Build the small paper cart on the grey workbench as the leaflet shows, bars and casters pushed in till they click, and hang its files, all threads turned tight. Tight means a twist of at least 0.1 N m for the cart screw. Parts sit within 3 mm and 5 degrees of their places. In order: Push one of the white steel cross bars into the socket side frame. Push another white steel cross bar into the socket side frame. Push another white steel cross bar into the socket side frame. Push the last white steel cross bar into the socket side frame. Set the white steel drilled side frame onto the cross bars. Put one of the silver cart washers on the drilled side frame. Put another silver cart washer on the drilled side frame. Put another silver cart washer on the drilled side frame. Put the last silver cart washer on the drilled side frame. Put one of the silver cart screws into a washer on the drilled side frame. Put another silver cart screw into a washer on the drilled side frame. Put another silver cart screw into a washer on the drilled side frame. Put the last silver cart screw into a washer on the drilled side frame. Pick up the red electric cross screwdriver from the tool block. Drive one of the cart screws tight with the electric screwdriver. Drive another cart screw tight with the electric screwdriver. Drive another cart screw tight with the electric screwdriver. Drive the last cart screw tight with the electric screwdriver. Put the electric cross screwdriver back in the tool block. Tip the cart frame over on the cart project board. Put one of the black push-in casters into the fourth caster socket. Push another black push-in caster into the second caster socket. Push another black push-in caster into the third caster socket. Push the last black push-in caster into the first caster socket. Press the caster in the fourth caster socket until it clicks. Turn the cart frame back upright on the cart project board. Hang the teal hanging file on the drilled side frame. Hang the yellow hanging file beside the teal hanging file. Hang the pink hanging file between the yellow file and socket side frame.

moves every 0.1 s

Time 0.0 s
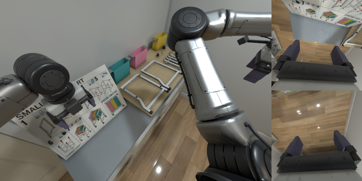C551 R620572332500600500564500577094e539534341 L449583293500600500564500577094e411548222 E450550

hold
R500498500 L500498500
R500493500e500493500 L500493500e500493500
R500485500e500485500 L500485500e500485500
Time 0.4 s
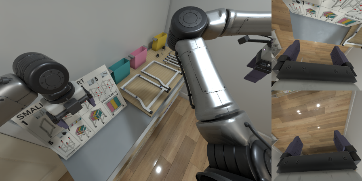C551 R620571332500600500564500577094e539534341 L449581293500600500564500577094e411547222 E450551

R500478500e500479500 L500478500e500478500
R500474500e500476499 L500474500e501476500
R500475500e500477499 L500475500e501477500
R500478500e500479500 L500478500e500479500
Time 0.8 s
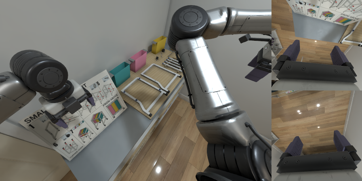C551 R621567334500600500564500577094e540530342 L451578295500600500564500577094e413544223 E450550

R500479500e500480501 L500479500e500479500
R500478500e500478500 L500477500e500478500
R500479500e500478500 L500479501e500479500
R500479500e500478500 L500479500e500478500
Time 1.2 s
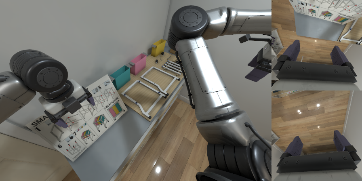C550 R623568334500600500564500577094e542531341 L452578293500600500563500577094e415545221 E450550

R500479500e500478500 L500479500e500478500
R500478500e500478500 L500478500e500478500
R500478500e500478500 L500478500e500478500
R500480500e500479500 L500481500e500479500
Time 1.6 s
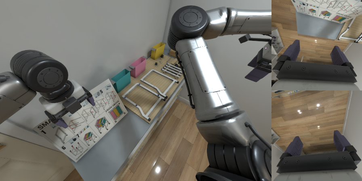C551 R622567328500600500564500577094e541531336 L451578288500600500564500577094e414545217 E450550

R500486500e500482501 L500486500e499483500
R500493500e500489501 L500492500e499490500
R500498500
hold
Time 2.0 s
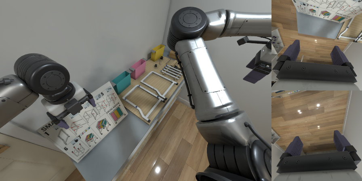C550 R621573333500600500564500577094e540534341 L450583293500600500564500577094e412548221 E450550

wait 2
L500500500
hold
R499500498499500500500
R499500495497499500500
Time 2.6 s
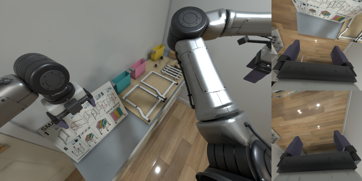C550 R621572333500600500564500577094e540534341 L450583293500600500564500577094e412548221 E450550

R498500491496498500500
R498499488494497501500e500506503
R497499485492497501500e500507503
R496499483491497502500e500509504
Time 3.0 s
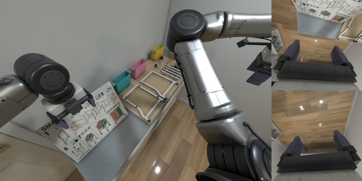C550 R620572328499600491561507579094e539536342 L450583293500600500564500577094e412548221 E450550

R494498480490497502500e499511504
R493497476488496503500e500512504
R492495474487496504500e500512504
R490493472486496505500e500513505
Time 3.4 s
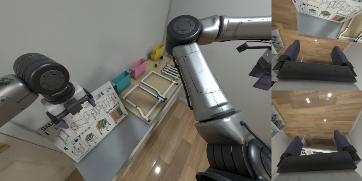C550 R617571319496597476556522580094e539540343 L450583293500600500564500577094e412548221 E450550

R488491471485496505500e500515505
R485490469484497507500e500516505
R483488468483497508500e501519505
R481485469483498510500e500520506
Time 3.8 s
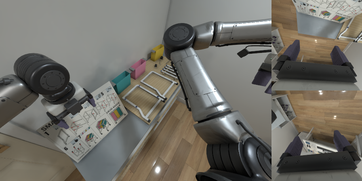C550 R611567306490589455549544575094e539547345 L450583293500600500564500577094e412548221 E450550

R477482469483499511500e502520505
R474480471483501513500e502521505
R469478473483503515500e503523505
R466476476484504516500e505526505
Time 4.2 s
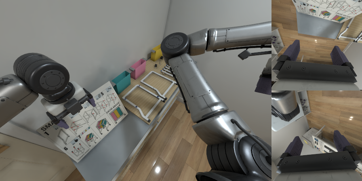C550 R601559294475573436540568562094e540555347 L450583293500600500564500577094e412548221 E450551

R463475479486506517500e504526505
R460475483487509517500e505526504
R457474489489511518500e506525503
R454475495491513518500e508527502
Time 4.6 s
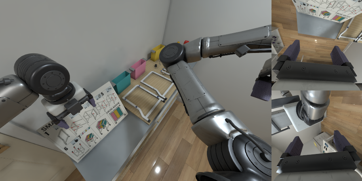C550 R584549287453552429527585545094e541566349 L450583293500600500564500577094e412548221 E450550

R453476500494516518500e507527503
R452479506496519517500e510527502
R452480512497521514500e513526501
R454481517496524510500e515524501
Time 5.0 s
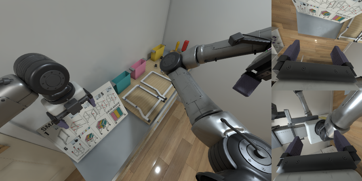C550 R565540289427534441516593534094e545576349 L450583293500600500564500577094e412548221 E450550

R457480521494527505500e520517501
R459480525489530500500e524513501
R462479528484532496500e528509502
R462480530481534494500e533502501
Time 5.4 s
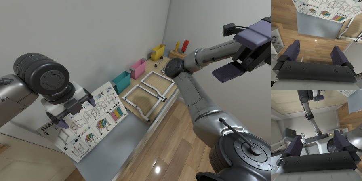C550 R548532299409528470525596513094e554582350 L450583293500600500564500577094e412548221 E450550

R462483530483532491500
R463490523489525488500
R465497513496515485500
R468503505500507484500e513484501
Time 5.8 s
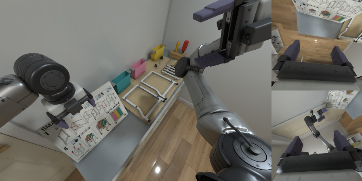C550 R533528308409541498541590487094e564579350 L450583293500600500564500577094e412548221 E450550

R470507503502503484500e513485500
R472509501505500484500e512484500
R474509499509496485500e508482500
R475509497513492485500e505480500 Le500500500
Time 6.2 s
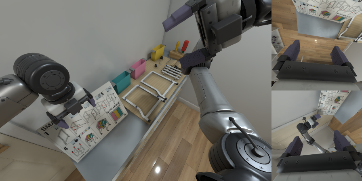C550 R521531309421561502560579493094e569572350 L450583293500600500564500577094e412548221 E450550

R477509497514489485500e504480500
R479511498514488486500e504480498
R482512499513488486500e507481498
R483515500512488486500e507483498
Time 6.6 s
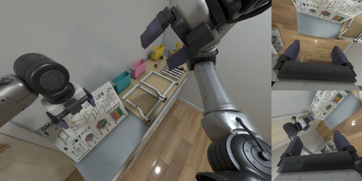C550 R513535308433574504573566515094e570564350 L450583293500600500564500577094e412548221 E450550

R485514502511488487500e507482497
R486517505510489487500e509485497
R489517506509490487500e509485497
R490518507507490487500e509486497
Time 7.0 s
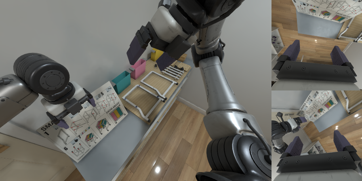C550 R506543310449586507581545538094e573557349 L450583293500600500564500577094e412548221 E450550

R492518508506490488500e509488497
R494519509505490488500e509490497
R496519510505491489500e510489496
R498519511504492489500e508490496
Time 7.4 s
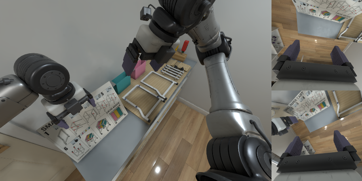C550 R504551313464593508581527552094e577553348 L450583293500600500564500577094e412548221 E450550

R499518511503492490500e509492497
R500518512502492491500e508495497
R501518512501493491500e509494497
R502518512501493491500e509494497
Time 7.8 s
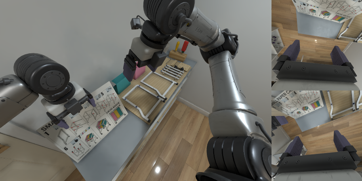C550 R503557317475596508578516561094e580550346 L450583293500600500564500577094e412548221 E450550

R503517511500494492500e509495497
R504517511500494493500e509497497
R505516510499495493500e508497497
R505515510499495494500e507497497
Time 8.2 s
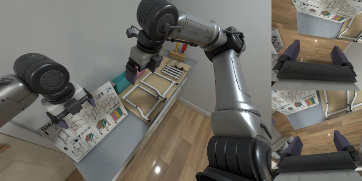C550 R505564322485599506573507568094e584548345 L450583293500600500564500577094e412548221 E450550

R505514509499495494500e507497498
R505513508499495495500e506498498
R505512508499496496500e506499498
R506512507499497496500e506500498
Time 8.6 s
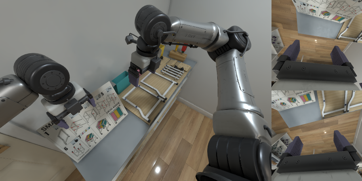C550 R507571326493600503568502573094e586548344 L450583293500600500564500577094e412548221 E450550

R505510506499497496500e505498498
R504509506499497497500e504498498
R504507505499498498500e504498498
R504506504499498498500
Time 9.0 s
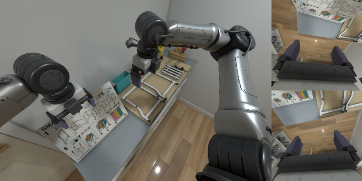C550 R509575328498600501565501576094e588547343 L450583293500600500564500577094e412548221 E450550

R503505503499498498500
R502505502
R501503502
R501501501500500499500
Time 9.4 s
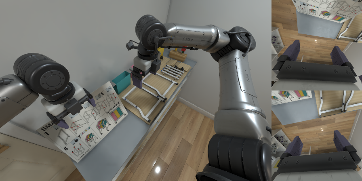C550 R510577329500600500564500577094e589548343 L450583293500600500564500577094e412548221 E450550

hold
hold
L495500487501505500500
L488501472502511500500
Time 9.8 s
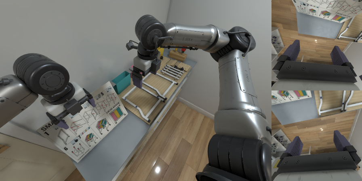C550 R510577330500600500564500577094e589548343 L450583293500600500564500577094e411548220 E450550

L482501458503516500500
L480502452503518500500
L479501449503520500500
L478502447503520501500e476508443
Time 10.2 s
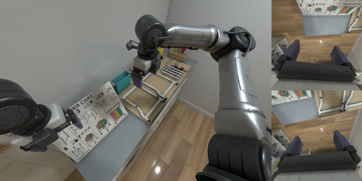C550 R510576330500600500564500577094e589548343 L442584273500600505582497557094e400552202 E450550

L478501447504520501500e481508443
L479502448503520500500e484510441
L479502448503521500500
L479502448503521500500
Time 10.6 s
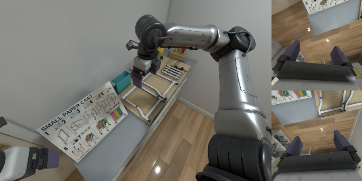C550 R510576330500600500564500577094e589548343 L434584254501600510593495535094e393556177 E450550

L479502447503520500500
L478502448503520500500
L478501448503520500500
L479501447503520500500
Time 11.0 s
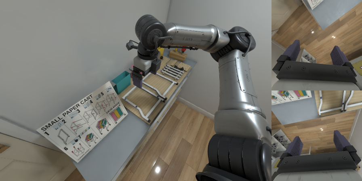C550 R510576330500600500564500577094e589548343 L424585230505599515600494503094e393562151 E450550

L479501448503520501500
L479502448504520501500
L479502448504520500500
L479502447503520500500
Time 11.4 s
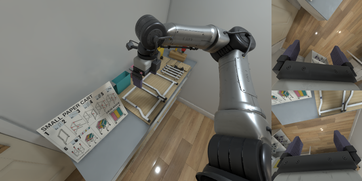C550 R510576330500600500564500577094e589548343 L416585209509598518597496475094e402567124 E450550

L479501448503520501500
L479501449503520501500
L480501451503519501500
L482502455503518501500
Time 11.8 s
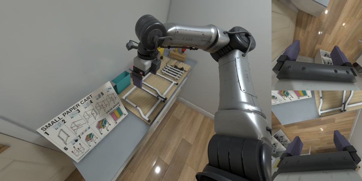C550 R510576330500600500564500577094e589548344 L407586188514597520586498449094e416568103 E450550

L486501464502514500500
L490501475501510500500
L495500488
hold
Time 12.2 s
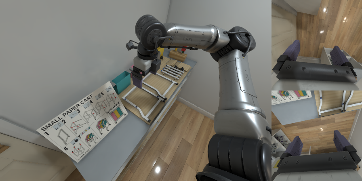C550 R510576330500600500564500577094e589548343 L403586177517597520577500436094e424568096 E450550

L500500500
hold
hold
B500496501
B500490502
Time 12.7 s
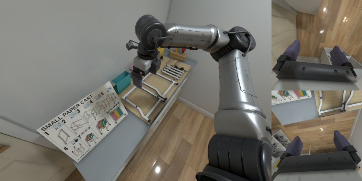C550 R510577330500600500564500577094e589548344 L403586177516597520577500436094e424568096 E450550

B500481503
B500473505
B500466506
B500459508
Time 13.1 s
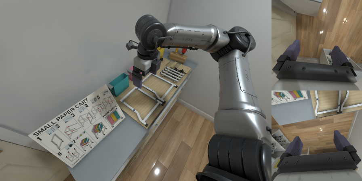C550 R510577332500600500563500577094e587548344 L404587178516597520578500437094e424568096 E450550

B500452509
B500446510
B499441511
B498437512
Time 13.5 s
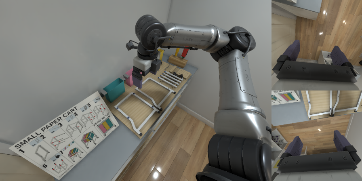C550 R512575331500600500563500577094e589546342 L406584177516597520578500437094e425566094 E450550

B498432512
B498429513
B497426514
B495425514
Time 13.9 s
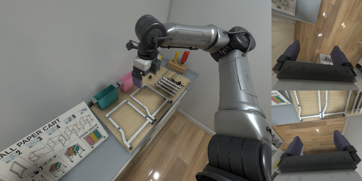C551 R511577328500600500564500576094e589549342 L402587176517597520577500436094e423568095 E450550

B494424514
B494424514
B494425514
B493427513
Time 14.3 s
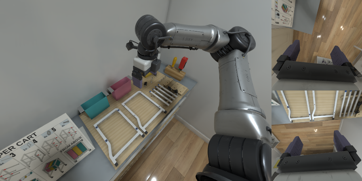C551 R511575327500600500563500578094e590546342 L406585174516597520578500437094e428566093 E450550

B492429513
B492433513
B492437512
B492442511
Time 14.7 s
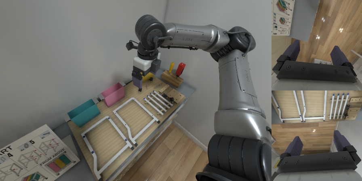C551 R512577331500600500564500577094e589548343 L405587178516597520577500436094e423568095 E450550

B492447510
B493453509
B494460507
B495467506
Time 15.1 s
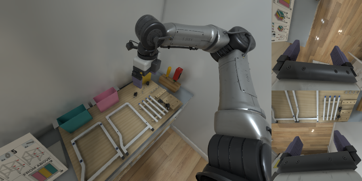C551 R515577330500600500564500577094e592548343 L408587178516597520577500437094e427568095 E450550

B495475505
B497482503
B499490502
hold
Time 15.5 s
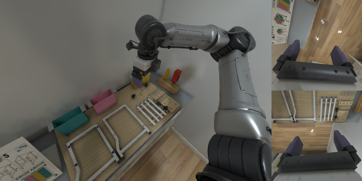C551 R509577331500600500564499577094e587549344 L401587179517597520577500436094e422568097 E450550

hold
hold
hold
hold
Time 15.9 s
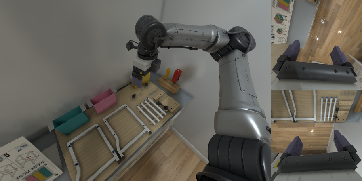C551 R509577331500600500564500577094e587549344 L401587178517597520577500436094e422568097 E450550

hold
hold
E507504
E529517
E561535
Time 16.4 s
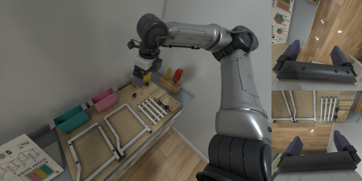C551 R510577331500600500565500576094e589548343 L400587180517597519576500435094e420568098 E451551

E591553
E605561
E598557
E570541
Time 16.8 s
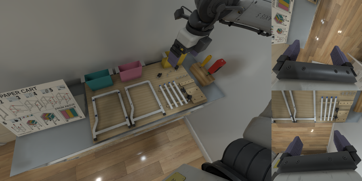C562 R544569320500600500587500550094e622541306 L390579214522597513550500414094e382561130 E473564

hold
hold
hold
hold
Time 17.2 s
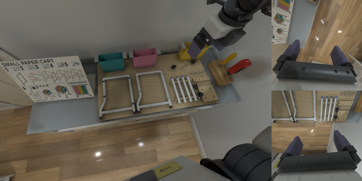C568 R559573317500600500594500533094e634544289 L389583240524597509534500406094e366564160 E481569

hold
hold
R502513501500500500460 L505501514
R505528502500501500460 L510503529500501501500
R507543504500501501460 L515504544500501502500
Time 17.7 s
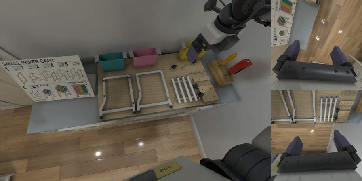C568 R560578317501600500595500533094e635547288 L391583246524597508533500406094e364564167 E481569

R508551504500502501500 L519505551500501502500
R509555504500502501460 L521506555500502503500
R510556504500502501460e509520493 L522506556500503504500
R510556504500503502460e507516493 L524505556500504506500
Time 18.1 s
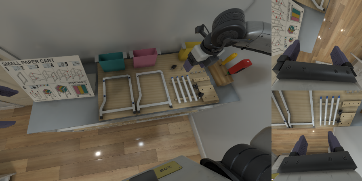C568 R565603319499600500596501530058e639556286 L400586271519598507530501405094e361567193 E481569

R509556504500503502463 L525505555500505507500
R508556504500504502500 L525506554499506508500e514498566
R509556504500504503500 L525506553499506510500
R509556505500505503500 L523507554499507511500
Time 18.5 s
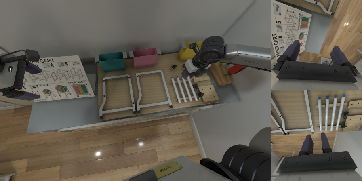C568 R568626321496600499597504524026e641562284 L410588293507600504522502402094e366566220 E481569

R509556505500505502500 L520509554498509512500e527490559
R509556505500505502500 L514512552498509513500e529485553
R509555504500504503500 L509511548498509513500e528485544
R509551504500503502500 L505510536498507510500e523486532
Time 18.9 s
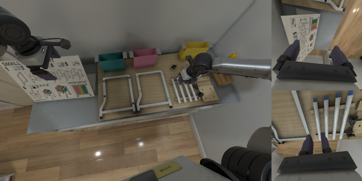C568 R572649322493600499598507518026e640568286 L416593313491600500509501400094e377562242 E481569

R507546503500503502500 L502508525498505507500e517486521
R503534502 L498504513499503504500
R502524501
R501512501500500500500
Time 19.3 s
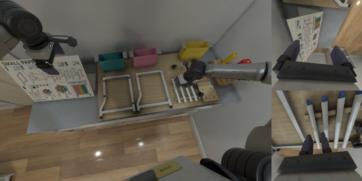C568 R573662323491600499598509516026e637571289 L416594318486599499505499400094e382558248 E481569

R500504500
hold
hold
R500500500
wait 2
R497509499
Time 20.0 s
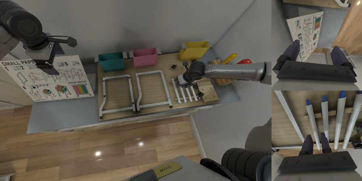C568 R573662323491600499598509516026e637572289 L416594318486599499505500400094e382558248 E481569

R495518498
R494522498
R495519499500501500500
R497516499
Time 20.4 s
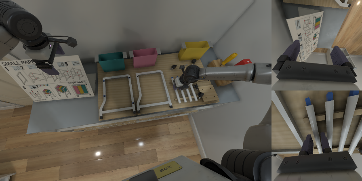C568 R571670322491600499598509515026e633575293 L416594318486599499505500400094e382558248 E481569

R498515499
R499514499
R499512500
R500507500
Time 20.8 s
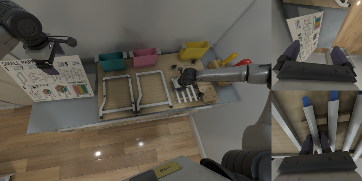C568 R570676322492600499598509515026e631577295 L416594318486599499505500400094e382558248 E481569

R500503500
hold
R500500500500500500474
hold
hold
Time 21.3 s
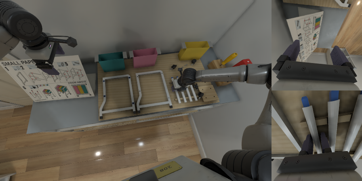C568 R571676322492600499598509515025e631578295 L416594318486599499505500400094e382558248 E481569

hold
hold
hold
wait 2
R500488500
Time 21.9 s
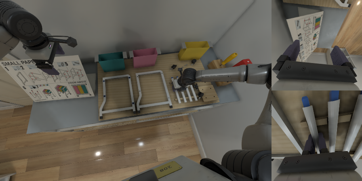C568 R571676322491600499598509515015e631578295 L416594318486599499505500400094e382558248 E481569

R497476501500501501500
R486466502499504504500
R472464503497508508500
R457466504495513512500
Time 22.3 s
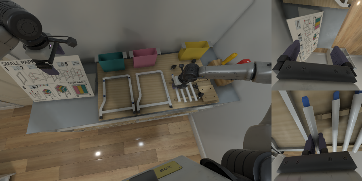C568 R565664323486599498599514510015e633574293 L416594318486599499505500400094e382558248 E481569

R448472505493516515500
R443478505491518518500
R441481505489519519500
R440483505487520519500e479505518
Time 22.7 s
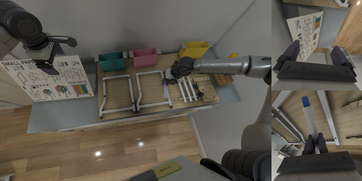C568 R543654324463592492592536483015e627575299 L416594318486599499505500400094e382558248 E481569

R439484505486519519500e476506519
R439484506485518519500
R440486505483518519500
R440487505482517519500
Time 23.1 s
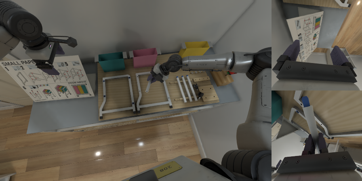C568 R518648326438577487572549451015e617579306 L416594318486599499505500400094e382558248 E481569

R439487505481516519500
R439487505480515518500
R440488505479513518500
R441489506478512517500
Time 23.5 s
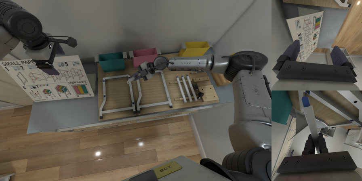C568 R493642328418555483547546425015e604590311 L416594318486599499505500400094e382558248 E481569

R441490506477510517500
R440490507477509517500e456540500
R441492507478507516500
R441493507479506515500
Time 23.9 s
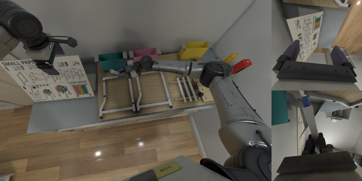C568 R469638331406528480528527408015e587606311 L416594318486599499505500400094e382558248 E481569

R441496508480505514500 L500500500
R442500508481503512500
R445506509484502510500
R457514508489501508500
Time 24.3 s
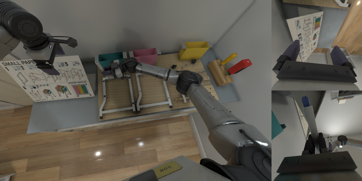C568 R449637333403508479522508403015e562619306 L416594318486599499505500400094e382558248 E481569

R470522505493501505500
R485525502496501502500
R494522501
R500513501
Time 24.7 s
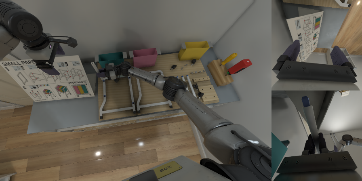C568 R438646335402500480520500402015e549625301 L416594318486599499505500400094e382558248 E481569

hold
R500501500
hold
hold
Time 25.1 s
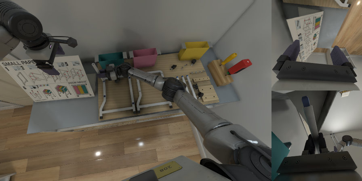C568 R438648335402500480520500402015e548625300 L416594318486599499505500400094e382558248 E481569

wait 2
R499504500
R498508501
R498510500
R499509500500501500500
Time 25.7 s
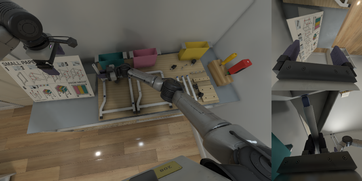C568 R437650335402500480520500402015e546626299 L416594318486599499505500400094e382558248 E481569

R501509500
R500509500
R500506500
hold
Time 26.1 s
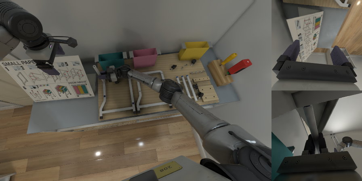C568 R437653336402500480520500402015e545626298 L416594318486599499505500400094e382558248 E481569

hold
hold
R500506500
R500509500
R500512500
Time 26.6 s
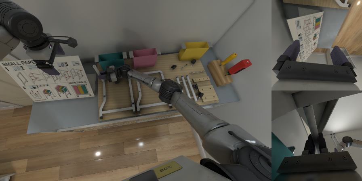C568 R437653336402500480520499402015e544626298 L416594318486599499505500400094e382559248 E481569

R501514499
hold
hold
R500508499
R501503499
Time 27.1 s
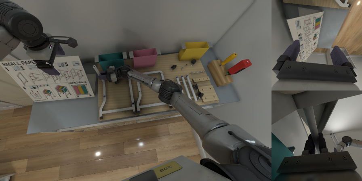C568 R437653335402499479521500402015e544627298 L416594318486599499505500400094e382559248 E481569

R500499500
R500496500
R500495500
hold
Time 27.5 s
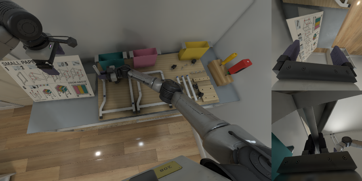C568 R438652335402499480520501402015e545627298 L416594318486599499505500400094e382558248 E481569

hold
hold
hold
R499501500
R499504500499500499521
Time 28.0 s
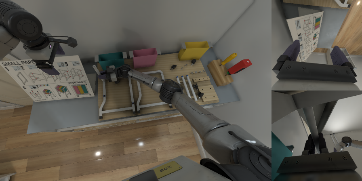C568 R437652335402499480520501402015e545627298 L416594318486599499505500400094e382558248 E481569

hold
R500502500
hold
hold
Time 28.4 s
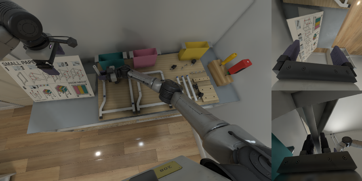C568 R437653335402499480520500402027e545627298 L416594318486599499505500400094e382558248 E481569

R501501501500500499500
hold
hold
R502500500
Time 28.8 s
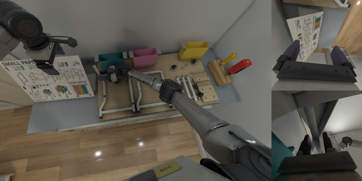C568 R438653336402500480520500402036e545627298 L416594318486599499505500400094e382558248 E481569

R511500502
R524501504501500499492
R538502503506500496500e545498511
R547502499513499491500e559491514
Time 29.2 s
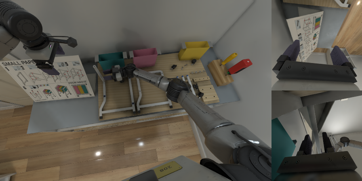C568 R446653337402503480520503402034e555627300 L416594318486599499505500400094e382558248 E481569

R554501495519498487500e566482516
R556501492522496485500
R557503492523495484500
R558502492523494483500
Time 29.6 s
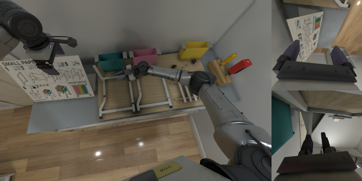C568 R471654334407531482528529409028e581617306 L416594318486599499505500400094e382558248 E481569

R558502492522492483500
R559501492521491483500
R559502493520490484500
R559501493519489484500e538456500
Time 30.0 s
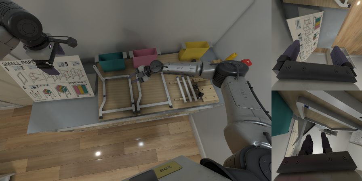C568 R492655331417554484544545422028e601600309 L416594318486599499505500400094e382558248 E481569

R559501493518488483500
R559500494518487483500
R560501494516486483500
R560500493515485483500
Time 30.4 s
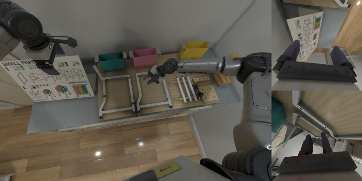C568 R520655328437576487569548446028e615585306 L416594318486599499505500400094e382558248 E481569

R560500494514485483500
R560500494513485483500
R560501494512484483500e527483480
R560501494512483482500e526483479
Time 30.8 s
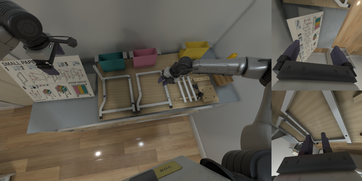C568 R541655325455589491586540468028e628577298 L416594318486599499505500400094e382558248 E481569

R561502495511482482500e524486478
R561503495509481481500
R561505495508480480500
R559507495507480480500
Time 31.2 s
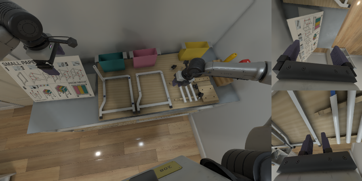C568 R568656323484599497599516501028e637573288 L416594318486599499505500400094e382559248 E481569

R548512496505484483500
R535518498503488487500
R519521500502493492500
R508519501
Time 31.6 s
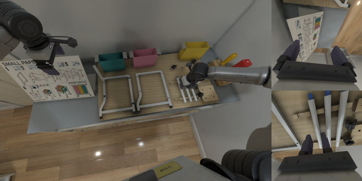C568 R581663322500600500599500516028e640574285 L416594318486599499505500400094e382558248 E481569

R501511501
R500504500
hold
hold
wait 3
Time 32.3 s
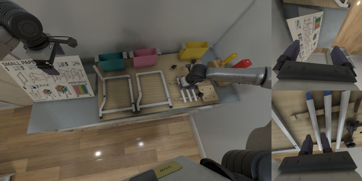C568 R581665322500600500599500515028e639575286 L416594318486599499505500400094e382558248 E481569

R500510501
R500519501
R500522501
R500517501
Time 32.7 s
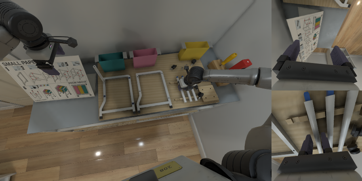C568 R581672322500600500599500515028e637577288 L416594318486599499505500400094e382558248 E481569

R500514500
R500513500e495502506
hold
R500503500
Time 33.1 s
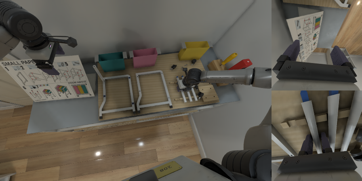C568 R581676322500600500599500516028e635578290 L416594318486599499505500400094e382558248 E481569

hold
R500500500500500500472
hold
hold
hold
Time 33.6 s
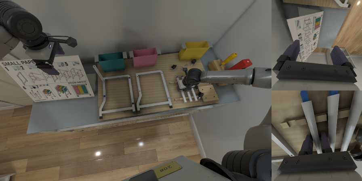C568 R581676322500600500599500516028e635578290 L416594318486599499505500400094e382558248 E481569

hold
hold
hold
hold
R500488500
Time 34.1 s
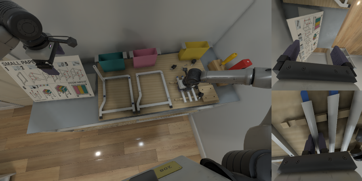C568 R581676322500600500599500516015e635578290 L416594318486599499505500400094e382558248 E481569

R497476500
R486469500500501501500
R471470500499502503500
R455474498497507508500
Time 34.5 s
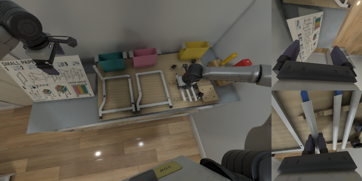C568 R573664322497600500599503513015e637575289 L416594318486599499505500400094e382558248 E481569

R445480497495513513500
R439484494492517517500e482501519
R437485494490519519500e481501519
R437485495489519520500
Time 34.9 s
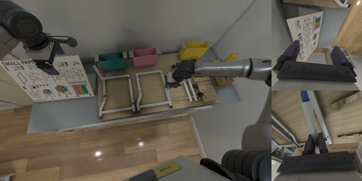C568 R548657320473596492596526488015e630575296 L416594318486599499505500400094e382558248 E481569

R437486495487519520500
R437487494486519520500
R437487494484518519500
R436486494483518519500e474514517
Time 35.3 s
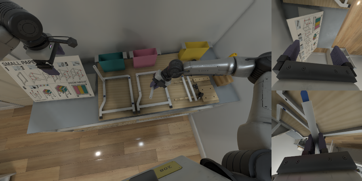C568 R523652317446582483579543457015e621580303 L416594318486599499505500400094e382558248 E481569

R436486495482517519500e473516516
R437487494481516519500e471521514
R438487494479514518500e471526511
R438488493479513517500
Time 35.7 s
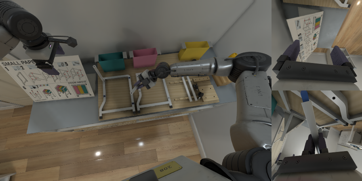C568 R497646314424561477556544430015e609588309 L416594318486599499505500400094e382558248 E481569

R438488494478512517500
R438489493478510517500
R439489493478509516500
R438490492477508515500
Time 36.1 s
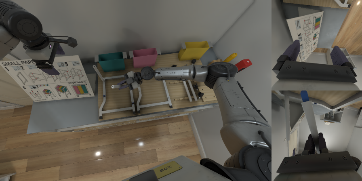C568 R472641311410534473537529412015e594604310 L416594318486599499505500400094e382558248 E481569

R439490492477506515500
R440492491477505515500
R444495491479504514500
R455504493483503511500
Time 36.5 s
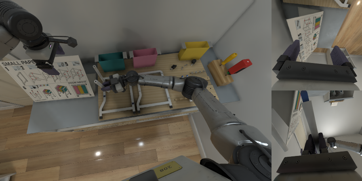C568 R448638307404507471529506405015e574623303 L416594318486599499505500400094e382558248 E481569

R469514495488501507500
R484521498494501504500e479520483
R494521499e489512489
R500514501e497506494
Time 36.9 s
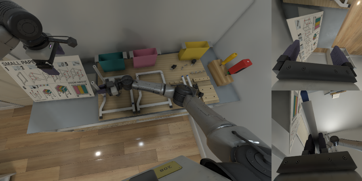C568 R442645306404500472528500404015e564633296 L416594318486599499505500400094e382558248 E481569

Re499503497
hold
hold
R500500499
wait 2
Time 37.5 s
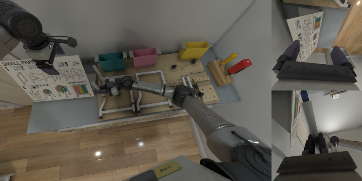C568 R442646306404500472528501404015e564634295 L416594318486599499505500400094e382558248 E481569

hold
R499504500
R499508499499501500500
R499510498
R500510499500501500500
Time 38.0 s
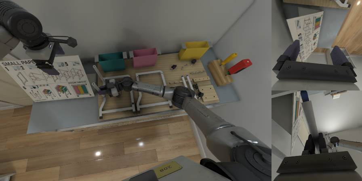C568 R442648306404500473527500404015e563635293 L416594318486599499505500400094e382558248 E481569

R500509501
R500509500
hold
hold
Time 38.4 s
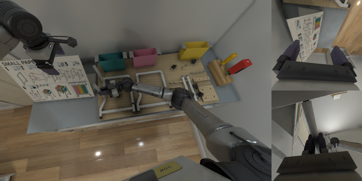C568 R442651306404500473527500404015e563636292 L416594318486599499505500400094e382558248 E481569

hold
R500505500
R500508500
R500511499
R500513499
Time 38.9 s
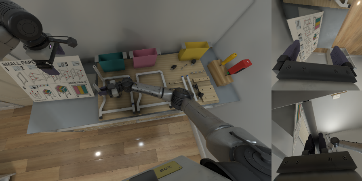C568 R442651306404500473527499404015e562637291 L416594318486599499505500400094e382558248 E481569

R500514499
R500512499
R500508499
R500502499
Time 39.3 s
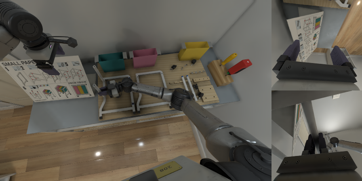C568 R442651306404499473527500404015e562637291 L416594318486599499505500400094e382559248 E481569

R500498500
R500495500
R500494500
hold
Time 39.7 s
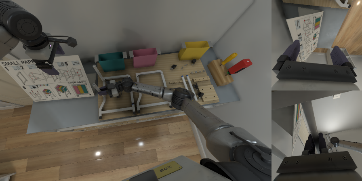C568 R442650306404499473527500404015e563636292 L416594318486599499505500400094e382558248 E481569

hold
hold
hold
R500502500
R500504500500500499521
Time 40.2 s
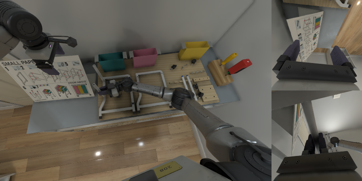C568 R442650306404499473527500404015e563636292 L416594318486599499505500400094e382558248 E481569

hold
hold
hold
hold
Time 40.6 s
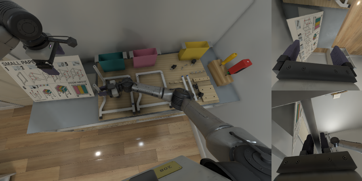C568 R442651306404499473527500404027e563637291 L416594318486599499505500400094e382558248 E481569

hold
R502501500
R512501503
R525501507501500499490
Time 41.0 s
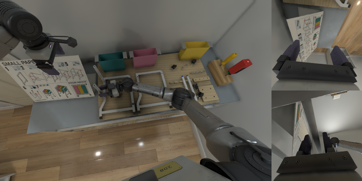C568 R444651306404500473527500404036e564636292 L415594318486599499505500400094e382558248 E481569

R540501508505500497500
R549501508510499495500
R555501507515499492500e554475514
R558501506518498490500
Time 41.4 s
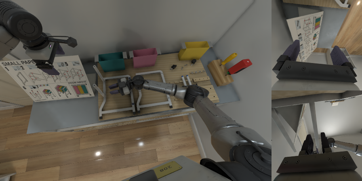C568 R462651310404510474527510404026e582631295 L416594318486599499505500400094e382558248 E481569

R560501506519497488500
R560502506519496488500
R559501506520495488500
R560501506521494487500
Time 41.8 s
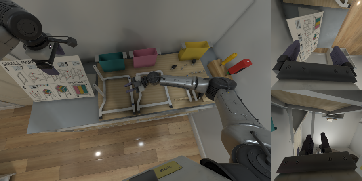C568 R487652312409532475535531411026e604616299 L416594318486599499505500400094e382558248 E481569

R560501507521492486500
R561501507521491486500e539458496
R561500507521489485500
R561500507521488484500
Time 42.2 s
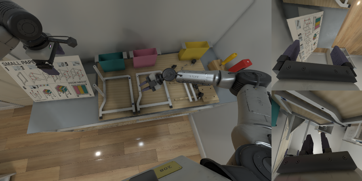C568 R508652315418553478549545426026e621599297 L416594318486599499505500400094e382558248 E481569

R561500507520487483500
R561500507520486483500
R562500507519484483500
R563500507518483482500
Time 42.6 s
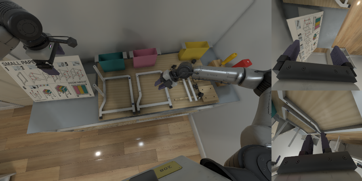C568 R537652318439578484575549455026e633587290 L416594318486599499505500400094e382558248 E481569

R563501508516482482500
R562501508515482482500
R563503508514481482500
R563504507512481482500
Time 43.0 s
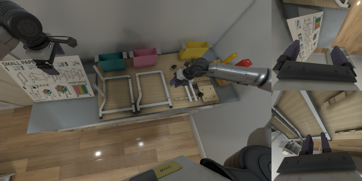C568 R562652321464593491593535486026e642580281 L416594318486599499505500400094e382558248 E481569

R563507508510482482500
R560511508509483483500
R550519506506487486500
R537525504504491490500
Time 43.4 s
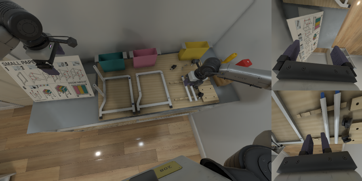C568 R584655323485599497598516509026e647576275 L416594318486599499505500400094e382558248 E481569

R520526503502495494500
R508521501
R501513500
R500505500500500500500
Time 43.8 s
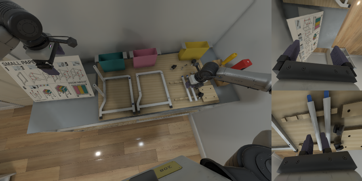C568 R591665324492600499598508516026e646578275 L416594318486599499505500400094e382558248 E481569

hold
hold
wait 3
R500510499
R499519498e495503508
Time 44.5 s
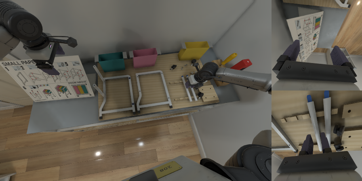C568 R591665324492600499598509516026e646579276 L416594318486599499505500400094e382558248 E481569

R499522498e494504509
R499516500e495507506
R499515499e496508504
R499513499
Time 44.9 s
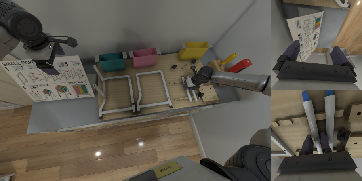C568 R591674323492600499598508516026e644581278 L416594318486599499505500400094e382558248 E481569

R499508500
hold
hold
R500500500500500500474
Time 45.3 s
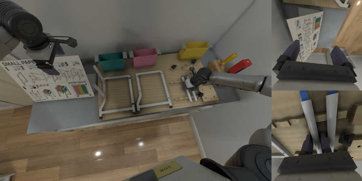C568 R591676323492600499598509516026e643582279 L416594318486599499505500400094e382558248 E481569

hold
hold
hold
hold
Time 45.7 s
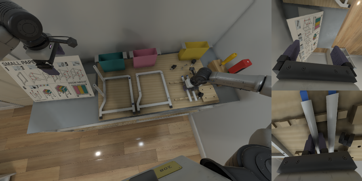C568 R590676323492600499598509516015e643582279 L416594318486599499505500400094e382558248 E481569

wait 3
R500488501
R497475502500502502500
R485464506498507507500
R471462509495513512500
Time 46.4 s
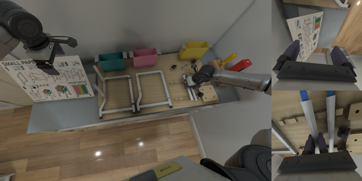C568 R588668324488599498599512512015e645579277 L416594318486599499505500400094e382558248 E481569

R458463512492518517500
R450466513490521520500
R445471512488522521500
R443474511487521520500
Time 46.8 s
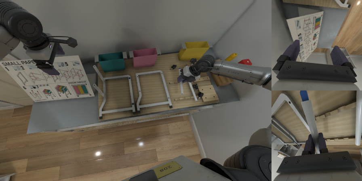C568 R569654329462592492591536481015e642579281 L416594318486599499505500400094e382558248 E481569

R441477509485520520500
R440480508483519520500e482510521
R440483508482518520500e479512522
R439484508481517519500e477515522
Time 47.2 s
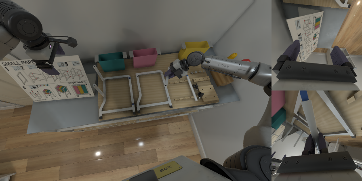C568 R545645333435575487569550448015e634584290 L416594318486599499505500400094e382558248 E481569

R439485507480515519500e474520521
R439487506479514518500e472522520
R440487506478513518500e469525519
R440489507477512518500e466529517
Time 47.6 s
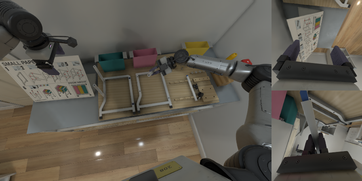C568 R523640335418555483547546425015e623592298 L416594318486599499505500400094e382558248 E481569

R442490508476510518500e464532514
R444492509475508518500e460535511
R449496510474506518500e458538507
R454501511474505518500e456539503
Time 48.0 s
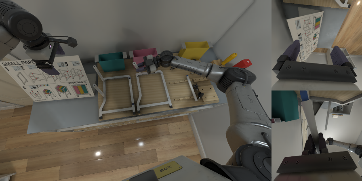C568 R499636338405526480526525407015e607606303 L416594318486599499505500400094e382558248 E481569

R463512511478504515500
R472520509483502512500
R485524505490501506500
R494522501496500502500
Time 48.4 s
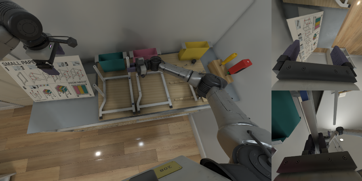C568 R485641342402501480520501402015e591619302 L416594318486599499505500400094e382558248 E481569

R500513500
R501506500
hold
hold
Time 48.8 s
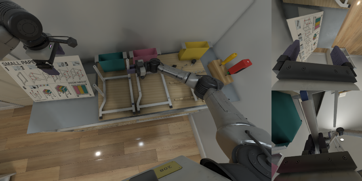C568 R485646342402500480520500402015e590621301 L416594318486599499505500400094e382558248 E481569

hold
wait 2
R500504500
R500509499500499500500
R500511499
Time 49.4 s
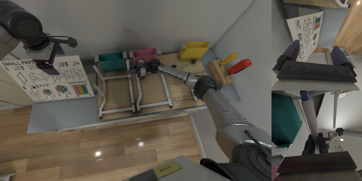C568 R485648342402501479521500402015e589621301 L416594318486599499505500400094e382558248 E481569

R499509499
R500509500
R500509500
hold
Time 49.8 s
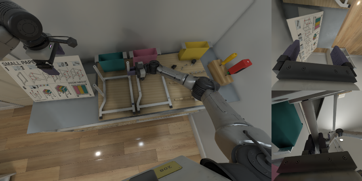C568 R485651342402500479521500402015e587623300 L416594318486599499505500400094e382558248 E481569

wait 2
R500505499
R500508500
R500511499
R500514499
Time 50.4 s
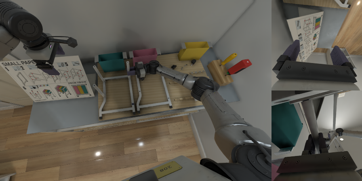C568 R485651342402499479521499402015e587623300 L416594318486599499505500400094e382558248 E481569

hold
hold
R500508499
R500503499
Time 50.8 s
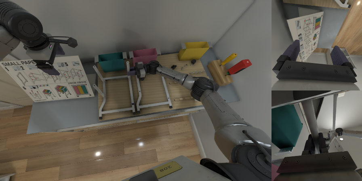C568 R485651342402499478522499402015e587624300 L416594318486599499505500400094e382559248 E481569

R500498499
R500495500
R499494500
R499496501500500500500
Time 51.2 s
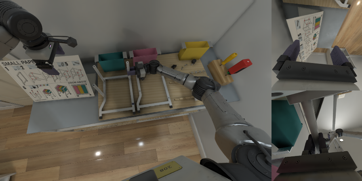C568 R485650342402501479521500402015e588623301 L416594318486599499505500400094e382558248 E481569

hold
hold
hold
R501501501
R501503501500500501521
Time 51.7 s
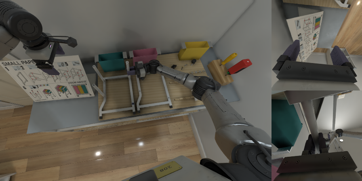C568 R485650342402501479521500402015e588623301 L416594318486599499505500400094e382558248 E481569

R500503500
hold
hold
hold
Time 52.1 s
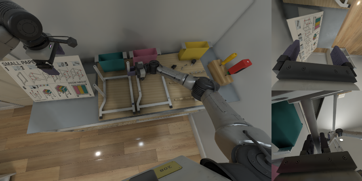C568 R485651342402500479521500402027e587623300 L416594318486599499505500400094e382558248 E481569

R500501500
hold
hold
R502500500
R512500502
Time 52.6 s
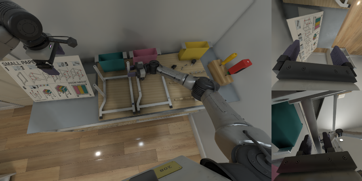C568 R485651342402501479521500402036e587623300 L416594318486599499505500400094e382558248 E481569

R524500504500500499508
R535501502500500494500e529487500
R540502497500500489500e539478500
R544502491501500484500
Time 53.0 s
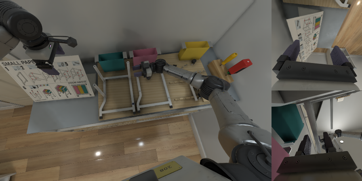C568 R497651343403508479521499402044e598618300 L416594318486599499505500400094e382558248 E481569

R545502487501500482500
R547501486501500481500
R548501485501501481500
R551500485501501480500
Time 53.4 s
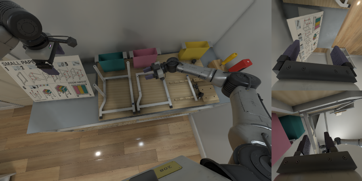C568 R516652337408534480519495402044e617604298 L416594318486599499505500400094e382558248 E481569

R552500484501501480500
R554499484502501481500
R555499483502501481500
R555499483501501481500
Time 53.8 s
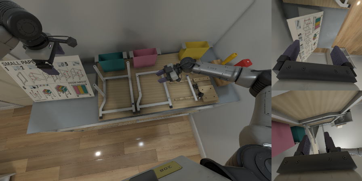C568 R538651330420558484515493401044e632589291 L416594318486599499505500400094e382558248 E481569

R556498483501501480500
R556498483501501480500
R557498483502502480500
R556499484502502481500
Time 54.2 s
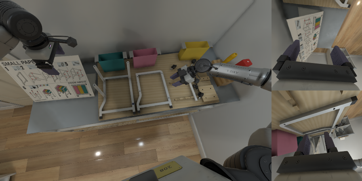C568 R561650324439578487510492401044e643578279 L416594318486599499505500400094e382558248 E481569

R556500484502502481500
R555500485502502481500
R553501485502502481500
R552502485503503480500
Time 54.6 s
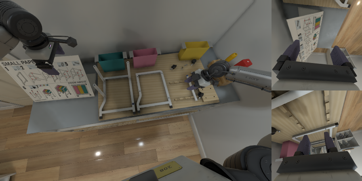C568 R584651317461592492505493400044e651571267 L416594318486599499505500400094e382558248 E481569

R550504486503503480500
R547506488503503481500
R543510489503502481500
R536516491503502483500
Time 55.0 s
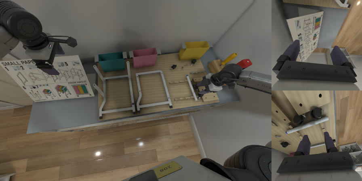C568 R603653312487599497499497400044e654567258 L416594318486599499505500400094e382558248 E481569

R528522493502502486500
R517523496501502492500
R507520498
R501512500501500499500
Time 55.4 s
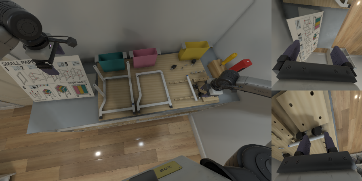C568 R611661310500600499497499400044e654568259 L416594318486599499505500400094e382558248 E481569

hold
hold
hold
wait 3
R500510500500502500500
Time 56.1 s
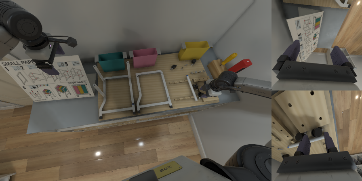C568 R611663310500600500497500400044e654568260 L416594318486599499505500400094e382558248 E481569

R500519500500503500500
R499521499
R499516500500501500500
R501509500
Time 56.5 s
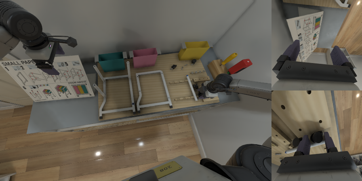C568 R611669310500600500494500400044e652571263 L416594318486599499505500400094e382558248 E481569

hold
hold
R500500500500500500460
R499500500500500500460
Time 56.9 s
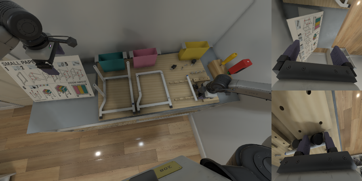C568 R611671310500600500494500400043e652571264 L416594318486599499505500400094e382558248 E481569

R500500500500500500460
R500500500500500500462
hold
hold
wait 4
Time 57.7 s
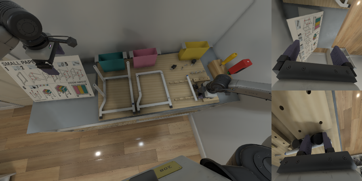C568 R611671310500600500494500400035e652571264 L416594318486599499505500400094e382558248 E481569

R500490500
R499478500
R495469502501500501500
R488467504502500502500
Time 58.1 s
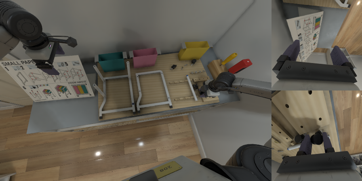C568 R611663310500600501494501400035e654568260 L416594318486599499505500400094e382558248 E481569

R474469508506500504500
R461473512509500507500
R450483514512500509500
R446493514513500509500
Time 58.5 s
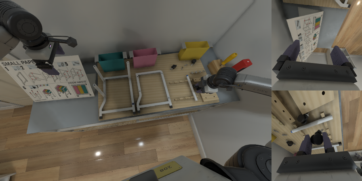C568 R596653315491599512493512401035e653568261 L416594318486599499505500400094e382558248 E481569

R448506513512500509500
R454515511510500508500
R468523507507500505500e488515526
R482527503504500503500
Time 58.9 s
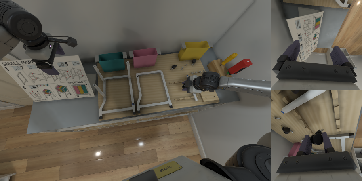C568 R579656319482595525491524403035e649575271 L416594318486599499505500400094e382558248 E481569

R494523502
R500519499
R504513501
R507510504
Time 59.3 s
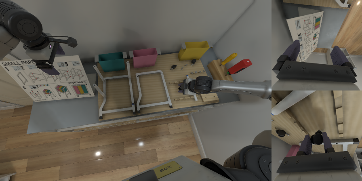C568 R577666319480594527491526404035e646578275 L416594318486599499505500400094e382558248 E481569

R510507505
R511506505
R511507505501500500500
R510508505
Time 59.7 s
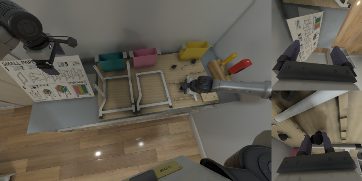C568 R581669322480594528491526404035e647578274 L416594318486599499505500400094e382558248 E481569

R508509504
R505510503
R503511502
R503509502500500500511
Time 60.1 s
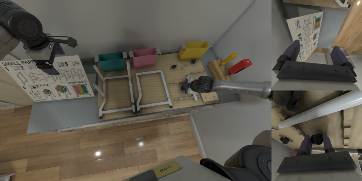C568 R584672323480594528491527404035e646578274 L415594318486599499505500400094e382558248 E481569

R504505502
hold
hold
hold
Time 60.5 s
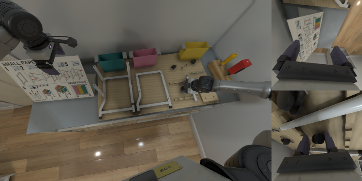C568 R585673324480594528491526404045e646578274 L416594318486599499505500400094e382558248 E481569

hold
hold
hold
R498493499
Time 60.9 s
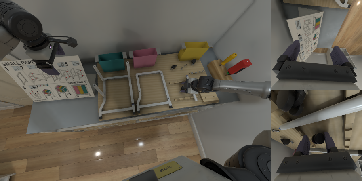C568 R585672324480594528491526404045e646578274 L416594318486599499505500400094e382558248 E481569

R498483499500498499483
R500479500501490496500
R504483501501482492500
R505490499501476490500
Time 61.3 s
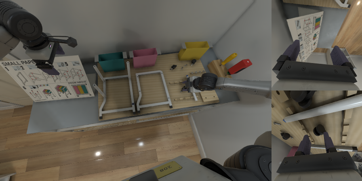C568 R585666323481595526501527404041e648576272 L416594318486599499505500400094e382558248 E481569

R506494498500474490500
R509495496499472490500
R511494495499472491500
R513494493499472491500
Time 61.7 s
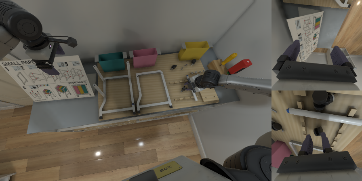C568 R588663322486597519544524413028e649574270 L416594318486599499505500400094e382558248 E481569

R514494492499471492500
R515493492499471492500
R516492492499471493500
R515493492498471493500
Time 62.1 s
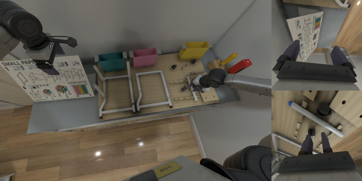C568 R594661319490599514574517434028e651572267 L416594318486599499505500400094e382558248 E481569

R514494493497471493500
R512495494497471493500
R511495495497471494500
R509497495497470495500
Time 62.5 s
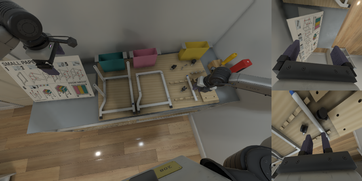C568 R600658316496600507596506474028e652570264 L416594318486599499505500400094e382558248 E481569

R506499497496471496500
R503506498496474496500
R501513500497479497500
R501518499498487498500
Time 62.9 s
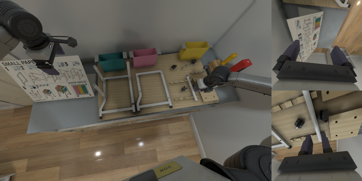C568 R601660315500600501599500511028e651571266 L416594318486599499505500400094e382558248 E481569

R500518500
R500512500500499500500
hold
hold
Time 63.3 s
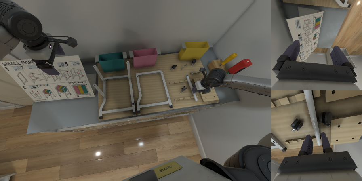C568 R602665315500600500599500516028e650573268 L416594318486599499505500400094e382558248 E481569

hold
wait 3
R500509499
R500519499
R500522499
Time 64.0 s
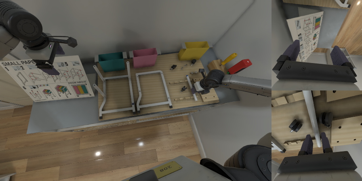C568 R601669315500600500599500516028e649575269 L416594318486599499505500400094e382558248 E481569

R500518500
R500514500
R501513499
R500508499
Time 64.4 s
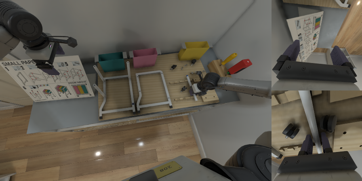C568 R602675315500600500599500516028e648577272 L416594318486599499505500400094e382558248 E481569

R500503500
hold
R500500500500500500472
R500500500
hold
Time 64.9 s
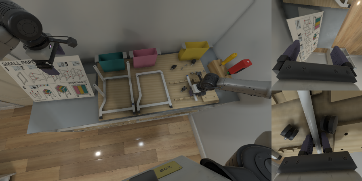C568 R602676315500600500599500516027e648578272 L416594318486599499505500400094e382558248 E481569

hold
hold
hold
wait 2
R500488500
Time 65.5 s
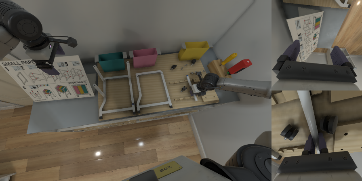C568 R602676315500600500599500516015e648578272 L416594318486599499505500400094e382558248 E481569

R499476500500502501500
R496463502500508506500
R492458503500514512500
R483459502499519517500
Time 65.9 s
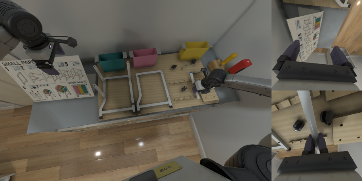C568 R600663315492600501600508505015e651572266 L416594318486599499505500400094e382558248 E481569

R475465500498521520500
R465471497496522521500
R459476495495522521500
R454480493493521521500
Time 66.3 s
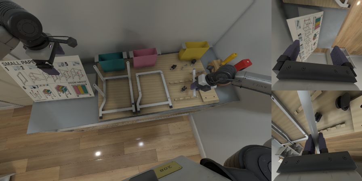C568 R587650314465594502590534475015e653568262 L416594318486599499505500400094e382558248 E481569

R451484491491521521500
R448486490490520521500
R445488489489519522500
R443489488488518522500
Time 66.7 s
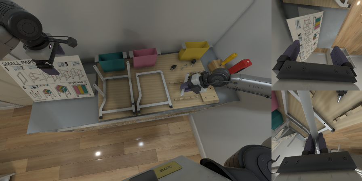C568 R566644310440580504566552446015e652570265 L416594318486599499505500400094e382558248 E481569

R442491487486517521500
R442491487485515521500e487515526
R442491487485514521500e483514530
R442491488484513521500
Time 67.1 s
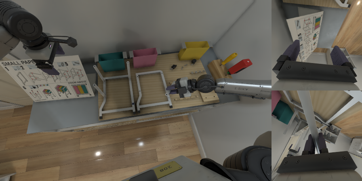C568 R546641306422563505539554425015e647576274 L416594318486599499505500400094e382558248 E481569

R442491486482511521500
R442490487482510521500
R442489487481509522500
R442487487480508522500e469541523
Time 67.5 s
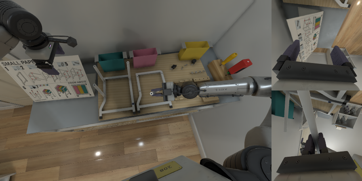C568 R522637301408539506511540409015e636586287 L416594318486599499505500400094e382558248 E481569

R444486486479507522500
R448482488481505521500
R454484490482503519500
R466494492486501515500
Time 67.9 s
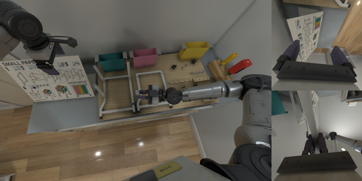C568 R498630295401509506495510401015e623603293 L416594318486599499505500400094e382558248 E481569

R477505495490501510500e480530499
R490515498495501505500e488517499
R497517500e493509500
R500512500e497504499
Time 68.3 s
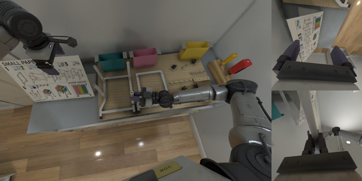C568 R492633294400500507493500400015e617612293 L416594318486599499505500400094e382558248 E481569

Re499501500
hold
hold
hold
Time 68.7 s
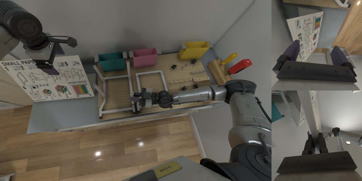C568 R492635294400501507493500400015e617612293 L416594318486599499505500400094e382558248 E481569

hold
R500500500
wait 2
R500505500
R500509500
R500511500
R500510501
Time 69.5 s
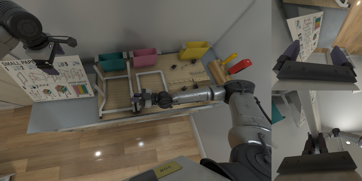C568 R492637294400500507493500400015e616613293 L416594318486599499505500400094e382558248 E481569

R500510501
R500509500
hold
R500503500
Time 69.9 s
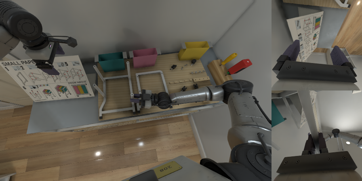C568 R492640294400500507493500400015e615613293 L416594318486599499505500400094e382558248 E481569

hold
R500503500500500500500
hold
hold
R500507500
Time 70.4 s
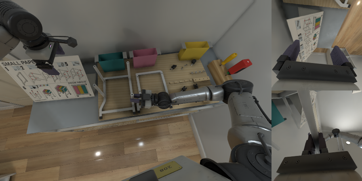C568 R492640294400500507493500400015e615613293 L416594318486599499505500400094e382558248 E481569

R500510500
R500512500
R500515499
hold
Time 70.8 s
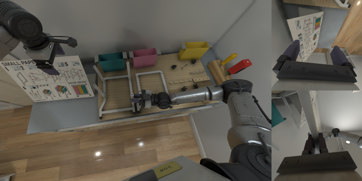C568 R492641294400498507493500400015e615613293 L416594318486599499505500400094e382558248 E481569

R500513500
R500508500
R500503500
R500499500
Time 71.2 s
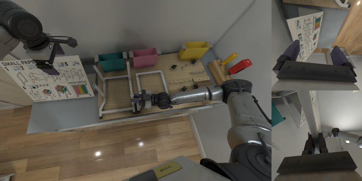C568 R492641294400498507493500400015e615613293 L416594318486599499505500400094e382558248 E481569

R500496500
R500495500
hold
hold
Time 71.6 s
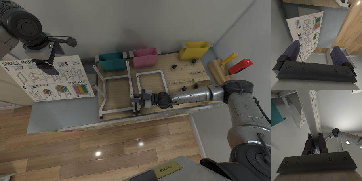C568 R492640294400500507493500400015e616613293 L416594318486599499505500400094e382558248 E481569

hold
hold
R501502501
R501504501500500500521
R501504501
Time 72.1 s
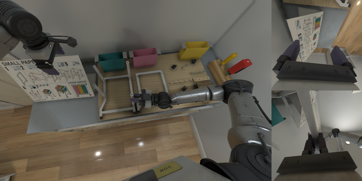C568 R492640294400499506494500400015e615613293 L416594318486599499505500400094e382558248 E481569

hold
hold
hold
hold
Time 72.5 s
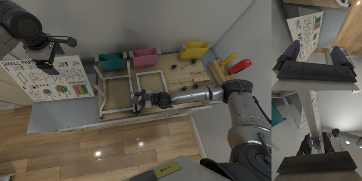C568 R492641294400500506494500400036e615613293 L416594318486599499505500400094e382558248 E481569

R502501500
R512500499
R524500499501500499500
R531503501507500492500
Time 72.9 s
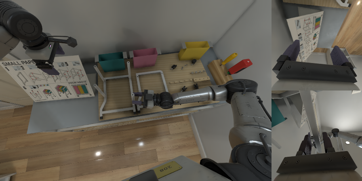C568 R497641294400501507493501400036e619610292 L416594318486599499505500400094e382558248 E481569

R532507506514499485500
R529509510519497481500
R527510514521495479500
R527510516521494478500e520491483
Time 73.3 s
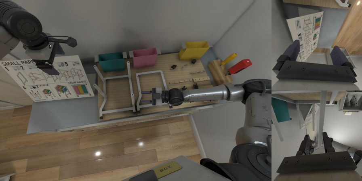C568 R509644298403523506500525403036e629602288 L416594318486599499505500400094e382558248 E481569

R529511518521493477500e518491484
R531512520520491478500e513483494
R532512524520489478500
R532512525519487478500
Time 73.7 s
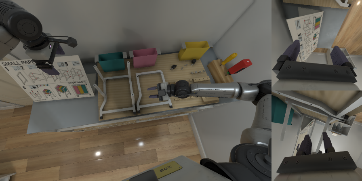C568 R521649306414550505523549416036e635596285 L416594318486599499505500400094e382558248 E481569

R533512524518486478500
R534512524516485478500
R534512524515484478500
R532512523514483478500
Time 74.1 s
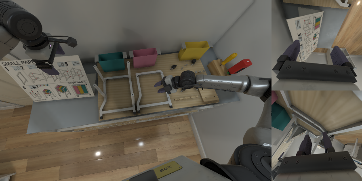C568 R535653316432573504556555437036e637589285 L416594318486599499505500400094e382558248 E481569

R530511522513482478500
R527510520512480478500
R524509517510479478500
R521508514508479479500
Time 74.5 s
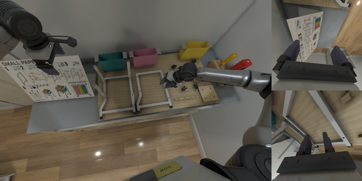C568 R546658324456590502584542466036e635587288 L416594318486599499505500400094e382558248 E481569

R518506512507478479500
R513505509506477479500
R509505506504477479500
R505509503502479480500
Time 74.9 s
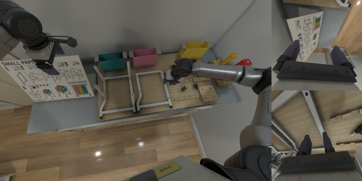C568 R552660328484599501599516498036e629588294 L416594318486599499505500400094e382558248 E481569

R503514501501482483500
R501519500500489490500
R500519499500495496500
R501513500
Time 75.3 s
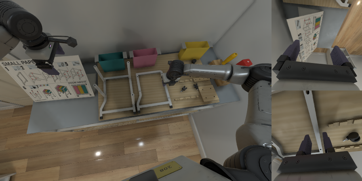C568 R553667328500600500599500516036e624591298 L416594318486599499505500400094e382558248 E481569

R500505500500500500500
hold
hold
hold
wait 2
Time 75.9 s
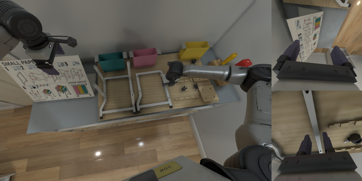C568 R553668328500600500599500516036e623592298 L416594318486599499505500400094e382558248 E481569

R500509500
R500518499
R500520499
R500515499
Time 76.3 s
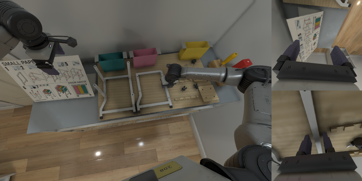C568 R553674328500600500599500516036e622594298 L416594318486599499505500400094e382558248 E481569

R501511500
R500511500
R500507500
hold
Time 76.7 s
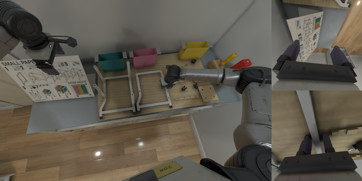C568 R553677328500600500599500516036e621596298 L416594318486599499505500400094e382558248 E481569

R500503500500500500464
hold
hold
hold
hold
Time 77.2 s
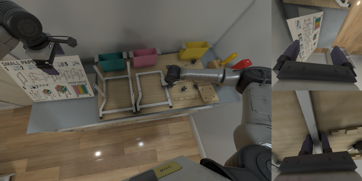C568 R554677328500600500599500516023e621596298 L416594318486599499505500400094e382558248 E481569

hold
hold
hold
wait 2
R500491499
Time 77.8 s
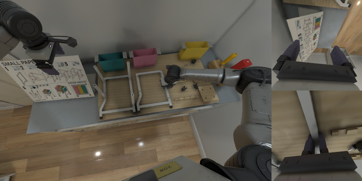C568 R553677328500600500599500516016e621596298 L416594318486599499505500400094e382558248 E481569

R500478498
R499461494
R498451489
R497446484
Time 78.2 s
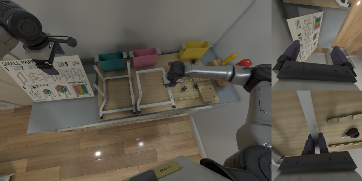C568 R553661324501600501599499516016e625590297 L416594318486599499505500400094e382558248 E481569

R496446481
R494446481
R492445481
R488445483e502480503
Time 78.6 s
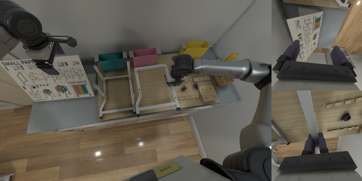C568 R551640317501600501599499516016e629583296 L416594318486599499505500400094e382558248 E481569

R484446484e495481508
R476449488e487484515
R468454491
R459462498
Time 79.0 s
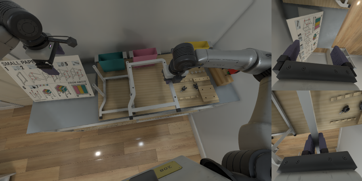C568 R543622312502600501599498516016e623576302 L416594318486599499505500400094e382558248 E481569

R452470503
R447479507
R445485508
R444490508500500502500
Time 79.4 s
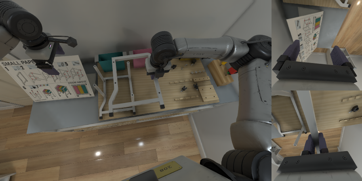C568 R520613315502600500599498515016e603575314 L416594318486599499505500400094e382558248 E481569

R443493507e446496520
R443498506
R447503506500500502500
R458510505
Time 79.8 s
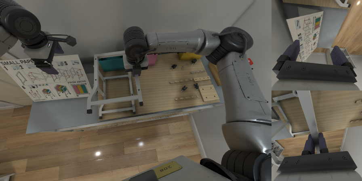C568 R496608316502600500599498513016e578570319 L414589319486599499504499400094e379554250 E481569

R472518503
R486521502
R495519501
R499511501
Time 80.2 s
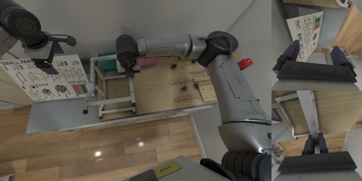C568 R490616317502600501599498513016e571574320 L414589319486599499504500400094e379554250 E481569

R501504500499500501500
R500499500
hold
R499498500500500502500
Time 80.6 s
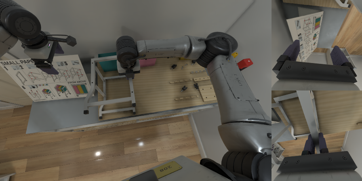C568 R492620318502600500599498515016e573578321 L416593318486599499505500400094e382558248 E481569

R500498500500500503500
hold
hold
hold
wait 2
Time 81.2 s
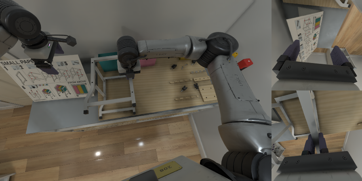C568 R491617317501600500599499513016e572575319 L414589319486599499504500400094e379554250 E481569

R499504500499501502500
R499509499
R500510499
R500509500500500501518
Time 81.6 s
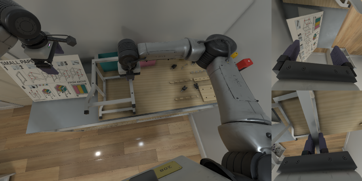C568 R490620317500600500599500512016e572576319 L414589319486599499504500400094e379554250 E481569

hold
hold
hold
hold
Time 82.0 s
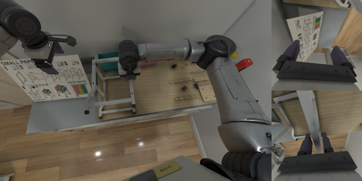C568 R492624317499600500599501514034e574581321 L416593318486599499505500400094e382558248 E481569

hold
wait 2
R501490500
R503481501500501500494
R513481504500506500500
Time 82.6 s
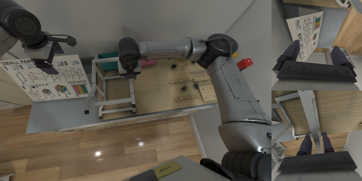C568 R491618317499600500599501512034e573575319 L414589319486599499504500400094e379554250 E481569

R525491508500512499500
R537501511500517499500
R544508513499519500500
R548512515499519500500
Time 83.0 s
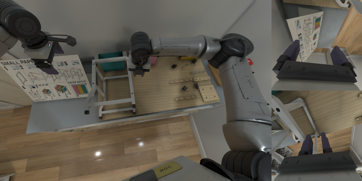C568 R503619321500600500600500496028e588578319 L416593318486599499505500400094e382558248 E481569

R549514515500519500500
R550515516500520499500
R551516516500520499500
R552517517500520500500
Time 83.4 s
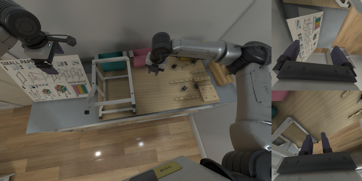C568 R526626328500600500594500465028e606580312 L416593318486599499505500400094e382558248 E481569

R552517517500520500500
R552517517500520500500
R553518517500520500500
R554518517500520500500e531495476
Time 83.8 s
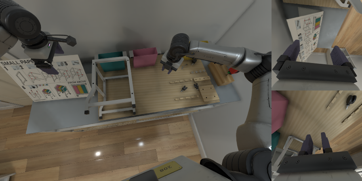C568 R548633335499600500580500440028e622581302 L416593318486599499505500400094e382558248 E481569

R553519517500520499500
R552518518500519499500
R552519518500519500500
R553520517500519500500
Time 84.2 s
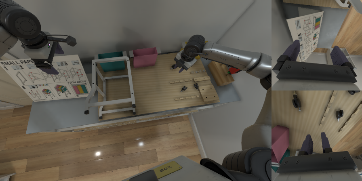C568 R567640342500600499563499423028e632580293 L416593318486599499505500400094e382558248 E481569

R553521517501519500500
R552522517501519499500
R551522517500519499500
R549524518500518500500
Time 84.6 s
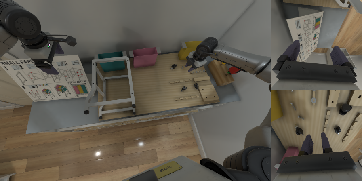C568 R591650350500600499537499407028e637580287 L416593318486599499505500400094e382558248 E481569

R547528517500517500500
R539533514500514500500
R528534511501510500500
R515530507501505499500
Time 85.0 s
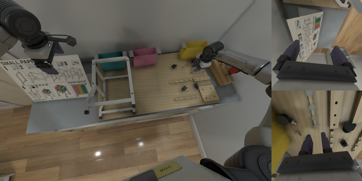C568 R607662356500600499517500401028e637584287 L416593318486599499505500400094e382558248 E481569

R505523502
R499513500
R499505500
hold
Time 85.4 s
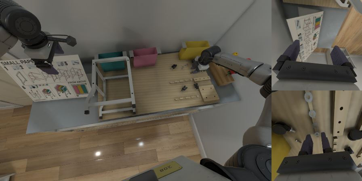C568 R608668356500600500516500401028e635586288 L416593318486599499505500400094e382558248 E481569

hold
hold
hold
hold
R500506500
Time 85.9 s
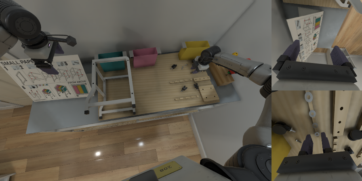C568 R608668356501600500516500401028e635586288 L416593318486599499505500400094e382558248 E481569

R500513499
R499515499e496503503
R499512500
hold
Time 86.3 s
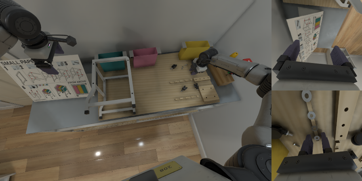C568 R607670354501600500514500401028e631584286 L414589319486599499504500400094e379554250 E481569

hold
R500500499
R500500499500500500497
hold
R500500500
hold
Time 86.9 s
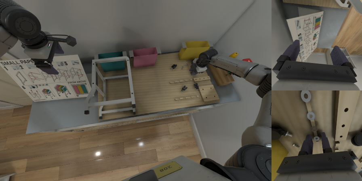C568 R607670353501600500514500401025e631584286 L414589319486599499504500400094e379554250 E481569

R500500500500500500497
R500500500
R500500500500500500497
hold
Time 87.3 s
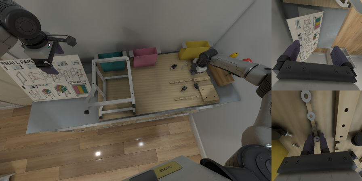C568 R607670353501600500514500401019e631585286 L414589319486599499504500400094e379554250 E481569

R500500500500500500497
hold
R500500500500500500497
hold
R500500500500500500497
R500500500500500500497
R500500500500500500497
R500500500500500500497
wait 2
R497489500
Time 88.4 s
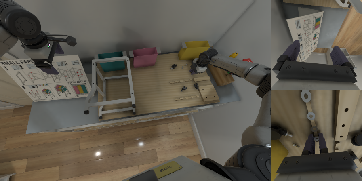C568 R607670353501600500514500401015e631585286 L414589319486599499504500400094e379554250 E481569

R492477500
R480469500
R466470499
R454471499
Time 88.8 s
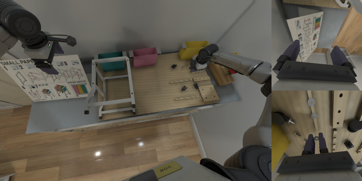C568 R599660353501600500514500401015e632581286 L414589319486599499504500400094e379554250 E481569

R450472498
R449473498
R449474498
R448475499
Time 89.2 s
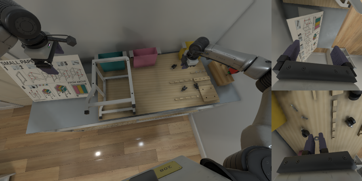C568 R579648353501600500514500401015e628580291 L414589319486599499504500400094e379554250 E481569

R448475499e479496520
R449475498
R449475497
R448476498
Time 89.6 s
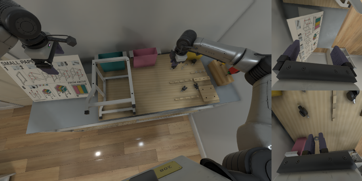C568 R562643354501600500516500401015e621583303 L416593318486599499505500400094e382558248 E481569

R447476498
R448477498
R448477498
R448477498
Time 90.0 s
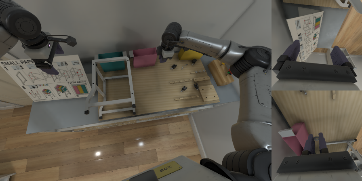C568 R538632353501600500516500401015e607582311 L416593318486599499505500400094e382558248 E481569

R447477498
R447478497e459492517
R447479496500500501500e456491516
R446479495e454490514
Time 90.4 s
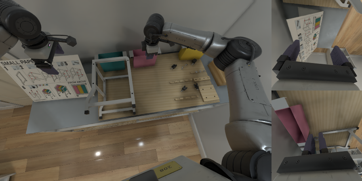C568 R516623352500600500516500401015e590579318 L416593318486599499505500400094e382558248 E481569

R446481494
R446482494
R446483493
R445484492
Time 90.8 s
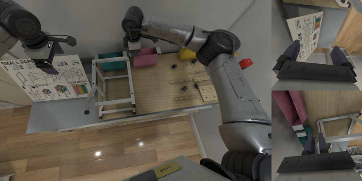C568 R494615349500600500516500401015e571575322 L416593318486599499505500400094e382558248 E481569

R445486491
R446487490
R445489488
R445491487
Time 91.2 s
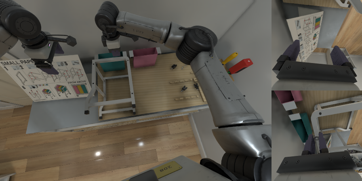C568 R474611346500600500516500401015e549572321 L416593318486599499505500400094e382558248 E481569

R445493486
R446496485
R449499484
R459505487
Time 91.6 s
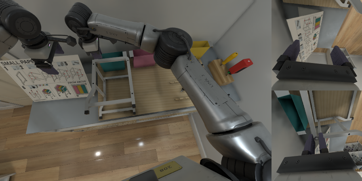C568 R449608339500600500516500401015e527569314 L416593318486599499505500400094e382558248 E481569

R471512491
R485518495
R494518498
R499512500
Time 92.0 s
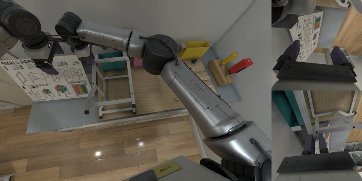C568 R441614336500600500516500401015e519572310 L416593318486599499505499400094e382558248 E481569

R500505500
hold
hold
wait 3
R500507500
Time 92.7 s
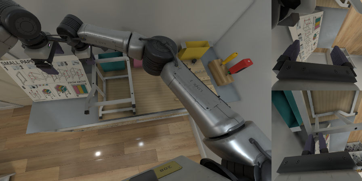C568 R441615336500600500516500401015e519572310 L416593318486599499505500400094e382558248 E481569

R500512500
R501514500
R500509500500500500509
R500505500
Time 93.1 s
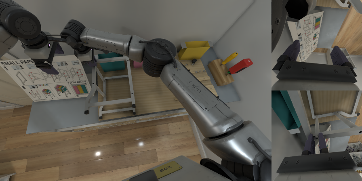C568 R441620336500600500516500401016e519575310 L416593318486599499505500400094e382558248 E481569

hold
hold
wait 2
R503491501
R508482501500500500504
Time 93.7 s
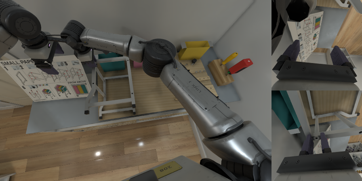C568 R442619336500600500516500401024e519575310 L416593318486599499505500400094e382558248 E481569

R521482503
R536490505
R549496507
R556498507
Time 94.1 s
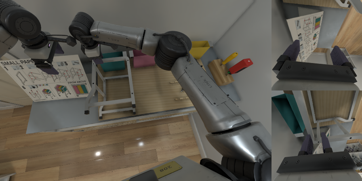C568 R455614338500600500516500401028e533573317 L416593318486599499505500400094e382558248 E481569

R558500507
R559502507
R559503507
R558504507
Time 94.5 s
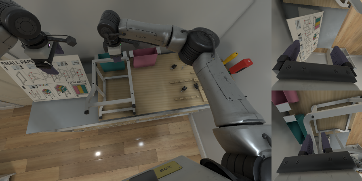C568 R475614341500600500516500401028e558574322 L416593318486599499505500400094e382558248 E481569

R558505507
R558506507
R559507506
R558508506
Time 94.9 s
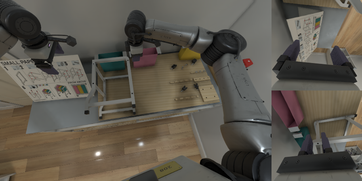C568 R502616344500600500516500401028e580576321 L416593318486599499505500400094e382558248 E481569

R557510506
R557511506
R556513506
R556516506
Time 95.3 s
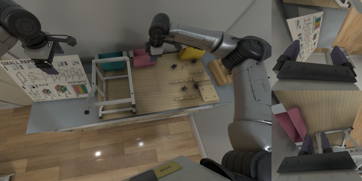C568 R522620346500600500516500401028e601577315 L416593318486599499505500400094e382558248 E481569

R556518505
R555519505
R555520506
R554521506
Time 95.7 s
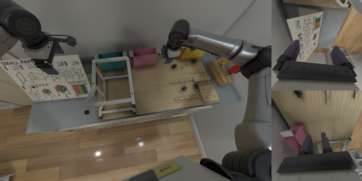C568 R548628349500600500516500401028e617579306 L416593318486599499505500400094e382558248 E481569

R554521506
R554523506
R553523506
R553524506
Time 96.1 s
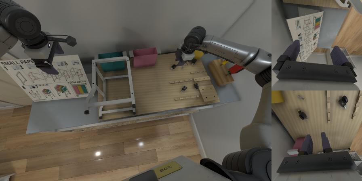C568 R567636351500600500516500401028e629580296 L416593318486599499505500400094e382558248 E481569

R552525507
R553526507
R551525507
R551526507
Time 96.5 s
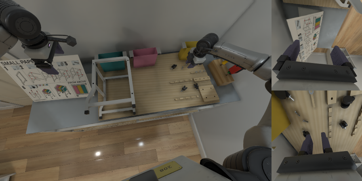C568 R591648354500600499516499401028e636581289 L416593318486599499505500400094e382558248 E481569

R551526507
R550527506
R543529505e501502499
R532531504e497506503
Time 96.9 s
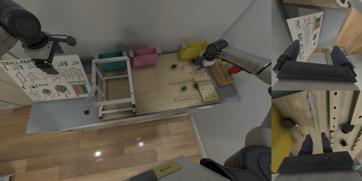C568 R611660357500600499516499401028e638582286 L416593318486599499505500400094e382558248 E481569

R517527503
R506522501
R501512500
hold
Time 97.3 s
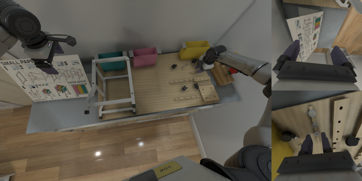C568 R615665355500600499514499401028e634581285 L414589319486599499504500400094e379554250 E481569

R500500500
hold
R499500500
hold
hold
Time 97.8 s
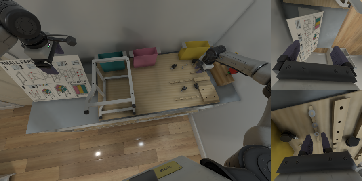C568 R615665355500600500514500401028e634581284 L414589319486599499504500400094e379554250 E481569

R500506500
R500513500
R500515500
R500511500
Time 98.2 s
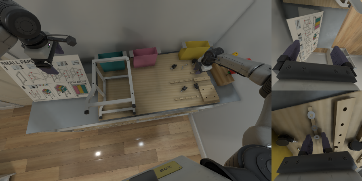C568 R615669355500600500514500401028e632583285 L414589319486599499504500400094e379554250 E481569

R500506500
hold
hold
R500500500500500500497
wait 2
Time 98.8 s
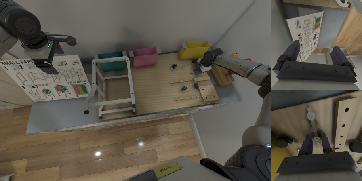C568 R615670355500600500514500401028e632584286 L414589319486599499504500400094e379554250 E481569

hold
R500500500500500500497
R500500500500500500497
R500500500500500500497
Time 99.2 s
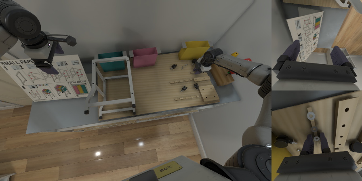C568 R615670355500600500514500401022e632584286 L414589319486599499504500400094e379554250 E481569

R500499500500500500497
R500499500500500500497
R500500500500500500497
R500500500500500500497
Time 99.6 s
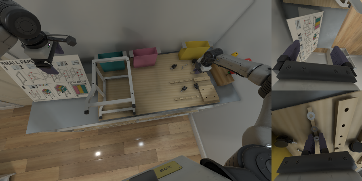C568 R615670355500600500514500401016e632584286 L414589319486599499504500400094e379554250 E481569

R500500500500500500497
hold
R500500500500500500497
R500500500500500500497
R500500500500500500497
R500500500500500500497
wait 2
R497488499500501500500
R492476498500502500500
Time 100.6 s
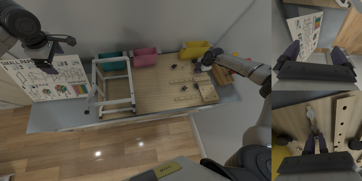C568 R614667354500600500513500401015e633583285 L414589319486599499504500400094e379554250 E481569

R479469494500505500500
R465471489500508500500
R453472485500510500500
R450472484500513500500
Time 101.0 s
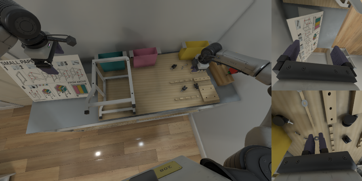C568 R599655350500600500502500400015e635579283 L414589319486599499504500400094e379554250 E481569

R449473484500515500500
R449474484499516500500
R447475484499517500500
R447475485500518500500e487499515
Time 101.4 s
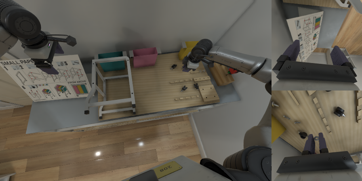C568 R578644344501600500478500402015e633578286 L414589319486599499504500400094e379554250 E481569

R448477485500519501500e485498517
R448477485500520501500
R449478485499520500500
R449478485499520500500
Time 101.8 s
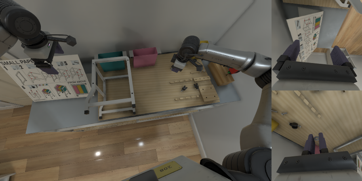C568 R557635338500600500452500412015e626577293 L414589319486599499504500400094e379554250 E481569

R451480485499521500500
R452481486500521500500
R453482487500520500500
R454482487500520501500
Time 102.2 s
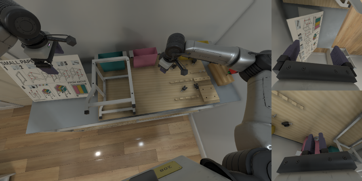C568 R539628333501600500432500427015e615579302 L414589319486599499504500400094e379554250 E481569

R455482487500521501500
R456483487500521500500e464497520
R456484487500520500500
R455484487500520500500
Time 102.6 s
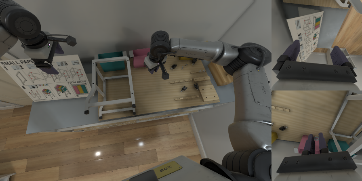C568 R523624329500600500414500448015e603582313 L416593318486599499505500400094e382558248 E481569

R455485487499520500500
R454484487500520500500
R453484487500520500500
R453485486500520501500
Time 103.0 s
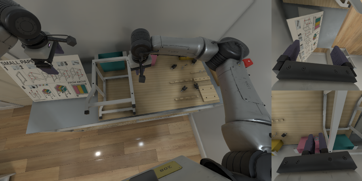C568 R500614322500600500402500479015e583578317 L414589319486599499504500400094e379554250 E481569

R451485486500521501500
R449485486500521500500
R447485486500520500500
R445486485500520500500e444489500
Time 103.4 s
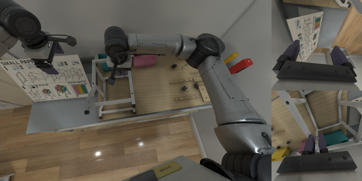C568 R479608316500600500400500509015e562576320 L414589319486599499504500400094e379554250 E481569

R445488484500519500500e447477498
R444490484500517500500e445478494
R444492485500514501500e446486490
R445497485500512501500
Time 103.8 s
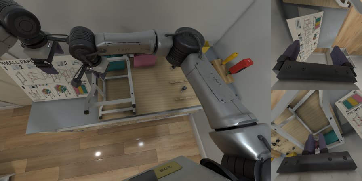C568 R456604310500600500405500531015e539568318 L414589319486599499504499400094e379554250 E481569

R454505488500508500500
R466513491500505500500
R482519495
R494520498
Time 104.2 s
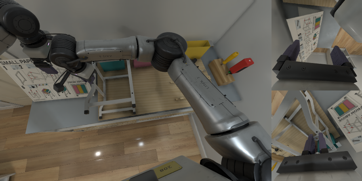C568 R444608307500600500407501538015e525569313 L414588319486599499504500400094e379554250 E481569

R499513501
R500505501
hold
hold
hold
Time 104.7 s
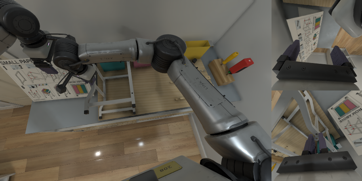C568 R443611307500600500407500537015e525571313 L414588319486599499504500400094e379554250 E481569

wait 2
R501506500 Le500496501
R501512500
R501514501
R500511500500500500509
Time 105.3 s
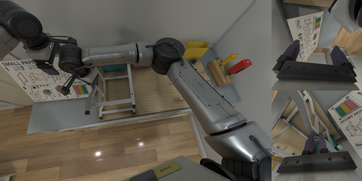C568 R446620307500600500407500536015e527578314 L416594318486599499505500400094e382559248 E481569

R500505500
hold
hold
hold
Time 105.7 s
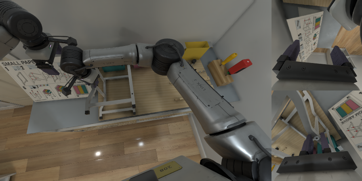C568 R446621307500600500407500536024e527578314 L416594318486599499505500400094e382558248 E481569

hold
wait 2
R503490500500499500504
R508481502500497500500
R521480506500492500500
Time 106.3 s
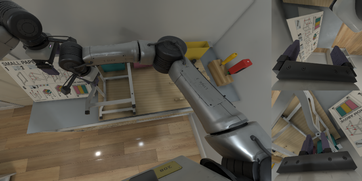C568 R448616308500600500406500533028e528576314 L416594318486599499505500400094e382558248 E481569

R535488510500486500500
R545493511500482500500
R549497512500481500500
R550499513500480500500
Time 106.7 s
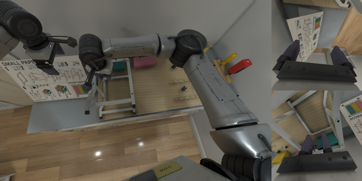C568 R466614312499600500400499508028e545575320 L416594318486599499505500400094e382558248 E481569

R551501514500480500500
R552502514500480499500
R552504514500480499500
R552505514500480499500
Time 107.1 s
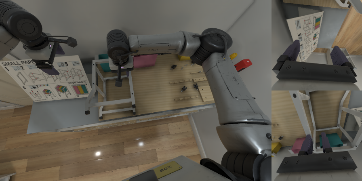C568 R487615318500600500402500480028e566575322 L416594318486599499505500400094e382558248 E481569

R551507514500480500500
R552508515500480500500
R552510516499480500500
R553512516499480499500
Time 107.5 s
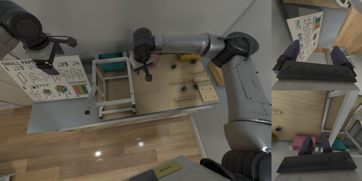C568 R508618325499600500412499453028e587576319 L416594318486599499505500400094e382558248 E481569

R554514516500480499500
R553515516500480500500
R553517516500480500500
R554518516500480500500
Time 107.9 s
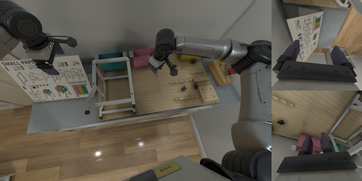C568 R527624330500600499426499433028e607578312 L416594318486599499505500400094e382558248 E481569

R554518516500481500500
R554519516500482500500e537496476
R553519517501482500500e533498476
R554520517501482500500e530498476
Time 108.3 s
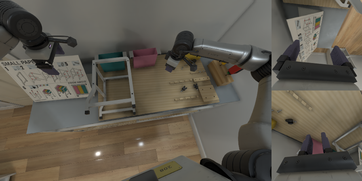C568 R549631337500600500446500416028e623577302 L416594318486599499505500400094e382558248 E481569

R553520515500483500500
R554521515500484499500
R554521515500484499500
R553521515500484500500
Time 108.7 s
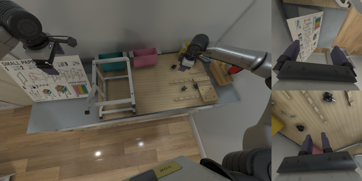C568 R574641344500600499470499405028e633577293 L416594318486599499505500400094e382558248 E481569

R553521516500485500500
R553521516501485500500
R553521515501485500500
R553522514500486500500
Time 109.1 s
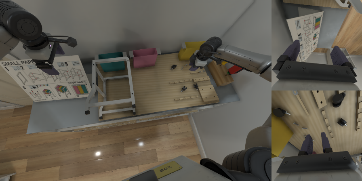C568 R593649350500600500488500401028e638578287 L416594318486599499505500400094e382558248 E481569

R552523514500486500500
R552522515500486500500
R551523514501487499500
R544525512501489499500
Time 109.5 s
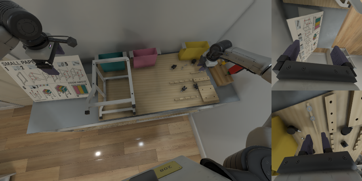C568 R617659357500600500509500400028e639580285 L416594318486599499505500400094e382558248 E481569

R533527509500491500500
R518525506500495500500e492508508
R506522503
R500512501
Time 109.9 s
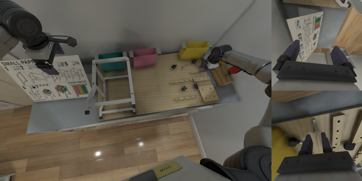C568 R624669359500600500516500401028e636583288 L416593318486599499505500400094e382558248 E481569

hold
hold
R500500500
hold
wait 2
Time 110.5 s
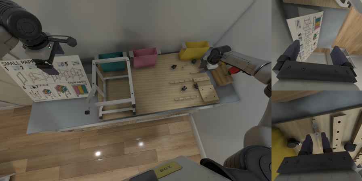C568 R624669359500600500515500401028e636584288 L416593318486599499505500400094e382558248 E481569

R500507500
R500513500
R499515499
R500511500
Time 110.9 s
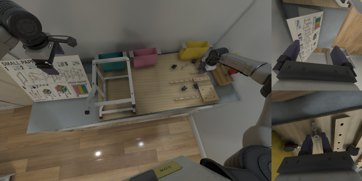C568 R623674359500600500515500401028e635586289 L416593318486599499505500400094e382558248 E481569

hold
R500502500
hold
R500500500500500500497
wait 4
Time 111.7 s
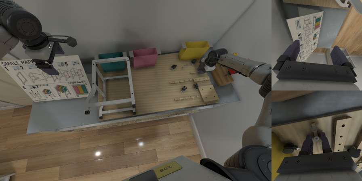C568 R623675359500600500515500401027e634587289 L416593318486599499505500400094e382558248 E481569

R500500500500500500497
hold
R500500500500500500497
hold
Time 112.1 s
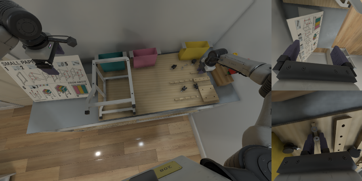C568 R623675359500600500515500401019e634587289 L416593318486599499505500400094e382558248 E481569

R500500500500500500497
hold
R500500500500500500497
hold
R500500500500500500497
R500500500500500500497
R500500500500500500497
R500500500500500500497
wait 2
R498487500500498500497
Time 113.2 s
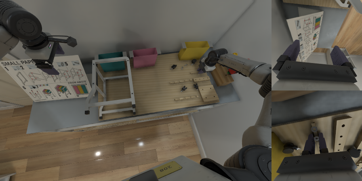C568 R623675359500600500515500401015e634587289 L416593318486599499505500400094e382558248 E481569

R493474499500494500500
R480465498500486500500
R465464496500478500500
R455466495500473500500
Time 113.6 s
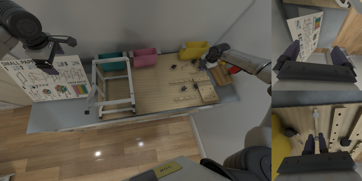C568 R616662358500600500533500406015e637581287 L416593318486599499505500400094e382558248 E481569

R452468494500473500500
R450471494499474500500
R448472494499475500500
R447474494500476500500e490494513
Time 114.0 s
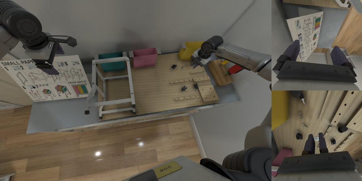C568 R598651355501600500562500421015e636579289 L416593318486599499505500400094e382558248 E481569

R448475493500477500500
R447476493499478501500
R447478492499479501500
R446478493500479500500
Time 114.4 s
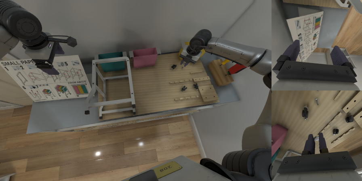C568 R574640352500600500586500449015e630577295 L416593318486599499505500400094e382558248 E481569

R446479493500480500500
R445479493500480500500
R446480492499480500500e471495523
R445479492500480500500e467493524
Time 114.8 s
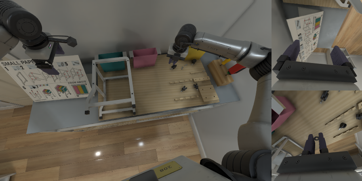C568 R555632349501600500596500472015e620576304 L416593318486599499505500400094e382558248 E481569

R446480493500481500500
R445480493500480500500
R446480493499479500500
R445479494500479501500
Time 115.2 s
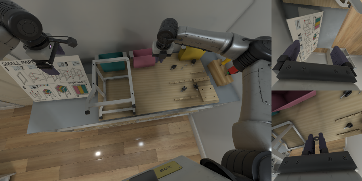C568 R529623346501600500600499504015e604574314 L416594318486599499505500400094e382559248 E481569

R446480495500479501500
R445480495500477500500
R445481495500476500500
R446481496500476500500
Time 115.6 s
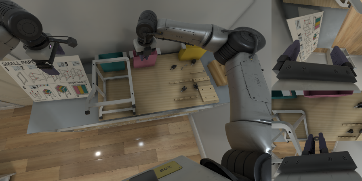C568 R507615344500600500594500535015e585572320 L416594318486599499505500400094e382558248 E481569

R449484497500476500500
R459493499500479500500
R471503499500484501500
R485512500500492501500
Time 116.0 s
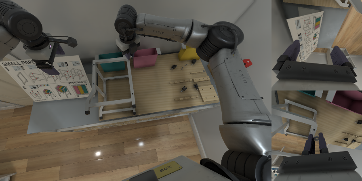C568 R490612343500600500579500561015e569570322 L416594318486599499505500400094e382559248 E481569

R494516500500497500500
R499512501
hold
hold
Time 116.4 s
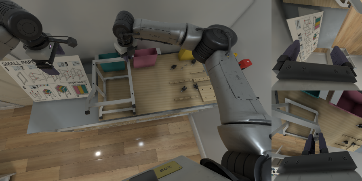C568 R488616343500600500578500563015e567572322 L416594318486599499505500400094e382558248 E481569

hold
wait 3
R501506499
R502512499
R502514499
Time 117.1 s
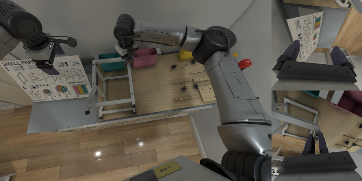C568 R489619342500600500578500563015e568573322 L416594318486599499505500400094e382559248 E481569

R501510500500500500509
R500505501
hold
hold
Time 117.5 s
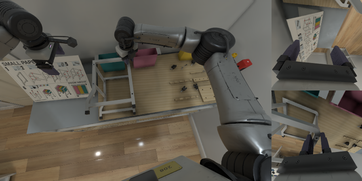C568 R489621343500600500578500563024e568575322 L416594318486599499505500400094e382558248 E481569

hold
hold
R502491500500501500500
R507483501500504500504e509488500
R521486503501510500500
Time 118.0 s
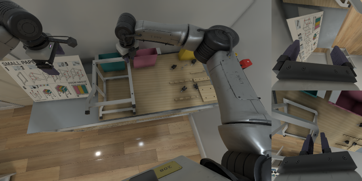C568 R491617343500600500580500560024e569573322 L416594318486599499505500400094e382558248 E481569

R536497505500517500500
R549507505500522500500
R555511506500525500500
R557513507500525500500
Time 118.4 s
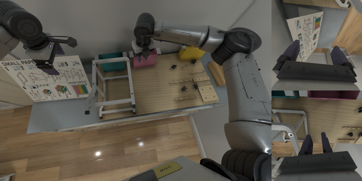C568 R511620345500600501595500532028e586573320 L416594318486599499505500400094e382559248 E481569

R557514508499525500500
R558515508499525500500
R558515507500525500500
R558515507500524500500
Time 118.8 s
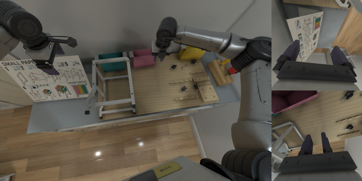C568 R534626348500600500600500497028e605575313 L416594318486599499505500400094e382559248 E481569

R557515507500524499500
R557515507500524499500
R557515507500524500500e535499476
R558516507500524500500e532498476
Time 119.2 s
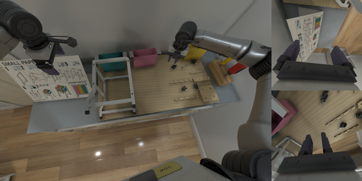C568 R558632352500600500593500464028e621576304 L416594318486599499505500400094e382558248 E481569

R558516508500524500500
R557516507500524500500
R556516507500524500500
R556517507500523500500
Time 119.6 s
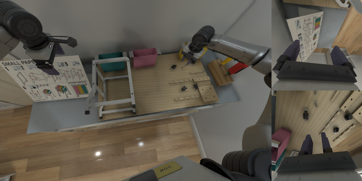C568 R581639355500600500576500435028e632577294 L416594318486599499505500400094e382559248 E481569

R557517507500523500500
R557518506500523500500
R556519506500523499500
R555520507500523499500
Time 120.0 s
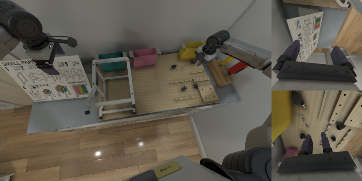C568 R604646357500600499551499414028e638577287 L416594318486599499505500400094e382559248 E481569

R555522506500523500500
R554525505501522500500
R550529504501519499500
R540534503500515499500
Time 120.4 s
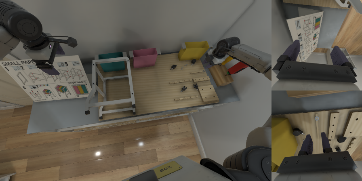C568 R623655359500600500526500403028e639579285 L416594318486599499505500400094e382558248 E481569

R529538502500511500500e492511507
R515533501
R505524501501502500500
R500513500
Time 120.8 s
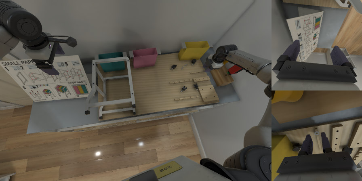C568 R631669360500600500515500401028e636584288 L416594318486599499505500400094e382558248 E481569

hold
hold
hold
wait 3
R500506500
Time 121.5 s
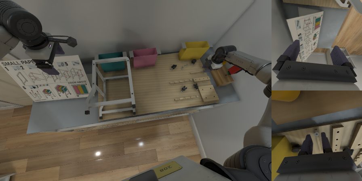C568 R631669360500600500516500401028e636584288 L416594318486599499505500400094e382558248 E481569

R500513500
R499515500
R500511500
R500506500
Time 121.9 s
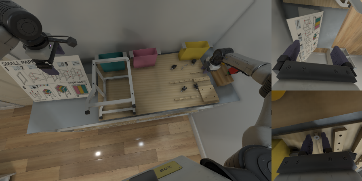C568 R631674360500600500516500401028e634587289 L416594318486599499505500400094e382558248 E481569

hold
hold
R500500500500500500497
hold
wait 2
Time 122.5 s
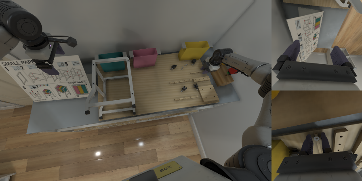C568 R631675360500600500516500401025e634587289 L416594318486599499505500400094e382558248 E481569

R500500500500500500497
hold
R500500500500500500497
hold
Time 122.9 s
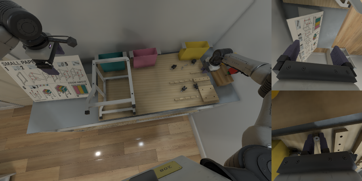C568 R631675360500600500516500401019e634587289 L416594318486599499505500400094e382558248 E481569

R500500500500500500497
hold
R500500500500500500497
hold
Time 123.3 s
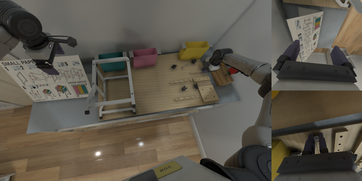C568 R631675360500600500516500401015e634587289 L416594318486599499505500400094e382558248 E481569

R500500500500500500497
R500500500500500500497
R500500500500500500497
R500500500500500500497
hold
R500498500
R498487499500501500497
R493475496500502500500
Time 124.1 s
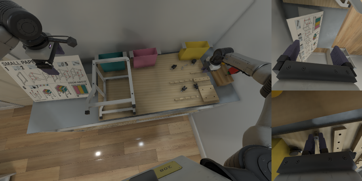C568 R631671359500600500515500401015e635586289 L416594318486599499505500400094e382558248 E481569

R481467490500506500500
R468467483500510500500
R458468479500513500500
R455469477499515500500
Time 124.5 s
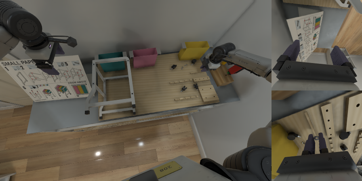C568 R617658352500600500500500400015e641579283 L416594318486599499505500400094e382558248 E481569

R453471477499517500500
R452472476499518500500
R450474476500518501500
R450475477500519501500
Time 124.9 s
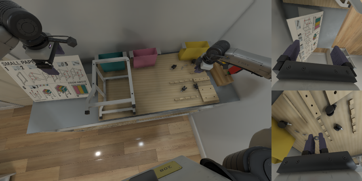C568 R600648344500600500479501402015e644575280 L416594318486599499505500400094e382558248 E481569

R450476476499519501500
R450477477499520500500
R450478477499520500500e491497514
R448479477499520500500
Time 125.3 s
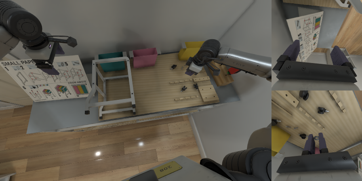C568 R580638334500600500453500412015e641575283 L416594318486599499505500400094e382558248 E481569

R449479477500520501500
R449480476500520501500
R450480476499521500500
R450481477499521500500
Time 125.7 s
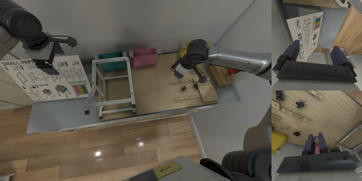C568 R557629323500600500427500432015e634575292 L416593318486599499505500400094e382558248 E481569

R450481477500520500500
R450481477500520500500
R449481477500520500500e460499532
R450482477499521501500e458497530
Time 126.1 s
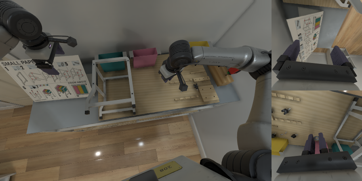C568 R537621314500600500411500455015e620576304 L416594318486599499505500400094e382558248 E481569

R449482476499521501500e452496530
R450483476500521500500
R449483476500520500500
R449483476500520500500
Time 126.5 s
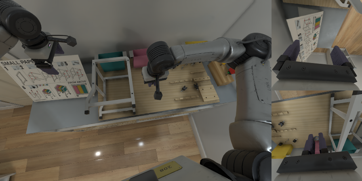C568 R516613304500600500402500482015e599574316 L416593318486599499505500400094e382558248 E481569

R449486476499520500500
R451488476500519500500
R460496480500516501500
R471505486500512501500
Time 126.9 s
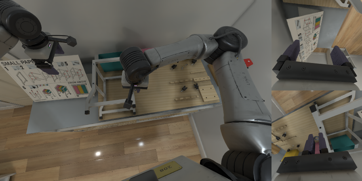C568 R498610295500600500400500507015e576573322 L415593318486599499505500400094e382558248 E481569

R486514493
R495517497500502500500
R500512500
R500505500
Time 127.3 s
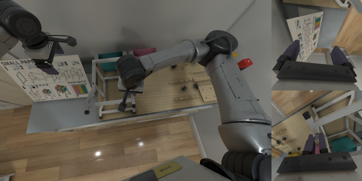C568 R495615294500600500401500510015e572577322 L416593318486599499505500400094e382558248 E481569

hold
hold
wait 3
R501506502
R501512503
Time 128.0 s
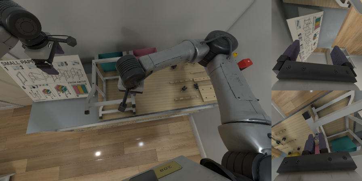C568 R495616294500600500401500510015e572577322 L416593318486599499505500400094e382558248 E481569

R501513502
R500510501500500500509
hold
hold
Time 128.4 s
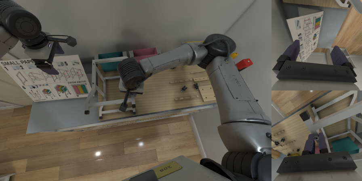C568 R496620295500600500401500510016e573580321 L416593318486599499505500400094e382558248 E481569

R500500500
hold
hold
R501488502500497500497 L513502497504493496500
R503477505500493500500 L528504495507485492500
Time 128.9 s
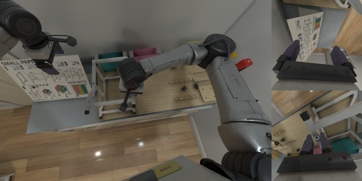C568 R496619295500600500400500509024e573579321 L417593318488599500509501400094e382559248 E481569

R507475513500484500500 L540504494509479488500
R512481520500476500500e518484499 L545502494509477485500e499506499
R519491525500472500496 L549501494508476483500
R525500525500472500500 L550501494507476483500
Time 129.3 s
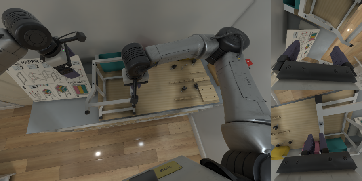C568 R500611302500600500402500479018e580573321 L435595315505599512540509409094e381562248 E481569

R530508525500473500500 L550501494505477483500
R532511525500473500500 L546501494504480483500
R534513525500473500500 L535501496503484486500
R535515525500474500500 L524502497502489490500
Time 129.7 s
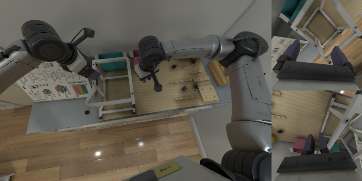C568 R513615312500600499417499444018e595575317 L453595313522595522566502425094e383567250 E481569

R536516525500474500500 L513501499501494495500
R536517525501474500500
R537518525501475500500
R537519524500475500500e531501483
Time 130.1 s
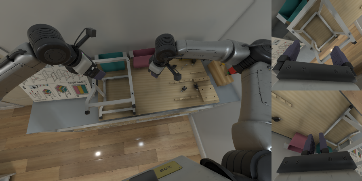C568 R528622323500600500442500418018e609577311 L456596313524594524570500428094e383568251 E481569

R537519524500475500500e527498484
R538520524501475500500
R538521524501476500500
R538521524500476500500
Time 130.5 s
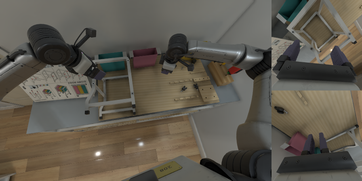C568 R543631332500600500473500404018e620577304 L456596313525594524570500428094e383568251 E481569

R537520524500475500500
R537520524500475500500
R536520523501475500500
R536521523501475499500
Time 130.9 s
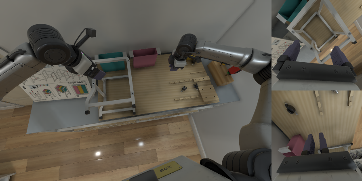C568 R558639342500600499508500400018e626579299 L456596313525594524570500428094e383568251 E481569

R535521522500475499500
R534521522500475500500
R533520521500475500500
R532521520501474500500
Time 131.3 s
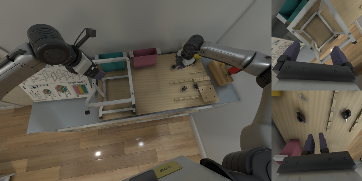C568 R573648351500600499542499409018e629580296 L456596313525594524570500428094e383568251 E481569

R529520519501473500500
R528521518500473500500
R525521517500472500500e496503503
R521522515501472500500
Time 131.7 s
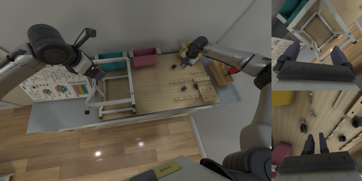C568 R584657359500600499573500432018e628582296 L456596313524594524570500428094e383568251 E481569

R516526512501473500500
R512530508500476499500
R506528505500485500500
R502521502
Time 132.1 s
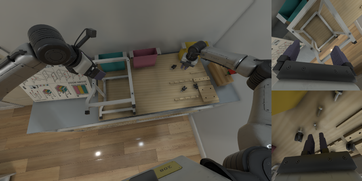C568 R589667363500600500590499457018e625587298 L456596313524594524570500428094e383568251 E481569

R500512500 L500500500
hold
hold
hold
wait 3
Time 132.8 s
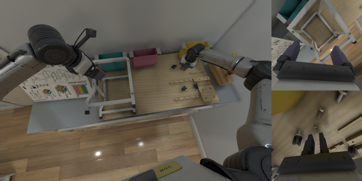C568 R589671363500600500591500459018e624588298 L456596313525594524570500428094e383568250 E481569

R500507500
R500514500
R499517500
R499513500
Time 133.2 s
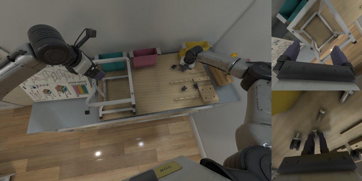C568 R589676363500600500591500459018e623590299 L456596313524594524570500428094e383568251 E481569

hold
R501502500
hold
R500500500500500500482
hold
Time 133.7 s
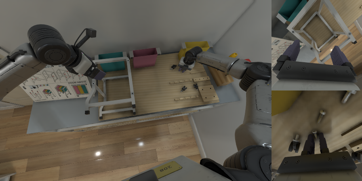C568 R589677363500600500591500459017e622591299 L456596313524594524570500428094e383568250 E481569

hold
hold
hold
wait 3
R499488499500499500500 L508502502494493495460
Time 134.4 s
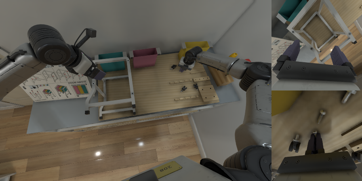C568 R589677363500600500591500459003e622591299 L456596313525594524570500428094e383568250 E481569

R496474496501497500500 L517503503488486491460
R490461491503490502500 L526503505484481489460
R482458485504483504500 L530502506482479488500
R474458479504478505500 L532501507480478489460
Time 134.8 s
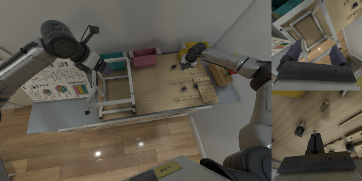C568 R585663359497600504596504471003e629585296 L465597315534593512583476449082e389571257 E481569

R470459477505477506500 L534500507479479490460e525502522
R467460476506476506500 L537499508479479491460e528500523
R467463476507476505500 L538498508479480492460
R465464475508475504500 L539497509478480493465
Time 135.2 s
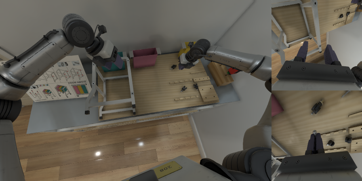C568 R572647350488599510599512504003e635579291 L480597318545589496588455486046e400571266 E481569

R465464475508476504500 L540497509477480494500
R464465474508476504500 L541497509476481495500
R464465474509477503500e501491500 L541496509475481497500
R464465474510478502500e500490502 L538496509475482498500
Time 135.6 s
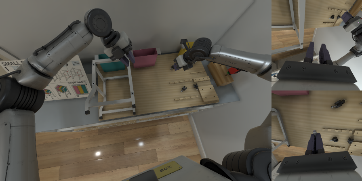C568 R558633339479596516591514539003e637575289 L496595322554582480583451526020e415573274 E481569

R464465474509479502500e497491505 L535496508475482499500
R465465474508480502500 L531497506475483499500
R465465474509482502500 L528496505474484500500
R465465474509483501500 L521497504473485502500
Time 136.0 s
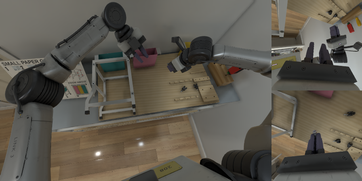C568 R544618328471593522576509564003e634572292 L510594325561571466572467561020e428574280 E481569

R465465475508485501500 L516497502473486503500e523501506
R468468477507487501500 L511500499475488503500e515503503
R473472479506489501500 L510504495478490503500e510505502
R479479484504492500500 L511508491486494502500
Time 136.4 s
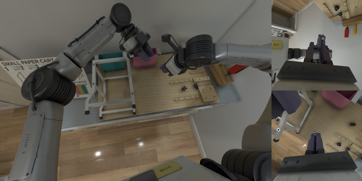C568 R531605319465590526563502578003e628569298 L515594324566559453561496579020e436575281 E481569

R485484489503495500500 L512509491
L508507494
R498498498 L503503497500500500500
R500500500
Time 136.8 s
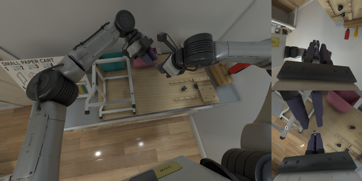C568 R527601316464590526559500581003e625568301 L518596322566557452559500581020e436577281 E481569

hold
hold
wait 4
L504504497499500499500
L508508494
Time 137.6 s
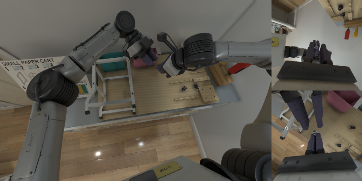C568 R527601316464590526559500581003e625568301 L519597321567556451559500581020e436577281 E481569

L510509493499500499500
L508506494
L504503497
hold
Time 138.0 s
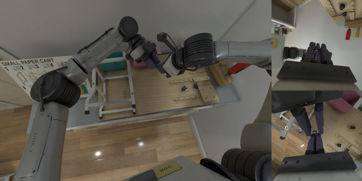C568 R527601316464590526559500581003e625568301 L522599319567556451559500581020e437580281 E481569

hold
L500500500500500500481
hold
hold
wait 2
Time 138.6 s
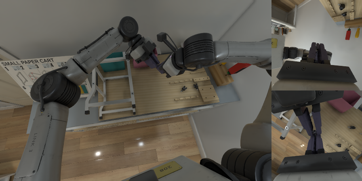C568 R527601316464590526559500581003e625568301 L522599319567556451559500581010e437580281 E481569

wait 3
R500500500500499500515
hold
R500500500500500500500
hold
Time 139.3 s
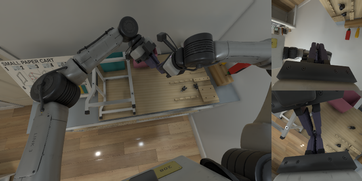C568 R527601316464590526559500581009e625568301 L522599319567556451559500581010e437580281 E481569

hold
hold
R505500497499501500503 L494497503501501500500
R514500493498503500500 L484491509502502500500
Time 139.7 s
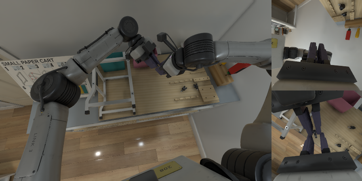C568 R527601316464590526559500581021e625568301 L522599319567556451559500581010e437580281 E481569

R521501494496509501500 L470487513508504502500
R521503502492517501500 L457489513516508504500
R519509512488523502500 L447494512522512506500
R517517520487526502500 L442501512524515507500e469480492
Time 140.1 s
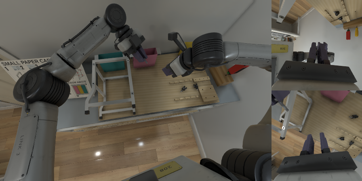C568 R536602316468592524575509566021e631568295 L505595325559568457567488573010e429573280 E481569

R518525523487527501500 L441505511524517508500
R519531526488527500500e502507497 L440507511524518509500
R519534528489527500500e502505498 L441508512523519510500
R519536529490528500500e501508499 L441509512521520511500
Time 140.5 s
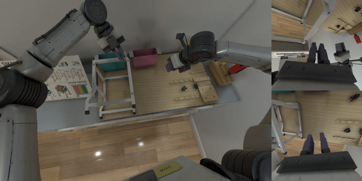C568 R543614326475595518593518531021e633571294 L481597329541587471585476547010e417567275 E481569

R519537530490528500500e497510502 L441509512520520512500
R519538530490528499500 L441508512519521512500
R519539530491528498500 L443510513517521513500
R519540530491528498500 L445511513516521514500
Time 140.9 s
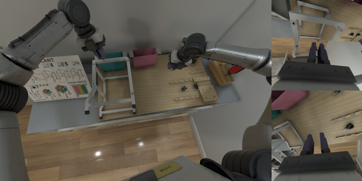C568 R551630339483598513598519489021e631575295 L457601334518597487598483514010e407564270 E481569

R518539530492528498500 L454516512514519514500e483495489
R518538529493529498500 L467523511510516512500
R517537528494529497500 L481526509506510508500
R516536527494529496500 L492524504503505503500
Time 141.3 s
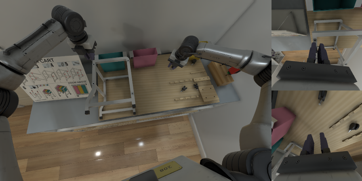C568 R558645351490599507585512449021e626581299 L442610338501600499600499491010e402565267 E481569

R514535525494529496500 L497517501
R511533523495529496500
R509532519496527496500 L501502500
R507533515497523496500
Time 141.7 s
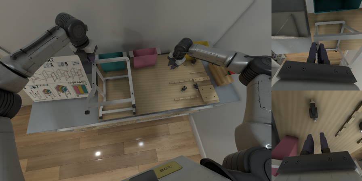C568 R563659360498600502559503419021e618587303 L441614339500600501599500489010e402567267 E481569

R504532510498516497500
R502526505499508499500
R500516502
R500507500
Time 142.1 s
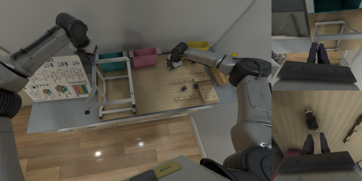C568 R565670363500600499546500411021e613592305 L442614339500600500599500489010e402567267 E481569

hold
hold
hold
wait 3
R500507500 L500503500
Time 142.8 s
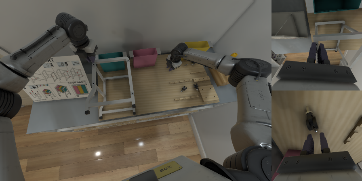C568 R565671363500600500546500411021e613592305 L442614339500600500599500489010e402567267 E481569

R500514500500501500500 L501506500
R499517499 L501508500
R500513499 L500507500
R500506500
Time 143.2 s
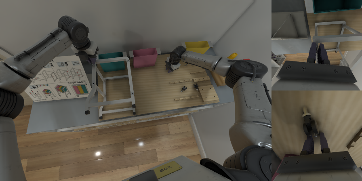C568 R565676363500600500545500411021e611595305 L442617339500600500599500489010e402568267 E481569

R500502500
hold
R500500500500500500479
hold
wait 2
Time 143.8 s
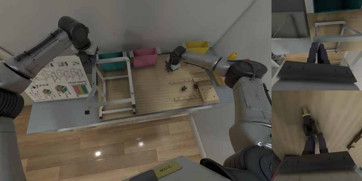C568 R564677363500600500545500411011e611595305 L442617339500600500599500489010e402568267 E481569

hold
hold
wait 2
R502488499
R506477496
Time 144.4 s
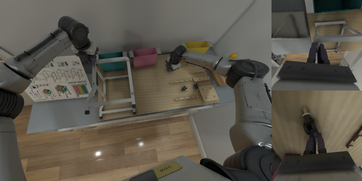C568 R565674362500600500545500411010e612595305 L442617339500600500599500489010e402568267 E481569

R517473488e524479491
R528478480e532480483
R533486476
R530494478
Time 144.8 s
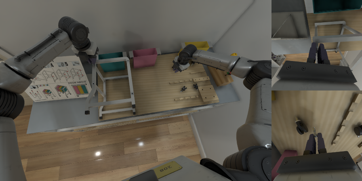C568 R576666355500600500545500411010e624588299 L442617339500600500599500489010e402569267 E481569

R519507487
R508518495
R501522499
R499519500
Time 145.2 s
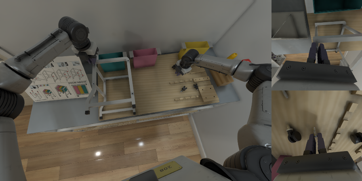C568 R579673352500600500545500411010e626589296 L442617339500600500599500489010e402569267 E481569

R500514501
R500511500500500500511
R500507500
hold
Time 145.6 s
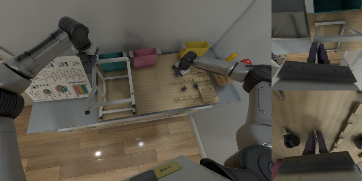C568 R579677352500600500545500411018e625591297 L442617339500600500599500489010e402569267 E481569

hold
hold
hold
R500489500
R501479501
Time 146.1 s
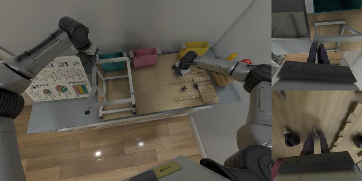C568 R579674352500600500545500411021e625591297 L442617339500600500599500489010e402569267 E481569

R507471504500500500497
R512472506
R519479509
R522489511
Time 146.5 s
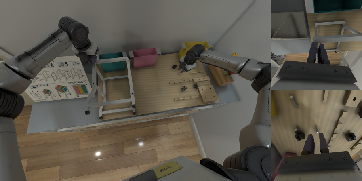C568 R585664355500600500545500411018e629586295 L442617339500600500599500489010e402569267 E481569

R518503509
R509513505
R502519501 L500500500
R500517500
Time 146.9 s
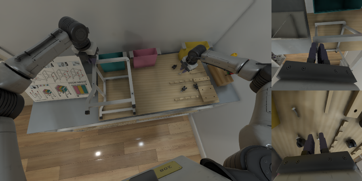C568 R588668357500600499545499411018e628587295 L442617339500600500599500489010e402569267 E481569

R500510500
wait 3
R500500500
hold
hold
R500507500500499500500
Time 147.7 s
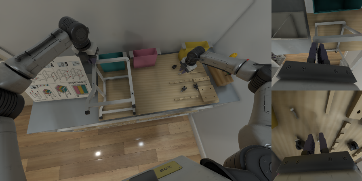C568 R588671357500600500545500411018e628589295 L442617339500600500599500489010e402569267 E481569

R500514500
R500516499
R500512500
R500507500
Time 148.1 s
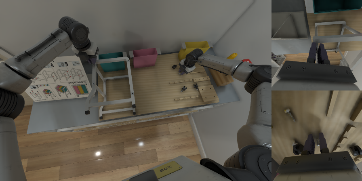C568 R588676357500600499546500411018e626591296 L442617339500600500599500489010e402569267 E481569

hold
hold
R500500500501500500482
hold
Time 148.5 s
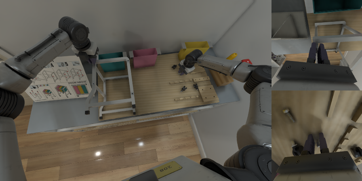C568 R588677357500600500546500411018e626591296 L442617339500600500599500489010e402569267 E481569

hold
hold
hold
hold
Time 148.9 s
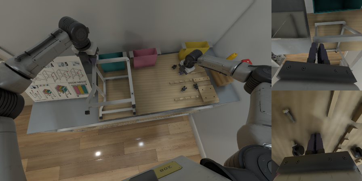C568 R588677357500600500546500411004e626591296 L442617339500600500599500489010e402569267 E481569

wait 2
R498487499 L500503500
R495473497 L500507500
R487462492499500501500 L500509500
R477459486497500502500e508481498 L500507500500500500512
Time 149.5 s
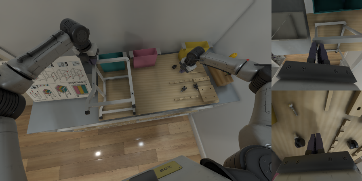C568 R587670356500600501546501411003e629587295 L442619339500600500599500489010e402570267 E481569

R468458481493500506500 L500504500
R465458480490501510500
R463460478487501513500
R461460478485501515500 L500500500
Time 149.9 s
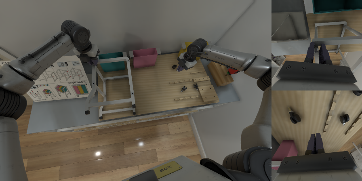C568 R573651347488599489545495411003e631582294 L442620339500600500599500489022e402570267 E481569

R459460477482501516500
R459460477481501517500 L500498500
R459461476481501519500 L503486499500499500500
R459461477480501520500 L508472497500498499500
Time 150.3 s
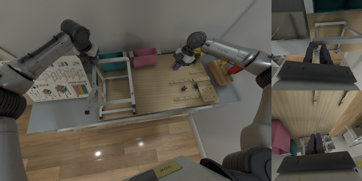C568 R558637339469590469546485413003e629581296 L442620339500600500599500489022e402570267 E481569

R459460477480501520500e495502504 L521463494499494497497e504480502
R458459477480501519500e491501508 L534461490498490495500
R459460476480501518500 L546465488497487493500
R460460476481501518500 L550470488497484491500
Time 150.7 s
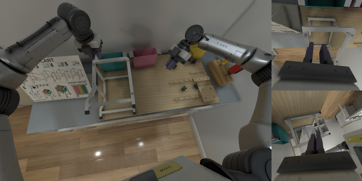C568 R540618328445563445551473418003e626581299 L455603335507600499600493502019e405562269 E481569

R465463477484501516500 L552476488496483490500
R469468479487500513500 L552479488495482490500
R477477484491500508500 L553482489494483491500e520494510
R485484488494500505500 L553483489494483491500
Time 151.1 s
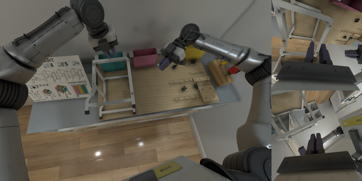C568 R527605320436542436556468423003e623583301 L476594330520598496594482527019e412560273 E481569

R493492494 L555485488494483491500
L557488487493483491500
L559490487493484491500
L559492487493485492500
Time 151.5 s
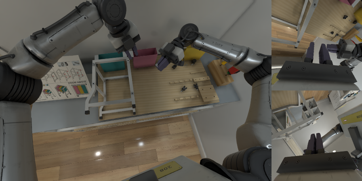C568 R525603318435539435556467424003e622584301 L499589326533594494582474551019e422560277 E481569

L553500488493487493500e527501509
L545506490494490495500
L529513493497494497500
L516516496
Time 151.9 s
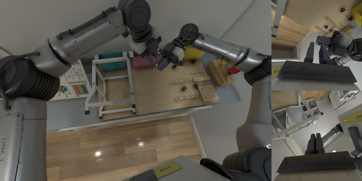C568 R525603318435539435556467424003e622584301 L518590321541591492572473564019e432561280 E481569

L506511499
L502504500
hold
hold
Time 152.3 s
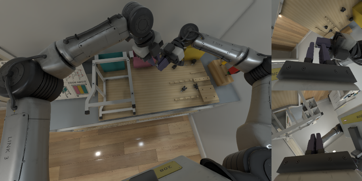C568 R525603318435539435556467424003e622584301 L519593321541591492572473564019e432563281 E481569

hold
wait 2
L502506500
L505511499
L506513499501500501500
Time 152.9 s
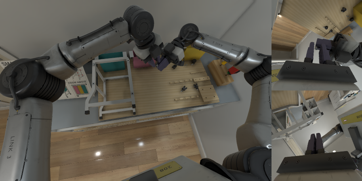C568 R525603318435539435556467424003e622584301 L520596321541591492572473564019e433564281 E481569

L505509499
L502505500
L501502500
hold
L500500500500500500482
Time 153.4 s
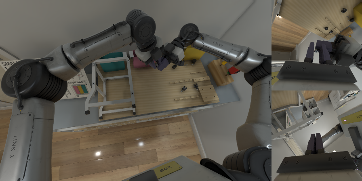C568 R525603318435539435556467424003e622584301 L521598321540591493572473564019e434565281 E481569

hold
hold
hold
hold
hold
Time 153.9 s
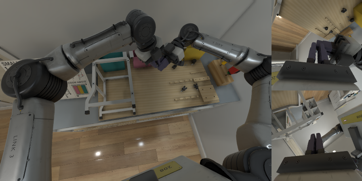C568 R525603318435539435556467424003e622584301 L521598321540591493572473564010e434565281 E481569

hold
hold
R500500500500500500515
hold
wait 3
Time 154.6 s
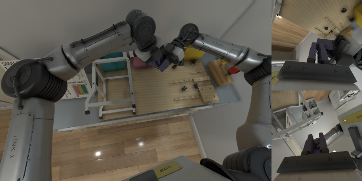C568 R525603318435539435556467424018e622584301 L521598321540591493572473564010e434565281 E481569

hold
R505504501500500500518 L496495500500501500500
R515511504501500499500 L489485500501502500500
R529518505503501496500 L476479500504508502500
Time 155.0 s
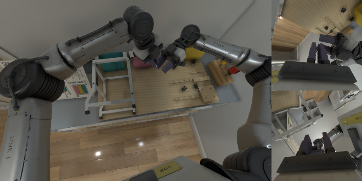C568 R529606319435540435556468424036e624584300 L518594321540591493574472562010e432564281 E481569

R541523502505501492500 L461479499508516505500
R548526499507501489500e527487477 L451485497510523506500
R551527496508501488500 L445493495510526507500
R552525496509502488500 L444501493510527508500e462495484
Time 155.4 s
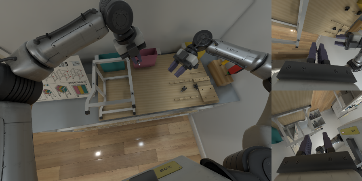C568 R549617319441555441550468419036e634580292 L498590319530595495591473532010e420560277 E481569

R553525496509502487500 L444507492509526508500e463498483
R553525496508502487500 L443510491508526508500e464501482
R553525496508501488500 L444512491507526508500e463503479
R553524496508502489500 L445514491506527508500
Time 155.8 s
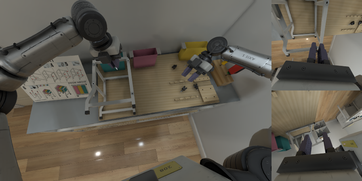C568 R568625317449570450543470415036e643576280 L478593316520598497598480498010e405560269 E481569

R553523496508502489500 L445516490506527508500
R553523496507502489500 L447519489505527509500
R553523496507502490500 L449523489504528509500
R553523495507502490500 L457527490503526508500
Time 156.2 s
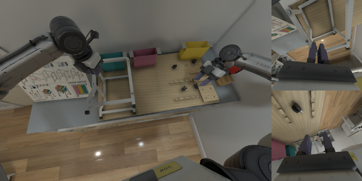C568 R589635316458581459536473411036e650571269 L457600312507600499591493460010e392563259 E481569

R554522495508502490500 L467532491502520507500
R553522495508502491500 L480530494501513505500e488509490
R554521495507502491500 L491525497
R553522496507502490500 L498516500500502501500
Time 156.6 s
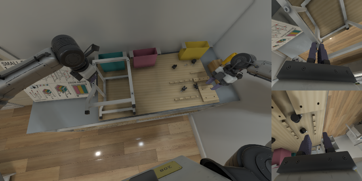C568 R614645314470590470529479407036e654566260 L447613309500600500581500442010e386568254 E481569

R553523496508502490500 L500508500
R553524496509502489500
R552525495509503489500
R549527496511503488500
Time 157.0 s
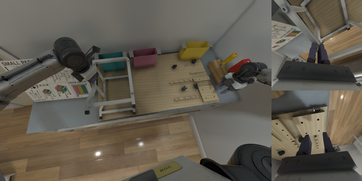C568 R635655312483597483523487404036e655563255 L447614309500600500581500441010e386569254 E481569

R547530496512503487500e503499491
R540533497511503487500
R530534499510503490500
R518532500507502493500
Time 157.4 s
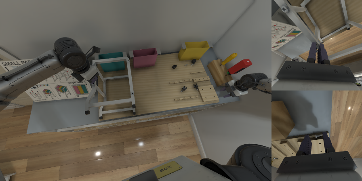C568 R651669311498600498518498402036e656564254 L447614309500600500581500441010e386569254 E481569

R508527500504501496500
R501517500
R499508501
hold
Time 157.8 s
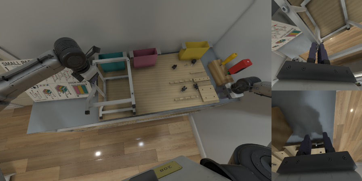C568 R652675311500600500518500402036e655567257 L447614309500600500581500441010e387569254 E481569

R500500500
hold
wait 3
R499500499 L500503500
R498501497 L500506500
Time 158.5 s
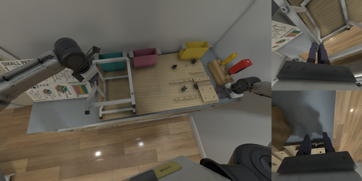C568 R651675311500600500518500402036e655567257 L447614309500600500581500441010e386569254 E481569

R498501496500499500500 L500508500
R498502496 L500506501
R499504498 L500504501
R499507499
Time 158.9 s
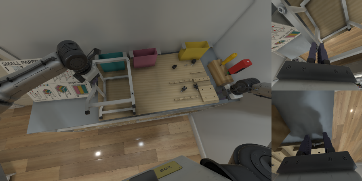C568 R651676310500600500519500402036e655567257 L447617309500600500581500441010e387570254 E481569

R500509500
R500509500
R500509500
R500508500
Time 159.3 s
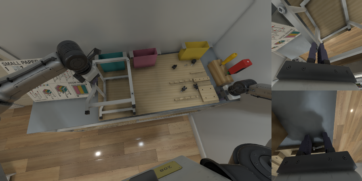C568 R651680309500600500519500402036e654569259 L447617309500600500581500441010e387571254 E481569

R500505500
hold
hold
R500500500500500500464
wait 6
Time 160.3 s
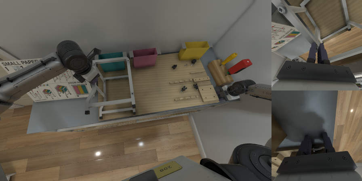C568 R651681309500600500519500402036e654569260 L447617309500600500581500441010e387571254 E481569

hold
hold
hold
hold
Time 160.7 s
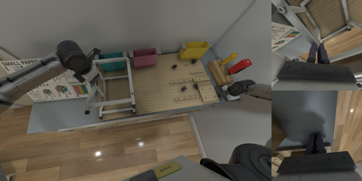C568 R651681309500600500519500402007e654569260 L447617309500600500581500441010e387571254 E481569

hold
hold
hold
R500500500500500500536
hold
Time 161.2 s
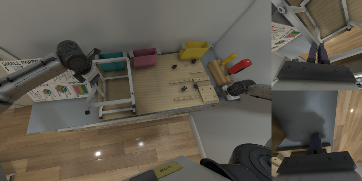C568 R651681309500600500519500402000e654569260 L447617309500600500581500441010e387571254 E481569

hold
hold
hold
hold
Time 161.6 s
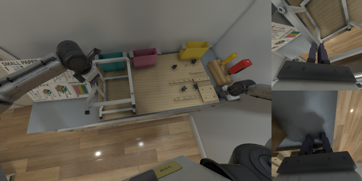C568 R651681309500600500519500402034e654569260 L447617309500600500581500441010e387571254 E481569

hold
hold
R500496500500500499500
R500488500501500496500
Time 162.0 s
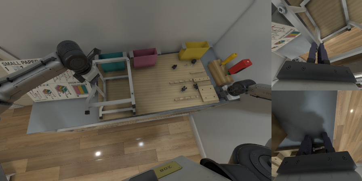C568 R651679309501600500519500402036e654569260 L447617309500600500581500441010e387571254 E481569

R500484500501500495500
R500485500501500494500
R500491500501500495500
R500496500
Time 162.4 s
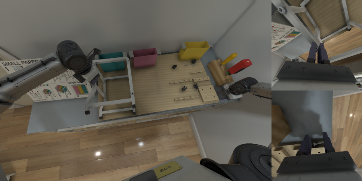C568 R651674309508600501519500402036e655566257 L447617309500600500581500441010e387571254 E481569

hold
R500500500
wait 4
R499501500
R499502500
R500505500
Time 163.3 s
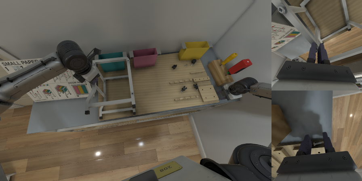C568 R650675309509600502519500402036e655566257 L447617309500600500581500441010e387571254 E481569

R500507500
R500509500
R500509500
R500509500
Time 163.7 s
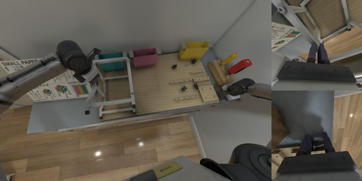C568 R651677309509600502519500402036e654568259 L447617309500600500581500441010e387571254 E481569

R500508500
R500505500
hold
hold
R500500500500500500464
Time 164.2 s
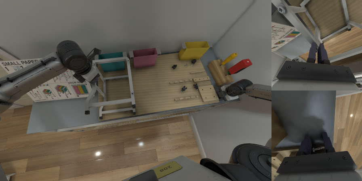C568 R651680309509600502519500402036e654569260 L447617309500600500581500441010e387571254 E481569

hold
hold
hold
hold
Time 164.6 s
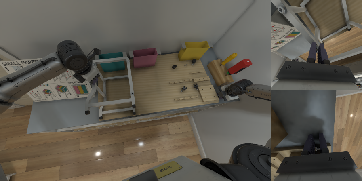C568 R651680309509600502519500402013e654569260 L447617309500600500581500441010e387571254 E481569

hold
hold
hold
hold
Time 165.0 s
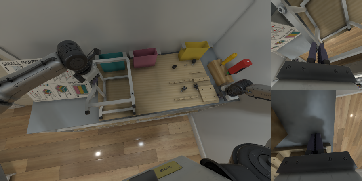C568 R651680309509600502519500402003e654569260 L447617309500600500581500441010e387571254 E481569

hold
R500500500500500500533
hold
hold
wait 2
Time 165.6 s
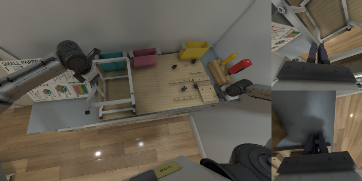C568 R651680309509600502519500402020e654569260 L447617309500600500581500441010e387571254 E481569

hold
hold
hold
R500496500500500499500
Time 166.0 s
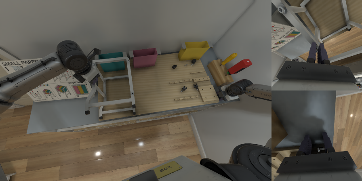C568 R651680309509600502519500402036e654569260 L447617309500600500581500441010e387571254 E481569

R501488500501500496500
R502484501501500494500
R502485501501500494500
R500490501501500496500
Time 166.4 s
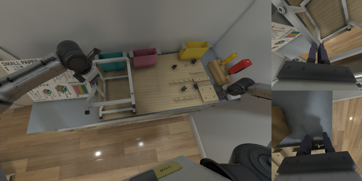C568 R651675310515599503519500402036e655566257 L447617309500600500581500441010e387571254 E481569

R500495500
R500499500500500499500
R500500500
hold
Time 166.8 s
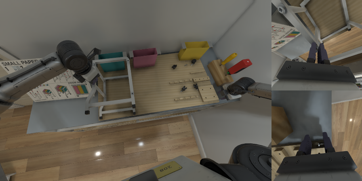C568 R651674310517598503519500402036e655566257 L447617309500600500581500441010e387571254 E481569

hold
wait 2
R500501501
R500502502500501500500
hold
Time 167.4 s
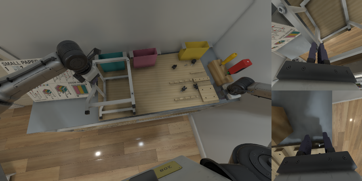C568 R651674310517598503518500402036e655566257 L447617309500600500581500441010e387571254 E481569

hold
hold
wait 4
R500507501500499500500
R500514501500498500500
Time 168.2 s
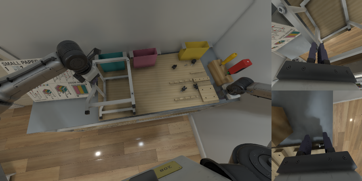C568 R651676310517598503519500402036e654567258 L447617309500600500581500441010e387571254 E481569

R500516500500498500500
R500512500
R501507500
R500503500
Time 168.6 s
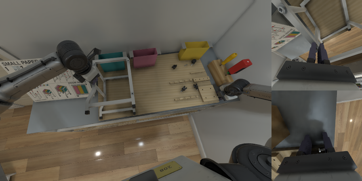C568 R651680310517598504520500402036e654569260 L447617309500600500581500441010e387571254 E481569

hold
R499501500500500500464
hold
hold
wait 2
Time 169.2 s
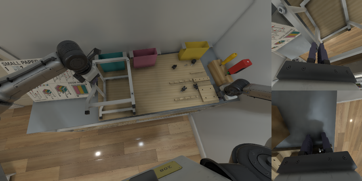C568 R651680310517598503520500402025e654569260 L447617309500600500581500441010e387571254 E481569

R500501500
hold
hold
hold
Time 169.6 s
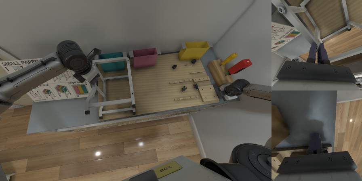C568 R651680310517598503520500402000e654569260 L447617309500600500581500441010e387571254 E481569

hold
R500501500500500500536
hold
hold
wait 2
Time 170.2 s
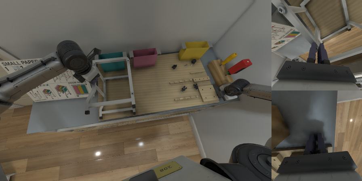C568 R651680311517598504520500402015e654569260 L447617309500600500581500441010e387571254 E481569

hold
hold
hold
hold
hold
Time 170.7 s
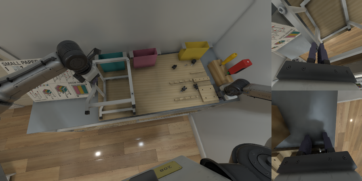C568 R651680311517598503520500402036e654569260 L447617309500600500581500441010e387571254 E481569

R500497499500500499500
R500490498500500497500
R500485500501500495500
R500484501501500495500
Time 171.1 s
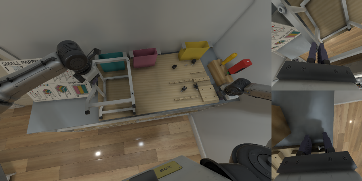C568 R651677310520598503520499402036e654568259 L447617309500600500581500441010e387570254 E481569

R500489501501500496500
hold
hold
R500500500
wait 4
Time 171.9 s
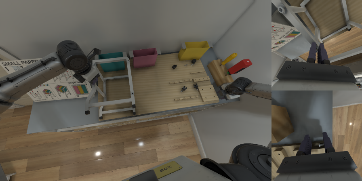C568 R651674310524597505520500402036e655566258 L447617309500600500581500441010e387571254 E481569

R500508500
R500514500
R499516499
R500512499
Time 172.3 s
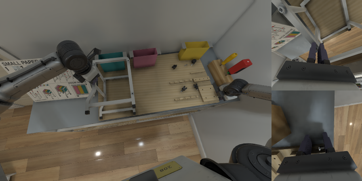C568 R651679310524597505520500402036e654569260 L447617309500600500581500441010e387571254 E481569

R500507500
hold
hold
R500501500500500500464
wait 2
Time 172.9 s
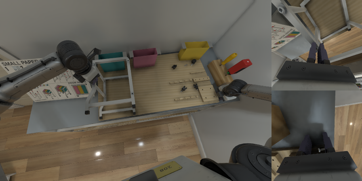C568 R651680310524597505520500402036e653569260 L447617309500600500581500441010e387571254 E481569

hold
hold
hold
hold
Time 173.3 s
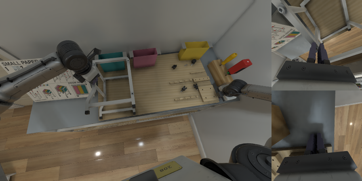C568 R651680310524597505520500402003e653569260 L447617309500600500581500441010e387571254 E481569

hold
hold
hold
R500501500500500500536
hold
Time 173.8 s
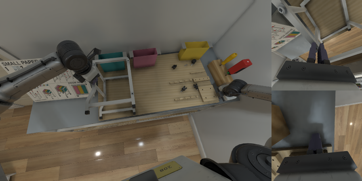C568 R651680310524597505520500402000e653570260 L447617309500600500581500441010e387571254 E481569

hold
hold
hold
hold
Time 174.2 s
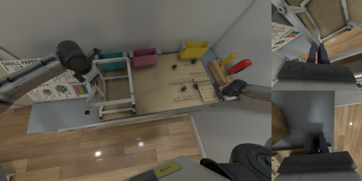C568 R651680310524597504520500402023e654569260 L447617309500600500581500441010e387570254 E481569

hold
hold
hold
hold
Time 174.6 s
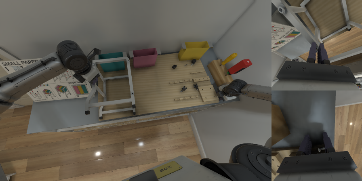C568 R651680310524597505520500402036e654570260 L447617309500600500581500441010e387571254 E481569

R500497500500500498500
R500490500501500496500
R500485500501500495500
R501485500501500496500
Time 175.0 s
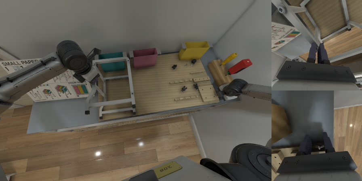C568 R651676310528596506520500402036e654568259 L447617309500600500581500441010e387570254 E481569

R501489500501500497500
hold
hold
hold
hold
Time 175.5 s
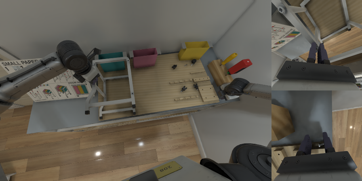C568 R651673310530595506520500402036e654567258 L447617309500600500581500441010e387571254 E481569

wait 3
R499487500
R499472500e505489484
R501456500
R500450500
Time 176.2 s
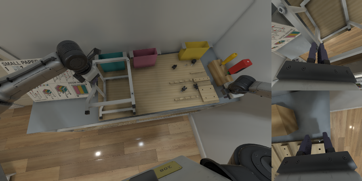C568 R651663310530595507520500402036e656562252 L447617309500600500581500441010e387571254 E481569

R497449501
R491454504499499500500
R482461509498497500500
R472468514498495500500
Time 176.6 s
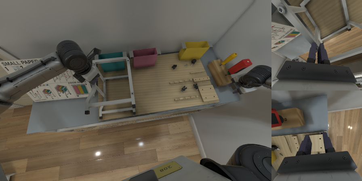C568 R647644312530595506522499402036e657556245 L447617309500600500581500441010e387570254 E481569

R461475518497493501500
R453480521497491501500
R450483522497490502500
R449483521496489502500
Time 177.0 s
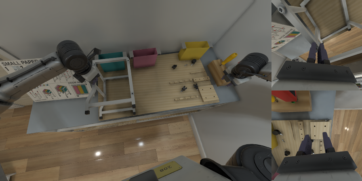C568 R630635320528596506533496406036e656560252 L447617309500600500581500441010e387570254 E481569

R449481519495487502500
R449478517495484502500
R450476514495482502500
R451474511495480503500
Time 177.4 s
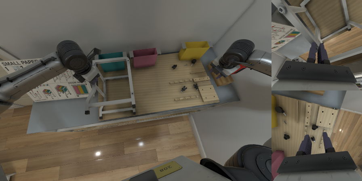C568 R609626326524597505553491416036e652567265 L447617309500600500581500441010e387570254 E481569

R451471509494478503500
R452468507494477503500
R454467504494475504500e483506531
R455465502494474504500
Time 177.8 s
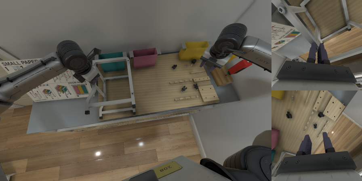C568 R589614329518598504578488438036e645572277 L447617309500600500581500441010e387570254 E481569

R456463501495472504500
R456463499495471504500
R459461496495471505500
R462460493495471505500e477491527
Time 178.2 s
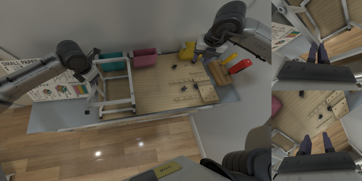C568 R572598329511599503596490475036e636572290 L447617309500600500581500441010e387570254 E481569

R466459490496470505500e482481522
R471459486497471505500e486472515 Le499500500
R480460481498473505500e493473506
R489464478498476504500e499478500
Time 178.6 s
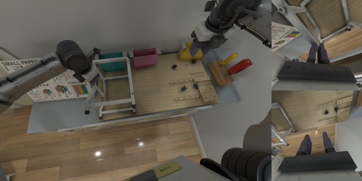C568 R560581323504600501599496516036e630562296 L447617309500600500581500441010e387571254 E481569

R498473480498483503500e503482495
R502483485499490502500e506488493
R503492492
hold
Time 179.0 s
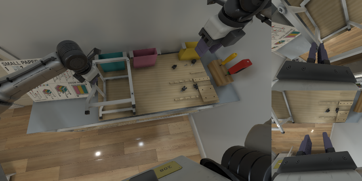C568 R559573317500600501595499533036e632557294 L447617309500600500581500441010e387570254 E481569

R500500500500500500500
hold
hold
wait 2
R505511508502500501500 L500503500
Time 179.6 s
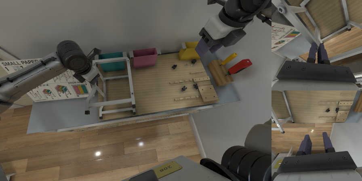C568 R560573316500600500594500533036e632558294 L447617309500600500581500441010e387571254 E481569

R511524516504501501500 L500506500
R517537524506502502500 L500508499
R519543529508502502500 L500508499500500500511
R521546531509502502500
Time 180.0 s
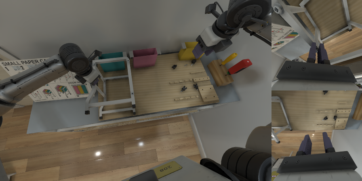C568 R566588327498600510595499531036e637563289 L447620309500600500581500441011e387572254 E481569

R522547532509502502500 L500502500
R522547533509502502500
R522547533508501502500
R521547532508501502500
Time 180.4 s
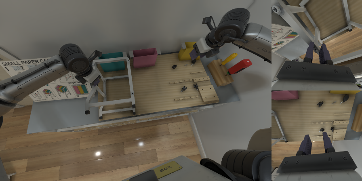C568 R574605339495598519596499529036e642568282 L447620309500600500581500441021e387572254 E481569

R521547533508502502500 L500498500
R521547533507502502500 L501487501501501499500
R521547533506501502500 L503475502503502497500
R521547532506501502500 L507468503507504493500
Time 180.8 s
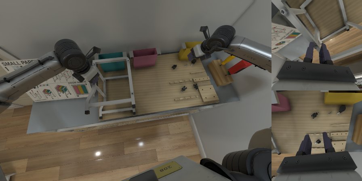C568 R583627354493595529596499527036e643572281 L448614310503600503580499440021e386570254 E481569

R521547532505501502500e495507507 L512468505510507490500
R520548531505501502500e492509510 L516467506512509489500
R520546532505501501500 L516467507513509489500
R520548531504501501500 L514471506512507490500
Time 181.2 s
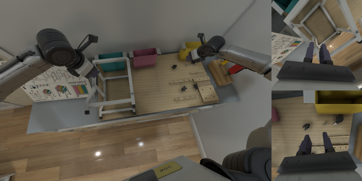C568 R591644365491593535597499526036e640577285 L453602312517597517573499432021e384568251 E481569

R519548530504501501500 L510479504509505493500
R517546527504501501500 L506489502505503496500
R513543521503501501500 L502496501
R507535512502501501500
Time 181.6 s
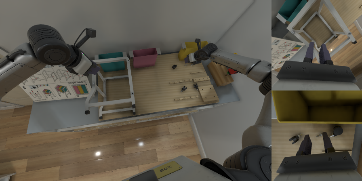C568 R598664376490592539597500524036e633585291 L456596313525594524570500428021e383567250 E481569

R502526505 L500500500
R500513501
hold
R500500500
hold
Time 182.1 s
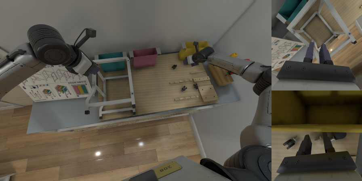C568 R598669377490591540597500524036e631588292 L456596313525594524570500428021e383567250 E481569

hold
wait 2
R500508500500499500500
R500514500500498500500
R500516500
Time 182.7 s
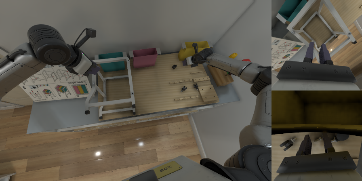C568 R598673377490591539597500525036e630589293 L456596313525594524570500428021e383567250 E481569

R500512500
hold
R500502500
hold
R500501500500500500464
hold
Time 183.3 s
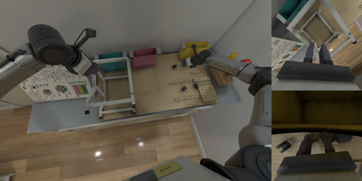C568 R599675377490591539597500526036e629591293 L456596313525594524570500428021e383567250 E481569

hold
hold
hold
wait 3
R499490500500501500500
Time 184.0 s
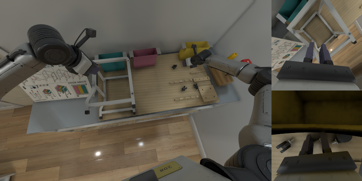C568 R599675377490591539597500526025e629591293 L456596313525594524570500428021e383567250 E481569

R499480499500504500500
R499476498500510500500
R498481494499514500500
R491485485499515500500
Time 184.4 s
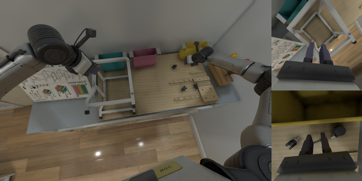C568 R598667375494592540599500514025e632587292 L456596313525594524570500428021e383567250 E481569

R487488476499514500500
R485491473500514500500
R487495476500515500500
R491501485500516500500
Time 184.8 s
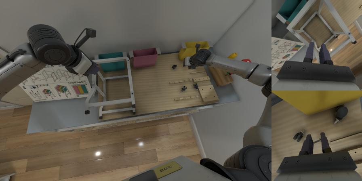C568 R593663366503592540600500493025e635585288 L456596313525594524570500428021e383567250 E481569

R496507493500516500500
R499517498501513500500
R500523500501508500500
R500522500500504500500e492506507
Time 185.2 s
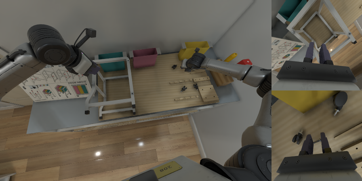C568 R592669364510591540597500475025e633588290 L456596313525594524570500428021e383567250 E481569

R500515500e495504504
R500510501e496504503
R501510499500500500511
R500506499
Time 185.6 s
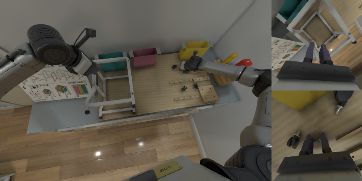C568 R592674364511591539597500474025e631590291 L456596313525594524570500428021e383567250 E481569

R500502500
hold
hold
hold
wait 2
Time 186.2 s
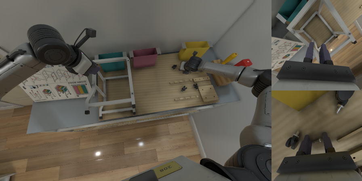C568 R592675364511591539597500474036e631590291 L456596313525594524570500428021e383567250 E481569

R500488500
R500477500499503501482
R501475500497511505500
R500483498495519509500
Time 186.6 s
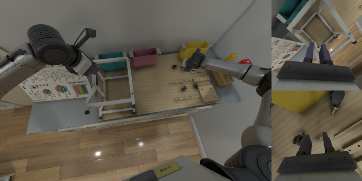C568 R592667364510593536593503465031e633587290 L456596313525594524570500428021e383567250 E481569

R499490498494525512500
R499493498493527512500
R497495498492528511500
R494497497492529510500
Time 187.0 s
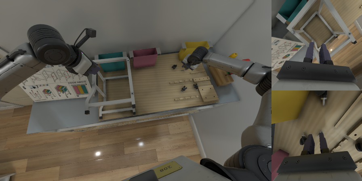C568 R591664363506597523572512431018e633587291 L456596313525594524570500428021e383567250 E481569

R490499497492529509500
R488501496491529507500
R490500497491530506500
R494500497491529506500
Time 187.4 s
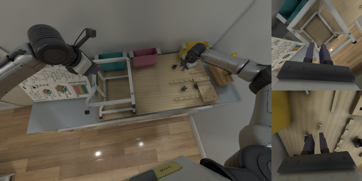C568 R587664361503600509536507407018e629589294 L456596313525594524570500428021e383567250 E481569

R499504498492527505500
R500511498493523503500
R500517499495514501500
R500518499e493505505
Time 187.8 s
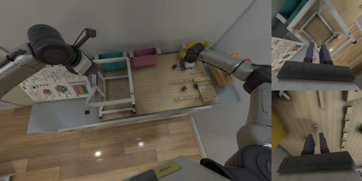C568 R587669361501600500509500400018e626592296 L456596313525594524570500428021e383567250 E481569

R500512500
R500504501500500500500
hold
hold
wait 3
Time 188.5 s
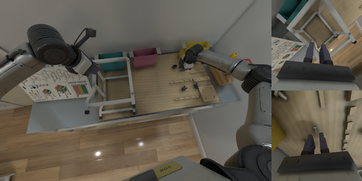C568 R587671361500600500509499400018e625592297 L456596313525594524570500428021e383567250 E481569

R500508500500503500500
R499515501500506500500
R499516500500505500500
R499511500
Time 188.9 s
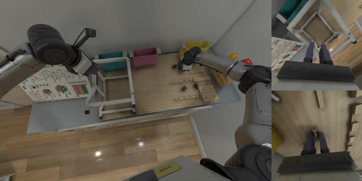C568 R586676361500600499504499400018e623594297 L456596313525594524570500428021e383567250 E481569

R500506500
hold
hold
R500501500500500500482
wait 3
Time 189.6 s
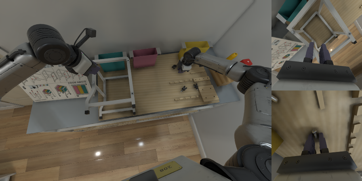C568 R586677361500600500504500400012e623595297 L456596313525594524570500428021e383567250 E481569

hold
hold
hold
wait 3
R500490499499503501500e501500500 L514497501501508501500e508495509
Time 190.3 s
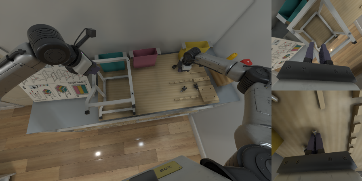C568 R586677361500600500504500400003e623595297 L456596313525594524570500428021e383567250 E481569

R499479498497508501500e505491499 L530494503502516502500e517493518
R497476498493516502500e503491500 L547490505504524502500e527493527
R493481497489522503500e496495506 L554488505505529502500e533494531
R486482491485526503500 L558485504506532502500e537492531
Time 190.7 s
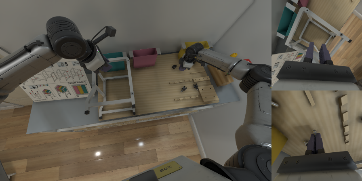C568 R585669360497600491484491402003e623593298 L472592315529594520544505411021e393565260 E481569

R480478487485527501500 L558485504507532501500
R477473484485527499500 L559485503508531501500
R473470482484527498500 L559486502508531500500
R470468480483526498500 L560489501508531500500
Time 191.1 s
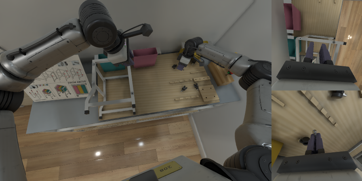C568 R576658354490596472448471419003e622590300 L497586316535592515501516401021e410561272 E481569

R469466479483526497500 L558493501508530500500
R468465478482525495500 L554502501508526499500e540501516
R466463478482525494500 L545513502507520499500
R464462478481524492500 L530519502504511499500
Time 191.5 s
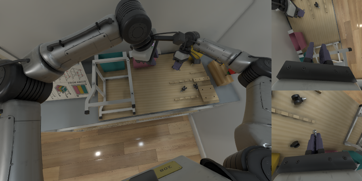C568 R563644345483588455422460451003e620588302 L518587317540591511465526410021e427563279 E481569

R464462477481524491500 L516519502
R465462477480523490500 L505511501
R465463477480522490500 L501504501500500500500
R466464478480521489500
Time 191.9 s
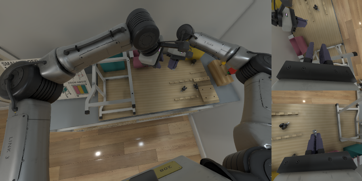C568 R549629335477576439407464490003e616586305 L523592317541591510462527411021e430566280 E481569

R468465479479520487500e489491509 L500500500
R470467480479519486500
R471469482479518486500
R473471482479517485500
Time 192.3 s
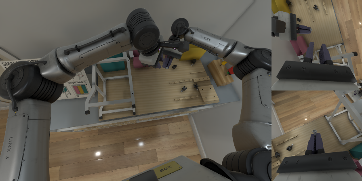C568 R536615327472562426404485524003e612583308 L523592317541591510462527411021e430566280 E481569

R475474483478516484500
R479477485478515483500
R482481487478513483500
R487487491481510486500
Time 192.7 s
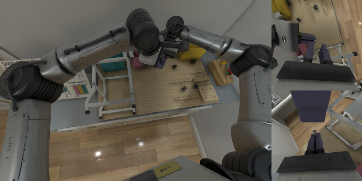C568 R527605321468545416412518543003e608581311 L523592317541591510462527411021e430566280 E481569

R492493494486507489500
R496497497493504494500
hold
hold
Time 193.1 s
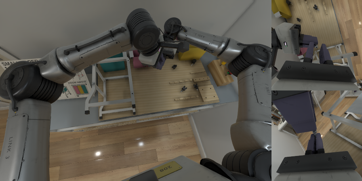C568 R525604319466537413417532546003e607581311 L523592317541591510462527411021e430566280 E481569

R500500501500500500500
hold
R500500500
hold
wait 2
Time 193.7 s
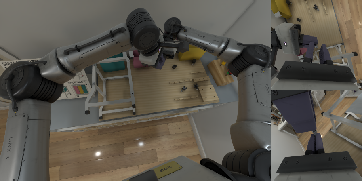C568 R525604319466537413417532546003e607581311 L523592317541591510462527411021e430566280 E481569

L502507501501500501500
L505513502502499501500
L506514501
L505510501
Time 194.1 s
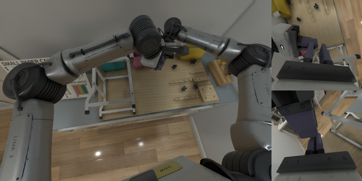C568 R525604319466537413417532546003e607581311 L524596318540591512463528412021e432567281 E481569

L502506501
hold
hold
L500500500500500500479
hold
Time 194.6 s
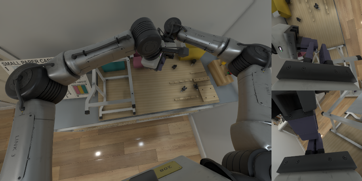C568 R525604319466537413417532546003e607581311 L525597318540591512463528412021e432568281 E481569

hold
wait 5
R500500500500500500515
hold
hold
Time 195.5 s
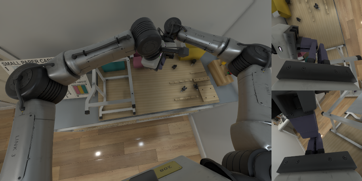C568 R525604319466537413417532546003e607581311 L525597318540591512463528412010e432568281 E481569

hold
hold
hold
hold
hold
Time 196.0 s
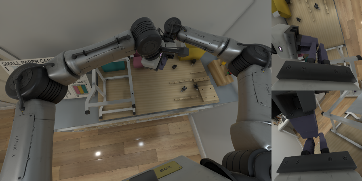C568 R525604319466537413417532546018e607581311 L525597318540591512463528412010e432568281 E481569

R505505503501499501517 L497495500
R513513510503498502500 L491487501500500501500
R523522512508496507500 L482484506500501503500
R532528509515492513500 L473488515500503505500
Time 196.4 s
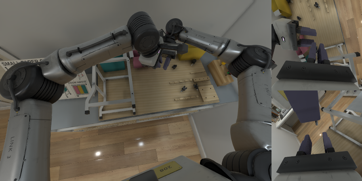C568 R528607322467539414416529545035e608583310 L522594318539591512462528412010e430566280 E481569

R541529501520488517500 L466496523499505508500
R546526496522486518500 L462505527499507512500
R549523492522485518500 L462512528498508514500
R552522490522483517500 L463516528498509516500
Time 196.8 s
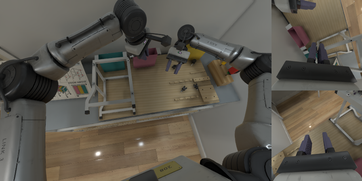C568 R545618322470554421406496534035e621584302 L508593327528596508452521415010e428563280 E481569

R553522489521482516500 L465520526498509516500
R553521489521481515500 L468525525498509516500e511497502
R553520489521480514500 L474530521497508513500
R554519488520479513500 L482532515498506510500
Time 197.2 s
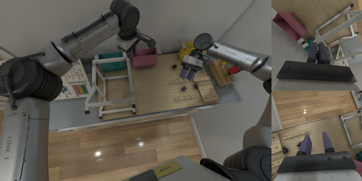C568 R569628317475572435406466499035e636581288 L493604339506600501438505422010e433563281 E481569

R555519488520478513500 L489531509499504507500
R555520488519477512500 L496524503
R555520488519476510500 L499515501
R554520489519475509500 L500507500
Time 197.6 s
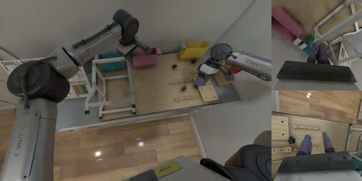C568 R592636312480584449419457460035e648574273 L490614341500600500435500424010e435568281 E481569

R553520489518474508500
R553520490518474507500
R552520491517473506500
R551521492517472504500e510483471
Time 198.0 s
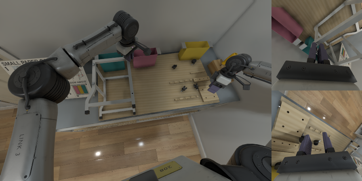C568 R611643308486592464442463428035e654565259 L490614341500600500435500424010e435568281 E481569

R549522494516472503500e507488476
R548523495516472502500
R547524496515472501500
R544525497515471499500
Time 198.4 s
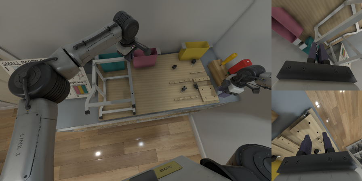C568 R634654306494598483482482403035e656560251 L490614341500600500435500424010e435568281 E481569

R539528500514473498500
R533532501512476497500
R523532502508482497500
R511527501504491499500
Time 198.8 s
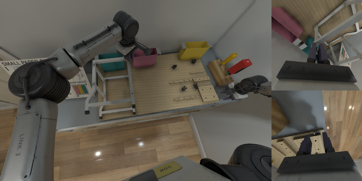C568 R647665306499600497513498401035e656561251 L490614341500600500435500424010e435568281 E481569

R503518501
R500509500501500500500
hold
hold
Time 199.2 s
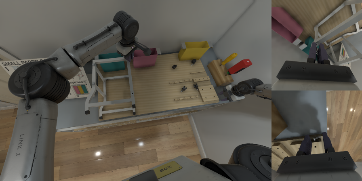C568 R648671306500600500517500402035e656563253 L490614341500600500435500424010e435568281 E481569

hold
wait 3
R500501501 L501503500501500500500
R500502501 L501506500
R500505500 L500508500501500500500
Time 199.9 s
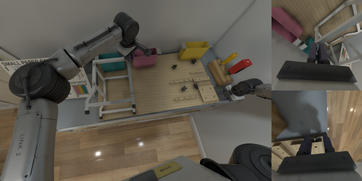C568 R648672306500600500517500402035e656563254 L491616341500600501435501424010e435569281 E481569

R500507499 L500507500
R499509500
R500509500 L500502500
R500509500
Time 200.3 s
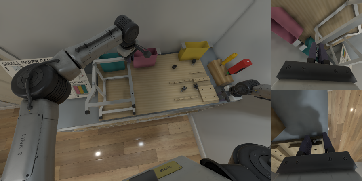C568 R648675306500600500517500402035e655565255 L491617341500600501435501424010e434570281 E481569

R500508500
R500505500
hold
hold
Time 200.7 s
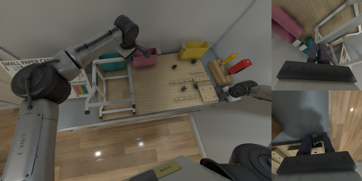C568 R648677306500600500517500402035e655566257 L490618341500600501435501424010e434570281 E481569

R500501500500500500465
hold
hold
hold
hold
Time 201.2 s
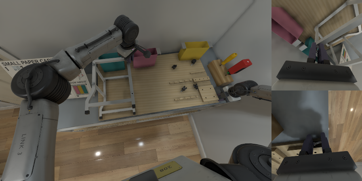C568 R648677306500600500517500402025e655566257 L491618341500600501435501424010e434570281 E481569

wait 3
R498489502
R494477506
R482471517
R469474527
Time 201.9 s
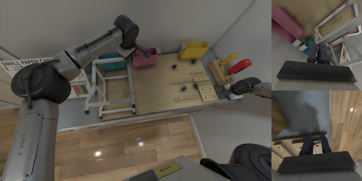C568 R645670309500600500517500402025e655563254 L491618341500600501435501424010e434570281 E481569

R461480535
R458486538
R457492540
R456494541
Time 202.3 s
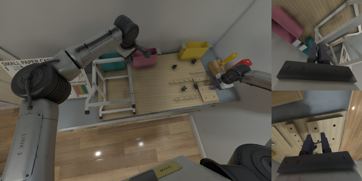C568 R629663324500600500517500402025e653569262 L491618341500600501435501424010e434570281 E481569

R456495540
R456496540
R456498541e477521538
R456501541e473519540
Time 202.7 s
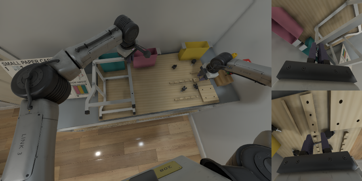C568 R611662340500600500517500401025e645578276 L491618341500600501435501424010e434570281 E481569

R458505539
R461512535
R471521526
R482528517
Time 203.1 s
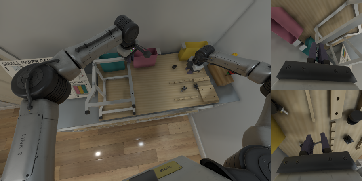C568 R595666355500600500517500402025e633586291 L490617341500600501435501424010e434570281 E481569

R493527507
R498520501
R500514500
R501511500500500500511
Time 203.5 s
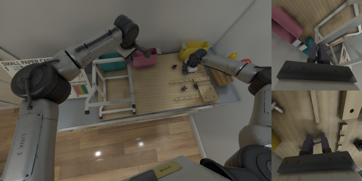C568 R593675356500600500517500402025e629591293 L491617341500600501435501424010e434570281 E481569

R500507500
hold
R500500500
hold
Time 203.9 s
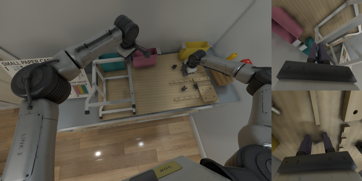C568 R593677356500600500517500402036e628591294 L491617341500600501435501424010e434570281 E481569

hold
hold
hold
hold
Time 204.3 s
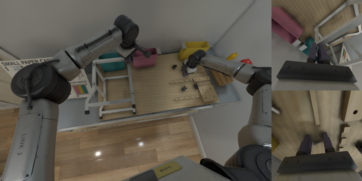C568 R593677356500600500517500402036e628591294 L490617341500600501435501424010e434570281 E481569

R500489500
R500479500500503500482
R500478500500511500500
R500487500500520500500
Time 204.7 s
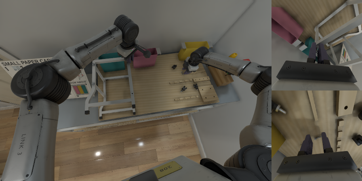C568 R593670356500600500508500400026e630589293 L491617341500600501435501424010e434570281 E481569

R498494498500526500500
R498497498500530500500
R498497496500531500500
R497496495500531500500
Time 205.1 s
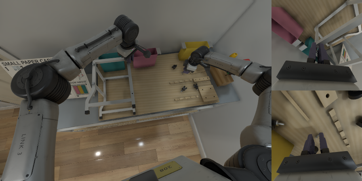C568 R592668355500600500466500406018e631588292 L491617341500600501435501424010e434570281 E481569

R497494493499531500500
R497492494499531500500
R496492494500531500500e504494498
R496493495500530500500e503493499
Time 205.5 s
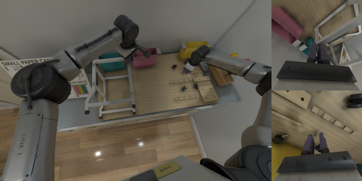C568 R591665353500600500429500429018e633587291 L491617341500600501435501424010e434570281 E481569

R498495496500530500500
R499497498500530500500
R500504498500528500500
R500511499500524500500
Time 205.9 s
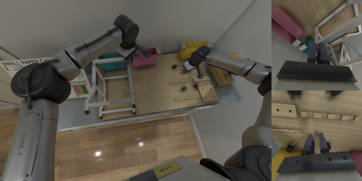C568 R591665352500600500407500463018e633586290 L491617341500600501435501424010e434570281 E481569

R500517500500515500500
R500517500
R500512500
hold
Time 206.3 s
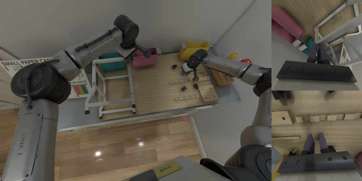C568 R590671352500600500404500471018e632589291 L490617341500600501435501424010e434570281 E481569

hold
hold
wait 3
R500507500500499500500
R501514499500498500500
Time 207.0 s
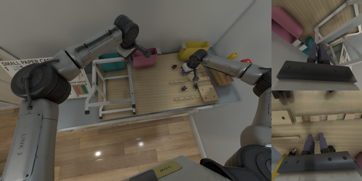C568 R591672352500600500404500471018e632589291 L491617341500600501435501424010e434570281 E481569

R501516499500498500500
R500512500
R500507501
R500503500
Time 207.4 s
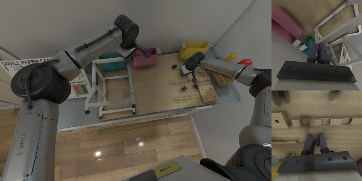C568 R591677352500600500405500469018e630591292 L490617341500600501435501424010e434570281 E481569

hold
R500501500500500500482
hold
hold
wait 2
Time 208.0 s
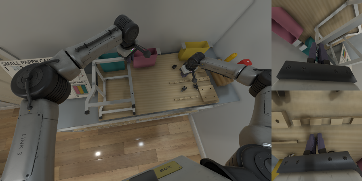C568 R591677352500600500405500469005e630592292 L491617341500600501435501424010e434570281 E481569

hold
hold
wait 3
R499488498499499501500 L500503500
R496474495499496502500 L500506500
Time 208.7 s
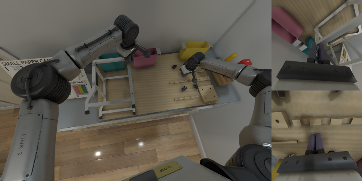C568 R590676351499600499405499468003e631591291 L490618341500600501435501424010e434570281 E481569

R491461489498490504500 L500508500
R483457481496483507500 L500507500500500500512
R476456476495478510500 L500505500
R472456474495475512500
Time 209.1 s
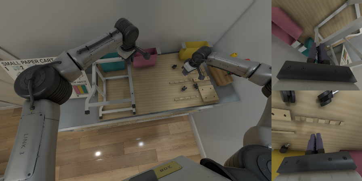C568 R584659345491599495414490450003e636584288 L490620341500600501435501424014e434572281 E481569

R471457474495475513500
R470457474496475514500
R468458474497475515500
R468458475498475515500 L499498500
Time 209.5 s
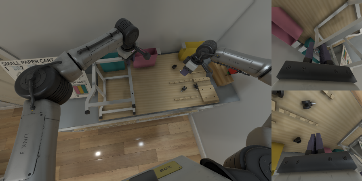C568 R572641334477596484440473425003e639580285 L491621341500600501435501424022e435572281 E481569

R468458475499476516500 L499487499500499499500
R467458475500477516500e502496499 L497475496500497497497e491485498
R466458476501478516500e499492503 L492463490498491492500
R465459477501478516500 L487458484495486486500
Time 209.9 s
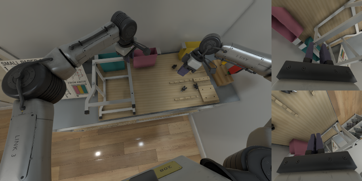C568 R559624324464590475474464410003e640577285 L489611339505600501439504421022e430567280 E481569

R467462480502481515500 L489458481493482482500
R471467481502484513500 L496463479491481480500
R478475486502488510500 L509472480489480480500
R485483491501492507500 L521481483488480480500
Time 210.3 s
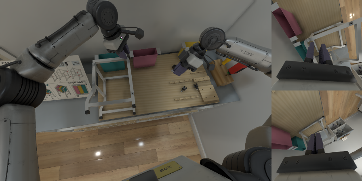C568 R548611316455583468502465406003e638576288 L488596331531595495464507407019e418567276 E481569

R492491496500496504500 L536492486487481480500
L546501487486482481500e509521503
L553506487484483481500e514523504
L555508486483484482500
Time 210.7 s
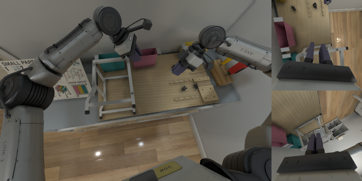C568 R546609315453581466507465407003e637576288 L505595326557581489490494401019e420575276 E481569

L555510483482485482500
L554510481482486482500
L547511483485489485500
L540512486489492490500
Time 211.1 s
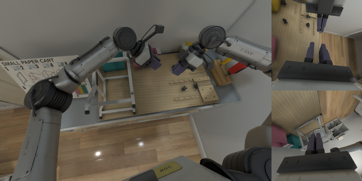C568 R546609315453582466507465407003e637576288 L526599319577562485505471404019e428588277 E481569

L529512491494496494500
L519511495
L509507498
L503502499500500500500
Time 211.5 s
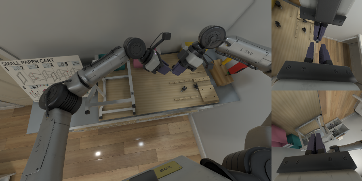C568 R546609315453582466507465407003e637576288 L535603317581557485506466406019e433593277 E481569

L500500500
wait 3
L500500500
hold
hold
L505504499
L510508498500500499500e505503500
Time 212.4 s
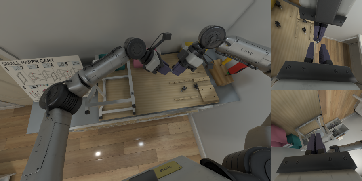C568 R546609315453581466507465407003e637576288 L536604317581557485507466406019e433593277 E481569

L511509498
L508507498500500499500
L505504499
hold
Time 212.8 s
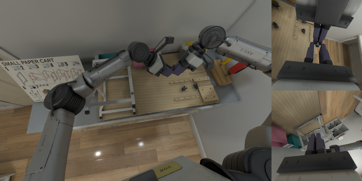C568 R546609315453582466507465407003e637576288 L540607316581556485506465406019e435594277 E481569

hold
L500500500500500500482
hold
L500500500
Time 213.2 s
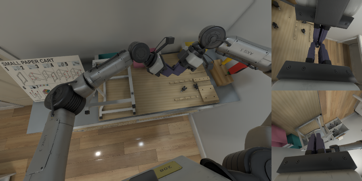C568 R546609315453581466507465407003e637576288 L540607316581556485506465406011e436594277 E481569

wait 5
R500500500500500500515
hold
hold
hold
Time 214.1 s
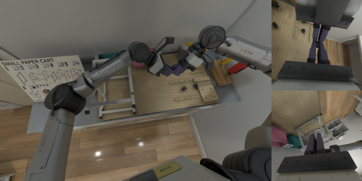C568 R546609315453582466507465407006e637576288 L540607316581556485506465406010e436594277 E481569

hold
hold
R507500500 L494496501500500501500
R519501502500501499500 L484490501500500503500
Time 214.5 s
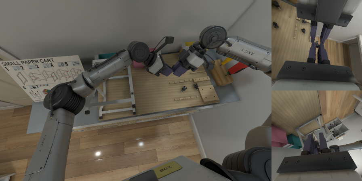C568 R547609315453581466507465407018e638576288 L539607316581556484506465406010e435594277 E481569

R533501506500504497540 L472486498502500509500
R545501511499508494540 L463486491504500518500
R552501515498512491540 L456490483505500526500e469452500
R555501517498514490540 L454495475505500529500e469449497
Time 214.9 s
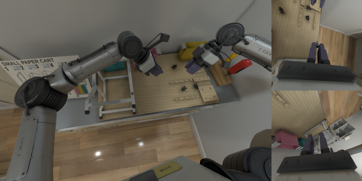C568 R566609320457585470491463407025e644572279 L523601311563577489515474405010e425582277 E481569

R555501518499515489540 L452500470505500530500e474452495
R555501517499516488537 L452502468505500530500e476457492
R555501516499517488500 L454505470505500529500e482460492
R556501516500519488500 L455508473505501529500
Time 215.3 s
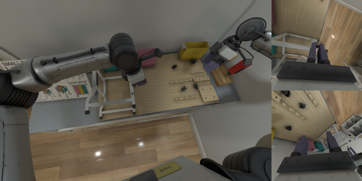C568 R586610326464590477469465412056e650568270 L506602300532595495523487404010e415564274 E481569

R556500516500520487500 L461516478504501527500
R556499516501521487500 L471523485504500522500
R556500516501522488500 L482527492502500515500
R557500515502524488500 L492524496501500507500
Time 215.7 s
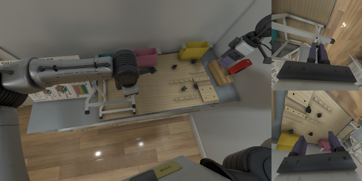C568 R612610334475596488435475428066e652565264 L493612293501600500524499403010e414558273 E481569

R556500515503524489500 L498516498
R556500515504524489500 L500507499
R556501515504523490500 L500502500
R556502515505523491500
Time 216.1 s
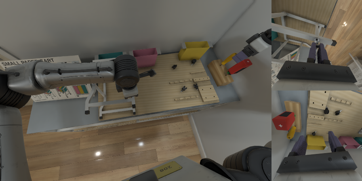C568 R632610339486599498414487450066e654564260 L493614293500600500525500403010e414560274 E481569

R555506515505521492500
R555509515505519493500
R548515514504514495500
R536522511503509497500
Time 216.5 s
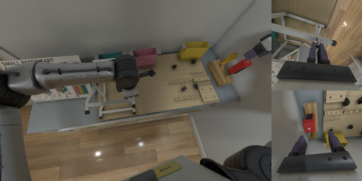C568 R656614345496600507403498475066e654564260 L493614293501600500525500403010e414560274 E481569

R522526508502505498500
R510524504
R502517502
hold
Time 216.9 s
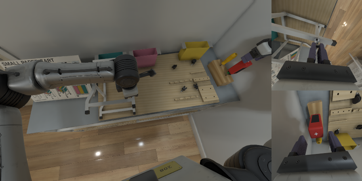C568 R660622347498600508402500478066e653565262 L493614293501600500525500403010e414560274 E481569

hold
hold
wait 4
R500510499500502500500 L500503501
R500519499500504500500 L500505502
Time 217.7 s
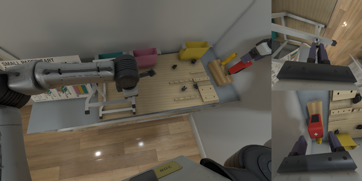C568 R660623347498600509402500479066e653565262 L493615293501600500525500403010e414560274 E481569

R500524499500504500500 L500506501499500500500
R500523500500503500500 L501504500
R500520500 L500503499
R500516499
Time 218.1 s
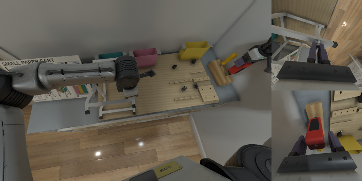C568 R659632347498600509401500483066e652567264 L493616294501600499525499403010e414561274 E481569

R501509500 L499502499
L500502499
R500500500
hold
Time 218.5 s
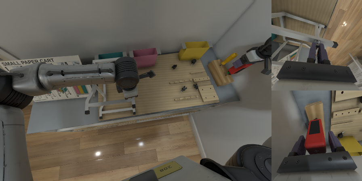C568 R660635347498600509401500483066e652568264 L493617293501600499525499403010e414562274 E481569

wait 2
R500500500500500500460
R500500500500500500460
R500500500500500500460
hold
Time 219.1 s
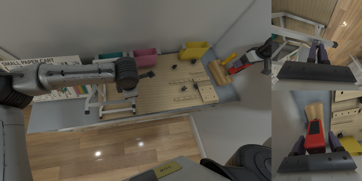C568 R660635346498600509401500483066e652567264 L493617293501600499525499403010e414562274 E481569

hold
R500500500500500500460
R500500500500500500460
R500500500500500500490
R500500500500500500490
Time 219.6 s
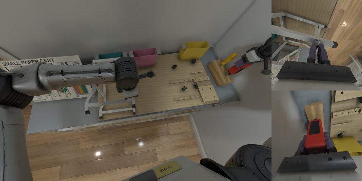C568 R660635346498600509401500483042e652567264 L493617293501600499525499403010e414562274 E481569

R500500500500500500490
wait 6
R500486500 L500504500
R500472501 L500507500
R501458501 L501508500
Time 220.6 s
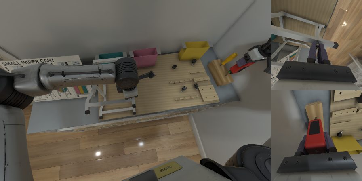C568 R659630346498600508401500483042e653566263 L493619293501600499525499403010e414562274 E481569

R500454501 L501507500500500500512
R494457501
R485466502 L500502500
R469475503
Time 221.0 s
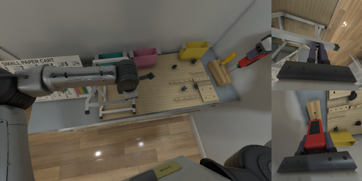C568 R658615347498600509401500483042e653564261 L493621293501600499525499403010e414564274 E481569

R455480505
R446483506
R443482505 L499498501500500500540
R443482504 L498487502501501498540
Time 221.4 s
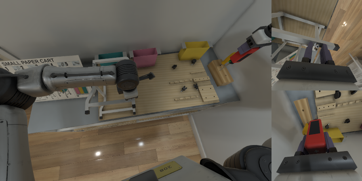C568 R640607348499600509401500483042e652565264 L493621293501600499525499403026e414564274 E481569

R444481503 L494474503501502495540
R443481503 L485468506501504490540
R443480502 L475470509501505485540
R443481501 L462475511502505484537
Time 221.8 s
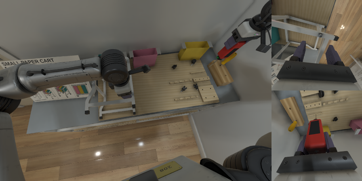C568 R614599349499600509401500483042e648568273 L487609295513599500520498402067e404561268 E481569

R444480501e484506529 L453478512502505486500
R444480500e481504530 L447483513501504490500
R444478499 L445486513501503492500
R444479498 L444488512501502493500
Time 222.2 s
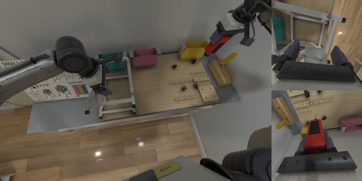C568 R594592349498600509401500483042e640571285 L470602299528596501514497401094e386564254 E481569

R444479498 L444487513501502494500
R444479498e470493533 L444486513501502494500e477499469
R445478498 L445485513502502494500
R445478496 L445484513502502493500
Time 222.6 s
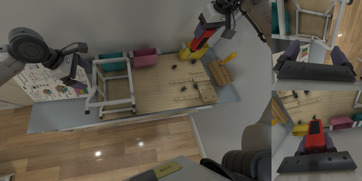C568 R568582348499600509401500483042e628569298 L444596305538592502510498401094e376565241 E481569

R445479496 L446484513502502493500
R445478496e472452518 L449483513501502493500e494502490
R444478496e473440513 L455484512501502494500e494498490
R444477497e466446514 L467488509501502495500e497497494
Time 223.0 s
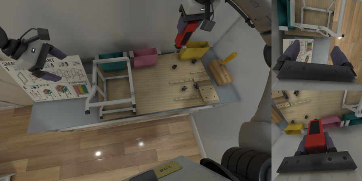C568 R546574346499600509402500483042e615557308 L423589310548588502507499400094e372566234 E481569

R441478497e458461516 L476492506501501497500
R444483497e455474516 L487496503
R444483497e452479515
R443485498e449484514
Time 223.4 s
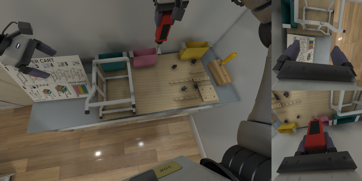C568 R525567345499600508401500483042e596544314 L416587311550587502506499400094e372565234 E481569

R442488498e450481509
R442492499e449479505
R443498501e448485504
R450509503e455497504
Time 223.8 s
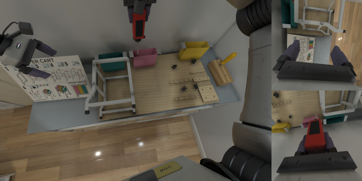C568 R498563344499600509401500483042e575537317 L417587311550587502506500400094e372565234 E481569

R462519503
R479523503
R492519502
R500511501
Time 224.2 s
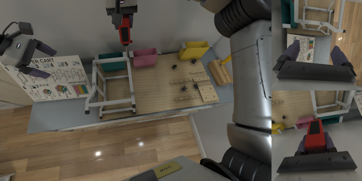C568 R488571345498600509401500483042e566540319 L417587311550587502506500400094e372565234 E481569

R501504500
hold
hold
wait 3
R501502500
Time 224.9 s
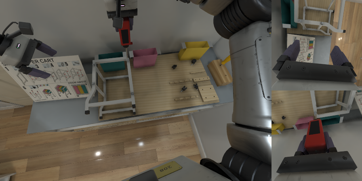C568 R488573345498600509401500483042e566541319 L417587311550587503506500400094e372565234 E481569

R502505500
R502507499
R500507500
R500509500
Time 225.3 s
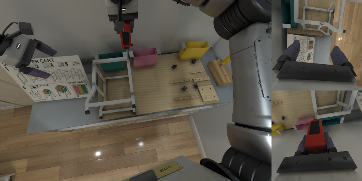C568 R488575345498600509401500483042e567542319 L417587311550587503506500400094e372565234 E481569

R500510500
R500510500
hold
hold
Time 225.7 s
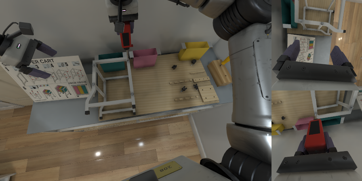C568 R488576345498600509401500483042e567543319 L417587311550587503506500400094e372565233 E481569

R500510499
hold
hold
hold
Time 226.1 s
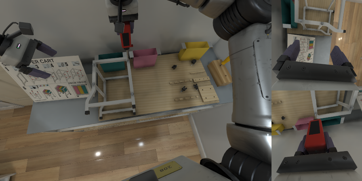C568 R488576345498600509401500483042e567543319 L417587311550587503506500400094e372565233 E481569

hold
hold
hold
hold
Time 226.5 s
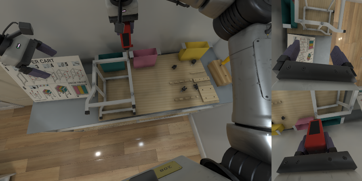C568 R488576345498600509401500483042e567543319 L417587311550587503506500400094e372565233 E481569

hold
hold
hold
hold
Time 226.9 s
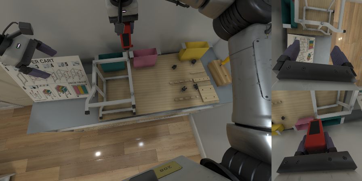C568 R488576345498600509401500483042e567543319 L417587311550587503506500400094e372565233 E481569

hold
hold
hold
hold
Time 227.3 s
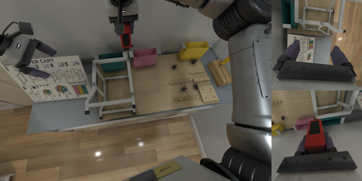C568 R488577345498600509401500483042e567543319 L417587311550587503506500400094e372565233 E481569

hold
hold
hold
hold
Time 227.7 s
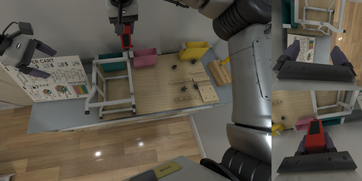C568 R488577345498600509401500483042e567543319 L417587311550587503506500400094e372565233 E481569

hold
hold
hold
hold
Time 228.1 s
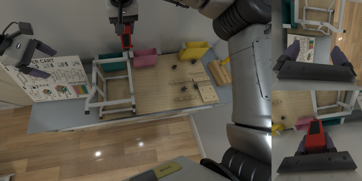C568 R488577345498600509402500482042e567543319 L417587311550587503506500400094e372565233 E481569

hold
hold
hold
hold
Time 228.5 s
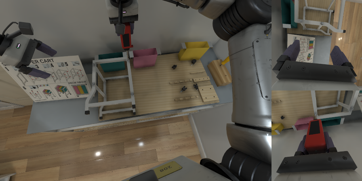C568 R488577345498600509402500481042e567543319 L417587311550587503506500400094e372565233 E481569

R500505500499502500500
hold
hold
hold
hold
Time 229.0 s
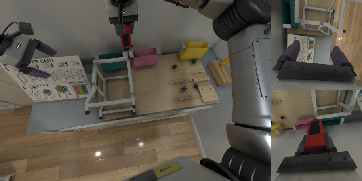C568 R488577345498600509402500481042e567543319 L417587311550587503506500400094e372565233 E481569

R499503499500498500500
R499500499500494500500
R497491499
R493481499
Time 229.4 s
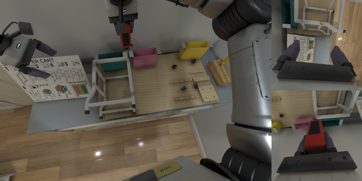C568 R488575345498600509403500476042e567543319 L417587311550587502506499400094e372565234 E481569

R480474497499502501500
R467476495500504500500
R455482492500504500500
R449488491
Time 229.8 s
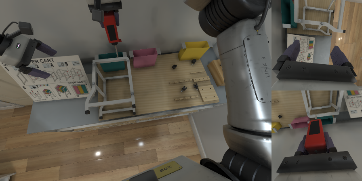C568 R473567342498600508402500480042e554538317 L417587311550587503506500400094e372565234 E481569

R447494491
R447497492
R447499494500501500500
R449502495500502500500
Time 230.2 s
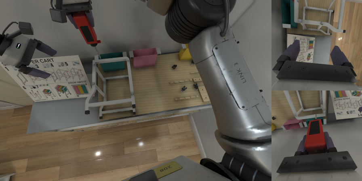C568 R452565339498600507402500481042e531537311 L417587311550587502506500400094e372565234 E481569

R457507496
R470513498501501500500
R484516501
R494516501
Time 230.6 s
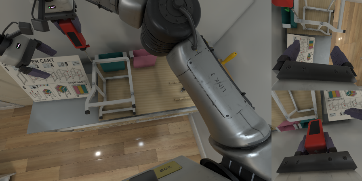C568 R441571338499600508402500483042e516540304 L417587311550587502506499400094e372565234 E481569

R499509501
hold
hold
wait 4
R501503500
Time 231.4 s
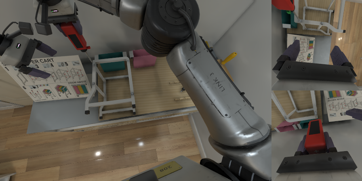C568 R441573338499600508402500483042e516541304 L417587311550587503506500400094e372565234 E481569

R502507501
R502508501
R500507500
R499508500
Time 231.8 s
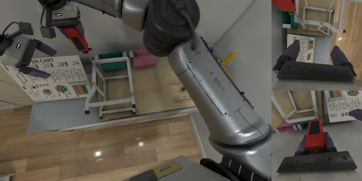C568 R441576339498600508402500483042e517543306 L417587311550587503506500400094e372565234 E481569

R500510500
R500511499
R500511499
hold
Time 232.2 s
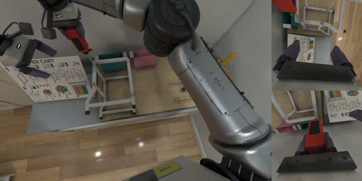C568 R441576338498600508402500483042e518543306 L416587311550587503506500400094e372565233 E481569

hold
hold
hold
hold
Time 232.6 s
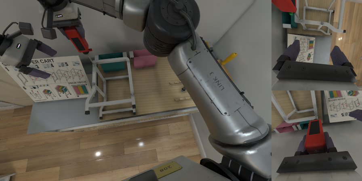C568 R441576339498600508402500483042e518543306 L416587311550587503506500400094e372565233 E481569

hold
hold
hold
hold
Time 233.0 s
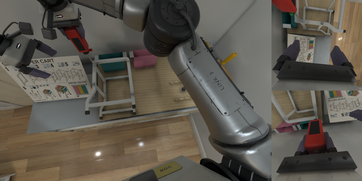C568 R441576339498600508402500483042e518543306 L416587311550587503506500400094e372565233 E481569

hold
hold
hold
hold
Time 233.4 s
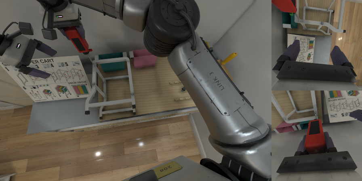C568 R441576339498600508402500483042e518543306 L416587311550587503506500400094e372565233 E481569

hold
hold
hold
hold
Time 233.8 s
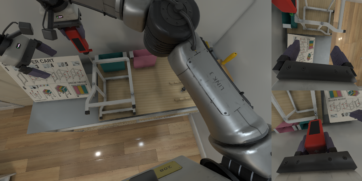C568 R441577339498600508402500483042e518544306 L417587311550587503506500400094e372565233 E481569

hold
hold
hold
hold
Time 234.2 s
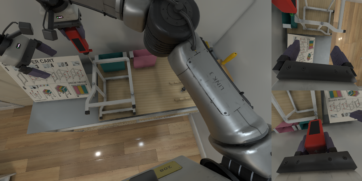C568 R441577338498600508402500482042e518544306 L417587311550587503506500400094e372565233 E481569

hold
hold
hold
hold
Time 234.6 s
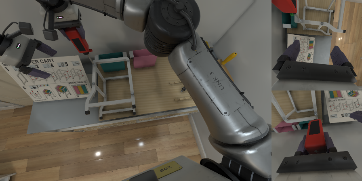C568 R441577338498600508402500481042e518544306 L417587311550587503506500400094e372565233 E481569

hold
hold
R500504500500499500500
R499500500500495500500
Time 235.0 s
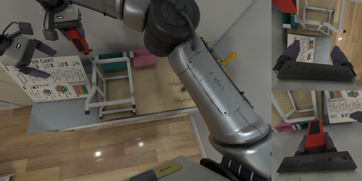C568 R441577338498600508402500479042e518544306 L417587311550587503506500400094e372565233 E481569

R500492498500495500500
R500483493
R502477481500500500500
R504479468500502500500
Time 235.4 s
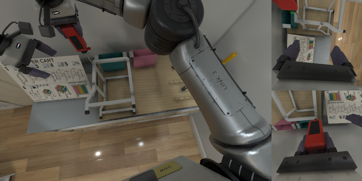C568 R441572335498600509403500476042e519541306 L417587311550587503506500400094e372565234 E481569

R506483456500502499500
R506487451500503499500
R506492453499503500500
R505497459499503500500
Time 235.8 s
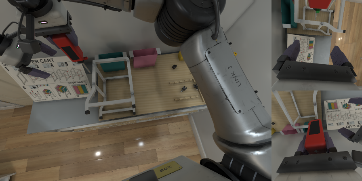C568 R444567317498600509402500479042e525535307 L417587311550587503506500400094e372565234 E481569

R504504473500503500500
R502510485500503499500
R501514495
R500515499
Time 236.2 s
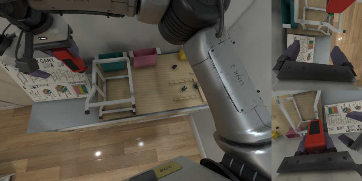C568 R445570309499600509401501483042e526536308 L417587311550587503506500400094e372565234 E481569

R499510501
hold
hold
hold
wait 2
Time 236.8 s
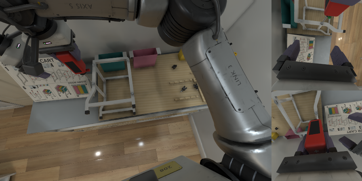C568 R445573309499600509402501483042e526537309 L417587311550587503506500400094e372565234 E481569

hold
R500502499
R500506499
R500508499
R500507500
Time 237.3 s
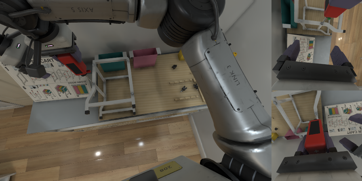C568 R445575309499600509402501483042e526538309 L417587311550587503506500400094e372565234 E481569

R500508500
R500510500
R500511500
hold
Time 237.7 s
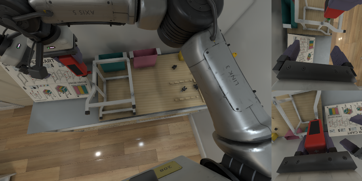C568 R445576309500600509402501483042e526539309 L416587311550587503506500400094e372565233 E481569

hold
hold
hold
hold
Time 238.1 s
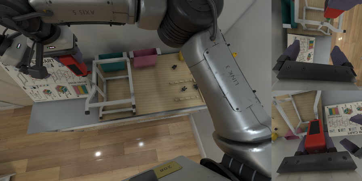C568 R445576309500600509402501483042e526539309 L416587311550587503506500400094e372565233 E481569

hold
hold
hold
hold
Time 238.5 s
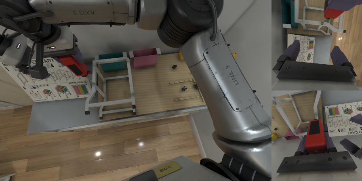C568 R445576309500600509402501483042e526539309 L416587311550587503506500400094e372565233 E481569

hold
hold
hold
hold
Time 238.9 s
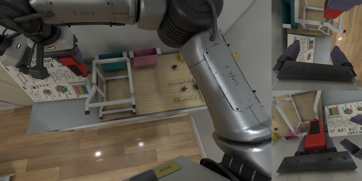C568 R445576309500600509402501483042e526539309 L416587311550587503506500400094e372565233 E481569

hold
hold
hold
hold
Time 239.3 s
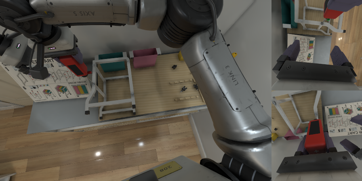C568 R445577309500600509402501483042e526539309 L417587311550587503506500400094e372565233 E481569

hold
hold
hold
hold
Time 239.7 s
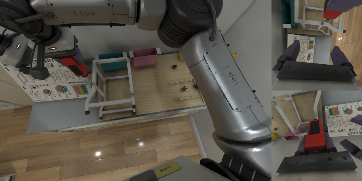C568 R445577309500600509402501482042e526539309 L417587311550587503506500400094e372565233 E481569

hold
hold
hold
hold
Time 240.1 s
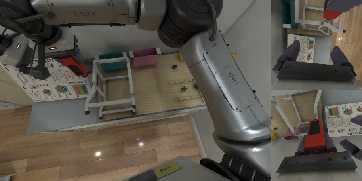C568 R445577309499600509402501482042e526539309 L417587311550587503506500400094e372565233 E481569

hold
hold
hold
hold
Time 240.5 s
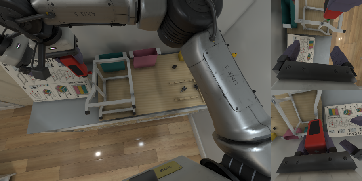C568 R445577309499600509402501480042e527539309 L417587311550587503506500400094e372565233 E481569

R500504499500498500500
R500500499500494500500
R501493499
R505485498
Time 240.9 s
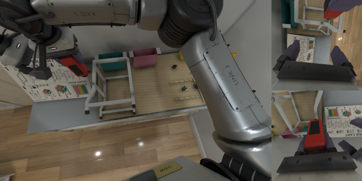C568 R445576309499600509403501475042e527539309 L417587311550587502506500400094e372565234 E481569

R518483494
R532488491
R546491488500501500500
R553490486e550489511
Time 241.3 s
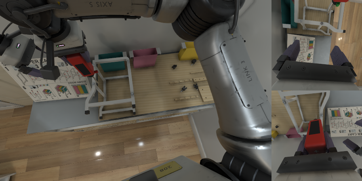C568 R454572306499600509403501476042e537536313 L417587311550587503506500400094e372565234 E481569

R556489485500502500500e553489509
R557489485499502500500e553491506
R557491485499502500500
R555493486499503500500
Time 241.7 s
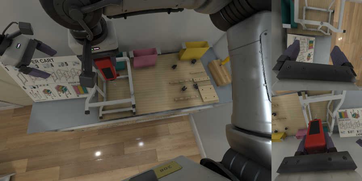C568 R476568300498600509402500478042e559532315 L417587311550587503506500400094e372565233 E481569

R547500488500503500500
R535507492500503500500
R520514495
R508516498
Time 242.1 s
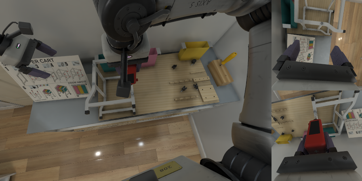C568 R494570296498600509402500482042e573534316 L417587311550587503506500400094e372565234 E481569

R501511499
R500504500
hold
hold
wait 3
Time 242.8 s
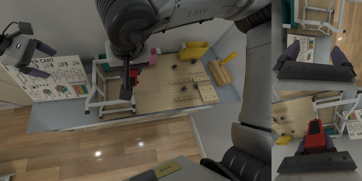C568 R495573296498600509402500482042e573535317 L417587311550587503506500400094e372565234 E481569

R501503500
R502506500
R502508500
R501507500
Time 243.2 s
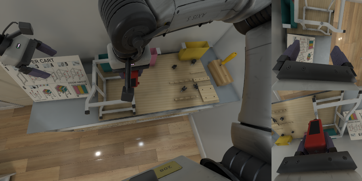C568 R495575296498600509402500482042e574536317 L417587311550587503506500400094e372565234 E481569

R500508500
R500510500
R500511500
hold
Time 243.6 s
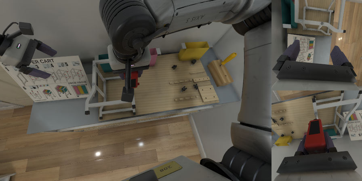C568 R495576296498600508402500482042e574537317 L417587311550587503506500400094e372565233 E481569

hold
hold
hold
hold
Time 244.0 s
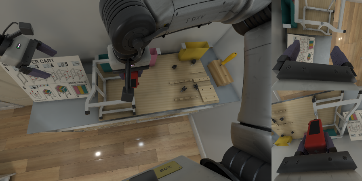C568 R495576296498600508402499482042e574537317 L417587311550587503506500400094e372565233 E481569

hold
hold
hold
hold
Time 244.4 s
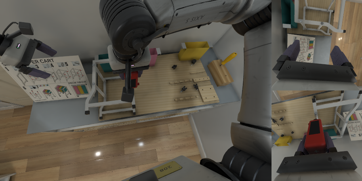C568 R495576296498600509402500482042e574537317 L417587311550587503506500400094e372565233 E481569

hold
hold
hold
hold
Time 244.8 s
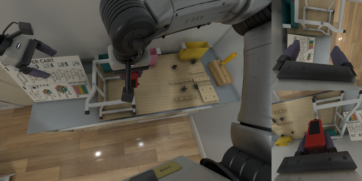C568 R495576296498600509402500482042e574537317 L417587311550587503506500400094e372565233 E481569

hold
hold
hold
hold
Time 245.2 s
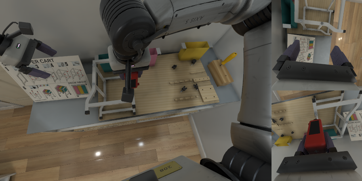C568 R495577296498600509402500482042e574537317 L417587311550587503506500400094e372565233 E481569

hold
hold
hold
hold
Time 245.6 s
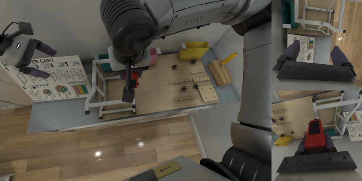C568 R495577296498600509402499482042e574538317 L417587311550587503506500400094e372565233 E481569

hold
hold
hold
hold
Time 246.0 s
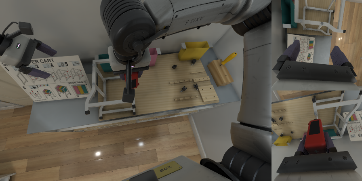C568 R495577296498600509402499481042e574538317 L417587311550587503506500400094e372565233 E481569

hold
hold
hold
hold
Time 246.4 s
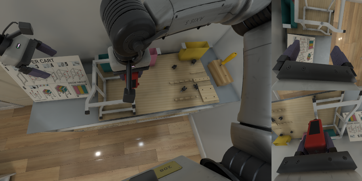C568 R495577296498600509402500480042e574538317 L417587311550587503506500400094e372565233 E481569

hold
R500504500500499499500
R500500500500495499500
R503493501
R509487502
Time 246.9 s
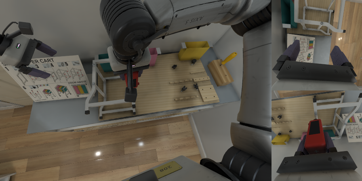C568 R495576296497600509403500476042e574538317 L416587311550587502506500400094e372565234 E481569

R522488507
R536495511
R548502515500501500500
R554504517e559512487
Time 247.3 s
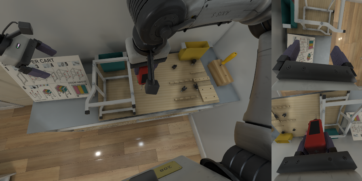C568 R509574300498600509403500476042e588539315 L417587311550587503506500400094e372565234 E481569

R556506517500501500500e561514482
R556506517500501500500e559516478
R556508517e557521475
R556508517500501500500e553521471
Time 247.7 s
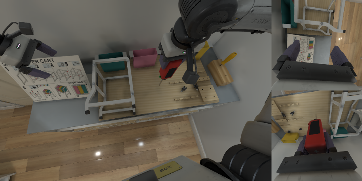C568 R532577307498600509403500477042e613546307 L417587311550587503506500400094e372565233 E481569

R556509517e551520467
R556509517500501499500e547519465
R556510517e543520463
R556510517500501500500e538518461
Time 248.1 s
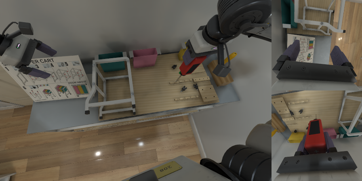C568 R554581314498600509402500478042e633555293 L416587311550587503506500400094e372565233 E481569

R556511517500501500500e535518460
R555511517e530515461
R555512517500501499500
R556511517
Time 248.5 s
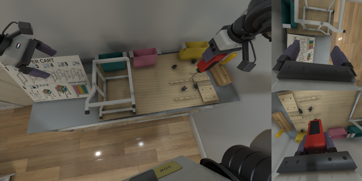C568 R577586321498600509402500479042e646561277 L417587311550587503506500400094e372565234 E481569

R556512517
R556512517
R555512517500501500500
R555512517
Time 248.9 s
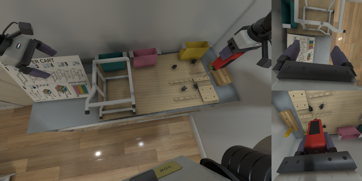C568 R600591327498600508402500480042e652566264 L417587311550587503506500400094e372565234 E481569

R555513518
R555513518
R556513518
R555513518e503504493
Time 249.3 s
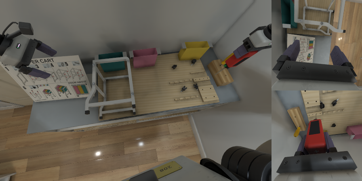C568 R620596334498600508402500480042e655567257 L417587311550587503506500400094e372565233 E481569

R556514518501501500500e501504497
R555515518e499502502
R554515518500501499500e498499506
R552518518500501499500e497499511
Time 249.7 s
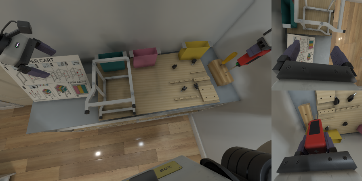C568 R642602340498600509402499481042e655567257 L417586311550587503506500400094e372564234 E481569

R543522517
R534527514500501499500
R519526509500501499500
R507521505
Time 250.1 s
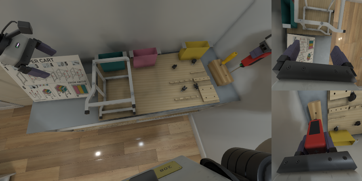C568 R659612346499600508402500483042e653567261 L417586311550587503506500400094e372565234 E481569

R500512503
hold
hold
R500498500
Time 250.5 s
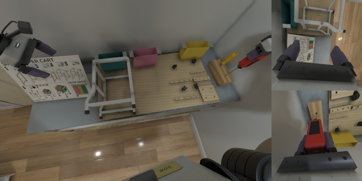C568 R660616347499600509401500483042e653567261 L417586311550587503506500400094e372565234 E481569

hold
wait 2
R499503502
R498507502
R498511502
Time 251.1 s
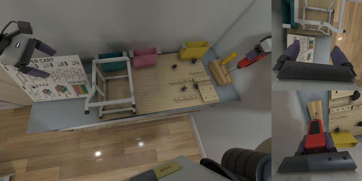C568 R659618347499600509401500483042e653567262 L417586311550587503506500400094e372565234 E481569

R499513501
R500520500
R500526501
R500526501502500501500
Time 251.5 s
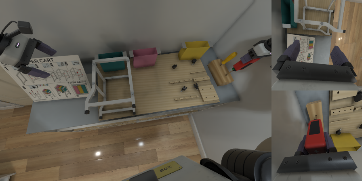C568 R659626347499600508401500483042e653568263 L417586311550587502506499400094e372565234 E481569

R500522501
R500516501
R500512501501500500524
R500506502
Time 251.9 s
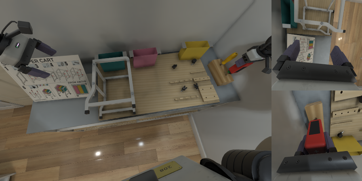C568 R659634347499600508401500483042e652569264 L417586311550587502506500400094e372565234 E481569

hold
hold
R500499501501500500500
R500500500
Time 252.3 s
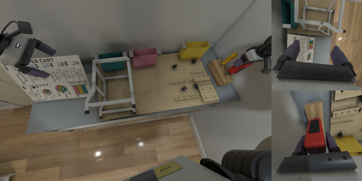C568 R659635347498600509401500483053e652569264 L417586311550587503506500400094e372565234 E481569

hold
hold
hold
hold
R500491500
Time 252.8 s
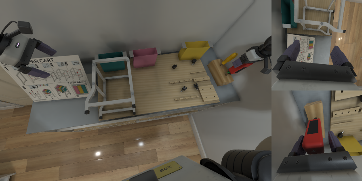C568 R659634347499600509401500483066e652569264 L417586311550587503506500400094e372565234 E481569

R500481500
R500474500
R500474500
R500479500
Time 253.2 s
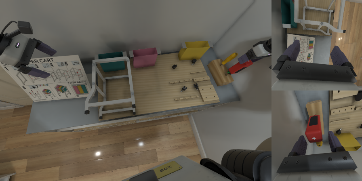C568 R659624347499600509401500483066e653568262 L417586311550587503506500400094e372565234 E481569

R500485500
R500492499
R500497500
hold
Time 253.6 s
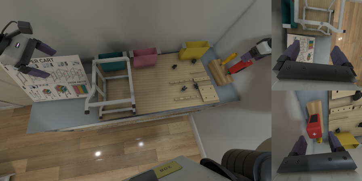C568 R659621347499600509401500483066e653567262 L417586311550587503506500400094e372565234 E481569

hold
R499500501
R496500503 B499499498
R490500506500499500500 B499497495
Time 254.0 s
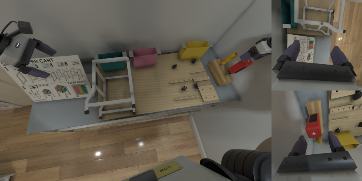C568 R658621348498600509401500483066e653567262 L417586311550587502506500400094e372565234 E481569

R484500508500498500500 B499494490
R477500512500497500500 B499491487
R472500514500496500500 B498489483
R466500516500496500500 B498487481
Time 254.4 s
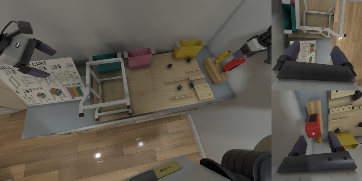C569 R650623350498600509402500480066e651569265 L418588313550587502504500400094e371566235 E481569

R463500517500496500500 B498486479
R460499518500495500500 B498485478
R460499517500495500500 B498485477
R461500515500496500500 B498485477
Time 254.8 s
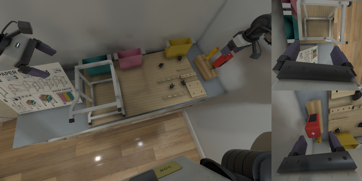C569 R636620355498600509404500474066e649567271 L420585310550587502504499400094e373563232 E481569

R462500514500496500500 B499485478
R465500511500496500500 B499486480
R469500510500496500500 B499488483
R475501507500497501500 B500491486
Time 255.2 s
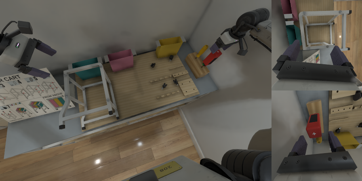C569 R617621362498600508405501469066e639569279 L415586312550587502504499400094e368564234 E481569

R480501505500498501500e494498510 B500493489
R487499504 B500496493
R495500501
hold
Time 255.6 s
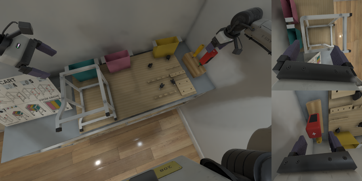C569 R614622366497600508406500465066e642569285 L418587310550587503507499400094e373565232 E481569

hold
hold
hold
hold
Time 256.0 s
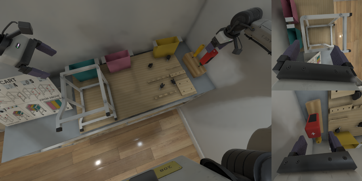C569 R614622366497600508406500465066e642570285 L418587310550587503507500400094e373565232 E481569

hold
R500499500 L500501500
Re500504500 L500505500e500505500
Re500508500 L500510500e500511500
Re501512499 L500515500e500515500
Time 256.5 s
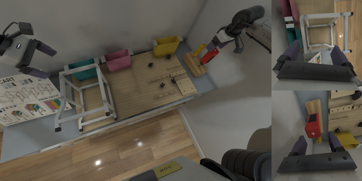C569 R617619363497600508406500467066e644568281 L420586310550587502505500400094e374564232 E481569

Re500513499 L500516500e500516500
R500500500e500514500 L500516500e500516500
Re500512500 L500513500e500514500
R500501500e500508500 L500509500e501510500
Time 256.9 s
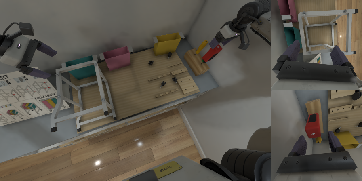C569 R613614363497600509406500466066e640568281 L416587310550587502506500400094e370565232 E481569

L500504500
hold
hold
hold
hold
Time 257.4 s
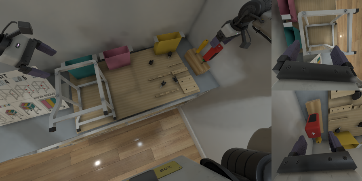C569 R611615366497600509406500466066e639569284 L414589312550587503506500400094e369567234 E481569

R488494497499492503474 L495506492502498493460
R474488494499484507500 L488512485503496485460
R461485490499477510500 L481520478505494478460
R455485489499474511500 L478524477506493475500
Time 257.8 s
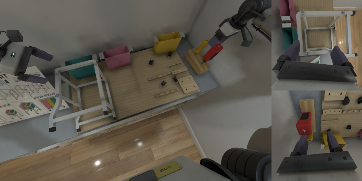C569 R602611364487599506414492449054e638569285 L410593307564576509510502401092e365574224 E481569

R452487487500472512500 L476529478506493473460
R451489486502472513500 L474531481505493472460
R451492485503472514500 L476534483505494472467e496524466
R450494484504473514500 L478538482505494473500
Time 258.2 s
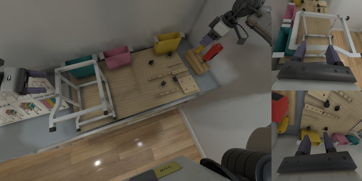C569 R583606358469595499443481420040e636569287 L400606299587546521521504402056e361585207 E481569

R449497483506473514500 L484541481505495475500
R449498482507474515500 L491544478504495477500e507539477
R449500482508474515500 L499544478503496480500e511545479
R449501481509475516500e493504508 L504543479503497483500e514545481
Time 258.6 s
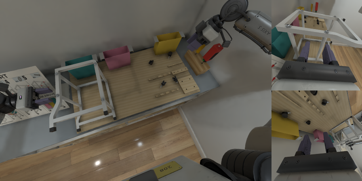C569 R564605352454589494476481405040e634571290 L396620291594517528529502404041e363600198 E481569

R447503480510476516500e492505509 L510534484502498487500e514537486
R447503480511477517500 L515523491501499491500e513529491
R447505480512477517500 L518512499e510522496
R447507480513478518500 L517505503e508517499
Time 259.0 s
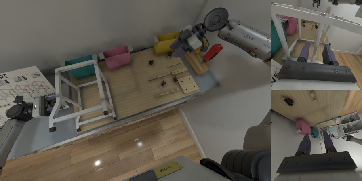C569 R540607342437576487517497401040e630574294 L401634286595500531531500405041e368612193 E481569

R446508479514479518500 L510500503500500500500
R446508478515480518500 L504500501
R447508478516481519500
R448508479517483519500
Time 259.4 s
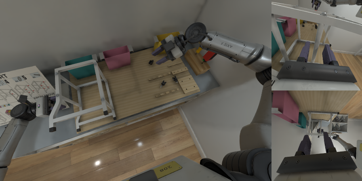C569 R518609333424561481542524412040e623581299 L404633287595500531531500405041e370615193 E481569

R449508480518484519500e477522514 L500500500
R450507479518485519500e475524513
R451507480519486520500e474528511
R453507480519487520500
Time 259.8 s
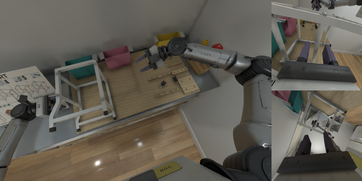C569 R498612325414545476548557433040e613592305 L404633287595500531531500405041e370615194 E481569

R454507481520488520500
R456506482520489521500
R458505484521491521500
R461504484521493521500
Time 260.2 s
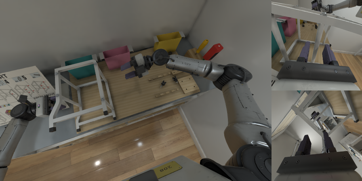C569 R480615317407526472535585460040e600607306 L404633287595500531531500405041e370615193 E481569

R466503486521494521500
R469503487521495521500
R471502488520496520500
R470501489518498518500
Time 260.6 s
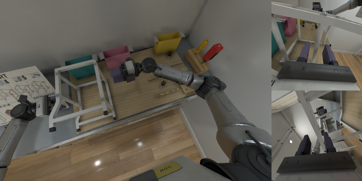C569 R466616312405506469510599490040e587624301 L404633287595500531531500405041e370615194 E481569

R474500491511499511500e473519493
R479499493505500504500e482505500
R489499497501500501500e491499503
Re497500501
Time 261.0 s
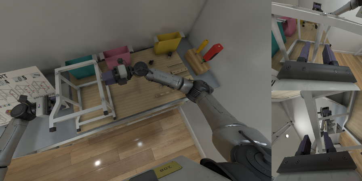C569 R458616309405500469500600500040e579629299 L404633287595500531531500405041e370615194 E481569

hold
hold
hold
hold
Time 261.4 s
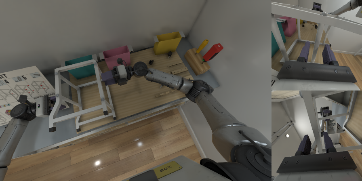C569 R458616309405500469500600500040e579629299 L404633287595500531531500405041e370615193 E481569

hold
R491500497 L510500503e504507501
R482500494 L519500506e508513502
R479500493 L521500507e510517502
R483500495 L516499505e510515502
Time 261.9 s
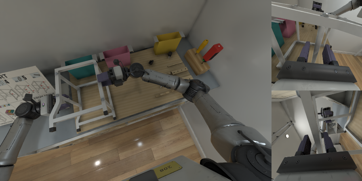C569 R452616307405499469500600500040e574629300 L409633289595500531531500405041e372619194 E481569

R490500497 L510500503
hold
hold
R501501500500500500460 L499500499500500500460
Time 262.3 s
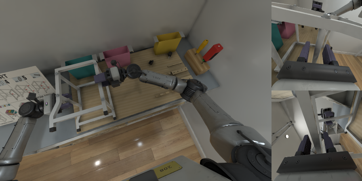C569 R450616306405500469500600500040e572629301 L412634289595500531531500405041e374621194 E481569

hold
R500500500 L500500500
hold
hold
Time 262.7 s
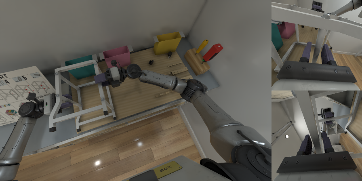C569 R450616306405499469500600500029e572629301 L412634289595500531531500405028e374621194 E481569

hold
hold
hold
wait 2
R500493501 L500494501e501503499
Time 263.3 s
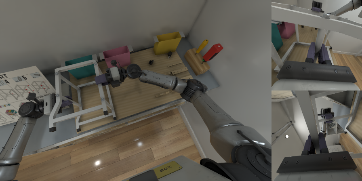C569 R450616306405500469500600500016e572629301 L412634289595500531531500405015e374621194 E481569

R500487502498500499500 L500487501498500499500e502504499
R502480507494500498500 L503480503494500498500e500499500
R504479513489500497500 L505477506489500497500e497494503
R506481518485500495500 L509478508485500495500e498496506
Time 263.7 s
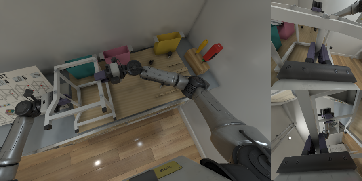C569 R450610309405500469503600491016e573625304 L413627290595500531531490405015e374621195 E481569

R508483519483500495500 L511480509483500494500e500500508
R511486520482500495500 L514482510483500494500
R513489520482500495500 L515483510482500494500
R514492520482500495500 L516485510482500494500
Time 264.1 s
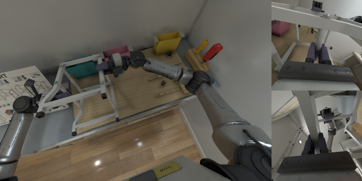C569 R454605315405500469510595469016e575619308 L418621294595500531530467410015e373620198 E481569

R515494519482500495500 L517487510482501494500
R516498519482500495500 L518490511482501494500
R517500518481500495500 L519492511482500494500
R518504517481500495500 L520494510482500494500
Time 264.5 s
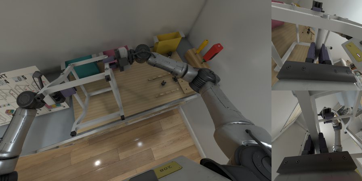C569 R460604323405500469518582446016e580616308 L425616298595500531526443422015e373619203 E481569

R519506517481500495500 L520496510481500493500
R519510516481500495500 L520499510481500493500e501498513
R519512515481500494500 L520502510482500493500e502499513
R519515514481500495500 L519505509482500493500e506505512
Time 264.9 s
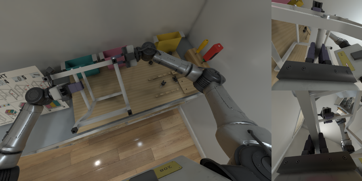C569 R469608331405500469525561425016e585616308 L435615302595501531520420443015e373618208 E481569

R519518513481500495500 L519507509482500493500e510510512
R518521512480500494500 L519509509481500493500e510510511
R518522511480500494500 L518510508481500493500e508507511
R517524509480500494500 L516513508481500493500e506505510
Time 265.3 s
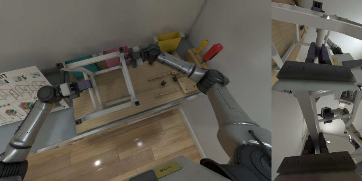C569 R476617335405500469529536412016e589617306 L443619306595501531512407466015e377621213 E481569

R515527507481501494500 L515515507482500493500e506504509
R514529506480500494500 L513518506482500493500
R513530504481500495500 L512518505482500494500e509510505
R509528502484501496500 L508519504486500495500e511515502
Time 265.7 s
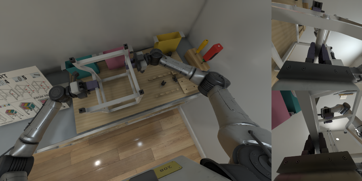C569 R482629338405500469531510405016e591619303 L449626308595501531504400491015e380623216 E481569

R506523501489501497500 L505518502491500496500
R503516501494500498500 L502514501496499497500
R501510501 L500509501498499499500
R500504501 L499504501
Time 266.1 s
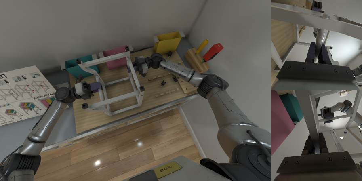C569 R484636338405500469531500405016e591621302 L451632309595500531500400500015e382627216 E481569

hold
R499501500
hold
R499502500500500499526
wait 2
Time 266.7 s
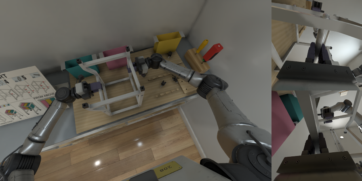C569 R484636338405499469531500405016e590622302 L451632309595500531500400500015e382627216 E481569

hold
hold
hold
hold
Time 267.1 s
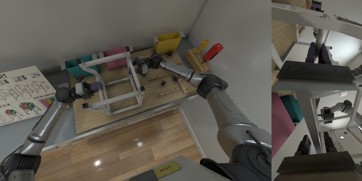C569 R484637338405500469531500405042e590622302 L451632309595500531500400500015e383627216 E481569

hold
R502500500
R511500504
R521500507501500499492e514492499
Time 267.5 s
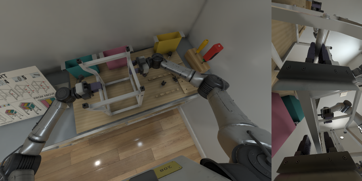C569 R487637339405500469531500405042e591621302 L451632309595500531500400500015e383627216 E481569

R523501508505500493500
R519502507511499486500
R516504510516498481500
R517507515518498477500
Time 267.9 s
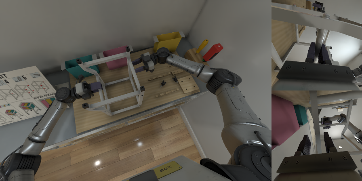C569 R494638342407520469533508406042e598613304 L451632309595500531500400500015e383627216 E481569

R520508521518497475500
R524508524518496475500
R527509527518494475500
R529510528517493474500
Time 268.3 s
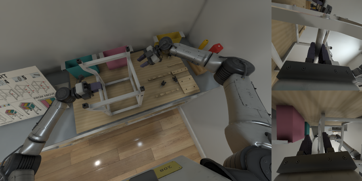C569 R505642353425562475545519413034e600599310 L451632309595500531500400500015e383627216 E481569

R529509529517493474500
R529509528516492474500e490471512
R528509527515491474500
R526509525514490473500
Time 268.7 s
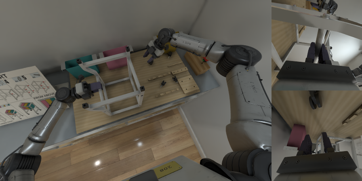C569 R515645363451586484559519422034e595588315 L451632309595500531500400500015e383627216 E481569

R523512521513490473500
R519514516512490473500
R514520511510490475500
R509525506508491478500
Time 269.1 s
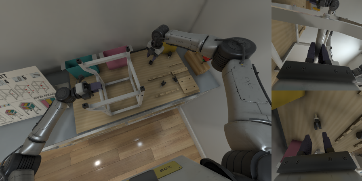C569 R524651370487599496574507434034e587583319 L451632309595500531500400500015e383627216 E481569

R505527502505494486500
R502522500
R501513499501500498500
R499504500
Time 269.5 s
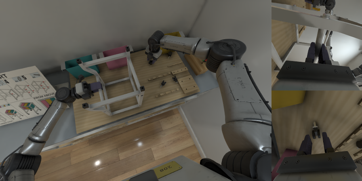C569 R526660371500600500578500438034e582585319 L451632309595500531500400500015e383627216 E481569

R498501500500500500500
hold
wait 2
R500500499
hold
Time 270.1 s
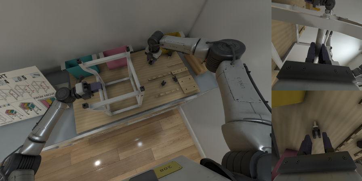C569 R525660371500600500578500438034e582586319 L451632309595500531500400500015e383627216 E481569

hold
hold
R501501500500492500500
R503503499500485500500
R504504498500482500500
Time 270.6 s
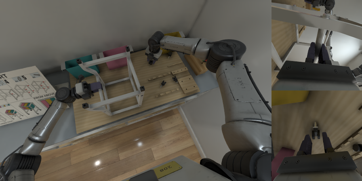C569 R526661371500600500586500448034e583586319 L451632309595500531500400500015e383627216 E481569

R504504498500481500500
R504503499500481500500
R504504499500481500500
R504504499500481500500
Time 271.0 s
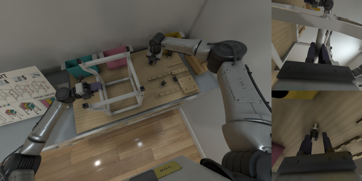C569 R528662370500600500596500473034e584586319 L451632309595500531500400500015e383627216 E481569

R504504498500481500500
R505505497500481500500
R506507497500481499500
R506511496499482499500
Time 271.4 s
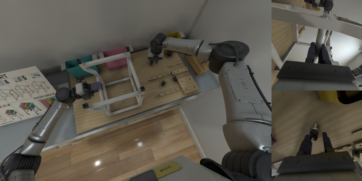C569 R529662370499600501600501497035e586586318 L451632309595500531500400500015e383627216 E481569

R507515495499485499500
R507521495499491498500
R507525494498496497465
R508525493
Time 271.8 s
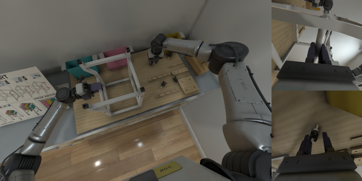C569 R528663371496600502599504512035e586587318 L451632308595500530500400500015e383627216 E481569

R509525491
hold
hold
hold
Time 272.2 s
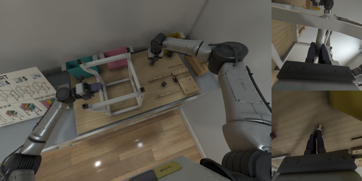C568 R530658370495600502599505512003e589584315 L454628307596500529500400500015e386623214 E481569

hold
hold
hold
hold
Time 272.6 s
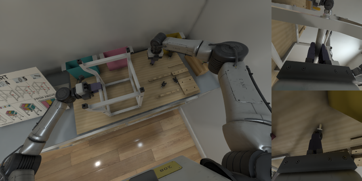C568 R531658370496600502599504512000e589583315 L454628307596500529500400500015e386623214 E481569

hold
R513522487
R513515487
R511509488
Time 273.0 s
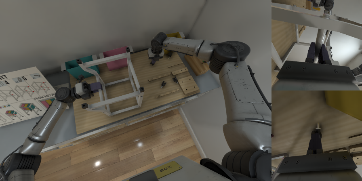C569 R532657369497600501599502511000e590583315 L453628307596500529500400500015e386623215 E481569

R508504490
R504500494
R502497497499501498538
R500497498500500499500
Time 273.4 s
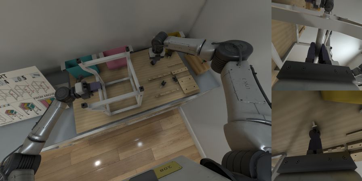C569 R530660369500600500599500511000e588585318 L450632309595500530500400500015e383627217 E481569

hold
hold
hold
hold
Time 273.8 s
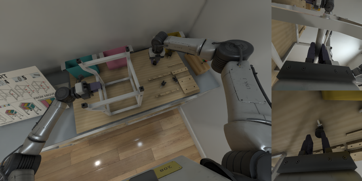C569 R530659369500600500599500512028e588585318 L450632309595500530500400500015e383627217 E481569

hold
hold
hold
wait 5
R501500500502511500503e502496500
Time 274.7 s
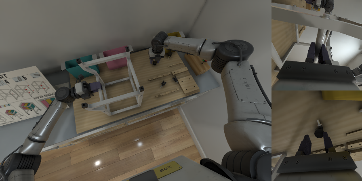C569 R530659369500600500599500512038e588585318 L450632309595500530500400500015e383627217 E481569

R501499500504521500500
R501498501505528501500
R501498501505530502500
R501498502506531502500
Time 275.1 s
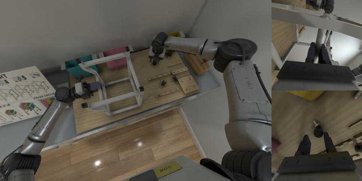C569 R530659370500600505598501482041e589583318 L450632309595500530500400500015e383627217 E481569

R501498501506531503500
R501498501506532504500
R501498501506532504500
R501498501506531505500
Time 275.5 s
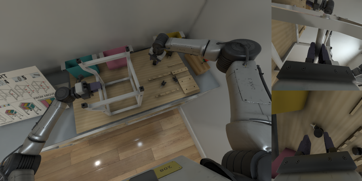C569 R531657370500599515577509437041e592583317 L450632309595500530500400500015e383627217 E481569

R501498501506530505500
R502499501505531506500e505499498
R500498501506531507500
R501498501506531507500
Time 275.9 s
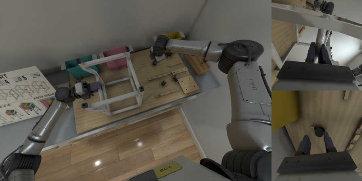C569 R531657371500598522548519414041e594584316 L450632309595500530500400500015e383627217 E481569

R501499501506530508500
R501499501506530509500
R501499501506530509500
R501498501506530510500
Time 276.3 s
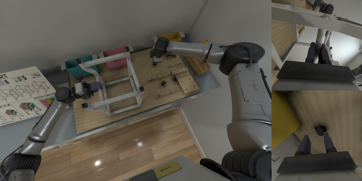C569 R531656372500595531499531405041e596585315 L450632309595500530500400500015e383627217 E481569

R501497501506530510500
R502498500505529511500
R501498501506529512500
R501498501506529513500e505504497
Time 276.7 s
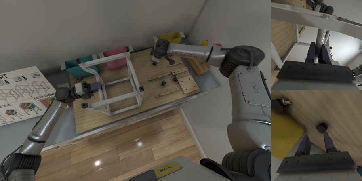C569 R532655372501592539456535417041e598588314 L450632309595500530500400500015e383627217 E481569

R501497501506529513500
R501496501506528513500
R501497501506528514500
R501497501506528515500
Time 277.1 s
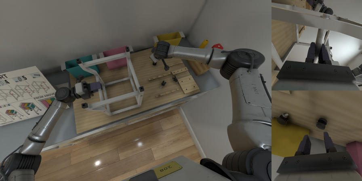C569 R532654373500589546422529445041e600590312 L450632309595500530500400500015e383627217 E481569

R501497501506528515500
R501497500506527515500
R501498501506526516500
R501503501506524515500
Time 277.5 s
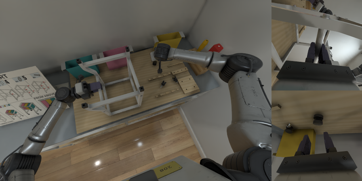C569 R532652374501584554403513481041e602594310 L450632309595500530500400500015e383627217 E481569

R501509501505521513500e500510497
R500515500503513509500
R501518500
R500513499
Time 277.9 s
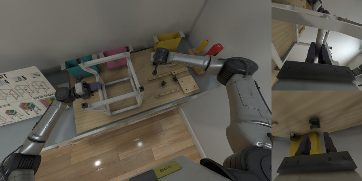C569 R533657374501582557400500502041e602598309 L450632309595500530500400500015e383627217 E481569

hold
hold
hold
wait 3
R500510499500504500500
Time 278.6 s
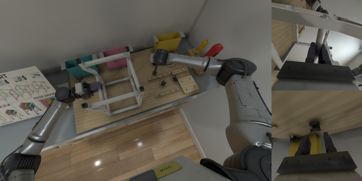C569 R532658374501582557400500502041e601599309 L450632309595500530500400500015e383627217 E481569

R500519499500506500500
R500522499500505500500
R501517500
R501510499
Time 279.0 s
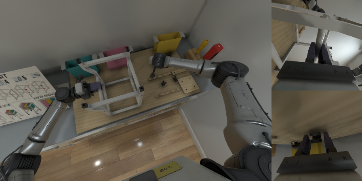C569 R532666374504582557400500508041e598603309 L450632309595500530500400500015e383627217 E481569

hold
hold
R500500500500500500460
hold
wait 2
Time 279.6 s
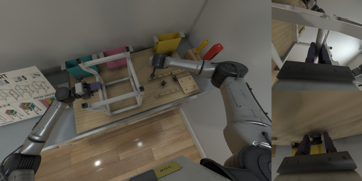C569 R532666374504582557400500508039e598604309 L450632309595500530500400500015e383627217 E481569

hold
hold
hold
hold
R500489499
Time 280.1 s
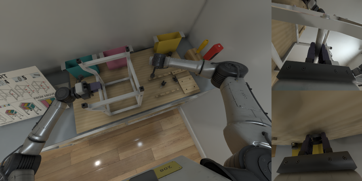C569 R532666374504582557400500508029e598604309 L450632309595500530500400500015e383627217 E481569

R499476499
R495464500499500500500
R488459500498500501500e498481508
R478454499497501502500e489479512
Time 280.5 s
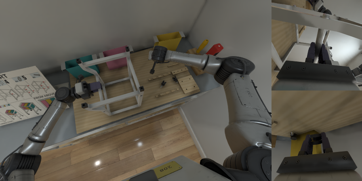C569 R529651374504583556400499508029e599598310 L450632309595500530500400500015e383627217 E481569

R470452498495501502500
R465452496493501503500
R463453494492502504500
R462455491490502505500
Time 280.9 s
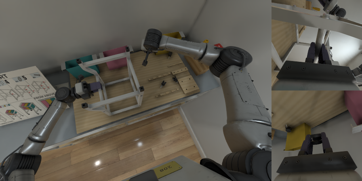C569 R515632372501588548401495510029e591591316 L450632309595500530500400500015e383627216 E481569

R460456489488502505500
R460459486486503506500
R457460483484504507500
R456464479481505507500
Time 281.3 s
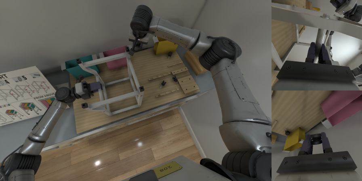C569 R498615366494596529402489517029e577584321 L450632309595500530500400500015e383627217 E481569

R455466475478505507500
R454470471475506508500
R453472468472507508500
R452475465471507507500
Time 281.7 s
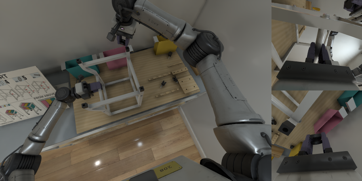C569 R479602354485599493405487530029e559580322 L450632309595500531500400500015e383627216 E481569

R452476463471506507500e457490497
R453477463472506505500e459486495
R454476464474506504500e459488493
R454476464477504503500
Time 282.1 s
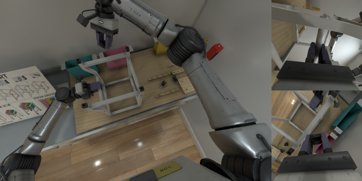C569 R459593339476588459409495541029e541575320 L450632309595500531500400500015e383627216 E481569

R454475464480504502500
R455474466485503501500
R458477468490502501500
R466486473
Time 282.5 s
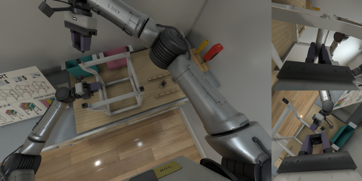C569 R442583325473578443411502545029e524571314 L450632309595500531500400500015e383627216 E481569

R476497480
R487509490
R495515496
R500513499
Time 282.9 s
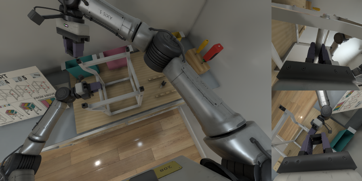C569 R437586321473578443411502545029e519572312 L450632309595500531500400500015e383627216 E481569

hold
hold
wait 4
R498503501501500499500
R496506501502500499500
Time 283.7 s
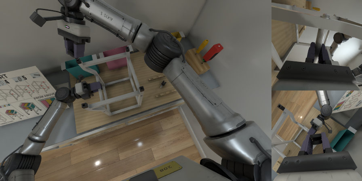C569 R437587322473578444411502545029e519573312 L450632309595500531500400500015e383627216 E481569

R496507501502500499500
R497507502
R496505502
R495504502
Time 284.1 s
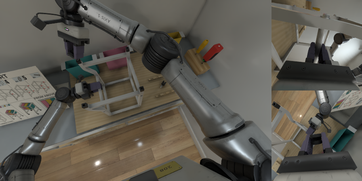C569 R435590322474580445411502545029e517573311 L450632309595500531500400500015e383627216 E481569

R494503502
R493504503
hold
hold
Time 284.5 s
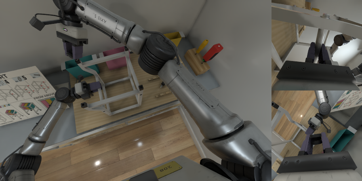C569 R433590323475579444410503544029e514572309 L450632309595499532499400500015e383627216 E481569

hold
hold
hold
R498506502
R498510502
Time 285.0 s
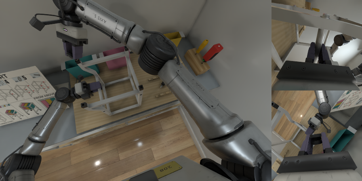C569 R433591323475579444410503544029e514572309 L450632309595499532499400500015e383627216 E481569

R498514502
R499518501
hold
hold
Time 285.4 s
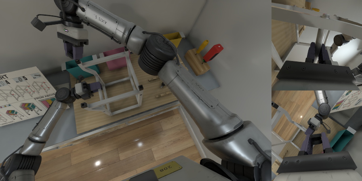C569 R433591323474578443410503544029e514572309 L450632309595499531499400501015e383628216 E481569

R500514500
R500510500
R500507500
R499504501
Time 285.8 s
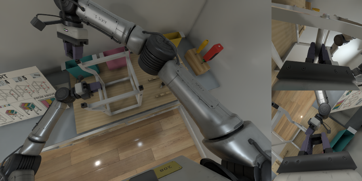C569 R433591323475578443410503544029e514572309 L450632309595499531499400500015e383627216 E481569

R499503502
hold
hold
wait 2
R499498501
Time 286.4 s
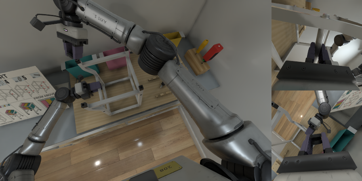C569 R433591323475579444410503544029e514572309 L450632309595500531500400500015e383627216 E481569

R500494501
R503490499
R505489498
R507492497
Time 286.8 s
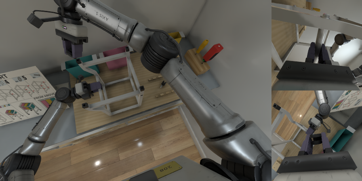C569 R435587322474580446411502545029e516571311 L450632309595500531500400500015e383627216 E481569

R508495496
R505497497
hold
hold
hold
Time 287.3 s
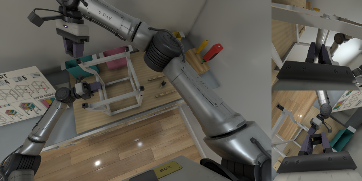C569 R436586322474580445411502545029e519572312 L450632309595500531500400500015e383627216 E481569

hold
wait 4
R501504499
R501508499
R500509500
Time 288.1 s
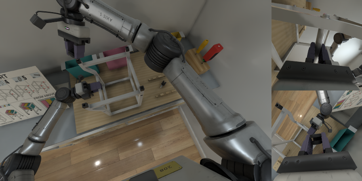C569 R437588321474580445411502545029e520573312 L450632309595500531500400500015e383627216 E481569

R498506500
R497504501
R496504502
R495503503
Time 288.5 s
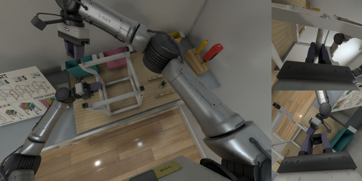C569 R435589322474579445411502545029e518573312 L450632309595500531500400500015e383627216 E481569

R495505503
R495506502
R494507503
hold
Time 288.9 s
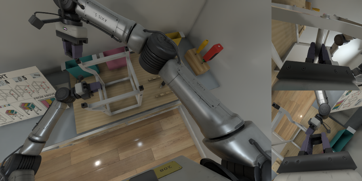C569 R433589323475579444410502544029e515571310 L450632309595499531499400500015e383627216 E481569

hold
hold
R499507501
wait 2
R500503500
R502499499
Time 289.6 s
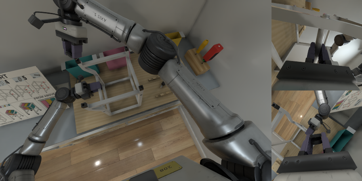C569 R433589323475579444410502544029e514571309 L450632309595499531499400500015e383627216 E481569

R505496498
R507495497
R510495495
R510496495
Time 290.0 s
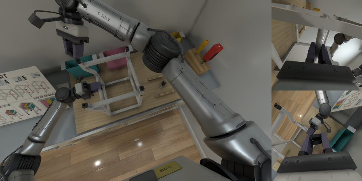C569 R435588322474580446411502545029e519572312 L450632309595500531500400500015e383627216 E481569

R507497497
hold
hold
hold
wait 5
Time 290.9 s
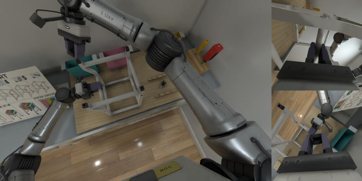C569 R438587321474580445411502545029e521572313 L450632309595500531500400500015e383627216 E481569

R497504500
R494507502
R494508502
R496506502
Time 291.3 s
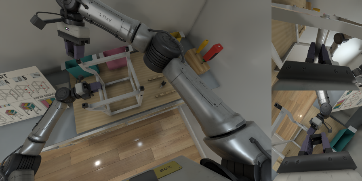C569 R436589322474580445411502545029e519573312 L450632309595500531500400500015e383627216 E481569

R496505502
R495504502
R493503502
R493504503
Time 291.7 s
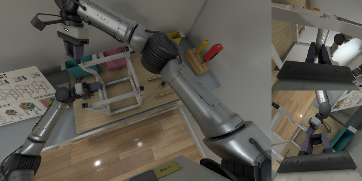C569 R434590322475579445410502544029e516572310 L450632309595500531500400500015e383627216 E481569

hold
hold
R498502501
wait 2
R498507501
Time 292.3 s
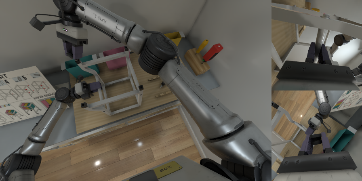C569 R433591323475579444410503544029e514572309 L450632309595499532499400500015e383627216 E481569

R498512501
R498517501
R498521501
R499522501
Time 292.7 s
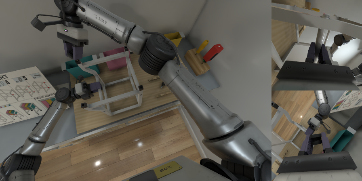C569 R433591323474578443410502544029e514572309 L450632309595499532499400500015e383628216 E481569

R500521500
R501516499
R499504500
R498499501
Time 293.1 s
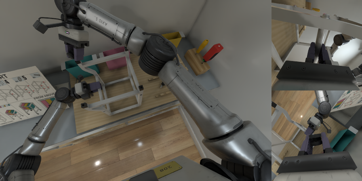C569 R433593323475579444410503544029e514573309 L450632309595500532500400500015e383627216 E481569

R498496501
R498495501
hold
hold
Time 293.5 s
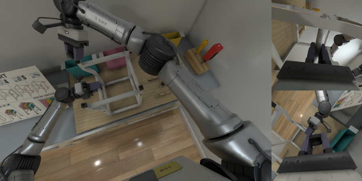C569 R433593323476580445410503544029e514573310 L450632309595500532500400500015e382627216 E481569

hold
hold
hold
R498501502
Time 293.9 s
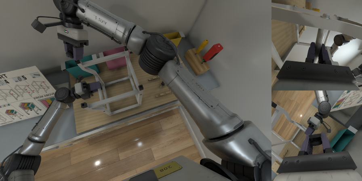C569 R433592323475580445410503544029e514572310 L450632309595500532500400500015e383627216 E481569

R498503502500500501511
hold
R498503501501501501500
hold
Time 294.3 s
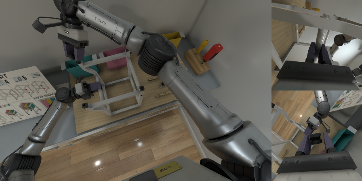C569 R433593323475580445410502544040e514572309 L450632309595500531500400500015e383627216 E481569

R500498500
R503489503
R508479506500500500494
R520477508
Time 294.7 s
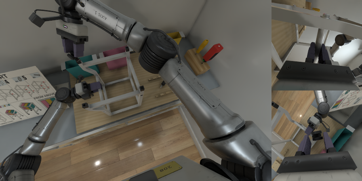C569 R435587325474580445411502545040e515570310 L450632309595500531500400500015e383627216 E481569

R534482507502500499500e533503517 Le500500500
R549490505505501497500e550510523
R556497501508502495500e561504524
R560505498510504492500e567500520
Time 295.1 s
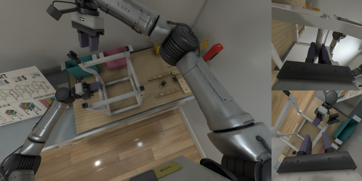C569 R454583327477585453412502547034e533571318 L450632309595500531500400500015e383627216 E481569

R561510496513505490500e566492516
R558513494515505489500e561489510
R555516494515504489500e554490505
R554521494515504490500
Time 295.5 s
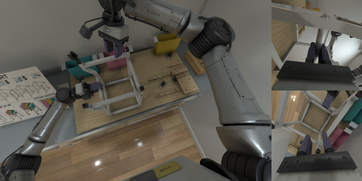C569 R478590325487596474416504554034e558568323 L450633309595500531500400500015e383627216 E481569

R554528495514504491500
R553531497512504493500
R550535499509503495500
R548538500507503496500
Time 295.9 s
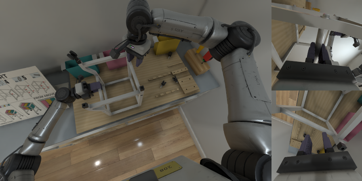C569 R499602324495599490419501558034e579571321 L450632309595500531500400500015e383627216 E481569

R546540501506502496500
R545542502505502497500
R543542502504501497500
R542543502503501498500
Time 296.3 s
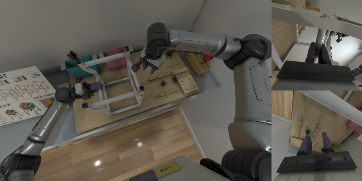C569 R517619325499600497420501560034e596578316 L450632309595500531500400500015e383627216 E481569

R541544503502501499500
R541545503502501499500
R540544504
R539545504501500499500
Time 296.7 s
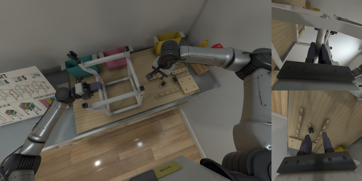C569 R533637327499600499421500561034e611585308 L450632309595500531500400500015e383627216 E481569

R538546505
R532545503
R524542502
R513534501
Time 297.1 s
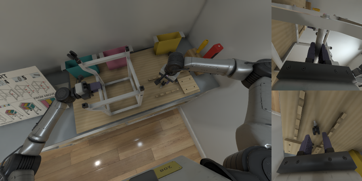C569 R545655328500600500421500561034e619590301 L450632309595500531500400500015e383627216 E481569

R506525501
R501513500
hold
hold
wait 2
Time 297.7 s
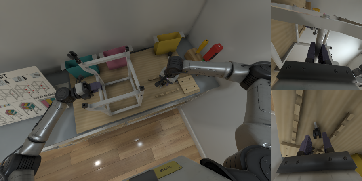C569 R546660328500600500421500561034e619592300 L450632309595500531500400500015e383627216 E481569

hold
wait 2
R500509500
R499518501
R499521500
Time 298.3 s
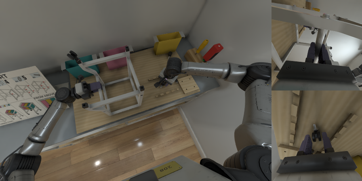C569 R546663329500600500421500561034e619594300 L450632309595500531500400500015e383627216 E481569

R500516500
R501510500
hold
hold
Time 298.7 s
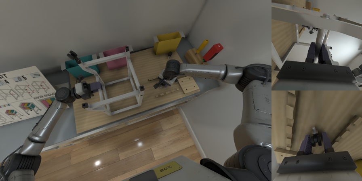C569 R545668329500600500421500561034e618596300 L450632309595500531500400500015e383627216 E481569

R500500499500500500466
hold
hold
hold
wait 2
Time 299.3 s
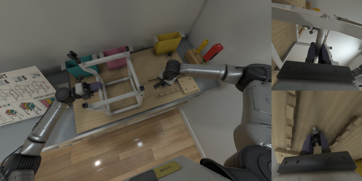C569 R545668329500600500421500561023e618596300 L450632309595500531500400500015e383627216 E481569

hold
hold
R501489499
R500477499500499500500
R496465498500495500500
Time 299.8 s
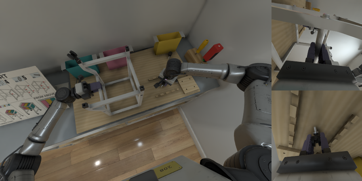C569 R545665328500600500421500561023e619594300 L450632309595500531500400500015e383627216 E481569

R491460495500489500500e501482505
R483454490500480500500
R476452486500473500500
R471452484500470500500
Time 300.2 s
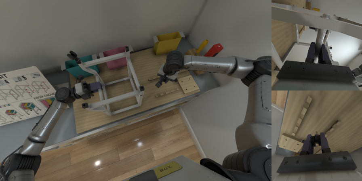C569 R539645325500600500408499539023e617588303 L450632309595500531500400500015e383627216 E481569

R469453483500470499500
R468454482499470499500
R466456481499471500500
R465457480499471500500e469481520
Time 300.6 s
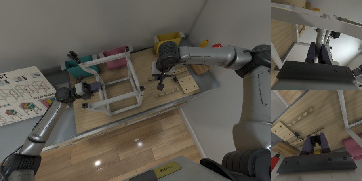C569 R528629319500600500400500503023e607582310 L450632309595500531500400500015e383627216 E481569

R465458480500472500500
R464459479500472500500
R463460479500472500500
R462460478500472500500
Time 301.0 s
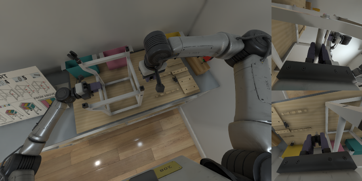C569 R513612310500600500407500463023e592574318 L450632309595500531500400500015e383627216 E481569

R461461478499473500500
R460464477499473500500e453476510
R459466477500473500500e452463505
R458468475500473500500e451464502
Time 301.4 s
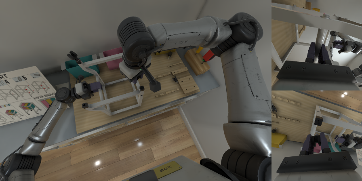C569 R495594300500600500432501427023e572563322 L450632309595500531500400500015e383627216 E481569

R456471475500474501500e449474499
R454475473499474501500e448474495
R453478472500475500500e448471491
R452481472500476500500e447476488
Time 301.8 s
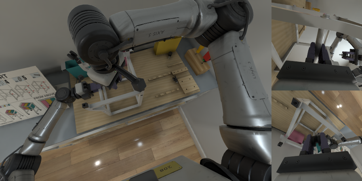C569 R476583289500600500463500407023e551550320 L450632309595500531500400500015e383627216 E481569

R451485471500476501500
R450490471500477501500
R453495471500479500500
R461503476500483500500
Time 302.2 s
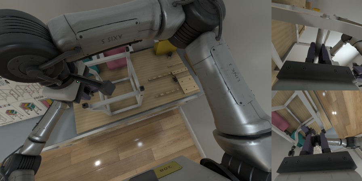C569 R456579278501600500495500400023e528546313 L450632309595500531500400500015e383627216 E481569

R471511482500488501500
R484517491500494501500
R494518496
R499512500
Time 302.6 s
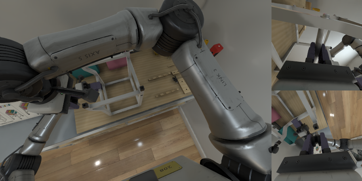C569 R448583273500600500506500400023e520550310 L450632309595500531500400500015e383627216 E481569

hold
hold
hold
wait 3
R504503500
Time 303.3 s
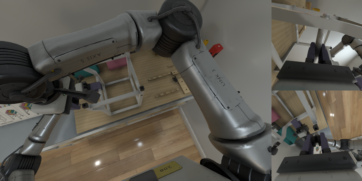C569 R448585273500600500506500400023e520550310 L450632309595500531500400500015e383627216 E481569

R507506501
R507507501
R505506501
R505504500
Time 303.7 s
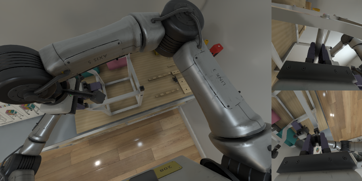C569 R451588273500600500506500400023e522552312 L450632309595500531500400500015e383627216 E481569

R506504500
R507505500
R507507500
R505511500
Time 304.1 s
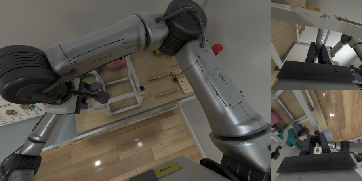C569 R453588273500600500506500400023e524552313 L450632309595500531500400500015e383627216 E481569

R503515500
R501520499
R500523500
R500513499
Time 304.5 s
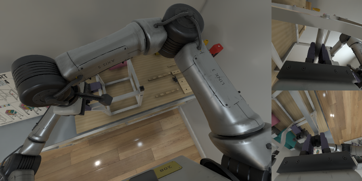C569 R454593273500600500506500400023e524555313 L450632309595500531500400500015e383627216 E481569

R500501500
R500497500
R500494500
R500491499
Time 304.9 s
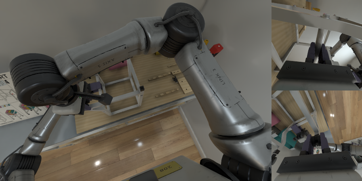C569 R454592273500600500506500400023e525555313 L450632309595500531500400500015e383627216 E481569

R500491499
R500494499
hold
hold
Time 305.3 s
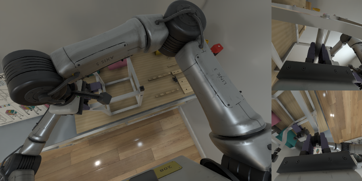C569 R454590273500600500506500400023e524553313 L450632309595500531500400500015e383627216 E481569

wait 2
R499495500
R498491500
R495489499
R492492499
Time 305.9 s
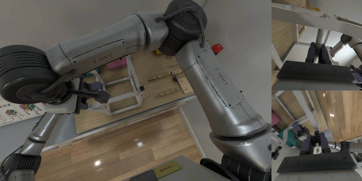C569 R453587273500600500506500400023e524552312 L450632309595500531500400500015e383627216 E481569

R490493499
R491494499
hold
R498499499
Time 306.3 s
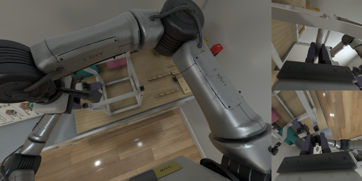C569 R449585273500600500506500400023e521550311 L450632309595500531500400500015e383627216 E481569

hold
hold
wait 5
R501504500
R502508501
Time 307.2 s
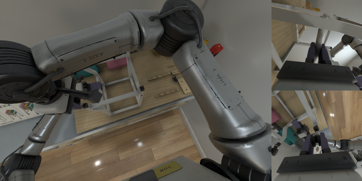C569 R449585273500600500506500400023e521550311 L450632309595500531500400500015e383627216 E481569

R503509500
R504507500
R506504500
R507503500
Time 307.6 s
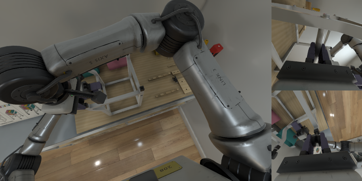C569 R451588273500600500506500400023e522552312 L450632309595500531500400500015e383627216 E481569

R508503500
R507503500
R505502500
hold
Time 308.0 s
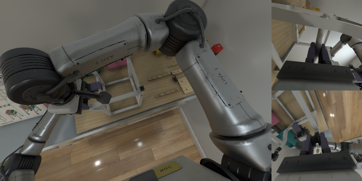C569 R454589273500600500506500400023e524553313 L450632309595500531500400500015e383627216 E481569

hold
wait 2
R500505500
R500510500
R500513500
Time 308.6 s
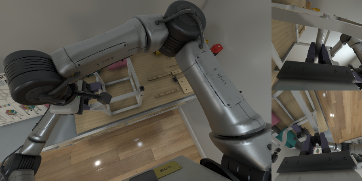C569 R454591273500600500506500400023e525554313 L450632309595500531500400500015e383627216 E481569

R500511500
R501512500
R501511500
R501508500
R501504500
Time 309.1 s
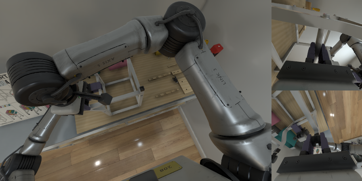C569 R454591273499600500506500400023e525554313 L450632309595500531500400500015e383627216 E481569

R501500500
R500496500
hold
R500496500
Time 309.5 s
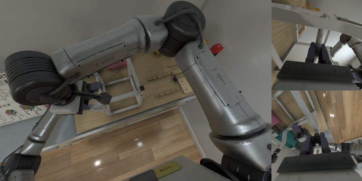C569 R454591273500600500506500400023e524553313 L450632309595500532500400500015e383627216 E481569

hold
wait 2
R500499499
R500501499500500500511
hold
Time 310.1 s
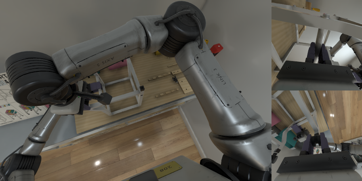C569 R454591273500600500506500400023e524554313 L450632309595500532500400500015e383627216 E481569

hold
hold
hold
R500501500
R500499500
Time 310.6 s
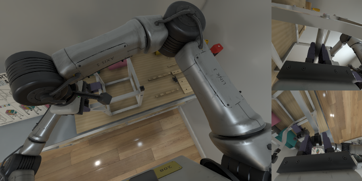C569 R454591273500600500506500400034e524554313 L450632309595500532500400500015e383627216 E481569

R500489500
R503480502500500501510
R510482509501501502500
R520491518503502503500
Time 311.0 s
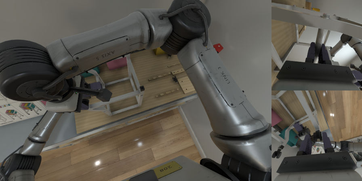C569 R455585275499600501505501400034e527551314 L450632309595500532500400500015e383627216 E481569

R532499527504504504500
R540506533505505505500
R545511536505505505500
R546513536505505505500
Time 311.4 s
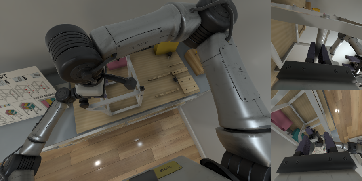C569 R468586286493600507500507400044e546552320 L450632309595500532500400500015e383627216 E481569

R546515535504505505500
R546518533504504505500
R546520532504504505500
R545522530504504505500
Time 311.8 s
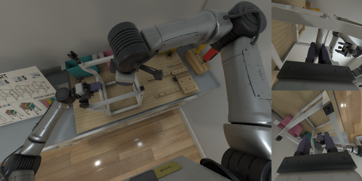C569 R489594301485598514492513401044e572559322 L450632309595500532500400500015e383627216 E481569

R545524529504504505500
R545525528504504504500
R546527527503504504500
R545529526503503504500e558516476
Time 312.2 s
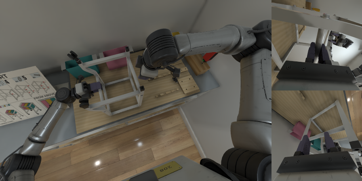C569 R507604313480596520486517403044e597568316 L450632309595500532500400500015e383627216 E481569

R545531524503503505500
R544531524503503505500
R544532522503504504500
R544533522503504504500
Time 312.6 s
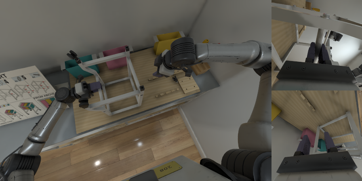C569 R526616323474593525480520404044e619574304 L450632309595500532500400500015e382627216 E481569

R544534521503504505500
R544534520503503505500
R543536519504504506500
R542537517504504506500e525501469
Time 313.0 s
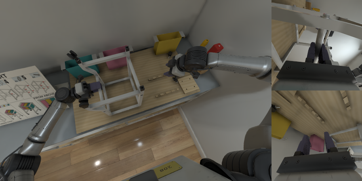C569 R543630332469590530474522406044e634578289 L450632309595500532500400500015e382627216 E481569

R541539515504504506500e521500472
R539540513504504507500e517499476
R533542509503504506500e511503483
R525540506502503505500
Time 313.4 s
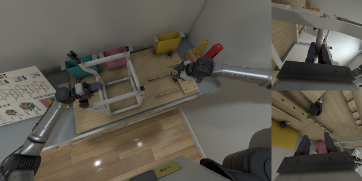C569 R559647337463585536466524409044e641579280 L450632309595500532500400500015e383627216 E481569

R514534503
R506525501
R501513500
hold
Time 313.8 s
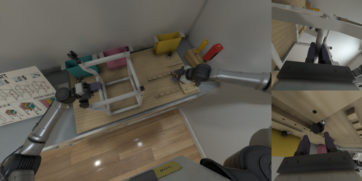C569 R563658338461584537465524410044e641581280 L450632309595500532500400500015e383627216 E481569

R500500500
hold
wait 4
R500509500500502500500
R500518500500503500500
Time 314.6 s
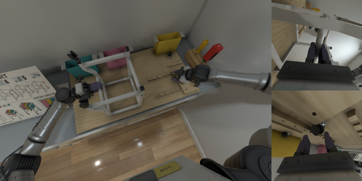C569 R563660338462584538463524410044e640582280 L450632309595500532500400500015e383627216 E481569

R499521500
R500517499
hold
R500503499
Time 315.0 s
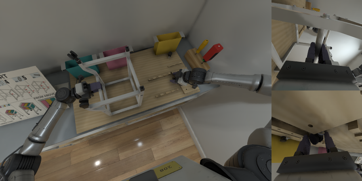C569 R563665338462584539462524410044e639585282 L450632309595500532500400500015e383627216 E481569

hold
R500503499500500500460
R500503499500500500460
R500503499500500500460
hold
R501502500501500500460
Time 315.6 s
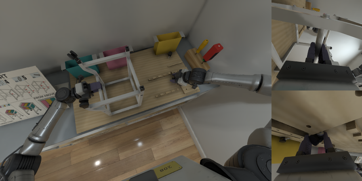C569 R562666338462584538462523410036e639585282 L450632309595500532500400500015e383627216 E481569

R501502502501500499490
R502502502501500499490
R502501502501500500490
hold
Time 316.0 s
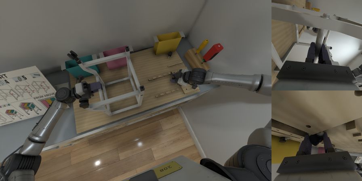C569 R562666338462584538462523410035e639585282 L450632309595500532500400500015e383627216 E481569

hold
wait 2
R501491502
R501480502
R501473501500500502500
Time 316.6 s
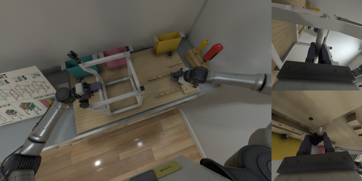C569 R562662338461584539462524411035e640584281 L450632309595500532500400500015e383627216 E481569

R499474499499500505500
R487480498497500511500
R475485497495500516500
R466487497494500519500
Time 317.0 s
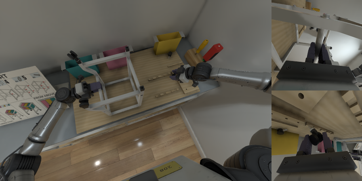C569 R556653337448578535459512410035e641581279 L450632309595500532500400500015e383627216 E481569

R463486497494500519500
R466488497494500517500
R474491497494499515500e493503509
R486505498496499510500e494502508
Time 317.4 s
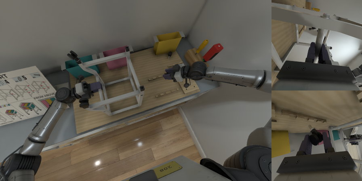C569 R543649336431567528458495409035e638583283 L450632309595500532500400500015e383627216 E481569

R495518499498500505500
R499523499499500502500
R500519499500500501500
R502514497
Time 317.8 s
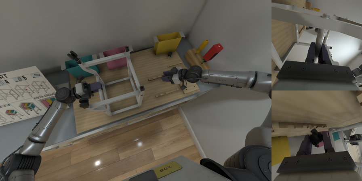C569 R543656336429565527459493409035e636586285 L450632309595500532500400500015e383627216 E481569

R503511493
R504508490
R505506489
R505507488
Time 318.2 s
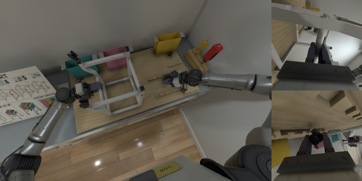C569 R544660332429565528459493409035e637587284 L450632309595500532500400500015e383627216 E481569

R505507489
R504510490
R503512492
R502514494
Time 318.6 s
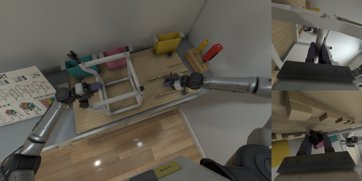C569 R546662328429565528458493409035e638587282 L450632309595500532500400500015e383627216 E481569

R501515496499500500512
R500509497
R500507498499500499500
hold
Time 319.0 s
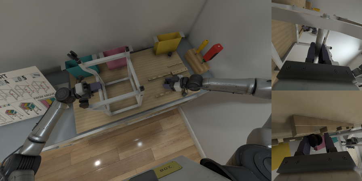C569 R547664328429565528458493409046e638588282 L450632309595500532500400500015e383627216 E481569

hold
hold
hold
hold
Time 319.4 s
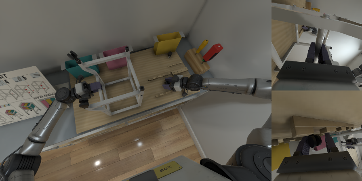C569 R547665328429565528458493409047e638588282 L450632309595500532500400500015e383627216 E481569

R498491500
R498481500498501499487
R501475501493504495500
R505478502487508490500
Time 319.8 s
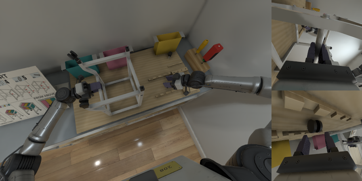C569 R547657328433570526455489412042e639586280 L450632309595500532500400500015e383627216 E481569

R506483502483512486500
R505489502482514484500
R501496499483515483500
R498502497484516483500e484502521
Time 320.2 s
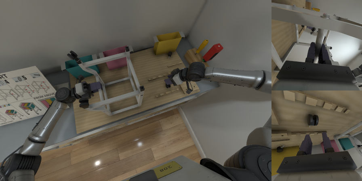C569 R548654328455588518435482426034e638584283 L450632309595500532500400500015e383627216 E481569

R497503496485517482500
R499501496486517482500
R501499496487517481500
R503498498488517481500
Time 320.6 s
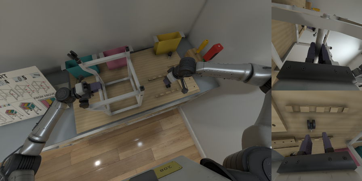C569 R548654327479597509417487445034e630585292 L450632309595500532500400500015e383627216 E481569

R503504498490515483500
R503511498493512486500
R502516498496507491500
R501516499
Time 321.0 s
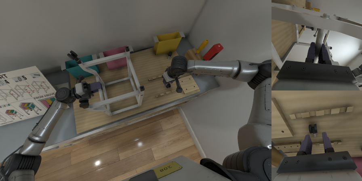C569 R549658326500600500408500461034e623588299 L450632309595500532500400500015e383627216 E481569

R501511500500501499500
hold
hold
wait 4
R504500496500501500500
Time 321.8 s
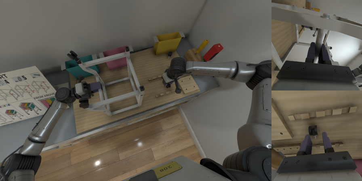C569 R549660326500600500408500462034e622589299 L450632309595500532500400500015e383627216 E481569

R507500493500503500500
R509500492500504500500
R506499493500503500500
R504500496
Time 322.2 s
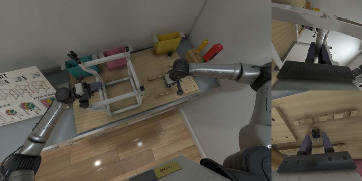C569 R552659324500600500406500466034e625588297 L450632309595500532500400500015e383627216 E481569

hold
hold
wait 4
R500509500500501500500
R500518500500502500500
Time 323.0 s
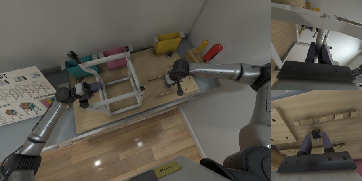C569 R552661324500600500406500466034e625589296 L450632309595500532500400500015e383627216 E481569

R500521499
R500517499500501500500
R500510500
hold
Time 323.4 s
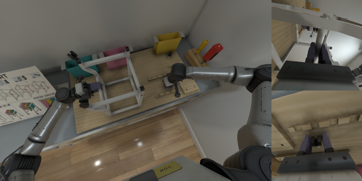C569 R552668323501600500405501468034e624592297 L450632309595500532500400500015e383627216 E481569

hold
R500500499500500501466
hold
hold
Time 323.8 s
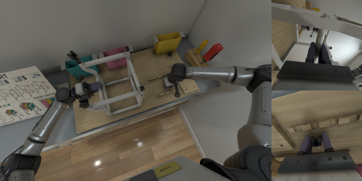C569 R552668323500600500405500468034e624592297 L450632309595500532500400500015e383627216 E481569

hold
hold
hold
hold
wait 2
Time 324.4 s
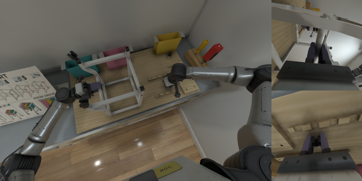C569 R552668323500600500405500468024e624592297 L450632309595500532500400500015e383627216 E481569

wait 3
R500489500
R500478500
R496468501
R491463502500499499500e498485506
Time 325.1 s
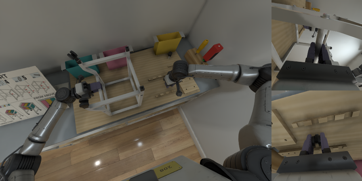C569 R552660324499600500405500468023e625589296 L450632309595500532500400500015e383627216 E481569

R481458504500497499500
R473456506499495500500
R468455507499493500500
R467454507500491500500
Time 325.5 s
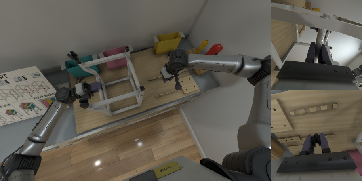C569 R542643326500600500407500462023e619584302 L450632309595500532500400500015e383627216 E481569

R466455507500489500500
R466456507500488500500e472484521
R466457508500485500500e469480521
R466457508500483500500
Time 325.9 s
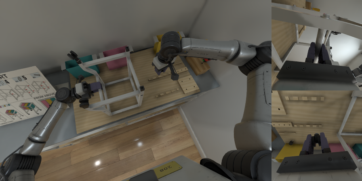C569 R528624329500600500416500446023e608578311 L450632309595500532500400500015e383627216 E481569

R467460507500482500500
R468462506500481500500
R470466506500481500500
R471467506500481500500
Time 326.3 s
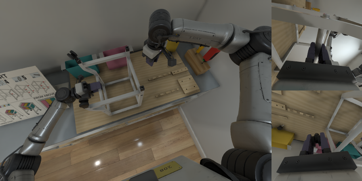C569 R515608332500600500433500426023e595570317 L450632309595500532500400500015e383627216 E481569

R472468506500481500500
R471467506500481500500
R470466507500481500500
R470465508500481500500
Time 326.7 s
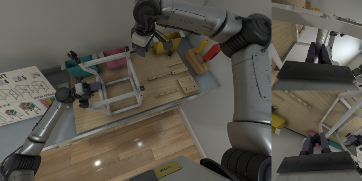C569 R505596334500600500452500412023e582564321 L450632309595500532500400500015e383627216 E481569

R470464508500482500500e469468502
R471467508500484500500e470468500
R476477507501488501500
R482492505500492501500
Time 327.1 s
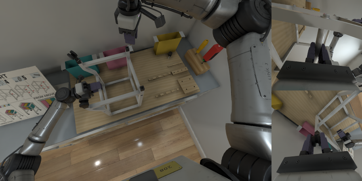C569 R492582337500600500476500403023e570553321 L450632309595500531500400500015e383627216 E481569

R491505503500496500500
R497512501500498500500
R500511500
R500505500
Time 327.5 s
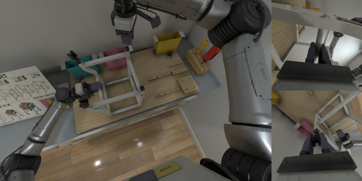C569 R489585338500600500480500402023e568555322 L450632309595500532500400500015e383627216 E481569

hold
hold
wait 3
R501504500
R501508501
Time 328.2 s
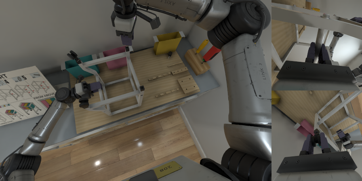C569 R489586338500600500480500402023e568555322 L450632309595500531500400500015e383627216 E481569

R500509501
R497506501
R494504501
R493502502
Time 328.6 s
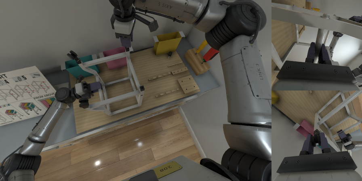C569 R488588339500600500480500402023e567557322 L450632309595500531500400500015e383627216 E481569

R493502502
R493503502
R495507501
R497510500
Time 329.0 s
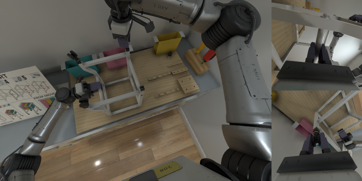C569 R485589340500600500480500402023e564557322 L450632309595500531500400500015e383627216 E481569

R499512500
R500511500
R501511500
hold
R501507499
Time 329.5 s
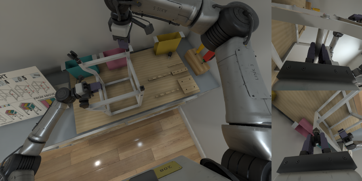C569 R485591340499600500480500402023e564559322 L450632309595500532500400500015e383627216 E481569

R501503499
R500500499
R500497499
R500496500
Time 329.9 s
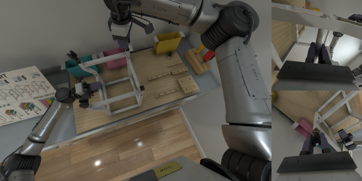C569 R485591340500600500480500402023e564558322 L450632309595500531500400500015e383627216 E481569

hold
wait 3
R501499500
R501501500500500500511
hold
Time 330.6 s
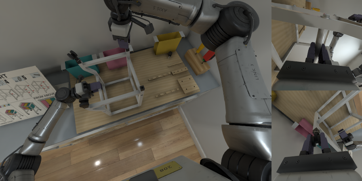C569 R485591340500600500480500402023e564558322 L450632309595500531500400500015e383627216 E481569

hold
hold
hold
hold
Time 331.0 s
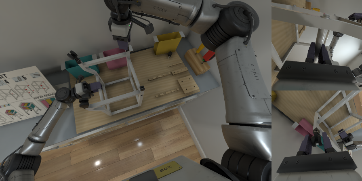C569 R485591340500600500480500402034e564558322 L450632309595500531500400500015e383627216 E481569

R500499500
R500489500
R503479501501501500503
R513476504504506501500
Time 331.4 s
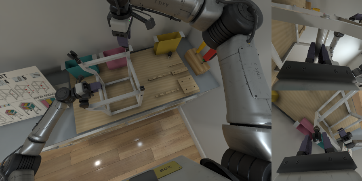C569 R486585340500600501479501402034e564556322 L450632309595500531500400500015e383627216 E481569

R524481508506511501500
R532488512508514502500
R535495514509515503500
R536503517510516503500
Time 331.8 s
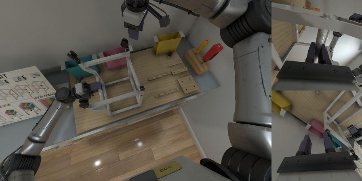C569 R499581345497599513460511409037e576553320 L450632309595500531500400500015e383627216 E481569

R534510519510517504500
R532518521510517505500
R531523522510516505500
R530529524510515506500e531513492
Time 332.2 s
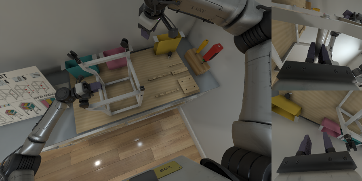C569 R512589354496596528439520423037e589557318 L450632309595500531500400500015e383627216 E481569

R529534526510516507500e531517491
R530539527510516507500
R530542526509515507500
R531542526509514508500
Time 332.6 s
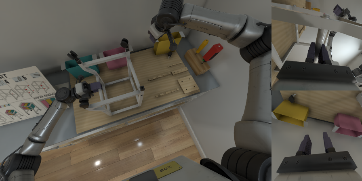C569 R524605365494591542422522442037e601566315 L450632309595500531500400500015e383627216 E481569

R532542525509513508500
R533542524509513508500
R533542523508512508500
R534541522508511509500
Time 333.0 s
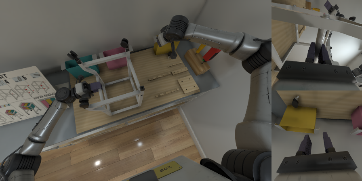C569 R537622375492584553411518459037e610575310 L450632309595500531500400500015e383627216 E481569

R534541522508511509500
R535541522507511509500e516517487
R535541521507511509500e512516489
R535540521507510509500e510518489
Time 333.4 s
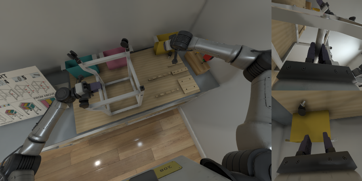C569 R552638384491577563404509475037e616583305 L450632309595500531500400500015e383627216 E481569

R534541520507509509500e507520490
R529541517506508508500e503519493
R522539512505506506500e499518496
R512532507503503504500
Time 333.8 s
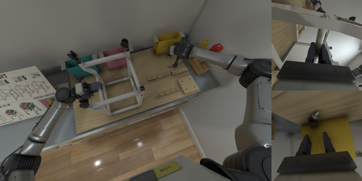C569 R563655391490571570401501485037e618591302 L450632309595500531500400500015e383627216 E481569

R504523502
R500512500
hold
R500500500
hold
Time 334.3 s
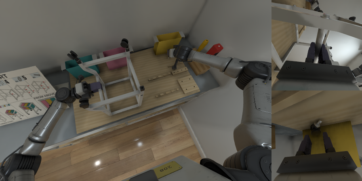C569 R563659391489571570401500485037e617594301 L450632309595500531500400500015e383627216 E481569

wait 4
R500507500
R499514501
R499517500
R499514500
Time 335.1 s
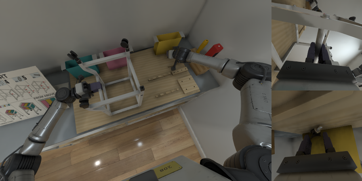C569 R563663391489571570401500485037e615596302 L450632309595500531500400500015e383627216 E481569

R501512500
R501510500
R500507499
hold
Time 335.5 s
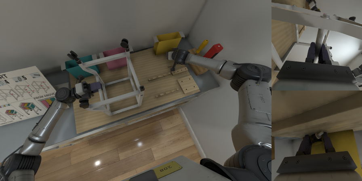C569 R563666391489570570401500485037e614598302 L450632309595500531500400500015e383627216 E481569

R500505499499500500463
hold
hold
R500505499500500500500
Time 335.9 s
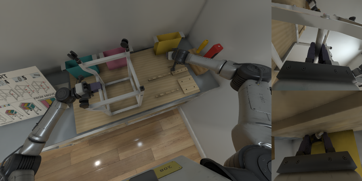C569 R563666391489571570401500485037e614598302 L450632309595500531500400500015e383627216 E481569

hold
hold
hold
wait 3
R500494499
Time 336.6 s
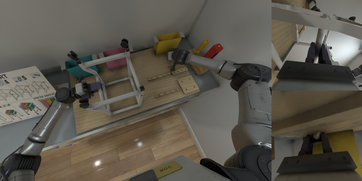C569 R563666391489570570401500485028e614598302 L450632309595500531500400500015e383627216 E481569

R500483499499501500500
R500473500499505500500e505485502
R500473499498510500500
R496482493496518500500
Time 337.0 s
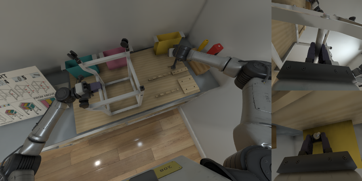C569 R563657391494572570400500492028e616593302 L450632309595500531500400500015e383627216 E481569

R490493486495525501500
R479499475496530500500
R471499466497532499500
R464499460499533499500e466513515
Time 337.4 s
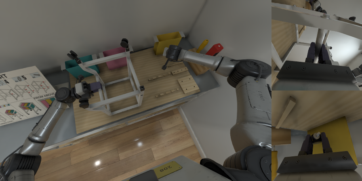C569 R558655384516575564403500524028e609597306 L450632309595500531500400500015e383627216 E481569

R464499460501533499500e462514515
R469499466502531498500e460514514
R477502474503529497500e462511512
R488511486503523497500e468506510
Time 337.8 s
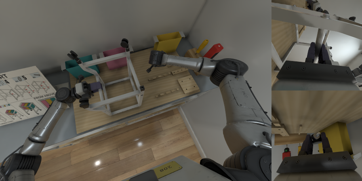C569 R544655369546573550426500567028e594602311 L450632309595500531500400500015e383627216 E481569

R496520494502517497500e474503508
R500522499501509498500e483500505
R500519500e491501502
R500515500
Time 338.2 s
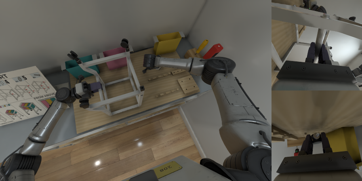C569 R543663367556571544437500578028e586603313 L450632309595500531500400500015e383627216 E481569

R500512499500500500513
R500507499
hold
hold
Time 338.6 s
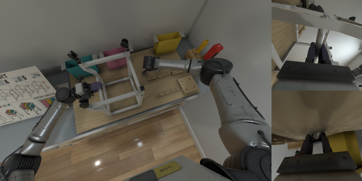C569 R543666367556570544438500578031e586604313 L450632309595500531500400500015e383627216 E481569

hold
hold
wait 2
R500488500
R500478500498498500500e507484504
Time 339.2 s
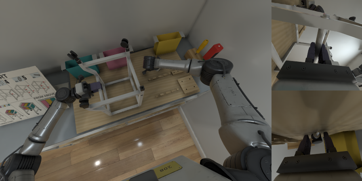C569 R543664367555571544437500578041e586603313 L450632309595500531500400500015e383627216 E481569

R500477500492491500500e510479505
R499486500485484500500
R499493500481479499500
R499497500480476499500
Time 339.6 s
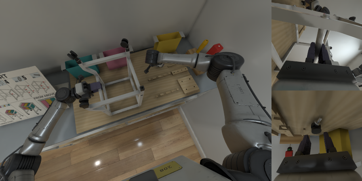C569 R542657367548578541424513563041e590596315 L450632309595500531500400500015e383627216 E481569

R499498500480475500500
R499498500481474501500
R499498500483473501500
R499498500484473502500
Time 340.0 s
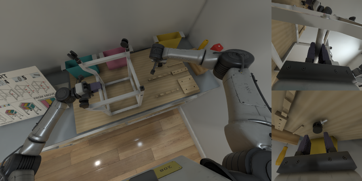C569 R542656368534588534407525526041e595592314 L450632309595500531500400500015e383627216 E481569

R499498500485472502500
R500496501486472503500
R502494500488471503500
R503494500488471504500
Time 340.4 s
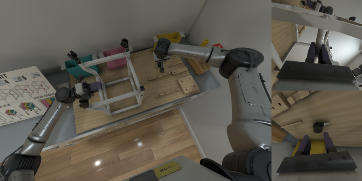C569 R542655368518595526404523483041e600589313 L450632309595500531500400500015e383627216 E481569

R501495500489470505500
R499497500491470505500
R499497499492469506500e508495497
R498498498493469506500
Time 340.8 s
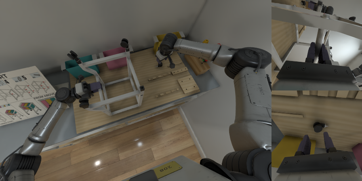C569 R542653368502599517419512442041e604587312 L450632309595500531500400500015e383627216 E481569

R498497499495470507500
R498498499496470508500
R498498499496469509500
R498498498497469509500
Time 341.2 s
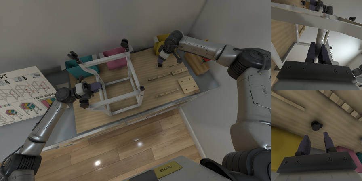C569 R541652367486599508450500413041e606587310 L450632309595500531500400500015e383627216 E481569

R498498498499470510500
R498498499500470511500
R497498499501470511500
R497499498502471511500
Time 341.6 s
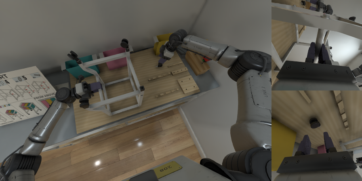C569 R540652367470596497491495401041e607589309 L450632309595500531500400500015e383627216 E481569

R497504498503473512500
R499511499504477511500
R499517499503486507500
R500518499
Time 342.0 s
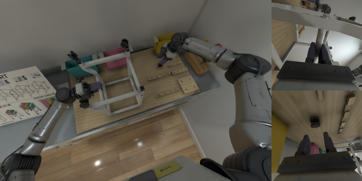C569 R539655367459591491523500403041e607594308 L450632309595500531500400500015e383627216 E481569

R500512499500499500500
R500505499
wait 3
R500500500
hold
hold
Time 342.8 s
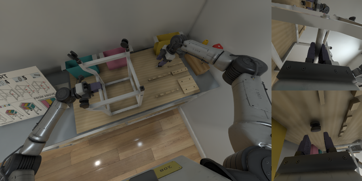C569 R539658367459591490524500403041e606595308 L450632309595500531500400500015e383627216 E481569

hold
R500492499500494500500
R500484498500488500500
R500481498500485500500
R501487497499486500500
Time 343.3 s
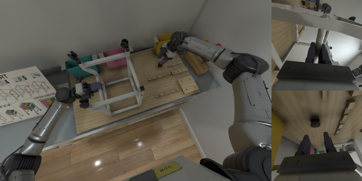C569 R539653366461591485536500407041e605593309 L450632309595500531500400500015e383627216 E481569

R501500498500490500500
R500512499500494500500
R500518499
R500516500
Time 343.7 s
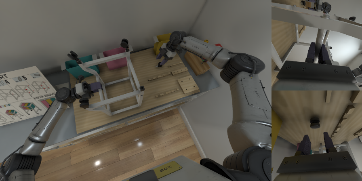C569 R539656366462591481546500411041e603595310 L450632309595500531500400500015e383627216 E481569

Re498501501
R500504499
hold
hold
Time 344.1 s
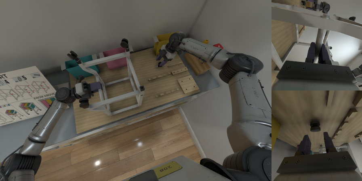C569 R539658366462591481546500411041e603595310 L450632309595500531500400500015e383627216 E481569

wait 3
R500509500500498500500
R500518500500496500500
R500521499500496500500
R500517500
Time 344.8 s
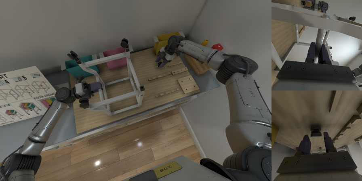C569 R539663366463591479549500413041e600597310 L450632309595500531500400500015e383627216 E481569

R500510500
hold
hold
R500500500500500500460
hold
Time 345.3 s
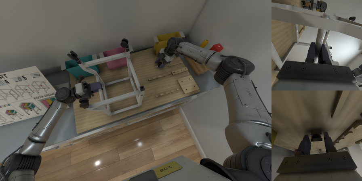C569 R539666366463591479549500413041e599599310 L450632309595500531500400500015e383627216 E481569

hold
hold
hold
hold
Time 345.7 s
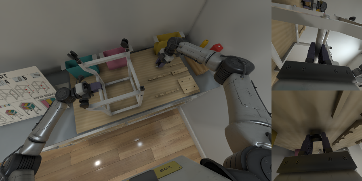C569 R539666366463591479549500413029e599599310 L450632309595500531500400500015e383627216 E481569

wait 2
R501489499
R500477499499501500500
R499466497497504499500
R496461494494509498500
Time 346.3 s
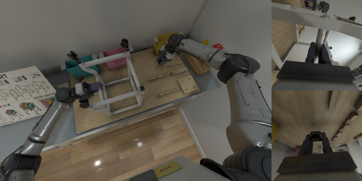C569 R539658365463591479547499412029e602595310 L450632309595500531500400500015e383627216 E481569

R493459489489516497500
R491458485486522496500
R489459481484525494500
R489460480483525494500e508481500
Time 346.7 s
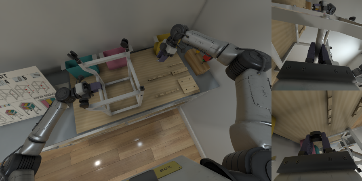C569 R536641360462589474521481404029e606588310 L450632309595500531500400500015e383627216 E481569

R487461478482525494500e507480500
R487461476483525493500e506483500
R486462474483524492500e506483499
R485462473483523492500e505485499
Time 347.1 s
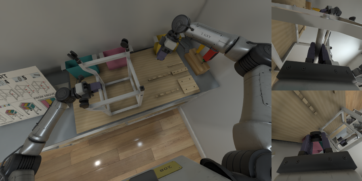C569 R530625350460586467484458410029e609580310 L450632309595500531500400500015e383627216 E481569

R485464471483523492500e503486500
R484465470483523491500e502487500
R483465468483522491500e502485500
R482466466483521491500e502484500
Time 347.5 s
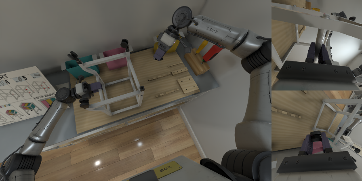C569 R524611338459582460452444432029e610575310 L450633309595500531500400500015e383628216 E481569

R481467464483521490500
R481468463483521490500
R480469461484521490500
R480470460484520489500
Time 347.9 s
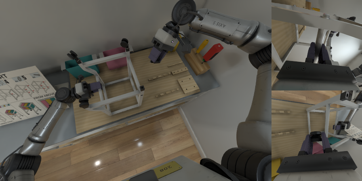C569 R516597323458578454428440464029e610568310 L450632309595500531500400500015e383627216 E481569

R479471460483520488500
R479471460482520488500
R480472460482521488500
R481473462482521487500
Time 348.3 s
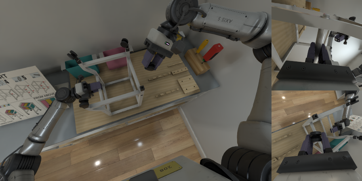C569 R508585306457574449413450501029e607561311 L450632309595500531500400500015e383627216 E481569

R482478466482520486500
R485486471482518486500
R489500479484517487500
R492512486486515489500
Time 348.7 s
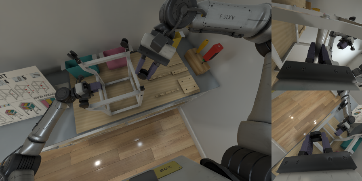C569 R502579294457570443410472534029e603556313 L450632309595500531500400500015e383627216 E481569

R496519493491510493500e499503501
R499518498496504497500e499505501
R500512500e502502500
Re500501500
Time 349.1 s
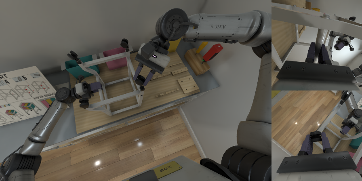C569 R501586293456568441412481544029e603558313 L450632309595500531500400500015e383627216 E481569

hold
hold
hold
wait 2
R504502498
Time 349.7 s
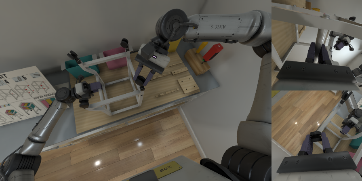C569 R501586293456568441412481544029e603557313 L450632309595500531500400500015e383627216 E481569

R507503496
R508504496
R506505496
R504506497
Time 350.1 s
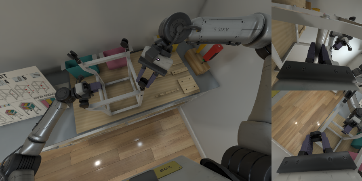C569 R503588291456568441412481544029e605558312 L450632309595500531500400500015e383627216 E481569

R503506498
R504505498
R505504497
R503503498
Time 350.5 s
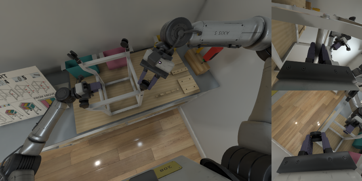C569 R505590290456568441412481544029e607559311 L450632309595500531500400500015e383627216 E481569

hold
hold
hold
hold
R501505500
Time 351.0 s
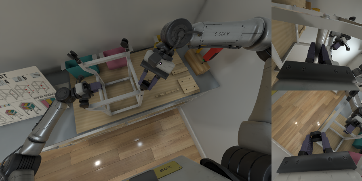C569 R505590290456568441412481544029e607560311 L450632309595500531500400500015e383627216 E481569

R501509500
R501512499
R501511499
R500511500
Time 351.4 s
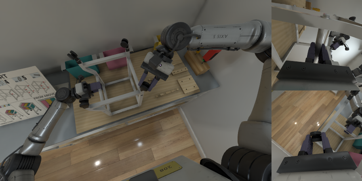C569 R505592290455567441412479543029e608561311 L450632309595500531500400500015e383627216 E481569

R500510500
R500507500
R500503500
R500499500
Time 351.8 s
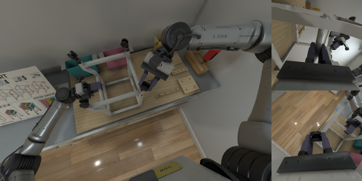C569 R505592290455567440412480543029e608561311 L450632309595500531500400500015e383627216 E481569

R500496500
hold
hold
hold
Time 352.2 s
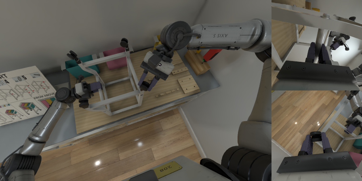C569 R505592290456567441412480544029e607560311 L450632309595499532499400500015e383627216 E481569

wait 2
R502499500
R502501500500500499511
R501501500
hold
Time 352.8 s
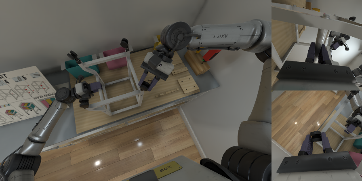C569 R505592290455567441412480544029e607561311 L450632309595500532500400500015e383627216 E481569

hold
hold
hold
R501498501
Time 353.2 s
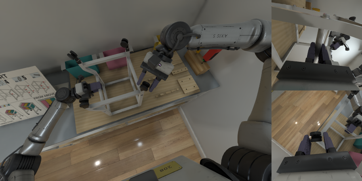C569 R505592290456568441412481544040e607561311 L450632309595500532500400500015e383627216 E481569

R503489504
R502479508501499501500
R492473514507495502500
R480473519513489503500
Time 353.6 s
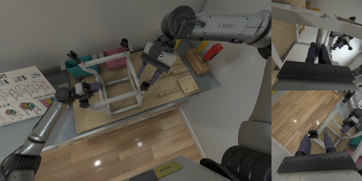C569 R504584294458571443411477538040e606557311 L450632309595500532500400500015e383627216 E481569

R466476522518484504500
R456480523521481504500
R450484521522479504500e437477515
R448487520522477503500e436476510
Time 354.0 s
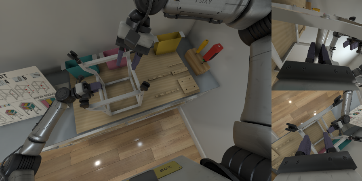C569 R489576302466582453406466509040e585549318 L450632309595500532500400500015e383627216 E481569

R447491519521477502500
R446494518521476501500
R445496517520476501500
R445497517519475499500
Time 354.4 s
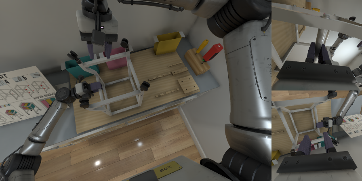C569 R467573310478592469411468468040e558542319 L450632309595500532500400500015e383627216 E481569

R446499518518474498500
R448501518517474497500
R450504518517474496500
R453507518516474495500
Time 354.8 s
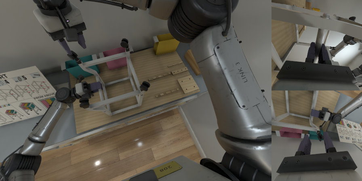C569 R443573318492599488432486428040e530540312 L450632309595500532500400500015e383627216 E481569

R460514517514476494500
R468520514511480494500
R481523509507487496500
R492521504
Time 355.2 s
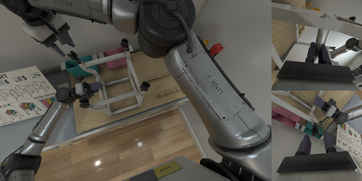C569 R432580323500600499451500413040e511543303 L450632309595500532500400500015e383627216 E481569

R499514503
hold
hold
hold
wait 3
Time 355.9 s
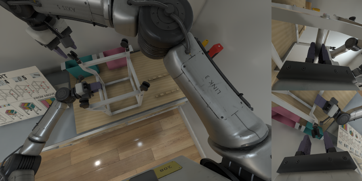C569 R432583323500600500451500413040e511545303 L450632309595500532500400500015e383627216 E481569

R501508500
R502515500
R503517500
R502513500
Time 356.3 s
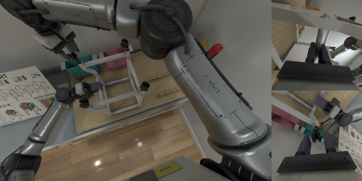C569 R433588323500600500450500413040e512547305 L450632309595500532500400500015e383627216 E481569

R500512500
R500511499
R500507499
R500502500500501500500
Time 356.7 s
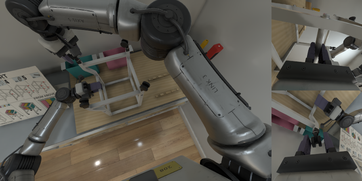C569 R433591323500600500451500413040e513549306 L450632309595500532500400500015e383627216 E481569

hold
R500500500500500500460
hold
hold
hold
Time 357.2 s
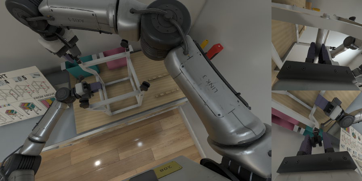C569 R433591323500600500450500413029e512549306 L450632309595500532500400500015e383627216 E481569

hold
hold
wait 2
R500503500
R500507500
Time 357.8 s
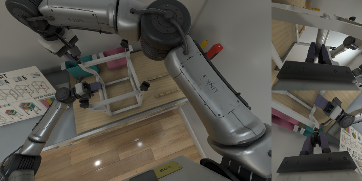C569 R433592323500600500450500413023e512549306 L450632309595500532500400500015e383627216 E481569

R500510499
R501512499
R501512499
hold
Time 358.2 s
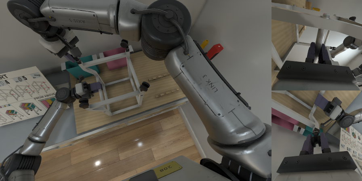C569 R433592323499600500450500413023e513549306 L450632309595500531500400500015e383627216 E481569

R500508499
R501504499
R500500499
R500496500
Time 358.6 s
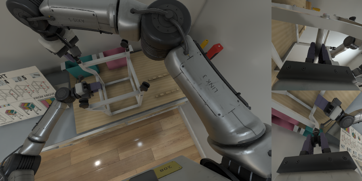C569 R433592323500600500450500413023e513549306 L450632309595500531500400500015e383627216 E481569

hold
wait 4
R499498500
R499500500501500500513
hold
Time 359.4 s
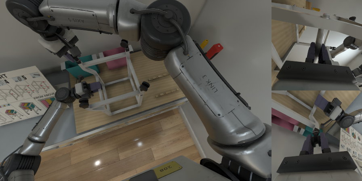C569 R433592323500600500450500413023e512549306 L450632309595500531500400500015e383627216 E481569

hold
hold
hold
hold
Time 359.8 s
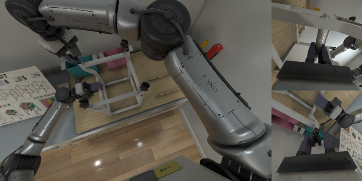C569 R433592323500600500450500413036e512549306 L450632309595500531500400500015e383627216 E481569

R501499500
R501489500
R502478500499501501504
R509470498498502506500
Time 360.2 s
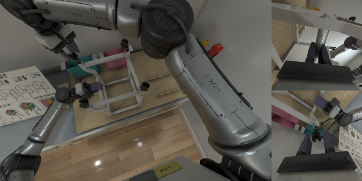C569 R433586323499600500450499414037e513547305 L450632309595500531500400500015e383627216 E481569

R519470496496504511500
R532474495493507518500
R541481493489509523500
R547490493487510526500
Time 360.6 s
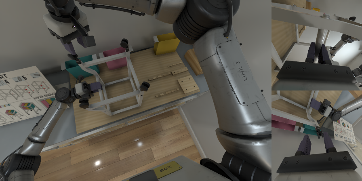C569 R446576321472596491444476420040e535544315 L450632309595500531500400500015e383627216 E481569

R549497493487510527500e591523522
R549505494486509527500
R550510494484508526500
R550516495483507525500
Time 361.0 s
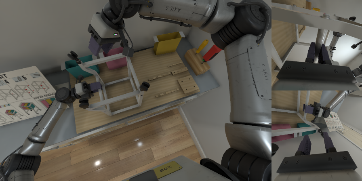C569 R466578318438576480450442435040e571556321 L450632309595500531500400500015e383627216 E481569

R550519496483507525500
R549523496483506524500
R548525497483505523500
R547527497483505523500
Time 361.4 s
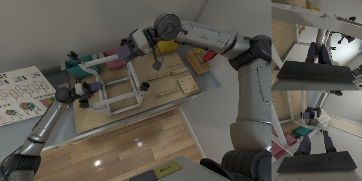C569 R486587317416545472470416456040e600577315 L450632309595500531500400500015e383627216 E481569

R546527498482504524500
R542528498482503524500
R538529499482502523500e531546461
R531531500482501523500e521546463
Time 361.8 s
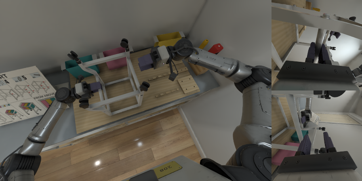C569 R503598317405508469498402480040e619598299 L450632309595500531500400500015e383627216 E481569

R526533501482500524500e508550466
R514536501481498525500
R503538502482498524500
R490532501485498520500
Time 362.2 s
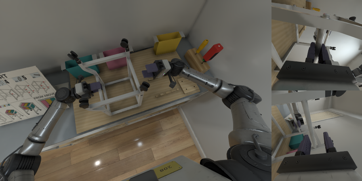C569 R507612318410470470531405504040e618619286 L450632309595500531500400500015e383627216 E481569

R481522500489498515500
R479508498494498509500
R481499496
R489496496499500500500
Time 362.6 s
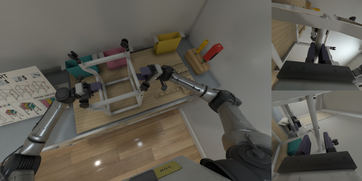C569 R500615317414458471541409512040e608630285 L450632309595500531500400500015e383627216 E481569

hold
hold
hold
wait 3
R492496497
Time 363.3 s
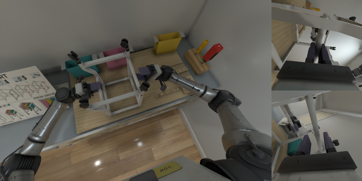C569 R499615316414458471540409513040e607630285 L450632309595500531500400500015e383627216 E481569

R484492495
R481491494
R484493495
R491496497
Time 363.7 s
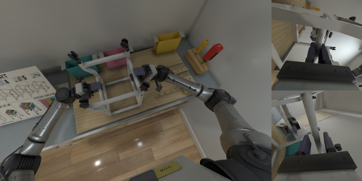C569 R493612314414458471540409513040e603631287 L450632309595500531500400500015e383627216 E481569

hold
hold
R501500500500500500460
hold
hold
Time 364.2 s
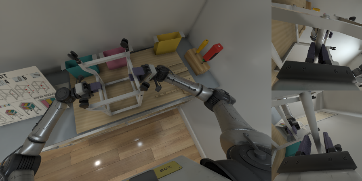C569 R492611314414458471540409513039e603631287 L450632309595500531500400500015e383627216 E481569

hold
hold
hold
hold
hold
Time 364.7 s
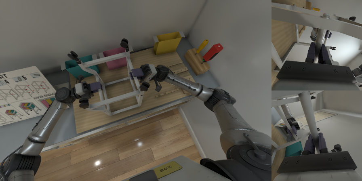C569 R492611314414458471540409513015e603631287 L450632309595500531500400500015e383627216 E481569

R500494499501500500500 L500494499501500500500
R500487497503500501500 L500486499503500501500
R502481493509500503500 L500478500509500503500
R503481491515500505500 L500476501514501505500
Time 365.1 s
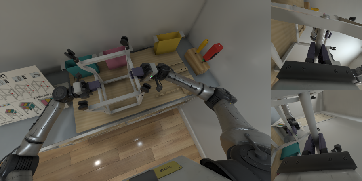C569 R492607313415458469542409508015e603630288 L450628308595500532502400495015e382626216 E481569

R504485487518500506500 L500478500518501506500
R504489486518500506500 L501481498518501506500
R504492485519500507500 L501483498518501506500
R504494487519500507500 L501485498518501506500e499498500
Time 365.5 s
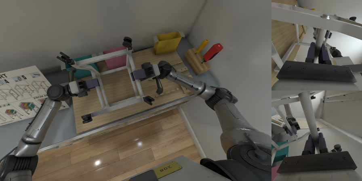C569 R494602307418461458549415484015e604630288 L450620308595500531511406468015e381626216 E481569

R504498487519500507500 L501488498518501506500e499499499
R504501487519500507500 L501489497518501506500e500501498
R503504487519500507500 L501491497518501506500e501503498
R503505489519500507500e501499500 L501492497518501506500e502503497
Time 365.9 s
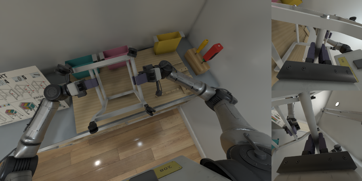C569 R496603301422467447558429460015e604630287 L451616307595501531520421442015e381626215 E481569

R503508490519500507500e500499500 L501494497518501506500e502504497
R503509490520499506500e500501499 L502495496518501506500e503504497
R503511491520500506500e499503498 L502496496519501506500e503505496
R503511491520500506500e499502499 L502496496518501506500e502505497
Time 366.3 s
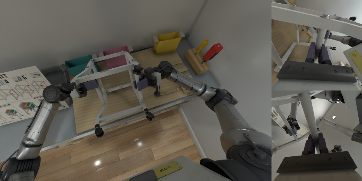C569 R498607297424475440563445444015e604631287 L451614305595500531525439425015e383628214 E481569

R502512493519500507500e499502499 L501497496518501506500e502504497
R502513494519499507500 L501497496518501506500e503505496
R501514495520499507500 L501497495519500506500e503505496
R501514496520500507500 L502498496519501506500e504506496
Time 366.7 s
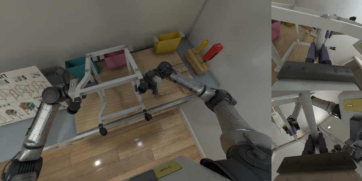C569 R498614294427487433567472432015e604631286 L452613303595500532530468410015e384630213 E481569

R501514497520500506500 L502498496518501506500e504506496
R501514498520500507500 L502498496518501506500e504506496
R500515499520500506500 L502499495518500506500e504506495
R499514500520500507500 L501498495518500506500e504506495
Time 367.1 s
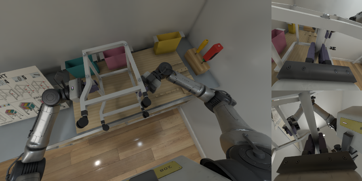C569 R499620293427499432568497427015e603632286 L453613301595500531531496405015e386633211 E481569

R499513502520500506500 L501497496518500506500e504505496
R499512503520500506500 L502497496519500506500e504505497
R499509504520500506500 L502495496519500506500e504505497
R499507505520500506500 L502494496519500506500e503504498
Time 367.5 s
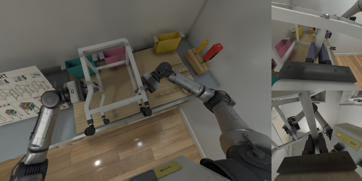C569 R499625294427511433568524430015e603632286 L454612299595500532530525408015e388635209 E481569

R498505506520500506500 L501492497519501506500
R497503507520500506500 L501491497518500506500
R497502508520500507500 L501490497518500506500
R497500509520500506500 L501490497519500506500
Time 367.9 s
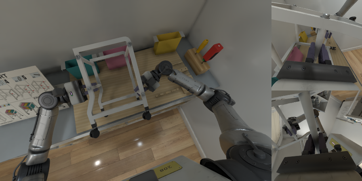C569 R498627297425522437564548440015e602632287 L454609297595500531527552419015e389637209 E481569

R497500510521500506500 L501490497519500506500
R497500511520500506500 L501491498519500506500
R496502512520500507500 L501494498518500506500
R496503513520500506500 L501496498519500506500e504503499
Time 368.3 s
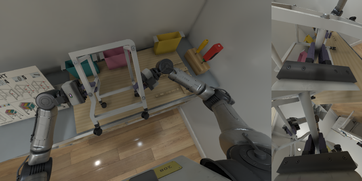C569 R496627301423532445559568456015e602631288 L454606296595501531520575437015e391639210 E481569

R496504514520500506500 L501499498519500506500e505505497
R495506514520500506500 L500502499518500506500
R495508515520500506500 L500506499518500506500
R495510515520500506500 L500508500518500505500
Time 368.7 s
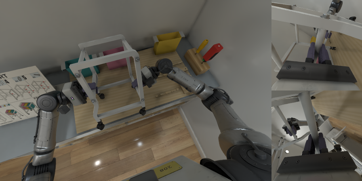C569 R494631307420539455552582478015e600632288 L455608295595500532513591460015e394641209 E481569

R496512515520500506500 L501511500518500505500
R495513516520500507500 L501514500519500506500e509508495
R495515516520500506500 L500517500519500506500e510509493
R495515515519500506500 L499518501517500505500e511509494
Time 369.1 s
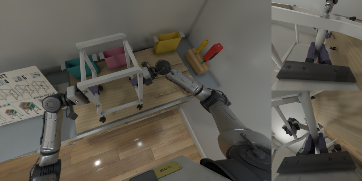C569 R492637313416542466544590502015e599634287 L455614295595500532505599487015e399645206 E481569

R496516513515500505500 L500519502514500504500e511509494
R497516510511500504500 L500518502510500503500
R498513506506500502500 L500515501
R499509502 L500510501501500500500
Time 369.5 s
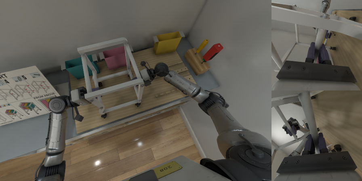C569 R491643316414542471540591513015e598637284 L455621295595500532501600499015e402648204 E481569

R500504501 L500505501
L500501501
hold
R500500500500500500500
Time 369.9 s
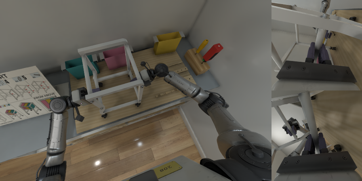C569 R491644316414542472540591514015e598637284 L455622295595499531501600500015e403648204 E481569

hold
R499502500500500500527 L500500500499499500527
hold
hold
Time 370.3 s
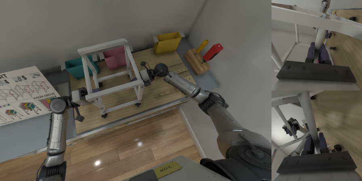C569 R491644316414543472540591514018e598637284 L455622295595499532501600500015e403649204 E481569

R499501499
hold
L500500500500500500500
hold
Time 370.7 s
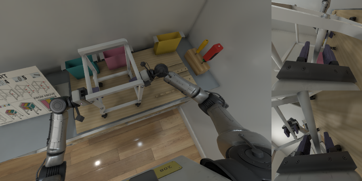C569 R491644316414543472540591514042e598637284 L455622295595499532501600500042e403648204 E481569

hold
R502499501 L498500500
R511495504 L489500497
R521490508500500499496 L477500494499500502496
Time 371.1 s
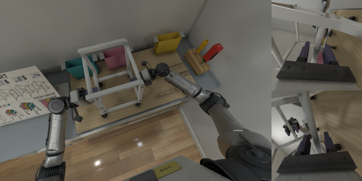C569 R494643317414543472540590514042e599636284 L452622295595500532500600500042e403648203 E481569

R529485518503502494500 L467501499498500507500
R531484528507503487500 L463501510496500513500
R530484542512505481500 L464501526493500520500
R527487551514506477500 L468502538491500526500
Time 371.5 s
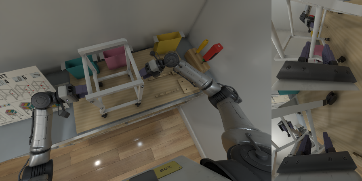C569 R506637330423561483558579521038e606627289 L438623301592522531479598492038e393640206 E481569

R525490555514506475500 L473501546490500529500
R524491556514506474500 L478501550490500530500
R523490556513506475500 L483500552490500530500
R522489557512505476500 L487501554490500530500
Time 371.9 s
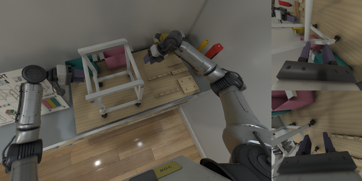C569 R516633353449586502583549528038e603613301 L429624321575561524442579480038e386624229 E481569

R521489557511505478500 L490500555491500530500
R521488557511504480500 L493500555491500530500
R520488555510504482500 L496499551491500530500
R519487555509503483500 L501499548490499530500
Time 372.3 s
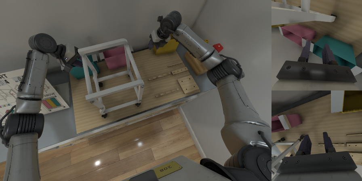C569 R523629373471595516593524528038e594603311 L426624340548586515418550472038e394605255 E481569

R517487554508503485500 L507499543490499530500
R516489551507503487500 L514501537491500529500
R513497541505502490500 L517506528493501525500
R499501498500500500500 L499500500500500500500
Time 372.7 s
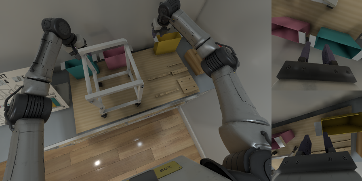C569 R530625394491596525597503525038e583593317 L427623352521597507408522467038e406593268 E481569

R492502482 L501499501
L502501499
hold
hold
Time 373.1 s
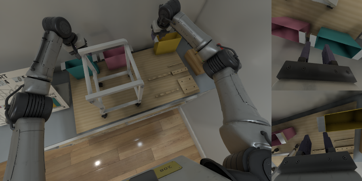C569 R528625389487596524596507526038e586595316 L427623352520598507408521466038e407592269 E481569

R504512515501500497500
R508520529503501494500
R506516524
R502506509
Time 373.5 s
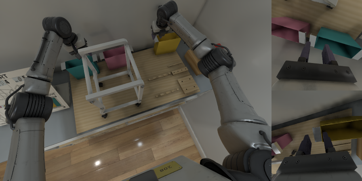C569 R531630397492596526597501525038e580594318 L427623352521598506408521466038e407592269 E481569

hold
hold
hold
hold
hold
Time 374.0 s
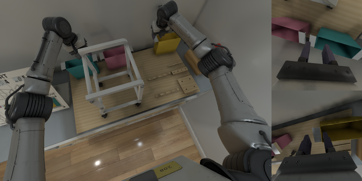C569 R531630397492596526597501525038e580594318 L427623352521598506408522466038e407592269 E481569

hold
hold
R499500501
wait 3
L502496493
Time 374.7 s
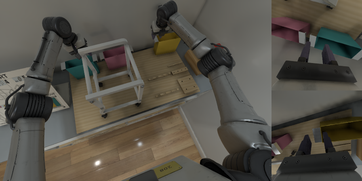C569 R530630397492596526597501525038e580594318 L427623352521598506408522466038e407592269 E481569

L505493486
L505492483499496500500
L504493485497490500500
L501494491495481500500
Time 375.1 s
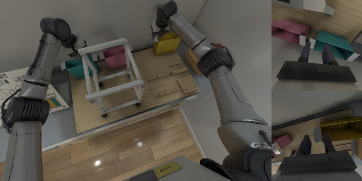C569 R530630397492596526597501525038e580594318 L429620346520598506411521461038e403595266 E481569

L496497497494474500500
L492500499494470500500
L490500499494469500500
L487499499494470500500
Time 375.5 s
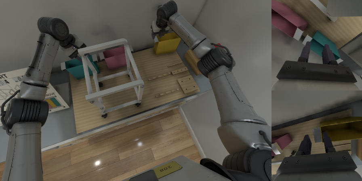C569 R530630397492596526597501525038e580594318 L427619345518598506429517431038e402596265 E481569

L484498499494470500500
L483498499494470500500
L482498499494469501500
L481498499495469501500
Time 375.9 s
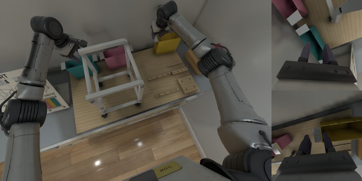C569 R530630397492596526597501525038e580594318 L420619345515599504470509405038e401595265 E481569

L480498499495470501500
L478498499495470501500
L478498499496470501500
L477497498496469501500
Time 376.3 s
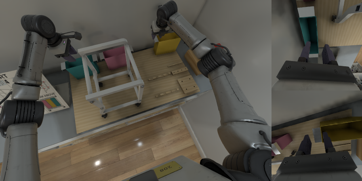C569 R530630397492596526597501525038e580594318 L411618344512599504513502401038e399594264 E481569

L476498498496469501500
L477498499496470501500
L478499499497470501500
L480499499497470501500
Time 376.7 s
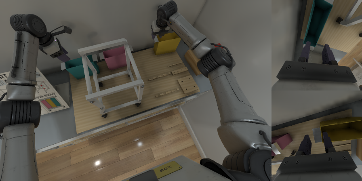C569 R530630397492596526597501525038e580594318 L402617343510599503553498415038e398593263 E481569

L480500498497469502500
L482500499497469502500
L483501499497469501500
L485502499497470501500
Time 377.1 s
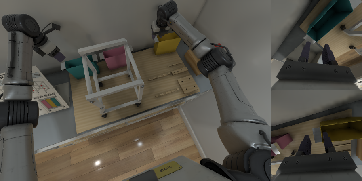C569 R530630397492596526597501525038e580594318 L394617343506600502584496447038e398593263 E481569

L486503499498470502500e498498499
L488504500498469502500e499498499
L489506499498469502500
L493507500499469502500
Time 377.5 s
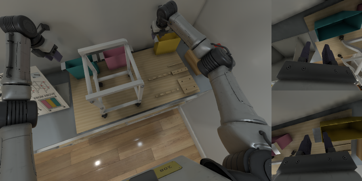C569 R530630397492596526597501525038e580594318 L389619343503600501599497488038e397592263 E481569

L495510500499470502500
L497516500499472502500
L498522499499476501500
L499523499500484501500
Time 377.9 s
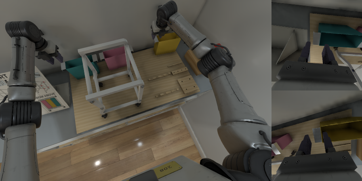C569 R530630397492596526597501525038e580594318 L388625342500600500596500527038e399596263 E481569

L500519500
L500512500
hold
hold
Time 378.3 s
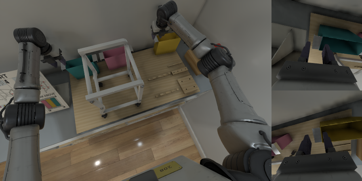C569 R530630397492596526597501525038e580594318 L387630342500600501595500533038e399598262 E481569

hold
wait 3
L500508501
L500516501
L501518500
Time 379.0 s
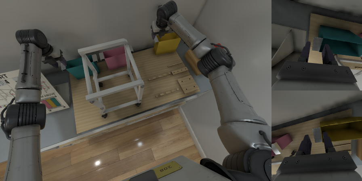C569 R530630397492596526597501525038e580594318 L387633343500600501595500532038e400599262 E481569

L501515500
L500512501
L500511501
L500506500
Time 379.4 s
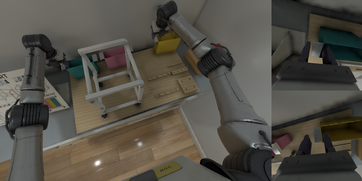C569 R530630397492596526597501525038e580594318 L387639343500600501595500532038e401601262 E481569

hold
L500500500
L500500500500500500462
hold
hold
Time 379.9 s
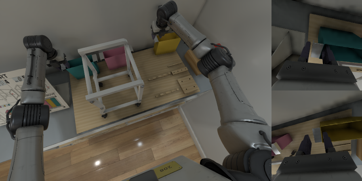C569 R530630397492596526597501525038e580594318 L388639343500600501595500532038e401602262 E481569

hold
hold
hold
hold
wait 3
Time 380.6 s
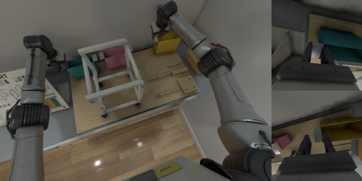C569 R530630397492596526597501525038e580594318 L388639343500600501595500532027e401602262 E481569

L500488500500501500500
L499475499500504500500
L495464499500514500500
L491462497500524500500
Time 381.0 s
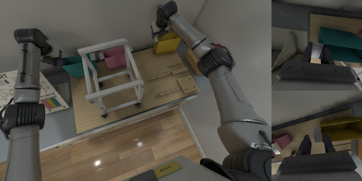C569 R530630397492596526597501525038e580594318 L386629342499600501598501520027e399599262 E481569

L491463496500530499500
L493466495500532499500
L496467495500532500500
L498466494500532500500
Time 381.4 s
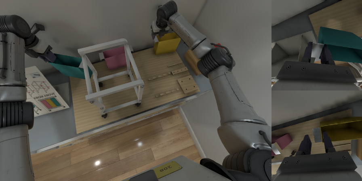C569 R530630397492596526597501525038e580594318 L384615340500600501597500475027e395591262 E481569

L501464494500532500500
L504464493500532500500e488477497
L508463493500532500500e486471495
L512462492500532500500e485466494
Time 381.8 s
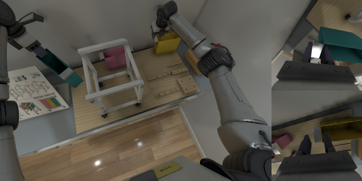C569 R530630397492596526597501525038e580594318 L386600337500600500575500434027e390582260 E481569

L517460492500532499500e488464495
L521459492500532499500e490463494
Re500499500 L526457491499532499500e494460495
L532456490499532500500e498458496
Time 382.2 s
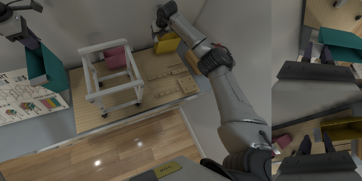C569 R530630397492596526597501525038e580594318 L394585334500600500543500410027e386567257 E481569

L537457490500530500500e501458496
L541457489500528500500e505457498
L544460488500527499500e507458497
L548462488500526499500e511457498
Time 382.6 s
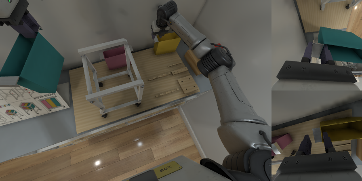C569 R530630397492596526597501525038e580594318 L412567329500600500499500400027e388550256 E481569

L550468487499526500500e514458497
L552471486499525500500e517458497
L553476485500525500500e518465499
L555478484500525499500e519475503
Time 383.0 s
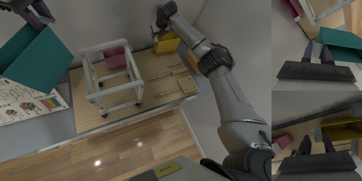C569 R530631397492596526597501525038e580594318 L434556323500600500464500407027e394534255 E481569

L556483483500524499500e520477503
L557486483500524500500e522479505
L557490482500523500500e523485508
L557492482499523500500e524491511
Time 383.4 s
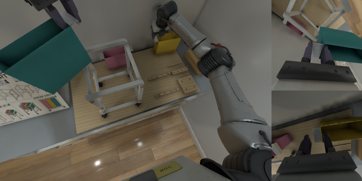C569 R530630397492596526597501525038e580594318 L454551317500600500438500422027e402526257 E481569

L557494481499522500500e526493513
L557496481500522500500e528494514
L557499481500521499500e529495514
L557500481500521500500e532496514
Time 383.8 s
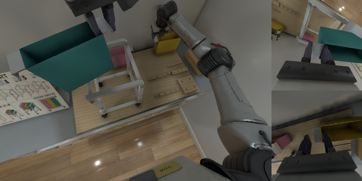C569 R530630397492596526597501525038e580594318 L480549308501600500415500448027e414523262 E481569

L553502482499519500500e532497513
L547504484499517500500e530498511
L533505489500512500500
L520506493500507500500
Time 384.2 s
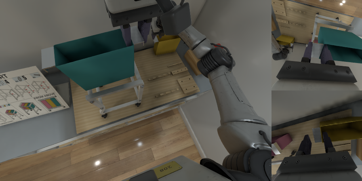C569 R531630397492596526597501525038e580594318 L497551303500600500406500467027e425522267 E481569

L509505497500503500500
hold
hold
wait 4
L501505500499500500500
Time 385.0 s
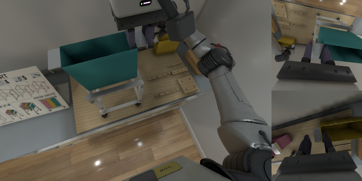C569 R530630397492596526597501525038e580594318 L499552302500600499405500468027e427523268 E481569

L501512501
L501517501
L500519500
L500526500
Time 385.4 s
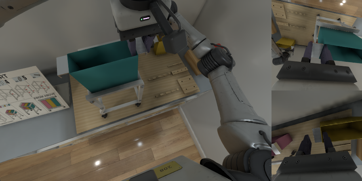C569 R530630397492596526597501525038e580594318 L499559302501600499405500468027e426526269 E481569

L500533500e495513505
L500539500e495516506
L500541500e495518506
L500543500e495521507
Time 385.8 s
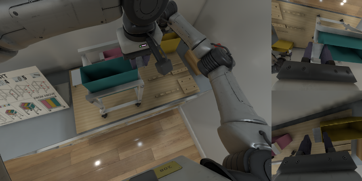C569 R530630397492596526597501525038e580594318 L499575303500600499405500469027e424533272 E481569

L500542500e496520507
L499535500e497517506
L500527500e498513504
L500520500
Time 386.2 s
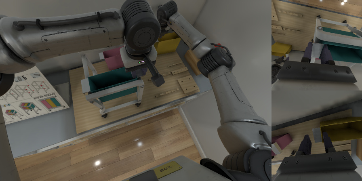C569 R530630397492596526597501525038e580594318 L499589303501600499405500469027e422540274 E481569

L500517500
L500513500
L500510500500500500511
L500505500
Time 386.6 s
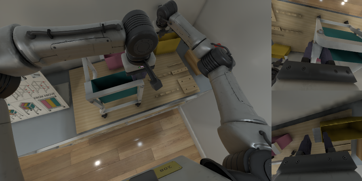C569 R530630397492596526597501525038e580594318 L499593303501600499405500469027e422543275 E481569

hold
hold
hold
hold
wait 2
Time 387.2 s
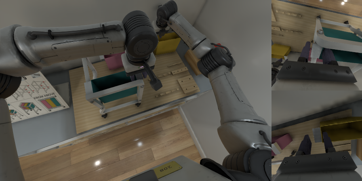C569 R530630397492596526597501525038e580594318 L499594303501600499405500469038e422543275 E481569

R500508500 L500488500
R501515499 L498476499
R501518499 L489470499
R501515499 L478473497e482485488
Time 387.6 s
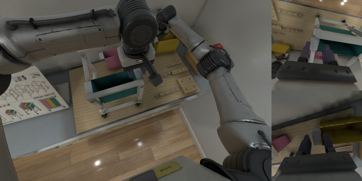C569 R531636397492596526597501525038e580596317 L496585302501600499405500468038e421540274 E481569

R500513500 L464480495e470489483
R500511500 L454488493e462495480
R500507500 L447495492e456502477
L446499491e457504475
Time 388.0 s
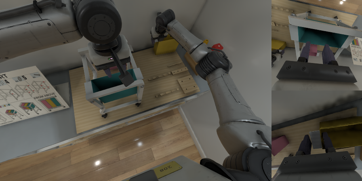C569 R531639397492596526597501525038e580598317 L477580299501600499405500469038e406538266 E481569

L446502491e457507472
L446503491e459509471
L446504491e461510469
L445504492e463510467
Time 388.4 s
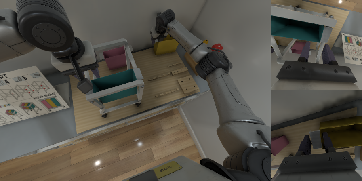C569 R531639397492596526597501525038e580598317 L455582295501600499405500469038e389541253 E481569

L445505491e465511465
L446504491e468511464
L446504491e471511463
L446504491
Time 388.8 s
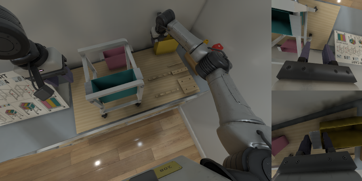C569 R531639397492596526597501525038e580598317 L436583292501600499405500469038e375546238 E481569

L446504491
L447504491
L451503491
L457501492e488505472
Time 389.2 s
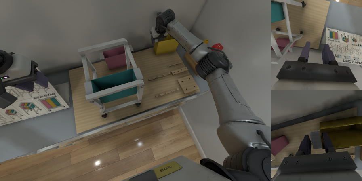C569 R531639397492596526597501525038e580598317 L412585288501600499405501469038e366551224 E481569

L467501494
L478500496
L489501498
R500500500
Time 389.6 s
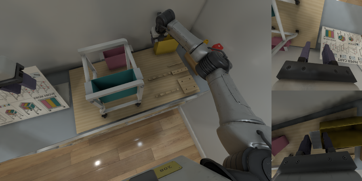C569 R531639397492596526597501525038e580598317 L404585286501600498405500469038e364552217 E481569

L499500500
R500500500500500499462
hold
R500500500500500500500
hold
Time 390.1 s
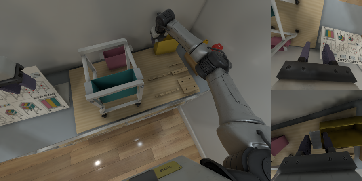C569 R531639397493596526597500525038e579598317 L404585286501600498405500469038e364552217 E481569

hold
hold
hold
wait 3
R499488500
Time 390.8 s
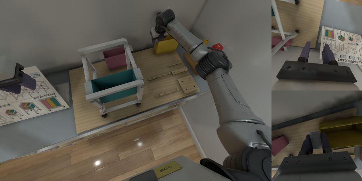C569 R531639397492596526597501525028e579598317 L404585286501600498405500469038e364552217 E481569

R498475498
R493461493
R488456486
R483454477e505489502
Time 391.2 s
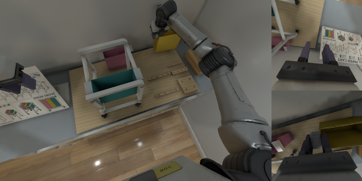C569 R529628395492596527597501525028e581593318 L404585286501600499405500469038e364552217 E481569

R481455471
R480458467
R480458466
R480459465
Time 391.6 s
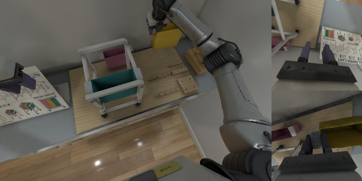C569 R520608381492596527597501525028e583589319 L404585286501600498405500469038e364552217 E481569

R479458464
R479459464e501471504
R479460464500499500500e504459504
R481460464e504452503
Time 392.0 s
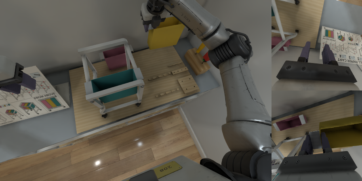C569 R513594369492596527597501525028e584578320 L404585286501600498405500469038e364552217 E481569

R480460463499499500500e499453502 Le500500500
R480459463e495451500
R479460463e493453498
R478461463e490453496
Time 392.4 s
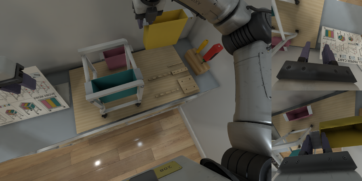C569 R505578354492596526597501526028e582559320 L404585286501600498405500469038e364552217 E481569

R476462462500499500500e485455495
R475463462e482458494
R473465462e479458492
R471468463500499500500e476460490
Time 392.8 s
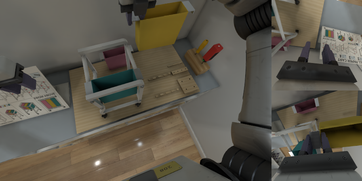C569 R494561336492596526597501526028e576541318 L404585286501600498405500469038e364552217 E481569

R469470463e471467491
R466473463500498499500e467468489
R462477463e465467486
R459482464500498500500e461472486
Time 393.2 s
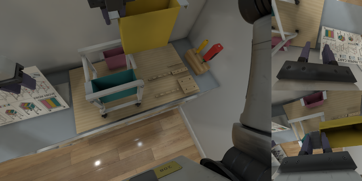C569 R480549321492596526596500528028e563527313 L404585286501600498405500469038e364552217 E481569

R457487466e458481488
R453494469500498500500e454488488
R452500472500498500500
R454506476500498500500
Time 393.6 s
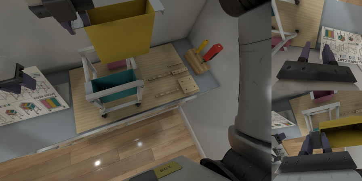C569 R462547308491596526595500530028e544522308 L404585286501600498405500469038e364553217 E481569

R459508481
R471511488500499500500
R483511493
R493507497
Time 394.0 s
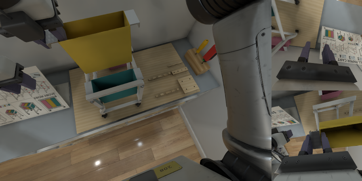C569 R449551302491596526595501531028e532523305 L404585286501600498405500469038e364552217 E481569

hold
R500500500500499500500
hold
hold
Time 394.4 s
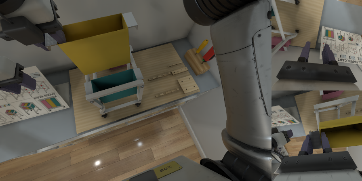C569 R448551302490596525595501532028e532523305 L404585286501600498405500469038e364552217 E481569

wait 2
R502505501501501499500
R504511502502502499500
R503516502
R502519501
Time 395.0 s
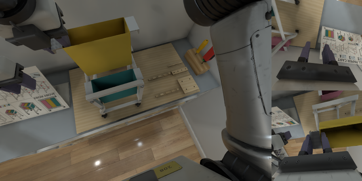C569 R450555303491596527595500531028e533524306 L404585286501600498405500469038e364552217 E481569

R500525500
R500532500
R500538500
R500542500
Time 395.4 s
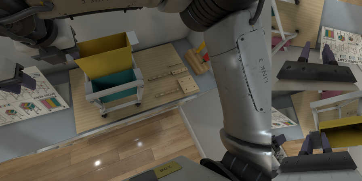C569 R450565303491596527595500531028e533530309 L404585286501600498405500469038e364552217 E481569

R500544500
R500543500
R500536499e499514505
R500529500
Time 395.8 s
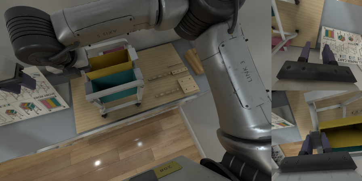C569 R450583303491596527595500531028e532538312 L404585286501600498405500469038e364552217 E481569

R500521500
R500516500
R501513500
R500510500500500500511
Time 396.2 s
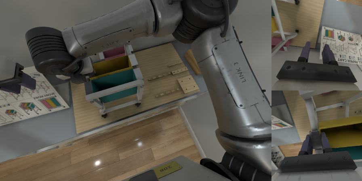C569 R450592303491596527595500531028e532542313 L404585286501600498405500469038e364552217 E481569

R500506500
hold
hold
hold
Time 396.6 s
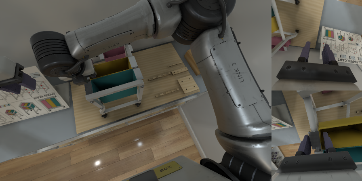C569 R450594303491596527595500531039e532543313 L404585286501600499405500469038e364552217 E481569

hold
R500487500
R501475502
R506470510
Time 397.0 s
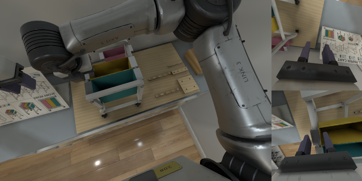C569 R450587303491596527595500531039e532540313 L404585286501600498405500469038e364552217 E481569

R513475520
R521479532
R526483541
R529487547499500500500
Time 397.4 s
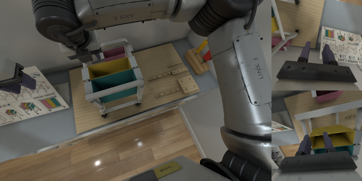C569 R459579317491596527595500531039e542537315 L404585286501600499405500469038e364552217 E481569

R529490548
R529495548499500499500
R529500548498500499500
R528505548498500499500
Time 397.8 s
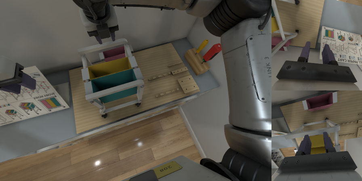C569 R470578337492597524595500531039e554540318 L404585286501600499405500469038e364552217 E481569

R528510548498500499500
R527516546497500499500
R526520545497500499500
R524525543497500499500
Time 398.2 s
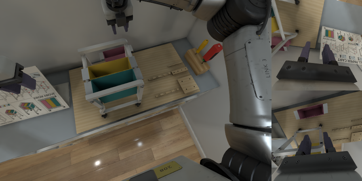C569 R481584355493598520595500531039e561546320 L404585286501600499405500469038e364552217 E481569

R523529542497500499500
R522533540496499498500
R519535538495499498500
R515539534494500498500
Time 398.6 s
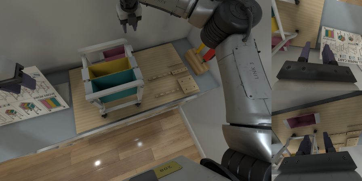C569 R490598372495599513595500532039e561555322 L404585286501600498405500469038e364552217 E481569

R510543529494500498500
R502547519493499498500
R494549508493499498500
R489547499494500498500
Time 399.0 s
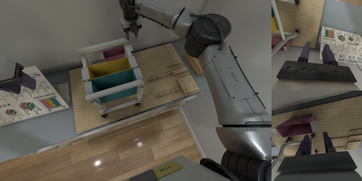C569 R490617378498600503595501533039e553566322 L404585286501600498405500469038e364552217 E481569

R488543496495500498500
R492533497
R497523498
R500512500
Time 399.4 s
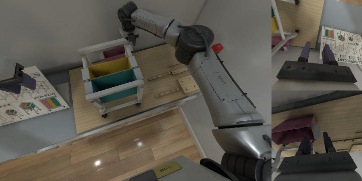C569 R488629377500600499594501533039e547574321 L404585286501600498405500469038e364552217 E481569

hold
hold
hold
hold
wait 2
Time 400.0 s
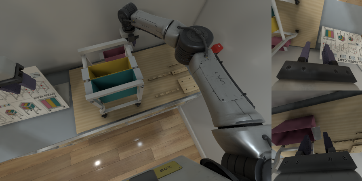C569 R488630377500600500594501533039e546575321 L404585286501600498405500469038e364552217 E481569

R500507499
R501515499
R501518499
R501515500
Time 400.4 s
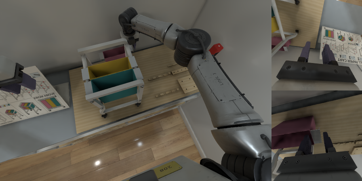C569 R488635377500600500595500533039e546577321 L404585286501600498405500469038e364552217 E481569

R500512500
R500511500
R500507500
R500503500
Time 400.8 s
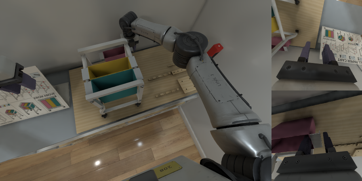C569 R488639377500600500594501533039e546579321 L404585286501600498405500469038e364552217 E481569

hold
R500500500500500500462
hold
hold
hold
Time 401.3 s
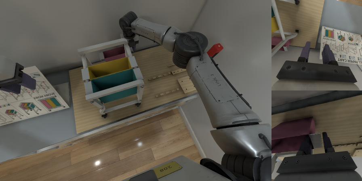C569 R488639377500600500594501533031e546579321 L404585286501600498405500469038e364552217 E481569

hold
hold
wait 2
R500488500
R501475500
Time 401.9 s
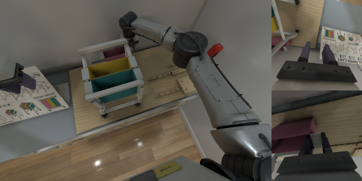C569 R488638377500600500594500533027e546579321 L404585286501600498405500469038e364552217 E481569

R504460501
R507453500e513471504
R509447498
R510445498
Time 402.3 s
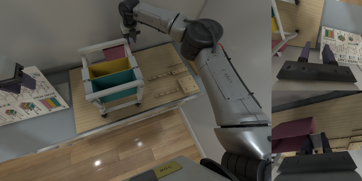C569 R490620377500600500594500533027e551568322 L404585286501600498405500469038e364552217 E481569

R510445497
R509444496
R508444494
R507445493
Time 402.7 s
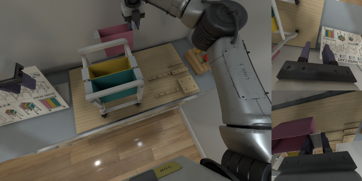C569 R494597375500600500594500533027e556556322 L404585286501600499405500469038e364552217 E481569

R506445492
R504445490
R502446487
R499447483
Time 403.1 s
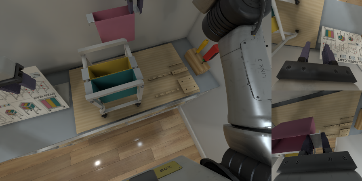C569 R496574371500600500595500533027e557545319 L404585286501600499405500469038e364552217 E481569

R495449478
R492451474
R490457467e502470489
R489463461e506468487
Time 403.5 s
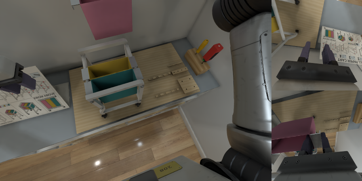C569 R493555360500600500594500533027e557534316 L404585286501600498405500469038e364552217 E481569

R489473454e511469486
R490485450e515475487
R493497451499501501500
R495504457
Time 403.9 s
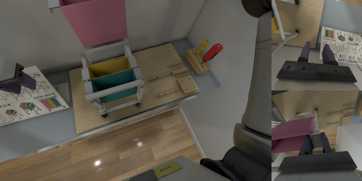C569 R489547341500600500595500532027e562524311 L404585286501600498405500469038e364552217 E481569

R497509470
R499510482
R500508492
R500503497500500500500
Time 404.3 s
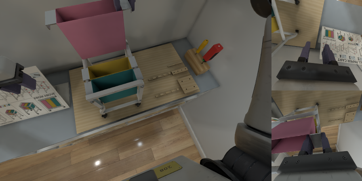C569 R489551332499600500595501532027e566524311 L404585286501600498405500469038e364552217 E481569

hold
hold
hold
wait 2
R500506501
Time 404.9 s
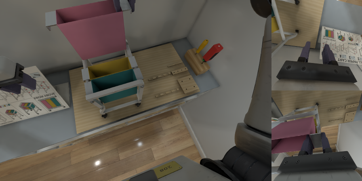C569 R489551332500600500595500532027e566524311 L404585286501600498405500469038e364552217 E481569

R500512501
R501518501
R501520500
R500526500e504508504
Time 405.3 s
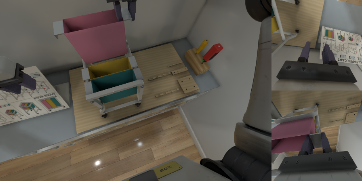C569 R489559332499600500595500532027e567527313 L404585286501600498405500469038e364552217 E481569

R500532500
R500538500
R500541500
R500544500
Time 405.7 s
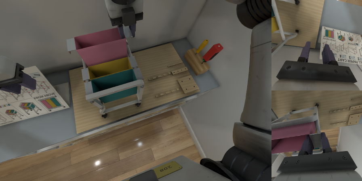C569 R489575332500600500595500532027e569533315 L404585286501600498405500469038e364552217 E481569

R500543500
R500536500e501514505
R500528500
R500520500500500500500
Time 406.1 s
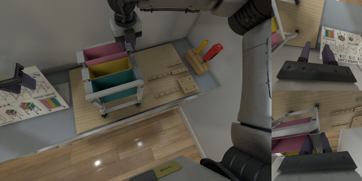C569 R489587332500600500595500532027e570539318 L404585286501600498405500469038e364552217 E481569

R500517500
R500513500
R500510500500500500511
R500505500
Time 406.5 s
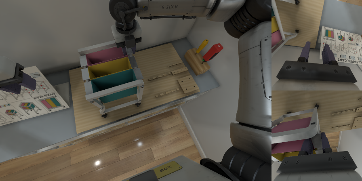C569 R489593332500600500595500532027e570542319 L404585286501600498405500469038e364552217 E481569

hold
hold
hold
hold
R500487500
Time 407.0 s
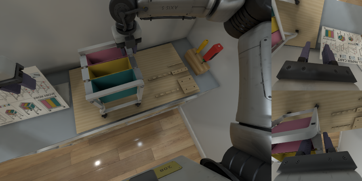C569 R489594332500600500595500532038e570543319 L404585286501600498405500469038e364552217 E481569

R500475500
R504474502
R511485503
R527493507
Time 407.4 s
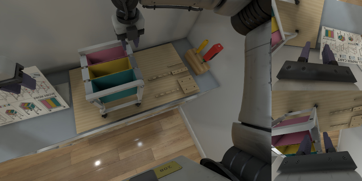C569 R492585333500600500595500532038e571539317 L404585286501600498405500469038e364552217 E481569

R542498511e537500494
R553500515
R555500517
R553500519
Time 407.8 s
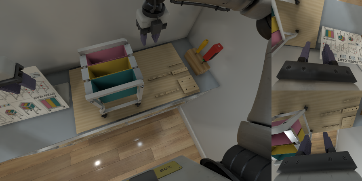C569 R510585339500600500595500532038e589541314 L404585286501600499405500469038e364552217 E481569

R547500518
R536500515e526504491
R524500511e515501494
R511500506
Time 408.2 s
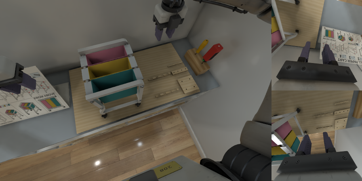C569 R526585345500600500595500532038e600543311 L404585286501600499405500469038e364552217 E481569

R504501502 L500500500
hold
hold
hold
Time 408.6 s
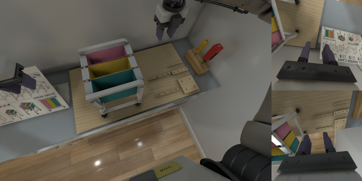C569 R527585345500600500595500532038e601543311 L404585286501600498405500469038e364552217 E481569

hold
hold
hold
hold
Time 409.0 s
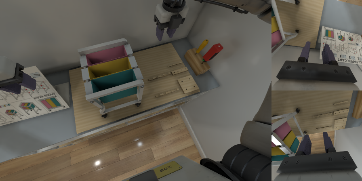C569 R527585345500600500595500532038e601543311 L404585286501600498405500469038e364552217 E481569

done
